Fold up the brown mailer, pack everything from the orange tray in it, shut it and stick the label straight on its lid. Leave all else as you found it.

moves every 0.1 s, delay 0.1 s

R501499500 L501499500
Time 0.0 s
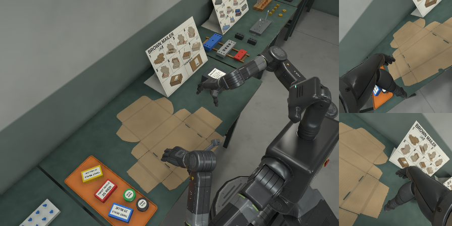C553 R550739451500600500430500571096t515488623i521606624m504606625r487607622l472604602e630703482 L513733359500600500570500429096t515512623i521394624m504394625r487393622l472396602e526733280

B499503500
B496512500
L501499499 B493524501
B489535501
B486544502
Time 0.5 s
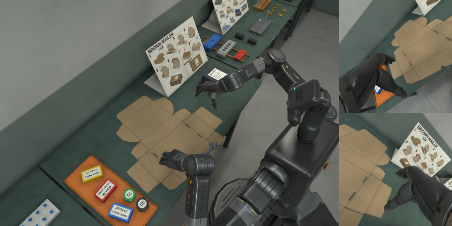C553 R546739443500600500430500571096t515488623i521606624m504606625r487607622l472604602e625703473 L508733351500600500570500429096t515512623i521394624m504394625r487393622l472396602e522733271

B484551502
B483554502
L501499500 B483555501
B484553501
B484550502
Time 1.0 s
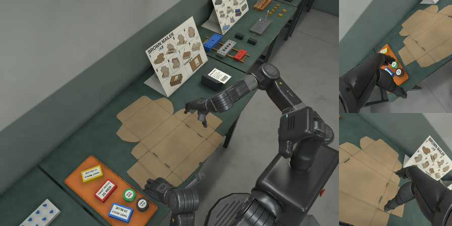C553 R530739414500600500429500571096t515488623i521606624m504606625r487607622l472604602e610703446 L494734322500600500571500429096t515512623i521394624m504394625r487393622l472396602e508733243

B486543502
B490534501
B493523500
B497511500
hold
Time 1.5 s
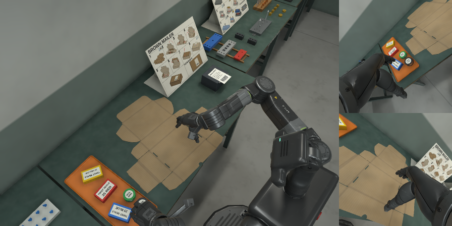C553 R522739399500600500429500570096t515488623i521606624m504606625r487607622l472604602e602703431 L486734306501600500571500430096t515512623i521394624m504394625r487393622l472396602e501732228

hold
hold
hold
hold
hold
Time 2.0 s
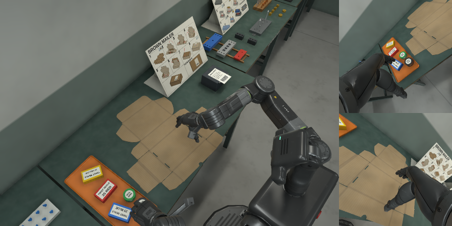C553 R522739399500600500429500570096t515488623i521606624m504606625r487607622l472604602e601703431 L486733307500600500571500430096t515512623i521394624m504394625r487393622l472396602e501733228

hold
hold
Rm500497500
Ri498500500m500480498r500487501l500497502
Ri496500500m501453483r500460494l502476507
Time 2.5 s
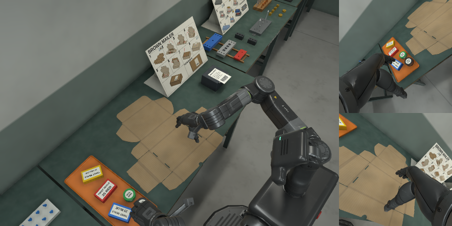C553 R522739400500600500429500570096t515488623i521606624m504604625r487606622l472604602e601703431 L486733307500600500571500430096t515512623i521394624m504394625r487393622l472396602e501733228

Ri495500500m502444459r502439468l506444494
Rm502460454r503449451l507439465
Ri498500500m501484467r502475453l504462454
Rr501495474l501490464
Rm500500496l500500488
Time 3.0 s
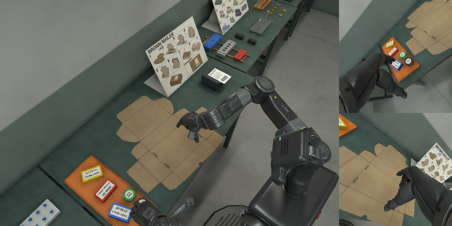C553 R522739400500600500429500570071t515488623i516604624m506544577r490540572l478538569e601703431 L486733307500600500571500430096t515512623i521394624m504394625r487393622l472396602e501733228

Rl501500498
Rr500500499l501500498 Lm500503500
Rl500501497 Li498500500m500520498r500513502l500503502
Rl500501497 Li496500500m500547483r501546492l502524507
Li495500500m502556459r502561468l506556494
Lm502540454r502550450l507561465
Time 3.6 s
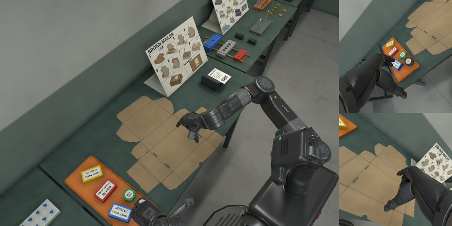C553 R522739400500600500429500570072t515488623i516605624m506544575r490540566l478539560e601703431 L486733307500600500571500430085t515512623i518395624m504429616r488425620l473411608e501733228

Li498500500m502516467r501520456l504538454
Lr501504475l501510464
Lm500500496l500500488
Ll501500498
R501499499 Lr500500498l501500498
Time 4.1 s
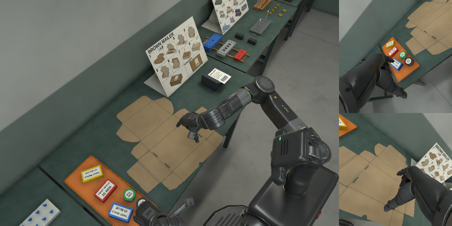C553 R522739400500600500429500570072t515488623i516605624m506544575r490540566l478539559e601703431 L486733307500600500571500430072t515512623i516395624m506456575r490460567l478462563e501733228

R501500498498500500500 Ll500499497
R502503496496500500500 Lr500500499l500499497
R503505493493499499500
R504507489490499499500e504504503
R504508486486499499500e503504502
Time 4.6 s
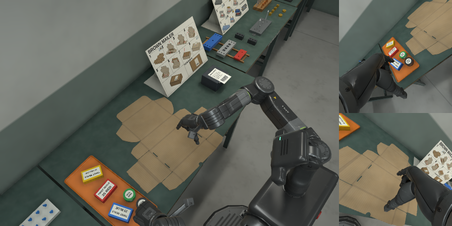C553 R523741396501600491428507569072t515488623i516605624m506544575r490540566l478539559e602705432 L486733307500600500571500430072t515512623i516395624m506456575r490460566l478461559e501733228

R505509483484500498500e504507503
R506509479481500498500e505510504
R506508476478500498500e505512504
R507507473474501498500e507513505
R508503472471502497500e508514505
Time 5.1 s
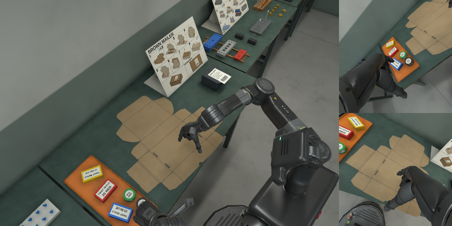C553 R525745384505591458429532563072t515488623i516605624m506544575r490540566l478539559e605709434 L486734307500600500571500430072t515512623i516395624m506456575r490460566l478461559e501733228

R508499469469503497500e509515505
R508493469467504497500e510516505
R507487469464506496500e511518505
R506480472461507495500e512519505
R504474476458509495500e514520505
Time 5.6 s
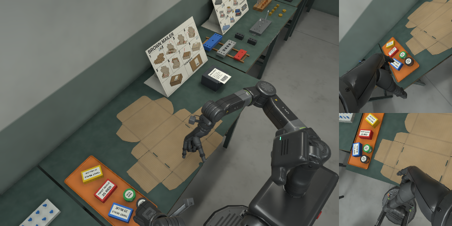C553 R528740367504552415437568538072t515488623i516606624m506544575r490540566l478539559e610717436 L486733307500600500571500430072t515512623i516395624m506456575r490460566l478461559e501733228

R502467482457511494500e515520505
R499461489455513492500e516521504
R496456498454514491500e516520503
R493454508454515490500e517518503
R491453517453516489500e517516503
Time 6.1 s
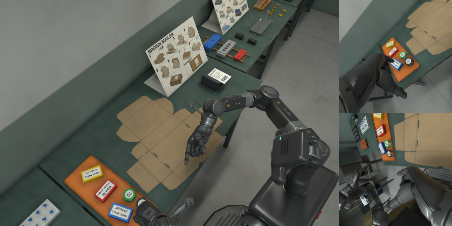C553 R526721362487488402450586496072t515488623i516606624m506544575r490540566l478539559e616725438 L486733307500600500571500430072t515512623i516395624m506456575r490460566l478461559e501733228

R489453525454516487500e516512502
R487456531455515486500e514507502
R486461535457515485500e512503502
R484469540458515483500e512502502
R483476544459515482500e511500502
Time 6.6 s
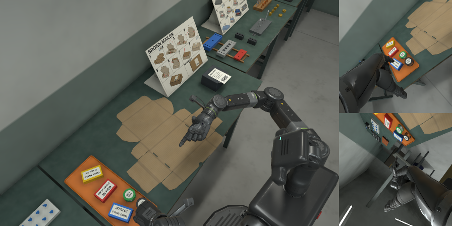C553 R517696380451430449462570440072t515488623i516606624m506544575r490540566l478539559e625729440 L486733307500600500571500430072t515512623i516395624m506456575r490460566l478461559e501733228

R483486549459515480500e511499502
R484497551460515478500e511499502
R486507551460515476500e512499502
R489517549462515475500e512499502
R493527546463514474500
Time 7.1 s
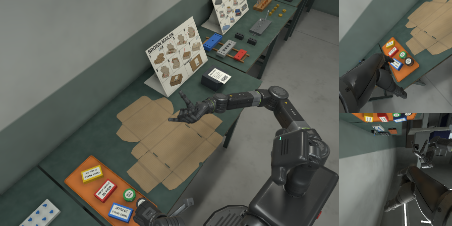C553 R507697407419443513463533413072t515488623i516606624m506544575r490540566l478539559e630728441 L486733307500600500571500430072t515512623i516395624m506456575r490460566l478461559e501733228

R498534543465513473500
R504539539466513473500e515496502
R511541533469512473500e515498501
R517545526470511472500e516499501
R522545520471510472500e516496501
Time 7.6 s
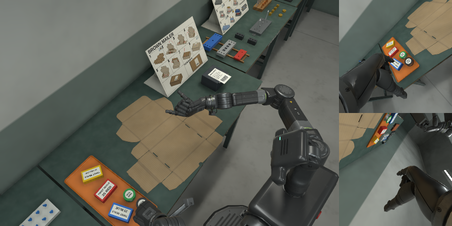C553 R509719427413502548452502412072t515488623i516606624m506544575r490540566l478539559e638727442 L486733307500600500571500430072t515512623i516395624m506456575r490460566l478461559e501733228

R528546515471509472500e517497500
R533544511472508473500e517497499
R538541506472507473500e519498499
R541538501473506474500
R542533496475505475500
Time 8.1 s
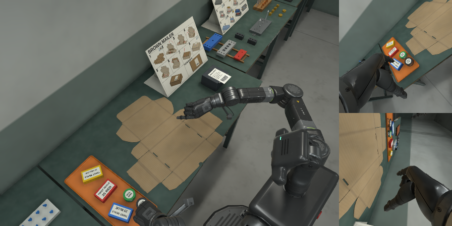C553 R524741431432558545439489422072t515488623i516606624m506544575r490540566l478539559e645726441 L486733307500600500571500430072t515512623i516395624m506456575r490460566l478461559e501733228

R543528493476504477500
R543523490478504478500
R541518488479503480500
R538512486481501482500
R535508486483500484500
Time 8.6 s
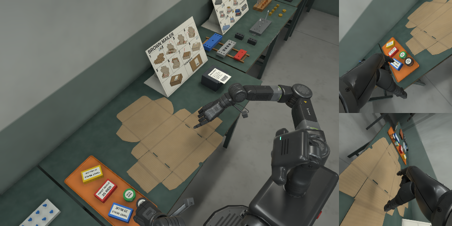C553 R548756425465592516429485432072t515488623i516606624m506544575r490540566l478539559e656725440 L486733307500600500571500430072t515512623i516395624m506456575r490460566l478461559e501733228

R532504486485500486500
R528502488486500488500
R524500489488499490500
R519500491491499492500
R515499493493499494500
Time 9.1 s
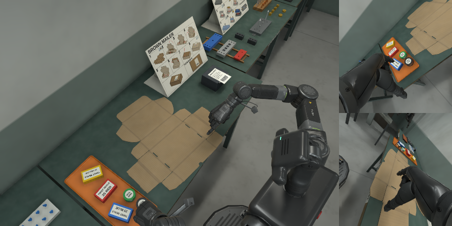C553 R562758418484599495426484434072t515488623i516606624m506544575r490540566l478539559e662725439 L486733307500600500571500430072t515512623i516395624m506456575r490460566l478461559e501733228

R511499495495499495500
R507499497497500497500
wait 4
R501499500
R501498500
hold
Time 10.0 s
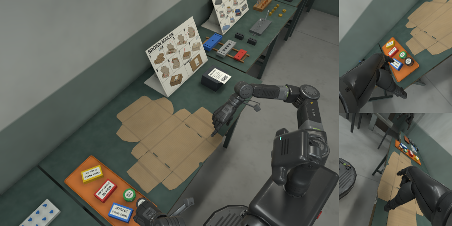C553 R565758417488599490426484435072t515488623i516606624m506544575r490540566l478539559e663725439 L486733307500600500571500430072t515512623i516395624m506456575r490460566l478461559e501733228

hold
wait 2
L501500501500501500500
L502501503500503499500
L502503505499506499500e498502503
L503504507499509498500e497503505
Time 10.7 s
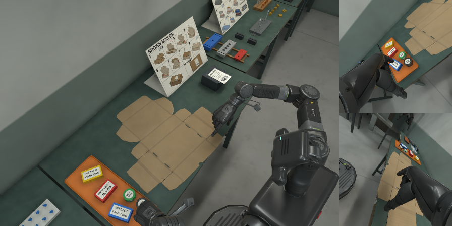C553 R565757417488599490426484435072t515488623i516606624m506544575r490540566l478539559e663724439 L487734308501600500569499428072t515512623i516395624m506456575r490460566l478461559e501733228

L504505510499511498500e496504506
L505507513500513497500e496504506
L507508515500516497500e496504506
L508509517500518497500e494504510
L509509519500520497500e493504511
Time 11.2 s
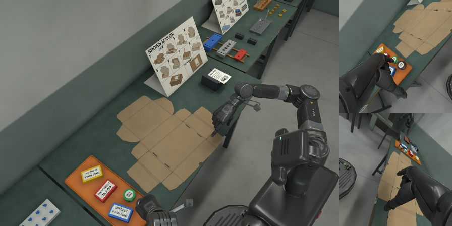C553 R565757417488599490426484435072t515488623i516606624m506544575r490540566l478539559e663724439 L489738315505600497548495413072t515512623i516394624m506456575r490460566l478461559e498735232

L509510520501521496500e493504511
L510509522502523497500e492504512
L511510524503524497500e491503514
L512509524503524497500e491502515
L512509524504523497500e491500515
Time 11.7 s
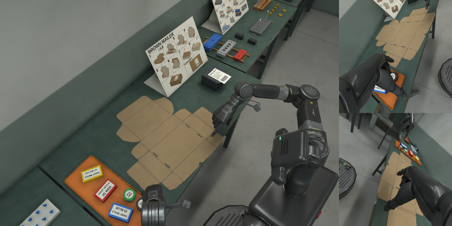C553 R565757417488599490426484435072t515488623i516606624m506544575r490540566l478539559e663725439 L494744326510599496510495401072t515512623i516394624m506456575r490460566l478461559e494736238

L513509525505523498500e491498514
L512510525505523499500e491496513
L511509524506522499500e491494514
L511509522506521499500e492494514
L511509521506519499500e492493513
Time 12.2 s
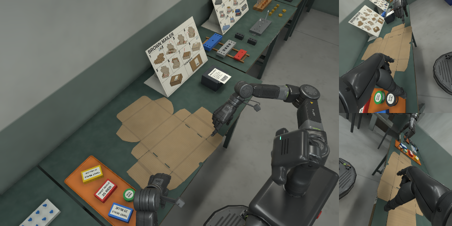C553 R565757417488599490426484435072t515488623i516606624m506544575r490540566l478539559e663725439 L500749338512599500472503404072t515512623i516394624m506456575r490460566l478461559e489734246

L509508520506517500500e492491513
L508509519506515500500e493491512
L506508518506514501500e493491512
L504507515506512501500e495491510
L503507513505511501500e495491509
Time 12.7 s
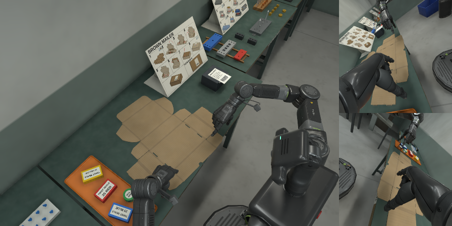C553 R565757417488599490426484435072t515488623i516606624m506544575r490540566l478539559e663725439 L503753348512599506448512416072t515512623i516394624m506456575r490460566l478461559e486730252

L502506511504509501500e496491507
L502507509504507502500e496491507
L501506508503505502500e497493505
L500504506503504501500e498494505
L499502504502503501500e498494505
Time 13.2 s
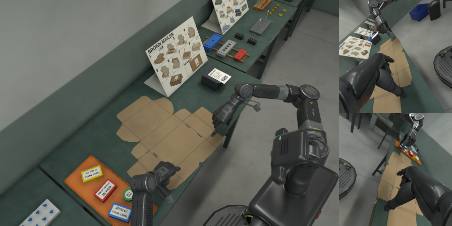C553 R565757417488599490426484435072t515488623i516606624m506544575r490540566l478539559e663724439 L503757353511599511438515423072t515512623i516394624m506456575r490460566l478461559e484726256

L500502502501503501500e499497501
Le499499502
hold
hold
hold
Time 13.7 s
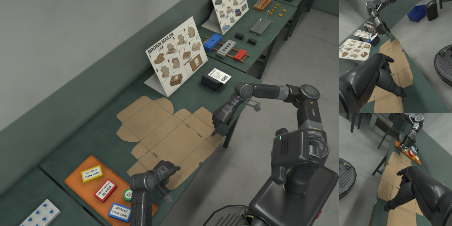C553 R565757417488599490426484435072t515488623i516606624m506544575r490540566l478539559e663725439 L503757354510599511436515425072t515512623i516394624m506456575r490460566l478461559e484725256

hold
hold
hold
L501498499
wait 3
L501500500501500500500
R501500499t500509503i500491503m500500499r500500499 Lt500491503i500509503m500500499r500500499
Rt500502501i500498501r500501500 L501500499t500498501i500502501r500501500
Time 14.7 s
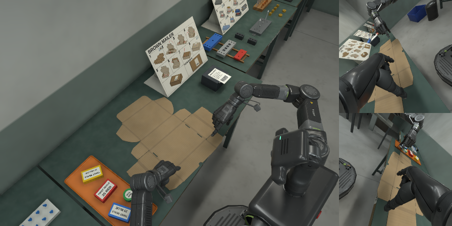C553 R565757417488599490426484435070t515489623i516604624m506544574r490540566l478539559e663725439 L503758354510599512436516425070t515511623i516396624m506456574r490460566l478461559e484725256

R501501499t500504501i500496501 L501500499t500496501i500504501r500500501
Rt500503501i500498501 Lt500497501i500502501r500500501
Rt500517503i500484503m500500498r500500498l501500498 Lt500483503i500516503m500500498r500499498l501500498
R501500500t500504500i500495500m500500501r500499500l501500500 L500500499t500496500i500505500m500500501r500500499l501500500
Ri500501499m500500501l500500501 L500501499i500499499l500500501
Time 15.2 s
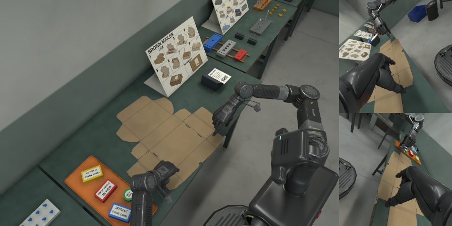C553 R565758417488599490426484435051t515501626i516590628m506544573r490541565l479539558e663725438 L503758354510599512436516425051t515499626i516410628m506456573r490460565l479461558e484725256

R500501500t500495498r500500501 Lt499505498i499490497r500500501
Rt500500499i500505498 L501501500t500500499i500495498
R500501499t500503500i500499498 Lt500497500i500501498
R501501499t499504500i499499498 L501501500t500496500i500502498
R501501499t500504499i500510497 L501501499t500496499i500490497
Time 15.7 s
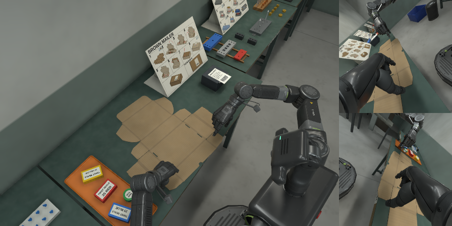C553 R565759417488599490426484435051t515501625i515590627m506544574r490540566l478539560e663725438 L503759354510599512436516425051t515499625i516410627m506456575r490460566l478461560e484725256

R501501499 L501501499
R501502499t500504495i500509499 L501502499t500496495
R501503499500499500500t500505493 L501503499t500495493
R501504500t500504493 L501504499t500496493
R500505500t500504493 L500505500t500496493
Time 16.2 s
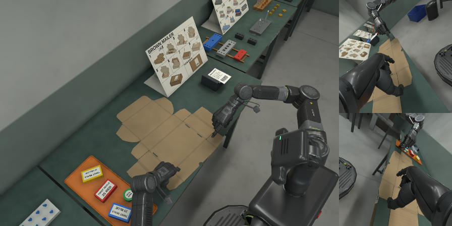C553 R565761417488599490426484434050t515508618i515602625m506544574r490540566l478539560e663726438 L503760354510599512436516425049t515492618i515398625m506456575r490460566l478461560e484726256

R500507499t500506492i500498501 L500507500t500494492i499502501
R501510499t500509499i500485503m500500498r500500498l501500498 L501510500t500491499i500515503m500500498r500500499l501500498
R501517499t500502496i500496500m500499500r500500499l501500500 L501517499t500498497i500505501m501500500r500501500l501500500
R501522500t501502494i500494499m500500501r500500501 L501522499t501498494i500507499r500500501
R500517500i500495494m500500501r500500501l500500501 L500517499t501499493i500505493m500500501r500500501l500500501
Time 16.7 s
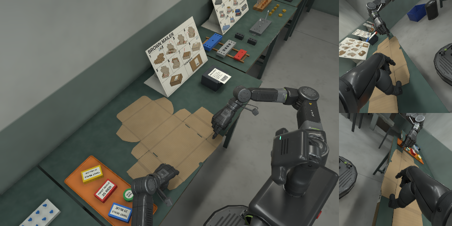C553 R565768417488599490426484434038t516515610i515594626m506543574r490540566l479539559e663728438 L503768354510599512436516425038t516485611i515407626m507456574r490460566l479461559e484728255

R501509500t500501497i500490490 L500508500i500508491
Ri501488483 L501502500i501510484
R501500499t500506499i501488496m500500499r500500499l500500499 Lt500496500i501511494m500500499r500500499l500500499
Rt501516496i501483501m500500497r500500497l500500497 L501499499t501487497i502517500m500500497r500500497l500500498
Rt500499500i500499496m500500501r499500500l501500500 Lt500501500i500501495m500501500r499500500l501500500
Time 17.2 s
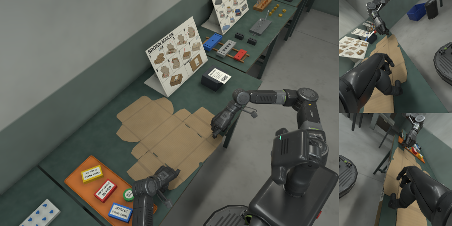C553 R565770417488599490426484434026t516519606i516577614m506544574r490540566l479539559e664729438 L503770354510599512436516425027t516481607i516422613m506456574r490460566l479461559e485729255

Rt500502500i500498496m501500500r500501500l501500500 Lt500498500i500501497m500501500r499500500l501500500
Rt501506499i502493493m500500498r500501498l500501499 Lt500494499i500507495m500500498r500499498l500500498
R501501500t500495501i500505497m500500501r500500501l500500501 L501501500t500505501i500497498m500499501r500500501l500500501
R502511500t500497501i500502497 L502512500i500495497l500500501
R503522501t499490501i499509498m500500502r500500502 L502523500r500500502
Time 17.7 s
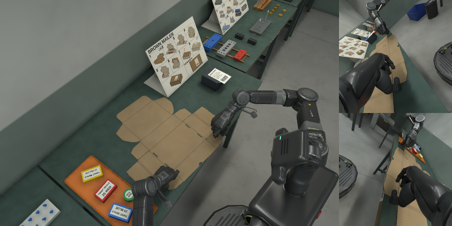C553 R565772417488599490426484434022t516521607i517574608m506543574r490540565l479539559e664730438 L503772354510599512436516425024t517480607i516426608m506456574r490460566l479461559e485730255

R503521501i499504499 L502521500t499503500
R501513500 L501512501
R499504498 L502504501
R499501497 L503501501
R498500496 L504500502
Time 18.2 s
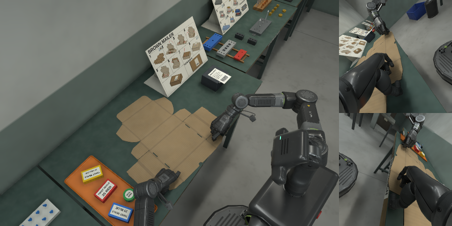C553 R566778417488599490426484434029t516517607i516577607m506544574r490541566l479539560e664732437 L504778355510599512436516425029t516483607i516422608m506456574r490460566l479461560e485732256

R497500496 L504500503t501500500
R496500495 L504500503
R497499496 L504499503
R498496496498500503500 L504496502503500498500e500497499
R499493497496500505500 L503492501505500496500
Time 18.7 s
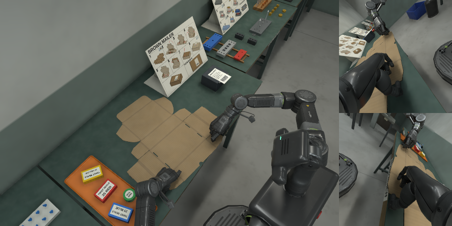C553 R564778416488599489426484434031t516515607i516577607m506544574r490541566l479539560e663732437 L505778356510599513436516425031t516485608i516422608m506456574r490460566l479461560e485732257

R499489497494500507500 L503489501507500494500
R499485496493500507500t500503499 L504485501508500493500
R496478493494500507500 L507478504507500494500t500496498
R492471489495500505500t500504498 L511471508505500495500
R486470483t500505497e489494505 L517471514t500494497
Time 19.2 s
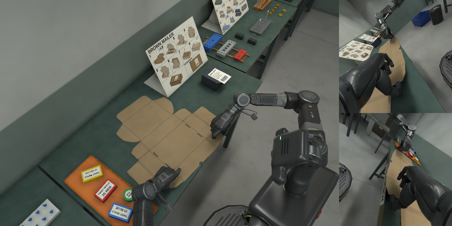C553 R564771415479596482428472437033t516513608i516577607m506544574r490541566l479539560e666732436 L506771357518596522438528427032t516487608i516422608m506456574r490460566l479461560e486732253

R480477478t499503499i500498500e481495507 L522477520t499497499i500502500
R475488473499499501500t500506500i500496500m500500499r500500499l500500499e475500507 L527488525501501499500t500494500i500505499m500500499r500500499l500500499
R472500470t500505499i500495499m500500498r500500498l500500498e472505506 L529500528t500495500i500506499m500500497r500500498l500500498
R471512470t501506499i501495499m500500497r500500497 L529512528t501495500i501506499r500500497
R472521473t502503500i501495499m500500497r500500497l500500498 L526520527t502498500i501505499m500500497r500500497l501499498
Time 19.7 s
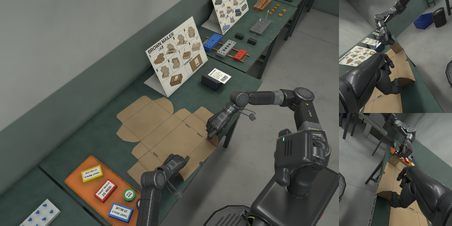C553 R554760405476595481428470437019t514524604i517573607m506544573r490540565l479539558e658729439 L516760366518595524438530428018t514474605i517428607m506456573r490460565l478461558e483730262

R476524476t502500501i501495499m500500497l500501498 L523522525t502500500i501505499m500500498l501499498
R481517478t501501500i500498500 L521516520t501499500i500502500m500500498r500499498
R489516483t500502500i500498500 L517517512t500498500i500502500r500499499e500507515
R494514490t500503500i500497501m500500501l501500500 L510514507t500497500i500502500
R497509496t501504500i501496500m500500501 L504509503t501496500i501504500
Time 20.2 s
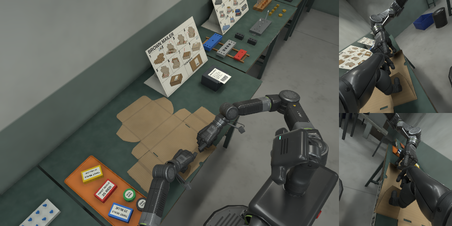C553 R544771395477595480429469437015t516525605i517568606m506544570r490540562l478540556e645736440 L526771376520595524438531428015t516474605i517433606m506456570r490459562l479460556e482736274

Rt501504500i501496500 Lt501495499i501504499
Rt501505499i501495499m500500499 Lt501495499i501504499
Rt500499501i499502501m500500504r500500502l500500502 Lt500502501i499497501m500500505r500500502l500500502
Rt500497502 Lt500504502i499496502
Rt500495502r500500502 Lt500505502m500500504r500500502
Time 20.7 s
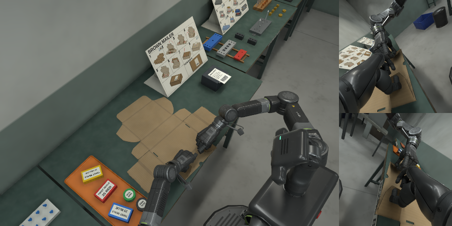C553 R544772394477595480429469437011t517528606i518566607m506543573r490540564l479540558e645736440 L526772377520595524438531428012t517472606i518434607m506456573r490459563l479460557e482736275

Rr500500502l500500501 Lt500504502r500500502l500500501
hold
R500500499l500499501 L501501500t500501500r500501502l500501502
R499505497t500503499i500498499m500500499 L503505501t500497499i500502500m500500499r500501500l500501501
R497510496t500506498i501495498m500500497r500500497l501500498 L504510503t500493497i500505498m500500497r500500498l501500498
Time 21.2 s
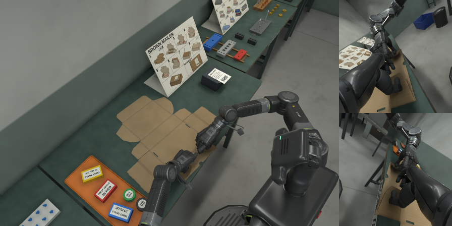C553 R543772394477595480429469437015t517525607i517567607m506544574r490540566l478539559e645736440 L526773377520595524438531428015t517475607i517433607m506456574r490460566l478461559e482736275

R498509496t500509497i501493497e496502500 L504508503t500490497i501508497r500500497
Rt500499500i500502501m500500501r500500501l500500501 L502503501t500500501i500499501m500500501r500500501l500500501
Rt500497501i499504502r500500502l500500502 Lt500503502i499496502l500500502
R501499500t500495502 L500498499t500506502
R504489503r500500501l500500501 L496488496l500500501
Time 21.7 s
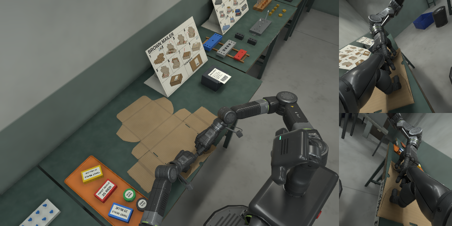C553 R543775393477595480429469437010t517529605i518565607m506544574r490540565l479539559e644737440 L527775378520595524438531428009t517470606i518435608m506456574r490460566l479461559e482738276

R508477508 L493477492t501504501
R512471512t501498501 L489472487
R516475514 L487476484
R516483514t500501500 L485482484t500499500
R514489513t500503499i500499500 L486486488i500499500
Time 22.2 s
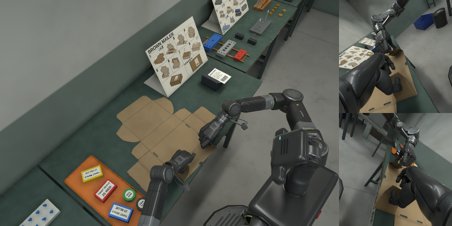C553 R548765399477595480429469437014t518526607i517566607m506544574r490540566l478539560e651733440 L522764372520595524438531428015t518475607i517434608m506456574r490460566l478461560e482733269

R512494512505499500500t500504498i501497499r500500499l501500499 L487477497498500501500t499499499e498486500
R510496511510499499500t500508497i501493497m500500497r500500497l501500497 L488467510497499502500
R507499508514499499500t500501500i500500501m500500501r499500500l501500500 L494473530497498503500
R505502505516500500500t500501500i500499500m499500500r499500500l500499500 L501490547497497502500i500501500
R503504503517500500500t500497502i499503502m500500502r500500502l500500502 L504501557498496501500t500499500
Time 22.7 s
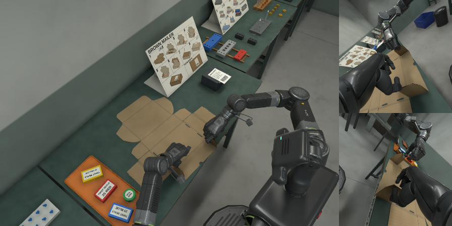C553 R552764404478597493429479433007t518531605i518563607m506543573r490540565l479539559e654729440 L517755378517596521438527426014t517474606i517433608m506456574r490460566l478461560e481728274

R503504503517499500500t500498501 L505505557499496501500e503498555
R503504502517499499500t500499501e496490503 L504515553
R503503502516499499500 L502526547500500502500
R502501501510500500500 L500534540500502501500
R501500499504500500500 L500536534501503501500
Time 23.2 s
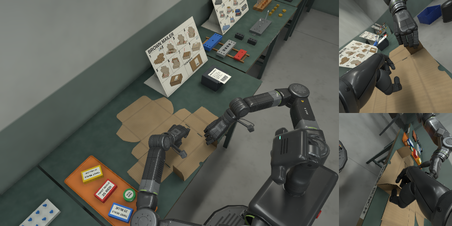C553 R554766407478595521430499429010t518529607i517565608m506543574r490540566l479539560e652725441 L518764406515597519440524424013t517473606i517433608m506456574r490460566l478461560e484731304

L500526522
L501514510
L500503502
L500501499500500500500
hold
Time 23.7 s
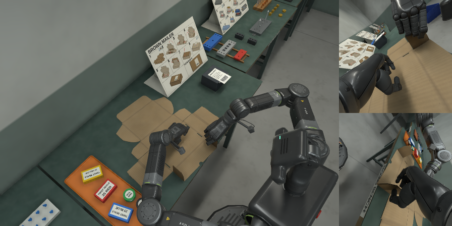C553 R554766407478595522430500429010t518529607i517565608m506543574r490540566l479539560e652725441 L518771413515597519438524425013t517473606i517433608m506456574r490460566l478461560e487735310

hold
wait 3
L500498498
R500499498
hold
L500499499
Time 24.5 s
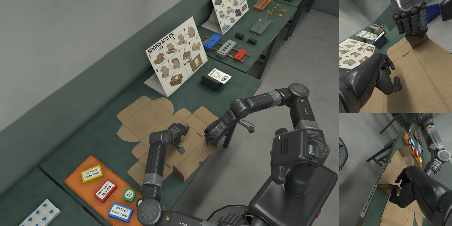C553 R554766407478595521430500429010t518529607i517565608m506543574r490540566l479539560e652725441 L518771412515597519438524425013t517473606i517433608m506456574r490460566l478461560e487735310

hold
hold
L501509499
L501519500
L500522499
L500516499
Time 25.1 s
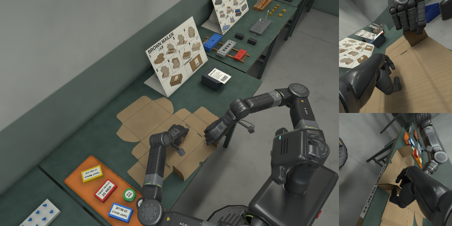C553 R554766407478595521430500429010t518529607i517565608m506543574r490540566l479539560e652725441 L518776413515597519438524425013t517473606i517433608m506456574r490460566l478461560e488737310

L500509498e501502500
Rt500505500i501495500
L500509499t501501501
Ri501495500
Rt500498500i500495500
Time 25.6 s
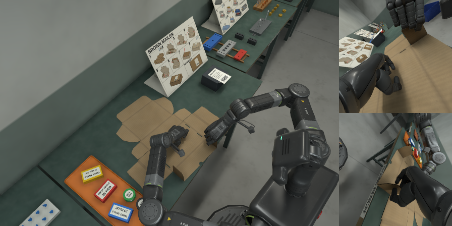C553 R554766407478595521430500429004t518533607i518560608m506544574r490540566l479539560e652725441 L518777413514597519438523425012t517472606i517433608m506456574r490460566l478461560e488737311

Ri500495500 Lt500502501
Ri500495500
Ri501495500
Rt500501499i500499499
Rt500507497i501494496m500500499r500500499l500500499
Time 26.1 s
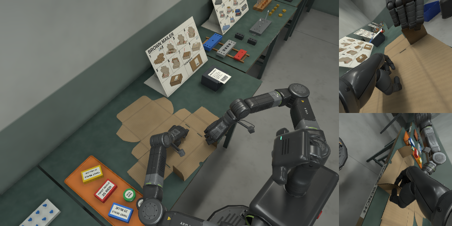C553 R554766407478595521430500429003t517531607i519554608m506543574r490540566l479539560e652725441 L518777413514597518438523425013t517472606i517433608m506456574r490460566l478461560e488737311

Rt500502500i500497500m499500500r499500500
Rt500502500i500499500r499500500
Rt501509496i501494496m500500498r500500498l500500499
Rt502518490i503486489m500500497r501500497l501500497
Rt503521486i504483486
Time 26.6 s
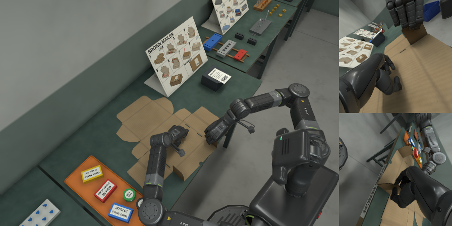C553 R554766407478595522430500429000t518534606i520549605m506544574r490540565l478539559e652725441 L518777413514597518438523425013t517473606i517433608m506456574r490460566l478461560e488737311

Rt503521486i504485488m500500497r500500497
Rt503524485i504482487m500500497r500500497l501500498
R497497502l500500498
R491493508t503523484i504482486m500500497r500500497l500500498 Lt500502502
R486492514m500500497l500500498
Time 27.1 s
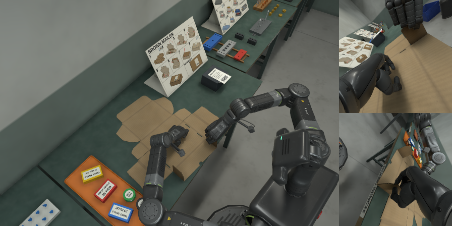C553 R553765407478595521430500429000t518535607i520549606m506545570r491540561l479539555e652725441 L518777413514597518438523425013t517472606i517433608m506456574r490460566l478461560e488737311

R483492517m500500497r500501497l500501498
R482495517
R481498519i504482485m500500497l500501498
R481502519r499501499
R481506520 Lt501503501
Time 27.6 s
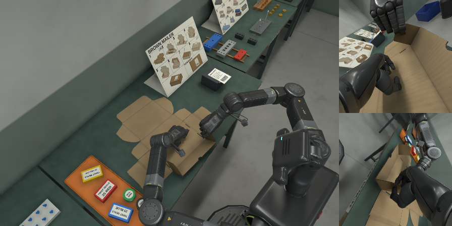C553 R546762414478595521430500429000t519535607i520549607m506545565r491541557l479540552e646724442 L518777413514597519438523425013t517472607i517433608m506456574r490460566l478461560e488737311

R480510519m501500498r499501499l500501499
R481515518
R483518516
R486520514t502522485i505481484r500502499
R489518510t501512493i502489492r500501500
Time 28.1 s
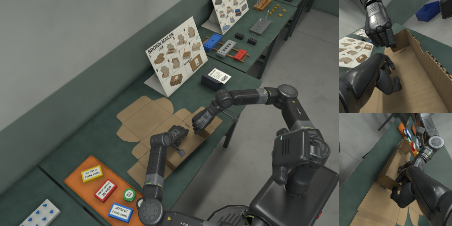C553 R537769423478595521430500429000t518536606i520549607m507546562r490542556l478541551e639728441 L518777413514597519438523425013t517473606i517433608m506456574r490460566l478461560e488737311

R494512505501500500500t501500500i500499500r500499500
Rt500499500i500501500
Rt499498500i500502500r500499500
Rt499498499i500503500
R501503499t500497500
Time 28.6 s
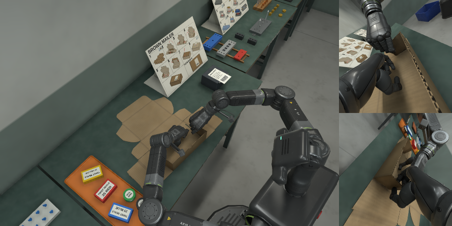C553 R536771425478595522430500429000t519533606i520551607m507546561r490541556l478541551e637729441 L518777413514597518438523425013t518473606i517433608m506456574r490460566l478461560e488737311

Rt499492500i498512500m500501504r500499502l501498502
Rt498491500i498512500m500498506r500499506l501498505
Rt498496500m500498509r500500505l500499504
Rt499501500m499498514r500500503l500499503
Rt500505500m499499512r500500502l500500502
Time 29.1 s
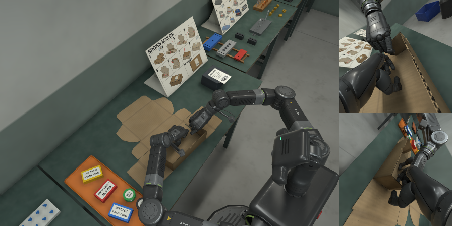C553 R536770425477595522430500429013t517526606i518564607m506543566r490541561l478540555e637729441 L518777413514597519438523425013t518473606i517433608m506456574r490460566l478461560e488737311

Rm500500511r500500502
Rm500501506r500500502l501500502
Rm500501500r500500502
R497494503t500497500i500503500m500500498r500500502l500500502 L498498496
R491487511r500500502l500500502e492492501 L495478492t499503502
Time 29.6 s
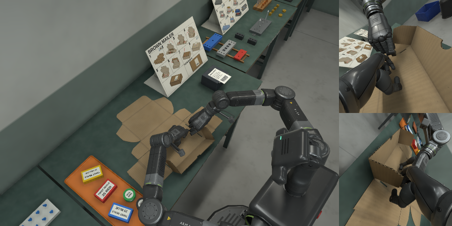C553 R536771425478595522430500429010t517529606i518565607m506544576r490540564l479539558e637729441 L518777413514597518438523425013t518473606i517433608m506456574r490460566l478461560e488737311

R490481517499499500500t499495500i499505500m500500498 L486464485t499505502i500499500
R497480521497499499500m500500499 L474462476501501500500t500501500
R508484523494500498500t499495500i499505500 L465473469499502501500t500500499i500497500
R518489528490500497500 L460479467499503501500t500499498e491489476
R526493531487499495500t500495500i500504500 L459483466499503501500t499501499i499497500e492488476
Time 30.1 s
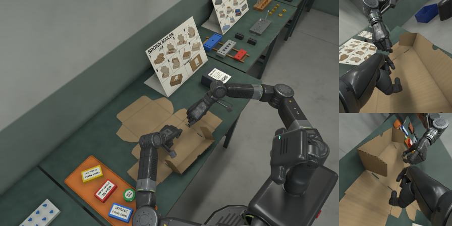C553 R536764436480597514431496428020t516522606i517572607m506544574r490540566l479539559e636726442 L505763401514597518436523426017t517476607i517431608m506456574r490460566l478461560e483731300

R529494532486499495500i500503500 L459485465498503501500
R529493532487499495500t500495501i500504500 L460489464498503501500t499504500i499497500
R530496532487499495500i499503500 L461496462498502501500t500503500
R529506531489499496500i499503500 L461501460498502501500t500504500i500496500
R525524525493499497500e501507499 L462502461498502502500t500503500e498497479
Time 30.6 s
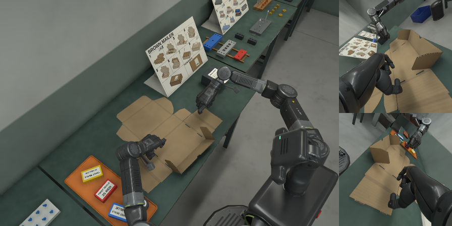C553 R551762451487599491431485429028t516517607i516577607m506544574r490540566l479539559e639727441 L484759383513598515433520428023t516479607i516427608m506456574r490460566l478461560e481729288

R517529516 L462503461498502502500t500504500i500496499e498495481
R509518508 L463505461498501502500e498495483
L467513465498501501500
L476525474
L485528484
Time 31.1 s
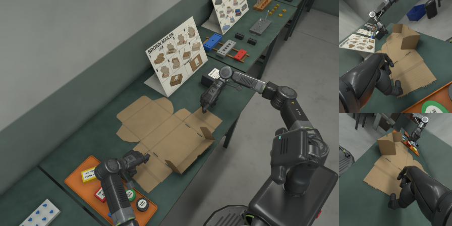C553 R555770456489599489431484429029t516516607i516578608m506544574r490540566l479539559e640729441 L468765366511599512431517429028t516483607i516423607m506456574r490460566l478461560e480728279

L493519492
L498507497
hold
hold
hold
hold
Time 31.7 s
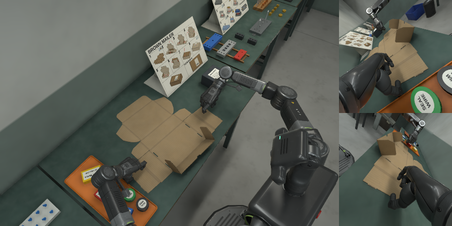C553 R555770456489599489431484429029t516516607i516578608m506544574r490540566l479539559e640729441 L465770364511599512431516429029t516483607i516423607m506456574r490460566l478461560e481731278

hold
L502499500
hold
L501499500
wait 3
R500512499 L500512500
R500523500 L500523500
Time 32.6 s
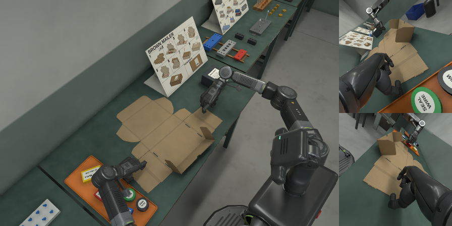C553 R555771456489599489431484429029t516516607i516578608m506544574r490540566l479539559e640730441 L465771364511599512431516429029t516483607i516423607m506456574r490460566l478461560e481731278

R500523500 L500523500
R500512500 L501512500
R500504498 L502508500t499500500
R498501497 L502508501
R496500496 L503507502
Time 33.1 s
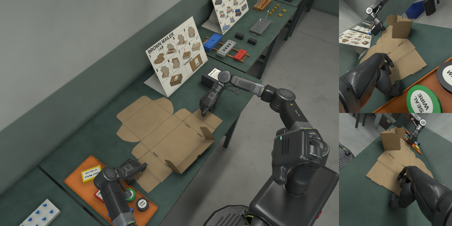C553 R555778456489599489431484429029t516516607i516578608m506544574r490540566l479539559e639733441 L466776365510599511431515429029t516484607i516423607m506456574r490460566l478461560e481733279

R496500496 L504507502
R496500495 L503504501
R497499495t499501499 L503500501
R498496496498500502500 L503497501503500497500
R499492498495500505500 L502494500505500495500t500501500
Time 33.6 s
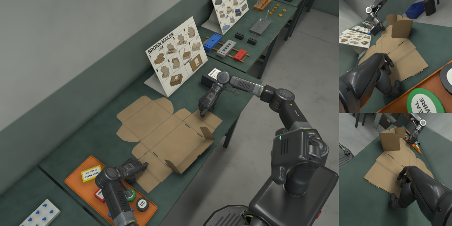C553 R554778454489599488431484429030t516516607i516578608m506544574r490540566l479539559e639733441 L467777366511599512431517429029t516483607i516423607m506456574r490460566l478461560e481734280

R500488498494500507500 L501490499506500494500
R500486498493500507500t499500500 L501486499507500494500
R500484497494500505500 L503483500506500494500
R498481497496500504500t500499500 L504481502505500495500e499495500
R495480494498500502500 L506480504
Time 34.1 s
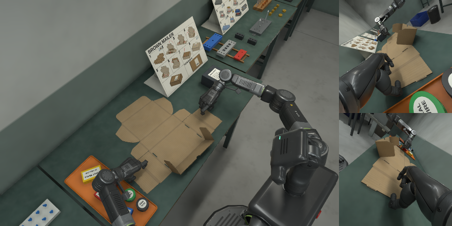C553 R552771453479596479434470431029t515517607i516578608m506544574r490540566l479539559e640734440 L468771367521595522433530432029t516484607i516423607m506456574r490460566l478461560e481735278

R493480492499500501500 L508480506
R492482490e496492502 L510482509
R491485490 L510485510
R494490493 L507490507
R497495498500501500500 L502494503500499501500
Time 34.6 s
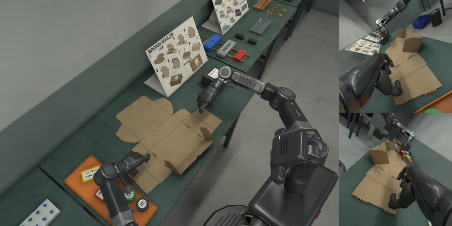C553 R548763449479595478434469432029t516517607i516578608m506544574r490540566l479539559e638731441 L472763371521595523434531432029t516484607i516423607m506456574r490460566l478461560e481732280

R496493510502506498500 L490493503497494502500
R490489521504512496500 L478489509495488504500
R475486522505517494500 L477486525494483504500
R460489518505519494500 L482489540495482504500
R449497514504517495500e457487496 L486497550495483504500e503487543
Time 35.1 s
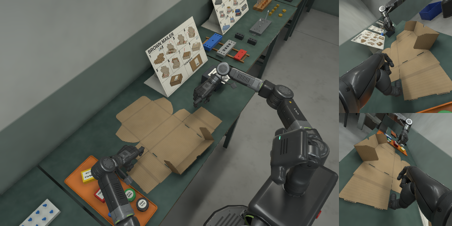C553 R539759457482598487419478445029t516517607i516578608m506544574r490540566l479539559e631727441 L464759380513597519447523418029t516484607i516423607m506456574r490460566l478461560e480728287

R448508513503515496500 L486507552495485504500e507490549
R457522510503512497500 L489521543496488503500e509499544
R471532506502508498500 L493532529498492502500e509509533
R485526503502504499500 L497527515
R494513500 L499514506500498501500
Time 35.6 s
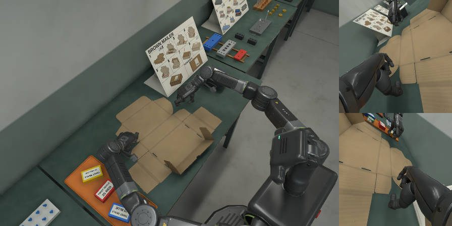C553 R521769462486599493410484460029t516517607i516578608m506544574r490540566l479539559e614727437 L458769398507599515462516409029t516484607i516423607m506456574r490460566l478461560e484728305

R499503499501501500500
hold
hold
L501499500
hold
R512499495500496501500 L506499489501504500500
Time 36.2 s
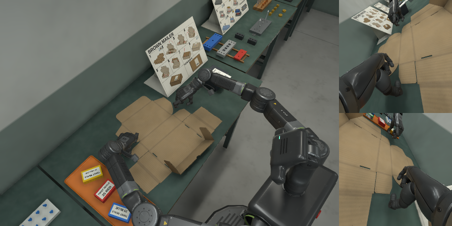C553 R520770463486599494410485460029t516517607i516578608m506544574r490540566l479539559e613727437 L458770399506599515463516409029t516484607i516423607m506456574r490460566l478461560e484728305

R530499486499489502500 L513499469502511499500
R546500480498484502500 L519500452503517499500
R551499477498481503500 L522500446503519499500
R547504479498482502500 L520505451502518498500e497507463
R540511482498485502500 L517512459501515498500
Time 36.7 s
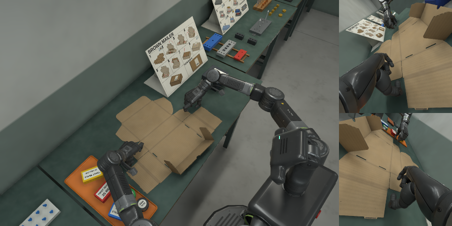C553 R537771455484598489421481442029t516517607i516578608m506544574r490540566l479539559e631732440 L465770381510598517444519420029t516484607i516423607m506456574r490460566l478461560e481732287

R527517488499489501500e518507500 L512517472501511498500
R515518494499494500500 L506519485500506499500
R506514497 L502514494
R502508498 L501508498
R501505501500499500500 L504505499
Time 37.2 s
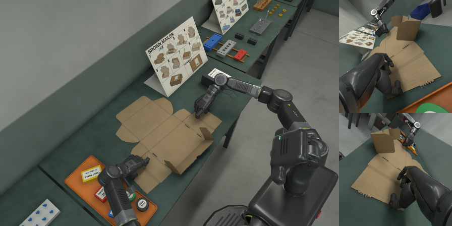C553 R547777451485598486429479432029t515517606i516578608m506544574r490540566l479539559e637734440 L469777372514598516434521428029t516483607i516423607m506456574r490460566l478461560e481735282

R501505506499497500500 L507505500500498499500
R500505510499496500500t502498501 L511505501500497499500t502501500
R501505513500496500500 L513505502500496499500
R501505514500497500500t498495501 L515505502500496499500t504501500
R502505514500497500500t497494501 L515504502500496499500t505501500
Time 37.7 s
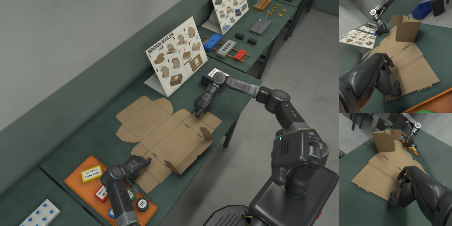C553 R547777454485598486433480429025t519521606i516578608m506544574r490540566l479539559e631734440 L472777372512598517437521425028t513483606i516423607m506456574r490460566l478461560e482735278

R502505510499497500500t496492501 L513504501500497499500
R502505506t496491501 Lt505502501
R503499504500499500500t497490501 L504499498
R506491505501499499500t497490500 L501490495499500499500
R512484509501498498500 L497483489498501501500t504502500
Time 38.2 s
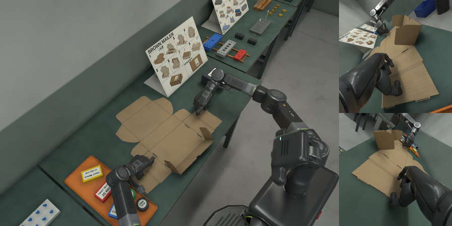C553 R547777457486598485435480427030t515516608i516578608m506544574r490540566l479539559e629733440 L476777372512598517439521423029t517483607i516423607m506456574r490460566l478461560e481735276

R519479512502498498500t500499499 L492479480497502502500t500501500
R520483511503498498500t501504499 L492484478497502502500t498499499e499487491
R514490507t502504499 L495491485t497499500
L499496494
hold
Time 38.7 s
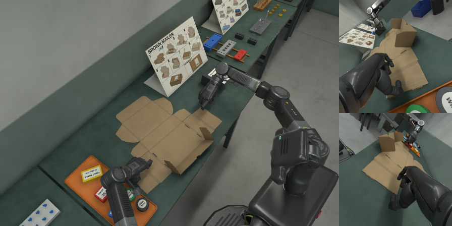C553 R554770462489599488437484424031t515515607i516578608m506544574r490540566l479539559e631729441 L473770365510599513437516424029t517484607i516423607m506456574r490460566l478461560e481731272

Rt500501500 L500499500
L500499500
L501499499500501501500
L501499499
hold
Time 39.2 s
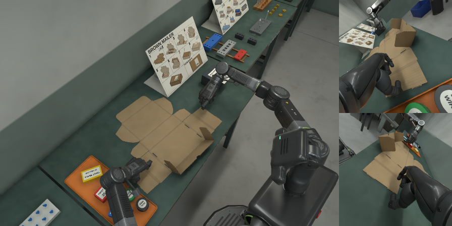C553 R554770462490599488437484424029t516516607i516578608m506544574r490540566l479539559e631729441 L472770364510599513437516424029t516484607i516423607m506456574r490460566l478461560e481731272

hold
hold
R492502500501502499500 L488502506499501500500
R484505501502504499500 L475504513499503501500
R479508501502505498500 L467506518499505501500
R481510501502505498500 L468507517498505502500
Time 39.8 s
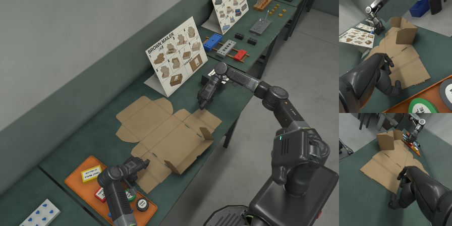C553 R551771463490599489435486426029t516517607i516578608m506544574r490540566l479539559e628729440 L468771366510599512435515425029t516484607i516423607m506456574r490460566l478461560e481731278

R488511500 L476511512498504502500
R495512499 L485514507
R500511499501501500500 L493514503
R501508499 L498509501
R500504499 L500506499
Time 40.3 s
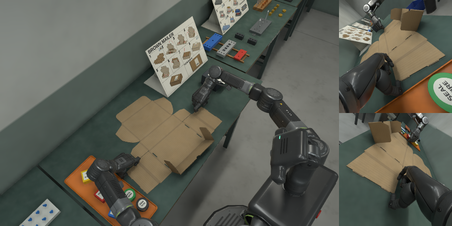C553 R546778463492599492431489429029t516517607i516578608m506544574r490540566l479539559e624731439 L457777373508599509431512429028t516482607i516423607m506456574r490460566l478461560e482732295

R499501498 L501504499t500502500
L501502499500500500500
hold
Lt500503500
hold
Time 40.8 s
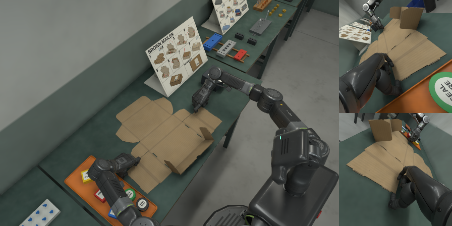C553 R546778463492599492431489429029t516516607i516578608m506544574r490540566l479539559e623731439 L457778373508599509431512429027t516482607i516423607m506456574r490460566l478461560e482732295

hold
R506494501499499501500 L503490498t500506502i499498502
R512489502498499502500e508494504 L505479498t500507502i499497502
R517486500498500502500 L509476495t499509505i499496505e496490487
R520489494498500502500 L513483492501500499500t499503504
R521492490 L515490488t499501505i499496506
R519494489499500501500 L515493488501500499500t500499503i500498503
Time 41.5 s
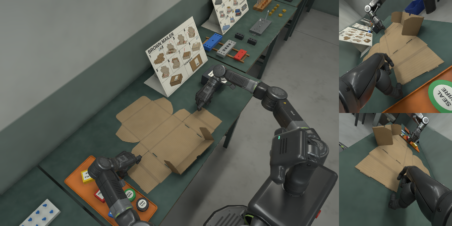C553 R552774463490599490431485429029t516517607i516578608m506544574r490540566l479539559e633730441 L460771371508599509431512429038t515491612i515418612m506456574r490460566l478461560e481729287

R512496492 L515494488t500503507i500495507
L514495488501500499500t500501503i500498503
L514495489t500504507i500498507
L512495490t500503505i500497505
L509496492t500503505
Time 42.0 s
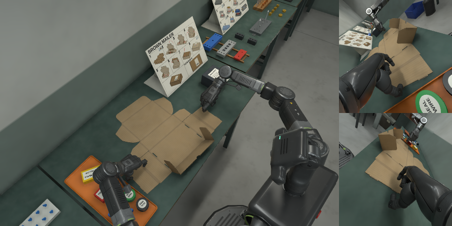C553 R556773460489599489431485429029t516517607i516578608m506544574r490540566l479539559e638730441 L467768365509599510431514429044t515494620i515413621m506456574r490460566l478461560e480730278

hold
L502499498
hold
hold
hold
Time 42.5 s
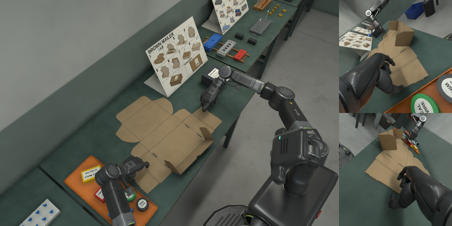C553 R556773460489599489431485429029t516517607i516578608m506544574r490540566l479539559e638730441 L469768364509599510431514429047t515495623i515410624m506456574r490460566l478461560e481730276

L503506497
L504514495
L503516495
L502511498
L502505500
L503502501
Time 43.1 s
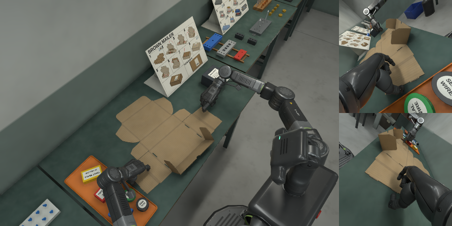C553 R556773460489599489431485429029t516517607i516578608m506544574r490540566l479539559e638730441 L470773363509599510431514429047t515495623i515410624m506456574r490460566l478461560e481732275

L504500503e500498503
L506500505e499498504
L507500506e500499504
L508500506
L508500507t501496500
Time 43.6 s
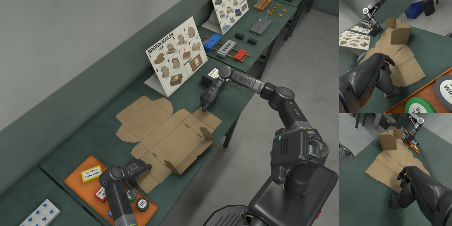C553 R556773460489599489431485429029t516517607i516578608m506544574r490540566l479539559e638730441 L471773364509599510431513429051t515499623i515410624m506456574r490460566l478461560e481732276

L508500506t501496500
L505499504t500496500
Lt499496498i500503496
L499494499t500495499i501504500
L497489497t500487501i501512500m500500498r500500498l501500498
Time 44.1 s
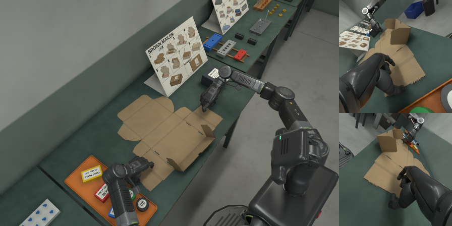C553 R556773460489599489431485429029t516517607i516578608m506544574r490540566l479539559e638730441 L474773367509599510431513429045t515495622i515413622m506456574r490460566l478461560e481732277

L496488496t502476498i502523498m500500497r500500497l501500497
L497492497501500499500t502473496i502526494m500500497r500500497
L497496498t499511499i499490497m500500502r500500502l500500501
L496498499t498518495i498483493
L496499499i498484494
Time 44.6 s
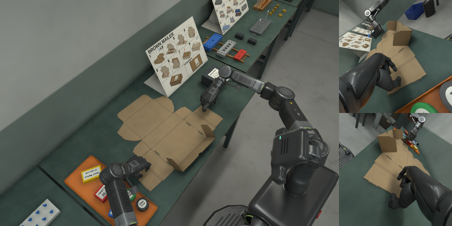C553 R556773460489599489431485429029t516517607i516578608m506544574r490540566l479539559e638730441 L472770366510599511431515429022t516479622i516427620m506456573r490460565l479461558e481731277

L496499499501500500500t500503491i500498493
L497500499t501497491i501503493
L497500499t501495491i501504494
Lt500494496i500503499r500500499
Lt500488497i501509499m500500497r500500497l500500498
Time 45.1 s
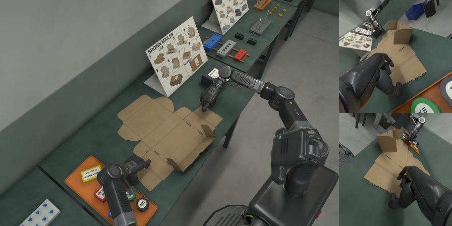C553 R556773460489599489431485429029t516517607i516578608m506544574r490540566l479539559e638730441 L470770366510599512431516429031t516485609i516422608m506456574r490460566l479461559e481731277

Lt500499500i500501499m500501500r499500500l500500501
Lt501494497i501506496m500500499r500500499l500500499
Lt500505499i499495500m500500502r500500502l500500501
hold
Li499495501
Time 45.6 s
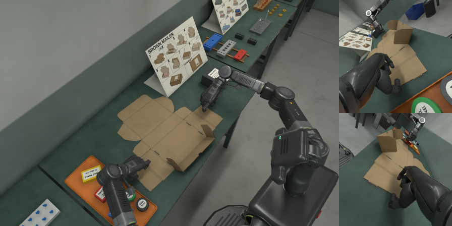C553 R556773460489599489431485429029t516517607i516578608m506544574r490540566l479539559e638730441 L470770366510599512431516429024t516480606i516426607m506457574r490460565l478461559e481731277

R501500499 L499501500
R501501498 L497506500
R500502497500499500500 L496510500500499499500
R500503497 L495511501
R500502497 L496507501500499500500
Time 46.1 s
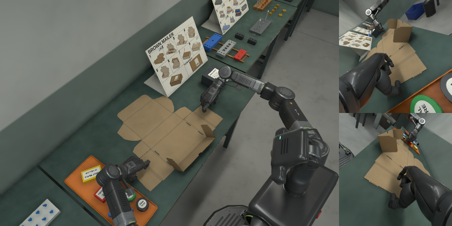C553 R556774460489599489432485428029t516517607i516578608m506544574r490540566l479539559e638731441 L469773366511599512432516429029t516483607i516423607m506456574r490460566l478461559e481732279

L498503500
hold
hold
hold
R500503499 L501503499
R500507499 L501507500
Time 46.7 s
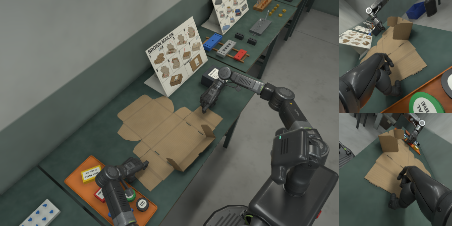C553 R556775459489599489432485428029t516517607i516578608m506544574r490540566l479539559e638731441 L468775366511599512432516428029t516483607i516423607m506456574r490460566l478461559e481733279

R501508499 L501508500
R501506499 L501506500
R500503498 L502503500
R499501497 L502500501
R497500496 L503500503
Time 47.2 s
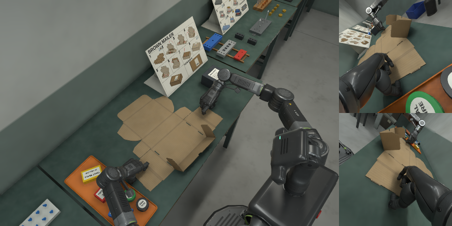C553 R556778459489599489432485428029t516517607i516578608m506544574r490540566l479539559e638732441 L468778366511599512432516428029t516483607i516423607m506456574r490460566l478461559e481734279

R497500496 L504499504
R497500496 L505499503
R498499496 L505498503501500500500
R498496497497500502500 L504496502503500498500
R499492497495500505500 L503492502505500496500
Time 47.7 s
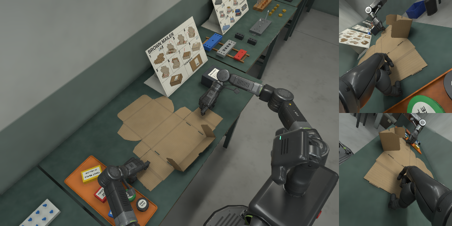C553 R555778458489599489432485428030t516515607i516578608m506544574r490540566l479539559e637733440 L469778368510599512432516428031t516485607i516423607m506456574r490460566l478461559e481735279

R499489498493499507500 L503489501506500494500t500497499e500500499
R499485497493499507500t500502498 L503486501507501493500e500499499
R498482495494500506500t500503498 L505482503506501494500
R496480493495500505500 L506480505505501495500t499496498
R493479491t500504498 L509478508t499495498
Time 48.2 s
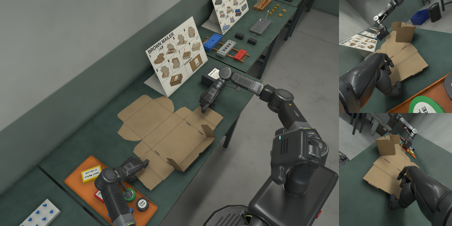C553 R554773458481596480434473430031t516514608i516578608m506544574r490540566l479539559e638733440 L469773368518596520434527430032t517486608i516423607m506456574r490460566l478461559e481734278

R491480489t500504498 L511480510502500498500
R488482486t500504498 L514482512t499495498
R487486485t500504498e495494501 L515486513
R490492488 L511493510t499496498
R494498495499500500500 L504499507500500500500t499498499
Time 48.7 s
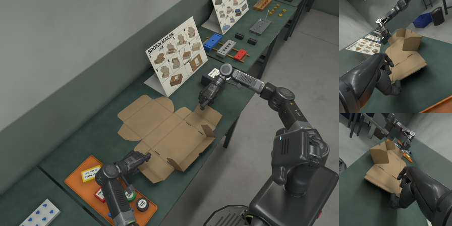C553 R550763453479595479434470431027t516518606i516578608m506544574r490540566l479539559e637730441 L473762372521595523435531431027t516481606i516423607m506456574r490460566l478461559e481732280

R493497508501506498500 L491497506498494502500
R487492519504512495500t500499500 L480492512495488503500t499501500
R473487521505516495500t499498501 L478487525494484504500t500503501
R460487516505518495500t500497501 L482487539495482504500
R450496512504518495500 L485496549495482504500t501503501e502486544
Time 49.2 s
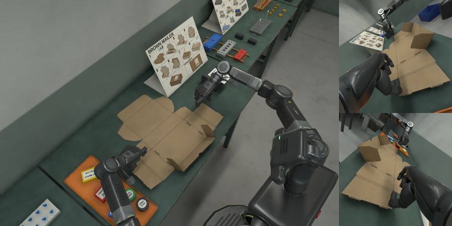C553 R542760460482597486423477441027t516519606i516578608m506544574r490540566l479539559e629726441 L466760380513597519446523419027t515481606i516423607m506456574r490460566l478461559e480728287

R447506512503516496500 L485506552495484503500e507489550
R457521510503512497500 L488521543497489503500e509499544
R471531506502508498500 L492531529498493502500
R486526503 L497526514499496501500
R494513500 L500513506500498501500
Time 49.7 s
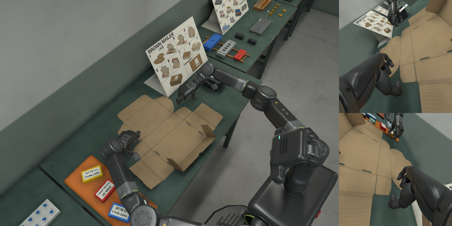C553 R523767465486599492411484458029t516517607i516578608m506544574r490540566l479539559e613726437 L460766399507599515462516409029t516483607i516423607m506456574r490460566l478461559e483727304

R499502500
hold
hold
hold
R501512499 L501513499
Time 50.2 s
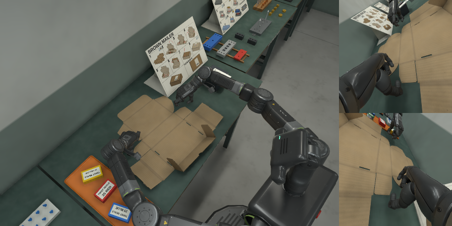C553 R521770465486599493410484458029t516517607i516578608m506544574r490540566l479539559e610727436 L460770401506599515464516408029t516484607i516423607m506456574r490460566l478461559e484728306

R502523499 L502524498500499500500
R502522499 L502523499
R501511499 L501512500
R500503498 L503504500
R500501497 L504501500
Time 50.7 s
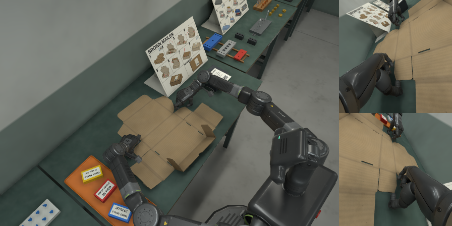C553 R521778466486599493411484458029t516517607i516578608m506544574r490540566l479539559e610731435 L460778401506599515464516408029t516483607i516423607m506456574r490460566l478461559e485732306

R498500495 L504501502
R497500495t500499500 L505501504
R497500495 L505500504
R497499495e498497500 L506500504
R497496495499500503500 L506497504503501498500
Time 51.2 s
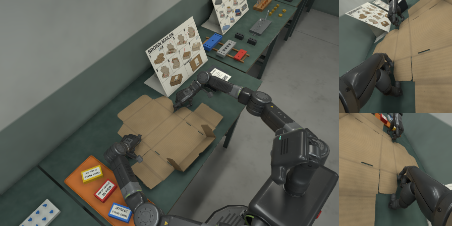C553 R520778464486599493410484459030t515515607i516578608m506544574r490540566l479539559e609731435 L461778401505599515465515408030t515485607i516423607m506456574r490460566l478461559e485732306

R498493496497500506500 L505493504506501497500
R499489496496500508500t501502499 L505490503508500496500t502497499
R498484495496500509500t502503499 L506485503509500496500
R495476492496500508500t502504499 L509476506508500497500t502495498e499497495
R491470488497499507500 L513469510507500498500e498492499
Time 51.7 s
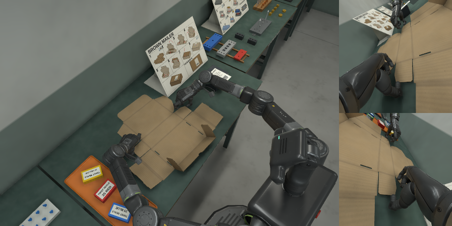C553 R520774464476597489412474460032t515514608i516578608m506544574r490540566l479539559e614731437 L461774402510597524465526410032t515486608i516423607m506456574r490460566l478461559e484734303

R485470481t503505498 L519470517t503494497e500490506
R480477476t502502500i500497500 L523478522t502498499i500502500e502493513
R475489472t502505500i501496499m500500499 L528490527t502496500i501504499m500500499r500500499e504496518
R473500470t502504500i501494499m500500498r500500498l500500498 L530501530t501496500i501506499m500500497r500500498l501500498e506501518
R472511468499500500500t502505499i501494499m500500497r500500497 L530512529t501496500i501506499r500500497e507506518
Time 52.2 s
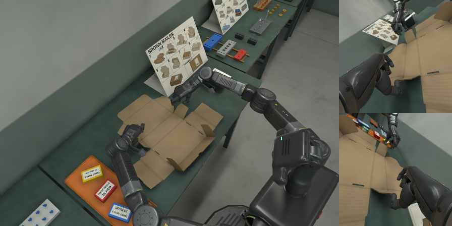C553 R514761457472595488414469459027t514518606i516575607m506544574r490540566l479539559e612727436 L468760409510595529465530411026t515481606i516424607m506456574r490460566l478461559e484729306

R474521471t502503500i501495499m500500497r500500497l501500497 L527521527500500499500t501498500i500505499m500500497r500500497l500500497e508510517
R478526474t501500500i501495499m500500497r500500498l501501498 L523521524t501498500i501505499m500500497e508511514
R482515476t501501500i500498500r500501498 L523515519t501499500i500501500r500499498e508509513
R490515481t501502500i500498500r500500499 L518515511t501498500i500502501m500500499r500499499e507509510
R495514488t501503500i500497500 L511514506t501497500i500503501
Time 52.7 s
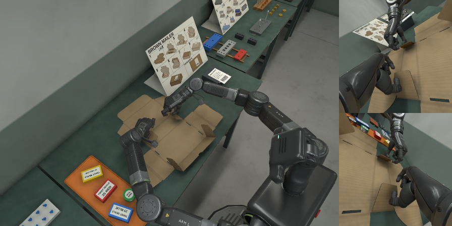C553 R501769443472595487414469460016t517525605i518568606m506544570r490541562l479540556e606732433 L481769422511595528466530411016t517475605i517432606m506456569r490460562l478461556e488733314

R498509495t500504500 L505510503t500496500i500504500
R499504499t500505500i500496500 Lt501495499i501505499
R500500500t501505499i501496499 Lt500501501i500498501m500500505r500501503l501501503
Rt500498502i499503502m500500505r500501503l500500502
Rt500496502i499504502m500500502 Lt500503502r500501503
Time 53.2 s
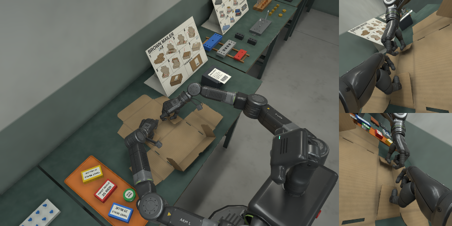C553 R500772441472595487414469460008t517530605i518563606m506544569r490541562l479540556e605733433 L483773424511595529466531411011t517471605i518435607m506457572r490460563l479461557e489734315

Rt500495502m500500502r500500502 Lt500503502r500500502
Rt500496501m500500502r500500502l500500502 Ll500499501
Rr500499501 L500499498
R502499500r500499501l500499501
hold
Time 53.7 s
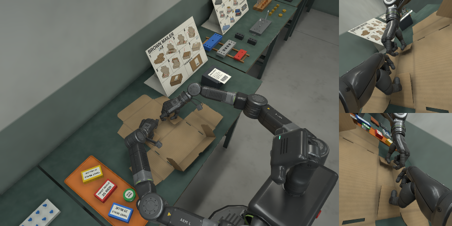C553 R500772441472595487414469460015t517525607i517567608m506543574r490541566l479540559e605733433 L483773423511595529466531411015t517474607i518433608m506456574r490460566l479461560e489734315

hold
Rt500501500 Lt500500499
hold
R499503498t500501499i500499499 L502503500t500498499i500501500
R498508496t500504498i501496498m500500499r500500499l500500499 L504508502t500495499i500504499m500500498r500499498l500500498
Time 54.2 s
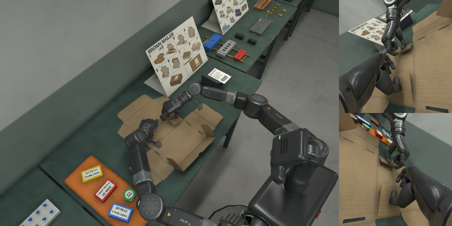C553 R500772442472595487414469460015t517525607i517567608m506543574r490540566l479539559e605734433 L483773423511595529466531411015t517475606i518433608m506456574r490460566l479461560e489734315

R497510495t500507497i501493497m500500497r500500497l501500497 L504510503t501491497i501507497m500500497r500500497l500500497
Rt500508498i501492498 L503506502t500500501i500499500m500500501r500500501l500500501
Rt500499502i499503502m500500501r500500502l500500501 Lt500502501m500500502r500500502l500500502
Rt500496502r500500502l500500502 Lt500504502i499496502l500500502
R503494501t501494503 L499495498
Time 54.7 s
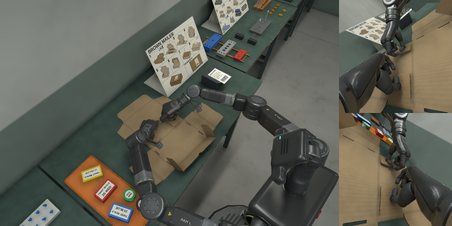C553 R499775440472595487414469460007t517531605i518563607m506543573r490540565l479539558e604735432 L484775424511595529466531411011t517471606i518434607m506456574r490460566l479461560e490736316

R506483505r500500501l500500501 L496483494
R511474510t501496501 L491474489t501502501
R515471513t500498500 L488471484
R516478514t500500499 L486478482t501500500
R514485514t499502499 L487485484t500499499
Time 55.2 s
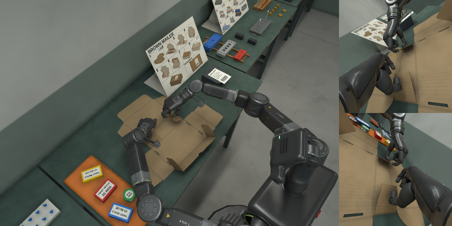C553 R503766445472595487414469460015t518525607i517567608m506543574r490540566l479539559e609731435 L480766420511595529465531411014t518474607i517433608m506456574r490460566l478461560e487732311

R513482507500499499500t499501499e507488505 L489492487499502502500t499498499i500502500
R514469496501498497500i500501500 L491495487498506507500t500494498i501505498m500500498r500500498l501500498e497491497
R512467478502495496500t500501500 L495496488497510512500t500498500i500501500m499500500r499500500l501500500
R507480458502491497500 L498498490497512516500t500497499i500503499m500500499r500500499l500500499
R501497444501487498500i500499500 L500502493497512517500t500501501i500499501m500500501r500500501l500500501
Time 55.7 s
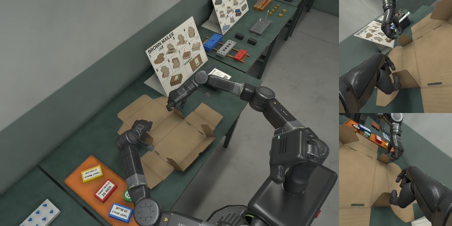C553 R509755443476596488415473455014t517526606i517568608m506543574r490540566l479539559e613724438 L474763413503597525455524414009t517470606i518436607m506457573r490460566l479461559e485728309

R499504440501486498500 L500503495496512516500
R499510442501487498500 L501503495496513516500
R501521448500490499500e494509497 L501502494496513516500
R502532453500492499500 L501502495497510513500
R503537459500495500500 L501500497
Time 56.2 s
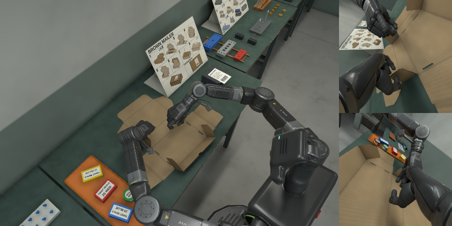C553 R509761415481597485425476438013t517527606i517567608m506543574r490540566l479539559e612728436 L473765411481596521433503426010t517471607i518435608m506457574r490460566l479461560e485724311

R502531469500497500500 L501499499500501502500
R502519482499498500500 L501499499500500501500
R501506493
hold
hold
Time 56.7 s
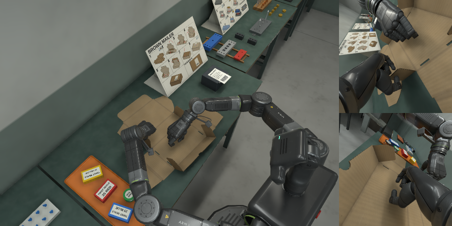C553 R510772405482597484428476435013t517527606i517567608m506543574r490540566l479539559e611733435 L473765410477595521431500427010t517471607i518435608m506457574r490460566l479461560e485724310

hold
R501509500
R501519500
R501522500
R501516501
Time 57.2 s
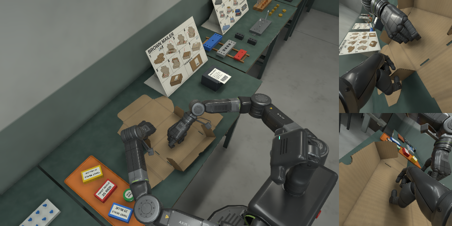C553 R510777405482597483428476435013t517527606i517567608m506543574r490540566l479539559e611736435 L473765410477595521431500427010t517471607i518435608m506457574r490460566l479461560e485724310

R502511501 Lt500497500i500503500
R502511500 Lt500495500i500505500
R501511500
Li501505500
R501510500499499501500 Lt500502500i501505500
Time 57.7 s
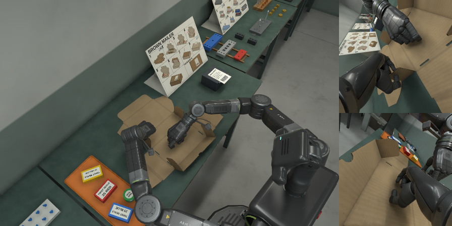C553 R510777405483597485427477435012t517528606i517567608m506543574r490540566l479539559e611736434 L474765410477595521431500427003t517467607i518440608m506457574r490460566l479461560e485724311

Rt500498501 Lt500503500i501505500
Li500505500
Li500505500
Lt500497499i500502499
Lt501489495i502508494m500500498r500500498l500500498
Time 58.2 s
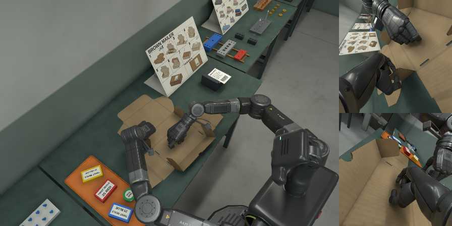C553 R510777405483597485428477435012t518528606i517567608m506543574r490540566l479539559e610736434 L473766410477595521431500427002t517469607i519447608m506457574r490460566l479461560e485724311

Lt500495500i500502500m500500501r499500500l500501500
Rt499498502 Lt500498499i500502500m500500501r499500500l501500500
Lt501490494i501507496m500500498r500500499l500500499
Lt503481488i504515488m500500497r500500497l501500497
L501498499t503479486i504517486m500500497l501500497
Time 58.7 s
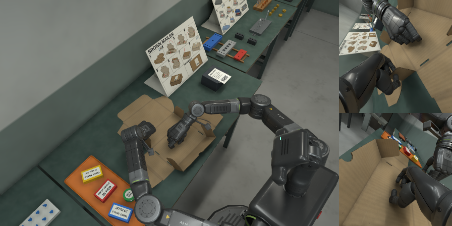C553 R510777405483597485428477435012t518528606i517567608m506543574r490540566l479539559e611736434 L473765410477595521431500427000t518465606i520450606m506456572r490460564l479461558e485724311

Rt498498502 L507495495t503478486i504519485m500500497r500500497l501499497
L513492490t503477485i505520484m500500497r500500497
Rt498497502 L517491485t504476485i505520483m500500497l500500498
L519494483t504476484i505520482m500500497r500500497l500500498e493495479
L520497483
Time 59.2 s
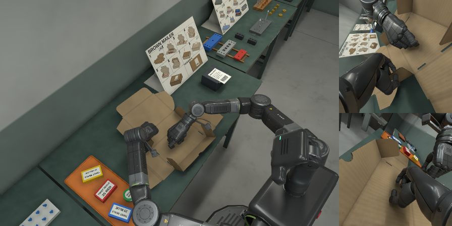C553 R510777405483597485428477435012t518528606i517567608m506543574r490540566l479539559e611736434 L478762406477595522432500427000t516463607i519450608m506456568r490460560l479460554e483723304

L521501482i506521480m500500497r500499497l500499498
L521506482
L522510481t505477484m500500497r500499498l500499498
Rt498497502 L522515482
L520519483
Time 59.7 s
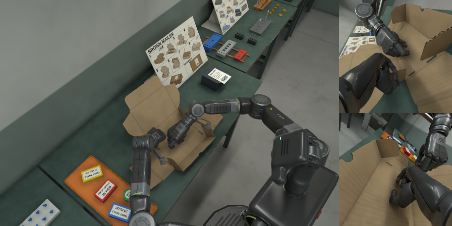C553 R510777405483597485428477435013t517527606i517567608m506543574r490540566l479539559e611736434 L487764397477595522432500427000t516463606i519450609m507456564r490459557l478459551e481724295

L517523485t505478485i506521479m500499499r500499499l500499499
R501507501 L514524488
R501487500e502493502 L509518493
R503465502t498496502e503481505 L505510497t504478486r499498499
R512449509500499501500t500498501i500502500
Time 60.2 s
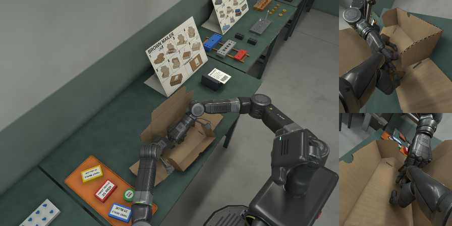C553 R511773405484597485428478434013t516525608i518563608m506543574r490540566l479539559e611733435 L492770393477595522432501427000t517464606i519450608m507454562r490458556l478458551e480726290

R523447516501499499500t501500499i499506500 Lt503477484i505520481
R536461524503498496500t501501498i499503499
R543469528504497496500i500501500
R547476527508497498500e537481510 L504508498
R548483521512497500500
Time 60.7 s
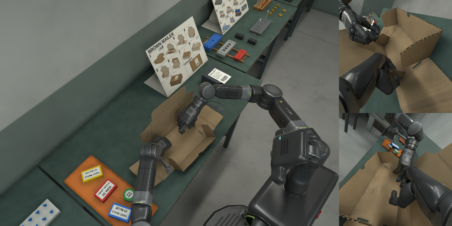C553 R525755415487599489429483431016t517525606i517569608m506543574r490540566l479539559e620725439 L492770393477595522432500427000t517464606i519450608m507454562r489457555l478458550e480726290

R546489513516498503500
R542498506518499506500
R535507503517499506500
R529514501514499505500
R518513500509499503500
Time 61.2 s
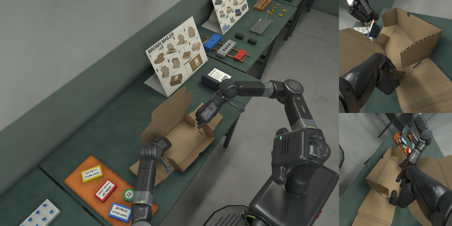C553 R546755421479596518432498427016t517525606i517569608m506543574r490540566l479539559e646720442 L492770393477595522432500427000t517464606i519450608m507454562r489457555l478458550e481726290

R509507500
hold
hold
hold
R501505499
R501512499t500504499i500496499r500500499
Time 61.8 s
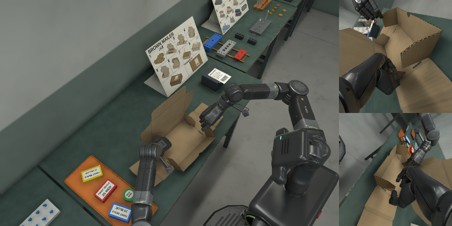C553 R548757422477595521432500427016t517525606i517569608m506543574r490540566l479539559e649720442 L492770393477595522432500427000t517464606i519450608m507454562r489457555l478458550e481726290

R501516499500501500500t501502500i500498500r500501500
R500515499t501504499i501496498r500500499
R497509496t502510497i502490496m500500497r500501498l500501498
R495503493t502518492i503483491r500500497l501500497e494498501
R496499494t502521490i503482490m500500497r500500497l501501497
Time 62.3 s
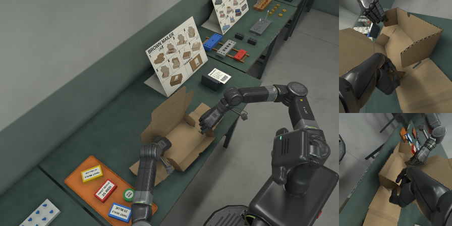C553 R548763421478595521432500427008t518530605i518563606m506543573r490540565l478539559e649723441 L492770393477595522432500427000t517464606i519450608m507454562r489457555l478458550e481726290

Rt502517492i502489495m500500497r500500497l501501498
Rt499497502i498511507m500498503r500500502l500500502
Rt499498501i498506507m500498502r500500504l500499503
Rt500507496i499497502m500498500r500500501l500499501
Rt502517490i503483491m500500497r500500497l500500498
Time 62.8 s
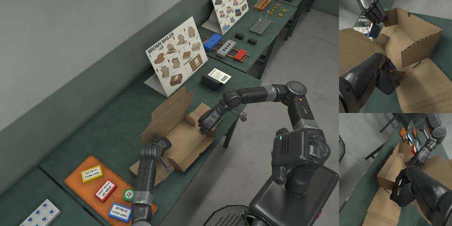C553 R547763420478595521432500427002t518533606i519557606m506544574r491540565l479539559e648722442 L492770393477595522432500427000t517464606i519450608m507454562r489457555l478458550e481726290

Rt502520488i504482488r500500497
Rt502520488i503485491m500500497r499500497l501500497
Rt502522487m500500497r499500497l501501498
Ri503484490m500500497l501501498
Rt502522485m500500497r500501497l500500498
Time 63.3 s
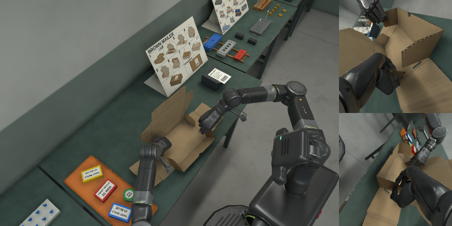C553 R547763420478595521432500427000t518535606i520550605m506546571r490540560l479540555e648722442 L492770393477595522432500427000t517464606i519450608m507454562r489457555l478458550e480726290

R499502501i503485488m500500497l500500498
R492504506
R485508512m500500497r500501498l500501498
R482513516
R483517516
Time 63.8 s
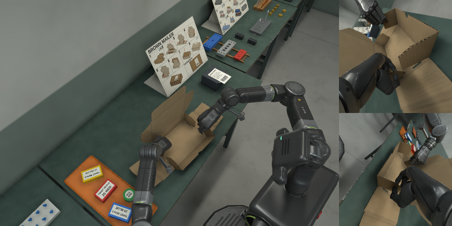C553 R543764423478595521432500427000t519535606i520549605m506548568r490541557l478541552e644723442 L492770393477595522432500427000t517464606i519450608m507454562r489457555l478458550e481726290

R485520514m500500498r500501499l500501499
R488521511 L504508498500500500500
R493516507 L503507498503500504500
L503506498508500509500
L502505498511499513500e499501484
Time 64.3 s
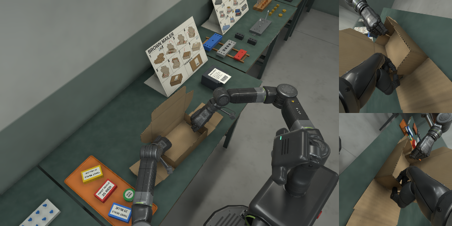C553 R537771428478595521432500427000t519536606i520550605m506549565r490542556l478542551e639726442 L492770393475594524432500426000t517464606i519450608m507455562r489457555l478458550e480726289

L501504498512499514500e499501484
L501503498512499514500
L500502499512500513500
L500501499512499514500
L500501499512499514500
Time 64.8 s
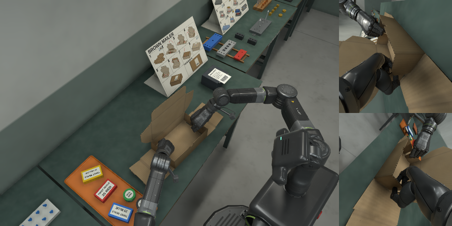C553 R537771428478595521432500427000t519536606i520550605m506549565r490542556l478542551e639727442 L491770393453577542433500425000t517463606i520450608m507455563r489457555l478458550e480729280

L500501499512499514500
L500501498513499514500
L500501498513499515500
Rt501517490i502488491 L500501498512499514500
Rt500506497i500495497m500499500 L500500499508499509500
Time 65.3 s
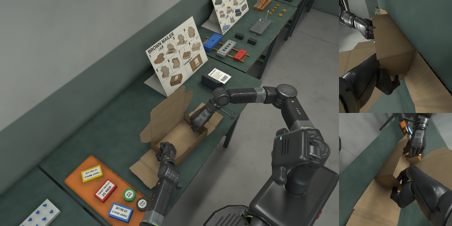C553 R537771428478595521432500427000t519536606i520550605m506549565r490542556l478542551e639726442 L490769393436554555435500424000t517463606i520450608m507455563r489457555l478458550e483739275

Rt500499500i500501500m500500501
L500501499501500502500
Rt500498500i500502500m500500501
R501504501t500497500i500503501
R501503501t500494500i499509501m500499501r500499502l500499501 Lt505477483i505520483
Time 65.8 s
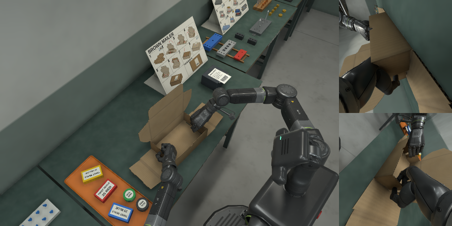C553 R537771428478595521432500427002t519533606i520551605m506550566r490542556l478542551e639727442 L490769393433548557435500424000t517463606i520450608m507455563r489457555l478458550e483741274

Rt499491502i498512502m500497503r500497503l501498505
Rt499494500m500495506r500498506l500499504
Rt499499500i499506501m500497504l501498504
Rt499504499m500497505r500500503l500499504
Rt500504500r500500502l501499504
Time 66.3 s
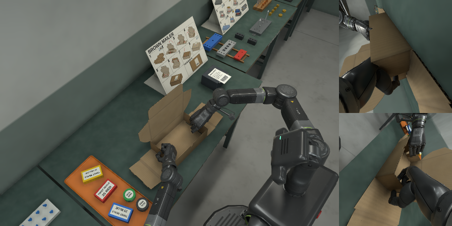C553 R537772428478595521432500427013t518526606i518564607m506545571r490540562l478539556e639727442 L490769393433548557435500424000t517464607i519450608m507455563r489457555l478458550e483741274

Ri499501500r500500502
Rr500500502
R501496499t500500499r500500502l500500501
R501480501498500498500t500500499m500500501r500500502
R502462503495500495500t500499500e492482502
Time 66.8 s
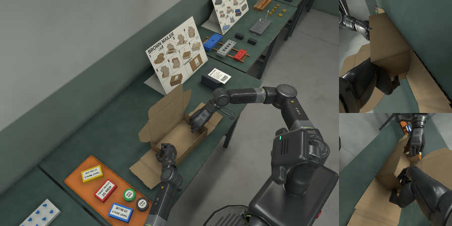C553 R538770429479596520432500427010t518529606i518565607m506543574r490540565l479539559e639726442 L490769393433548557435500424000t517464607i519450608m507455563r489457555l478458550e483741274

R506456509490499496500i500501500e495482502
R511462515487499498500
R516475521485499501500
R519483524484498502500
R520489525483498503500
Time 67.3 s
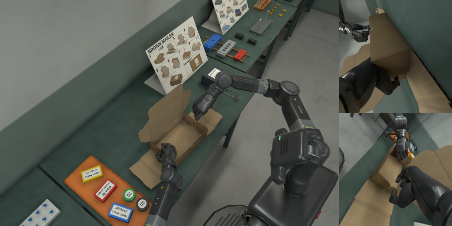C553 R543754436480598499433486427012t518528606i518566607m506544574r490540566l479539560e641723442 L490769393433548557435500424000t517464607i519450608m507455563r489457555l478458550e483741274

R519490525483498504500
R519491524484499504500
R517491522486499504500
R512494514491499503500
R506497506495499501500
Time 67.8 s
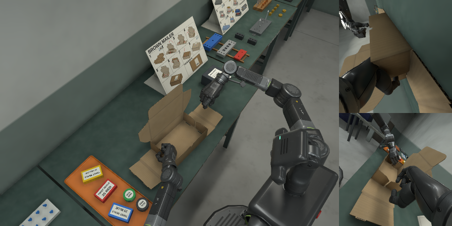C553 R551749446474593474437463432012t518528606i518566607m506544574r490540566l479539560e643726442 L490769393433548557435500424000t517464607i519450608m507455563r489457555l478458550e483741274

hold
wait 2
R500499499
Lt505476482i505519484
R499499499
hold
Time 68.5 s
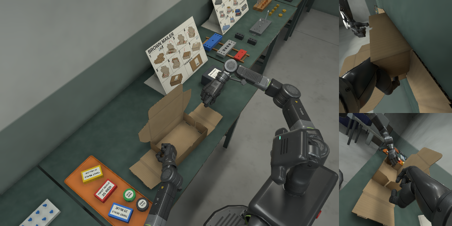C553 R552750447474593473437462432012t518528606i518566607m506544574r490540566l479539560e642727442 L490769393433548557435500424000t517463607i519450608m507455563r489457555l478458550e483741274

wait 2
Rt500500501i500501502
Rt500494509i499509511m500501511r500499505l500500501
Rt501480517i497523517m499510532r499502527l501498514
Rt501470516i501532514m498539547r496528551l499510538
Rt499469508i504526506m498559538r496561549l494542547
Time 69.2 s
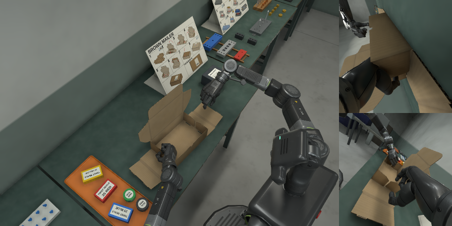C553 R552750447474593473437462432047t518510623i516590625m505554607r489542595l480537576e642727442 L490769393433548557435500424000t517463607i519450608m507455563r489457555l478458550e483741274

Rt498478500i503513500m499552518r498559528l492564528
Rt497489498i503506498r501541505
Ri502503499m500510499r501517498l499525494
Rl500510495
hold
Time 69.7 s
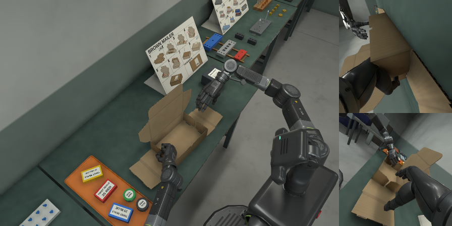C553 R552750447474593473437462432096t515488623i521603625m504606625r487606622l472601604e642727442 L490769393433548557435500424000t517463607i519450608m507455563r489457555l478458550e483741274

hold
hold
hold
hold
hold
hold
hold
hold
hold
hold
Lt506476481i505519485
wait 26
R510510511497500503500t500508501i500498500m500496500r500497500l500498501e504504499
R519522522493500506500t500512501i500493500m500491500r500491500l500494503e506513497
R522531525492500507500t500514501i500490500m500488500r500489500l500492504e504517497
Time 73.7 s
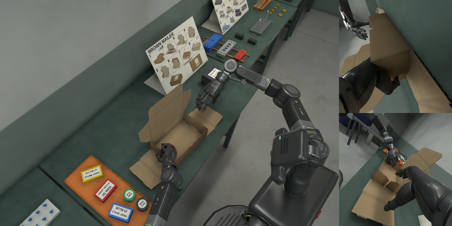C553 R552751448473592471437461432096t515490623i521602625m504606625r487606622l472604602e643727442 L490769393433548557435500424000t517463607i519450608m507455563r489457555l478458550e483741274

R517532519494499506500t500506500i500492499m500488500r500489500e499517497 Lt506475480i505518486
R510532511t500506500i500492499m500489500r500489500l501496502e496514497
R504530504499500501500t500505500i500496500m500495500r500496500l501493503e495513497
R501522500t500503500i500499500m500499500r500496500l501493503e496509498
R500513499t500511500i500496500m500498500r500496500l500493502
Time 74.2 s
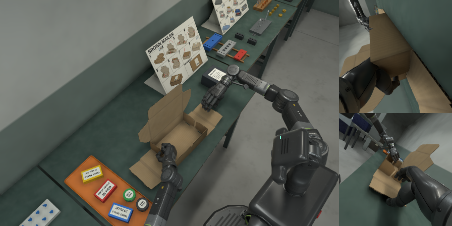C553 R560768456466587463441450436068t515505624i521589625m504589625r488590622l473593608e643736440 L490769393433548557435500424000t517463607i519450608m507455563r489457555l478458550e483741274

R497505495500500500500t500502500i500497500r500499500
R493500490t500507500i500496500m500497500r500495500l500496500
R487493485t501519498i500489500m500493500
R483486481t501525496i500486499m500492499r500493500l500496500
R482472480t502533492i500482498m500489499l500496500
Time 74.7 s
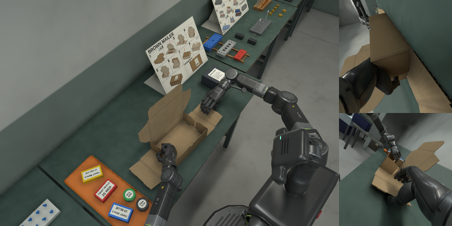C553 R556769452466587463441450436047t516520624i521580625m504584625r488584622l473585609e643736440 L490769393433548557435500424000t517463607i519450608m507455563r489457555l478458550e483741274

R483461480t501520494i500489498m500494499e498486503
R481458478t498481503i500506501m500499501r500497500l500497500e496484504
R477461474t498469506
R473469470t498467504m500501501
R469474467t499482500
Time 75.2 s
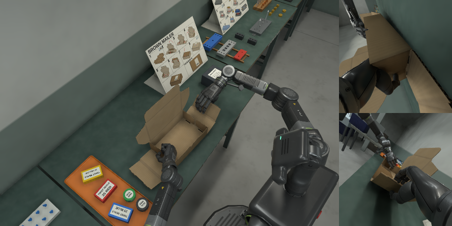C553 R548753443466587463441450436041t515520624i521575625m504577625r488579622l473580609e641731441 L490769393433548557435500424000t517463607i519450609m507455563r489457555l478458550e483741274

R468484464t499493499e482495500
R471490467t499502500
R495490490498500502500t499507501
R521489517497500504500t500503501i500498500m500499500r500498500l500498500
R538490535496501504500t501508501i500496500m500498500r500493500l500494500
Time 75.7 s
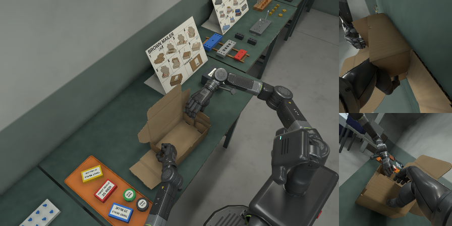C553 R537744431465586462442449437059t514504624i521577625m504577625r488578622l473580609e637729441 L490769393433548557435500424000t517463607i519450609m507455563r489457555l478458550e483741274

R541493538496500504500t501507500e522499500
R540499538497500503500t501508500e518499500
R538505538498500502500t501508499i500501499m500502499r500508500l500507500e511499501
R535514537t500503500i500506500m500505500e506502500
R533521535i500507500m500505500l500507500e501503500
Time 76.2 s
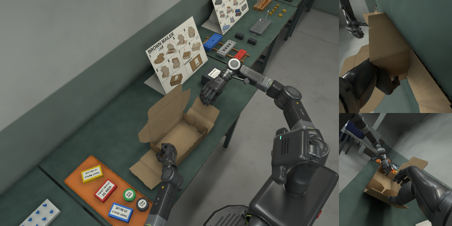C553 R556744450460582458444442440047t515514624i521574625m504577625r488576622l472578609e646729441 L490769393433548557436500424000t517463607i519450609m507455563r489457555l478458550e483741274

R528528529501499499500t500498500r500503499l500504500
R523531524502499498500i500503500m500502500l500502500
R514523514r500501500
R507511506
hold
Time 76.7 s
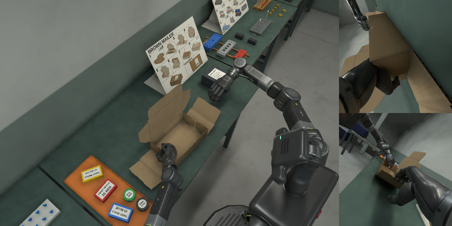C553 R567756462462582458444443439054t515513624i521581625m504581625r488581621l472584609e644732441 L490769394433548557436500424000t517463607i519450609m507455563r489457555l478458550e483741274

hold
hold
hold
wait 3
R492510492501500499500
R484519485502499499500
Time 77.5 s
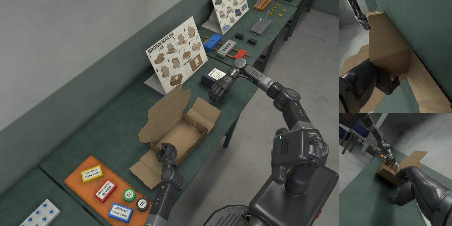C553 R567758462462583459444444439054t515513624i521581625m504581625r488582622l472584609e644733440 L490769394433548557436500424000t517463607i519450609m507455563r489457555l478458550e483741274

R478509479499499501500
R477489475496500504500
R476477472494500505500
R475476471495500505500
R473480469496500504500
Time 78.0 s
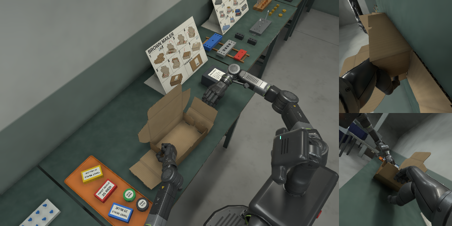C553 R555755450459579454447438441054t515512624i521581625m504581625r488582622l472584609e643736440 L490769393433548557436500424000t517463607i519450609m507455563r489457555l478458550e483741274

R472486467497500503500
R471492466498500502500
R471499467498500501500t500501500r500499500l500499500
R474507470500500500500t500505500i500498500m500499500
R477513473502500499500t500512499i500495500m500497500r500495500l500495500
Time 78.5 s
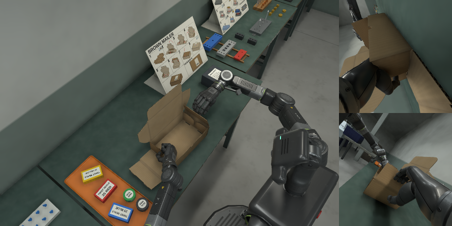C553 R541753434457576451449435444052t515514624i521580625m504581625r488581622l472583609e639740439 L490769393433548557435500424000t517463607i519450609m507455563r489457555l478458550e483741274

R484518481506500495500t501525495i500488499m500493499e492499500
R489521486509500492500t503537488i500480496m500488498
R495515493508500493500t500493501i501500500m500498501
Rt499482504i500504501
Rt499474505i500507502m500504502
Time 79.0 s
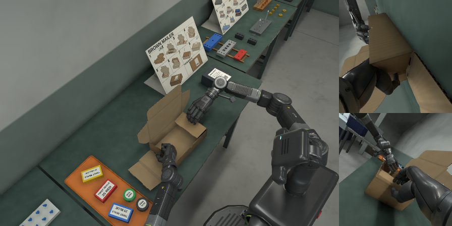C553 R536760429463584459444445438034t516526623i521574625m504575625r488577622l472579609e636739439 L490769393433547557436500424000t518463606i519450609m507455563r489457555l478458550e483741274

Rt499489501i500505501m501502501
Rt500499500
Ri500500499
R500502500502500498500t500503500i500498500m500499500r500496500l500496500
R500503499506500495500t500509499i500495499m500497499r500494500l500495500
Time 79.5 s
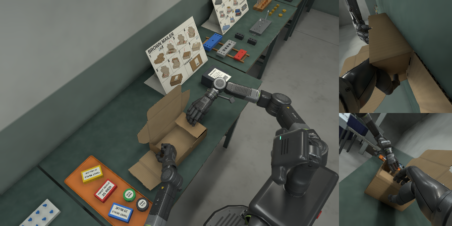C553 R536760429464584460444446437046t515516625i521578625m504578626r488576622l472578609e636739439 L490769393433548557436500424000t518463606i519450609m507455563r489457555l478458550e483741274

R500505499509500492500t500508499
R501506500510500491500t500507499i500495499m500496499l500497500
R501506500509500492500t500504500i500496500m500497500l500497500
R502506500508500492500t500503500i500496500m500497500
R502506501508500492500i500496500m500497500r500498500l500497500
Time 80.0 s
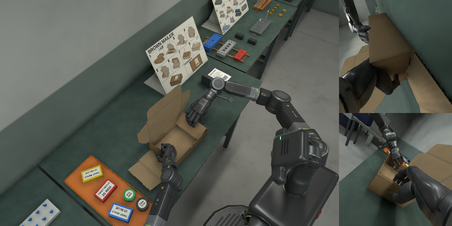C553 R536762429474592471439461431033t515525624i521573625m504574625r488572622l472572609e634735440 L490769393433548557436500424000t518463606i519450609m507455563r489457555l478458550e483741274

R502506501509500492500t500503499i500495500m500497500l500497500
R501509501510500491500
R501514501512501489500
R501517501514501487500t500502500i500496499m500497500r500498499l500498500e488486501
R500521500515500487500t500503500i500495499m500497500e486487500
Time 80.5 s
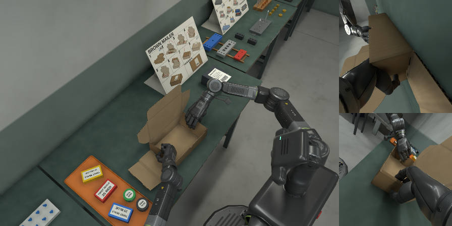C553 R537768430491599490433486427027t515529623i521571625m504571625r488570622l472569609e630729441 L490769393433548557435500424000t518463606i519450609m507455563r489457555l478458550e483741274

R500518500512500490500t500504499
R502512501506500494500t500505499i500493499m500496499r500499500l501499500
Rt500505499m500495499l501499500
Rt501505499i499492499l500499500
Rt501505499i499492499m500495500r500499500l500498500
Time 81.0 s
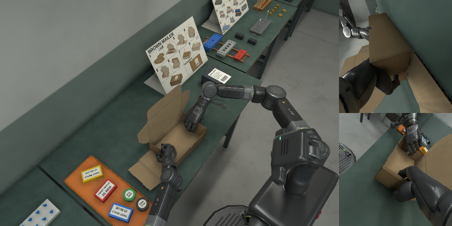C553 R536773429500600500433500426018t516535622i521568625m504569625r488569621l473567609e626727440 L490769393433548557435500424000t518463606i519450609m507455563r489457555l478458550e483741274

Rt501506498i500491498m500495499r500499500l500498500
Rt500507498i500491498m500494499r500499500l500498500
Rt500508498i500490498r500498500l500498500
R503500503498500502500m500494499
R504499503495500505500t501509497i499489497m500494498r500498500l500498500
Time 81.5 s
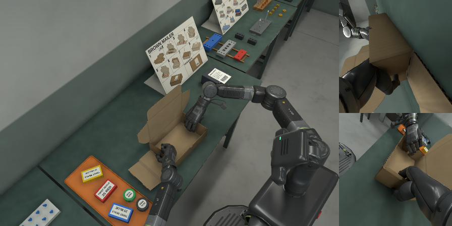C553 R536773430499600499433499426013t516538622i521566625m504566625r488567621l472564609e627727440 L490769393433548557435500424000t518463606i519450609m507455563r489457555l478458550e483741274

R504499504492500507500t501511496i499488497m500493498r500498500
R504498504491500508500t501512496i499487497m500493498
R503497504490501509500t501512496m500493498r500498499l501497499
R503496504490501509500t501513495i500486496m500492497r500497499
R502496503492501508500t502515494i500485495m500491497
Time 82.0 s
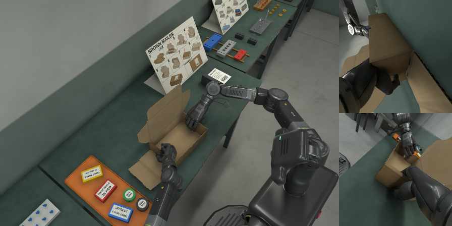C553 R537773430487598484435480427009t516540621i521564626m504564625r487565621l472565610e631733440 L490769393433548557435500424000t518463606i519450609m507455563r489457555l478458550e483741274

Rt502516494r500498500
R501497501501501500500t502518493
R500497501505501496500t502519492i499485495
R499499500508501493500
R498500499510501492500t502521491i499483494m501490496r500497499
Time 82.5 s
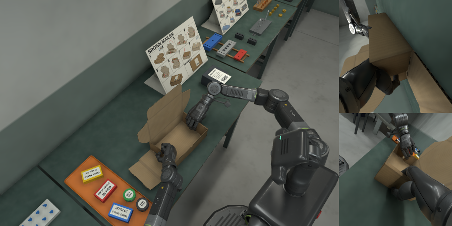C553 R537773430490599488434484426007t516541621i521562625m504563625r487564621l473563609e631732440 L490769393433548557435500424000t518463606i519450609m507455563r489457555l478458550e483741274

R498500499511501492500e489485501
R498501500511501491500t502523489i499483493l499498500
R498502500509500492500t502523489i499483494m500491497r500498500
Rt502524488
R500502501t503526486i500482493m500491496l501498500
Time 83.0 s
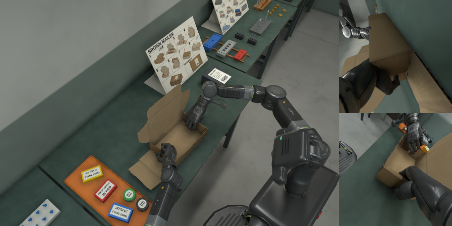C553 R537773431502600503433503425004t516541622i520560625m504560625r487561621l472561609e626726440 L490769393433548557435500424000t518463606i519450609m507455563r489457555l478458550e484741274

Rt503528485i500481492m501490496r500498500
hold
Rt503529484i498480492m501489496r501497499
Rt503531483l500499500
Rt503531482i499479491 Lt503481485i503515490
Rt504532481m500489495 Lt501493496i501505497
Lt500501500i500499500
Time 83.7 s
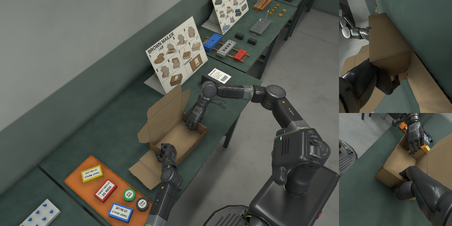C553 R537773431502600503433503425003t517541622i524559625m505560625r488560621l473559609e625726440 L490769393433548557436500424000t518463606i519450609m507455563r489457555l478458550e483741274

hold
Lt500502500i499498501
Lt500503500i499498501
Rt501533480i491479490l500498500 Lt500506500i499493500m500500502r500501501l500501501
Lt500511501i498487499r500501502l501503503
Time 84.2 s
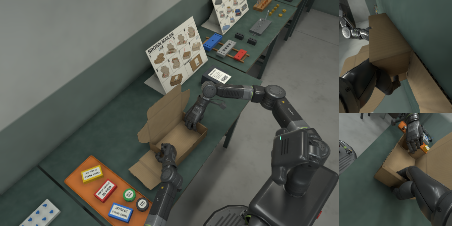C553 R536773431502600503433503426003t519541622i529558625m505559625r488560620l473559609e625726440 L490769393433548557435500424002t517467606i519446610m507455563r489457556l478458551e483741274

Lt500511500m500501507r500502506l501501504
Ri490478489l502498499 Lt500509500i499494499m500500506r500501504l501501506
Lt500504499m500500506r500501507l501501505
Li500500499m500501505l500500503
L501499499500500500500i501503499r500501504l500500503
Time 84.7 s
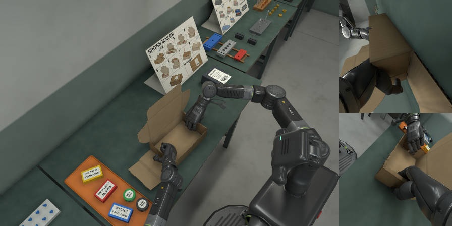C553 R537773431502600503433503426003t517541622i522559625m504560625r488560620l474559609e626726440 L490769393433548557435500424018t517479606i517435608m507456571r490459564l479461558e483741274

Rt503532481i498478490l501499500 L503487496497496495500t500491498i502509496m500501501r501500500l501500500
L505472493494492490500t500486497i502513494m500500497r500500497l501500498
L507463492492490487500t501482495i502512493m500500497
Ri504480492 L509464493492490486500t500500501i498491503m500500502r500500502l500500502
L513471495494490485500m500500502r500500502l500500502e495480514
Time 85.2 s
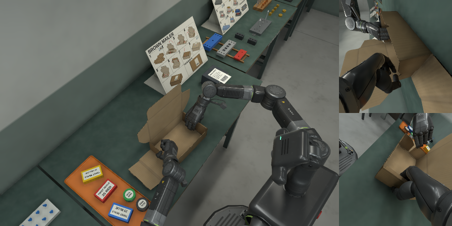C553 R537773431502600503434504425003t516541622i516559625m504560625r488560620l474559609e626726440 L492759390435561545444502417000t518464603i520448602m507457570r490460562l479460556e482735276

L517476498497490483500m499500502r500500502
Ri502479491l499499499 L520482500500489483500t500503502m499500501r500500501l500500501
L521484501501489483500t500501501
L521486501502489483500
Rt501533481i493478490 L521486501502490483500
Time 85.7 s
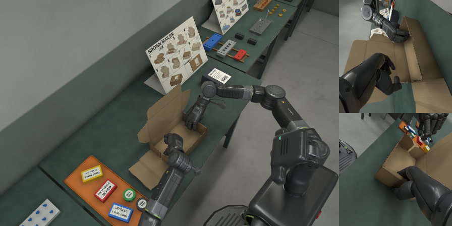C553 R536773431502600503433503426003t518541622i528559625m505559625r488560620l473559609e625727440 L502749389451581532464515408011t517471606i517434608m506457574r490460566l478461559e480729284

L521486501502490483500
Ri492477489 L521486502501490483500
L521486502501489483500
L521487501502489483500
Ri499478490l502499500 L520486501502489483500
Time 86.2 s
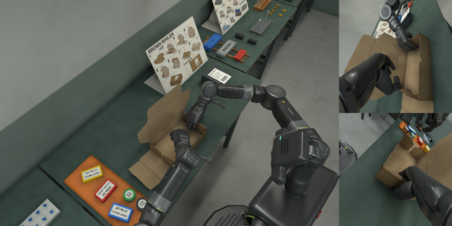C553 R537773431502600503433503425003t516542622i519559625m504560625r488560620l472559609e626727440 L513743390471592528487525404011t517471606i517434608m506457574r490460566l478461559e481729292

L519488501502490484500
L513492500501494490500
Ri492477489
Ri491476488l499500500
L500499500
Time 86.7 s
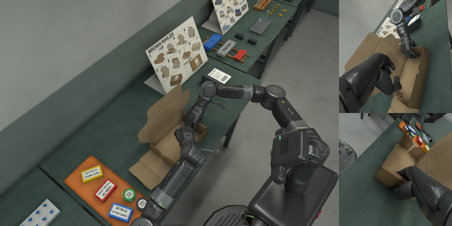C553 R537773431502600503433503426003t517541622i523559625m504559625r488560620l474559609e626727440 L519740390483595527500528404011t517471606i517434608m506457574r490460566l478461559e482730295

Ri496477489
Ri500479491 Lt500501501i500499502m500500501
Lt501507509i499491511m500499512r500500503l501501501
Ri496477489 Lt501520517i498477517m499490532r499499525l502503513
Lt498533515i501467513m498462547r496474551l499491538
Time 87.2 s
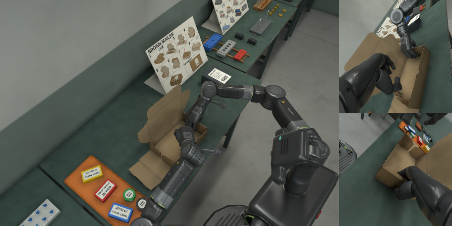C553 R537773431502600503433503426003t517541622i525559625m505559625r488560620l474560609e626727440 L518740390483595527500527404018t518476612i517429615m506457581r490460568l479461560e482730295

Lt499530508i504473505m498440538r496448551l493460547
Ri499478490 Lt499520501i503487501m499448519r498437529l491434528
Lt499509499i503494499l492447506
Lt498504499i502497500m500490499r501483498l499474494
Ri491475487l499499500 Lr501493499l501491496
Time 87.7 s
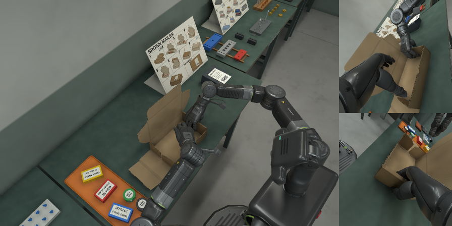C553 R536773431502600503433503426003t518541622i530558625m505559625r488560620l473559609e625727440 L518740390483595527500527404096t516511623i520395624m504395626r487397622l471401605e482730295

Rt501533481i490474487 Li501499500l501495497
L509502504501496499500t500496501i500505501m500505500r500504500l501500500
Rt504533481i498478490l502498500 L522508511502490496500i500505501r500504500
Ri500479491 L533513518504485494500t500492501i500506501r500505500l500506503e513509541
L537514520505483494500i500505500m500504500r500504500
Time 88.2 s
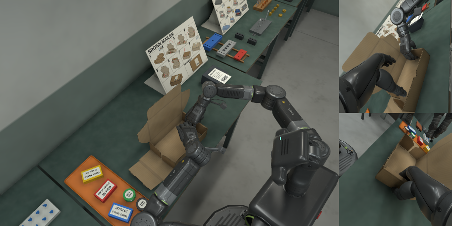C553 R537773431502600503433504425003t515541622i519559625m504559625r488560620l473559609e626727440 L525743394484595528512530405092t515507624i521401626m504399626r488398622l472400604e484732304

L539514520505483494500t500495500m500504500l500505503
Ri496476488l500498499 L539514520505483494500t500496500i500503500m500504500r500504500
L538515525504485495500t500496500i500504500m500504500r500504500l501504502
L536517531503489496500t500497500m500505500r500504500l500502501e533510545
Ri500479490l500499500 L530519532502494498500r500504500
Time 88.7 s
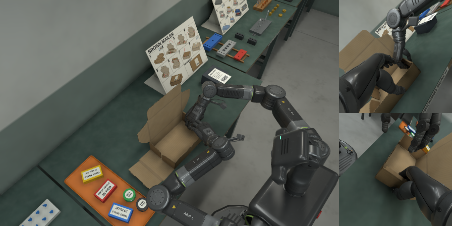C553 R537773431502600503434503425003t515541622i519559625m504559625r488560620l473559609e625727440 L544751407485594530539534414078t515499624i521408626m504405626r488405622l472406607e498738328

Ri501480491 L520520525t500495500m500501500
L512520515t500486501i500506501m500502500
Ri499478490l501498499 L505518506500500500500t500497500i500501500m500501500
Ri497477489 L503516499t500504500i500499500
L502517496i500497499
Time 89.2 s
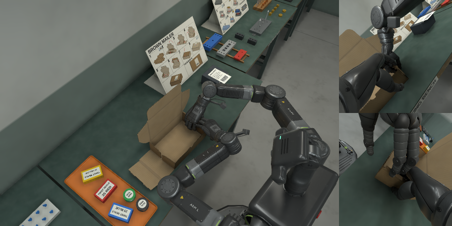C553 R537773431502600503433503425003t516541622i521559625m504560625r488560620l474559609e625727440 L550759414484594532541535416071t515493625i521410626m503406625r488407622l472406607e505743334

Ri499478490l501499500 L502518496m501502501
Ri501479491 L500516498m501506502
Ri502480492 Lm501510503
Lm502512503
Ri498477489l499499500 Lm502514503
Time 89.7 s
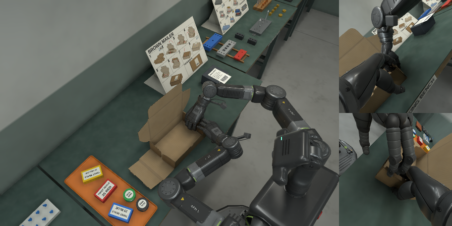C553 R537773431502600503433503426003t516541622i522559625m504560625r488560620l475559609e625727440 L551761413483592535540539417079t515498625i521408625m503400623r488407622l472406607e505745333

Rt503530483i498479490 Lm502516503
Rt502523489i499484494m500492497r500499500 L499512501m501517503
Rt502515494i499489496m500494498r500500501 L499511502m501519503
Rt500510497i494490497m500497499r500501501 Lm501520503
Rt500507498i499493498 Lm501520502
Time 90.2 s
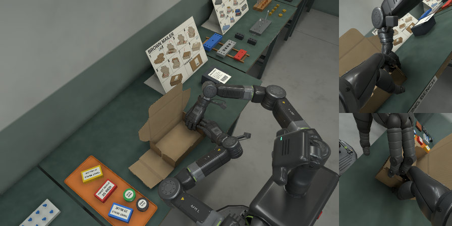C553 R537773431502600503433504426004t515540622i520559625m504560625r488561621l473559609e625727440 L551760414482592535540540418078t515498625i521408625m504402624r488407622l472406607e505744333

Rt501505498i500495498m500498499r499499500 L499513500m501521502
Rt501503499i500496499l499500500 Lm501521501
Rt501502499i500497499 Lm501522501
Rm500499500 Lm501522500
Rt500501500i500498499 Lm501523500
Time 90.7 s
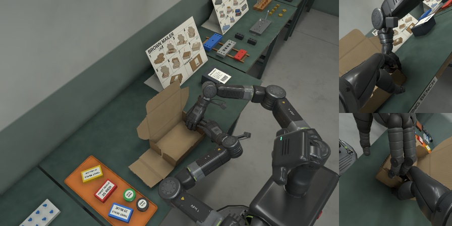C553 R537773431502600503433504426007t515538623i521560625m504560625r487560621l472559609e625727440 L551760414483592536540540418077t515498625i521408625m504404626r488407622l472406607e505744334

Rt500502500 Lm501524499
hold
Rt500502500 Lm501524499
Lm501525499
Rt500501499
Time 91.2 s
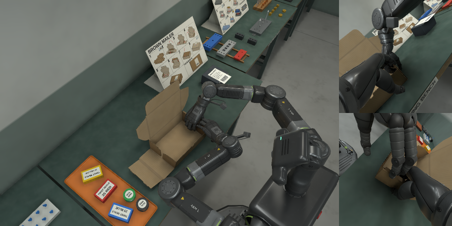C553 R537773431502600503433504426007t515538624i521560625m504560625r487560621l472559609e625727440 L551760414482592536541540418076t515498625i521408625m504405625r488407622l472406607e505744334

Lm501525499
Rt500501500i500499500m500499500 Lm501526499
Rt500500501i500499500m500499500
Rt500499501i500501500m500501500r500501500l500501500
Rt500498500i500502500m500502500r500502500l500502500 Lm502526498
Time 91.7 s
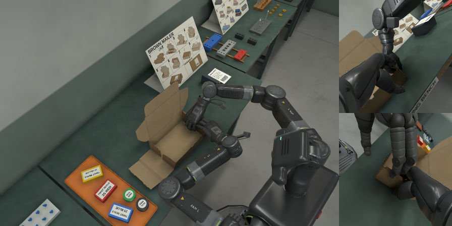C553 R537774431502600503433504426008t515537624i521560625m504561626r487560622l472559609e625727440 L550760414482592536541540418076t515498625i521408625m503407625r488407622l472406607e505744334

Rt500497500i500503500m500503500r500503500l500503500
Rt500497500i500503500m500503500r500503500l500503500
Rt500490500i500510500m500509500r500508500l500509500 Lm503526498
Rt500489500i500512500m500511500r500508500l500509500
Ri500512500m500511499l500509500
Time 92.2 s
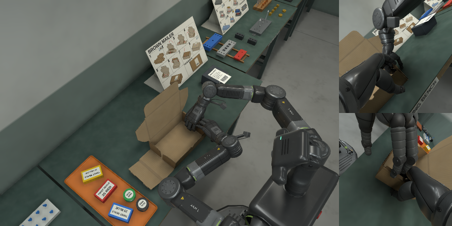C553 R537774431502600503433504426025t515529624i521568625m504569625r487569622l472568609e625727440 L550760414482592535541540418075t515498625i521408625m504407625r488407622l472406607e505744334

Ri500509500
Rt500498500i500506500m500503500 Lm502526498
Rm500497501
Ri500502501m500495501 Lm502527498
hold
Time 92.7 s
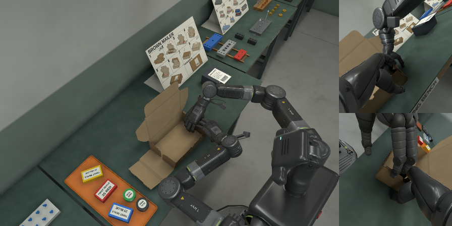C553 R537774431502600503433503426036t515524624i521577625m504573625r487571622l472573609e625727440 L550760414482592535541540418075t515498625i521408625m504407625r488407622l472406607e505744334

Ri500499501m500496500
Ri501498501m500499500
Ri501498500
Ri501497500
Ri500497500
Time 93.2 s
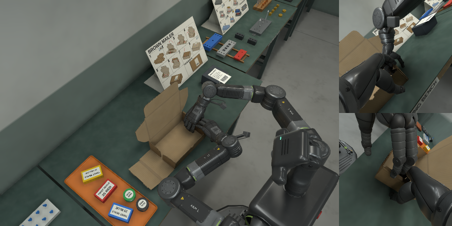C553 R537773431502600503433503426034t515524624i522575626m504570625r487571622l472573609e625727440 L550760414482592535541540418075t515498625i521408625m504408625r488407622l472406607e505744334

Ri500496500
L502508498e499498500
Ri500496499 L500498500
L496484497495503497500
Ri499496499 L489471489496507498500
R501501499500500500500t500498501i499499500m500502500r500502500l500502500 L477466479498512499500m500499500
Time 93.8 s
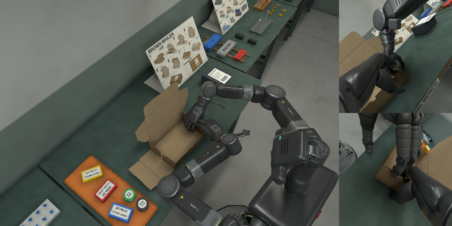C553 R537774431502600502433503426032t515524624i522572625m504570625r487571622l472573609e626727440 L549757414484593532540536415064t515498625i521408625m506431624r488408622l472406607e502740333

R499504497498500502500i499501500m500502500 L467474469500516499500m499480502e461488450
R498505496t500498500m500502500 L460484464501519499500m498477502
R499505497499500501500i500503500m500503500 L458489463501520500500
Ri500505501 L458491464501521500500m499493500
Ri500507501m500504501 L459491465501521500500m500497500
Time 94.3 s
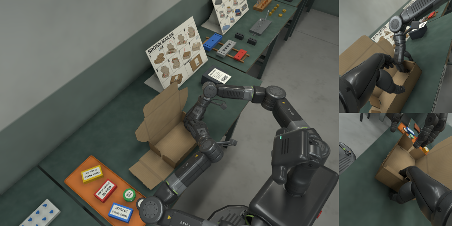C553 R536774430500600500433500426033t515522624i520568624m504570624r487573622l472575609e626728440 L532746399494593536513536408074t515498625i521408625m504410626r488408622l472406607e485736302

Ri501508501 L458491466501521499500
Ri501509502m500504502 L458493469502520499500
Ri501509502 L457497472502520499500
Ri500509502m500504502 L456499475503520499500
L456501478503520498500l500501500
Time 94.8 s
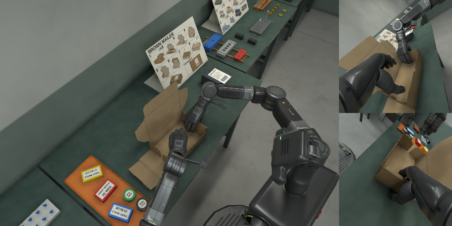C553 R536774431499600500433499426035t515521624i521571625m504572625r487573622l472575609e626728440 L514743385507593537484538409075t515498625i521408625m504408626r488408622l472406607e481733275

Ri500509501 L456502480503520498500
L455503480503520498500
Ri500509501 L457503480503520498500l501500500
L459503481503520499500l501502501
L460503482503520499500l501501501
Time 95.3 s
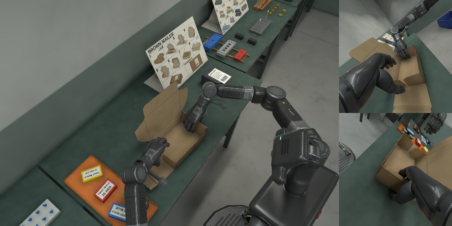C553 R536774430499600500433499426036t515521624i521573625m504572625r487573622l472575609e626728440 L490745374524590537454544423075t515498625i521408625m504408626r488408622l472407608e483736268

Rm499504501 L469502486502516499500l500499500
L483501492501510500500
Ri500509501 L494500496
hold
L501499500500500500500
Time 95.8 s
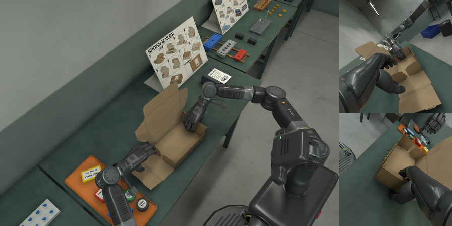C553 R536774430499600500433499426037t515521624i521574625m504573625r487573622l472575609e626728440 L480745368531588535441547434075t515498625i521408625m504408626r488408622l473406608e482737274

Rm500502501
hold
hold
Rm500501501
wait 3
L487514498501500499500t500499500i500502500r500501500l500501500e500501503
Ri501507501m501501501 L474529496t500491500i500506500m500503499r500503500l500502501
L470538494501501498500t500499500i500501500m500500499
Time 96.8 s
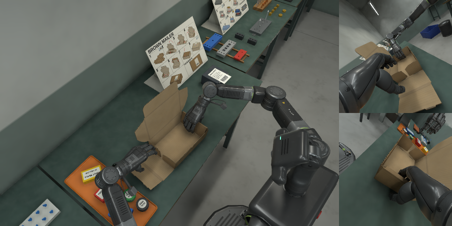C553 R536774430499600500433499426038t515521624i521575625m504573625r487573622l472575609e626728440 L477749368532588536441548435074t515498625i521409625m504408626r488408622l473407608e483738275

L475539495501501499500t500489500i500507500m500504500r500504500l500503501
Ri500506501m500500501 L485537496t500500499i500501500r500501500
L494534497501500500500t500494500i500505500r500503500l500502501
L499523499t500503500i500499500m500502500
L501512500t500501500i501500500m500502500l500502500
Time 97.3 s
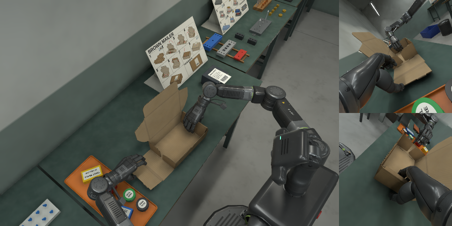C553 R536774430499600500433499426037t515521624i521574626m504573626r487573622l472575609e626728440 L468767366534586537442550436061t515490625i521416625m504412625r488412622l473410609e484744278

Ri500506501 L504503504i500499500l500501500
L509500508t500498500i500503500m500503500r500502500l500501500
L514493514t500496500m500501500r500503500l500503500e499498503
L518486518t500485499i500508500m500504500r500507500l500506500
Ri499506500 L520472517t501472496i500514499m500507499
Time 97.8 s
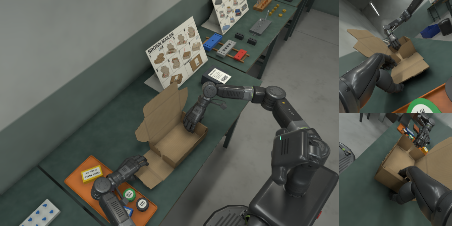C553 R536774430499600500433499426037t515521624i521574626m504572626r487573622l472575609e626728440 L471768370534586537442550436058t515490625i521418625m504415625r488416622l473414609e484744279

L523462515t502470494i500515498m500508499
Rm500501500 L526458515t502478494l500501500
Ri500505500 L531462518500500500500t500516502i500493501m500501501r500502500l500502500
Ri500504500 L535469522t499526504e497491509
L538476525t499529504e498493512
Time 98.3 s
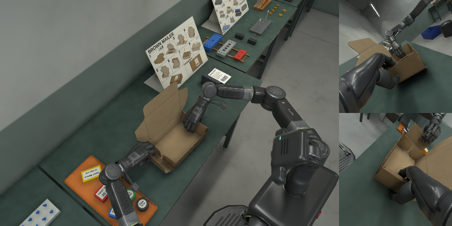C553 R536774430499600500433499426038t515521624i521576625m504572625r487573622l472575609e626728440 L483751379534587537442550436032t515473623i521428625m504423625r488421622l473419609e483740282

Ri500503501 L540484529t500516500e499496517
L535490527t501507500
Ri500502501 L512491504502500498500t501500500
Ri501502501m499501500 L485489476504500497500i500502500m500501500r500502500l500502500
L468490459505499496500t501490500i500504499m500502499r500506500l500506500
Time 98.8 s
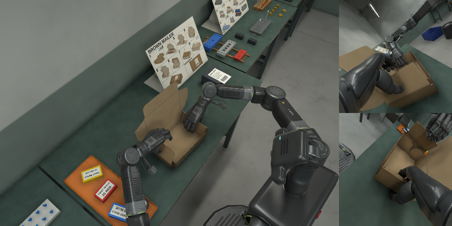C553 R536774430499600499433499426038t515521624i521576626m504573625r487573622l472575609e626728440 L496744387535586538442551437059t514496624i521422625m504422626r488422622l473420609e482739284

L465494456504500496500t501489500m500502499l500506500
Ri501501500 L464499457503500497500t501490500i500503500m500502500e501498473
L465505459502500498500t500493500i500500501m500499500r500495500l500494500e502498475
Rm501499500 L466514461t500497499i500498500e502499480
L468521464t500501500i500496500m500497500r500494500l500493500e502502486
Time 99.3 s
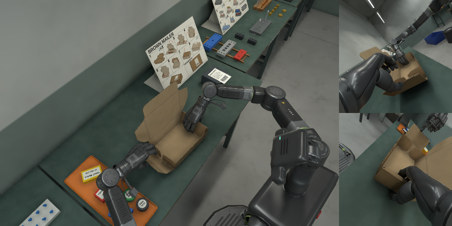C553 R536774430499600499433499426038t515521624i521575625m503574625r487573622l472575609e626728440 L479743366539581543445558440044t515484624i521426625m504424625r488425622l472422609e483739270

Rm501498501 L472529469499501501500t500504500i500493500m500495500r500495500l500496500e503504490
Ri500501501 L478531475498501502500
Ri500501501 L487523484t500503500
Ri500501501m500498500 L494511492
hold
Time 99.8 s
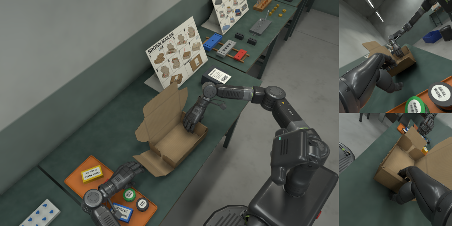C553 R536774430499600500433499426037t515521624i521574626m504573626r487573622l472575609e626728440 L467756353538582542444557439053t515487624i521419625m504419625r488419622l472416609e485741266

hold
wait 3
Ri500501500
L502498501
Rm500498499
hold
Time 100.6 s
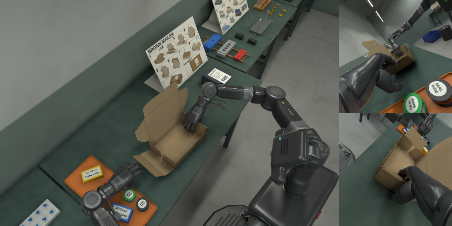C553 R536774430499600499433499426037t515521624i521574626m504572625r487573622l472575609e626728440 L467756353538583541444556439054t515488624i521419625m504419625r488419622l472416609e484741266

hold
Ri501501500 L508511507499500501500
L516520514
L522509521501500499500
L523489524504499496500
L526479527505500495500m500500501e500503508
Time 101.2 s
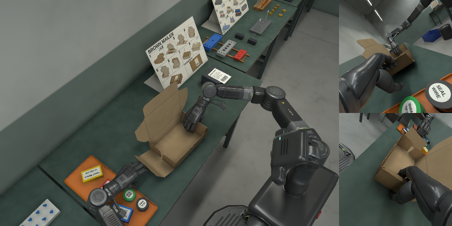C553 R536774430499600499433499426037t515521624i521574625m504572625r487573622l472575609e626728440 L471761358538583542444556439054t515488624i521419625m504419625r488419622l472416609e485744267

L527479528505500495500e499502510
L529482530504500497500
L529487531503500498500
Rm500499500 L530493531502500498500m500499500
L530499531t500499500m500501500r500501500l500501500
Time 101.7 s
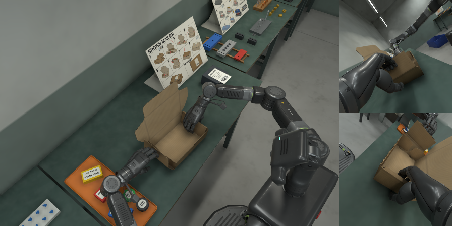C553 R536774430499600499433499426037t515521624i521574625m504572625r487573622l472575609e626728440 L486752374544576548449564443054t515488624i521419625m504419626r488419622l472416609e485747274

L527507528500500500500i500501500m500501500
Ri500500501 L524514525498500503500t500497500i500503500m500503500r500503500l500502500e501504515
L517519518494500506500t500495500m500502499r500504500l500504500
Rm501499501 L511520512491500508500t501481497i500509499m500504499
L506514506493500507500t502467492i500517497m500508498
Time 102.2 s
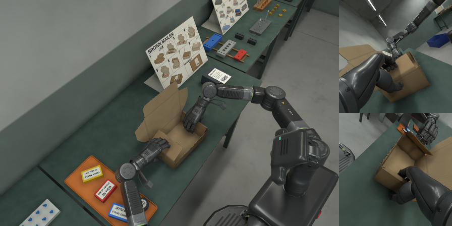C553 R536774430499600499433499426037t515521624i521574626m504572625r487573622l472575609e626728440 L497757385540580544446560441047t515484624i521422625m504423624r488422622l472420609e485748282

Ri501500500 Lt503466489i500518496m500510498r500504500l500505500
Lt499509502i500497501m500499502r500500499l501500500
Lt499516503i500492502l500499500
Rm499501500 L503499502t499519503i500491502m500494503r500498500
Ri500502500 Lt499509501m500497501
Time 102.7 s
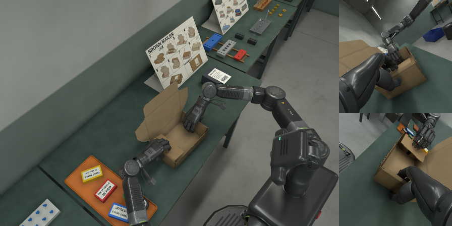C553 R536774430499600500433499426036t515521624i521573625m505571625r487573622l472575609e626728440 L497760386537584540443554438037t515478624i521426625m504425625r488424621l473422609e485747282

Lt500500499i500500499
Lt500496499i500502499
Lm500500499
Ri501501501
Lm499501499
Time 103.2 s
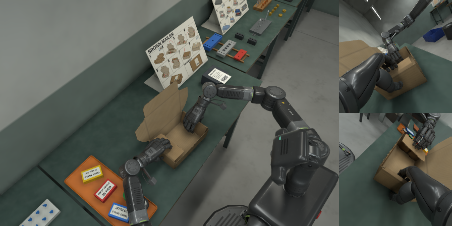C553 R536774430499600499433499426037t515521624i521574625m504572625r487573622l472575609e626728440 L497760386537584540443555438046t515483624i521423625m504421626r488423622l472421609e485747282

Li500501500m499502500
hold
Lm500503500
L500501500499500501500t500497500i499500500m501500500r500503500l500503500
L500502499495499504500t501493499i500504499m501503499r500505500l500505500
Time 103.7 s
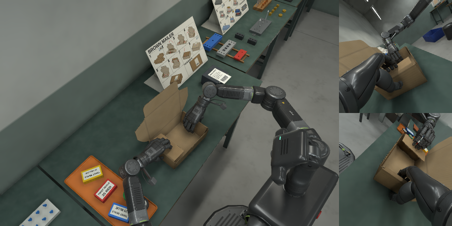C553 R536774430499600499433499426037t515521624i521574625m504572625r487573622l472575609e626728440 L497760386537584540443554438046t515483624i521423625m503422626r488423622l472421609e485747282

L500503499492499507500
L501504499491500509500t500495500i500504500
L501505499491501508500t500497500i500504500m500503500l500502500
L501505500491500508500t500497500
Ri500502500 L501505500491500508500t500497500i500504500m500503500r500501500l500502500
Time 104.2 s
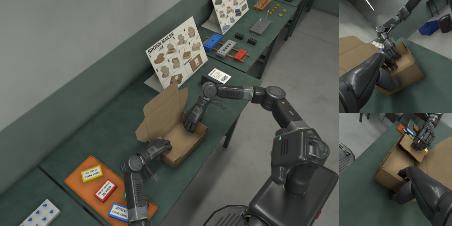C553 R536774430499600499433499426037t515521624i521574625m504572625r487573622l472575609e626728440 L497762385527592529438539432036t516476624i521426625m504424625r488427622l472427609e483742284

L501506500492500508500t500497500i500504500l500502500
L501508499491500508500i500504500m500503500r500501500l500503500
Ri500502501 L501511500489500510500t500497500i500504500m500503500r500501500e497487511
L501515500487500512500i500504500l500502500e498486515
L501519501486500513500t500497500i500505500m500503500r500501500l500502500e499488517
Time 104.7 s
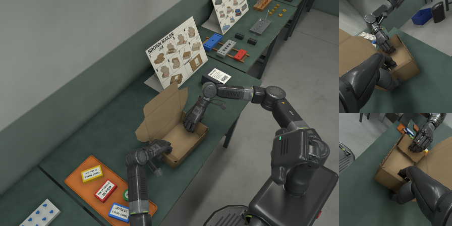C553 R536774430499600499433499426037t515521624i521574625m504572625r487573622l472575609e626728440 L496767385512598513434518427028t516472624i521429625m504428625r488429622l472430609e482737289

Rm501500500 L501519501488500511500t500496499i500506499m500503500r500502500l500503500
Lt500494499i500507499m500504500
L499504499t500494498i500507498m500504499l501503500
Lt500494498i499507498m500504499r500502499
Rm500499500 L499500499500500500500t500494498i499508499m500504499l500502500
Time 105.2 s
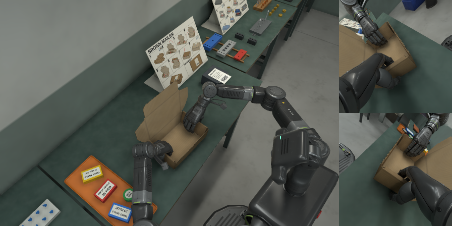C553 R536774430499600499433499426037t515521624i521574626m505573625r487573622l472575609e626728440 L496773385500600500433500426019t516466623i521433625m504432625r488431622l472434609e482735293

Lt500494499
L499499499501500499500t501493498i500508498m500504499
Ri501501500m500498500 L499498498505500496500t501491498i500509498l500501500
L498498498508500493500t501490497i500510498m500505499l500502500
Rm499498500 L498497497510500492500t501489496r500501500
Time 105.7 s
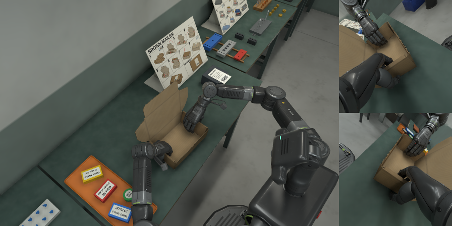C553 R536774430499600499433499426037t515521624i521574625m505573625r487573622l472575609e626728440 L496773385503600503433505426015t516464622i521434625m504433625r488432621l472435609e482737291

L498497497510500491500t501488496i499512497m500506499
L498496498510500491500t501487495i499512496m500506498l501503499
L498496498509499492500t501486495i499513496m500506498r500501500
Lt501485495m500506498
L500497500501499500500i500513496r500501500
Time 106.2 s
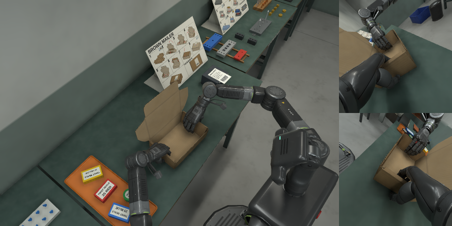C553 R536774430499600499433499426037t515521624i521574625m504572625r487573622l472575609e626728440 L496773384517597518435524428011t516462622i521437625m504436625r488433621l472435609e483742286

Ri500502501 L501498501496499504500t502483494m500506498r500501500
L502499502492500507500t502482493i500514495m500507498r500502500
L502499502491500509500t502481492i499515495
L502500503490500510500t502480492i499515495m500507498r500502500
L501501502490499510500t502479491r500502500
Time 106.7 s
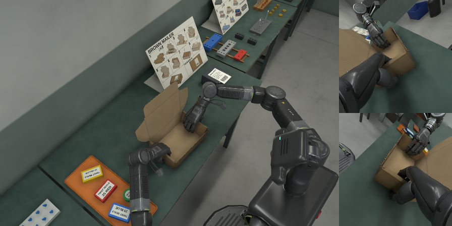C553 R536774430499600499433499426036t515521624i521573626m504572625r487573622l472575609e626728440 L496773384507599507433510427007t516461622i521439625m504439624r488436621l473437609e483737291

L501501502491499508500t502477490i499514495m500506498e499487514
Rm501500500 L500501502495500505500t502476489i499515495m501506498r500502500
Lt502476488i499515494m501507498r500502500
Lt503474487i499516494r500502500
Lt503473486i498517493m500508497r500503499
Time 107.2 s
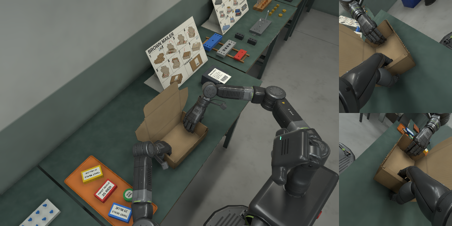C553 R536774430499600499433499426037t515521624i521574626m504572625r487573622l472575609e626728440 L495773385498600498433497426004t516460622i522441625m505441624r488438621l473438609e482734294

Ri501503500 Lt503472485i498518493
Lt503470484i498518492r500503499
R502503500t500498500i501505500m500502500r500502500l500502500
R502486499500502500500t500496500i501507500m499504500r500503500l500504500 Lt503469483i499519492m500509497r500502500
R501464498499505501500t500497500l500503500e505483503 Lt503468482i499520492l500501500
R499446495498508503500t500494500i500505500m499507500r500505500l500506500e508478503 Lt504467481i499520491m500509496
R499446490498511504500t500497500i499499500m500504500r500503500l500503500e510478503 Lt504466481r500503499
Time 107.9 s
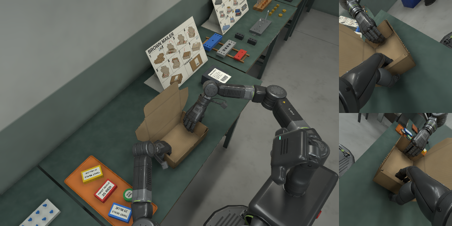C553 R536769430499600499431498428045t515519624i522580625m504577625r487576622l472578609e627726441 L495773385498600498433497426003t516460622i522442625m504441625r488440621l473439609e482734294

R497461482498515505500t500495500i499501500m500505500r500505500l500505500e513485502
R494477475498518505500i500499500m501501500l500502500e513491502
R493490470498519505500t501496500i500502500m500502500r500504500l500504500e511494501
R493496469499519505500t501498500i500501500m501500500r501502500l500501500 Lt502465480i491519491
R493497468499520506500t500496500i500504500m500503500r501504500l500503500
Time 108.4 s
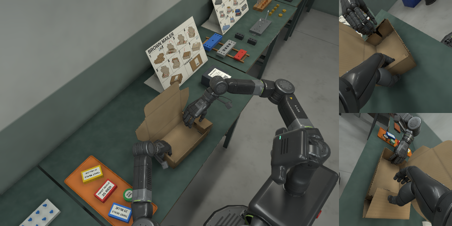C553 R533752420490599497414490451055t515512624i521581625m504582625r487582622l472585609e634718442 L495773385498600498433497426003t518460623i529443625m504442624r488441621l473439609e482733294

R493498468499520506500t500499500i500501500m500501500r500501500l500501500 Li492521490r501503499
R492498468498520506500t500497500i500504500m500504500r500504500l500502500
R492498469498519506500t500499500i500501500m500501500r500501500
R492498467498519506500t500496500i500504500m500504500r500504500l501501500
R493497468499519506500t500499500i500501500m500501500r500501500l500501500
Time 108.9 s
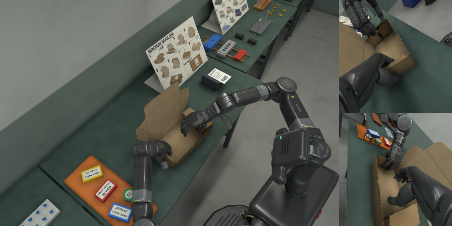C553 R529751406480598500404481479061t515509624i521585625m504585625r488586622l472587609e634716442 L495773385498600498433497426003t516460623i526442625m503441624r488440621l473439609e482733294

R492497468499520506500t500496500i500504500m500504500r500504500l500504499
R492497469499520506500t500499500i500501500m500501500r500501500l500502500
R492498468499520506500t500496500i500504500m500504500r500504500l500504499e459504491 Lt504466480i494522489
R491498468499520505500t500499500i500501500m500501500r500501500l500501500e454502488
R485501465499518505500t500496500i500503500m500503500r500503500l500503499e445504480
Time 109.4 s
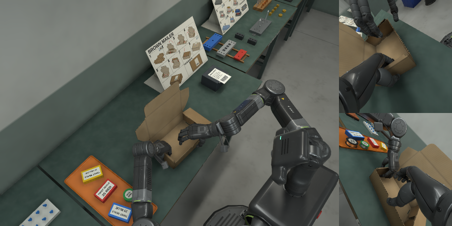C553 R525750389471595507406470515069t515505624i521589625m504589625r488590622l473591609e614718438 L495773385498600498433497426003t516460622i522442625m503441624r488440621l473439609e482734294

R478505463499516505500i500502500m500502500r500502500e440507473 Li499521490
R474513466499510503500e448511472
R475519473500505501500e462513477
R484520485e480513486
R495519494e493512494
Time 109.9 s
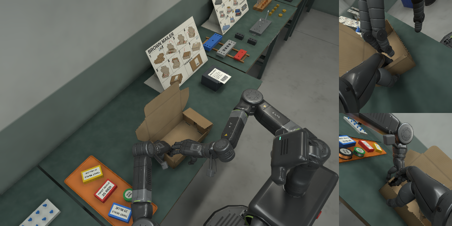C553 R513756373468594512412466533074t515502624i521591625m504591625r488592622l473593608e592723426 L495773385498600498432497426003t516459622i522442625m503441624r488440621l473439609e482734294

R502518498e500511499
R504517498
R504517498
R502515499
Rm501493503
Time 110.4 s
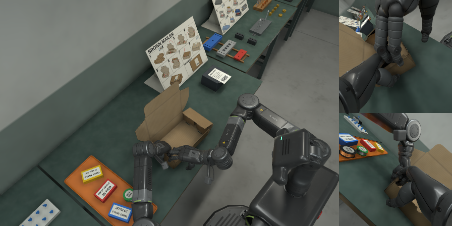C553 R513760372465593514413462533077t515502624i521591625m503598623r488592622l473593608e592726426 L495773385497600498433497426003t516460622i522442625m503441624r488440621l473439609e482734294

Rm501491503
Rm501490503
Rm501489504 Lt504471485i498519491m502508497
Rm501488504 L502502500t503479490i498515494m501506498r500502499
Rm502487504 L502502501t501486495i498511496m501503499r500501500
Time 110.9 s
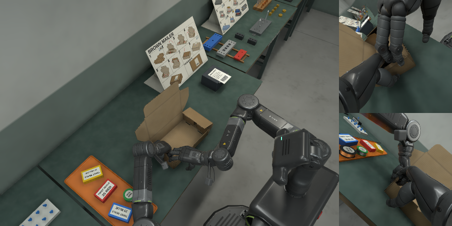C553 R513760372464592515414461532077t515502624i521591625m503597624r488592622l473593608e592726426 L495773385497600498433497426004t516460623i522442625m504441625r488440621l473439609e482734294

Rm502486503 Lt501491497i498507497m500501500l500499500
Rm502486503 Lt501494498i499505498r499500500
Rm501484502 Lt501495499i500503499
R501513501497499494500 Lt501496499i500502500m500501500l499499500
Rm501483502 Lt501497499r500499501
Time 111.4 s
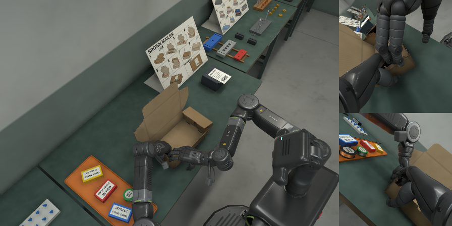C553 R513760372463592515414460532077t515502624i521591625m504597625r488592622l473593608e592726426 L496773385497600498433497426006t515463624i521442625m504441625r487440621l473438609e482734295

Rm501482501 Lt501497499m500499500
Rm501481501 L501501500i500501499
Rm500480501 Lt501498500r500501500
Li500501500m500501500
Rm501480500 Lt501497499i500501500
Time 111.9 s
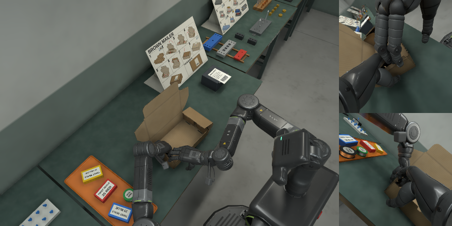C553 R513760372463592514414460532077t515502624i521591625m504595625r488592622l473593608e592726426 L496773385497600498433497426008t515463624i521442624m504440625r487440622l472438609e482734295

Rm501479500
hold
Rm502479500
Rm502479500 Lm500501499
Rm502478500 L500500500
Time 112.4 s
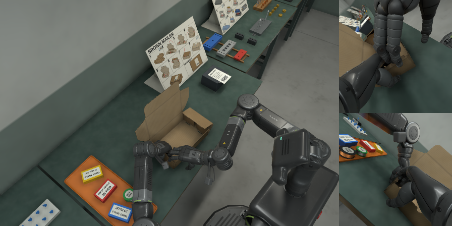C553 R513760372463592515414460532076t515502624i521591625m503594625r488592622l473593608e592726426 L496774385498600498433497426007t516463624i521442625m504441625r487440622l472438609e482734295

L499500500
Rm502478499 Lm500501500
Rm502477499 Li500501500
R502514499
hold
Rm501477499 Lt500498500i500501500m500501500
Lt500499500
Rm501476499 Lt500501500i500499500m500499500
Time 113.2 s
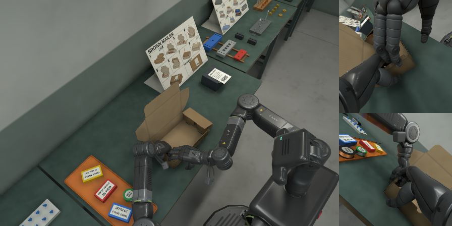C553 R513760372463592515414460532075t515502624i521591625m504593625r488592622l473593608e592726426 L496774385498600498433497426007t516463624i521441625m504441625r487440622l472438609e483734295

Lr500499500l500499500
Lt500502500i500498500m500498500r500497500l500497500
Lt500503500i500497500m500497500r500497500l500497500
Lt500505500i500494500m500495500r500494500l500495500
Rm502476499 Lt500509500i500490500m500492500r500492500l500493500
Li500490500
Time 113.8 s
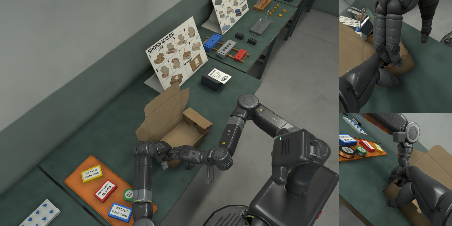C553 R513760372463592515414460532075t515502624i521591625m504593625r488592622l473593608e592726426 L495774385498600498433497426017t516468624i521436625m504436625r487435622l472433609e483734295

Lt499506501i500491500
Rm501475499
hold
Lt500501500i500499500
hold
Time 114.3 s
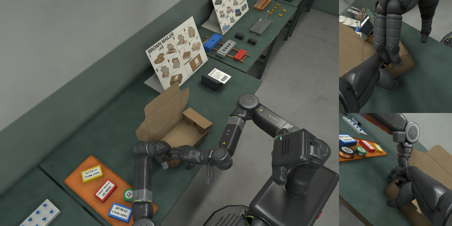C553 R512760372463592515414460533075t515502624i521591625m504593625r488592622l473593608e592726426 L495774385498600498433497426032t515475625i521427625m504430625r487430622l472428609e482734295

R503514498 Li500501500m499500500
R502506499 Li500502501
R501494501t500501500m501474498 L500499499t500503500i500500501m499498500r500497500l500497501
R504477506497498494500e506482506 L500481499501498499500m500498500
R511463512497497494500t500502500i500498500m500487498r500499500l500499501e514473511 L500459498503495497500t500502500m500498500r500498500l500498500
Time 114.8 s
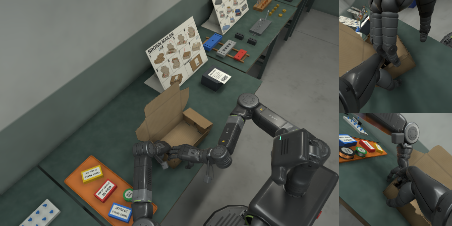C553 R513757373467594513412465532064t515502624i521591625m505572624r488592622l473593608e592723427 L495772385498600498433497426035t515478624i521427626m503427626r487428622l472426609e482734294

R522460524498495494500t500502500m499511501r500498500l500498501e532473521 L500443496505491497500t500504500i500497500m501496500r500497500l500496500
R534472534498493493500t500504500i500496500m499517502r500496500l500497501e550482528 L499444491504487497500t500501500i500500499m501498500r500499500l500499500
R540483543498491492500m499514501e563489529 L495458486502484498500t500506500i500495499m501494499r500494500l500494500
R539487544497491492500i500499500m500504500r500499500l500497501e565493524 L492474482500481499500t500501500i500499500m500500499r500499500l500499500
R538488544497491492500t500502500i500499500r500497500l500497500e566493518 L490484479499480500500t500507500i500494500m500496500r500494500l500494500
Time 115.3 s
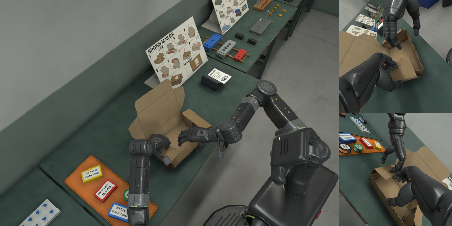C553 R526744388476597507406475524065t515506624i521588625m504585626r488588622l473590609e610715436 L494751381502600503449504414043t515481624i521425625m504423625r487424622l472421609e480726288

R539489544498491492500t500509500i500496500m500495499r500495500l500495500 L490488477499479500500t500502500i500498500m500500501r500499500l500499500
R538490545499491493500t500504500m500498500r500497500l500497500 L490490476499479500500t500507500i500493500m500494500r500493500l500494500
R538492547499491494500t500510500i500495500m500497500r500494500l499496500 L490491476499479500500t500501500i500499500m500499500r500499500l500499500
R537495547499490496500t500500501i500499500m500499500r500499500l500499500 L489491477498480500500t500506500i500494500m500494500r500494500l500494500
R536498548500490497500t500503500i500495500m500496500r500495500l500496500 L489490477498480500500t500501500i500499500m500499500r500499500l500498500
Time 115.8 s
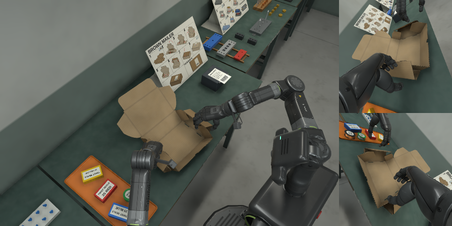C553 R547740412487599501401487507052t515515625i521583625m504582625r488582622l472583609e647714442 L487745369501600502486502401054t515487624i521419625m504419625r487418622l472416610e480721270

R535500548500490497500t500502500i500495500m500496500r500495500l500496500 L490490477498480501500t500507500i500494500m500494500r500494500l500494499
R535500548500489498500i500495500m500495500l500495500 L490491477498480501500t500507500i500494500m500494500r500494500l501497499
R534500547500489498500t500504500i500495500m500495500r500495500l500496500 L493493484499486500500
R532500544500490498500t500508499i500496500m500498500e526499492 L497497492500493500500l500499500
R523500531501493498500t500500499i500499500r500499500e515498495
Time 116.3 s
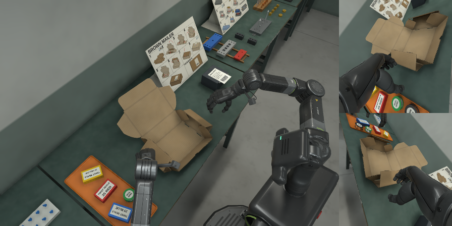C553 R562740434490599499401490491043t515518625i521576625m504575625r488576622l473578609e664716439 L483741360500600500513500401069t514495625i521411625m504411625r487411622l473410609e482718262

R513499516t500506499i500496500m500498500r500499500 Ll499499500
R504499504t500498500i500499500m500499500
R501499501
R500499499500500500500i500501500 Ll500499500
hold
hold
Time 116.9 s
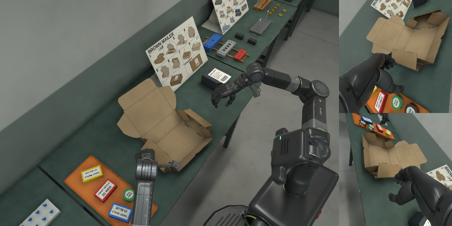C553 R567740440491600499401491487040t515519624i521574625m504574625r488575622l473577609e668716437 L483741360500600500514500401070t514496624i521411625m504411625r487411622l473409609e482718262

hold
hold
R502500500
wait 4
Lt501503500i499496500m500510497r500504499l500499500
Lt501508500i497490500m500527486r500520493l501513502
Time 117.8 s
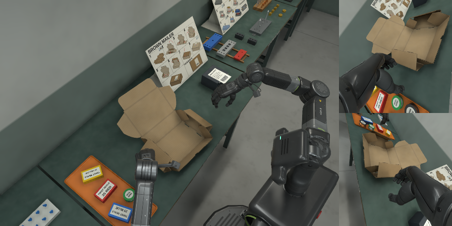C553 R567740441491600499401491487040t515519624i521574625m504574625r488575622l473577609e669716437 L483741360500600500514500401070t515496625i521410625m504413625r487411622l473409609e482718262

Lt500513499i495486499m501542463r502543474l505540494
Lt500513498i495488498m502533457r503543452l507552469
Lr504525456l505536451
Lm501504487r502507471l502510459
Lm500501493r500501490l500499482
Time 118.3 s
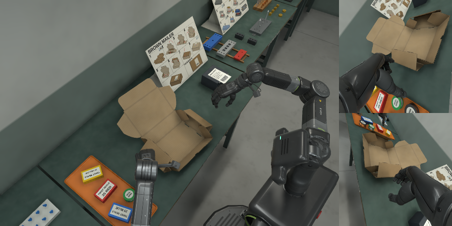C553 R567740441491600499401491487040t515519624i521574625m504574625r488575622l473577609e669716437 L483741360500600500514500401071t515511623i515396624m506456579r490459570l479463565e482718262

Lt500501500r500501496
Ll501500498
Ll500499498
Ll500499498
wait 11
R483501485500505500500t500502500i500498500m500498500r500498500l500498500 L504500506500504501500t500493502i500503501
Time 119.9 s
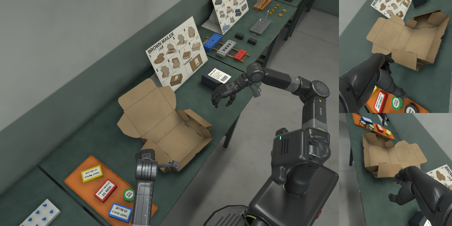C553 R567740441491600499401491487040t515519624i521574625m504574625r488575622l473577609e669716437 L483741360500600500514500401071t515512623i515396624m506456574r490460566l479461560e482718262

R465503472500511501500t500506500i500496500m500499500r500496500l500496500 L507500512501509503500t500490501i500505501
R454503463500514502500t500501500i500498500m500498500r500498500l500498500 L508501515501511504500t500491501i500505501
R454502463501514502500t500504500i500497500r500496500l500496500 L507501515501511504500t500494500i500504500e497499514
R455502463501514502500t501516496i500491498m500494499e451493508 L508501515501511503500t500496500i500500499
R455504463500514503500t500503500i500496500m500496500r500496500l500496500 L509501515502511503500t500494500i500500498
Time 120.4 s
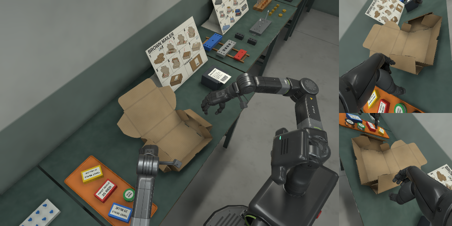C553 R549742427490599501401490506033t515523624i521570625m504572625r488571622l473573609e650715442 L486742366495600502498501400055t515502624i515406627m506456574r490460566l479461560e480719269

R456505464500514503500i500499500m499500500 L509501515502510504500t500498500i500502498
R457512465500513502500t500504500i500496500m500498500r500498500l500497500 L509502515501511504500t500490501i500502500m500500499r500499499l500500499
R464525473500511502500t500498501i500500501m500499500 L508501516501511504500t500498500i499497499m501500500r500499500l501500500
R473540483500507501500t501505499i500497499m500498500e467518496 L508501516502511504500t500496495i499502499
R484550493500504501500t501516495i499492497m500494499e483524497 L509500516502511504500t500498492i500508492m500500501
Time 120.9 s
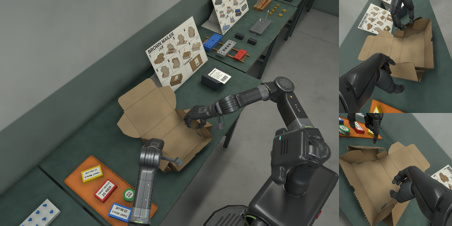C553 R528750411487599504404487526021t515530623i521565625m504568625r488567622l473569609e626718441 L489743374490599505479503402048t515494625i515407626m506456574r490460566l479461559e480720276

R492553498t500497501i500502500m500499501e493527497 L510500516502511504500i500511488
R498546500t499493502 L509500516501510504500t500497493i500504492
R499535500m500502501 L509501516501510504500t500495491i500503492
R500524500 L508501515501511503500t501494491i501504492
R501517500 L508502515502511503500t500494499i501507498m500500499r500500499l500500499
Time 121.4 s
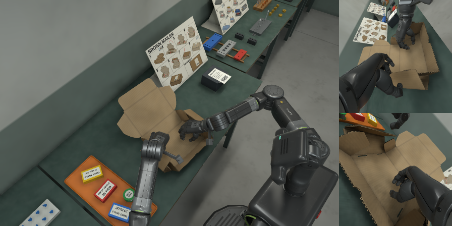C553 R524772410487599504405486528023t515528624i521566625m504566626r488567622l473569609e624728440 L493744383484598510462503408036t515488612i515418613m506456575r490459566l479461560e480721285

R501510500 L508501515502511504500t500498498i500501498r500501500l499500500
L509502516501511504500t501496497i501504498
L508502517501511504500t500498496i500502496
Rt501498501 L507502517501510503500t501497498i501503498m500500501l501500500
L507501516502510503500t500495499i500504499l501500500
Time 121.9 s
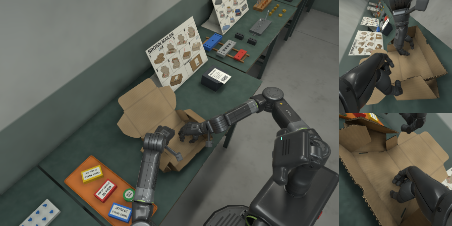C553 R524773410486599504405486528023t514528624i521566625m504566626r488567622l473569609e624729440 L497745391481597515444502417027t516482607i516425608m506456574r490460566l478461560e481722293

Rt502498501 L507501515502511504500i501505500
L508501515502511504500i500505500
Rt502498501 L507503515501510504500i501505500
L504515512501507502500t501499500
L500527506t501498500i500502500e501511502
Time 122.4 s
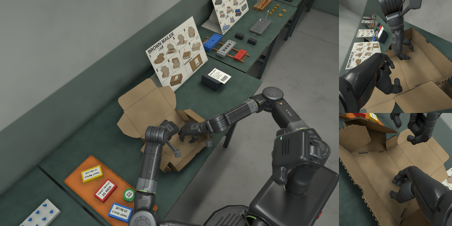C553 R524773410487599504405486528023t515528624i521566625m504566626r488567622l473569609e624729440 L500747399478595521431500428018t516477606i517431607m506456575r490460566l479461560e482724301

Rt502497502 L496534501i500502500
L493531496t500494498i501507497m500500497r500499498l500500498
L490526491t500499500i500500501m500500499r500499500l500499500
L486518487i500498501l500500501
L483510484t500501501m500500502r500500501l500500501
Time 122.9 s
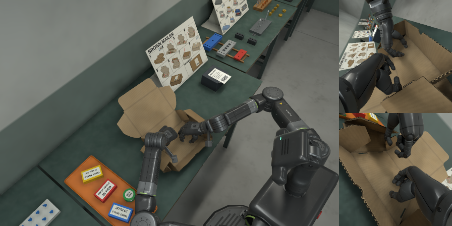C553 R524773410487599504405486528024t515528625i521566625m504566626r488567622l473569609e624729440 L498762398478595522430500429012t517473605i518435607m506456573r490460565l479461559e482730296

L482505483m500500501
Rt502497500 L482503484
L483502486
L489501491
Rt502497501 L494500495
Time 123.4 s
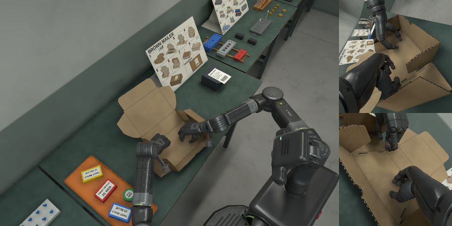C553 R524773410487599504405486528024t515528624i521566625m504566626r488567622l473569609e624729440 L489764390478595522430500429014t517473606i518432608m506456574r490460566l479461560e481732289

Rt502497501
hold
Lt500501501
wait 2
L492498507
L484497513t500499500i500501500
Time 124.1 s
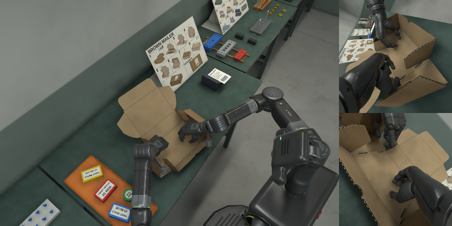C553 R524773410487599504405486528024t515527624i521566625m504566626r488567622l473569609e624729440 L488765390478595522430500429015t517474607i518432608m506456574r490460566l479461560e481732290

L480495518e502493519
L482495519t500497499i500503500
L486495519i500502499
Rt502497502 L491496517t501490496i501509496m500500498r500500498l500500498
L496497511t502483492i503516491m500500497r500500497
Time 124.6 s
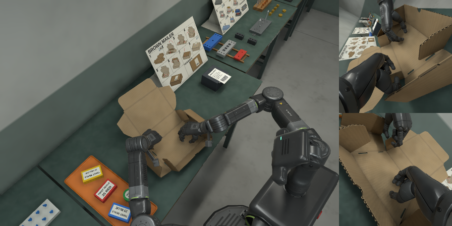C553 R524773410487599504405486528024t515527624i521566625m504566626r488567622l473569609e624729440 L480763398479595522430500429011t517472606i518434608m506456574r490460566l479461560e482730298

Lt503479489i504520488m500500497l501500497
Lt502483491i502512494m500500497r500500497l501499497
Lt501484493i500504502m500500497r500500497
Lt502480488i500508498r500500497l501500498
Rt503496500 Li500509496m500500497r500500497l500500498
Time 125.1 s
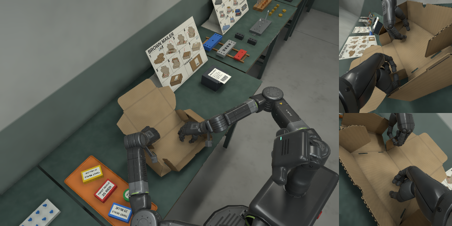C553 R524773410487599504405486528024t515528625i521566625m504566626r488567622l473569609e624729440 L479762400478595521430500429000t518464606i521449602m506454572r490460561l479460555e483729301

Lt503477485i502513492m500500497l500500498
L502501500i502514492r500499497l500500498
L510504494m500500497l500499498
L518508487500500500500t503477484i503514490m500500497
L521514482m500500497r499499498
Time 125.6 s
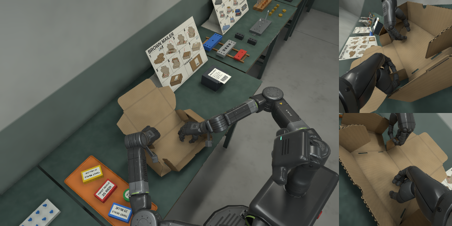C553 R524773411487599504405486528024t515527624i521566625m504566626r488567622l473569609e624729440 L481762399478595522430500429000t517464607i520449604m506453568r491459558l479459552e482730298

L520520481l500499499
L517524483
R502507499t502493501i500502500m500503500r500502500l500503500 L514526486i504515488m500501498r500498499
R502496499500499500500 L509520491
R502484498500497500500t502491502i500503500m500503500r500503500l500503500
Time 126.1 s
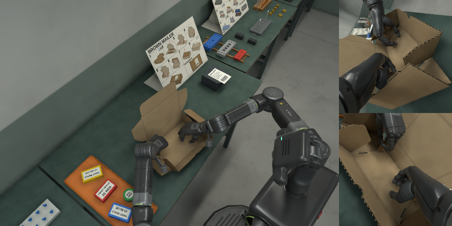C553 R524773410487599504405486528024t515528624i521567625m504567625r488567622l473569609e624729440 L488769392477595522430500429000t516463606i519448605m506453564r490458556l478458551e482734291

R502472498500496501500t502490501i500503500m500503500r500504500l500503500 L501506499t505478485i504516486m500502500
R503467497500495501500t499499500i500503500e502480502
R504470493500494501500t498500499i500504500m500504500r500504500l500504500
R506475489501493501500t498502499m500502500r500502500
R508481485500493501500t499498500i500505500m500505500r500504500l500505500
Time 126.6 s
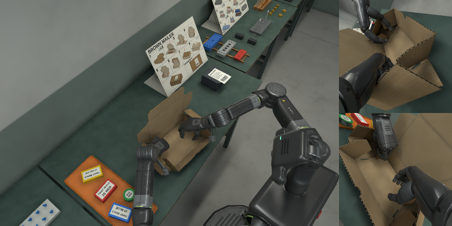C553 R525761408486599503403485520038t516520625i521572625m504572626r488573622l473575609e626721441 L489771392477595522430500429000t516463606i520449605m506453562r490457556l478458551e482735289

R510484482500492501500t499499500i500502500m500502500r500502500l500502500
R512487480500491501500t500495500i500505500m500505500r500505500l500505500
R513489478500491502500t500498500i500501500m500501500r500502500l500501500 Lt505478486
R517494475500492501500t500494500i500505500m500506500r500506500l499505500
R520502474500493501500t500498500i500501500m500502500r500502500l499501500e507500501
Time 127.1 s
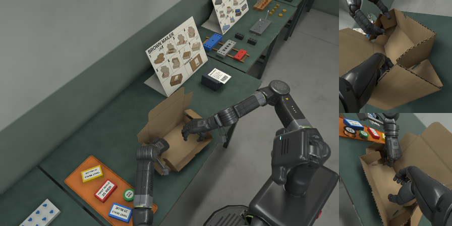C553 R531754399483598501402483506046t515516625i521577625m504577626r488578622l473580609e629720441 L489771392477595522430500429000t516463606i520449605m506453562r490457556l478458551e482734290

R519516477500494500500t500495500i500505500m500505500r500504500l500505500
R514528484t500497500l500503500
R508524491
R503513496500499500500 Lt505479487i504516485
R501503499
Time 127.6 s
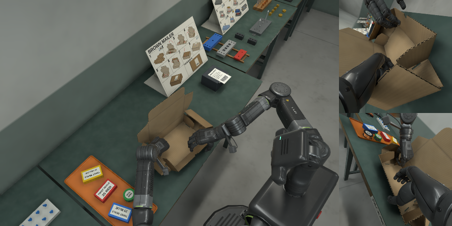C553 R538763391483598500402483500056t515511625i521582625m504582626r488582622l472585609e631724441 L489771392477595522430500429000t517463606i520449605m506453562r490457556l478458551e482735290

hold
hold
hold
R493504505500501500500
R486508511500502500500
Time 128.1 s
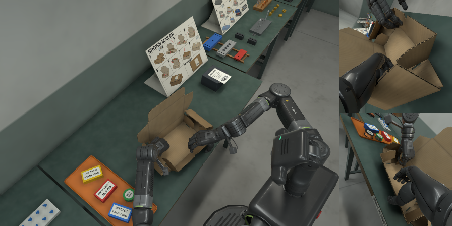C553 R537764391482598500402482499056t515511625i521582625m504583626r488582622l472585609e631725441 L489771392477595522430500429000t517463606i520449605m506453562r490457556l478458551e482735290

R483502515500502500500
R484491516 Lt505479488i504516484
R484486517
R484490516e495491500 L501505498500500500500
R489494511t499502500 L501504498505500505500
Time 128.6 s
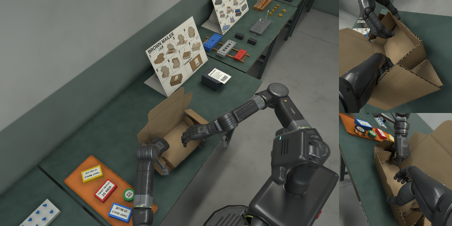C553 R529762399483599500402483501059t516509625i521582625m504583626r488582622l472585609e628723441 L489771392477595522430500429000t517463606i520449605m506453562r490457556l478458551e482735289

L501504497510500510500e499502481
Rt499505500 L500503497514500513500
Rt498507499 L500503497515500514500
L501502498515500515500
Rt499506499 L502502498515500515500t503480489
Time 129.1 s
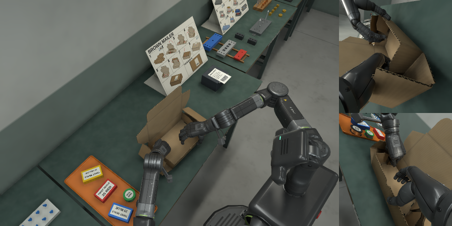C553 R527761400483598500402483501058t515510624i521582625m504583626r488582622l472585609e627722441 L488771392459583539431500428000t518463607i520449604m506455563r490457556l478458551e482736282

Rt499505500 L502501498515499515500
L502501497515499515500
L502501498515499515500
Rt500504500 L502501498513499514500
Rt500503500 L502501498509500510500
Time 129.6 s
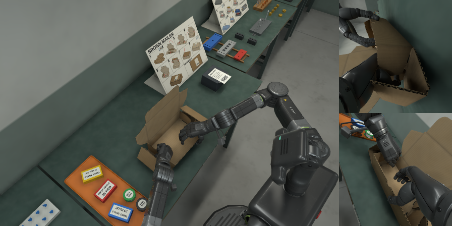C553 R527761400483598500402483501055t514513624i521582625m504583626r488582622l472585609e627722441 L487770392440558555432500427000t520463607i520449604m506455563r490457556l478458551e484742273

L503503498505500506500
hold
Rt500501500
R500499500
hold
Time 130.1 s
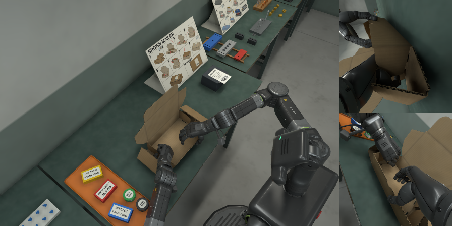C553 R527761400483598500402483501055t515513624i521582625m504583626r488582622l472585609e627722441 L487768392437553557432499426000t520463608i520449604m506455563r490457556l478458551e485745272

Rt500501500 Lt500480488i504516484
Rt500500501
R501499500500501500500t500501500i500497500m500497500r500498500l500498500 L503505499502500501500
R502499501500504500500t500506500m500498500r500494500l500494500 L503505499499499497500
R504499502500508501500t501516498i500493500m500496499r500495500 L503505500495498493500
R505499502500510501500t502528494i499487498m500494498 L503503501493497491500
R505499502500510501500t502530492i499486498m500493498 L503502501492497490500
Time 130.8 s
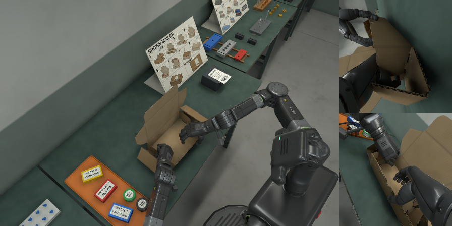C553 R528761401482598501402482506048t516516624i521579625m504580625r488578622l473580609e627723441 L487770392440559554433500425000t519463608i520449604m506455563r490457556l478458551e484743273

R504500502500510501500t501523493i500490498 L503501501491497489500
R504500502501511501500t498487503i501503501m500500501r500497500l500498500 L503501501490497489500
R504500502501511501500t498485505i501505502m500502502r500494500l500494500 L503501501493498492500
R504499502500510501500t498486505i500503502m500500502r500497500l500498500
R504499502500510501500t499495502m500496501r500496500l500496500 L502501498
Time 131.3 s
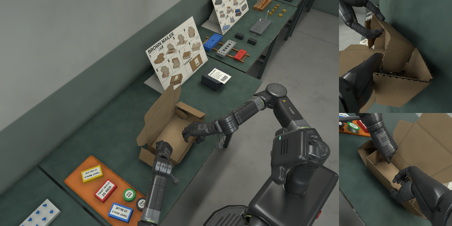C553 R530761402481598505405480526032t515526624i521571625m504576625r488573622l472575609e626725441 L488770392449576541438500422000t518463608i520449603m506455563r490457556l478458551e483740279

R505499502500510501500t500499500i500496500m500495500r500495500l500495500
R505500501501509501500i500497500m500494500l500495500
R504500501501509501500t500507498i500497499m500499499r500494500l500494500
R504500499501508500500t501520495i500492497m500497498 L502501499
R504500498500507500500t502526493i499489497m500496498e493498499
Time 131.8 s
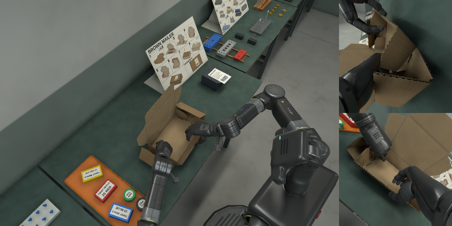C553 R532761403480598509411478541027t515526624i521566625m504570625r488567622l472569609e624726440 L488770392449576540438500422000t518463608i520449603m506455563r490457556l478458551e483740279

R504500499500507500500t504532487i499485495m500493497
R503500500500507501500m500494498
R503500499501508501500t503518490i500490496
R504500499501508500500t503518490i500487495m500497500
R504500498500507500500t503521489i500482493m501494499r500498500l500498500
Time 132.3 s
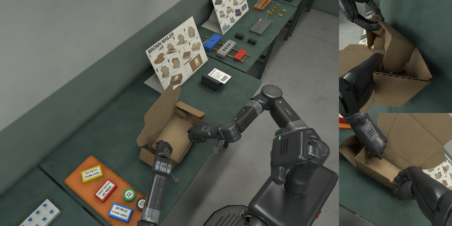C553 R533762403481597512417477552000t516546619i521559623m504562622r488565622l473567609e620726439 L488770392449576540438500422000t518463608i520449603m506455563r490457556l478458551e483740279

R504500499500506500500t503522489i499481493m501493499r500495500l500495500
R504500499500504500500t503523487i498480492m500493498r500494500l500494500
Rt503524487i498479492m500492498r500495500l500495500
Rt504526485i500479491r501493497l500496500
Rr501492497
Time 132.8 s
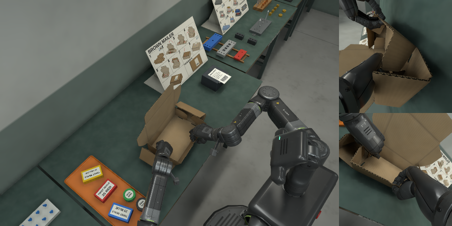C553 R534762403481597513421477557000t515545620i519557624m504560623r487561623l473561609e618727439 L488770392449576541438500422000t518463608i520449603m506455563r490457556l478458551e483740279

Rt506529483i501479491m500492497r501494497l500497500
Rr500496499
hold
hold
Rt502531481
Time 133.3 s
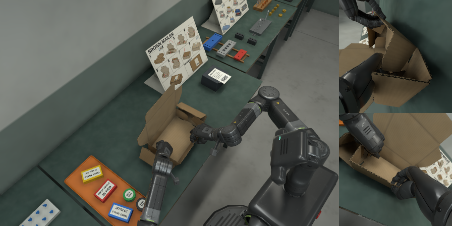C553 R534762403482597513421477557000t518544621i525556624m504558623r488558621l473558609e619727439 L488770392449576540438500422000t518463608i520449603m506455563r490457556l478458551e483740279

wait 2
R499499501496501495500
R498499502493501491500
R498498502491501489500i494479490
R499499501491501488500
R498499501491501488500
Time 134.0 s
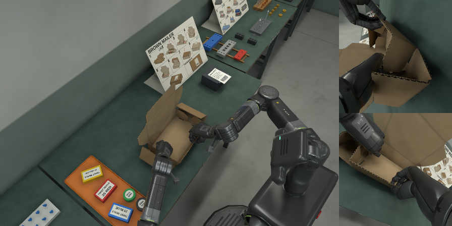C553 R534762403493600505420491560000t518543621i523556624m504558623r488558622l473558609e616725438 L488770392449576540438500422000t518463608i520449603m506455563r490457556l478458551e483740279

R499499502491501488500e491492497
R499498502490501488500
R500498502490502488500
R500500503491502487500
R499500503491501487500 Lt501480489i504516484
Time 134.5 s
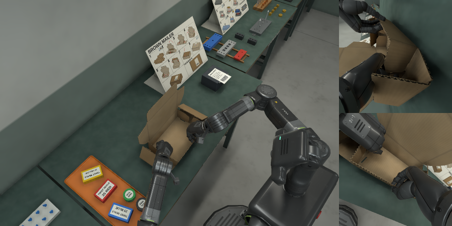C553 R533762403512599489422517561000t517543622i522556625m504559624r488558622l473558609e611723437 L488770392449576541438500422000t518463608i520449603m506455563r490457556l478458551e483740279

R499500503491501488500
R501500503492501489500t503532480i498478489m501491496r500499500
R502500502494501492500
R503499502497501495500
R503499501
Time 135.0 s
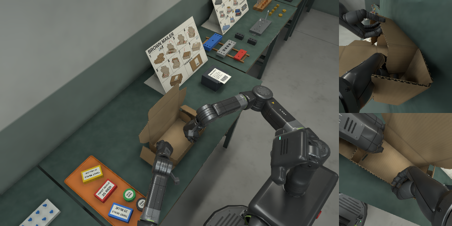C553 R532762404527594478427535558000t517543622i522557625m504559624r487558622l473558609e608722435 L489770392449576541438500422000t518463607i520449602m506455563r490457556l478458551e483740279

hold
hold
R503501501
R502503502
R501503502
R500502503 L499502500501499501500
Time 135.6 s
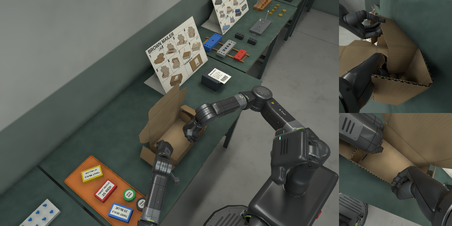C553 R532763404528593477427536559000t517543622i522556624m504559623r487558622l473558609e607722435 L489770392449576541438500422000t518463607i520449602m506455563r490457556l478458551e483740279

R500502503 L501502502503497505500
R500502503 L504502505507495509500
L504502505509495512500
L502501503510497514500
R501501502 L501500501510498515500
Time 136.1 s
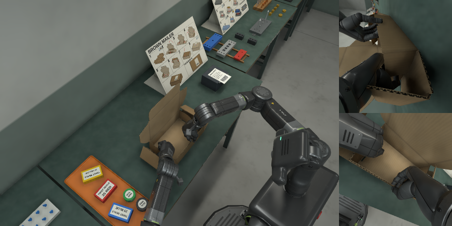C553 R531763405528593477427536558000t516543622i521556624m504558623r487558622l473558609e607722435 L489770393438565544442500418000t518463607i520449602m506455563r490457556l478458551e485745279

L500500500510499514500
L500500500507499509500
hold
hold
hold
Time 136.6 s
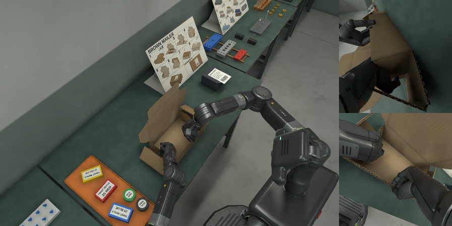C553 R531763405528593477427536558000t516543622i521556624m504558623r487558622l473558609e606722435 L489769394429552548444500417000t518463608i520449602m506455563r490457556l478458551e487750277

Rt504533479m500493497r500500501
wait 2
Rt501518491i499489495m500496498
Rt501500500i500499500m501500500r500500499
Rt500499500i500501500m500501500r500501499l500501500
Rt500499500i500502500m500502500r500502499l500502500
Rt500500499i500503500m500503500r500503500l500503500
Rt500499499i500503500m500504500r500503500l500504500
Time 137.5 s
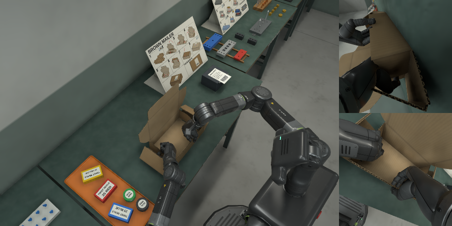C553 R531763405529593477428537558004t516539622i521558624m504559623r487560622l473559609e606723435 L489769394429552548444500417000t518463608i520449602m506455563r490457556l478458551e486750277

Rt499490501i500508501m500507501r500508500l500508500
Rt499487502i500506501m500506502r500506500l500508500
Rt499489502i500505501m500503502l500506500
Rt499495501m500501501
R502490500502498503500t500497500i500503500m500502500r500503500l500503500
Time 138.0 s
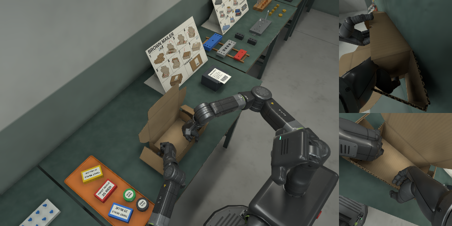C553 R531763405529593477428537559024t515527624i521565625m504566625r487567622l473568609e606723435 L489769394429552548444500417000t518463608i520449602m506455563r490457556l478458551e487750277

R503473501506496509500t500498500
R504463503508492513500t500497500i500504500m500504500r500504500l500504500
R506466507508488514500r500502500e523486509
R508475511506485513500t500497500i500503500m500503500r500502500l500503500
R508481514504483513500
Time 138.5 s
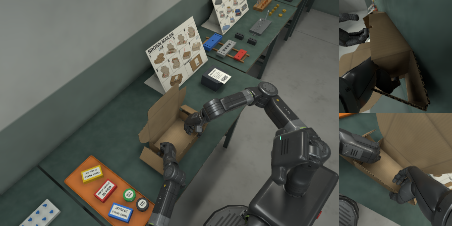C553 R532751408515598489416518551031t515524624i521570625m504570625r487571622l473573609e612718437 L489769394429552548444500417000t518463608i520449602m506455563r490457556l478458551e487750277

R508486515503483512500t500497500i500503500m500503500r500502500l500502500
R509488516502483511500r500502500
R509489515502483511500t500497500i499503500m500503500r500503500l500503500
R509489515502482511500
R508490516502482511500t500497500i500502500m500502500r500502500l500503500
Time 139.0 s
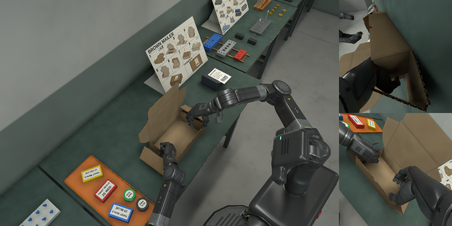C553 R536745415497600496403498524038t515521624i521574625m504574625r487574622l473576609e629720441 L489769394429552548444500417000t518463608i520449602m506455563r490457556l478458551e487750277

R508490517501483511500
R508491518501483511500t500497500i500502500m500502500r500502500l500502500
R508492518500482511500
R508494518500482511500t500498500i500503500m500502500r500503500l500502500
R508495519499482511500i500502500
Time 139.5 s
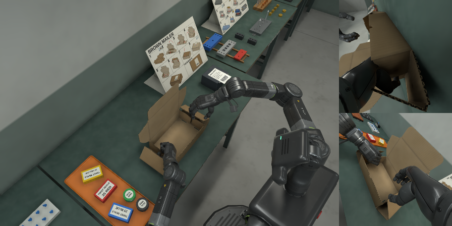C553 R539740424480598494402479494044t515517624i521576625m504576625r487577622l473579609e643724442 L489769394429552548444500417000t518463608i520449602m506455563r490457556l478458551e487750277

R507497519498482511500t500498500i500502500m500503500r500503500l500503500
R506498520498482511500m500502500
R506500521497482510500t500497500i500502500m500503500r500502500l500502500
R506501521497482510500i500502500
R506503521496482510500t501497500i500503500m500502500r500502500l500502500
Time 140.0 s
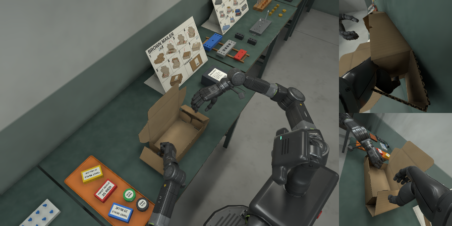C553 R542739435465591480416459464051t514514624i521579625m504580625r487580622l473582610e648732440 L489769394429552548444500417000t518463608i520449602m506455563r490457556l478458551e487750277

R505504521495482509500
R504505522495482509500t500498500i500503500m500502500r500503500l500503500
R504505522495482509500
R504506522495482509500t500498500i500502500m500503500r500503500l500502500
R504508521494482509500m500502500
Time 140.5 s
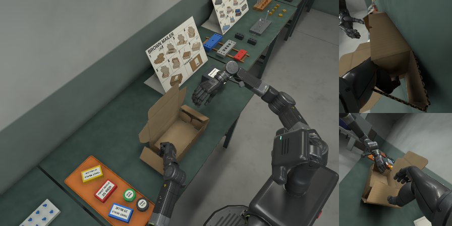C553 R544742446459582460438443446056t515511624i521583625m504583625r487583622l473586609e636738439 L489769394429552548444500417000t518463608i520449602m506455563r490457556l478458551e487750277

R502517517494485509500t500498500i500501500
R500530510492489509500i500501500
R499532504493493507500e477509494
R500521501496497504500e488505497
R500507500499499502500
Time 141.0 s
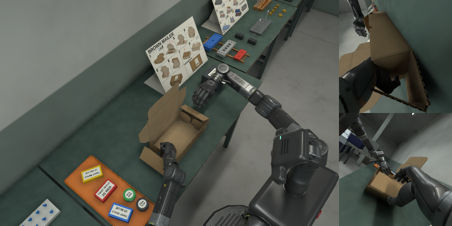C553 R544753450457571444457429444059t515510624i521584625m504584625r487585622l473586609e623741437 L489769394429552548444500417000t518463608i520449602m506455563r490457556l478458551e486750277

hold
hold
hold
R497509494
R492517488
R488517483501500499500
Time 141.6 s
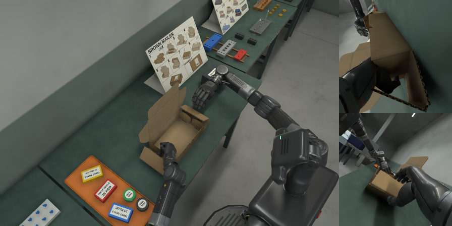C553 R543756449457570444457429444059t515510624i521584625m504584625r487585622l473586609e623743436 L489769394429552548444500417000t518463608i520449602m506455563r490457556l478458551e487750277

R486509481502500498500t500502500r500499500l500499500
R485502479503499498500t500501500i500499500m500499500
R485498478503500498500t500504500i500497500m500498500r500497500l500499500
R484494478504500497500t500506500m500499500r500497500l500497500
R485494479505500496500t501520498i500491499m500496499r500495500l500495500e500496502
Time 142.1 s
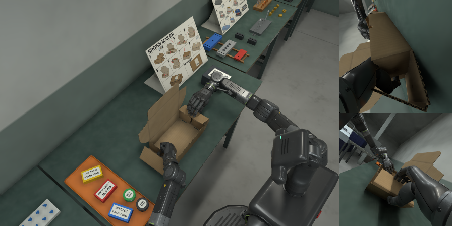C553 R536759440459574447455433441056t515511624i521582625m504583625r487583622l473585610e623746435 L489769394429552548444500417000t518463608i520449602m506455563r490457556l478458551e487750277

R489498483508500494500t503534493i500484498m500492499e500492503
R494505489510500493500t504540487i499480496m500489498
R497505494508500495500t503523492i499489498m500494499 Lt501480488i504516486
Rt501514496i500488498m500491499r500495500l499495500 L501502499
Rt501504500i500493499m500495500r500490500l499490500
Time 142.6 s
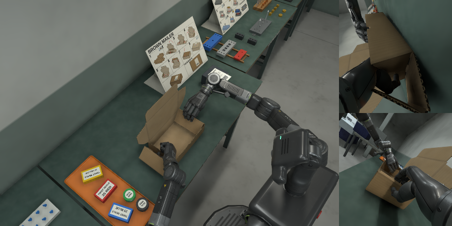C553 R533760435467584457449445433016t516539619i520568624m504573623r487579622l473580610e623743436 L489769394429551548444500417000t518464608i520449603m506454563r490457556l478458551e487750277

R499499497500500500500t500498502i500498500m500498501
Rt500495502i500502501m500502502
Rt500494502i500505501m500503501
Rt500495501m500503501r500499500
Rt499499501i500499500m500499500r500496500l500496500
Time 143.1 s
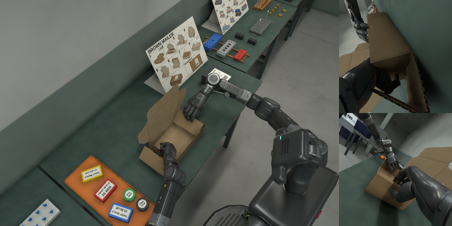C553 R532760434467584457449446433025t516530623i521569625m504571625r487569622l472571610e623743436 L489770394429551548444499417000t518464608i520449603m506454563r490457556l478458551e487750277

Rt499499500i500498500
Rt499500500
Rt500499500
Ri500501500
Rm500501500
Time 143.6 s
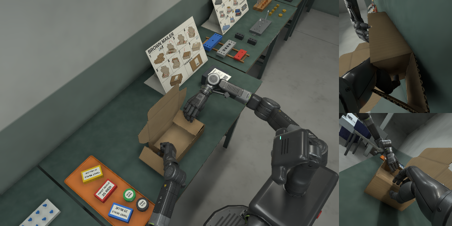C553 R532760434467584457449446433027t516527624i521569625m504569625r487566622l472567610e623743436 L489770394429551548444499417000t518464608i520449603m506454563r490457556l478458551e487750277

R500501499503500497500t499498500r500501500l500502500
R500503499507500494500t499497501r500503500l500504500
R500504499510500493500t499496501i500501501r500505500l500506500
R500505499510500493500t500499501i500499501m500499501r500499500l500502500
R500505499509500493500t501506499i500499500r500498499l500497500
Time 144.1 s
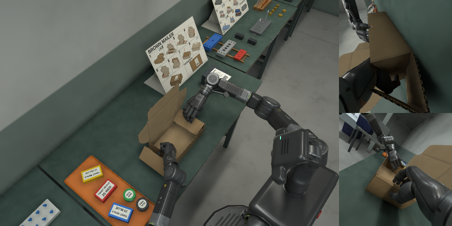C553 R532762435473590465446456429033t515523625i521571625m504570625r487569622l472571610e623741437 L489770394429551548444499417000t518464608i520449603m506454563r490457556l478458551e487750277

R500505499509500493500t501509498i500497499m500499500r500498499
R501507500509500493500i500497499r500498499
R501508500509500493500t500505499i500496499m500497499r500499500l500498500
R501509501511500491500t500503500
R500513500514500490500t500503500i500496500
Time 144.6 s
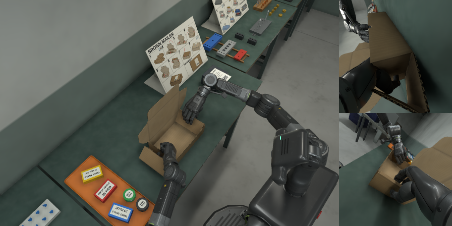C553 R533765435484597479442474423022t516532623i521569625m504569625r487568621l472567610e621737437 L489770394429551548444499417000t518464608i520449603m506454563r490457556l478458551e487750277

R500517499515500489500t500504499i500496499m500498499r500499500
R500520498514500489500t499493502i500499501m500499501r500501500l500503500
R499513499510500493500t499492502r500501500e494494500
R500505499m500500501
R501500500t500497500
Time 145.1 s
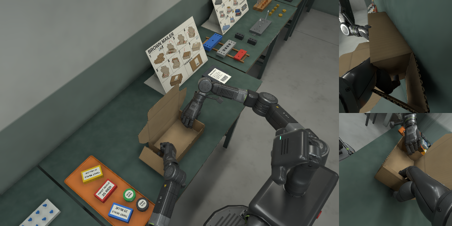C553 R533773436500600500440500420025t515528625i521568626m504568626r487568622l472569610e618734437 L489770394429551548444500417000t518464608i520449603m506454563r490457556l478458551e487750277

Rt500503500i500498500m500499500r500498500l500497500
Rt500506500r500495500l500494500
Lt502479487
Rt500505500r500495500l500494500
Rt500505500r500501500l500494500
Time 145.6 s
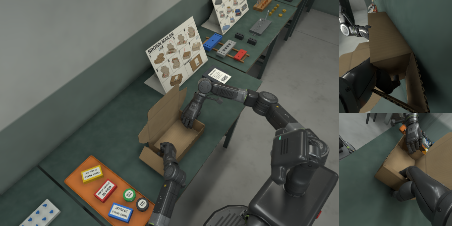C553 R533773436500600500440500420020t515532625i521567626m504567626r487565622l472564610e618734437 L489770394429551548444499417000t518463608i520449603m506454563r490457556l478458551e487750277

Rt500505500r500501500l500494500
Rt500505500l500499499
Rt500505500
Rt500505500
Rt500505500
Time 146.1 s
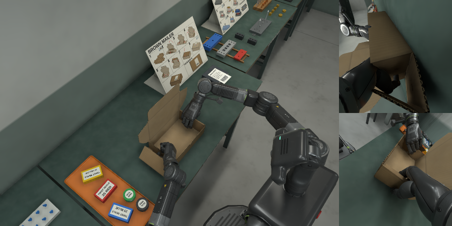C553 R533773436500600500440500420013t515539625i521566626m504567626r487565622l472562609e618734437 L489770394429551548444500417000t518463608i520449603m506454563r490457556l478458551e487750277

Rt501514494i500490497m500495498r501497499l500499500
Rt504528485i500482494m500491497r501495499
Rt506539475i499477491m500488495r501494498l500497500
R500498499496500503500t505536477
R500497499492500505500t505535478r500496499
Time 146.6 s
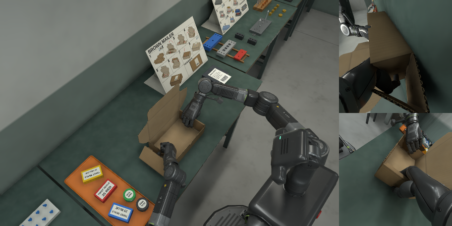C553 R533773436500600500439500420004t516544623i521562625m504562624r488562621l472561609e618734437 L489770394429551548444499417000t518463608i520449603m506454563r490457556l478458551e487750277

R501497500490500507500m501492497l501498499
R501497500490501508500
R501497500490501508500r500495498l501496499
R500497501490501508500
R500496501492501507500
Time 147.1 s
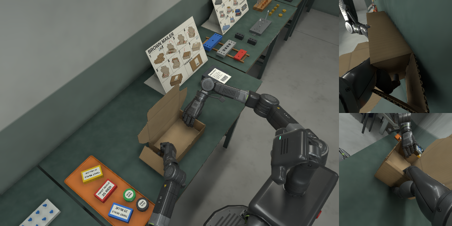C553 R534773436489598485442482421003t515543623i520561625m504561624r487561621l472563609e621739437 L489770394429551548444500417000t518463608i520449603m506454563r490457556l478458551e487750277

R499496501495502504500
R499496500500503500500m500495497r501498500l500496499
R498496499505503497500
R498498498507503495500
R498500498508502494500t505535479m500493497r500496499
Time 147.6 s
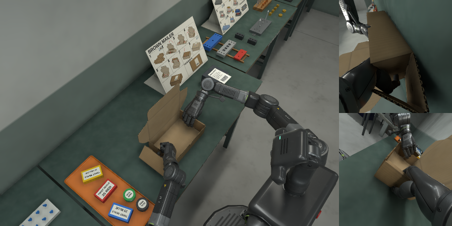C553 R533773436490599487442484420003t516543623i520561625m504561624r488561621l473562609e620738437 L489770394429551548444499417000t518463608i520449603m506454563r490457556l478458551e487750277

R498502498510502493500
R498502499510501492500e492488500
R498500499507501495500
R499500500
hold
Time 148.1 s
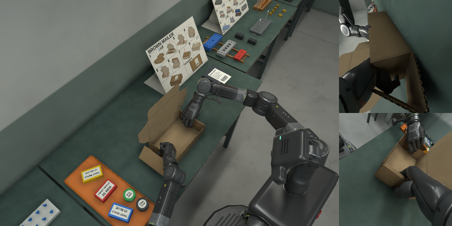C553 R533774436501600503440503420003t515543623i520561625m504561624r488561621l472560608e617734437 L489770394429551548444499417000t518463608i520449603m506454563r490457556l478458551e487750277

hold
Rt505535479r500495498 Lt501488494i502510493
Lt500499499i500501499
Lt500501500i500499500
Lt500502500i500498500
Lt500502500i500498500
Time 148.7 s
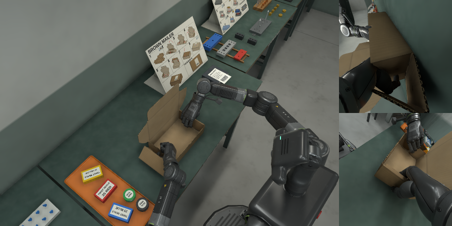C553 R533774436501600503440503420003t515543623i520561625m504561624r487561621l472560608e617734437 L489770394429551548444500417000t517465608i520448603m506454563r490457556l478458551e487750277

Lt500503500i499497500
Lt500506500i499494502m500501504r500501502l500501501
L500501499i498493503m500500504r500502506l500501503
Lt500504499i499494504m500500505r500502504l500501503
Lt500501498i499496503m500503505r500503504l501502506
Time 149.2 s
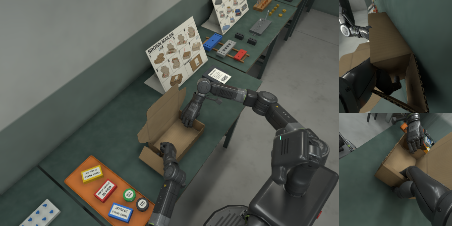C553 R533774436501600503440503420003t515543623i520561625m504561624r487561621l472560608e617734437 L489770394429552548444500417008t517471608i519441606m506455566r490458559l478459553e487750277

Rt504535479r501495498 Lm500502505r500502504l500501503
Lt500499498m500501504l500500503
L500497498500501499500i500499500m500499503l500500502
L501489497495500493500t500499499m500500502r500500502l501501502
L502480496492499487500t500499499m500500502l501500501
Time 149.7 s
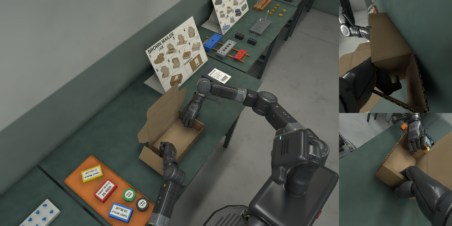C553 R533774436501600503440503420003t515543623i520561625m504561624r488561621l472560608e617734437 L489769393430554547444500417008t518470605i518438608m506457573r490461564l478460558e486749277

Rt504534480 L503475497490497484500t500499501r500499501l501500501e489471512
L505475498490495483500r500499501l500500501
L507475500491493483500
L511476502494491483500
L516477503498488484500
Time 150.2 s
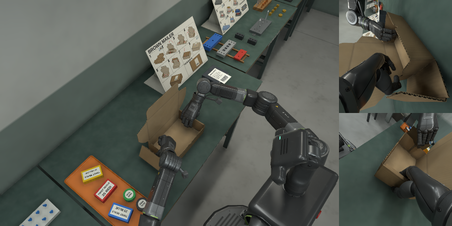C553 R533774436501600503440503420003t515543623i520561625m504561624r488561621l472560608e617734437 L492758392447579531452502412007t517469606i518437608m506457574r490460566l479461560e482737285

L521479503501487485500t500501500i500499500
L524480502503487485500
L525481502504486485500i500499500
L526481503505486486500t500501500
L526481503505486486500t500501500i499499500
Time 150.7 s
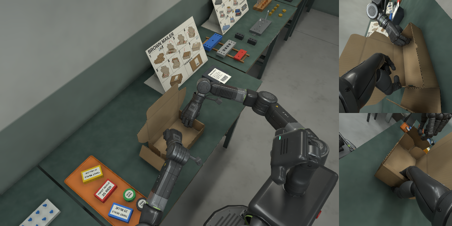C553 R533774436501600503440503420003t515543623i520561625m504561624r488561621l472560608e617734437 L504749393463590524476516404008t517470606i518436608m506457574r490460566l479461560e483737293

L526481502505486486500t500501500
L525481502505486485500t500502500i500498500
L525482502505486485500i500499500
L521485502504488488500
L512491501
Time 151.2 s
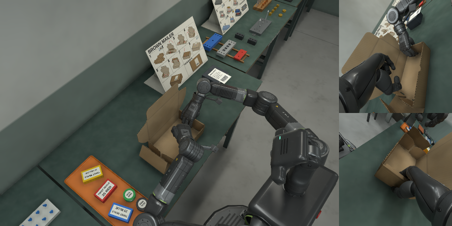C553 R533774436501600503440503420003t515543623i520561625m504561624r488561621l472560608e617734437 L517741395480595526504527404011t517472606i518435608m506457574r490460566l479461560e485737303

L504497500501498498500
Rt504533481l499498500
hold
hold
Rl500499500 Lt500502504i499497505m500500503r500500501
Lt500511513i498485514m499496520r500503509l500500502
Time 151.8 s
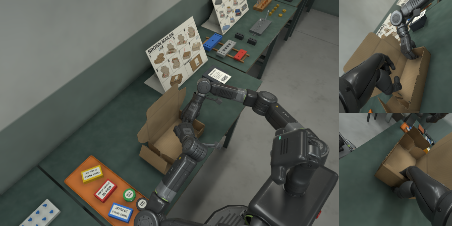C553 R533774436501600503440503420003t515543623i520561625m504561624r488561621l472560609e617734437 L518740395481595526506528404011t518472606i518434608m506457574r490460566l479461560e485737304

Lt501524518i500472517m498475543r498491538l501501522
Lt500533513i504467510m498450546r497458554l498480545
Lt499528505i504476502m498442530r496440544l492446543
Lt497516499i504489499m500465509r499447518l492440522
Lt498507498i502497499m500481499r501473502l494455498
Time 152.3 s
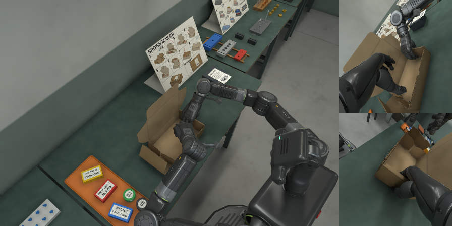C553 R533774436501600503440503420003t515543623i520561625m504561624r488561621l472560609e617734437 L518740395481595526506528404093t517508624i520396625m504405627r487415624l474427610e485737304

Li501499500r501485498l500484494
Ll501492496
Lm500498500
Rt503533482i500482493l501499500
hold
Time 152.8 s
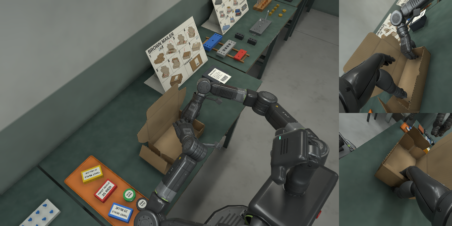C553 R533774436501600503440503420003t515543623i520561625m504561624r488561621l472560609e617734437 L518740395481595526506528404096t516512623i521394624m504393625r488393622l472396602e485737304

hold
L501499499
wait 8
L513505507502494498500t499494501i500505501m500502500r500502500l500501501
L526511515504487496500t499491501i500508501m500508500r500507500l500503502
R501500500 L535515519505484494500t500492501i500508501m500505500r500510500
L536514519505483494500t500493501i500506500m500507500r500510500l500504502e523510540
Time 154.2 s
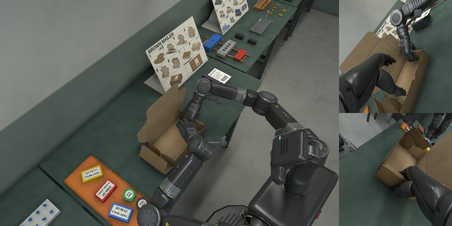C553 R533774436501600503440503420003t515543623i520561625m504561624r488561621l472560609e617734437 L526744400482595527521531407089t515504624i521402625m504399625r488400622l472398604e490741313

L535514519505483494500i500505500m500505500r500504500l500503502
L535515521504484495500t500496500i500505500m500505500r500504500l500505502
L534517527503487496500t500497500m500505500r500503500l500502501
L531518532503491497500t500496500i500502500m500502500l500504502
L523519529502495499500t500486500i500508500m500505500
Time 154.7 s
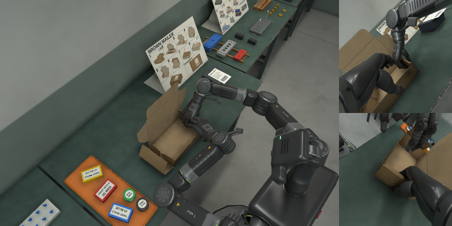C553 R533774436501600503440503420003t515543623i520561625m504561624r488561621l472560609e617734437 L541751411483594529544534417077t515499624i521408625m504406625r488407622l473405607e501745329

L515518522t500497500i500501500m500501500e516505514
Rt503532482r501494497l500498499 L508511512t500503500i500498500m500502500
L503505505
hold
hold
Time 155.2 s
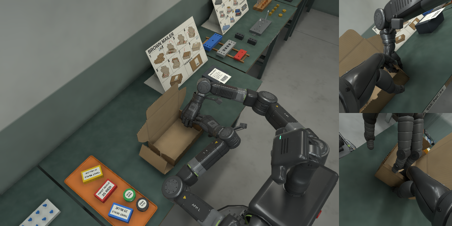C553 R533774436501600503440503420003t515543623i520561625m504561624r488560620l472559609e617734437 L547758419483594530546534418074t515497625i521408625m504408625r488407622l472406608e509748336

hold
hold
hold
L500498498
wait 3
L500498501
Rr500495498l501498499 L500498503
L500499503500501500500
L500500501
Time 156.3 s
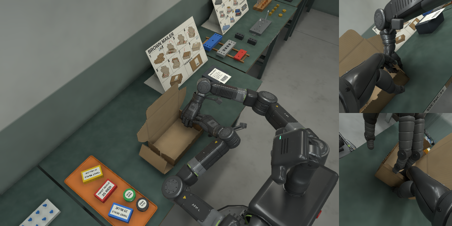C553 R533774437501600503440503420003t515543623i520561625m504561624r488560620l472559608e617734437 L547757420483594530546534418074t515498625i521408625m504408625r488407622l472406608e510747336

hold
hold
hold
L494500495
L489502491
L491507492
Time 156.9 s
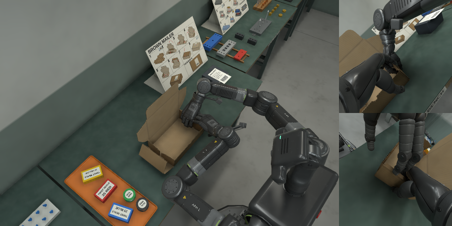C553 R533774437502600502440503420003t515543623i520561625m504561624r488560620l473559608e617734437 L546758420483594530546534418074t515498625i521408625m504408625r488407622l472406608e509748336

L497512495
L502515497
L503517496
L502516498i501504501
L500514499i501508502
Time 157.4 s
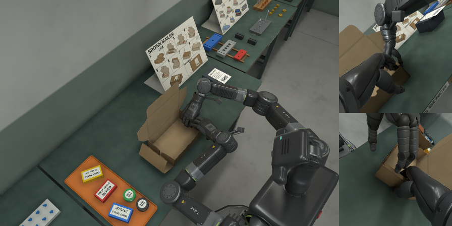C553 R533774437501600503439503421003t515543623i520561625m504561624r488560620l473559608e617734437 L545761417482593532545537419078t515498625i520402624m504408625r488407622l472406608e507751332

Li502512502
Li502515503
Li502517503
Rt502525488i500486495m500495498r501496498l500499500 Li502518503
Rt501518492i500490497m500497499r500497499 Li501520503
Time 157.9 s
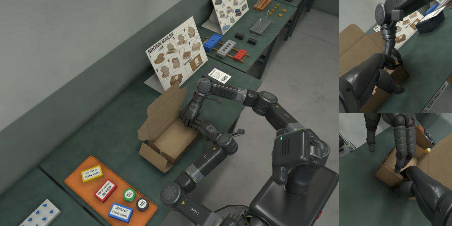C553 R533774437502600503439503421003t515542624i520561625m504561624r488560620l473559608e617734437 L545762417482592534545539420079t515498625i521399624m504408625r488407622l472406608e507752331

Rt501512496i501495499m500499500r500498499 Li501521502
Rt501509496i501497499m500501500r500499500l500500501 Li501523502
Rt500507497i500498499r501500500 Li501524502
Rt500506498i500499500m500501500r500501500l500501500 Li501525502
Rt500505498r500501500l500501500 Li501526501
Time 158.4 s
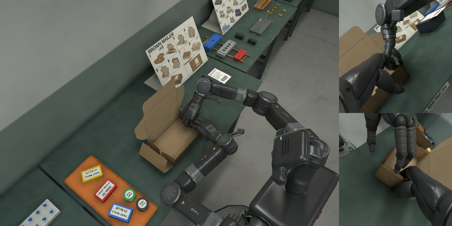C553 R533774437502600503439503421006t515541624i521561625m504562624r488561620l472559609e617734437 L545762417482592535545539420078t515498625i521401624m504408625r488407622l472406608e507752331

Rt500504499i500499500m500501501 Li501527501
Rt499504499r500502501 Li501528501
Rt499503499 Li501528501
Rm500501500 Li501529500
L502512499494501498500i501529500
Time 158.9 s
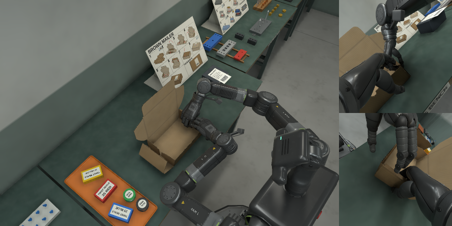C553 R533774437502600503439503421007t515541624i521562625m504563625r488563621l472560609e617734437 L544761417481592535546539420077t515498625i521404625m504408625r488407622l472406608e507752332

Li501530500
Rt500502499i500499500 L502513498i501531500
Rt500501500i500499500 L502513498
Rt500499500i500501500l500501500 Li501531499
Rt500499500i500502500m500501500r500502500l500502500 Li500532499
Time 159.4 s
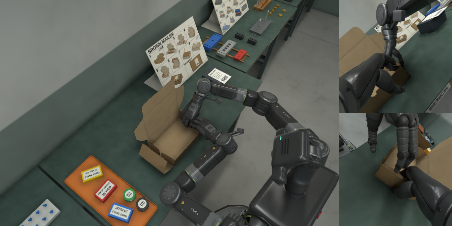C553 R533774437502600503439503421008t515540624i521561625m504564625r488563621l472560609e617734437 L544761417482592535546539420076t515498625i521405625m504408625r488407622l472406608e507752331

Rt500498500i500503500m500502500r500503500l500503500
Rt500497500i500504500m500503500r500503500l500503500 Li500533498
Rt500492500i500508500m500506500r500506500l500507500
Rt500486500i500513500m500509500r500508500l500509500 Li500533498
Ri500513501m500509501r500505500l500508500
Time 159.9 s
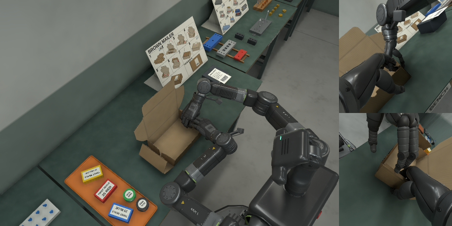C553 R533774436502600503439503421018t515534624i521566624m504569625r488569621l473567609e617734437 L544761418482592535546539420076t515498625i521406625m504408625r488407622l472406608e507752332

Ri500511501m500508501r500501500
Ri500508501
Rm500504501 Li500533497
Ri499504501 L502512498
Rt500499500i499502500 L501503499e499494503
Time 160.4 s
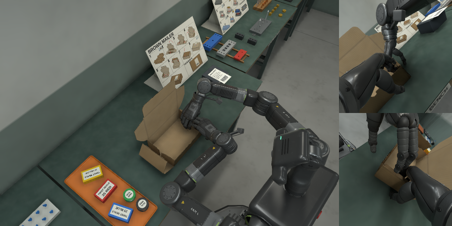C553 R533774437501600503439503421038t515524624i521578625m504577625r488571621l473573609e617734437 L544761418482592535546539420075t515498625i521407625m504408625r488407622l472406608e507751332

Ri499501500 L499492499i501518500
Ri500500501m500501500 L494475495495504499500i501513500
Rt500498500i500499500m500498500r500501500l500502500 L487462488497507499500i500505500m500501500r500501500l500501500
R500503497499502500500i500496500m500495500 L476460477499513499500i500493501
R500506495498503501500i500497500m500498500 L468471467500518500500t500499500i499488500m500501500r500502500l500501500e462489454
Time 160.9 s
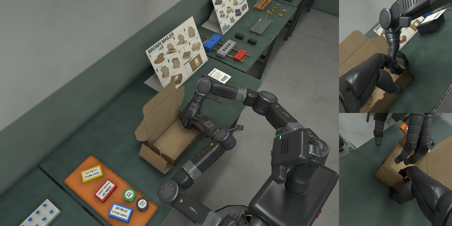C553 R533774437501600502439502421040t515523624i521578626m504577625r488572621l473574609e618734437 L541750415485594532541535416067t515498625i522423625m504409625r488408622l472407608e501745329

Rt501507499i500496500r500501500 L463480462501520500500i499489500l500501501e460493440
Rt501516497i500493499m500498499 L462482462502521500500t500498500m500501500r500502500l501503501
Rt502521494i500490498m500496498 L462484463502521500500l501502501
Rt500493501i501498500m500498500 L463487466502521500500i500500499m500502500r500502500l500501500
Rt499485503m500500501 L463490469504521499500t500497500i500501500
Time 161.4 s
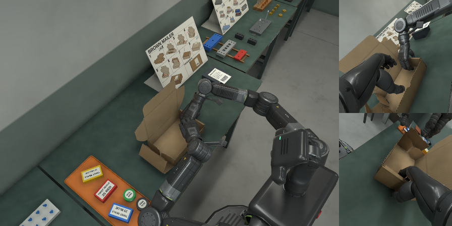C553 R532774435500600500437499422021t516535621i520572624m504571624r488573621l473575609e619735437 L523741397496593537509537408071t515496625i521411626m504410625r488410622l473409609e485742297

Rt499483503i501501501 L463494472505520498500t500488500i500506500m500504500r500502500l500501500
R502504499t499493501 L463497475507520497500t500499500i500502500m500501500
Rt500499500i501501501 L464500478508519497500t500492500i500506500m500504500r500502500l499498499
Ri501501501 L463501480508519497500t500504500i500498500m500501500l499496499
Rm500501501 L464502481508519497500t500502500i500499500r500502500l499498499
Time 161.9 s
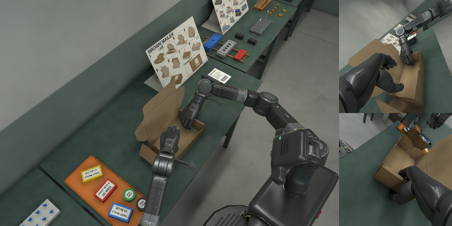C553 R532774435499600500437500422037t515520624i521571625m504572625r488573621l473575609e619735437 L505739385513588545480547414059t515489625i521416625m504414625r488413622l473414610e484742273

Rt500501500 L465502481509519496500l499497499
Ri501502501m500501500 L465504481509519496500t500501500r500502500l500501500
L466505481509519497500t500493500i500504500m500502500
L468510482509519497500t500499500i500502500l500502500
L475524485510514495500t500496500i500503500m500502500
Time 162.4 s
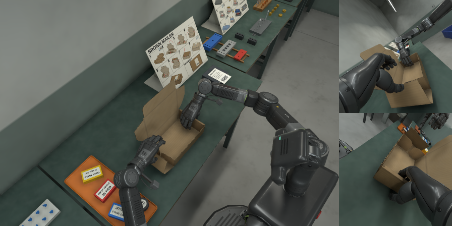C553 R532774435499600500437499422036t515521624i521571625m504573625r488573621l473575609e619735437 L487740375533579551458561433059t515489625i521416625m504415625r488415622l473412609e486749273

Ri501503501 L484537489510509494500t500503499i500499500
L493533493506504496500
L499516497503502498500t500502500
Ri501504501 L501504499
hold
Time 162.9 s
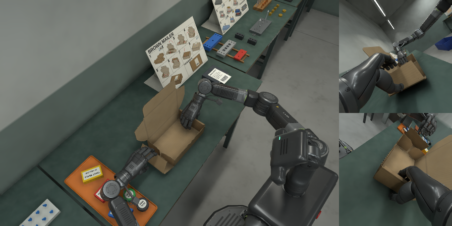C553 R532774435499600500437499422036t515521624i521571626m504573625r488573621l473575609e619735437 L481752371545570556456571445060t515491624i521416625m504416625r488415622l472413609e490756274

hold
Ri501504500
hold
L502499501
Ri501504501m500499500 L502500501
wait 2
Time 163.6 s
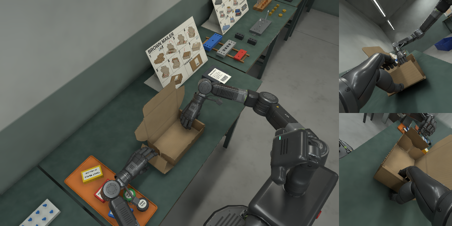C553 R532774436499600500437500422036t515521624i521572625m504572625r488573621l473575609e619735437 L482753372545570555456571445060t515490625i521416625m504416625r488415622l472413609e490756274

Ri501505501
hold
L501501501
L501513502499500501500e500501501
L503525505498501501500e502504503
L510521513
L517509521499501501500r500502500l500501500
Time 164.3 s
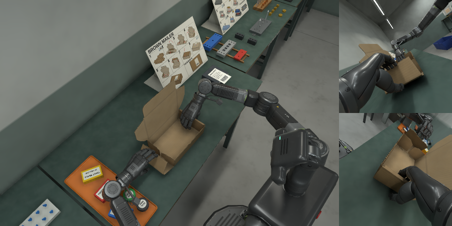C553 R532774436499600500437500422036t515521624i521572625m504572625r488573621l473575609e619735437 L483760374545572554455570445060t515490625i521415625m504416625r488415622l472413609e491758276

L521500525499500502500t500495500i500503500m500501500r500501500
Ri501505501m500501500 L522496525498500502500t501488499i500506500m500503500r500503500l500503500
L522494524497500503500t502474496i500513499m500507499r500505500l500505500
L521492523496500504500t503462489i500520497m500511498
L518498519492500507500t503466489i500518497m500509498
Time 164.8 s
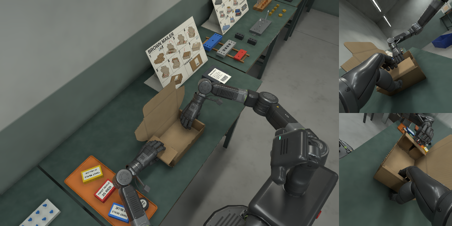C553 R532774436499600500437500422036t515521624i521572625m504573625r488573621l473575609e619735437 L493759386542576550452565442028t516469622i521429624m504423624r488420622l472419609e491758283

L513503513489499509500t499515503i500495501m500501501r500503500l500503500
L508504507492500507500t498528506i500489502m500497502l500502500
R501504499500500500500i501508502 L505503504t498531505i500487502
Rm500500501 Lt499520501i500496501
Ri500508501
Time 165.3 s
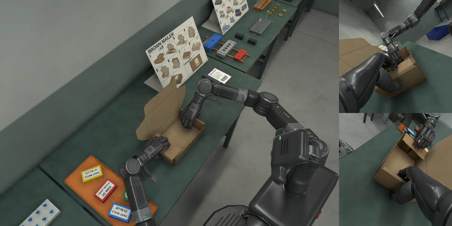C553 R533774436499600499437499422036t515521624i522571626m504573625r488573621l473575609e619735437 L496760389535584542446554435054t514491625i521422626m504424625r488423622l472421609e489755287

Ri500508501 Lt500503500i500502500
Lt500498500
Ri500508501 Lt500494500
L500500499t501492500
Rm500500499 Lt501490500
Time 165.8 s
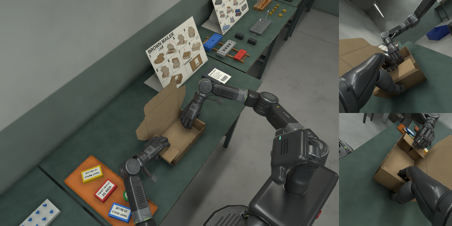C553 R533774436499600499437499422036t515521624i521572626m504572626r488573621l473575609e619735437 L496761389535584542447555436054t514493625i521424626m504423625r488423622l472421609e489755286

Ri499508501 L500499499t501490500
Lt501490499
Rm500500501 Lt500490499
Ri500509501m500500501 Lt500491499
hold
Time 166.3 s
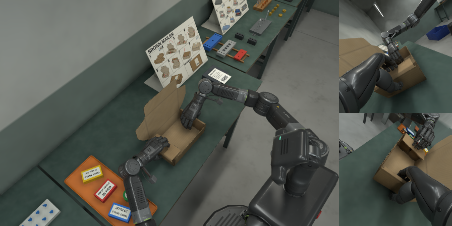C553 R533774436499600499437499422036t515521624i521572625m504572625r488573621l473575609e619735437 L495761389535584542447555436045t515484624i521424626m504423625r488423622l472421609e489755286

Lt500494499
hold
hold
hold
L501501500496499503500t500498500i500503500m500502500r500502500l500502500
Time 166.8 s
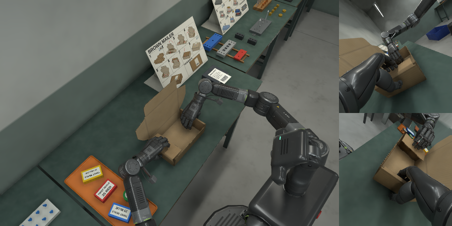C553 R533774436499600499437499422036t515521624i521572625m504572625r488573621l473575609e619735437 L495761389535584542447555435042t515481624i521424626m504423625r488423622l472421609e489755286

L501502500492499506500t500494499i500505499r500507500l500507500e494487503
L501504500490500508500t501492499i500506499m500503499
L500505500491500508500i500504499l500505500
R500505498i500508500 L501505500491500508500r500503500l500503500
L500506500491500507500t500496500i500504500m500502500r500502499
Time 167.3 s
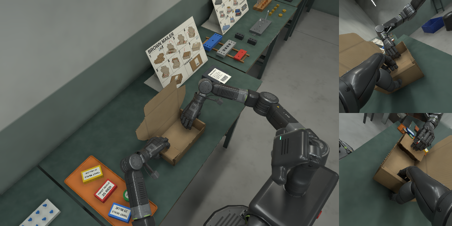C553 R533774436499600499437499422037t515521624i521573625m504572625r488573621l473575609e619735437 L495762389524592530442539429035t515476623i521427625m504425625r488429622l472428609e486749288

L500509499491500507500t500497500
L499512499490500507500t500498500
Ri501505501 L499517498487500510500m500503500
Ri501504501 L499524498484500511500m500502500r500501500
Ri501503501 L499521500485500512500t500497500i500505499m500503500l500502500
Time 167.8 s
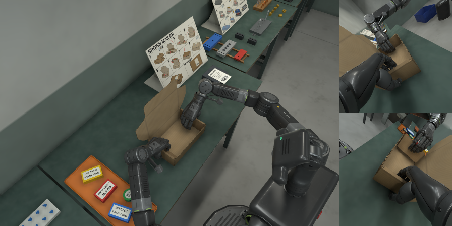C553 R533774436499600499437499422038t515521624i521575625m504572625r488573621l473575609e619735437 L495767388513598515438520424031t515474623i521429625m504427625r488430621l472429609e485745292

Ri500503501m500501500 L501519501487500511500t500495499i500505499m500503500l500503500
Ri500503501 L501513500491500508500t500494499i500505499m500503500
Ri500502501 Lt500494499i500505499m500503500r500501500l500502500
L500500499t500494499i500505499m500503500l500502500
Ri500501501 Lt500494499i500506499m500503500
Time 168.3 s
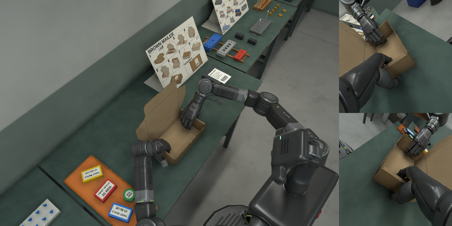C553 R532774435499600499437499422037t515521624i521574626m504573625r488573621l473575609e619735437 L494773388500600500436500423019t516466622i521434624m504432625r488430621l472433609e485742297

Lt501494498i500506499m500503499r500501500l501502500
Ri500501501 Lt501494498i500507499m500504499r500501500l501503500
Lt501494498i500506499r500501500l500503500
Ri500501500 Lt500495499i499506499m500503500r500502500
Ri500501500 Lt500494499i499506499m500503500l500502500
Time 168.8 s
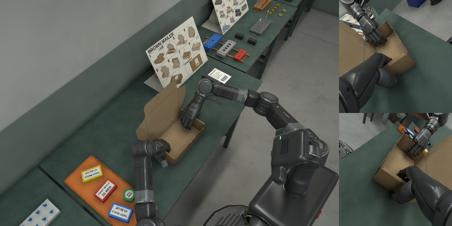C553 R532774435499600499437498422037t515521624i521573626m504573625r488573621l473575609e619735437 L494773388500600500436500423007t516460621i521439624m504437624r488432621l472437609e485742297

L501499500501500499500t500493498i499507498m500503500
Ri499500500 L500498499504500497500t501491497i500509497m500503499r500502500l500502500
L499498498507500494500t501489496i500510497m500504499l500502500
Ri500499500 L499497498509500493500t501488495r500502500l500502500
L498497498510500492500t501487495i500511497m500504499r500502499
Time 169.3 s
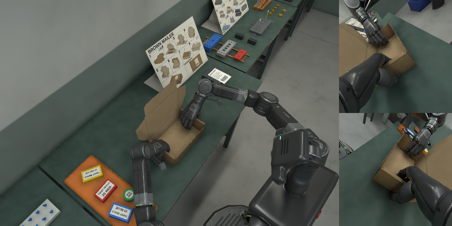C553 R532774435499600499437499422037t515521624i521573625m504573625r488573621l473575609e619735437 L494773388506600507437510423005t516459621i521440625m504439624r488435621l472438610e486745294

L498496498510500492500t502486494i500512496m500505498r500502499l501503499e501509486
L498497498510499492500t502485493i499513495r500502500e501508487
Ri500499500 L498496498507499495500t502482492i499513495m500505498r500501500
L498496499t502480491r500501500l500502500
Ri500497500 L499497500498498502500t502478490r500502500
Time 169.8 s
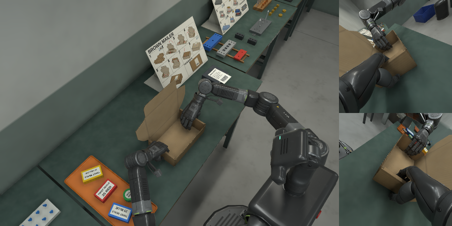C553 R532774435499600499437498422038t515521624i521574625m504573625r488573621l473575609e619735437 L494773388515597518437524426004t517460622i521441625m504441624r488437621l473438609e486748290

L500498501493498506500i499513495
L501499502491498508500t502477489i499515494m501505498r500502500
Ri500497500 L501501502490499508500t502476489i499516494m501507498r500502499
Ri500496500 L500502502489499509500t502475488i499517494r500503499l499502499
L499502502490499509500t502474487i499518493m500508498
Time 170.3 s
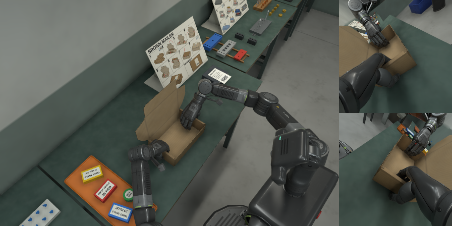C553 R532774435499600499437499422037t515521624i521573626m504573625r488573621l473575609e619735437 L494773388503600503436505423003t517459622i521440625m504440624r488439620l473439609e485743296

Ri501496500 L499503501493499506500t503473485i499520492m500509497r500502500
Lt503471484l500501500
hold
Lt503469482i499521491m500509496r500502500
Ri501495499
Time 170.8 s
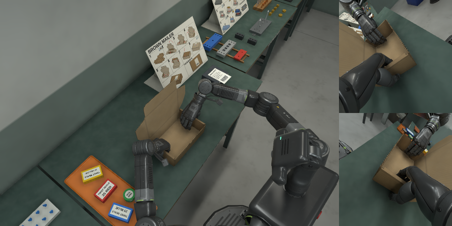C553 R532774435499600499437498423037t515521624i521573626m504573625r488573621l473575609e619735437 L494773388498600498436497423003t517459622i523441625m504441624r488440621l472440609e485741298

Lt503467480i497522490m501510496r500503499l500501500
hold
R503492501501501499500t500496500i500499500m500503500r500504500l500504500 Lt501465479r500503499
R503469502500503500500
R501449500498507503500t500495500i500505500m500505500r500505500l500506500 Li496523490l501502500
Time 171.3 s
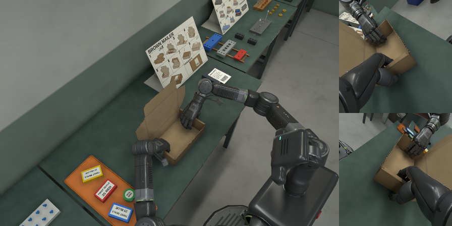C553 R533770436499600499435499424040t515519624i522572625m504575625r488576621l473578609e619734438 L494773388498600498436497423003t518459622i523441625m505441625r487440621l472440609e485741298

R500443495497510504500t500495500i500507500m500505500r500504500l500505500e509479506
R499457487497514504500l500503500
R497473479498517505500t500496500i499506500m500504500r500504500l500503500
R497489474498519505500t500497500i499505500m500503500r500504500l500503500
R496495471498520505500t500497500m500503500l500503500 Lt501465479i494523489l502502499
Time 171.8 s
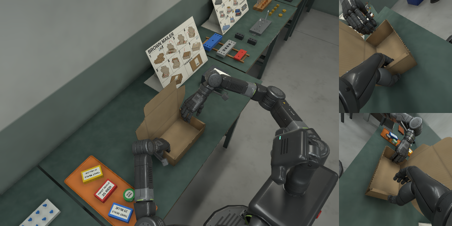C553 R532752430492600496421491439052t515513624i521580625m504581625r488581621l473583609e625728440 L494773388498600498437497423003t519459622i526442625m505441625r487440621l473441609e485741298

R496497470499520506500t500496500i500504500m500504500r500504500l500503500
R496497469499520506500m500503500
R496498470498520506500t500496500i500503500m500503500r500503500l500503500 Ll501500500
R496498471498520506500m500502500r500502500
R496498470498520506500t500497500i500503500m500503500r500503500l500501500
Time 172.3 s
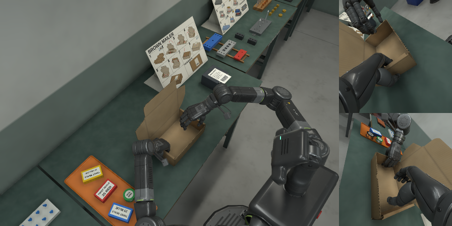C553 R529751414480598499406481473063t515508624i521585625m504586625r488586621l473589609e633730441 L494773388498600498436497423003t517459622i521441625m505441625r487440621l474440609e485741298

R495498469498520505500l500501500
R495498469498520505500t500497500i500503500m500503500r500503500l500502500
R495498470498520506500l500503499
R495498470498521506500t500497500i500503500m500503500r500503500l500503499
R494498469499521506500e466507492
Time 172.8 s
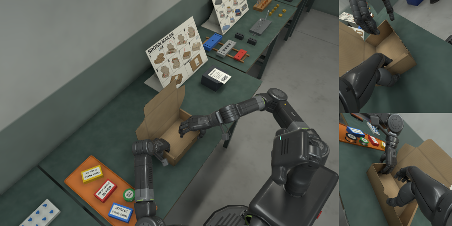C553 R526750400471596505405471507070t515504625i521589625m504589625r488590622l473590609e626733439 L494773388498600498436497423003t517459622i521441625m505441625r487440621l474440609e485741298

R487501465499518505500t500497500i500503500m500503500r500502500l499503499e455507487
R476507461499514504500e446510480 Lt502465479r501503499l499500500
R472514464499509502500i500501500m500501500r500501500e449513477
R475518473500504501500e464513480
R484516484e481510487
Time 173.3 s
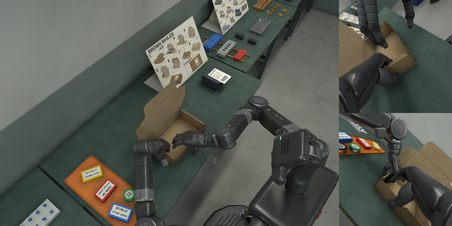C553 R516755383468594510410466528075t515502625i521592625m504592625r488592622l472593608e604738431 L494773388498600498436497423003t517459622i521441625m505440625r488440621l473440609e485741298

R492510492
hold
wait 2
R500500500
hold
R501504500
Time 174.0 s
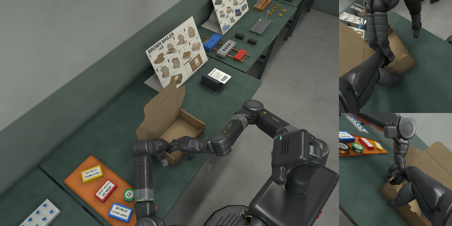C553 R514758381467594510410466527075t515501625i521592625m504592625r488592622l472593608e602739429 L494773388498600498436497423003t517459622i521441625m505440625r488440621l473440609e485741298

R501508499
R502511499
R503512498
R503514498
R503517498i501496501
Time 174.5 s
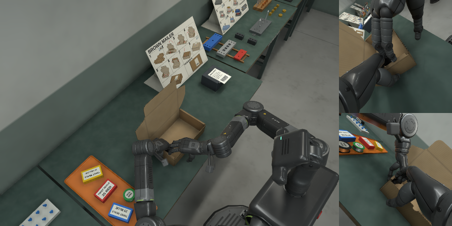C553 R514760381466593510411464527077t515501625i520595625m504592625r488592622l472593608e603742429 L494773388498600498436497423003t517459622i521441625m505440625r488440621l473440609e485741298

R501516499
Ri502491502
Ri502487502
Ri502485503
Ri502483503 Lt502465478r500502500l500502500
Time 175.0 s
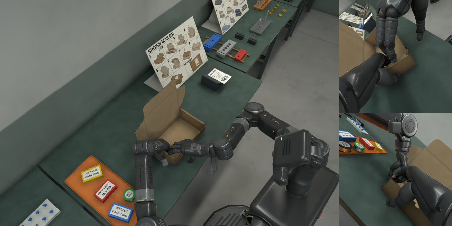C553 R515762380463592511412461527080t514501624i520600624m504592625r488592622l472593608e604744428 L494773388498600498437497423003t516459622i521441625m505440625r488440621l473440609e485741298

Ri502482503 Lt501471484i499520491m500508497l500501500
Ri501480502 Lt499478489i499516494m500506498r500501500
Ri501479502 Lt498485494i498512496m500504499
Ri501478502 Lt497489495i497510496m500503499
Ri501477502 Lt497492497i498509497m500502499
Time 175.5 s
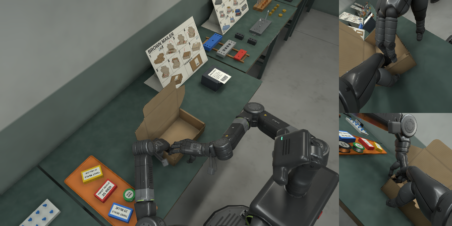C553 R515761381462592511412461527079t514501624i521599624m504592625r488592622l472593608e604744428 L494773388498600498437497423004t516460622i522441625m505440625r488440622l473440609e485741298

Ri501476502 Lt498494498i499507497r500501500
Ri500475502 Lt498496499i499506498r500500501
R501512499i500474501 Lt499497499i500505498m500501499
Ri500474501 Lt500497499i500505499m500501500r500501500
Ri500473501 Lt501498499i500504499r500503499
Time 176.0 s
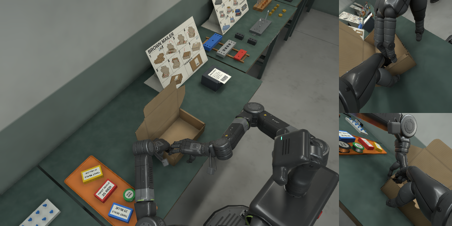C553 R514761381462592511412461528078t514501624i521597625m504592625r488592622l472593608e604744429 L494773388498600498437497423006t515461623i521441625m504440625r488439623l473441609e485741298

Ri500472500
Ri500472500 Li500504499m500501500
Ri500471500 Lt500498500
Li500503499
Ri500470499 Lt500499500r500501500
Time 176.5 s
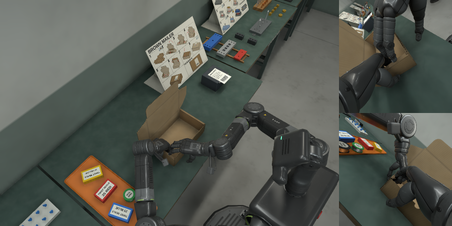C553 R514761381462592511412461528077t514501624i521595625m504592625r488592622l472593608e604744429 L494773388498600498437497423007t516462623i521441626m504440626r488440622l473441609e485741298

Li500501500m500501500
Ri500469499 Lt500500499i500499500m500499500r500499500l500499500
Lt500501500i500499500m500498500r500499500l500498500
Ri500469499 Lt500502500i500498500m500498500r500498500l500497500
Lt500503500i500498500m500497500r500497500l500497500
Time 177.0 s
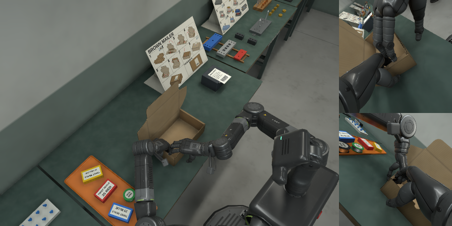C553 R514761381462592511412461528077t514501624i521594625m504592625r488592622l472593608e604744429 L494774388498600497437497423009t516462623i521439626m504438626r488439623l473439609e485741298

Ri500468498 Lt500507501i500493500m500495500r500495499l500493500
Lt500510501i499491500m500493500r500491499l500491500
Lt500509501i499490500r500494499l500492500
Ri501468498 Lt500506501i499492500m500496500
Li500494500m499497500
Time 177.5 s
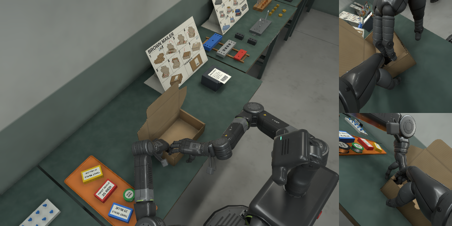C553 R514761381462592511412461528076t514501624i521593625m504592625r488592622l472593608e604744429 L493774388498600497437497423027t515473624i521431625m504431625r488430621l473429609e485741298

Lt500502500
Ri500468498
Li500499500m500499500
hold
Li500500501
R503513497
R501505499 Li501501501m500500501
R500494500i500482501 L500498500t500502500i501499500r500498500l500499500
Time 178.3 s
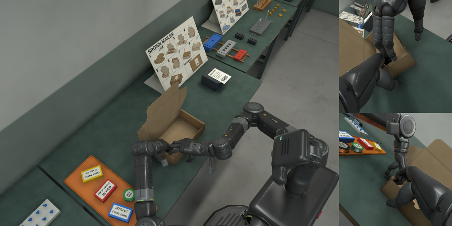C553 R514761381462592511412461528076t514501624i521593625m504592625r488592622l472593608e603743429 L494774388498600498437497423031t515475624i521429625m504429625r488430621l473428609e485741298

R502477502t501501500i500486500e492479504 L501484501501499499500i501499500
R506464506499499495500t501502500i499497500m500498500r500498500l500498501e496471507 L502468501502498498500t500504500i500497500m500498499r500497500l500497500
R517461517499497495500t500503500i500509499 L502453501503495498500m500497499r500497500l500496500
R530470529499494494500t500502500m500497500r500497500l500498501 L501449499503492498500
R538480538499493493500t500503500m500497500r500497500l500498501 L497455494502487499500t500504500i500497500m500496500r500496500l499496500
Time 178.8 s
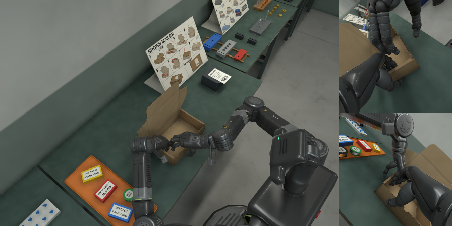C553 R517748386469595509409468526069t515504625i521584626m504590625r488590622l472592608e608733434 L494761388500600500440501420037t515479624i521426626m504427625r488427621l473425609e483735298

R538483540498493493500t500502500i499500500l500497501 L492465489501483499500t500503500i500498500
R537485538498493493500t500504500i499496500m500499500r500497500l500497501 L487479483501481499500t500505500i500496500m500496500r500496500l500496500
R538485538498493493500t500515500i499490500m500496500r500495500l500495500e554486513 L484490480500480499500t500502500i500498500r500498500l500498500
R540487537499494494500t500504500i500497500m500495500e554487509 L483495478499479500500t500504500i500496500m500496500r500497500l500497500e496495471
R541489536499496495500t500504500i501497500m500495500r500495500l500497499e553490504 L483496479499479500500i500498500m500498500e497494472
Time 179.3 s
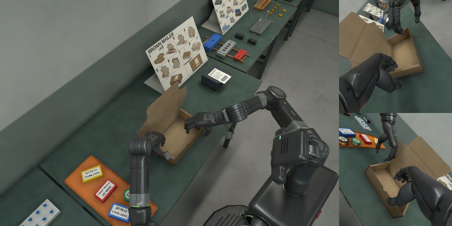C553 R537740405480598503403479515055t515513625i520580625m504586625r488585621l473586610e634726442 L488748382502600502467503406046t515484624i521422626m504422625r487422621l473420609e481731287

R544492534499497496500t500500499m500495500r500496500l500497500 L483496479499480501500t500504500i500497500m500497500r500496500l500496500
R546494532499497496500t500505499i500496500m500499500r500494500l500494500 L482497479499480500500l500498500
R546495531500498496500t501519497i499489499m500496499r500495500 L481497479499479500500t500503500i500497500m500496500r500496500l500497500
R546495531500498496500t500503500i500496500m500496500l500496500 L480498479499479500500m500498500r500498500
R546495531500498497500t500502501i500497500m500495500r500495500l500496500 L478499479499480501500t500503500i500496500m500497500r500497500l500497500
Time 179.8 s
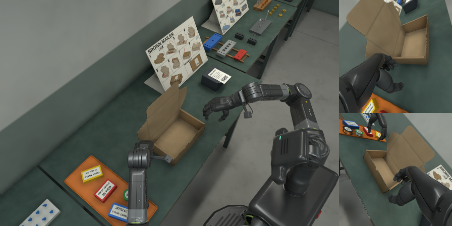C553 R559737421486599502401486510038t516523623i521573625m504580625r488578622l473579609e661723439 L479747371501600501503501400055t515488624i521418626m504418625r487417621l472415609e481729274

R547495531499498497500t499499502i500497501m500494501r500495500l500495500 L476500479499480500500i500498500
R547495530499499497500r500495500l500495500 L474501480499480500500t500504500i500497500m500496500r500497500l500497500
R544496529500499497500t500503500m500495500r500496500l500496500 L472502480499479500500t500502500m500498500
R529497518500499498500t500504499i500497499m500499499 L468504481500479501500t500504500i500497500m500497500r500497500
R512498507t500501500i500499500m500496500 L464506482500480501500t500502500l500499500
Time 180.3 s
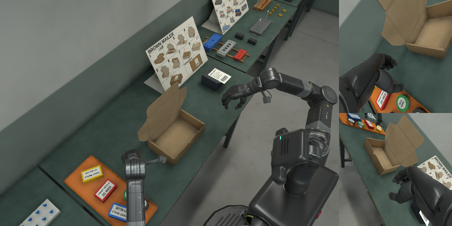C553 R580735435490599501401490507033t515523625i521570626m504573626r488571622l473573609e680720432 L467747362500600500534500406062t515492624i521415626m504414625r487414621l472411609e481728267

L460509482500479500500t500503500i500497500m500497500r500497500l500497499
Rt500499500 L459510482500479500500l500498499
L459510482500479500500t500503500i500497500m500497500r500497500l500497499e501498494
L459509482500480501500l500498499
L460508483500480501500t500504500i500497500m501497500r500497500l500496498
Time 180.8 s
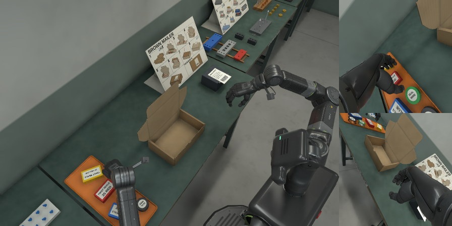C553 R582735437491600500401491507029t515525624i521569626m504569625r488570622l473572609e682719430 L448752354501600500565500424069t515495624i521411626m503411625r487410621l473410609e482728262

L464508485500482500500
L476506490500488500500m500498500l500499500
L489503495500494500500l500501501
L497500498l500501501
Ll499500500
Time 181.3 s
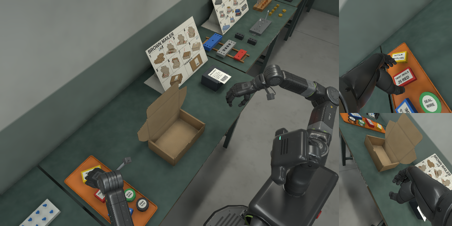C553 R582735437491600500401491507030t515524624i521569626m504569625r488570622l473572609e682719430 L433755348501600500582500443076t514499624i521408626m504408625r487407621l473407608e482728263

Ll500499500
hold
hold
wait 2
L502498500
hold
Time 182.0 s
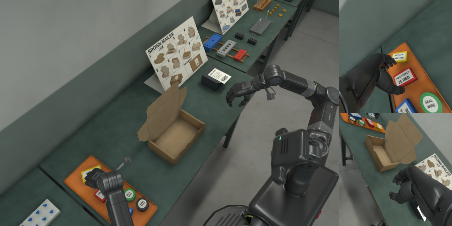C553 R582735437491600500401491507030t515524624i521569626m504569625r488570622l473572609e682719430 L433755348500600500582500443076t514499624i521408626m504408625r487407621l473406607e482728263

hold
hold
L500514500
L500529500t501499500
L500536499
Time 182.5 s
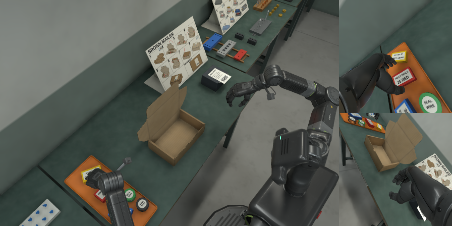C553 R583735437491600500401491507030t515524624i521569626m504569625r488570622l473572609e682719430 L433761348501600500582500442076t515499624i521408626m504408625r487407621l473406607e483730263

L500532499t500496500i500502500m500503500r500503500l500504501
L500526499i499500500m500501500r500504500
L500520500t500491500i499503500m500503500
L501511500t500498500i500503500m500503500r500502500
Lt500494500i500503500
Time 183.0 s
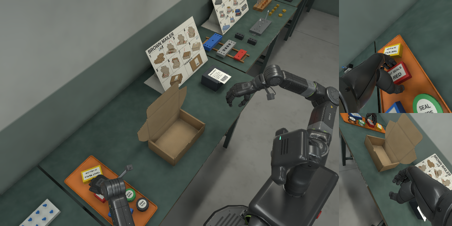C553 R582735437491600500401491507030t515524624i521569626m504569625r488570622l473572609e682719430 L433773348501600500582500442066t515492624i521411626m504411625r487411621l473410608e484734262

Lt500502500
Lt500498500i500502500m500503500r500503500l500505501
Lt500495500i500504500m500505500r500505500l500507501
Lt500495500m500505500r500505500
Lt500495500i500504500m500505500r500505500l500505500
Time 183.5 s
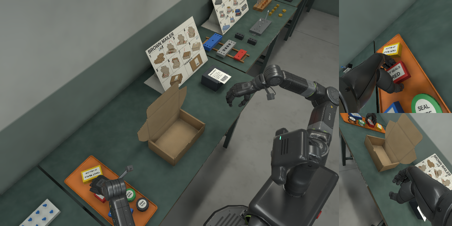C553 R582735437491600500401491507030t515524624i521569626m504569625r488570622l473572609e682719430 L433773348500600500582500442059t515489624i521414626m504415625r487415621l473416609e484735261

Lt500496500i500504500m500505500r500505500l500504500
Li500504500m500505500r500505500l499504500
Lt500501500i500505500m500499500r500505500l499504500
Li500505500m500499500r500499500l500504500
Lt500499500i500500499m500501500r501500500l500501500
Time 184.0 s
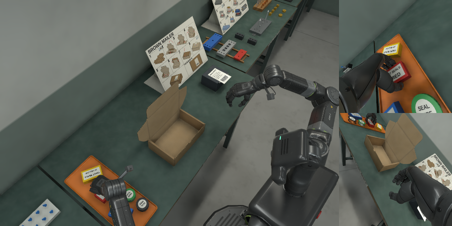C553 R582735437491600500401491507030t515524624i521569626m504569625r488570622l473572609e682719430 L433773348500600500582500442054t515488624i521420626m504418625r487421622l472422609e484734261

Lt500490500i500501500m500503500r500501500
Lt501483498i500504499m500505499
Lt501481497i500508499m500505499r500502500
Lt500483497i500509499r500503500
Lt499483497i500511499m500507499
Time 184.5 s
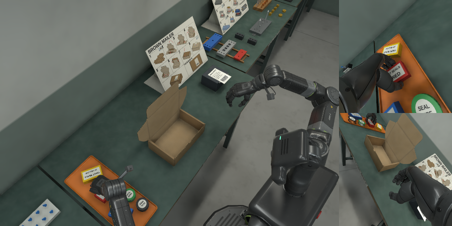C553 R582735437491600500401491507030t515524624i521569626m504569625r488570622l473572609e682719430 L433773348500600500582500442050t516485624i521420625m504421625r487421622l472422609e484734261

Ll500501500
hold
Lr500503499
hold
L500486499
L501464500e496486503
L509448504500501501500e495481506
L523449509
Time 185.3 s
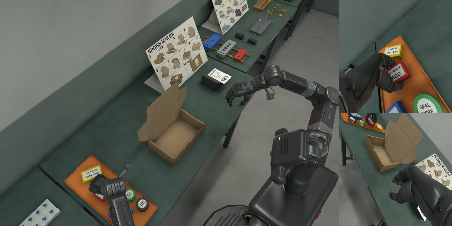C553 R582735437491600500401491507030t515524624i521569626m504569625r488570622l473572609e682719430 L433765348500600500582500442050t516485624i521421625m503421625r487422621l472422609e483730262

L538460515
L548473519
L553483521500501499500
L554486522
L554487524500501500500e496497525
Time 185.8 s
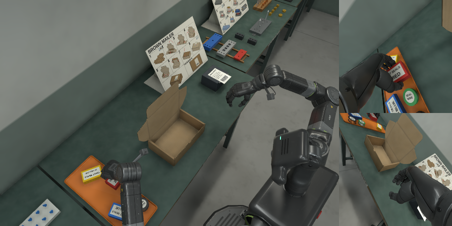C553 R582735437491600500401491507030t515524624i521569626m504569625r488570622l473572609e682719430 L454750357500600500581500441050t516485624i521421625m503421625r487422621l472422609e481728269

L553489528499501500500t498482497i500509499r501502500e496496533
L551492533499502500500e497497540
L548494537
L543497540500501499500
R500499499 L542498544
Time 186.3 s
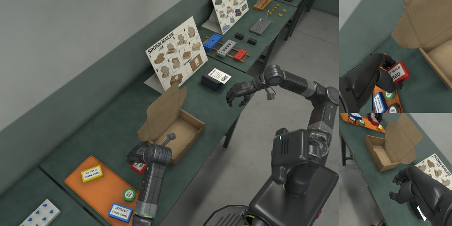C553 R583735437491600500401491507030t515524624i521569626m504569625r488570622l473572609e682719431 L478746373500600500580500440050t515485624i521421625m503421625r488421621l472422609e480727289

L540500545500501500500
L539500545e513496552
L539500545501501500500e517495551
L539499544501501500500e520495550
L540500545e524495550
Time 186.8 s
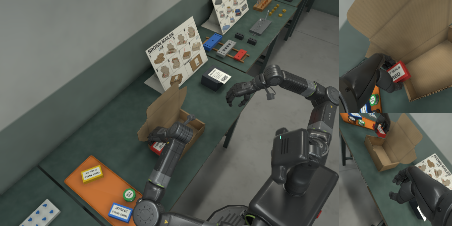C553 R583735437491600500401491507030t515524624i521569626m504569625r488570622l473572609e682719430 L498746396500600500579500439050t515485624i521421625m503421625r488421621l472422609e488725315

L539500545500501500500e526492548
L538500545e528484544
L539501544501502500500e530484542
L534511538e529495534
L525531528e523512523
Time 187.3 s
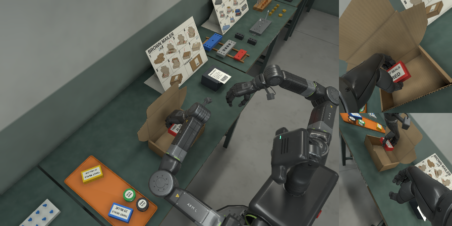C553 R583735438491600500401491507030t515524624i521569626m504569625r488570622l473572609e682719431 L516747417500600499578500437050t515485624i521421625m503421625r488421621l472422609e499720334

L514546516e514523511
L506553505e506528502
L501547500
L500535498
L500520498
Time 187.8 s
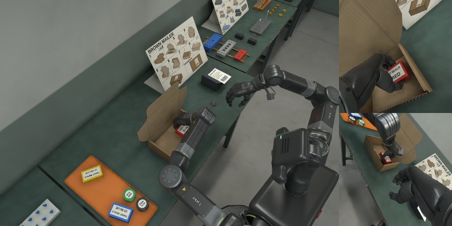C553 R582735437491600500401491507030t515524624i521569626m504569625r488570622l473572609e682719431 L523769425500600500577500437050t515485624i521421625m503421625r488421621l472422609e505731339

L500508498
hold
hold
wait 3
L499498498
hold
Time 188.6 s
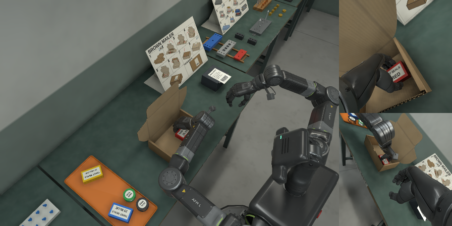C553 R583735437491600500401491507030t515524624i521569626m504569625r488570622l473572609e682719431 L523773425500600500577500437050t515485624i521421625m503421625r488421621l472422609e505733338

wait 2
L500499499t500486498i500507499m501504499r500502500
Lt500495500i500502500m500502500r500501500
Lt500501500i500499500m500499500r500499500l500499500
Lt500501500i500499500r500498500l500498500
Lt500501500i500498500m500498500r500497500l500497500
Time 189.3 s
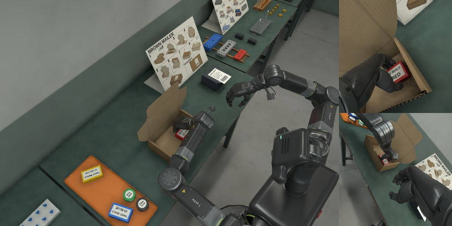C553 R583735437491600500401491507030t515524624i521569626m504569625r488570622l473572609e682719431 L523773425500600500578500437053t515487625i521419625m504420625r488421622l472422609e505733338

Lt500502500i500497500m500497500r500497500l500497500
Lt500503500i500497500m500497500r500497500l500497500
hold
L500496499t500503500m500498500r500497500l500494500
L500483499t500503500i500497500m500497500r500496500l501496500
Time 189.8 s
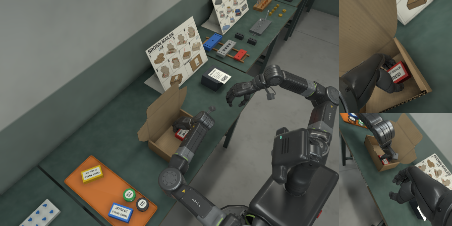C553 R583735437491600500401491507030t515524624i521569626m504569625r488570622l473572609e682719431 L523773425500600500577500437060t515491624i521416625m504416625r488416622l472416609e505733338

L499468498i500498500r500497500l501495500
L498453497t500504500i500496500m500496500r500496500l500495499
L495447494t500502500i500498500r500498500l500497499e496470502
L486449484t500503500i500497500m500497500r500497500l500498499
L474459472i500498500
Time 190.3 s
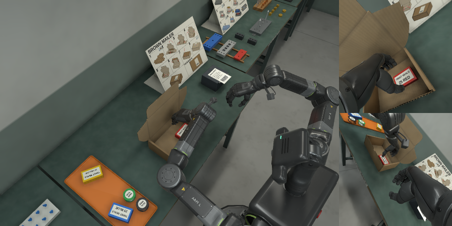C553 R583735438491600500401491507030t515524624i521569626m504569625r488570622l473572609e682719431 L520752422500600500578500437068t515495625i521412625m503412625r488411622l473412609e502722338

L467476463500503500500
L465490457500506500500t500501500i500499500m501499500r500499500l499496499
L464497455499507500500i500499500e469505452
L464498455499507500500t500501500i500499500m500499500r500499500l499496499e473504450
L465498456500507500500m500499500r500499500e476504448
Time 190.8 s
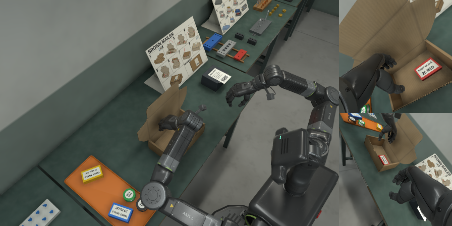C553 R582735437491600500401491507030t515524624i521569626m504569625r488570622l473572609e682719431 L503746402500600500572500430071t515496625i521410625m504410625r488410622l472408608e488722317

L465499456500508500500t500501500i500499500m500499500r500499500l500498499e480505447
L465499455499508499500t500501500m500499500r500499500e484505446
L464498455500508499500t500502500i500499500m500499500r500499500e488504444
L465498455500507500500t500501500i500499500m500499500r500499500e492503445
L463499456500507500500t500501500i500499500m500499500r500499500e496502447
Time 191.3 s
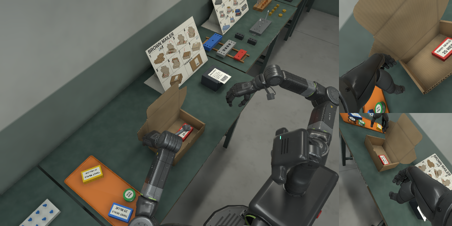C553 R582735437491600500401491507030t515524624i521569626m504569625r488570622l473572609e682719430 L485746381500600500562500421074t515498625i521409625m504409625r488408622l473409609e480724289

L460500460500507500500m500499500e499501451
L456502465500507500500
L451504474500507500500
L448505483500506500500
L446507492500505500500
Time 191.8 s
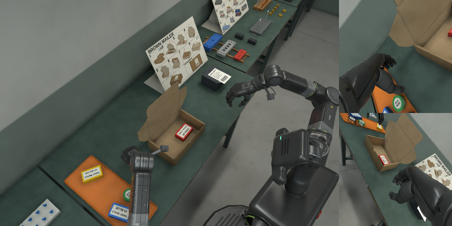C553 R582735437491600500401491507030t515524624i521569626m504569625r488570622l473572609e682719430 L463747366500600500552500415075t515498625i521408625m504408625r488408622l473409609e480725271

L445508497500505500500
L445508500500505500500
L445508501500504501500
L446508501500504501500
L446508501500504501500
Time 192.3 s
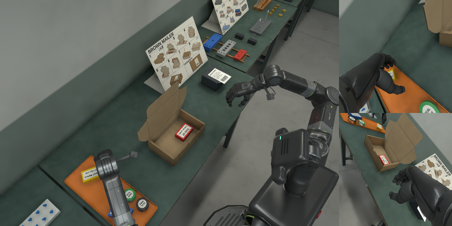C553 R582735437491600500401491507030t515524624i521569626m504569625r488570622l473572609e682719430 L435752365501600500545499411075t515498625i521408625m504408625r488408622l473409609e480726278

L448507501500504501500
L453506502500504501500
L468504501500503501500
L484502501
hold
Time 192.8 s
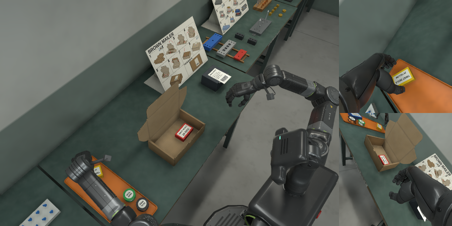C553 R582735437491600500401491507030t515524624i521569626m504569625r488570622l473572609e682719430 L415755366501600500540499408075t515498625i521408625m504408625r488408622l473409609e481722294

hold
hold
L500499499
hold
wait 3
L502498500
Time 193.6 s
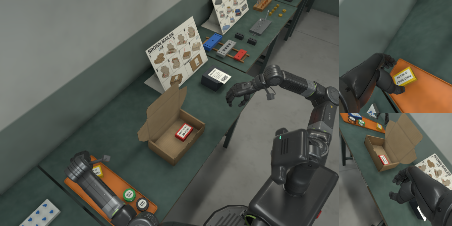C553 R582735437491600500401491507030t515524624i521569626m504569625r488570622l473572609e682719430 L415755366500600499540499408075t515498625i521408625m504408625r488408622l473409609e481722295

hold
hold
hold
L500514500501501500500
L499529500
L499537500500501500500
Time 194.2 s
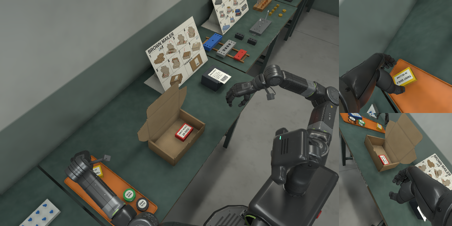C553 R583735437491600500401491507030t515524624i521569626m504569625r488570622l473572609e682719430 L415758366500600500539500408075t515498625i521408625m504408625r488408622l473409609e481725295

L500532500t500498500i500503500m500503500r500503500l499500500
L501526500i500501500m500501500r500504500
L501520499t500493500i500504500m500502500e501506500
L501511499t500497500i500502500m500502500e500502500
Lt500495500i500504500
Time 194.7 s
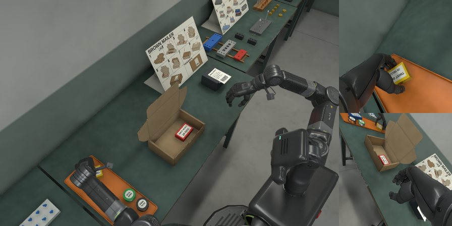C553 R582735437491600500401491507030t515524624i521569626m504569625r488570622l473572609e682719430 L415773367500600500539500408069t515494625i521411625m504410625r488411622l473412609e482729295

Lt500501500i500501500m500502500
Lt500499500i500503500m500503500r500503500l500501500
Lt500496500i500505500m500505500r500505500l500503500
Lt500496500i500505500m500505500r500505500l500502500
Lt500496500i500505500m500505500r500505500l499499499
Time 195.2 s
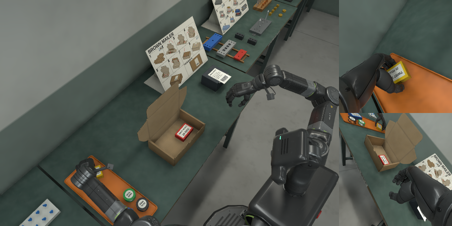C553 R582735437491600500401491507030t515524624i521569626m504569625r488570622l473572609e682719430 L415773367500600500539500408060t515491625i521416625m504415625r488415622l474416611e482730294

Lt500496500i500505500m500505500r500505500l499497498
Li500505500m500505500r500505500l499496498
Lt500496500i500501500m500505500r500505500l499492498
Lt500501500i500499500m500505500r500505500
Lt500494500i500503500m500501500r500501500
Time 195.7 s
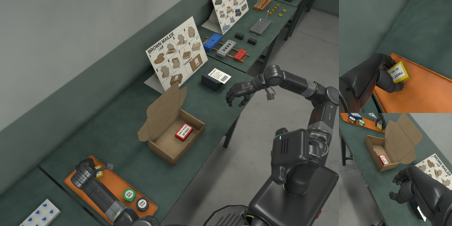C553 R582735437491600500401491507030t515524624i521569626m504569625r488570622l473572609e682719430 L415773367500600500539500408053t516488625i521421625m504421626r488422622l473414610e482730294

Lt500487498i500507499m500501499r500501500
Lt500480497i500510499m500502499r500502500
Li500508499m500504499
Lt500482498i500511499m500506499r500503499
hold
hold
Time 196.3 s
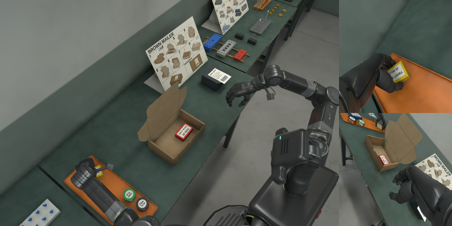C553 R582735437491600500401491507030t515524624i521569626m504569625r488570622l473572609e682719430 L415773367500600500539500408050t516486624i521422625m504421625r487422622l473410609e482730294

L501475499t500482497
L504453499
L517444499500499500500
L533455498500497500500
L547470497500495500500
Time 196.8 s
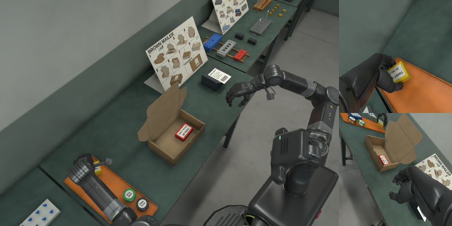C553 R582735437491600500401491507030t515524624i521569626m504569625r488570622l473572609e682719430 L419757367500600500540500408050t516487624i521422626m504422625r487422621l473410609e480724288

L556482496500494500500
L560489496500494499500e500501465
L560490497500494499500
L560490498500495499500
L560490499500494499500
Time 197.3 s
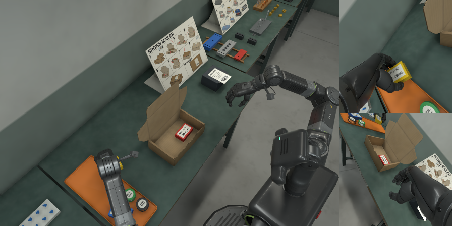C553 R582735437491600500401491507030t515524624i521569626m504569625r488570622l473572609e682719431 L446749365499600500549501413050t516487624i521422626m504422625r487422621l473410609e480725272

L560491502500494499500
L559492509500493499500
L556494519500492499500
L553496529499491499500e498496539
L547498537499491500500e500495550
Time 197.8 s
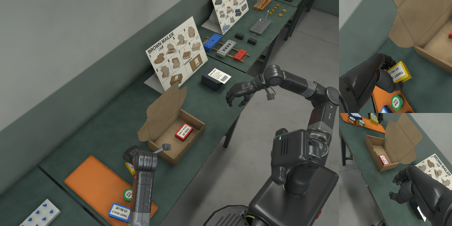C553 R582735437491600500401491507030t515524624i521569626m504569625r488570622l473572609e682719431 L475746370500600501559501419050t516487624i521422626m504422625r487422621l473410609e480724279

L543499543500491500500t499482497e503496558
L540501545500491500500e507498561
L539501545500491500500e513497563
L539501544500491500500e518496560
L538506542500491500500e521498556
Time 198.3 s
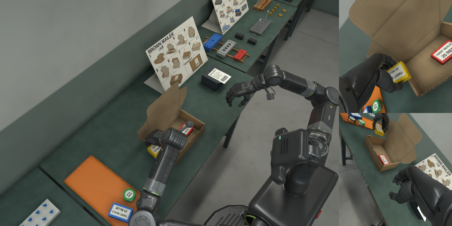C553 R582735438491600500401491507030t515524624i521569626m504569625r488570622l473572609e682719431 L495746392500600499571500430050t515487624i521422626m504422625r487422621l473410609e484722308

L530522533500493500500e518508541
L520540521500495500500e513519523
L508550509e507526506
L503550502501499500500e504527498
L500540499e502522495
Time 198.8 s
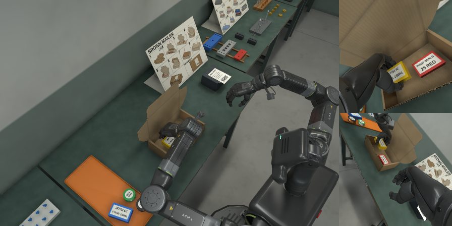C553 R582735438491600500401491507030t515524624i521569626m504569625r488570622l473572609e682719431 L506763405500600499577499437050t515487624i521422626m504422625r487422621l473410609e490731319

L500527498e501515496
L500513499
hold
L500499499
hold
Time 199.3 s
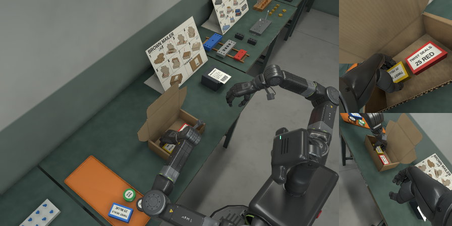C553 R583735437491600500401491507030t515524624i521569626m504569625r488570622l473572609e682719430 L506773405500600500578500437050t515487624i521422626m504422625r487422621l473410609e490735318

hold
hold
hold
L499499498
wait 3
Lt500491499i499505499m500503499r500501500
L500499499t499500500i500501500m500501500r500501500
Lt500501500i500499500m500499500r500499500l500499500
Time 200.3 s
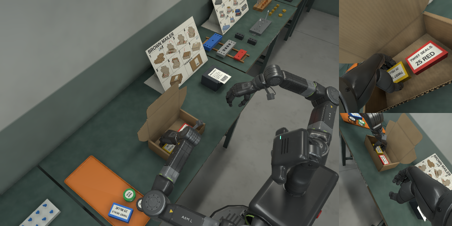C553 R583735437491600500401491507030t515524624i521569626m504569625r488570622l473572609e682719431 L506773404500600500577500437050t515487624i521422626m504422625r487422621l473410609e490735318

Lt500501500i500498500m500498500r500498500l500498499
Lt500501500i500497500m500497500r500497500l500497499
Lt500502500i500497500m500497500r500497500l500496499
Lt500503500i500497500m500497500r500497500
Lt500501500i500497500m500497500r500497500l500499500
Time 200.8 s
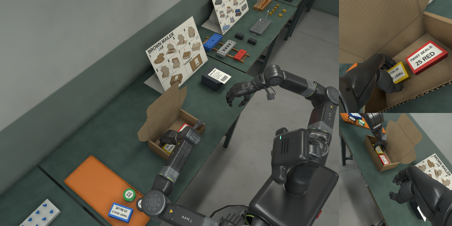C553 R583735437491600500401491507030t515524624i521569626m504569625r488570622l473572609e682719431 L506773404500600500577500437058t515491624i521418626m504418625r487418621l473408608e490735318

L500491499t500503500i500495500m500495500r500495500l500497499
L500476499t500502500l500498499
L500459498t500504500i500495500m500495500r500495500l500497499
L498447496l500499500
L491446489r500497500e494471496
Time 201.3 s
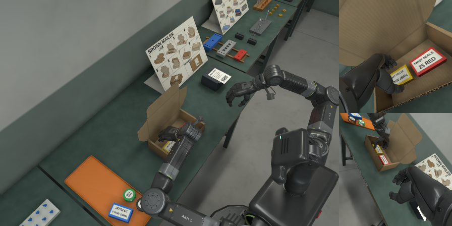C553 R583735437491600500401491507030t515524624i521569626m504569625r488570622l473572609e682719431 L506762404500600500578500437067t515494624i521412626m504412625r487412621l473405607e490731319

L480454478l500502501e488475483
L472467469500504500500l500502501e484484468
L472483465500511500500l499502501
L475493465500516500500
L477499465500518500500
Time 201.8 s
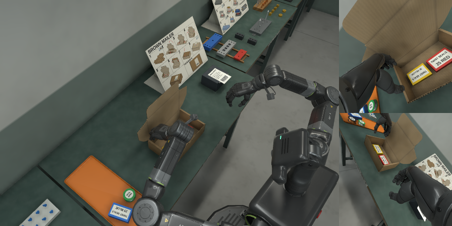C553 R582735437491600500401491507030t515524624i521569626m504569625r488570622l473572609e682719430 L494746391500600500569500428070t515496624i521411626m504411625r487410621l472408608e483723303

L476499465500518500500l500501500
L474499462500519500500
L472501459500518499500
L471503457500517499500
L469505456500515500500e503500446
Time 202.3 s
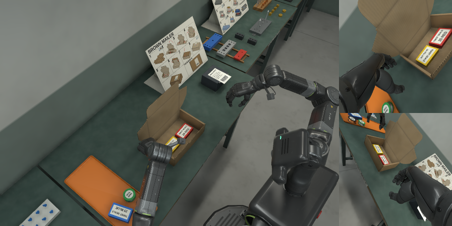C553 R583735437491600500401491507030t515524624i521569626m504569625r488570622l473572609e682719430 L481746372500600500544500410070t515496624i521411626m504411625r487410621l472409608e480726277

L468507455500513500500
L468509455500511500500
L469510456500509500500
L470510457500509500500
L471509459500509500500
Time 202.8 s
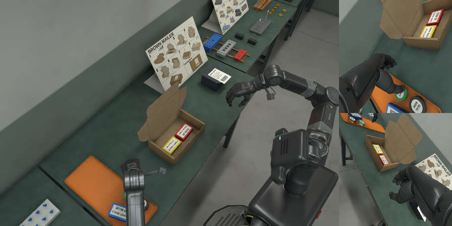C553 R582735437491600500401491507030t515524624i521569626m504569625r488570622l473572609e682719431 L467751352500600500527500404070t515496624i521411626m504411625r487410621l472409608e483725257

L477507467500507500500
L487504481500504500500
L496501492
L499499498
hold
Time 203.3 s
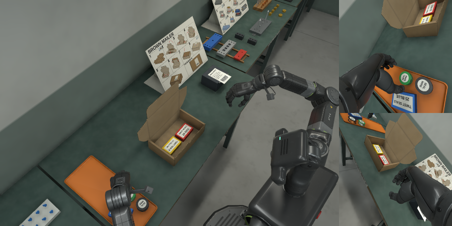C553 R582735437491600500401491507030t515524624i521569626m504569625r488570622l473572609e682720431 L459753341500600500519500402070t515496624i521411626m504411625r487410621l472409608e487725247

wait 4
L502499500
hold
hold
hold
L501514500
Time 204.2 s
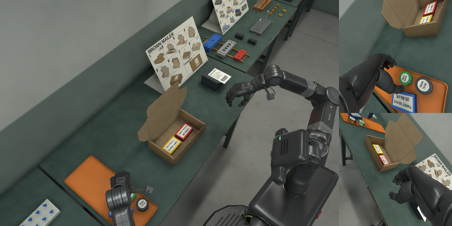C553 R582735437491600500401491507030t515524624i521569626m504569625r488570622l473572609e682720431 L459754341500600500519500402070t515496624i521411626m504411625r487410621l472409608e487725247

L501528500
L501535500
L501532500t500498500i500502500m500502500r500502500l500501501
L501527499t500496500m500501500
L501520499t500498500i500501500m500501500e502501497
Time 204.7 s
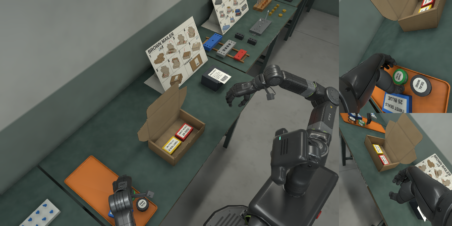C553 R582735437491600500401491507030t515524624i521569626m504569625r488570622l473572609e682720431 L459767342500600500519500402068t515495624i521412626m504412625r487411621l472409609e488728246

L501511499t500494500i500502500m500502500
Lt500501500i500500499m500501500
Li500500499
Lt500498500i500502500m500503500r500503500l500502500
Lt500496500i500507501m500505500r500505500l500505500
Lm500505500r500505500
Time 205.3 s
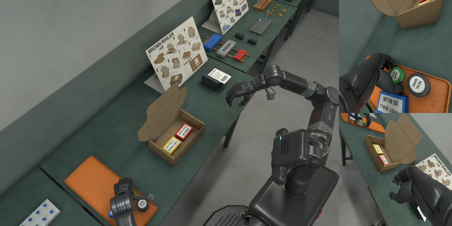C553 R582735437491600500401491507030t515524624i521569626m504569625r488570622l473572609e682719431 L459772342500600500519500402062t515491624i521414625m504414625r487414621l472412609e489728245

Lt500496500i500505500m500505500r500505500l500505500
Lt500496500i500505500m500505500r500505500l500505500
Lt500496500i500505500m500505500r500505500l500505500
Lt500496500i500505500m500505500r500505500l500505500
Lt500496500i500506500m500505500r500505500l500505500
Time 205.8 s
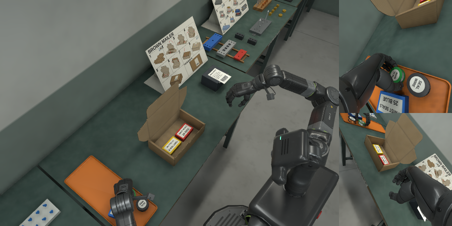C553 R582735437491600500401491507030t515524624i521569626m504569625r488570622l473572609e682719431 L459771342500600500519500402048t515486624i521423626m504422625r488421621l472419609e489728245

Lt500501500i500506500m500505500r500505500l500505500
Lt500496500i500502500m500500499r500506500l500505500
R501499499 Lt501488498i500504499m500501499
Lt501480497i500506498m500501499
Li500508498m500504499l500501500
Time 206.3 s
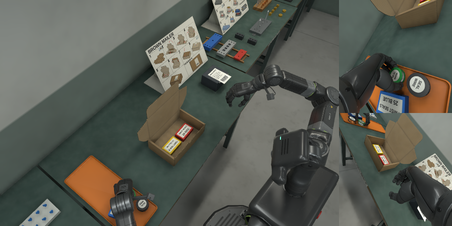C553 R582735437491600500401491507030t515524624i521569626m504569625r488570622l473572609e682719430 L459772342500600500519500402043t515483624i521426626m504424625r487429622l472427609e489728245

Lt500483497i499510498m500507499r500503499l500503500
Li499511498m500508499r500504499
hold
Lm501506499
hold
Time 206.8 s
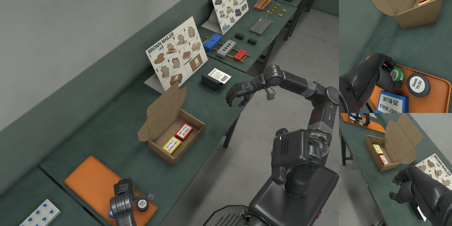C553 R582735437491600500401491507030t515524624i521569626m504569625r488570622l473572609e682719430 L459772342500600500519500402039t516481624i521428625m503426625r487430621l472430609e489728245

L500487500
L500466500
L505451506500499500500
L513450515500496500500
L522460527500493500500
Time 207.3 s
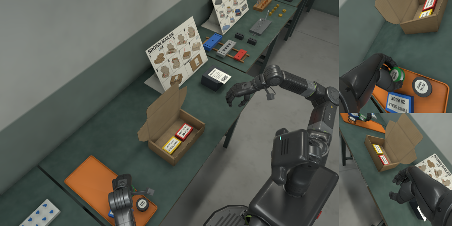C553 R582735437491600500401491507030t515524624i521569626m504569625r488570622l473572609e682719430 L461756344500600500521500402039t516481624i521428625m504426625r487430621l472430609e487726248

L528473537500491500500
L532484542500490500500e487499540
L533488544500489500500e488498545
L534489544500489501500e490498549
L535490544500491501500e493498552
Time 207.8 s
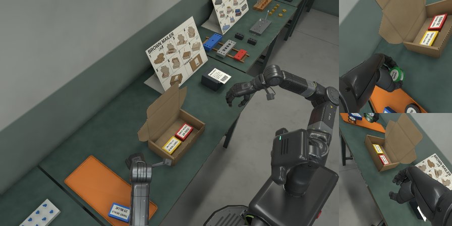C553 R582735437491600500401491507030t515524624i521569626m504569625r488570622l473572609e682719431 L476748365500600500538500407039t516481624i521428625m504426625r487430621l472430609e481725268

L536492543500492500500e496497553
L537494543500494500500e499497553
L538497541500495500500e502498553
L538498541501496500500e506498552
L538500540501497500500e509498551
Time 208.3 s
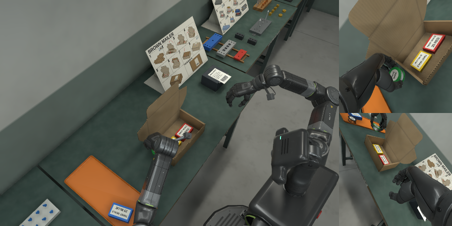C553 R582735437491600500401491507030t515524624i521569626m504569625r488570622l473572609e682719430 L494746386500600499547499412039t516481624i521428625m504426625r487430621l472430609e481724294

L539499540501498500500e513496551
L538505538500498500500
L535512536500498500500t499484497i500509499r501503499
L526525527500498500500
L514536513
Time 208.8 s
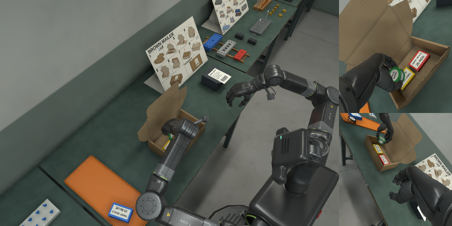C553 R583735437491600500401491507030t515524624i521569626m504569625r488570622l473572609e682719430 L511749404500600499550499414039t515481624i521428625m504426625r487430621l472430609e487724314

L504538502
L500531498501500500500
L499518498
L501507499
L501501499
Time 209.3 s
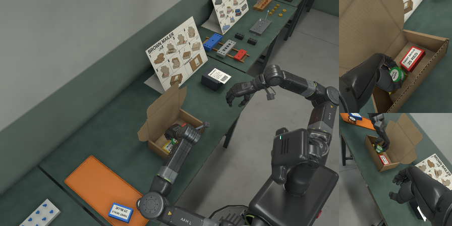C553 R583735437491600500401491507030t515524624i521569626m504569625r488570622l473572609e682719430 L513764406500600500551500414039t515481624i521428626m504426625r487430621l472430609e489733316

hold
hold
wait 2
L499498498
hold
hold
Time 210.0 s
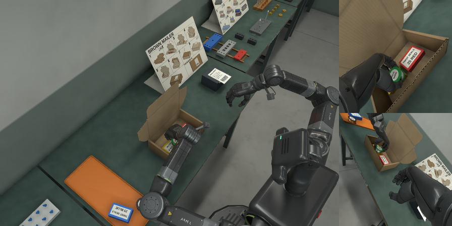C553 R583735437491600500401491507030t515524624i521569626m504569625r488570622l473572609e682719430 L513764406500600500551500414039t515481624i521428626m504426625r487430621l472430609e489733315

hold
Lt500492499i499504499m500503499r500501500
Lt499500500i500501500m500501500r500501500
Lt500501500i500499500m500499500r500499500l500499500
Lt500501500i500498500m500498500r500498500l500498500
Lt500501500i500497500m500497500r500497500l500497500
L500499499t500502500i500497500m500497500r500497500l500496500
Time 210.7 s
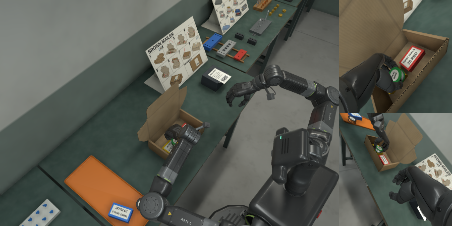C553 R583735437491600500401491507030t515524624i521569626m504569625r488570622l473572609e682719430 L512764406500600500551500414044t515484624i521426626m504424626r487428622l472429609e489733315

Lt500508500i500490500m500492500r500489500l500487500
Lt500511500i500489500m500489500r500487500l501486500
Lt500508500m500492500l501490500
Lt500502500m500497500
Ll500498500
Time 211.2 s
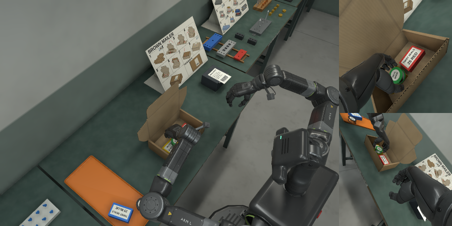C553 R583735437491600500401491507030t515524624i521569626m504569625r488570622l473572609e682719430 L512764406500600500551500414066t515494624i521414626m504413626r487414622l473413609e489733315

Ll499498500
L500493498t500501500i500498500m500499500r500498500l499497500e499493501
L500482498
L497471498t500502500m500498500r500498500l500498499
L493464496
L484464492
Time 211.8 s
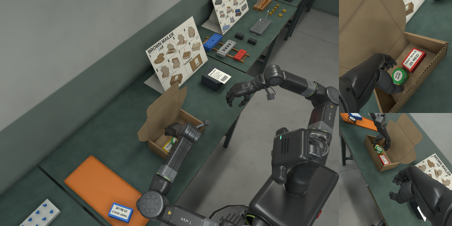C553 R583735437491600500401491507030t515524624i521569626m504569625r488570622l473572609e682719430 L512759406500600500551500414067t515494624i522412626m504412626r487412622l472411609e488729316

L473467487
L467478478500504500500t500502500i499498500m500499500r500498500l499496499
L467488464500512500500
L469495454500518500500t500502500i500498500m500498500r500498500l499495498e483502443
L470498450500520500500l500497499
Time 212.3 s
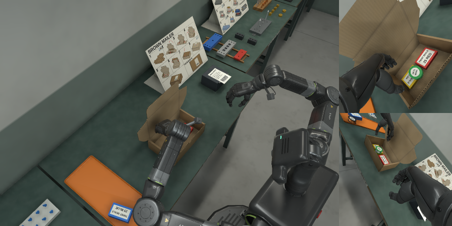C553 R583735437491600500401491507030t515524624i521569626m504569625r488570622l473572609e682719430 L498746395500600500542500409071t515496624i521410626m504411626r487410622l472409609e482724299

L470499450500520500500t500502500i500498500m500498500r500498500
L469499449500520500500l500497499
L469501448500519500500m500498500
L469503448500517499500m500499500
L468505448500515499500
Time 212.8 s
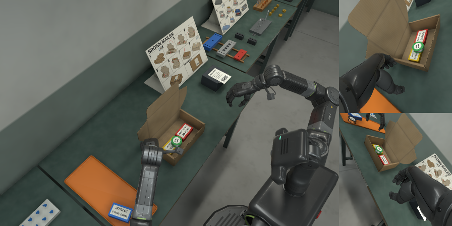C553 R583735437491600500401491507030t515524624i521569626m504569625r488570622l473572609e682719430 L483746370500600500510500400075t515498624i521408626m504408626r487408622l472406608e481726271

L468506449500513500500
L468507449499513500500e510495459
L468507449499513500500
L468507449500512500500
L469508449500512500500
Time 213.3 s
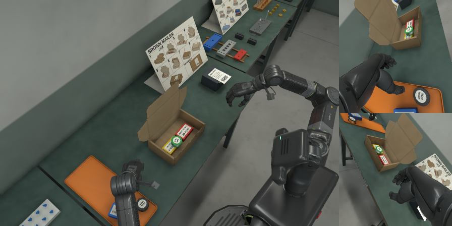C553 R582735437491600500401491507030t515524624i521569626m504569625r488570622l473572609e682719430 L467750345500600500487500401075t515498624i521408626m504408626r487408622l472406608e486725250

L470507452500512500500
L471507453499512500500
L477505462499509501500
L487502477500505501500
L495500491
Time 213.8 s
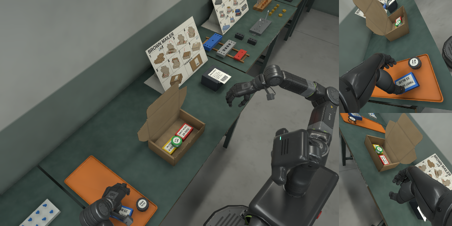C553 R582735437491600500401491507030t515524624i521569626m504569625r488570622l473572609e682719431 L453753323500600500470500405075t515498624i521408626m504408626r487408622l472406608e489724243

L499499498500501500500
hold
hold
hold
hold
hold
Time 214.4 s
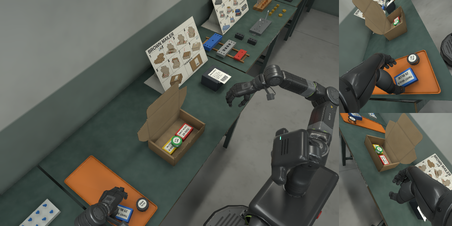C553 R582735437491600500401491507030t515524624i521569626m504569625r488570622l473572609e682719430 L453753322500600500468500405075t515498624i521408626m504408626r487408622l472406608e489724243

R501499500 L502499501
hold
hold
hold
L501514500
L500529500i500498500
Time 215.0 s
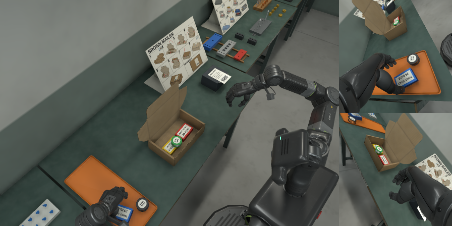C553 R582735437491600500401491507030t515524624i521569626m504569625r488570622l473572609e682719430 L453754322500600500468500405075t515498624i521408626m504408626r487408622l472406608e489724243

R501499500 L500535500i500500499
L500532499t500498500i500501500m500502500r500503500l500502501
L501526499t500496500i500504500m500504500r500504500l500504501
L501520499t500497500i500501500m500501500
L501511500t501492500i500504500m500502499
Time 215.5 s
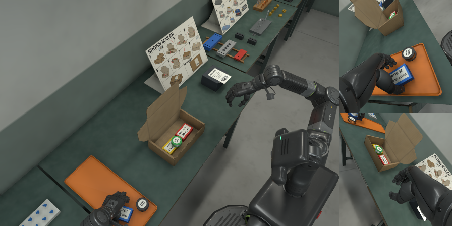C553 R582735437491600500401491507030t515524624i521569626m504569625r488570622l473572609e682719431 L453769323500600500468500405071t515496624i521410626m504410626r487411622l473410609e490728242

Lt501500500i500499500m500500499
Lt500494500i500503500m500503500
Lt500499500r500503500l500505501
Lt500496500i500504500m500505501r500505500l500507501
Lt500496500i500505500m500505500r500505500
Li500505500m500505500r500505500l500504500
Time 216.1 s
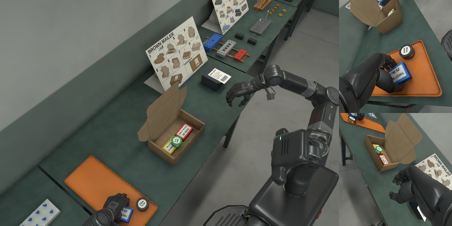C553 R582735437491600500401491507030t515524624i521569626m504569625r488570622l473572609e682719431 L453772323500600500468500405061t515490625i521414625m504415626r487415622l473416609e490728242

Lt500496500i500505500m500505500r500505500l500504500
Lt500496500i500505500m500505500r500505500l500504500
Li500505500m500505500r500505500l500504500
Lt499500500i501500500m500501500r500505500
Lt500493499i500502499m500501499r500501500
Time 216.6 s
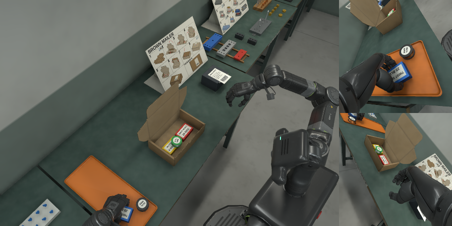C553 R582735437491600500401491507030t515524624i521569626m504569625r488570622l473572609e682719431 L453772323500600500468500405052t516488625i521420626m504421626r487421622l473422609e490728242

Lt500485498i500505499m500502499r500501500
Lt501481497i500508499m500504499r501502500
hold
Lt500482497i500511499m500506499l500502500
Lm500507499r500503499
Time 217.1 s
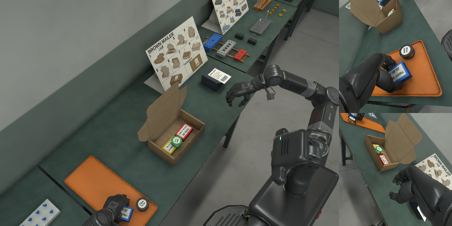C553 R582735437491600500401491507030t515524624i521569626m504569625r488570622l473572609e682719431 L453772323500600500468500405050t516485624i521420625m504421625r488421622l473424609e490728242

hold
Lm500506499
L501486500
L501465500e496490504
L505450507500498500500
L513451518500495500500
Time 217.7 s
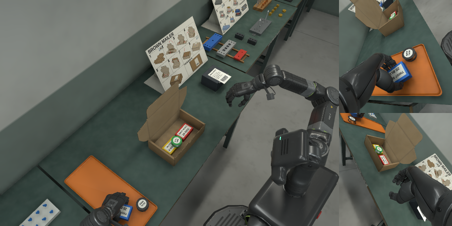C553 R582735437491600500401491507030t515524624i521569626m504569625r488570622l473572609e682719430 L453761323500600500469500405050t516485624i521421625m504421625r487421621l473424609e490725242

L523463532499492500500
L528477542500489500500
L531487547500487500500
L532491549500486500500
L533491549500486500500e489500529
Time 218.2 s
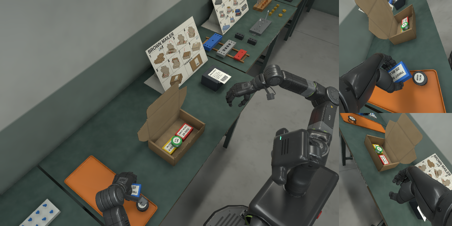C553 R582735437491600500401491507030t515524624i521569626m504569625r488570622l473572609e682719430 L466750344500600499488499401050t516485624i521421625m504421625r487421621l473424609e485726252

L533491548501486500500
L533491548501486500500t498482497
L533492548501486500500
R501499499 L533493548500485500500
L533495547500484500500
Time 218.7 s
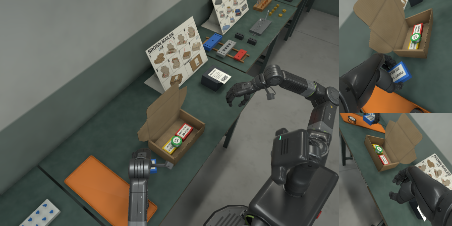C553 R582735437491600500401491507030t515524624i521569626m504569625r488570622l473572609e682719431 L482746368500600499512499401050t515485624i521421625m504421625r487421621l473424609e480726272

L534496547501483500500
L535498547501482500500
L535499546500481500500e506493559
L534500546500481501500e510491560
L535500546501481501500
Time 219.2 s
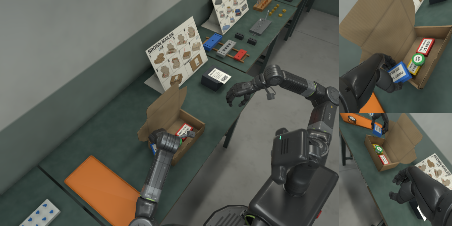C553 R583735438491600500401491507030t515524624i521569626m504569625r488570622l473572609e682719430 L499746392500600499542499409050t515485624i521421625m504421625r487421621l473424609e482723300

L535500546501481500500t501482497
L535499546500481500500
L535500546500481500500
L534504544501482500500
L532510542501482500500e540495550
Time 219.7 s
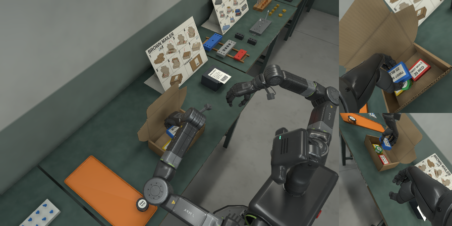C553 R583735438491600500401491507030t515524624i521569626m504569625r488570622l473572609e682719431 L516747416501600500569499427050t515485624i521421625m504421625r487421621l473424609e496720331

L525522532500486501500e533502536
L514535518
L504541505501498500500
L499533499
L500520498
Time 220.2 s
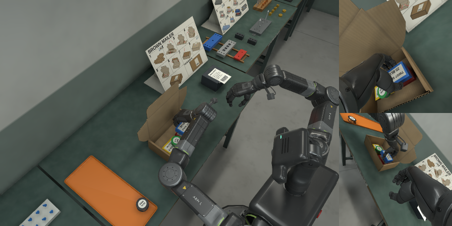C553 R583735438491600500401491507030t515524624i521569626m504569625r488570622l473572609e682719431 L523763425500600500578500437050t515485624i521421625m504421625r487421621l473424609e505727339

L501508498
hold
hold
hold
hold
hold
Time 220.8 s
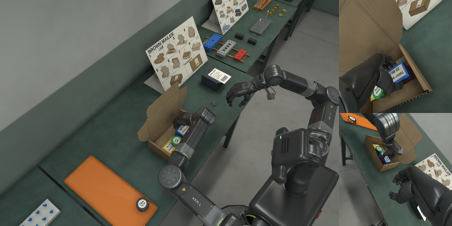C553 R583735438491600500401491507030t515524624i521569626m504569625r488570622l473572609e682719430 L523765425500600500577500437050t515485624i521421625m504421625r487421621l473424609e505728339

L499499498
hold
L499499498
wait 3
Lt500491499i500505500m500503500r500501500
Lt499500500i500501500m500501500r500501500
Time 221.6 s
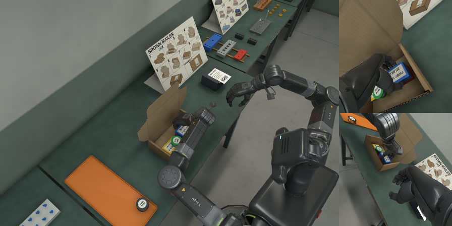C553 R583735438491600500401491507030t515524624i521569626m504569625r488570622l473572609e682719431 L523765425500600500577500437050t515486624i521421625m504421625r487421621l473424609e504728339

Lt500501500i500499500m500499500r500499500l500499500
Lt500501500i500498500m500498500r500498500l500498500
Lt500501500i500497500m500497500r500497500l500497500
Lt500502500i500497500m500497500r500497500l500496500
Lt500503500r500497500
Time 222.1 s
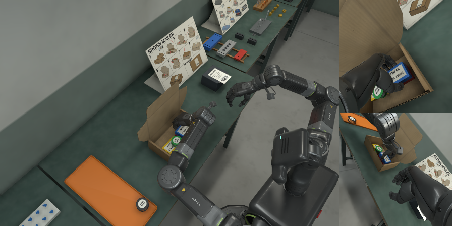C553 R583735438491600500401491507030t515524624i521569626m504569625r488570622l473572609e682719430 L523765425500600500577500437058t515489624i521417625m504417625r487417622l473420609e504728339

Ll500495500
Lt500501500r500498500l500495500
Ll500495500
L500493499t500502500i500498500m500498500r500498500l500495500
L500482498l500497500
L498470497t500504500i500495500m500495500r500495500l500498500
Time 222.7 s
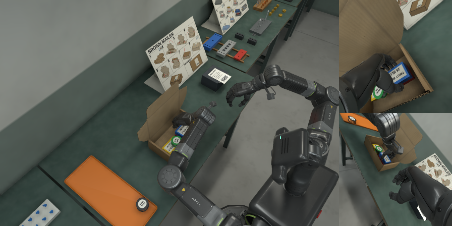C553 R583735438491600500401491507030t515524624i521569626m504569625r488570622l473572609e682719431 L522762425500600500577500437062t515492624i521415625m504415625r487415622l472412609e504727339

L495463493t500504500l500497499e497478500
L488463487
L480467478
L475477468m500499500e477490475
L473488456e470488462
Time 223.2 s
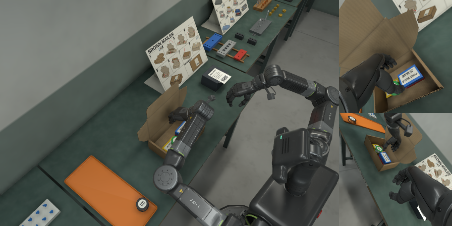C553 R583735438491600500401491507030t515524624i521569626m504569625r488570622l473572609e682719430 L515747417500600500577500437069t515495624i521411625m504411625r487411622l473411609e498719333

L473496448e468492454
L473498444e471498450
L474499444499500500500e475503449
L473498444e479504447
L474499445e482505445
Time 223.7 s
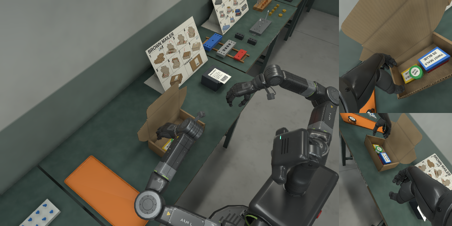C553 R583735437491600500401491507030t515524624i521569626m504569625r488570622l473572609e682719430 L502746391500600500577501437070t515496624i521411625m504411625r487411622l473411609e484718307

L473499445e486504442
L473502445e490504440
L473503444e495504437
L474508444e500505435
L475510445
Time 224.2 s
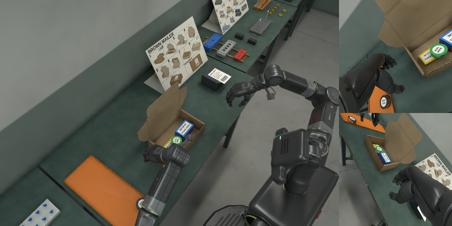C553 R583735437491600500401491507030t515524624i521569626m504569625r488570622l473572609e682719430 L489747364500600500577500437070t515496624i521411625m504411625r487411622l473411609e480720276

L475513446
L475514447
L476514448
L477514449
L482511460500499500500
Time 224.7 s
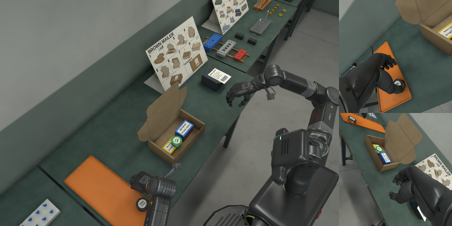C553 R582735437491600500401491507030t515524624i521569626m504569625r488570622l473572609e682719430 L476755337500600500577500437070t515496624i521411625m504411625r487411622l473411609e488721244

L490506477
L497502491
L499500498
hold
hold
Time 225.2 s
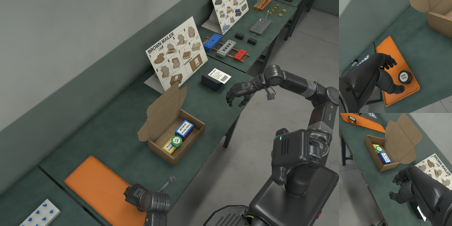C553 R583735437491600500401491507030t515524624i521569626m504569625r488570622l473572609e682719430 L474756331500600500578500437070t515496624i521411625m504411625r487411622l473411609e492720237

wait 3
L501499500
hold
L501500500
hold
L501499500
hold
L501502500
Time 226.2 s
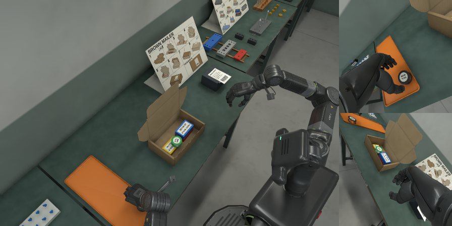C553 R583735437491600500401491507030t515524624i521569626m504569625r488570622l473572609e682719430 L474756332500600500578500437070t515496624i521411625m504411625r487411622l473411609e492720237

L501519500
L500536500t500499500i500501500r500502500l500499500
L500540499t500494500i500503500m500501500
L501533499t500498500i500501500m500502500
L501518500t500493500i500504500
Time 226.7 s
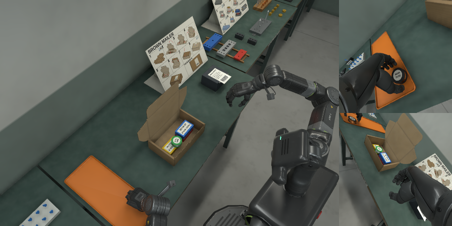C553 R582735437491600500401491507030t515524624i521569626m504569625r488570622l473572609e682719430 L474771332500600500578500437065t515492624i521413625m504412625r487412622l473410609e493722237

Lt500502500i500499500
Lt500502500i500499500
L500499499t500498500i500503500m500503500r500503500l500502500
Lt500495500i500505500m500505500r500505500l500505500
Li500505500m500505500r500505500
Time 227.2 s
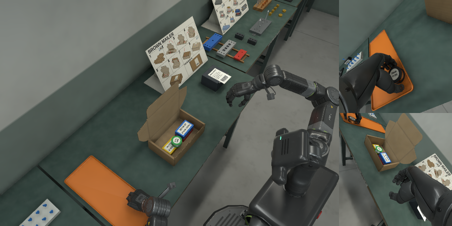C553 R583735437491600500401491507030t515524624i521569626m504569625r488570622l473572609e682719430 L474773332500600500578500437062t515491624i521415625m504414625r487414622l473412609e493723237

Lt500496500i500505500m500505500r500505500l499505500
Lt500496500i500505500m500505500r500505500l500505500
Lt500496500i500505500m500505500r500505500l500505500
Lt500496500i500505500m500505500r500505500l500505500
Lt500496500i500505500m500505500r500505500l500505500
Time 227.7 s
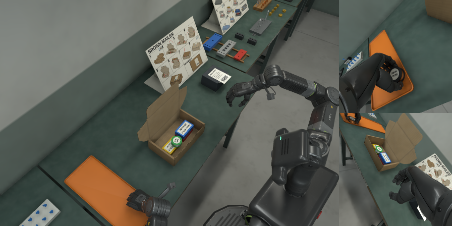C553 R583735437491600500401491507030t515524624i521569626m504569625r488570622l473572609e682719430 L474773332500600500578500437046t515484624i521423625m504423626r487423622l473421609e493723237

Lt500496500i500505500m500505500r500505500l500505500
Lt500501500i500505500m500501500r500505500l500505500
Lt500496499i500502499m500501499r500505500l500505500
Lt500489498i499504499m500502499l500503500
Lt501481497i499506499m500504499
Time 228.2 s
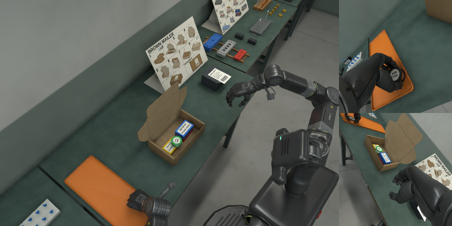C553 R583735437491600500401491507030t515524624i521569626m504569625r488570622l473572609e682719430 L474773332500600500578500437042t515482624i521426625m504425625r487430622l473428609e493723237

Li499508499m500505499
Lt501484497i500510498m501507498r500501500l500501500
Li500512498m501508498r500502500l500502500
hold
Li499511498
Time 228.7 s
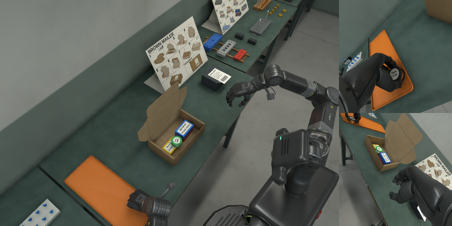C553 R583735437491600500401491507030t515524624i521569626m504569625r488570622l473572609e682719430 L474773332500600500578500437039t515480624i521427625m504425625r487432622l473430609e493723237

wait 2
L501476500
L502455502
L507446513e489492517
L513454526e481495534
L519467540e476499550
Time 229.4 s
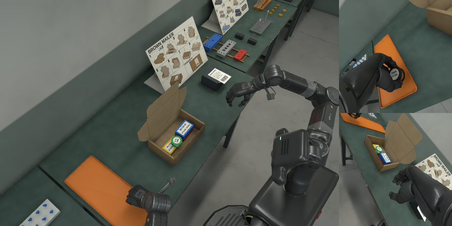C553 R583735437491600501401491507030t515524624i521569626m504569625r488570622l473572609e682719430 L475757335500600500578500437039t515480624i521427625m504425625r487433622l473430609e489720243

L522479548e476502560
L524486551500501500500e480502565
L524487552500502500500e485500566
L524488553500505500500e490498563
L523491553500508500500e495497559
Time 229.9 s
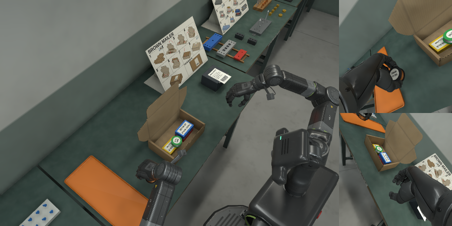C553 R582735438491600500401491507030t515524624i521569626m504569625r488570622l473572609e682719430 L486748359500600500577500436039t515480624i521427625m504425625r487433622l473430609e480720274

L521494552501512500500e500498552
L519496553501515500500
L516498552501518501500
L515501551501519501500
L513509547501519500500
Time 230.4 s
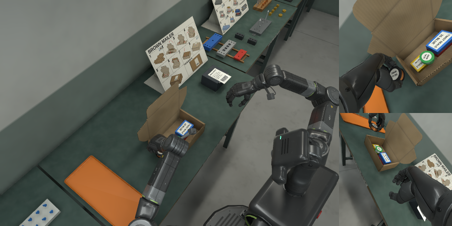C553 R583735438491600500401491507030t515524624i521569626m504569625r488570622l473572609e682719430 L496746386500600499559499419039t515480624i521426625m504425625r487433622l473430609e481720298

L511519541501518500500
L507532525501511500500
L503541510501505500500e503520503
L500539500e501518495
L499528498
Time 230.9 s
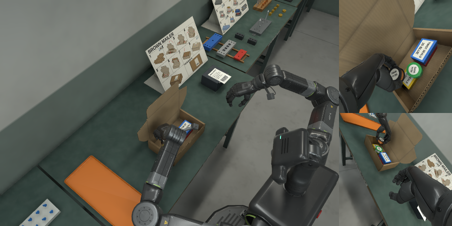C553 R583735438491600500401491507030t515524624i521569626m504569625r488570622l473572609e682719430 L500760401500600499542499409039t515480624i521426625m504425625r487433622l473430609e484728304

L500514498
hold
hold
hold
hold
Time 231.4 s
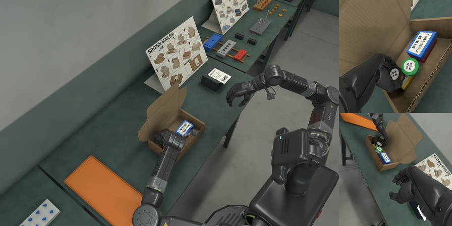C553 R583735438491600500401491507030t515524624i521569626m504569625r488570622l473572609e682719430 L500766400500600500542500409039t515480624i521427625m504425625r487433622l473430609e484730304

hold
L499498498
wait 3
Lt500492499i500505499m500504499
Lt499500500i500501500m500501500
Lt500501500i500499500m500499500r500499500l500499500
Lt500501500i500498500m500498500r500498500l500498500
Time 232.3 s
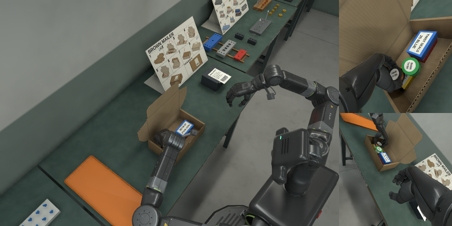C553 R583735438491600500401491507030t515524624i521569626m504569625r488570622l473572609e682719430 L499765400500600500542500409042t515482624i521426625m504425626r487433622l473430609e484730303

Lt500501500i500497500m500497500r500497500l500497500
Lt500502500i500497500m500497500r500496500l500496500
Lt500509500i500491500m500492500r500487500l500487500
Lt500511500i500488500m500492500r500486500l500485500
Lt500508500i500491500r500487500l500488500
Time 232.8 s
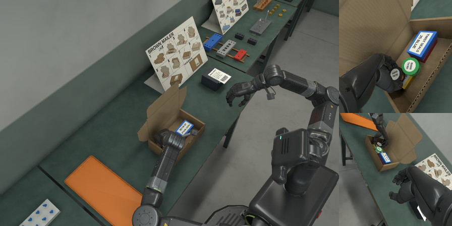C553 R583735438491600500401491507030t515524624i521569626m504569625r488570622l473572609e682719430 L499765400500600500542500409054t515488624i521418626m504418626r487423622l473420609e484730303

Lt500503500i500497500
Li500501500l500498500
hold
R497499500497502501500r500499500 L500493498t500501500i500499500m500498500r500498500l500498499
R492499504492506502500 L500483498
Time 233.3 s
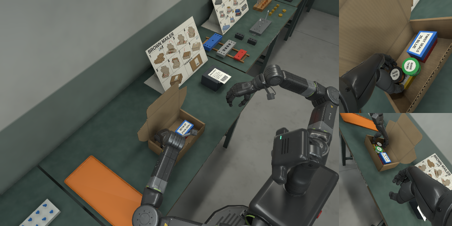C553 R582735438491600499401491508030t515524624i521569626m504569625r488570622l473572609e682719430 L499765400500600500542500409065t515493624i521413626m504414626r487413622l472411609e484730304

R488500507487508504500t500501500l500499500 L499471497t500502500m500498500r500498500
R487500507485509504500 L498463495
R487500507484510504500i500499500m500499500 L493461487m500499500l500499500
R487499507485510505500 L487466476
R487500507485510505500r500499500l500499500 L485475471502499497500t500499500m500501500r500503500l500503501
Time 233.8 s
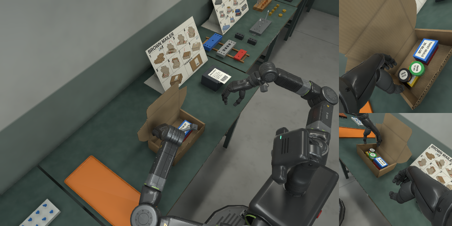C553 R576735441482596477404488526028t515525624i521568626m504568625r488569621l473571609e679721432 L497749395500600500542500409068t515495624i521412626m504412626r487411622l472408608e482723301

R487500506485510505500 L488484474506497491500t500494500i500502500m500502500e493498467
R486501507485510504500t500501500m500499500e494502503 L492490477508495486500t500498500i500501500r500502500l500504501
R487501507485510504500 L493492479509495485500t500495500i500504500m500505500r500504500l500504500
R487500508485510505500i500499500r500499500l500499500 L494492480510495485500t500496500i500504500m500505500r500505500l500505500
R488501507485510505500 L494493480510495484500i500504500m500505500l500504500
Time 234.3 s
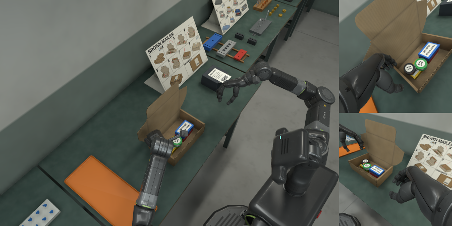C553 R569736444469585457411491544027t515526624i521568626m504567625r488568621l473570609e676723433 L493743385519597514548503413059t515490624i521415626m504416626r487417622l473416609e480724284

R487501507485510505500t500501500m500499500 L494493479510495484500t500496500i500504500m500505500r500505500l500504500
R487501506485510505500 L494493479510494484500t500496500i500505500m500505500r500505500l500504500
R487502506485510505500i500499500l500499500 L495493480510494485500t500496500i500509500m500505500r500505500l500504500
R488501507485510504500 L495493480510495485500t500496500i500505500m500506500r500505500l500504500
R490501505488508503500 L495494480509495485500t500492500i500506500m500506500r500505500l500504500
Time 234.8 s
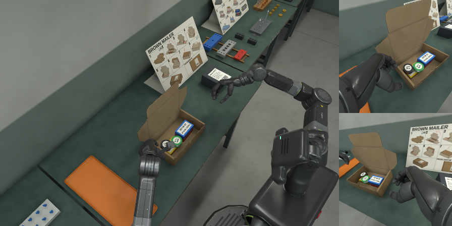C553 R562736447456570444419497559025t515527624i521567626m504567625r488567621l473569609e675725434 L491740377540587531557503418046t515484624i521423626m504423626r487423622l473421609e481728270

R495500502493504502500 L494494480509495484500t500496500i500506500m500506500r500505500l500504500
L495494480510495484500t500492500i500506500m500506500r500506500l500504500
L495494479510495484500t500496500i500506500m500506500r500506500l500504500
L497495483508496488500t500496500i500504500l500504500
L498497491t500499500m500501500l500504500
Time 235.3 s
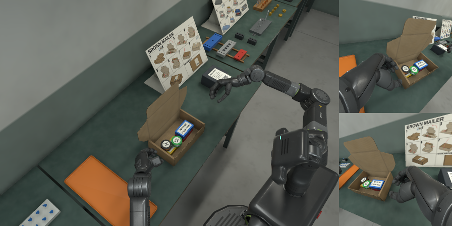C553 R560736448451564440423500563024t515527624i521566626m504566625r488567621l473569609e674727434 L489737367557566549565500424028t515476624i521432626m504433626r487432622l473428609e487730250

R500499500 Lt500494499i500504499m500502499l500503500
Lt500498500i500501500m500500499
L501499500t500497499i500502499m500501499
Lt500501500i500499500m500499500
hold
R501498498
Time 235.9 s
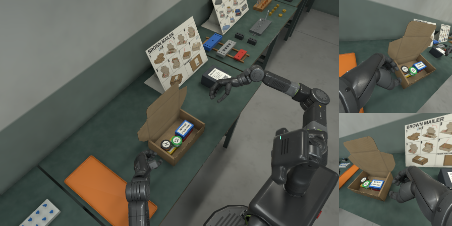C553 R560736448452564440423500563024t515527624i521566626m504566625r488567621l473569609e673727434 L489736367558565549565500424024t515473624i521434625m504434625r487433622l473431609e487730249

L501499500
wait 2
L501499499
hold
B500499501
B501490507
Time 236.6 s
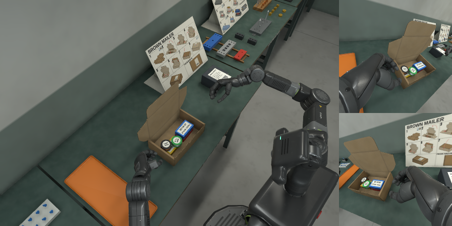C553 R560736448452564440423500563024t515527624i521566626m504566625r488567621l473569609e673727434 L489736367558565549565500424024t515473624i521434625m504433625r487433622l473431609e487730250

B503476517
B505464526
B506461528
B505466524
B502480514
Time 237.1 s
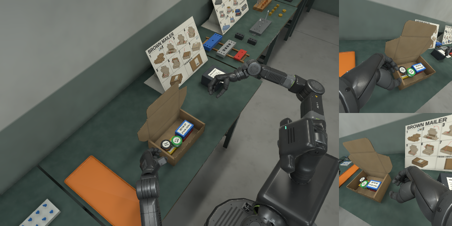C553 R559737458456564436418500557024t515527624i521566626m504566625r488567621l473569609e673727453 L496736372554565554571500429024t515473624i521434625m504433625r487433622l473431609e502730253

R497496493501500500500
hold
hold
hold
L503498503500500500500
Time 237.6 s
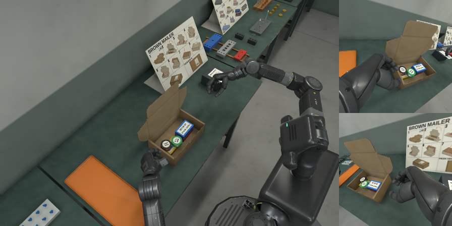C553 R558736457457564437417500556024t515527624i521566626m504566625r488567621l473569609e673727454 L495737370553564555572500430024t515473624i521434625m504433625r487433622l473431609e504730253

hold
L501499499
hold
R500499499
hold
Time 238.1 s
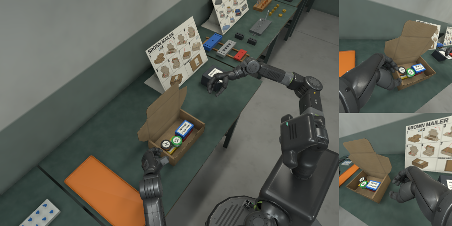C553 R558736458457564437417500556024t515527624i521566626m504566625r488567621l473569609e673727455 L495737371553564555572500430024t515473624i521434625m504433625r487433622l473431609e504730253

Ll500501500
R493498501497501503500t500501500r500499500 L488498501503499497500t500498500i500501500
R481498504492504506500t499500500i500499500m500499500r499500500 L468497504508497493500t501492498i500504499m500502499r500501500
R469498508488505509500t500501500r500499500l500499500 L451497506512495490500t500497500i500501500m500501500
R463498511487506510500 L446498508513494490500t501491498i500505499m500503500
R461497516489505509500 L449497513511495492500t500501501i500499501m500499501
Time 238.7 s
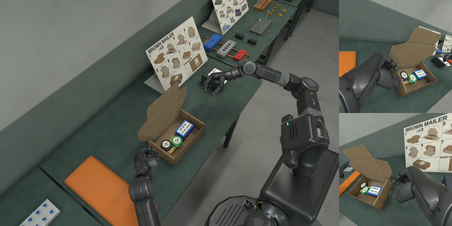C553 R549735460449553432420500560023t515527624i521565626m504566625r487567621l473568609e665732456 L482735373557552564575500433018t516468623i521436625m504435624r487434622l472432609e503735258

R460497521493504506500i500499500m500499500 L454497521507497494500t499504501i500498501m500499501r500501500l500501500
R460497514497502503500t500502500i500497500r500498500l500498500 L469496530504498497500t499503501i500499500m500500501l500502500
R461497500t501509498i500494498m500497499r500496500l500496500e462501503 L487497538t499503501i500501500l500501500
R468497486t500504500i500497500m500496500e473498502 L505498537t500501500i500501500m500501500r500503500l500504500e492498529
R475497478t501511497i500493498m500496499e483498500 L516497531t501490498i500506499m500503499r500503500
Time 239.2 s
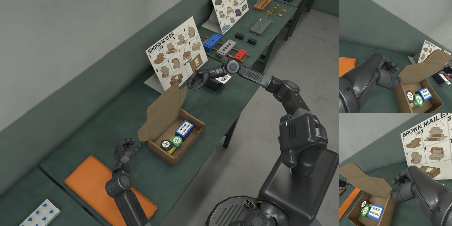C553 R529734465443542430422500563015t516532624i521561625m504564625r488564621l473565609e646735458 L466734387558542570577501436019t515470624i521437625m504435626r487435622l472433609e498739276

R485498481t499498501i500501501m500499500e489499500 L516497519t500498500i500502500m500503499
R494499489t500507498i500496499m500498499 L510499509t501490498i500505499m500504499
Rt501515494i500492497m500495498 Lt502482493i499510497m500507498
Rt500496501i500501500m500501500 Lt500498500i500502500m500501500r500503500l500502500
R501499499i500503501m500498501r500496500l500495500 Lt500493497i500505498m500502499r500506500l500506500
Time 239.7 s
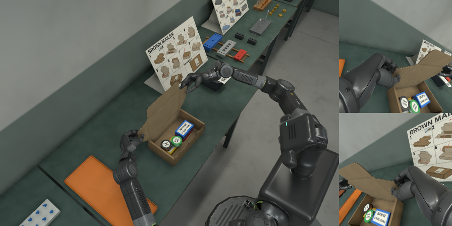C553 R523734459442543430423499563002t516541622i521556624m504559624r488562621l473564609e644735458 L470734394557542570577501437003t516459622i521443624m504440624r487438622l472436609e497738278

R500498499i500504501m500498502 L501498499t502480491i499513495m501505498
Rr500495500l500495500 Lt504469482i499519491m501509496
Rm500495500r500495500l500495500 Lt504472483
R501499499m500495500r500495500l500495500 Lt504471483i498520490m500508496r501507497l500502500
Ri500501500m500495500r500495500l500495500 Li496521490m500509496r501508497
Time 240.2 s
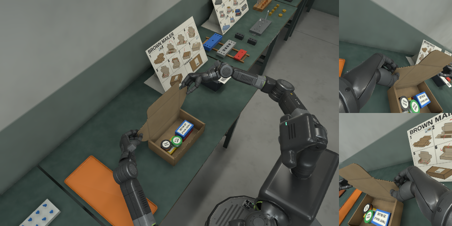C553 R523734459442543430423499563011t515532624i521561625m504555625r488556622l473557609e644735458 L470734394557542571578501437000t517455621i524444624m505443623r487442622l472442609e497738278

Rt501510498i500496499m500498499r500498500l500499500
Rt502526491i500488496m500495497 L502498500t504471483m500508497
Rt505537481i499480492m500492494
Rt504533481i499483492m501489493r501494497
Ri499483493m501485492r501493497l500498500
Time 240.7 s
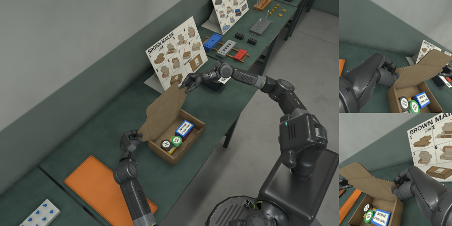C553 R523734459442543430423499563000t516542622i520555623m503554625r488554622l473555609e644735458 L470734394557542571578501437000t516456621i519444624m504444624r487445621l472444609e497738278

R501499499t504530483
Ri500483492 L502499500
R500499498t504532481
R502499496500505500500i500485492 L504499499499495500500
R504499494500512500500 L507500497499488500500
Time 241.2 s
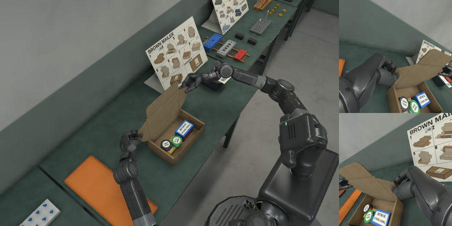C553 R523734459442543431423499564000t516541622i521553623m508553625r488552621l473553609e645734458 L470734394557542571578501437000t516456621i519444624m504444624r487445621l472444609e497738277

R507499491500517500500 L510500495499483500500
R508499490499519500500 L512500495500481500500
R507500489499519500500 L512501496500481499500
R506500489499519500500 L512501497500481499500
R505500488499520500500 L512501497500481499500
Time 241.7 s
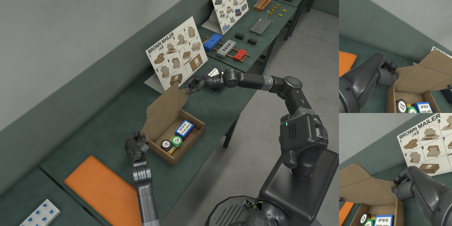C553 R525734456424543450445499583000t517542622i521553623m509553625r488553621l473553609e653731458 L473734393533542584593501463000t516456621i519444624m504444624r487444622l472444609e499735268

R504500488499520500500t504532482m497485492r501493497e494512498 L513501498500480499500
R503500488500520500500e488512498 L513501499500480499500
R503500488500520500500e483512498 L512501500500480499500
R502500488499520500500i499485493m503488494e477513498 L512501500500480499500
R502500488499520500500e472512497 L513501500500480499500
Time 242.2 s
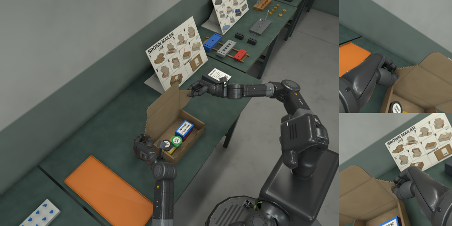C553 R527734452412542478475498597000t516541622i521553623m501553625r488552621l473553609e648737457 L478734392504542591600501495000t516456621i519444624m504444624r487444622l472444609e499742274

R501500491499516501500e476509497 L510500500500485499500
L506500500500492500500
hold
hold
L501501500500500499500
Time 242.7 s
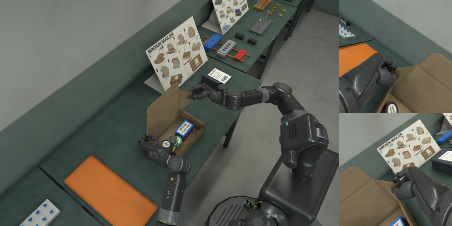C553 R528734450409541494492499600000t516541622i525553623m501553625r488552621l473553609e642739456 L480734392488542590599502512000t516456621i519444624m504444624r487444622l472444609e499744280

R500500497499502500500m504487493 L502501500500498499500
R499500493499509500500 L505501501500492499500
R499500490499515500500 L509501502500485499500
R498500488499519500500i494485492 L511501503500481499500
R498499488499517500500t502523489i495488494m502490495r500495498 L511500503500483499500t504475487i500518492r501505498e501505537
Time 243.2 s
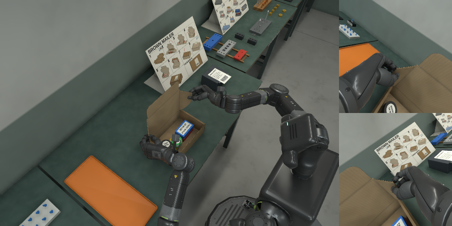C553 R528734449409542505506499600000t517541622i525553623m502553625r488553621l473553609e633741455 L481734392477542588597501525000t516456621i519444624m504444624r487444622l472444609e499747289

R498496490499507500500t501507498i499497499m501497499r500498499 L509497502500493499500t503482491i501514494m500505497r501504498
R498493493499496500500t500499500i502500500m500501500r500501500l500501500 L507494502500504499500t502489496i502509497m500503499r500503499
R499491494500489500500t501499500i503501500r500502500l500502500 L506492501501511500500t501496499i502503499m500501500r500501500
R501491492500487501500t500501499i501499499r500501500l500501500e517492506 L508491501501513500500t499500500i499500500m500499501r500499500l500499500
R501494490500485501500t500500499i500499499r500501500l500501500 L510493501500515500500t499500499i499500499m500498500r500497500l500498500
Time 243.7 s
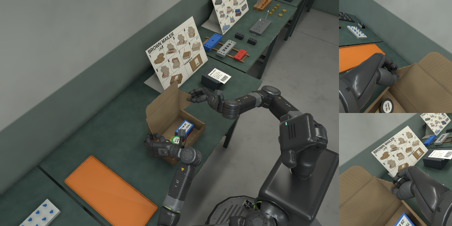C553 R527732445409542506507499600001t516539623i526556624m502554626r488554621l473554609e632740455 L485732393476542588596501527000t516458622i519443625m504444624r487445621l472444609e499746290

R501497490500485500500t500497500i500502500m500504500r500504500l500504500 L511496502500516500500t499499499i500502499m500500499r500498500l500499500
R500498490500484500500t499490500i500509500m499512500r500511501l500511500 L509498502500516500500t500499499i500502499m500499499r500498500l500499500e500494478
R500499490500483500500t499494501i497506500m500507500r500505500l499509500 L509499502500517500500t500502499i500499499m500496500r500496500l500496500e500493477
R500499490500481500500t499489501i496510500m501509500r500509500l499510500 L509499502500518500500t499512501i501493500m500489501r500490500l499488500e500492478
R500500491500481500500t499495501i496507500m502504500l500506500 L510499502500519500500t499509501i501498499m501493501r500493500l500493500
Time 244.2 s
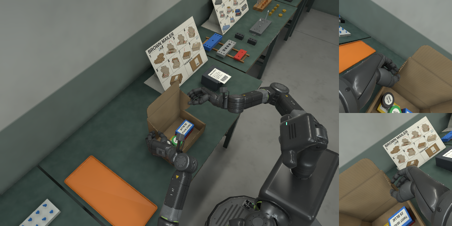C553 R527731440411542482480500598019t516530624i525566625m502563625r488561622l473564609e642738457 L490732394500542591600500500010t516462622i518435625m504439624r487441621l472440609e499743280

R499499493500481500500t500494501i495509500m502507500r500509500l500508500 L508498503500520500500t499515501i502495499m500491501r500491500l500491500
R498499494500480500500t500498500i495505500m501504500r500505500l500505500 L507499504500520500500t500507501i502497499m500497500r500495500l501495500
R497500494500480500500t500497500i495506500m501505500r500505500l500505500 L505499504500520500500t500507501i503494500m500496501r500494500l500492500
R496500494500480500500t500496500i497504500m500504500r500504500l500504500 L505499505500520500500t500504501i503495500m500497500r500495500l500494500
R494500495501480500500i499503500 L503499506500520500500i502496500m500497500
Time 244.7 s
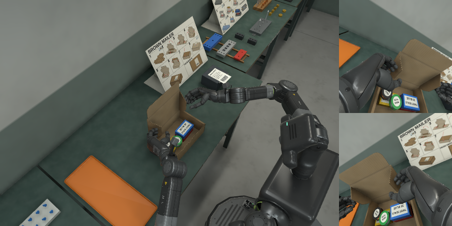C553 R526732435422542454449500586037t515523624i517579625m504571625r488571622l473573609e649734458 L494731396530543585594500467034t515477624i521425625m504429625r487429621l472427610e499739273

R496500499501480500500t500496500i498502500m500504500r500504500l500504500 L500501503500520500500t500504500i501496500m500496500r500496500l500496500
R508503511500482500500i499501500 L490503490500518500500e501493489
R520506524500484500500t500498500i500501500e520498499 L481506476500516500500t500502500m500499500r500499500l500499500e506505483
R524505535500488500500t500498500i501500500m500502500r500502500l500501500e519508497 L471506470501512500500t500502500i500497500m500498500r500498500l500498500e508511484
R520503541i502500500l500501500 L464503472501507501500
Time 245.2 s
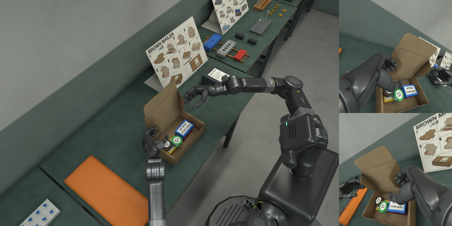C553 R530733440439542433426499567045t515519624i516581625m504575625r487576622l473578609e655731458 L490733391554542573580500440043t515481624i522421625m504425625r487425621l472423610e500738267

R513500535500497501500i502497500r500501500 L467500481501503501500i499500501
R507500521i504495501 L480499489i499503501
R503499508500499500500 L494500496i499504500
Ri502497500 Li499503500
L501499499
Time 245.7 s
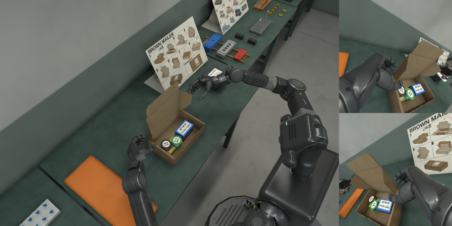C553 R535734452442542430423499563044t515518624i521577626m504576625r487577622l473579609e657733457 L479734384557542571577501437044t515482624i521423625m504424625r487423621l472421610e501739266

hold
hold
hold
R499499500 L499499501
R489499508500500499500 L492498509499500499500
R478499515499500498500 L484498518498501498500
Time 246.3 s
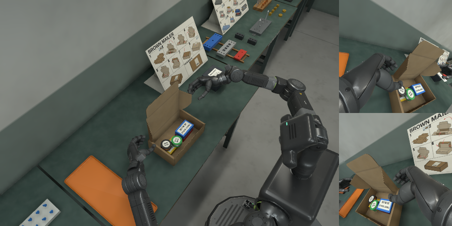C553 R533734453442542430423500563044t515518624i521576625m504576625r487577622l473579609e655733457 L478734386557542570578501437044t515482624i521423626m504424625r487423621l472421610e500739268

R471499512498500498500 L482499525498501498500
R471499502 L487500528
R476498486499501499500 L502498526499500499500
R482498475t500502500i500498500m500497500r500497500l500498500 L516497523i500501500r500502500l500501500
R487497472t500505500m501498500l500497500e490494501 L524497519t501495500i500503500m500502500l500502500
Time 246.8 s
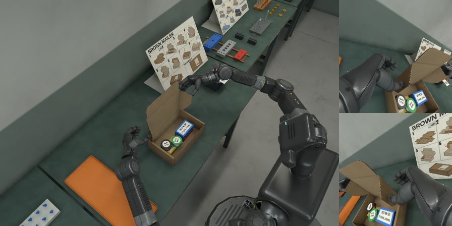C553 R520734452443542429423503563043t514518624i521576625m504576625r487576622l473578609e642734458 L475734398559542569577497436044t515482624i521424626m504423625r487423621l472421610e497740282

R488498476t502515498i500493499m501496499r500495500l500495500 L524498517t501487498i500507499m500504499r500504500l500504500
R489498483t503527493i500486497m500493498 L518499514t503474493i500514497m500507498
R490499487t504530490i500484496m500490497r500495500l500495500 L513499512t503472491i500516496m500509498r500504500l500505500
R492499491t504529487i499482495m500490497r500496500l500496500 L509499510t503476492i500514497m500508499r500505500l500506500
R492499492t504522489i499484495m500493498 L509499510i500512497m500505499
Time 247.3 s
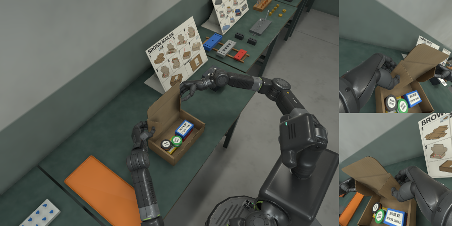C553 R515734444443542429423503564007t516543618i521564623m504566623r487569622l473571609e638732458 L483734405559542569577497436010t515459619i521435623m504433623r487429621l472428610e497740285

R492498493t503515493i499485496m500495499 L507499509i499512497m500504499
R492498494t503514494i500483495m500492499r500495500l500495500 L506499508e499497507
R492498493t503515493i500482494m500490498r500493500l500493500 L506499509t502496499m500501500
R491499492t503517492i500481493r500493500l500493500 L506499510t503486494i500517494m500508498r500505500l500504500
R491500492t504519491i499481493m501490497r500495500l500495500 L505500509t504481491i500518493r500507500l500506500
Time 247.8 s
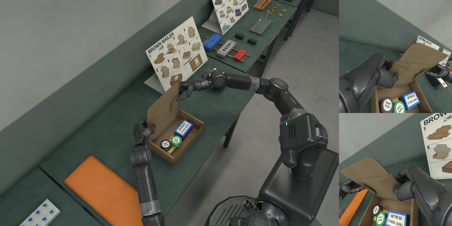C553 R511734444442542430424503565000t515546618i521560623m504561623r487563622l473564609e635732457 L484734409558542569577497437003t514456619i520439623m504437623r487432621l472431610e496739288

R492500492t504518492i500484494m501491497r501494498l500497500 L504500508t505479490i500518494m501508499r500507500l500506500
R497499491t503511497i500488497m501494499 L506500510t505478489i500519493l500504500
R501499490t502508497i501493498m500497499r500497499 L507500510i500516495r500503500l500503500
R505499491t500502499i499497499m500499500r500499500 L509499506t504484493i500512496m500504499
R508500495t501502498i499499499 L508499500t502491497i499507498m500502499r500503499
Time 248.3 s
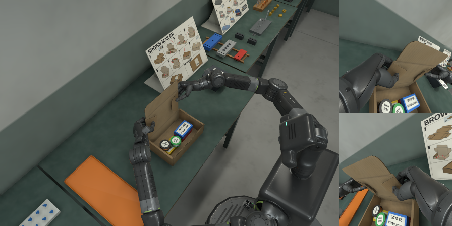C553 R511734444442542430424503565002t514544620i521560624m504561624r488561622l473561609e635732457 L483734411558542569577497437002t515456619i521440624m505439624r487438622l472438610e496739290

R511500498t501502499m500500499r500501501l500501500 L506499495t501497499i500503499m500501499r500501499l500499500
R513500503500499500500i499499500 L503499492t500499500i500501500m500501500
R516500510t501502499i499500500m500500499r500501500l500502500 L500499489500500500500t500500499i500499500m500500499r500500499l500499500
R519499516t500501499i500501500m500501500r500502499l500503500 L496499485t500498499i500500499m500501500r500501500
R521498520t500490501i500510500m500509501r500509499l500509500 L492499481t500499499i500500499m500500499r500501500
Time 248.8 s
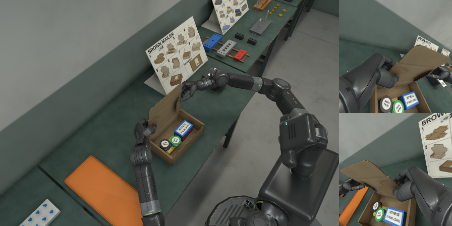C553 R517734446443542429423503564005t514542620i519561624m504562623r488563623l473563609e639733458 L485734408559542569577497436007t514460621i521439624m505437624r487436622l472436610e496739288

R523499523t500479503i501516501m500515501r500511499l500512500 L489499478t500500499i500498500m500498500r500499500l500498500
R526499530t501479504i501513501m500512501r500511500l500512500 L484499475t500511501i500490501m500491500r501491499l501491500
R526498532501500499500t501491503i501501501m500501501r500501500l500503500e517498500 L480499472t501521503i500482501m500485500r501490499l500489500
R516490523506500495500t501494502i501499501m500499501r500502500l499503500e505487502 L475499468t501521504m500487501r501488499l500490499
R504482509511499491500t500498501r500499500l499500500e491478504 L473498468499500501500t501509503i500497501m500499501r500498500l500497499
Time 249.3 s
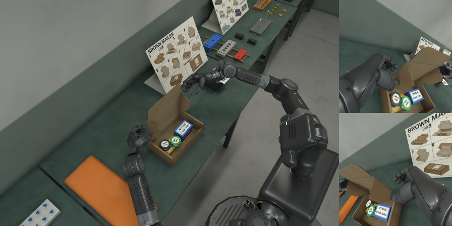C553 R528734459443543430423503564036t515523624i520574625m504574625r488574622l473575610e648734458 L477734396559542569577497436034t515474623i521425625m505425624r488427622l473427610e497740280

R495477500514499489500i501500500m500499500e482474504 L481492479494501504500t500505501i500499501m500500501r500497500l500495499
R493477498515499488500t500501500i500499500m500499500r500498500l500498500 L490485493489501507500t500503500i500501500l500496500
R494476499515500488500t500506499i500496499m500498499r500498500 L498480503486502509500
R495477499515500488500t500502500i500497500m500498500r500498500 L500480506485502510500m499498500
R494477499515500488500t500506499i500496499r500498500l500497500 L500479505484501511500r500499500
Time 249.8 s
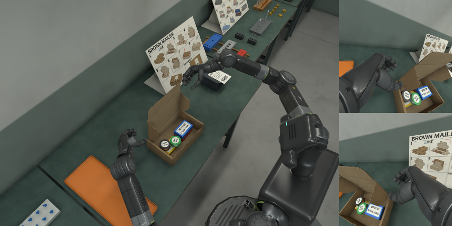C553 R526723461457571444423503564032t515524624i521571625m504572625r488572622l472574610e639719459 L470728390554560559576495435045t515483624i521423625m504423625r488422621l473420609e495730281

R494477499515500488500t501516496i500492498m500495499r500496500l500496500 L500480505484501510500t500501500m500499500l500499500
R494477499515499488500t500501500i500498500m500497500r500497500 L499480504485501510500
R494478498515499488500t501506499i500496500m500497499r500496500l500497500 L500480505485502510500t500501500i500499500m500499500r500499500
R494478498515499488500t500494503i500503502m500500501r500498500 L500480505485502510500
R494479498514500489500t500503500i500498500m500499500 L500481505485501510500t500501500r500499500l500499500
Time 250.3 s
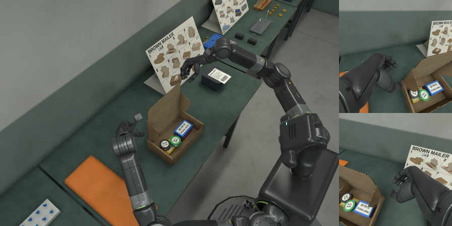C553 R524713461474590464423503563020t516531623i521566625m504568625r488567622l472570610e626705456 L469720392544581539576490435047t515484624i521422625m504422625r488421621l473419609e493716293

R497485499509500493500t501516495i500491498m500494499 L500481505485501511500
R499494499504500497500t500501500i500498500m500499500 L501481505485502511500t500501501i500499501m500499500r500499500
R501499500t499493502i500503501 L501482506485502510500e507468528
Rm500502501e500496499 L501483506486501509500t500501500i500499500
L501488503490500506500
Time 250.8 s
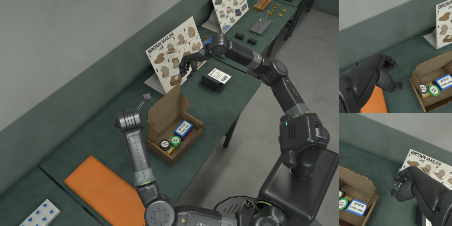C553 R523710462480594472423503564021t515530624i521566626m504566625r488567622l472569610e622700454 L468712394529594515576486437050t515485625i521421626m504421625r488420621l473419609e496701306

L501493500496500503500
hold
hold
hold
hold
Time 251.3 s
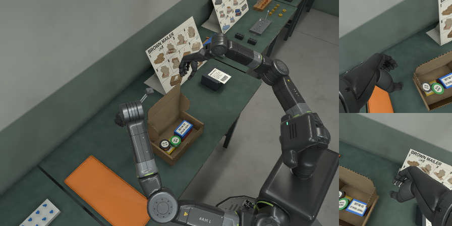C553 R522710461480594472423503564024t514528625i521566626m504566625r488567622l472569610e622699454 L467711394527596512576486437050t515486624i521420625m504421625r488420621l473419609e497699308

L502498499
hold
R500499496501500500500i500499500m500499500r500499500l500499500
R493498480507501499500
R485496462513501498500t501502500i500498500m500498500r500498500l500497500
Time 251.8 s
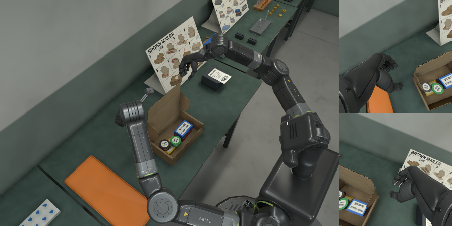C553 R522710459480595475423501564023t514528625i521566626m504566625r488566622l472569610e622699454 L468711394527596512576486437050t515486624i521420625m504421625r488420621l473419609e497699308

R478496452516501496500
R474497453515501495500t500504500i500497500m500497500r500497500l500497500
R470498457513501493500t500505499i500497499m500499500
R469498460511501492500t501511497i500493498m500497499r500497500l500498500e455480468
R473498466509501493500t500503499i500498499m500499499 L501499500
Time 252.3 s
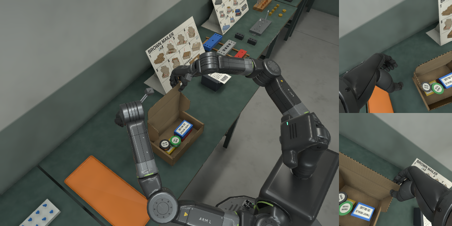C553 R508710438490599498424493564013t515534624i521561625m504563625r488563622l473565610e604690443 L467711394527596512576486437050t515486624i521420625m504421625r488420621l473419609e497699308

R479498473506500495500t501507498i500496499m500497499
R489499484503500497500t501511496i500494498m500497499
R497499494t501514495i499493498m500496499
Rt499492503i500504502m500501502
Rt499489504i500506502m500500502r500497500l500496500
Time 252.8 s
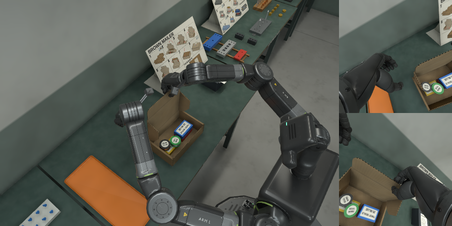C553 R503710431495600504424494564001t516542622i521558624m504559624r488562622l473564610e596687436 L467711394527596512576486437050t515486624i521420625m504421625r488420621l473419609e497699308

Rt499490503m500497501r500495500l500494500
R501499499i500502500m500494500r500495500l500494500
Rm500494500r500495500l500494500
Rm500494500r500495500l500494500
Rt501508498i500497499m500498499r500497500l500498500
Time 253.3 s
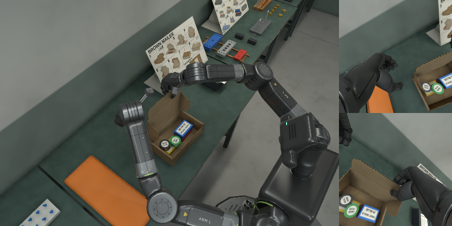C553 R502709431495600504424493564011t515532625i521562625m504554626r488555622l472556610e596687436 L467711394527596512576486437050t515486624i521420625m504421625r488420621l473419609e497699308

Rt503524491i500488496m500495496
Rt505536482i499481493m501492495
Rt505535480i499482492m501489494r501493497
Rt505532482i499486494m501486493r501491496l500499499
Rl500498499
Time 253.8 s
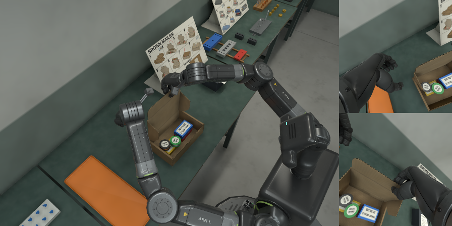C553 R502710431495600504424493564000t516542622i520554623m504554625r487554622l472556610e596687436 L467711394527596512576486437050t515486624i521420625m504421625r488420621l473419609e497699308

Ri499486494
R501498499l500499500
Rt505533481r502492496
R501498498501501501500
R503499497505501506500
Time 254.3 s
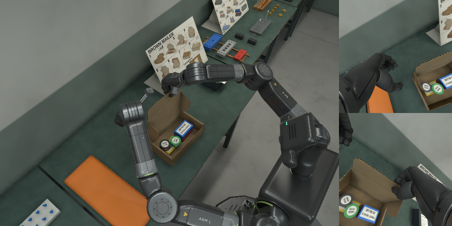C553 R502710431494600504423493564000t515542622i518554623m502553625r488553622l472554609e596687436 L467711394527596512576486437050t515486624i521420625m504421625r488420621l473419609e497699308

R506500495510501511500
R509502494512500514500i502486493l500498499
R509502493513500515500e516502513
R508503493513501515500e514502511
R507504493513501516500e510504508 Le500500503
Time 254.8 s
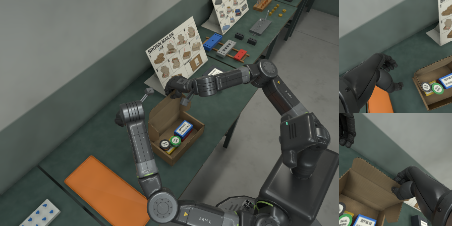C553 R505710429472593523428464559000t515541622i522553623m502553625r488553622l472555609e604688442 L468711394527596512576486437050t515486624i521420625m504421625r488420621l473419609e497699308

R507505493512501515500
R507506493512501515500
R506508493513501515500
R506509494513501515500t505532482l501496499
R505511495512501515500e498512503
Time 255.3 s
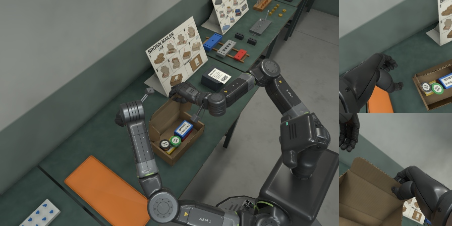C553 R507711427452578540440437549000t515542622i523554623m502553625r488554622l472557610e607691445 L468710394527596512576486437050t515486624i521420625m504421625r488420621l473419609e497699308

R504512495512501515500e495512501
R504513496512502515500e492515500
R503515496512502515500t505530483m503486492l501493498e490516499 L502499502499500501500
R502515497512501515500e489517498 L515498514494502505500
R502516497512501515500e488519498 L531498528489503509500
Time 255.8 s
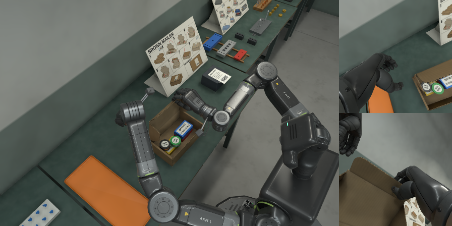C553 R509713425433549556462413531000t515542622i523554623m501553625r488554622l472558610e606697447 L469710396525596509576486437050t515486624i521420625m504421625r488420621l473419609e497698310

R502516498512501516500e487519497 L541498537486503512500
R502514498511501515500t505530484i497484492m504485491l502495498 L539497536487503512500
R501510499507501510500 L526497522491502508500
L511499508
Rm501486492l501497499 L501498499
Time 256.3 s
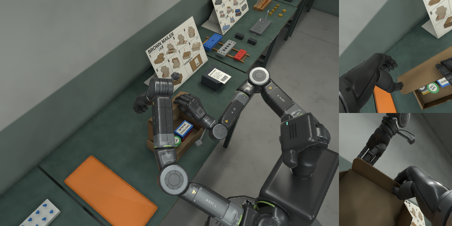C553 R510717424426526562479404516000t515542622i520554623m505553625r488554622l473555609e602703446 L483710409510599490576486436050t515486624i521420625m504421625r488420621l473419609e505692326

hold
hold
Ri500485493m504485491
hold
L501500500
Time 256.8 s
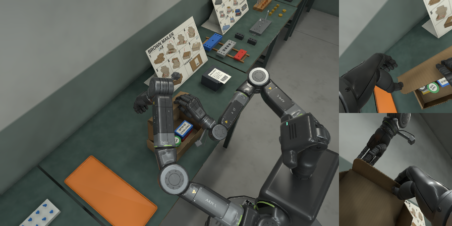C553 R510717424426526562479404516000t514542622i517554623m505553625r488554622l472555609e602703446 L483710408510599491576486436050t515486624i521420625m504421625r488420621l473419609e505692326

Rm500486492l501498499
hold
L500499500
Rt507530483m504485491
hold
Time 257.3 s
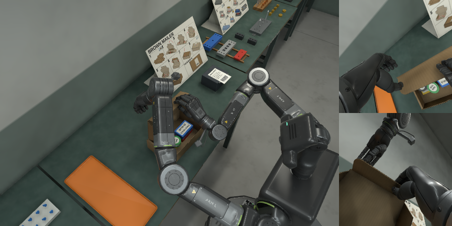C553 R510717424426526562479404516000t513542622i517554623m501553625r488554622l472555609e602703446 L483710409511599491576486436050t515486624i521420625m504421625r488420621l473419609e505692326

R500504501501501503500 L510505505t500495500i500505500m500505500r500505500l500505500
R500508500506501509500 L527517513499500499500
R500512500510501513500 L533524517499500498500t501490499i499505500m500503499r500503500l500503500
R501513500512501515500e488527495 L523522513498500498500t500499500i500501500m500501500
R500509500510501513500t503516493i502492496m501493496r500496498l500499500e492525497 L511515507
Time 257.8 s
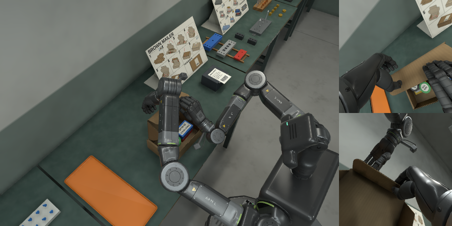C553 R510720424423508564493400505000t514541622i517553623m504553625r488553621l473554608e599709445 L492717414512599490576484436038t512478623i521426625m504425625r488424621l473423609e506695330

R500504500505501508500t500501499i500501500m500501500r500501500l499502501 L504510503499500499500t504505501i500499500
Rt500501500i499502501r500502501l499503501
Rt500500499i499503501m500502501r500503501l500504500 Lt506504501
Rt500500499i499503500m500503500r500503500l500503500
Rt500500499i499504500m500503500r500504500l500504500 Lt505501501
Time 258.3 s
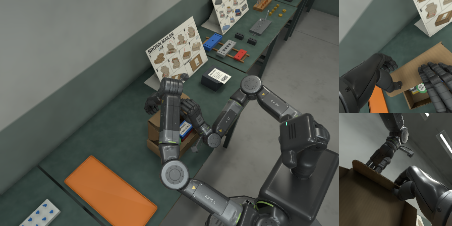C553 R510721424423500564500400500003t513537623i517555623m504555625r488556622l472558609e598713444 L493719415513598488575482437044t514484624i521425625m504425625r488424621l473423609e506696331

R500498501t501492501i500511501m500509500r500509499l500509500 Lt505500501
Rt502490501i501510502m500510500r500510500l501509500 Lt504498500
Rt502489502i503508502l501508500
Rt501496501i503503501m500503500 Lt502495500
Ri503501501 Lt502495500
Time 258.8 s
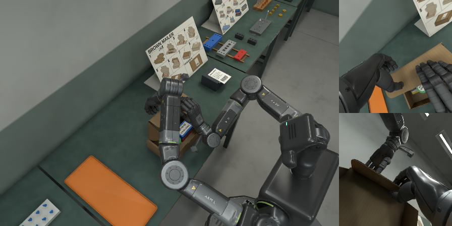C553 R510720424424500564500400500025t515526624i519566625m504566625r488566622l473569609e598713444 L493719415513598488575482437045t516485625i521425625m504425625r488424621l473423609e506696331

Lt502494500
Lt501494499
Lt501494499
R507499498 Lt501494499
R518499495e511509508 Lt500495499
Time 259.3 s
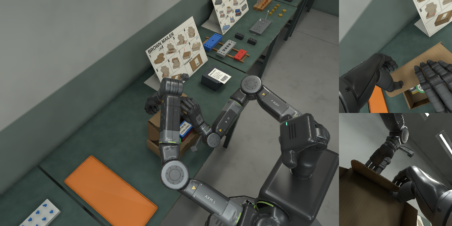C553 R511720424424500564500400500024t515527624i521566626m504566625r488566622l473569609e598713444 L493719415513598488575482437042t516482624i521425625m504425625r488424621l473423609e506696331

R528498493e517515512
R531498493e520517513
R530497502498500497500e526515515 L500502500t499498500i500501500
R528497516493500491500e539511520 L499504500
R527497527489500487500e548501522 L499506500t500498500m500501500r500501500
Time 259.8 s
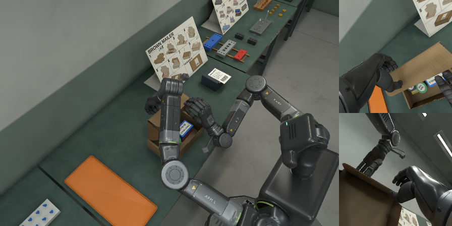C553 R525720424424507564495400504024t515527624i521566626m504566625r488566622l473569609e610720451 L493720415513598489575482437042t516482624i521425625m504425625r488424621l473423609e506696331

R528496532488500486500e552490520 L499506500t499499500
R527496531488499486500e553484516 L499506499t500498500i500501500l500501500
R527498530489497485500e559483513 L499507499t501492499i500504499m500502499
R527499527490495485500e563484509 L498505499t501485498i500507499m500503499
R527501525490493485500e567486504 Lt501482497i500507499m500504499
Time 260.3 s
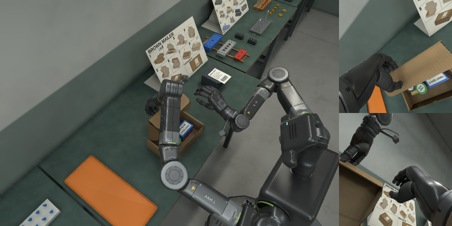C553 R538721440428538557469408523024t515527624i521566626m504566625r488567622l473569609e639713459 L493722415513598488575482437037t515480624i521429625m504427625r488425621l473423609e506698331

R525503522491491486500e568489499 L499502499t500501501i500497501m500499501
R525504520492489486500 Lt500504501m500498501
R524505519492488486500 Lt500506501i500496501m500497501
R524505519492488487500 Lt501503500m500499500
R523505519492488487500 Li500500499
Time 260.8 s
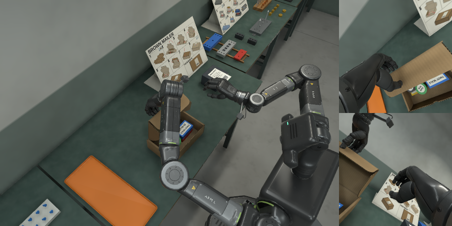C553 R549724449431561540446420528024t515527624i521566626m504566625r488567622l473569609e665710457 L493723415513598488575483437041t514482625i521426626m504426626r488425621l473423609e506698331

R522505517492488487500 Li500501500
R517502513494491490500
R510500507496495495500 Lt501498500
Lt501497500
hold
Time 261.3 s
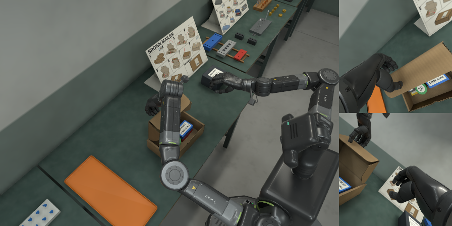C553 R558726455437574523431433526024t515527624i521566626m504566625r488567622l473569609e683711451 L493723415513598488575483437042t514483624i521426626m504426625r488425621l473423609e506698331

Lt502496500
R500499499
L499501498t502495500
hold
L501502497t501495500
L510509491501500500500
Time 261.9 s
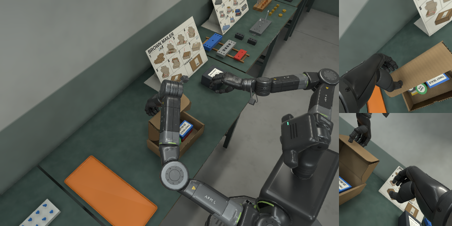C553 R558726455437574523431433526024t515527624i521566626m504566625r488567622l473569609e683711451 L493723415513598488575483437040t515481624i521426626m504426625r488425621l473423609e505698330

L519517484502501502500t501496500
L525521480506501507500
L526520480510500511500e485512472
L525520481512500514500t502498500
L524521483513500515500t503498500i500499500m500499500l500499500
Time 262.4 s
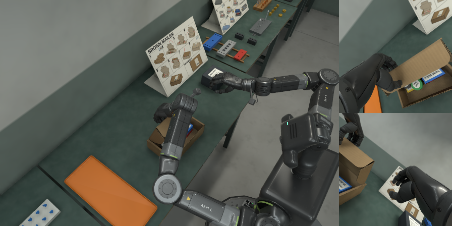C553 R558726455437574523431433526024t515527624i521566626m504566625r488567622l473569609e683711451 L504731408500600500576500435039t514480625i521426626m504426625r488425621l473423609e499703318

L523523485513500515500t503498500
L521525487513500514500t503500500i500499499m500499500r500498500l500498500
L518529489511501513500t503501500i500498499m500498500r500497500l500497500
L516534491510501511500
L511536495t503505500i500493500m501493500r500493500l500493500e499520500
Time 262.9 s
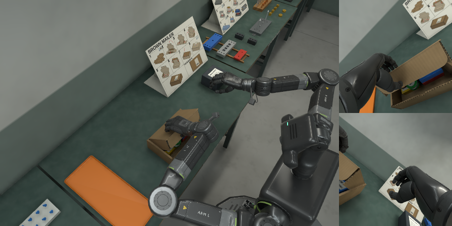C553 R558726455437574523431433526024t515527624i521566626m504566625r488567622l473569609e683711451 L513743403476595520572531438048t515485625i521422625m504422626r488423621l473420609e496712313

L506535498501500500500t503502499i500496500m501496499r500497500l499498500e500516502
L502525501494499493500t503503499i500494500m501494499r500495500l500495500
L500514501490499489500t503500500i500496500l500498500
L499505501492500491500
L499503500t500494500i501500500m500499501r500501500l500501500
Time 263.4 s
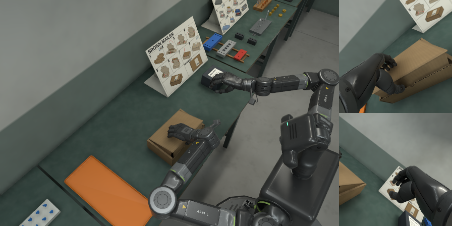C553 R558726455437574523431433526024t515527624i521566626m504566625r488567622l473569609e683711451 L515753402484598513574521436066t517495624i521414625m504413624r488417621l473414609e496716314

L499502499499500498500t499487500i500506500m500502501r500504500l500504500
Lt498485500i500507500m500503501
Lt499485500i500507500r500502500
Lt499484499i500507500
L504502498t499486499i500506500r500499500l500499500
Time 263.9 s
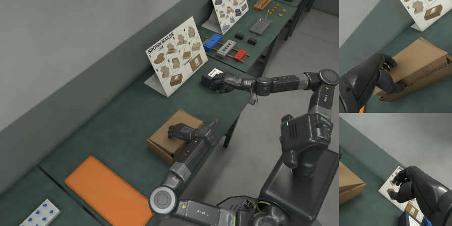C553 R558726455437574523431433526024t515527624i521566626m504566625r488567622l473569609e683711451 L515753402485598513574520436063t516492625i521416625m504413625r488420621l473418609e496716314

L513501495500500500500t499493500i500502501m500502501r500496500l500496500
L521503493501500501500t499503500i500496500m500498500r500491500l500492499
L524504491502500502500t500509500i500494500m500497500r500490500l500491499
L524506490502500502500i500493500m500497500
L522510490501501502500i500496500m500499500e503504509
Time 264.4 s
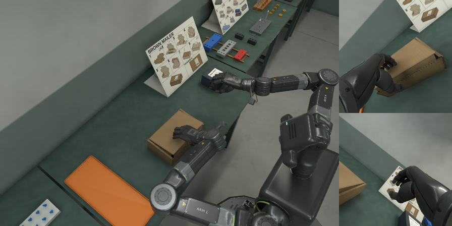C553 R558726455437574523431433526024t515527624i521566626m504566625r488567622l473569609e683711451 L524755400482597516574524437071t515495624i521410625m504408625r488410622l473408608e497717318

L516513492501500502500m500501500e503505507
L511514495i500501500e503506507
L507511497m501503500
Lm501504500
hold
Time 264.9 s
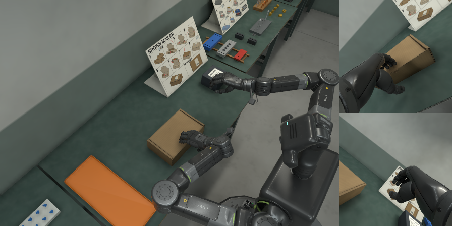C553 R558726455437574523431433526024t515527624i521566626m504566625r488567622l473569609e683711451 L529760398480596517573527438074t515497624i521409625m504407625r488409621l473408608e498719320

Lm501504500
Lm500505501
hold
Lm500506501
hold
Rt499496501i501506501m500502500r500499500 Lm501506500
Rt499484502i502519502m500512502r500488493l501494499 Lm501507500
Rt500471501i502528501m501527502r501477476l504481489
Rt500467498i502532498m502532501r502475456l507471471
Rt501475497m502528498r501488457l505477460
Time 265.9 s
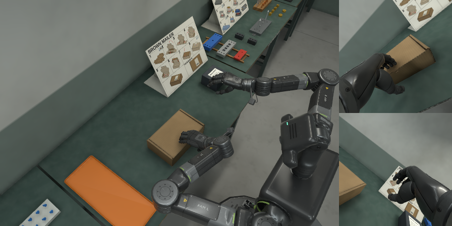C553 R558726455437574523431433526066t515506626i523589628m504585628r489548605l475555603e683711451 L529760398479596518573527438073t515497624i521410626m504408626r488409621l473408608e499719320

Ri501511497r501497474l502490466 Lm500507499
Rr500501488l500499479
Rr500500495 Lm500507500
R499500501t500502501i500494501m501497500r500500496 L499497498499501499500t500499500m500504500r500501500
R495507515t500508501i500491501m500492500 L496479496499502499500i500501500m500503501
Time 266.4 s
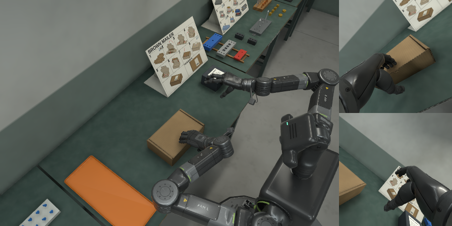C553 R558726455437574523431433526096t515488623i524605624m506606625r490540568l479539561e683711451 L529760398479596518573527437072t515497624i521410626m504410625r488409621l473408608e499719321

R489514531501499501500t500512501i500489501m500488500 L489461491498504498500t500497500i500502500m500504500r500503500l500503501
R486518541501500502500t500513501i500488500m500488500 L474462482497510498500t500495500m500501500r500503500
R486520541501500502500i500487500m500488500e486501506 L459477472495515497500t501485500i500507500m500504500r500506500l500506501e485488430
R486520541501500502500t500505499i500488500m500488500 L450487465494518496500t500496500i500504500m500502500r500504500e489495418
R486518541501500502500t500503498i500487500m500488500 L449488464494519496500t500496500i500504500m500504500r500505500l500505500e497498421
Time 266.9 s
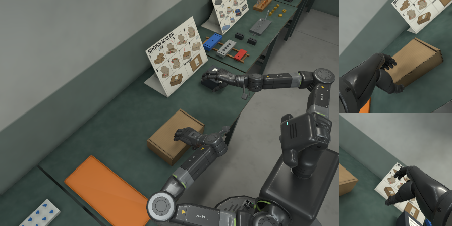C553 R552735472435573523432431525069t515503626i524586625m506589625r490540566l479539560e677712453 L518747390485598514563520425058t515488624i521414626m504416625r488414621l473413609e493713296

R487519543501500502500t500508499i500488500m500488500 L449489465494520496500t500499500m500501500r500504500e504499431
R488518540t500511500i500488500m500488500 L449490466494520497500t500489499i500506500m500503500r500505500l499504500
R492512526t500512500i500489500m500488500 L449490466494520497500t500499500i500502500r500502500l499501500
R497504510t500511500i500495500m500490500 L449490465494519496500t500497500i500505500m500505500r500505500l500504500
Rt500511500i500496500m500495500 L452490466494519496500t500499500i500505500m500505500r500505500l500504500
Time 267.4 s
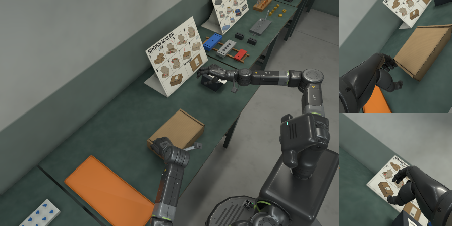C553 R546743490434571523433430524038t515516624i524568625m506570625r490540566l479539560e670716456 L493743373495600506536507407048t515482624i521419626m504419625r488420622l472418609e496713269

Rt500511500m500497500 L456492469494518497500m500505500l500504500
Rt500503499i500496499m500497499l500500499 L471494479496512499500i500502500m500501500l500503500
R500499500t501516496i499490498m500490497r500500498l500500498 L485497489498506500500t501485497i500508498m500504499
Rt499502500i500500501m500499500r501500500l501500500 Lt500497500i500503500m500501500
Rt500511498i499497499m500496499r500500499l501500499 Lt501489498i500508499m500505499
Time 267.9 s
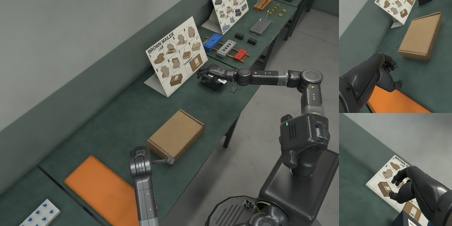C553 R546743490434571524433430524020t516527623i523562624m506563624r490540566l478539559e670716456 L477740362500600500516500401038t515478624i521425625m504425625r488425622l473423609e497713266

Rt499495502i501505501m500505502r500500501l500500501 Lt499508502i500497501m500500501
hold
Ri501504501m500504501
Lm500499500
B500500499
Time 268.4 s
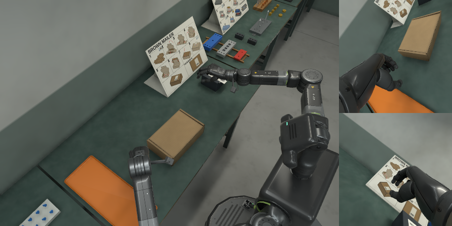C553 R546743490434571524433430524022t515528624i524565625m506565625r490540566l478539560e670716456 L477740362500600500516500401039t515480625i521426626m504426626r488425622l473423609e497713266

B498504491
B494512475
B491521459
B489527446
B487532437
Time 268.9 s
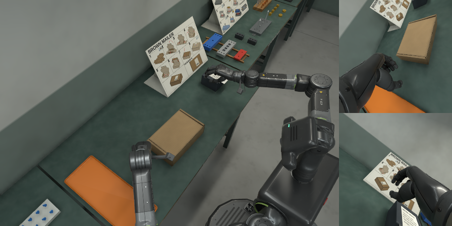C553 R563743489437571531436430532022t515528624i524565625m506565625r490540566l478539560e682716441 L480740370499600500505500400040t515480625i521426626m504426625r488425622l473423609e489713272

B486533435
B487532437
B489527445
B491521456
B494513473
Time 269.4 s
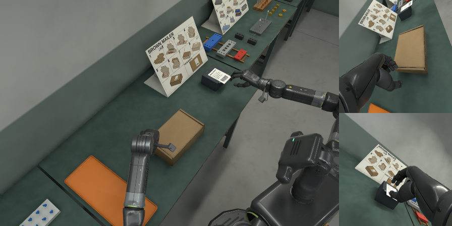C553 R592743482445571544444430544022t515528624i524565625m506565625r490540566l478539560e698716414 L486740383500600500484500401040t515480625i521426626m504426625r488425622l473423609e476713284

B498506489
hold
hold
hold
hold
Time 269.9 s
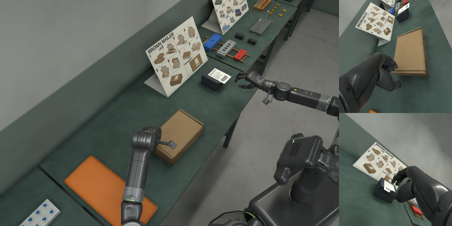C553 R596743481446571545446430546022t515528624i524565625m506565625r490540566l478539560e701716407 L488740386500600500481500402040t515480625i521426626m504426625r488425622l473423609e473713288

hold
hold
hold
R500500502
R500506512502500502500
R499513524504500504500
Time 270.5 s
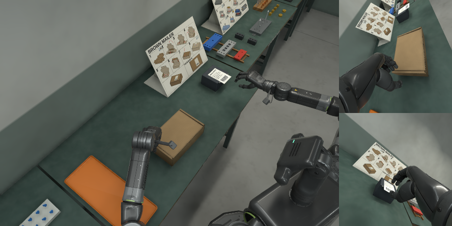C553 R596743482446571545446429545022t515528624i524565625m506565625r490540566l478539560e700718407 L488740385500600500481500402040t515480625i521426626m504426625r488425622l473423609e474713288

R499522531504500505500
R497529530503500504500
R496533525502500503500
R497524515502501502500
R499510506
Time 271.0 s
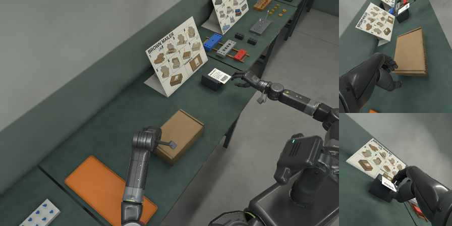C553 R594756496441565548450424542022t515528624i524565625m506565625r490540566l478539560e691739410 L488740385500600500481500402040t515480625i521426626m504426625r488425622l473423609e473713288

R500500500
hold
hold
hold
hold
R490501508
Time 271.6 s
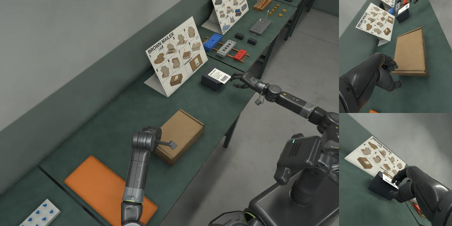C553 R594757496442564550451423541022t515528624i524565625m506565625r490540566l478539560e691740410 L488740385500600500481500402040t515480625i521426626m504426625r488425622l473423609e473713288

R480502515t500504500i500497500m500497500
R477502518t501504499i499498499m500499499
R481500515t501509498i499496499m500496499r500501498l501501498
R490499508t500501500i500499500m501500500r500501500l501500500
R497498502t500504499i500498500m500498500r500500499l500500499
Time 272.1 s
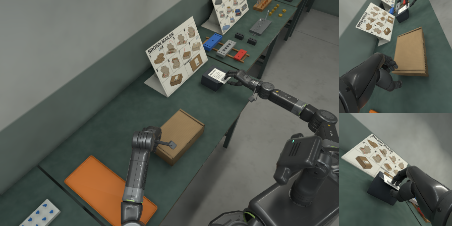C553 R586759504441564549451423541013t516534623i523562625m506563624r490540565l479539559e680741415 L488740385500600500481500402040t515480625i521426626m504426625r488425622l473423609e473713288

Rt500507498i500496499m500496499r500500497l500500498
Rt500501501i500497501m500496501r500500501l500500501
Rt500500502i500497501m500497501
Rt500499502i500497501m500497501
Rt500503500i500494500m500495500
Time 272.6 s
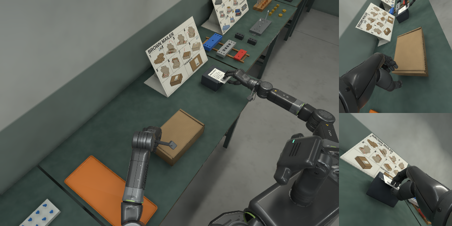C553 R586759504442564550451423541008t515536625i524559626m506559626r490540566l479539560e680741415 L488740385500600500481500402040t515480625i521426626m504426625r488425622l473423609e473713287

Rt500503500i500497500m500499500
R500499499t500507498i499497498m500497498r500500499l500500499
Rt501512496i499495497m499495497r500500497l500500497
Rt501515494i499493496m499493496l501500497
Rt501511495m499492496r500500497
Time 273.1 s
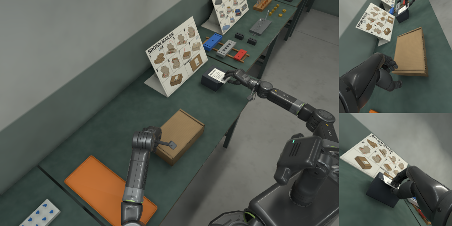C553 R585758504441564550451423541002t515540624i524557625m506558625r490541564l478539558e679741415 L488740385500600500481500402040t515480625i521426626m504426625r488425622l473423609e473713288

Rt501508497i498491497m500491496r500500497l501501497
hold
Rr500500497
Rr500500497l500500498
Ri499493497l500500498
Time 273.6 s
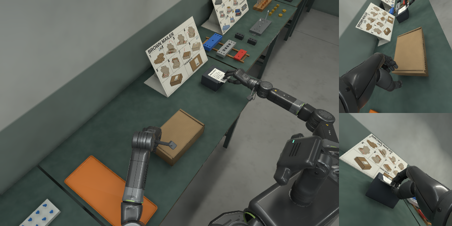C553 R585758504441564550451423541000t515542623i523556625m507557625r490540561l479540555e679741415 L488740385500600500481500402040t515480625i521426626m504426625r488425622l473423609e473713288

R501496499r500501497l500500498
R501486499
R502471498l500501498
R504455496t502508497m499495498r499501499
R506447494i499495499r499501499
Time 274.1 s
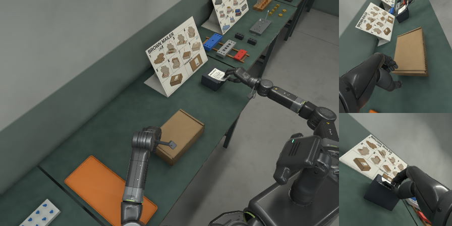C553 R585751504442564550451423541000t515542623i524553624m507553624r490541557l479541552e682732416 L488740385500600500481500402040t515480625i521426626m504426625r488425622l473423609e473713287

R506447495m499497498l500501499
R504459496m500496498r500501499
R502475498
R501490498
hold
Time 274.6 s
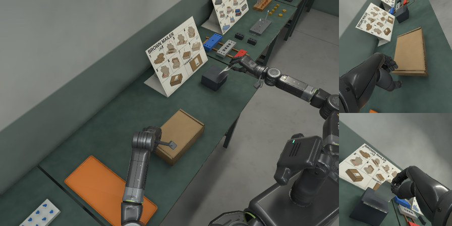C553 R587732502442564550451423541000t515542623i524553625m507553624r490543556l478542550e685717416 L488740385500600500481500402040t515480625i521426626m504426625r488425622l473423609e473713288

hold
hold
R486498482501500501500 L494500500500507500500r500501500
R471499464e500498500 L488502501500513499500t500499500i500501500m500501500l500501500
R461499453501500501500 L484504502500517498500r500501500
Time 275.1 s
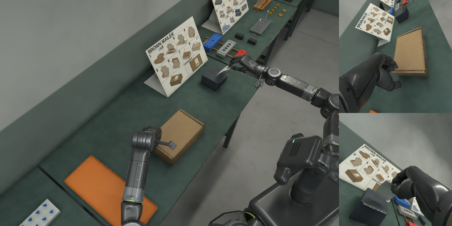C553 R586732500441564550451423541000t515542623i524553625m507553624r490543556l478542550e685717416 L487740385500600500478500402040t515480625i521426626m504426625r488425622l473423609e473714288

R462498453 L484505501500518498500r500501500
R462499452501500501500 L484504502500518499500i500501500
R463500453e485498506 L485504502499517499500t500499500i500501500m500501500r500501500l500501500
R463500453e481498507 L485503502499517499500r500501500
R463499454500500501500e477498508 L486503502499516499500
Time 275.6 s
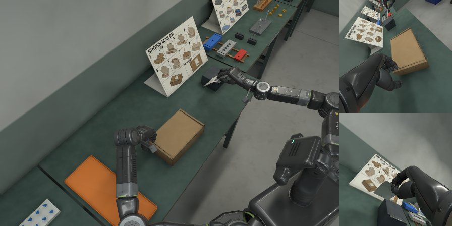C553 R565732475441562551453422540000t515542623i524553625m507553624r490543556l478542550e680715419 L478743387503600499448500415037t515479625i521427625m504427625r488426622l473425609e474716296

R463499454e472499509 L491502501500511500500
R463499453501500501500e468500509
R464499453e465500508
R463499452501500501500e459501507
R463499453e456502506
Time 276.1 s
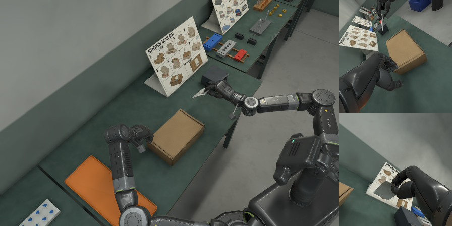C553 R547732452440561552454421540000t515542623i524553625m507553624r490543556l478542550e664715423 L475744387503600498437500422036t515479625i521428625m504428625r488427622l473425609e475716300

R463500454e454502504
R464500455501500501500e451502501
R464499454t501509497i498495498e449502498
R464499453e447503495
R465501454501500501500e448506492
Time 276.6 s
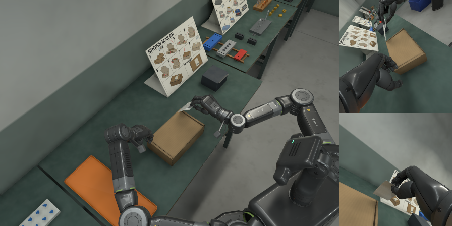C553 R528732429439559553455420539000t515542623i523553625m507553624r490543556l478542550e640716423 L475744387503600498437500422036t515479625i521428625m504428625r488427622l473425609e475716300

R474510461503500504500e458514491
R486520470505500506500e471523492
R499524480504500505500e486523495
R506521488
R506512494
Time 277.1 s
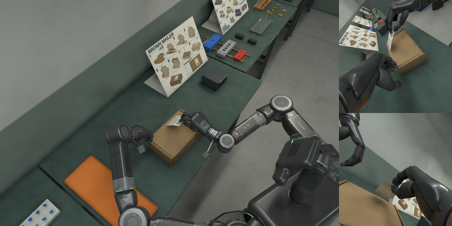C553 R519740414436553555460415535000t515542623i523553625m507554624r490543556l478542550e627724420 L475744387503600498437500422036t515479625i521428625m504428625r488427622l473425609e475716300

R504506497
hold
hold
hold
hold
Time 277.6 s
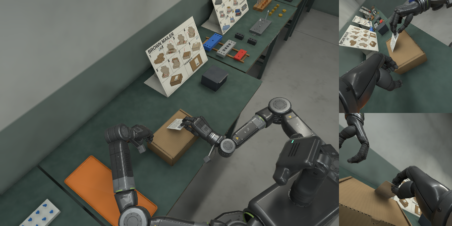C553 R520742413436553555460415535000t515542623i523553625m507554624r490543556l478542550e627725419 L475744387503600498437500422036t515479625i521428625m504428625r488427622l473425609e475716300

hold
R502499501
L502498500
R502499501
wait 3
R500497498500498500500 L513499513
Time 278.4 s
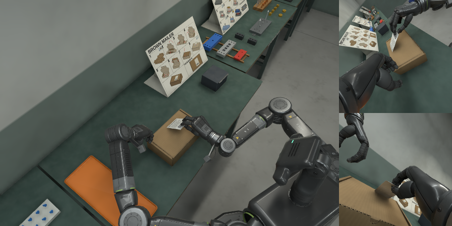C553 R520742413436553555460415535000t515542623i523553625m507554624r490543556l478542550e628725420 L475744387503600498437500422036t515479625i521428625m504428625r488427622l473425609e475716300

R499496497500497500500 L524500528500501499500
R499497498 L532501537e509499534
R501501500 L532501537500501499500e510497534
R503506498 L531500536500501499500e512497534
R506510495 L531500536500501499500e514498536
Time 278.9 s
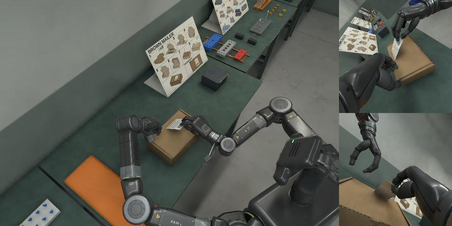C553 R519742413434553554459415534000t515542623i523553625m507554624r490543556l478542550e628725420 L485744400504600498436501423036t515479625i521428625m504428625r488427622l473425609e478716311

R507512494 L531500536500501499500e516498536
R508513495 L532501536500501499500e519500536
R507513496 L531502535e520499535
R505513496 L529504532501501499500e520499532
R504514496 L520511523
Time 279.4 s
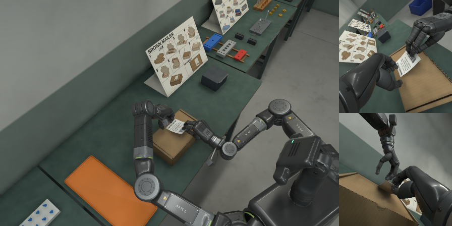C553 R522748411434553554459415534000t515542623i523553625m507554624r490543556l478542550e629729419 L500745418506600497435502424036t515479625i521428625m504428625r488427622l473425609e486715328

R504512496 L511516512
R503508497 L504514504
L502507501
hold
R501499499 L502499499500500500500
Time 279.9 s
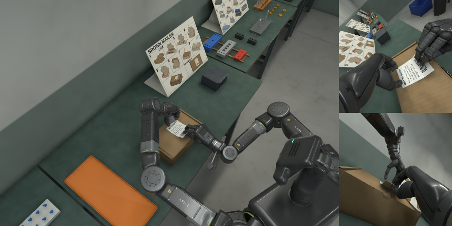C553 R523754410434553554459415534000t515542623i523553625m507554624r490543556l478542550e629733419 L506751425507600498435503424036t515479625i521428625m504428625r488427622l473425609e490717334

L501499499
hold
hold
Ri500494497m499497499
hold
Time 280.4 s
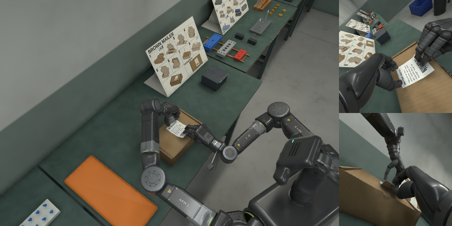C553 R523754409434553554459415534000t515542623i523553625m507554624r490543556l478542550e629733419 L506752425507600497435503424036t515479625i521428625m504428625r488427622l473425609e490717334

hold
hold
R499499500 L501501499
R498499501 L501503499
L501504499
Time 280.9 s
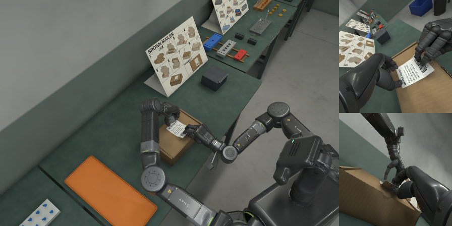C553 R523754410434553554459415534000t515542623i524553624m506554624r490543556l478542550e629733419 L506752425507600497435503424036t515479625i521428625m504428625r488427622l473425609e490718334

L501504499
L501505499
L501505499
L501505499
L501504499
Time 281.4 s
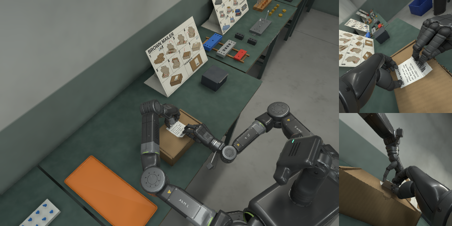C553 R523754410434553554459415534000t515542623i524553624m506554624r490543556l478542550e629733419 L506755425507600497435503424036t515479625i521428625m504428625r488427622l473425609e490719334

L501503499
hold
hold
hold
Lt501500499
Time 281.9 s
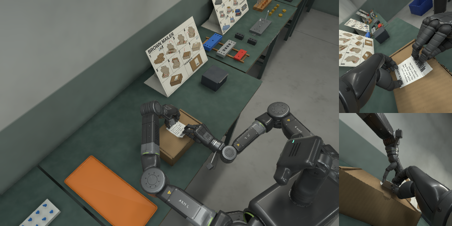C553 R522754410434553554459415534000t515542623i524553624m506554624r490543556l478542550e629733419 L506755425507600498435503424036t515479625i521428625m504428625r488427622l473425609e490720334

R500499500
R500499501
hold
hold
Lm499499500
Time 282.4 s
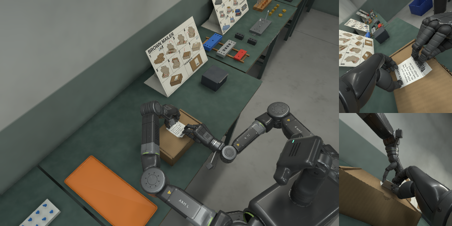C553 R522754410434553554459415534000t515542623i524553624m506554624r490543556l478542550e629733419 L506756425507600498435503424036t515479624i521428625m504428625r488427622l473425609e490720334

Lt501499501
Rt501506498i498495498m500497499
R501498500t500502500i499498500m500499500 Lt501497500i500502499m500501500
Rt500499500i500501500m500501500 Lt500501500i500501500m501500500
R501497500t500499500i501501500 Lt500501500i500499500
Rt500498500i501502500m500502500 Li500499500
Rt500497500i500503500m500503500
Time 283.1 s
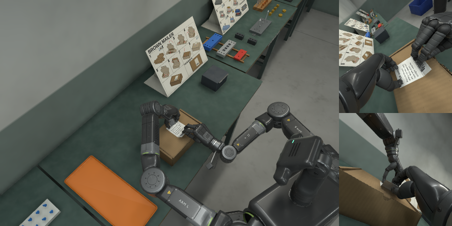C553 R522753410434553554459415534000t515541623i524554625m506555624r490543556l478542550e629733419 L506756425507600498435503424035t515478624i521428625m504428625r488427622l473425609e490720334

Rt500493500i500506500m500506500r500499501l500499501
Rt500488500i500508500m500508500r500497503l501497503
Rt500487501i500507501m500507501r500498506l500499504
Rt500489501i500505501r500499504l500499503
Rt500493501m500502501r500500503l500500506
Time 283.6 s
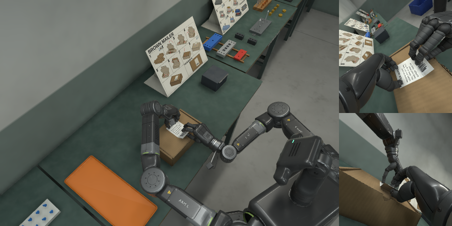C553 R522753410434553554459415534021t515528624i524563625m506564625r490540560l478540554e629732419 L506756425507600498435503424036t515479624i521428625m504427625r488427622l473425609e490720334

Rr500500502l501499504
Rr500500502l501500504
Rr500500502
Rr500500502l500500501 Lt500501501
Rt500497501r500500502
R505500495t500495501i499502500m500502500r500500502e500498501
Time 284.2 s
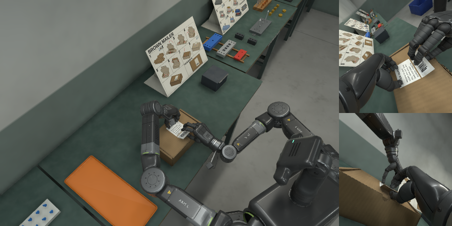C553 R522753410434553554459415534023t515527624i524565625m506565626r490540564l479539559e629732419 L506756425507600498435503424036t515479624i521428625m504427625r488427622l473425609e490720334

R513498489e504498501
R522492482t499492501i500504500m500504500e508497503
R529483476t499491500e510495504 L501502499t498501500
R526481478e508494503
R517486486i500501500e505495502 Lt496502500
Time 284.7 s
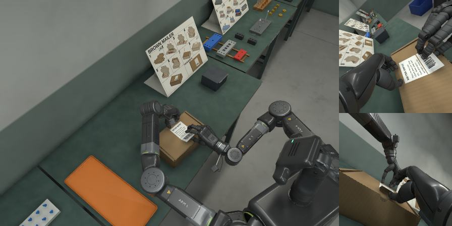C553 R530750404434553554459415533033t516521625i524569625m506569626r490540566l478539559e632731420 L506755425507600497435503424035t517478625i521428625m504427625r488427622l473425609e490719334

R509493493t498499499
Rt499501500
Rt499503500 Lt500500499
Rt499503500
Rt499503500
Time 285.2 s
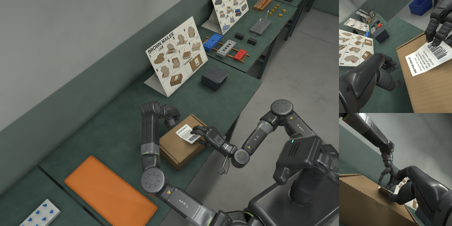C553 R533747401434553554459415534034t515521625i524569625m506569626r490540566l478539559e633730420 L506756425507600497435503424036t514479624i521428625m504427625r488427622l473425609e490720334

Rt499503500
hold
Rt499502500
Rt499502499
hold
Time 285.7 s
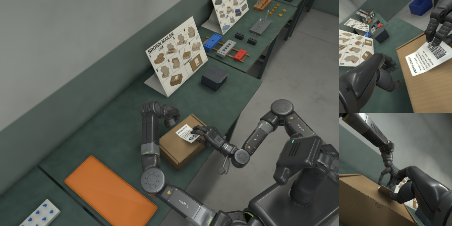C553 R533747401434553554459415534030t515524625i524569625m506569626r490540566l478539559e633730420 L506756425507600498435503424036t514479624i521428625m504427625r488427622l473425609e490720334

L502494498
Rt499500500 L505485497500501500500
L511481493500503500500
L518486489500505500500
L522494485500505500500
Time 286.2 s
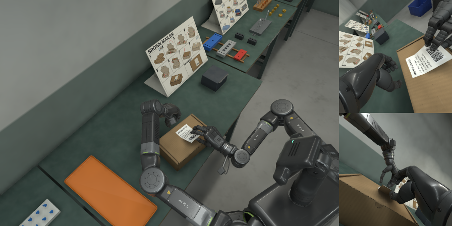C553 R533747401434553554459415534029t515525624i524569625m506569626r490540566l478539559e633730420 L509751423507600497433503426036t514479624i521428625m504427625r488427622l473425609e489718333

Rt499499500 L525498484500506500500
L523501485500505500500e495501493
L521506487500505500500
L514510490
L508511494
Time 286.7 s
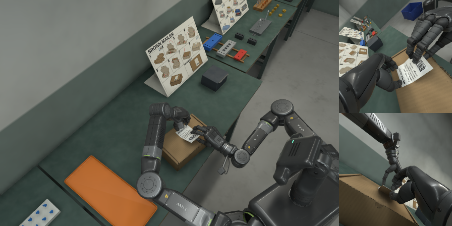C553 R533747401434553554459415534030t515524624i524569625m506569626r490540566l478539559e633730420 L519752416506600497427503432036t514479624i521428625m504427625r488427622l473425609e486720328

L503508498
L501507500
L501505500
Rt500500501 L501505500
L501506500t500499501
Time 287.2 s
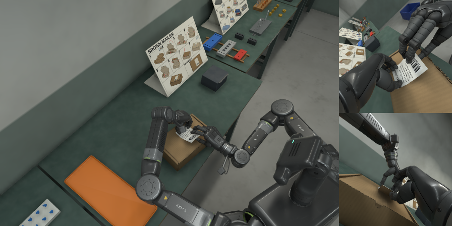C553 R533747401434553554459415534030t514524624i524569625m506569626r490540566l478539559e633730420 L520756416507600497426503432037t515479624i521428625m504428625r488427622l473425609e486721328

Rt501500500 Lm499500501
hold
hold
hold
hold
R502499498
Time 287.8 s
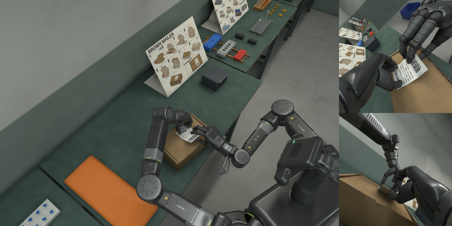C553 R533747401434553554459415534030t515524624i524569625m506569626r490540566l478539559e633730420 L520756416506600497426503432037t515479625i521428625m504428625r488427622l473425609e486721328

R504500496 Lt501498500
R505501495
R505501495 Lm501500500
R505501495
R505501495
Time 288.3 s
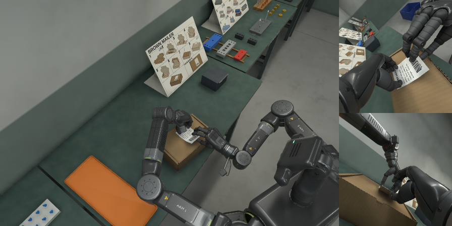C553 R535748400434553554459415534030t515524624i524569625m506569626r490540566l478539559e633731420 L520756416506600497426503432036t515479625i521428625m504428625r488427622l473425609e486721328

R504501496 Lt500498500m500499500
hold
L501506499
Lt500498500
hold
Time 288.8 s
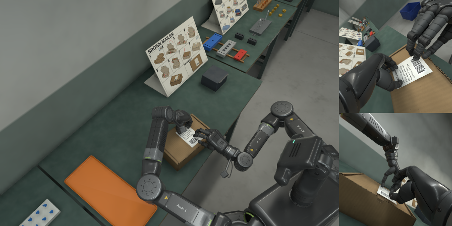C553 R536749398434553554459415534030t515524624i524569625m506569626r490540566l478539559e633732420 L520756416506600497426502432036t515479624i521428625m504427625r488427622l473425609e486721328

hold
R511487502t500498500i500502500m500502500e509490504 Lt500498500m499500500
R521477506499500499500i500503500m500503500e520482507 L501505499
R528474514497502497500t500497500i500504500m500504500e530477509 L501499499
R528478520495503494500i500502500m500502500e535477507 L502493499
R527482526493504493500t500496500i500503500m500504500e538476505 L504490497
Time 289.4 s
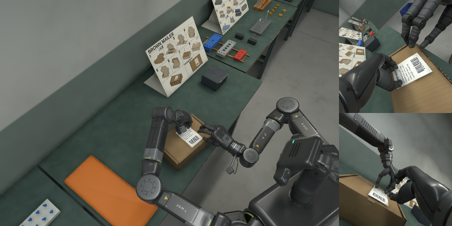C553 R544741402437556553457417536036t515522624i524573625m506572626r490540566l478539559e643724423 L520756416506600496426502432035t515478624i521428625m503427625r488427622l473425609e486721328

R526484527492504492500t500498500m500502500e539477503 L507488493t500501500
R526486528492504492500t500495500i500504500m500504500e540478500 L512493486m501500500
R525486528492504491500t500498500i500502500m500501500e539478498 L515497483
R525486529492504491500t500495500i500504500m500504500e538478495 L513502486
R525487529492505491500t500498500i500502500m500502500e535479494 L507507492
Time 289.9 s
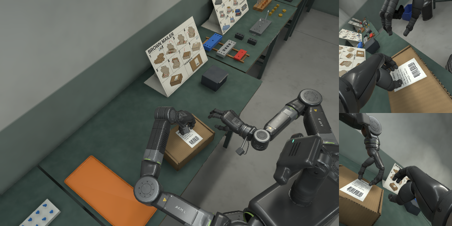C553 R557735416449571548449430550044t515517624i524576625m506576626r490540566l478539559e663713423 L525752411506600497426503432036t515478624i521428625m504427625r488427622l473425609e483720324

R525487529492505492500t500495500i500505500m500505500 L502510497
R523487527492504492500 L501512499
R516491517 L500507499
R507495507498501498500 L500503499
hold
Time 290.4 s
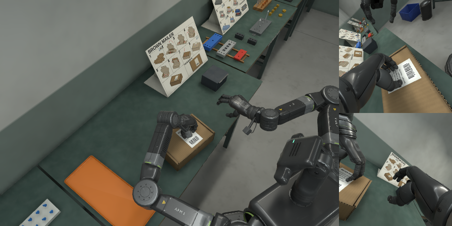C553 R567730428461582542445442560054t514512624i524582625m506581626r490540566l478539559e675707420 L526756410506600497426503432036t515479624i521428625m504427625r488427622l473425609e483722323

hold
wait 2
Lt500501500
Lm499500500
R500499498
hold
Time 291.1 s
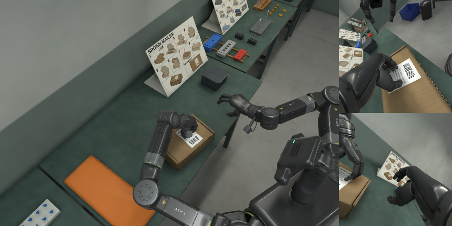C553 R567730428461582542445443561055t514512624i524582625m506582626r490540566l478539559e674707420 L526756410506600497426503432036t515479624i521428625m504427625r488427622l473425609e483722324

hold
R500499499
hold
Lm500501501
L500502499
L500497499t499500501m501500501
L500492498t499500501
R500499499 L503489496
L507489492
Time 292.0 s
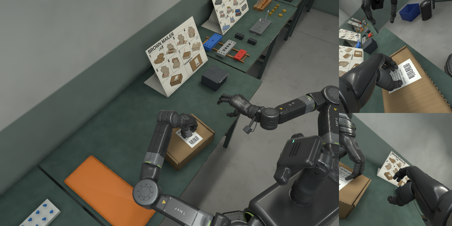C553 R567730428461582542445443561055t514512624i524582625m506582626r490540566l478539559e674707420 L526754409507600497426503432036t514479625i521428625m504428626r488427622l473425609e483721323

L514493484t501500499m500500499
L518497479e494497488
L515502483
L508506491
L503510497
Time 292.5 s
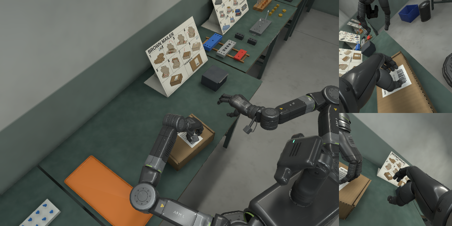C553 R567730428461582542445443561055t514512624i524582625m506582626r490540566l478539559e674707420 L532754403506600497426503432036t515479624i521428625m504428625r488427622l473425609e481720319

L501512499
L500508499
hold
hold
hold
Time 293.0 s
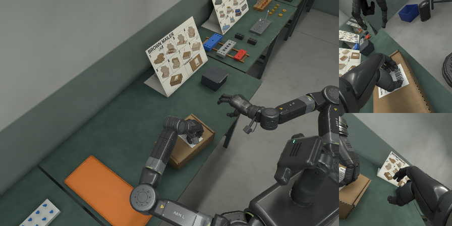C553 R567730428461582542445443561055t514512624i524582625m506582626r490540566l478539559e674707420 L532756403506600497426503432036t515479624i521428625m504428625r488427622l473425609e481722319

Lt500500501
Lm499500501
hold
Lt499500500
hold
L500496499
L500483499
L494472492500498500500t500502500i500498500m501498499r500498500l500498500
L483469478501493500500
L471473465502488501500t500505500i500496501m500496500r500496500l500496500e483487455
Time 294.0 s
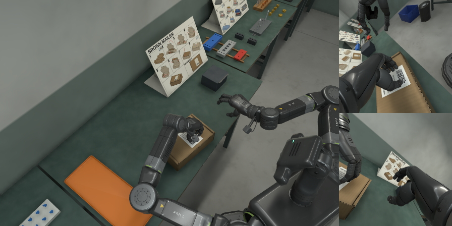C553 R567730428461582542445443561055t514512624i524582625m506582626r490540566l478539559e674707420 L531749401506600497428503431037t514479624i521427625m504427625r488426622l473424609e479719315

L463480458503485501500i500497500e483490444
L462484457503485500500t500505500i500495500m500495500r500495500l500496500e487493442
L461487457502484500500l500497500
L462487458502484501500t501504500i500496500m500496500r500496500l500496500
L462486458502484501500t501503500i500497500m500497500r500497500l500496500
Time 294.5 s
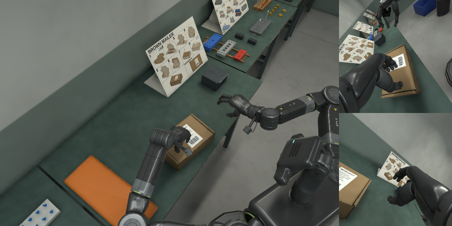C553 R567730428461582542445443561055t514512624i524582625m506582626r490540566l478539559e674707420 L514741383506600503445506417048t514485624i521422625m504421625r488421622l473419609e474715292

L464486458502485501500t500504500i500496500m500496500r500496500l500496500
L465487459502486501500t500504500i500496500m500496500r500496500l500497500
L473490468502489501500
L484494481501493500500
L495497493
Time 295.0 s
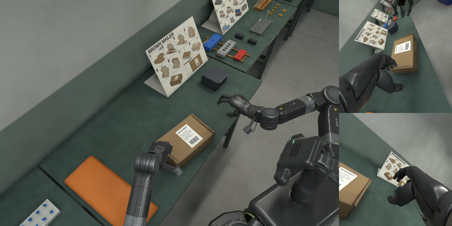C553 R567730427461582542445443561055t514512624i524582625m506582626r490540566l478539559e674707420 L496735363503600509469509406059t515490624i521416625m504416625r488415622l473414609e476715263

hold
hold
L501498499
hold
hold
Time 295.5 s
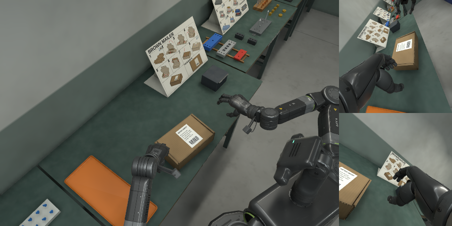C553 R567730428461582542445443561055t514512624i524582625m506582626r490540566l478539559e674707420 L495735362503600509470509405060t515490624i521416625m504416625r488415622l473413609e476715263

hold
hold
hold
hold
hold
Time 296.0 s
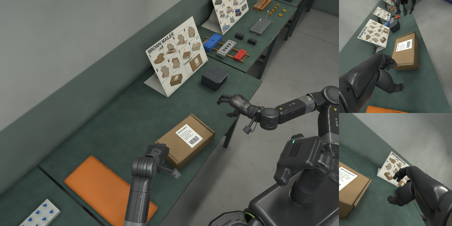C553 R567730428461582542445443561055t514512624i524582625m506582626r490540566l478539559e674707420 L495735362503600509470509405060t515490624i521416625m504416625r488415622l473413609e476715263

hold
hold
hold
hold
hold
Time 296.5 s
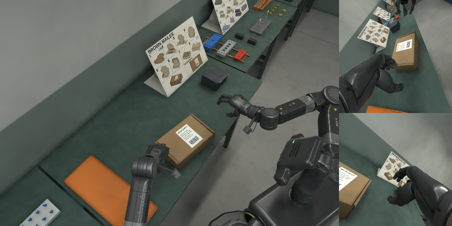C553 R567730428461582542445443561055t514512624i524582625m506582626r490540566l478539559e674707420 L495735362503600509470509405060t515490624i521416625m504416625r488415622l473413609e476715263

done
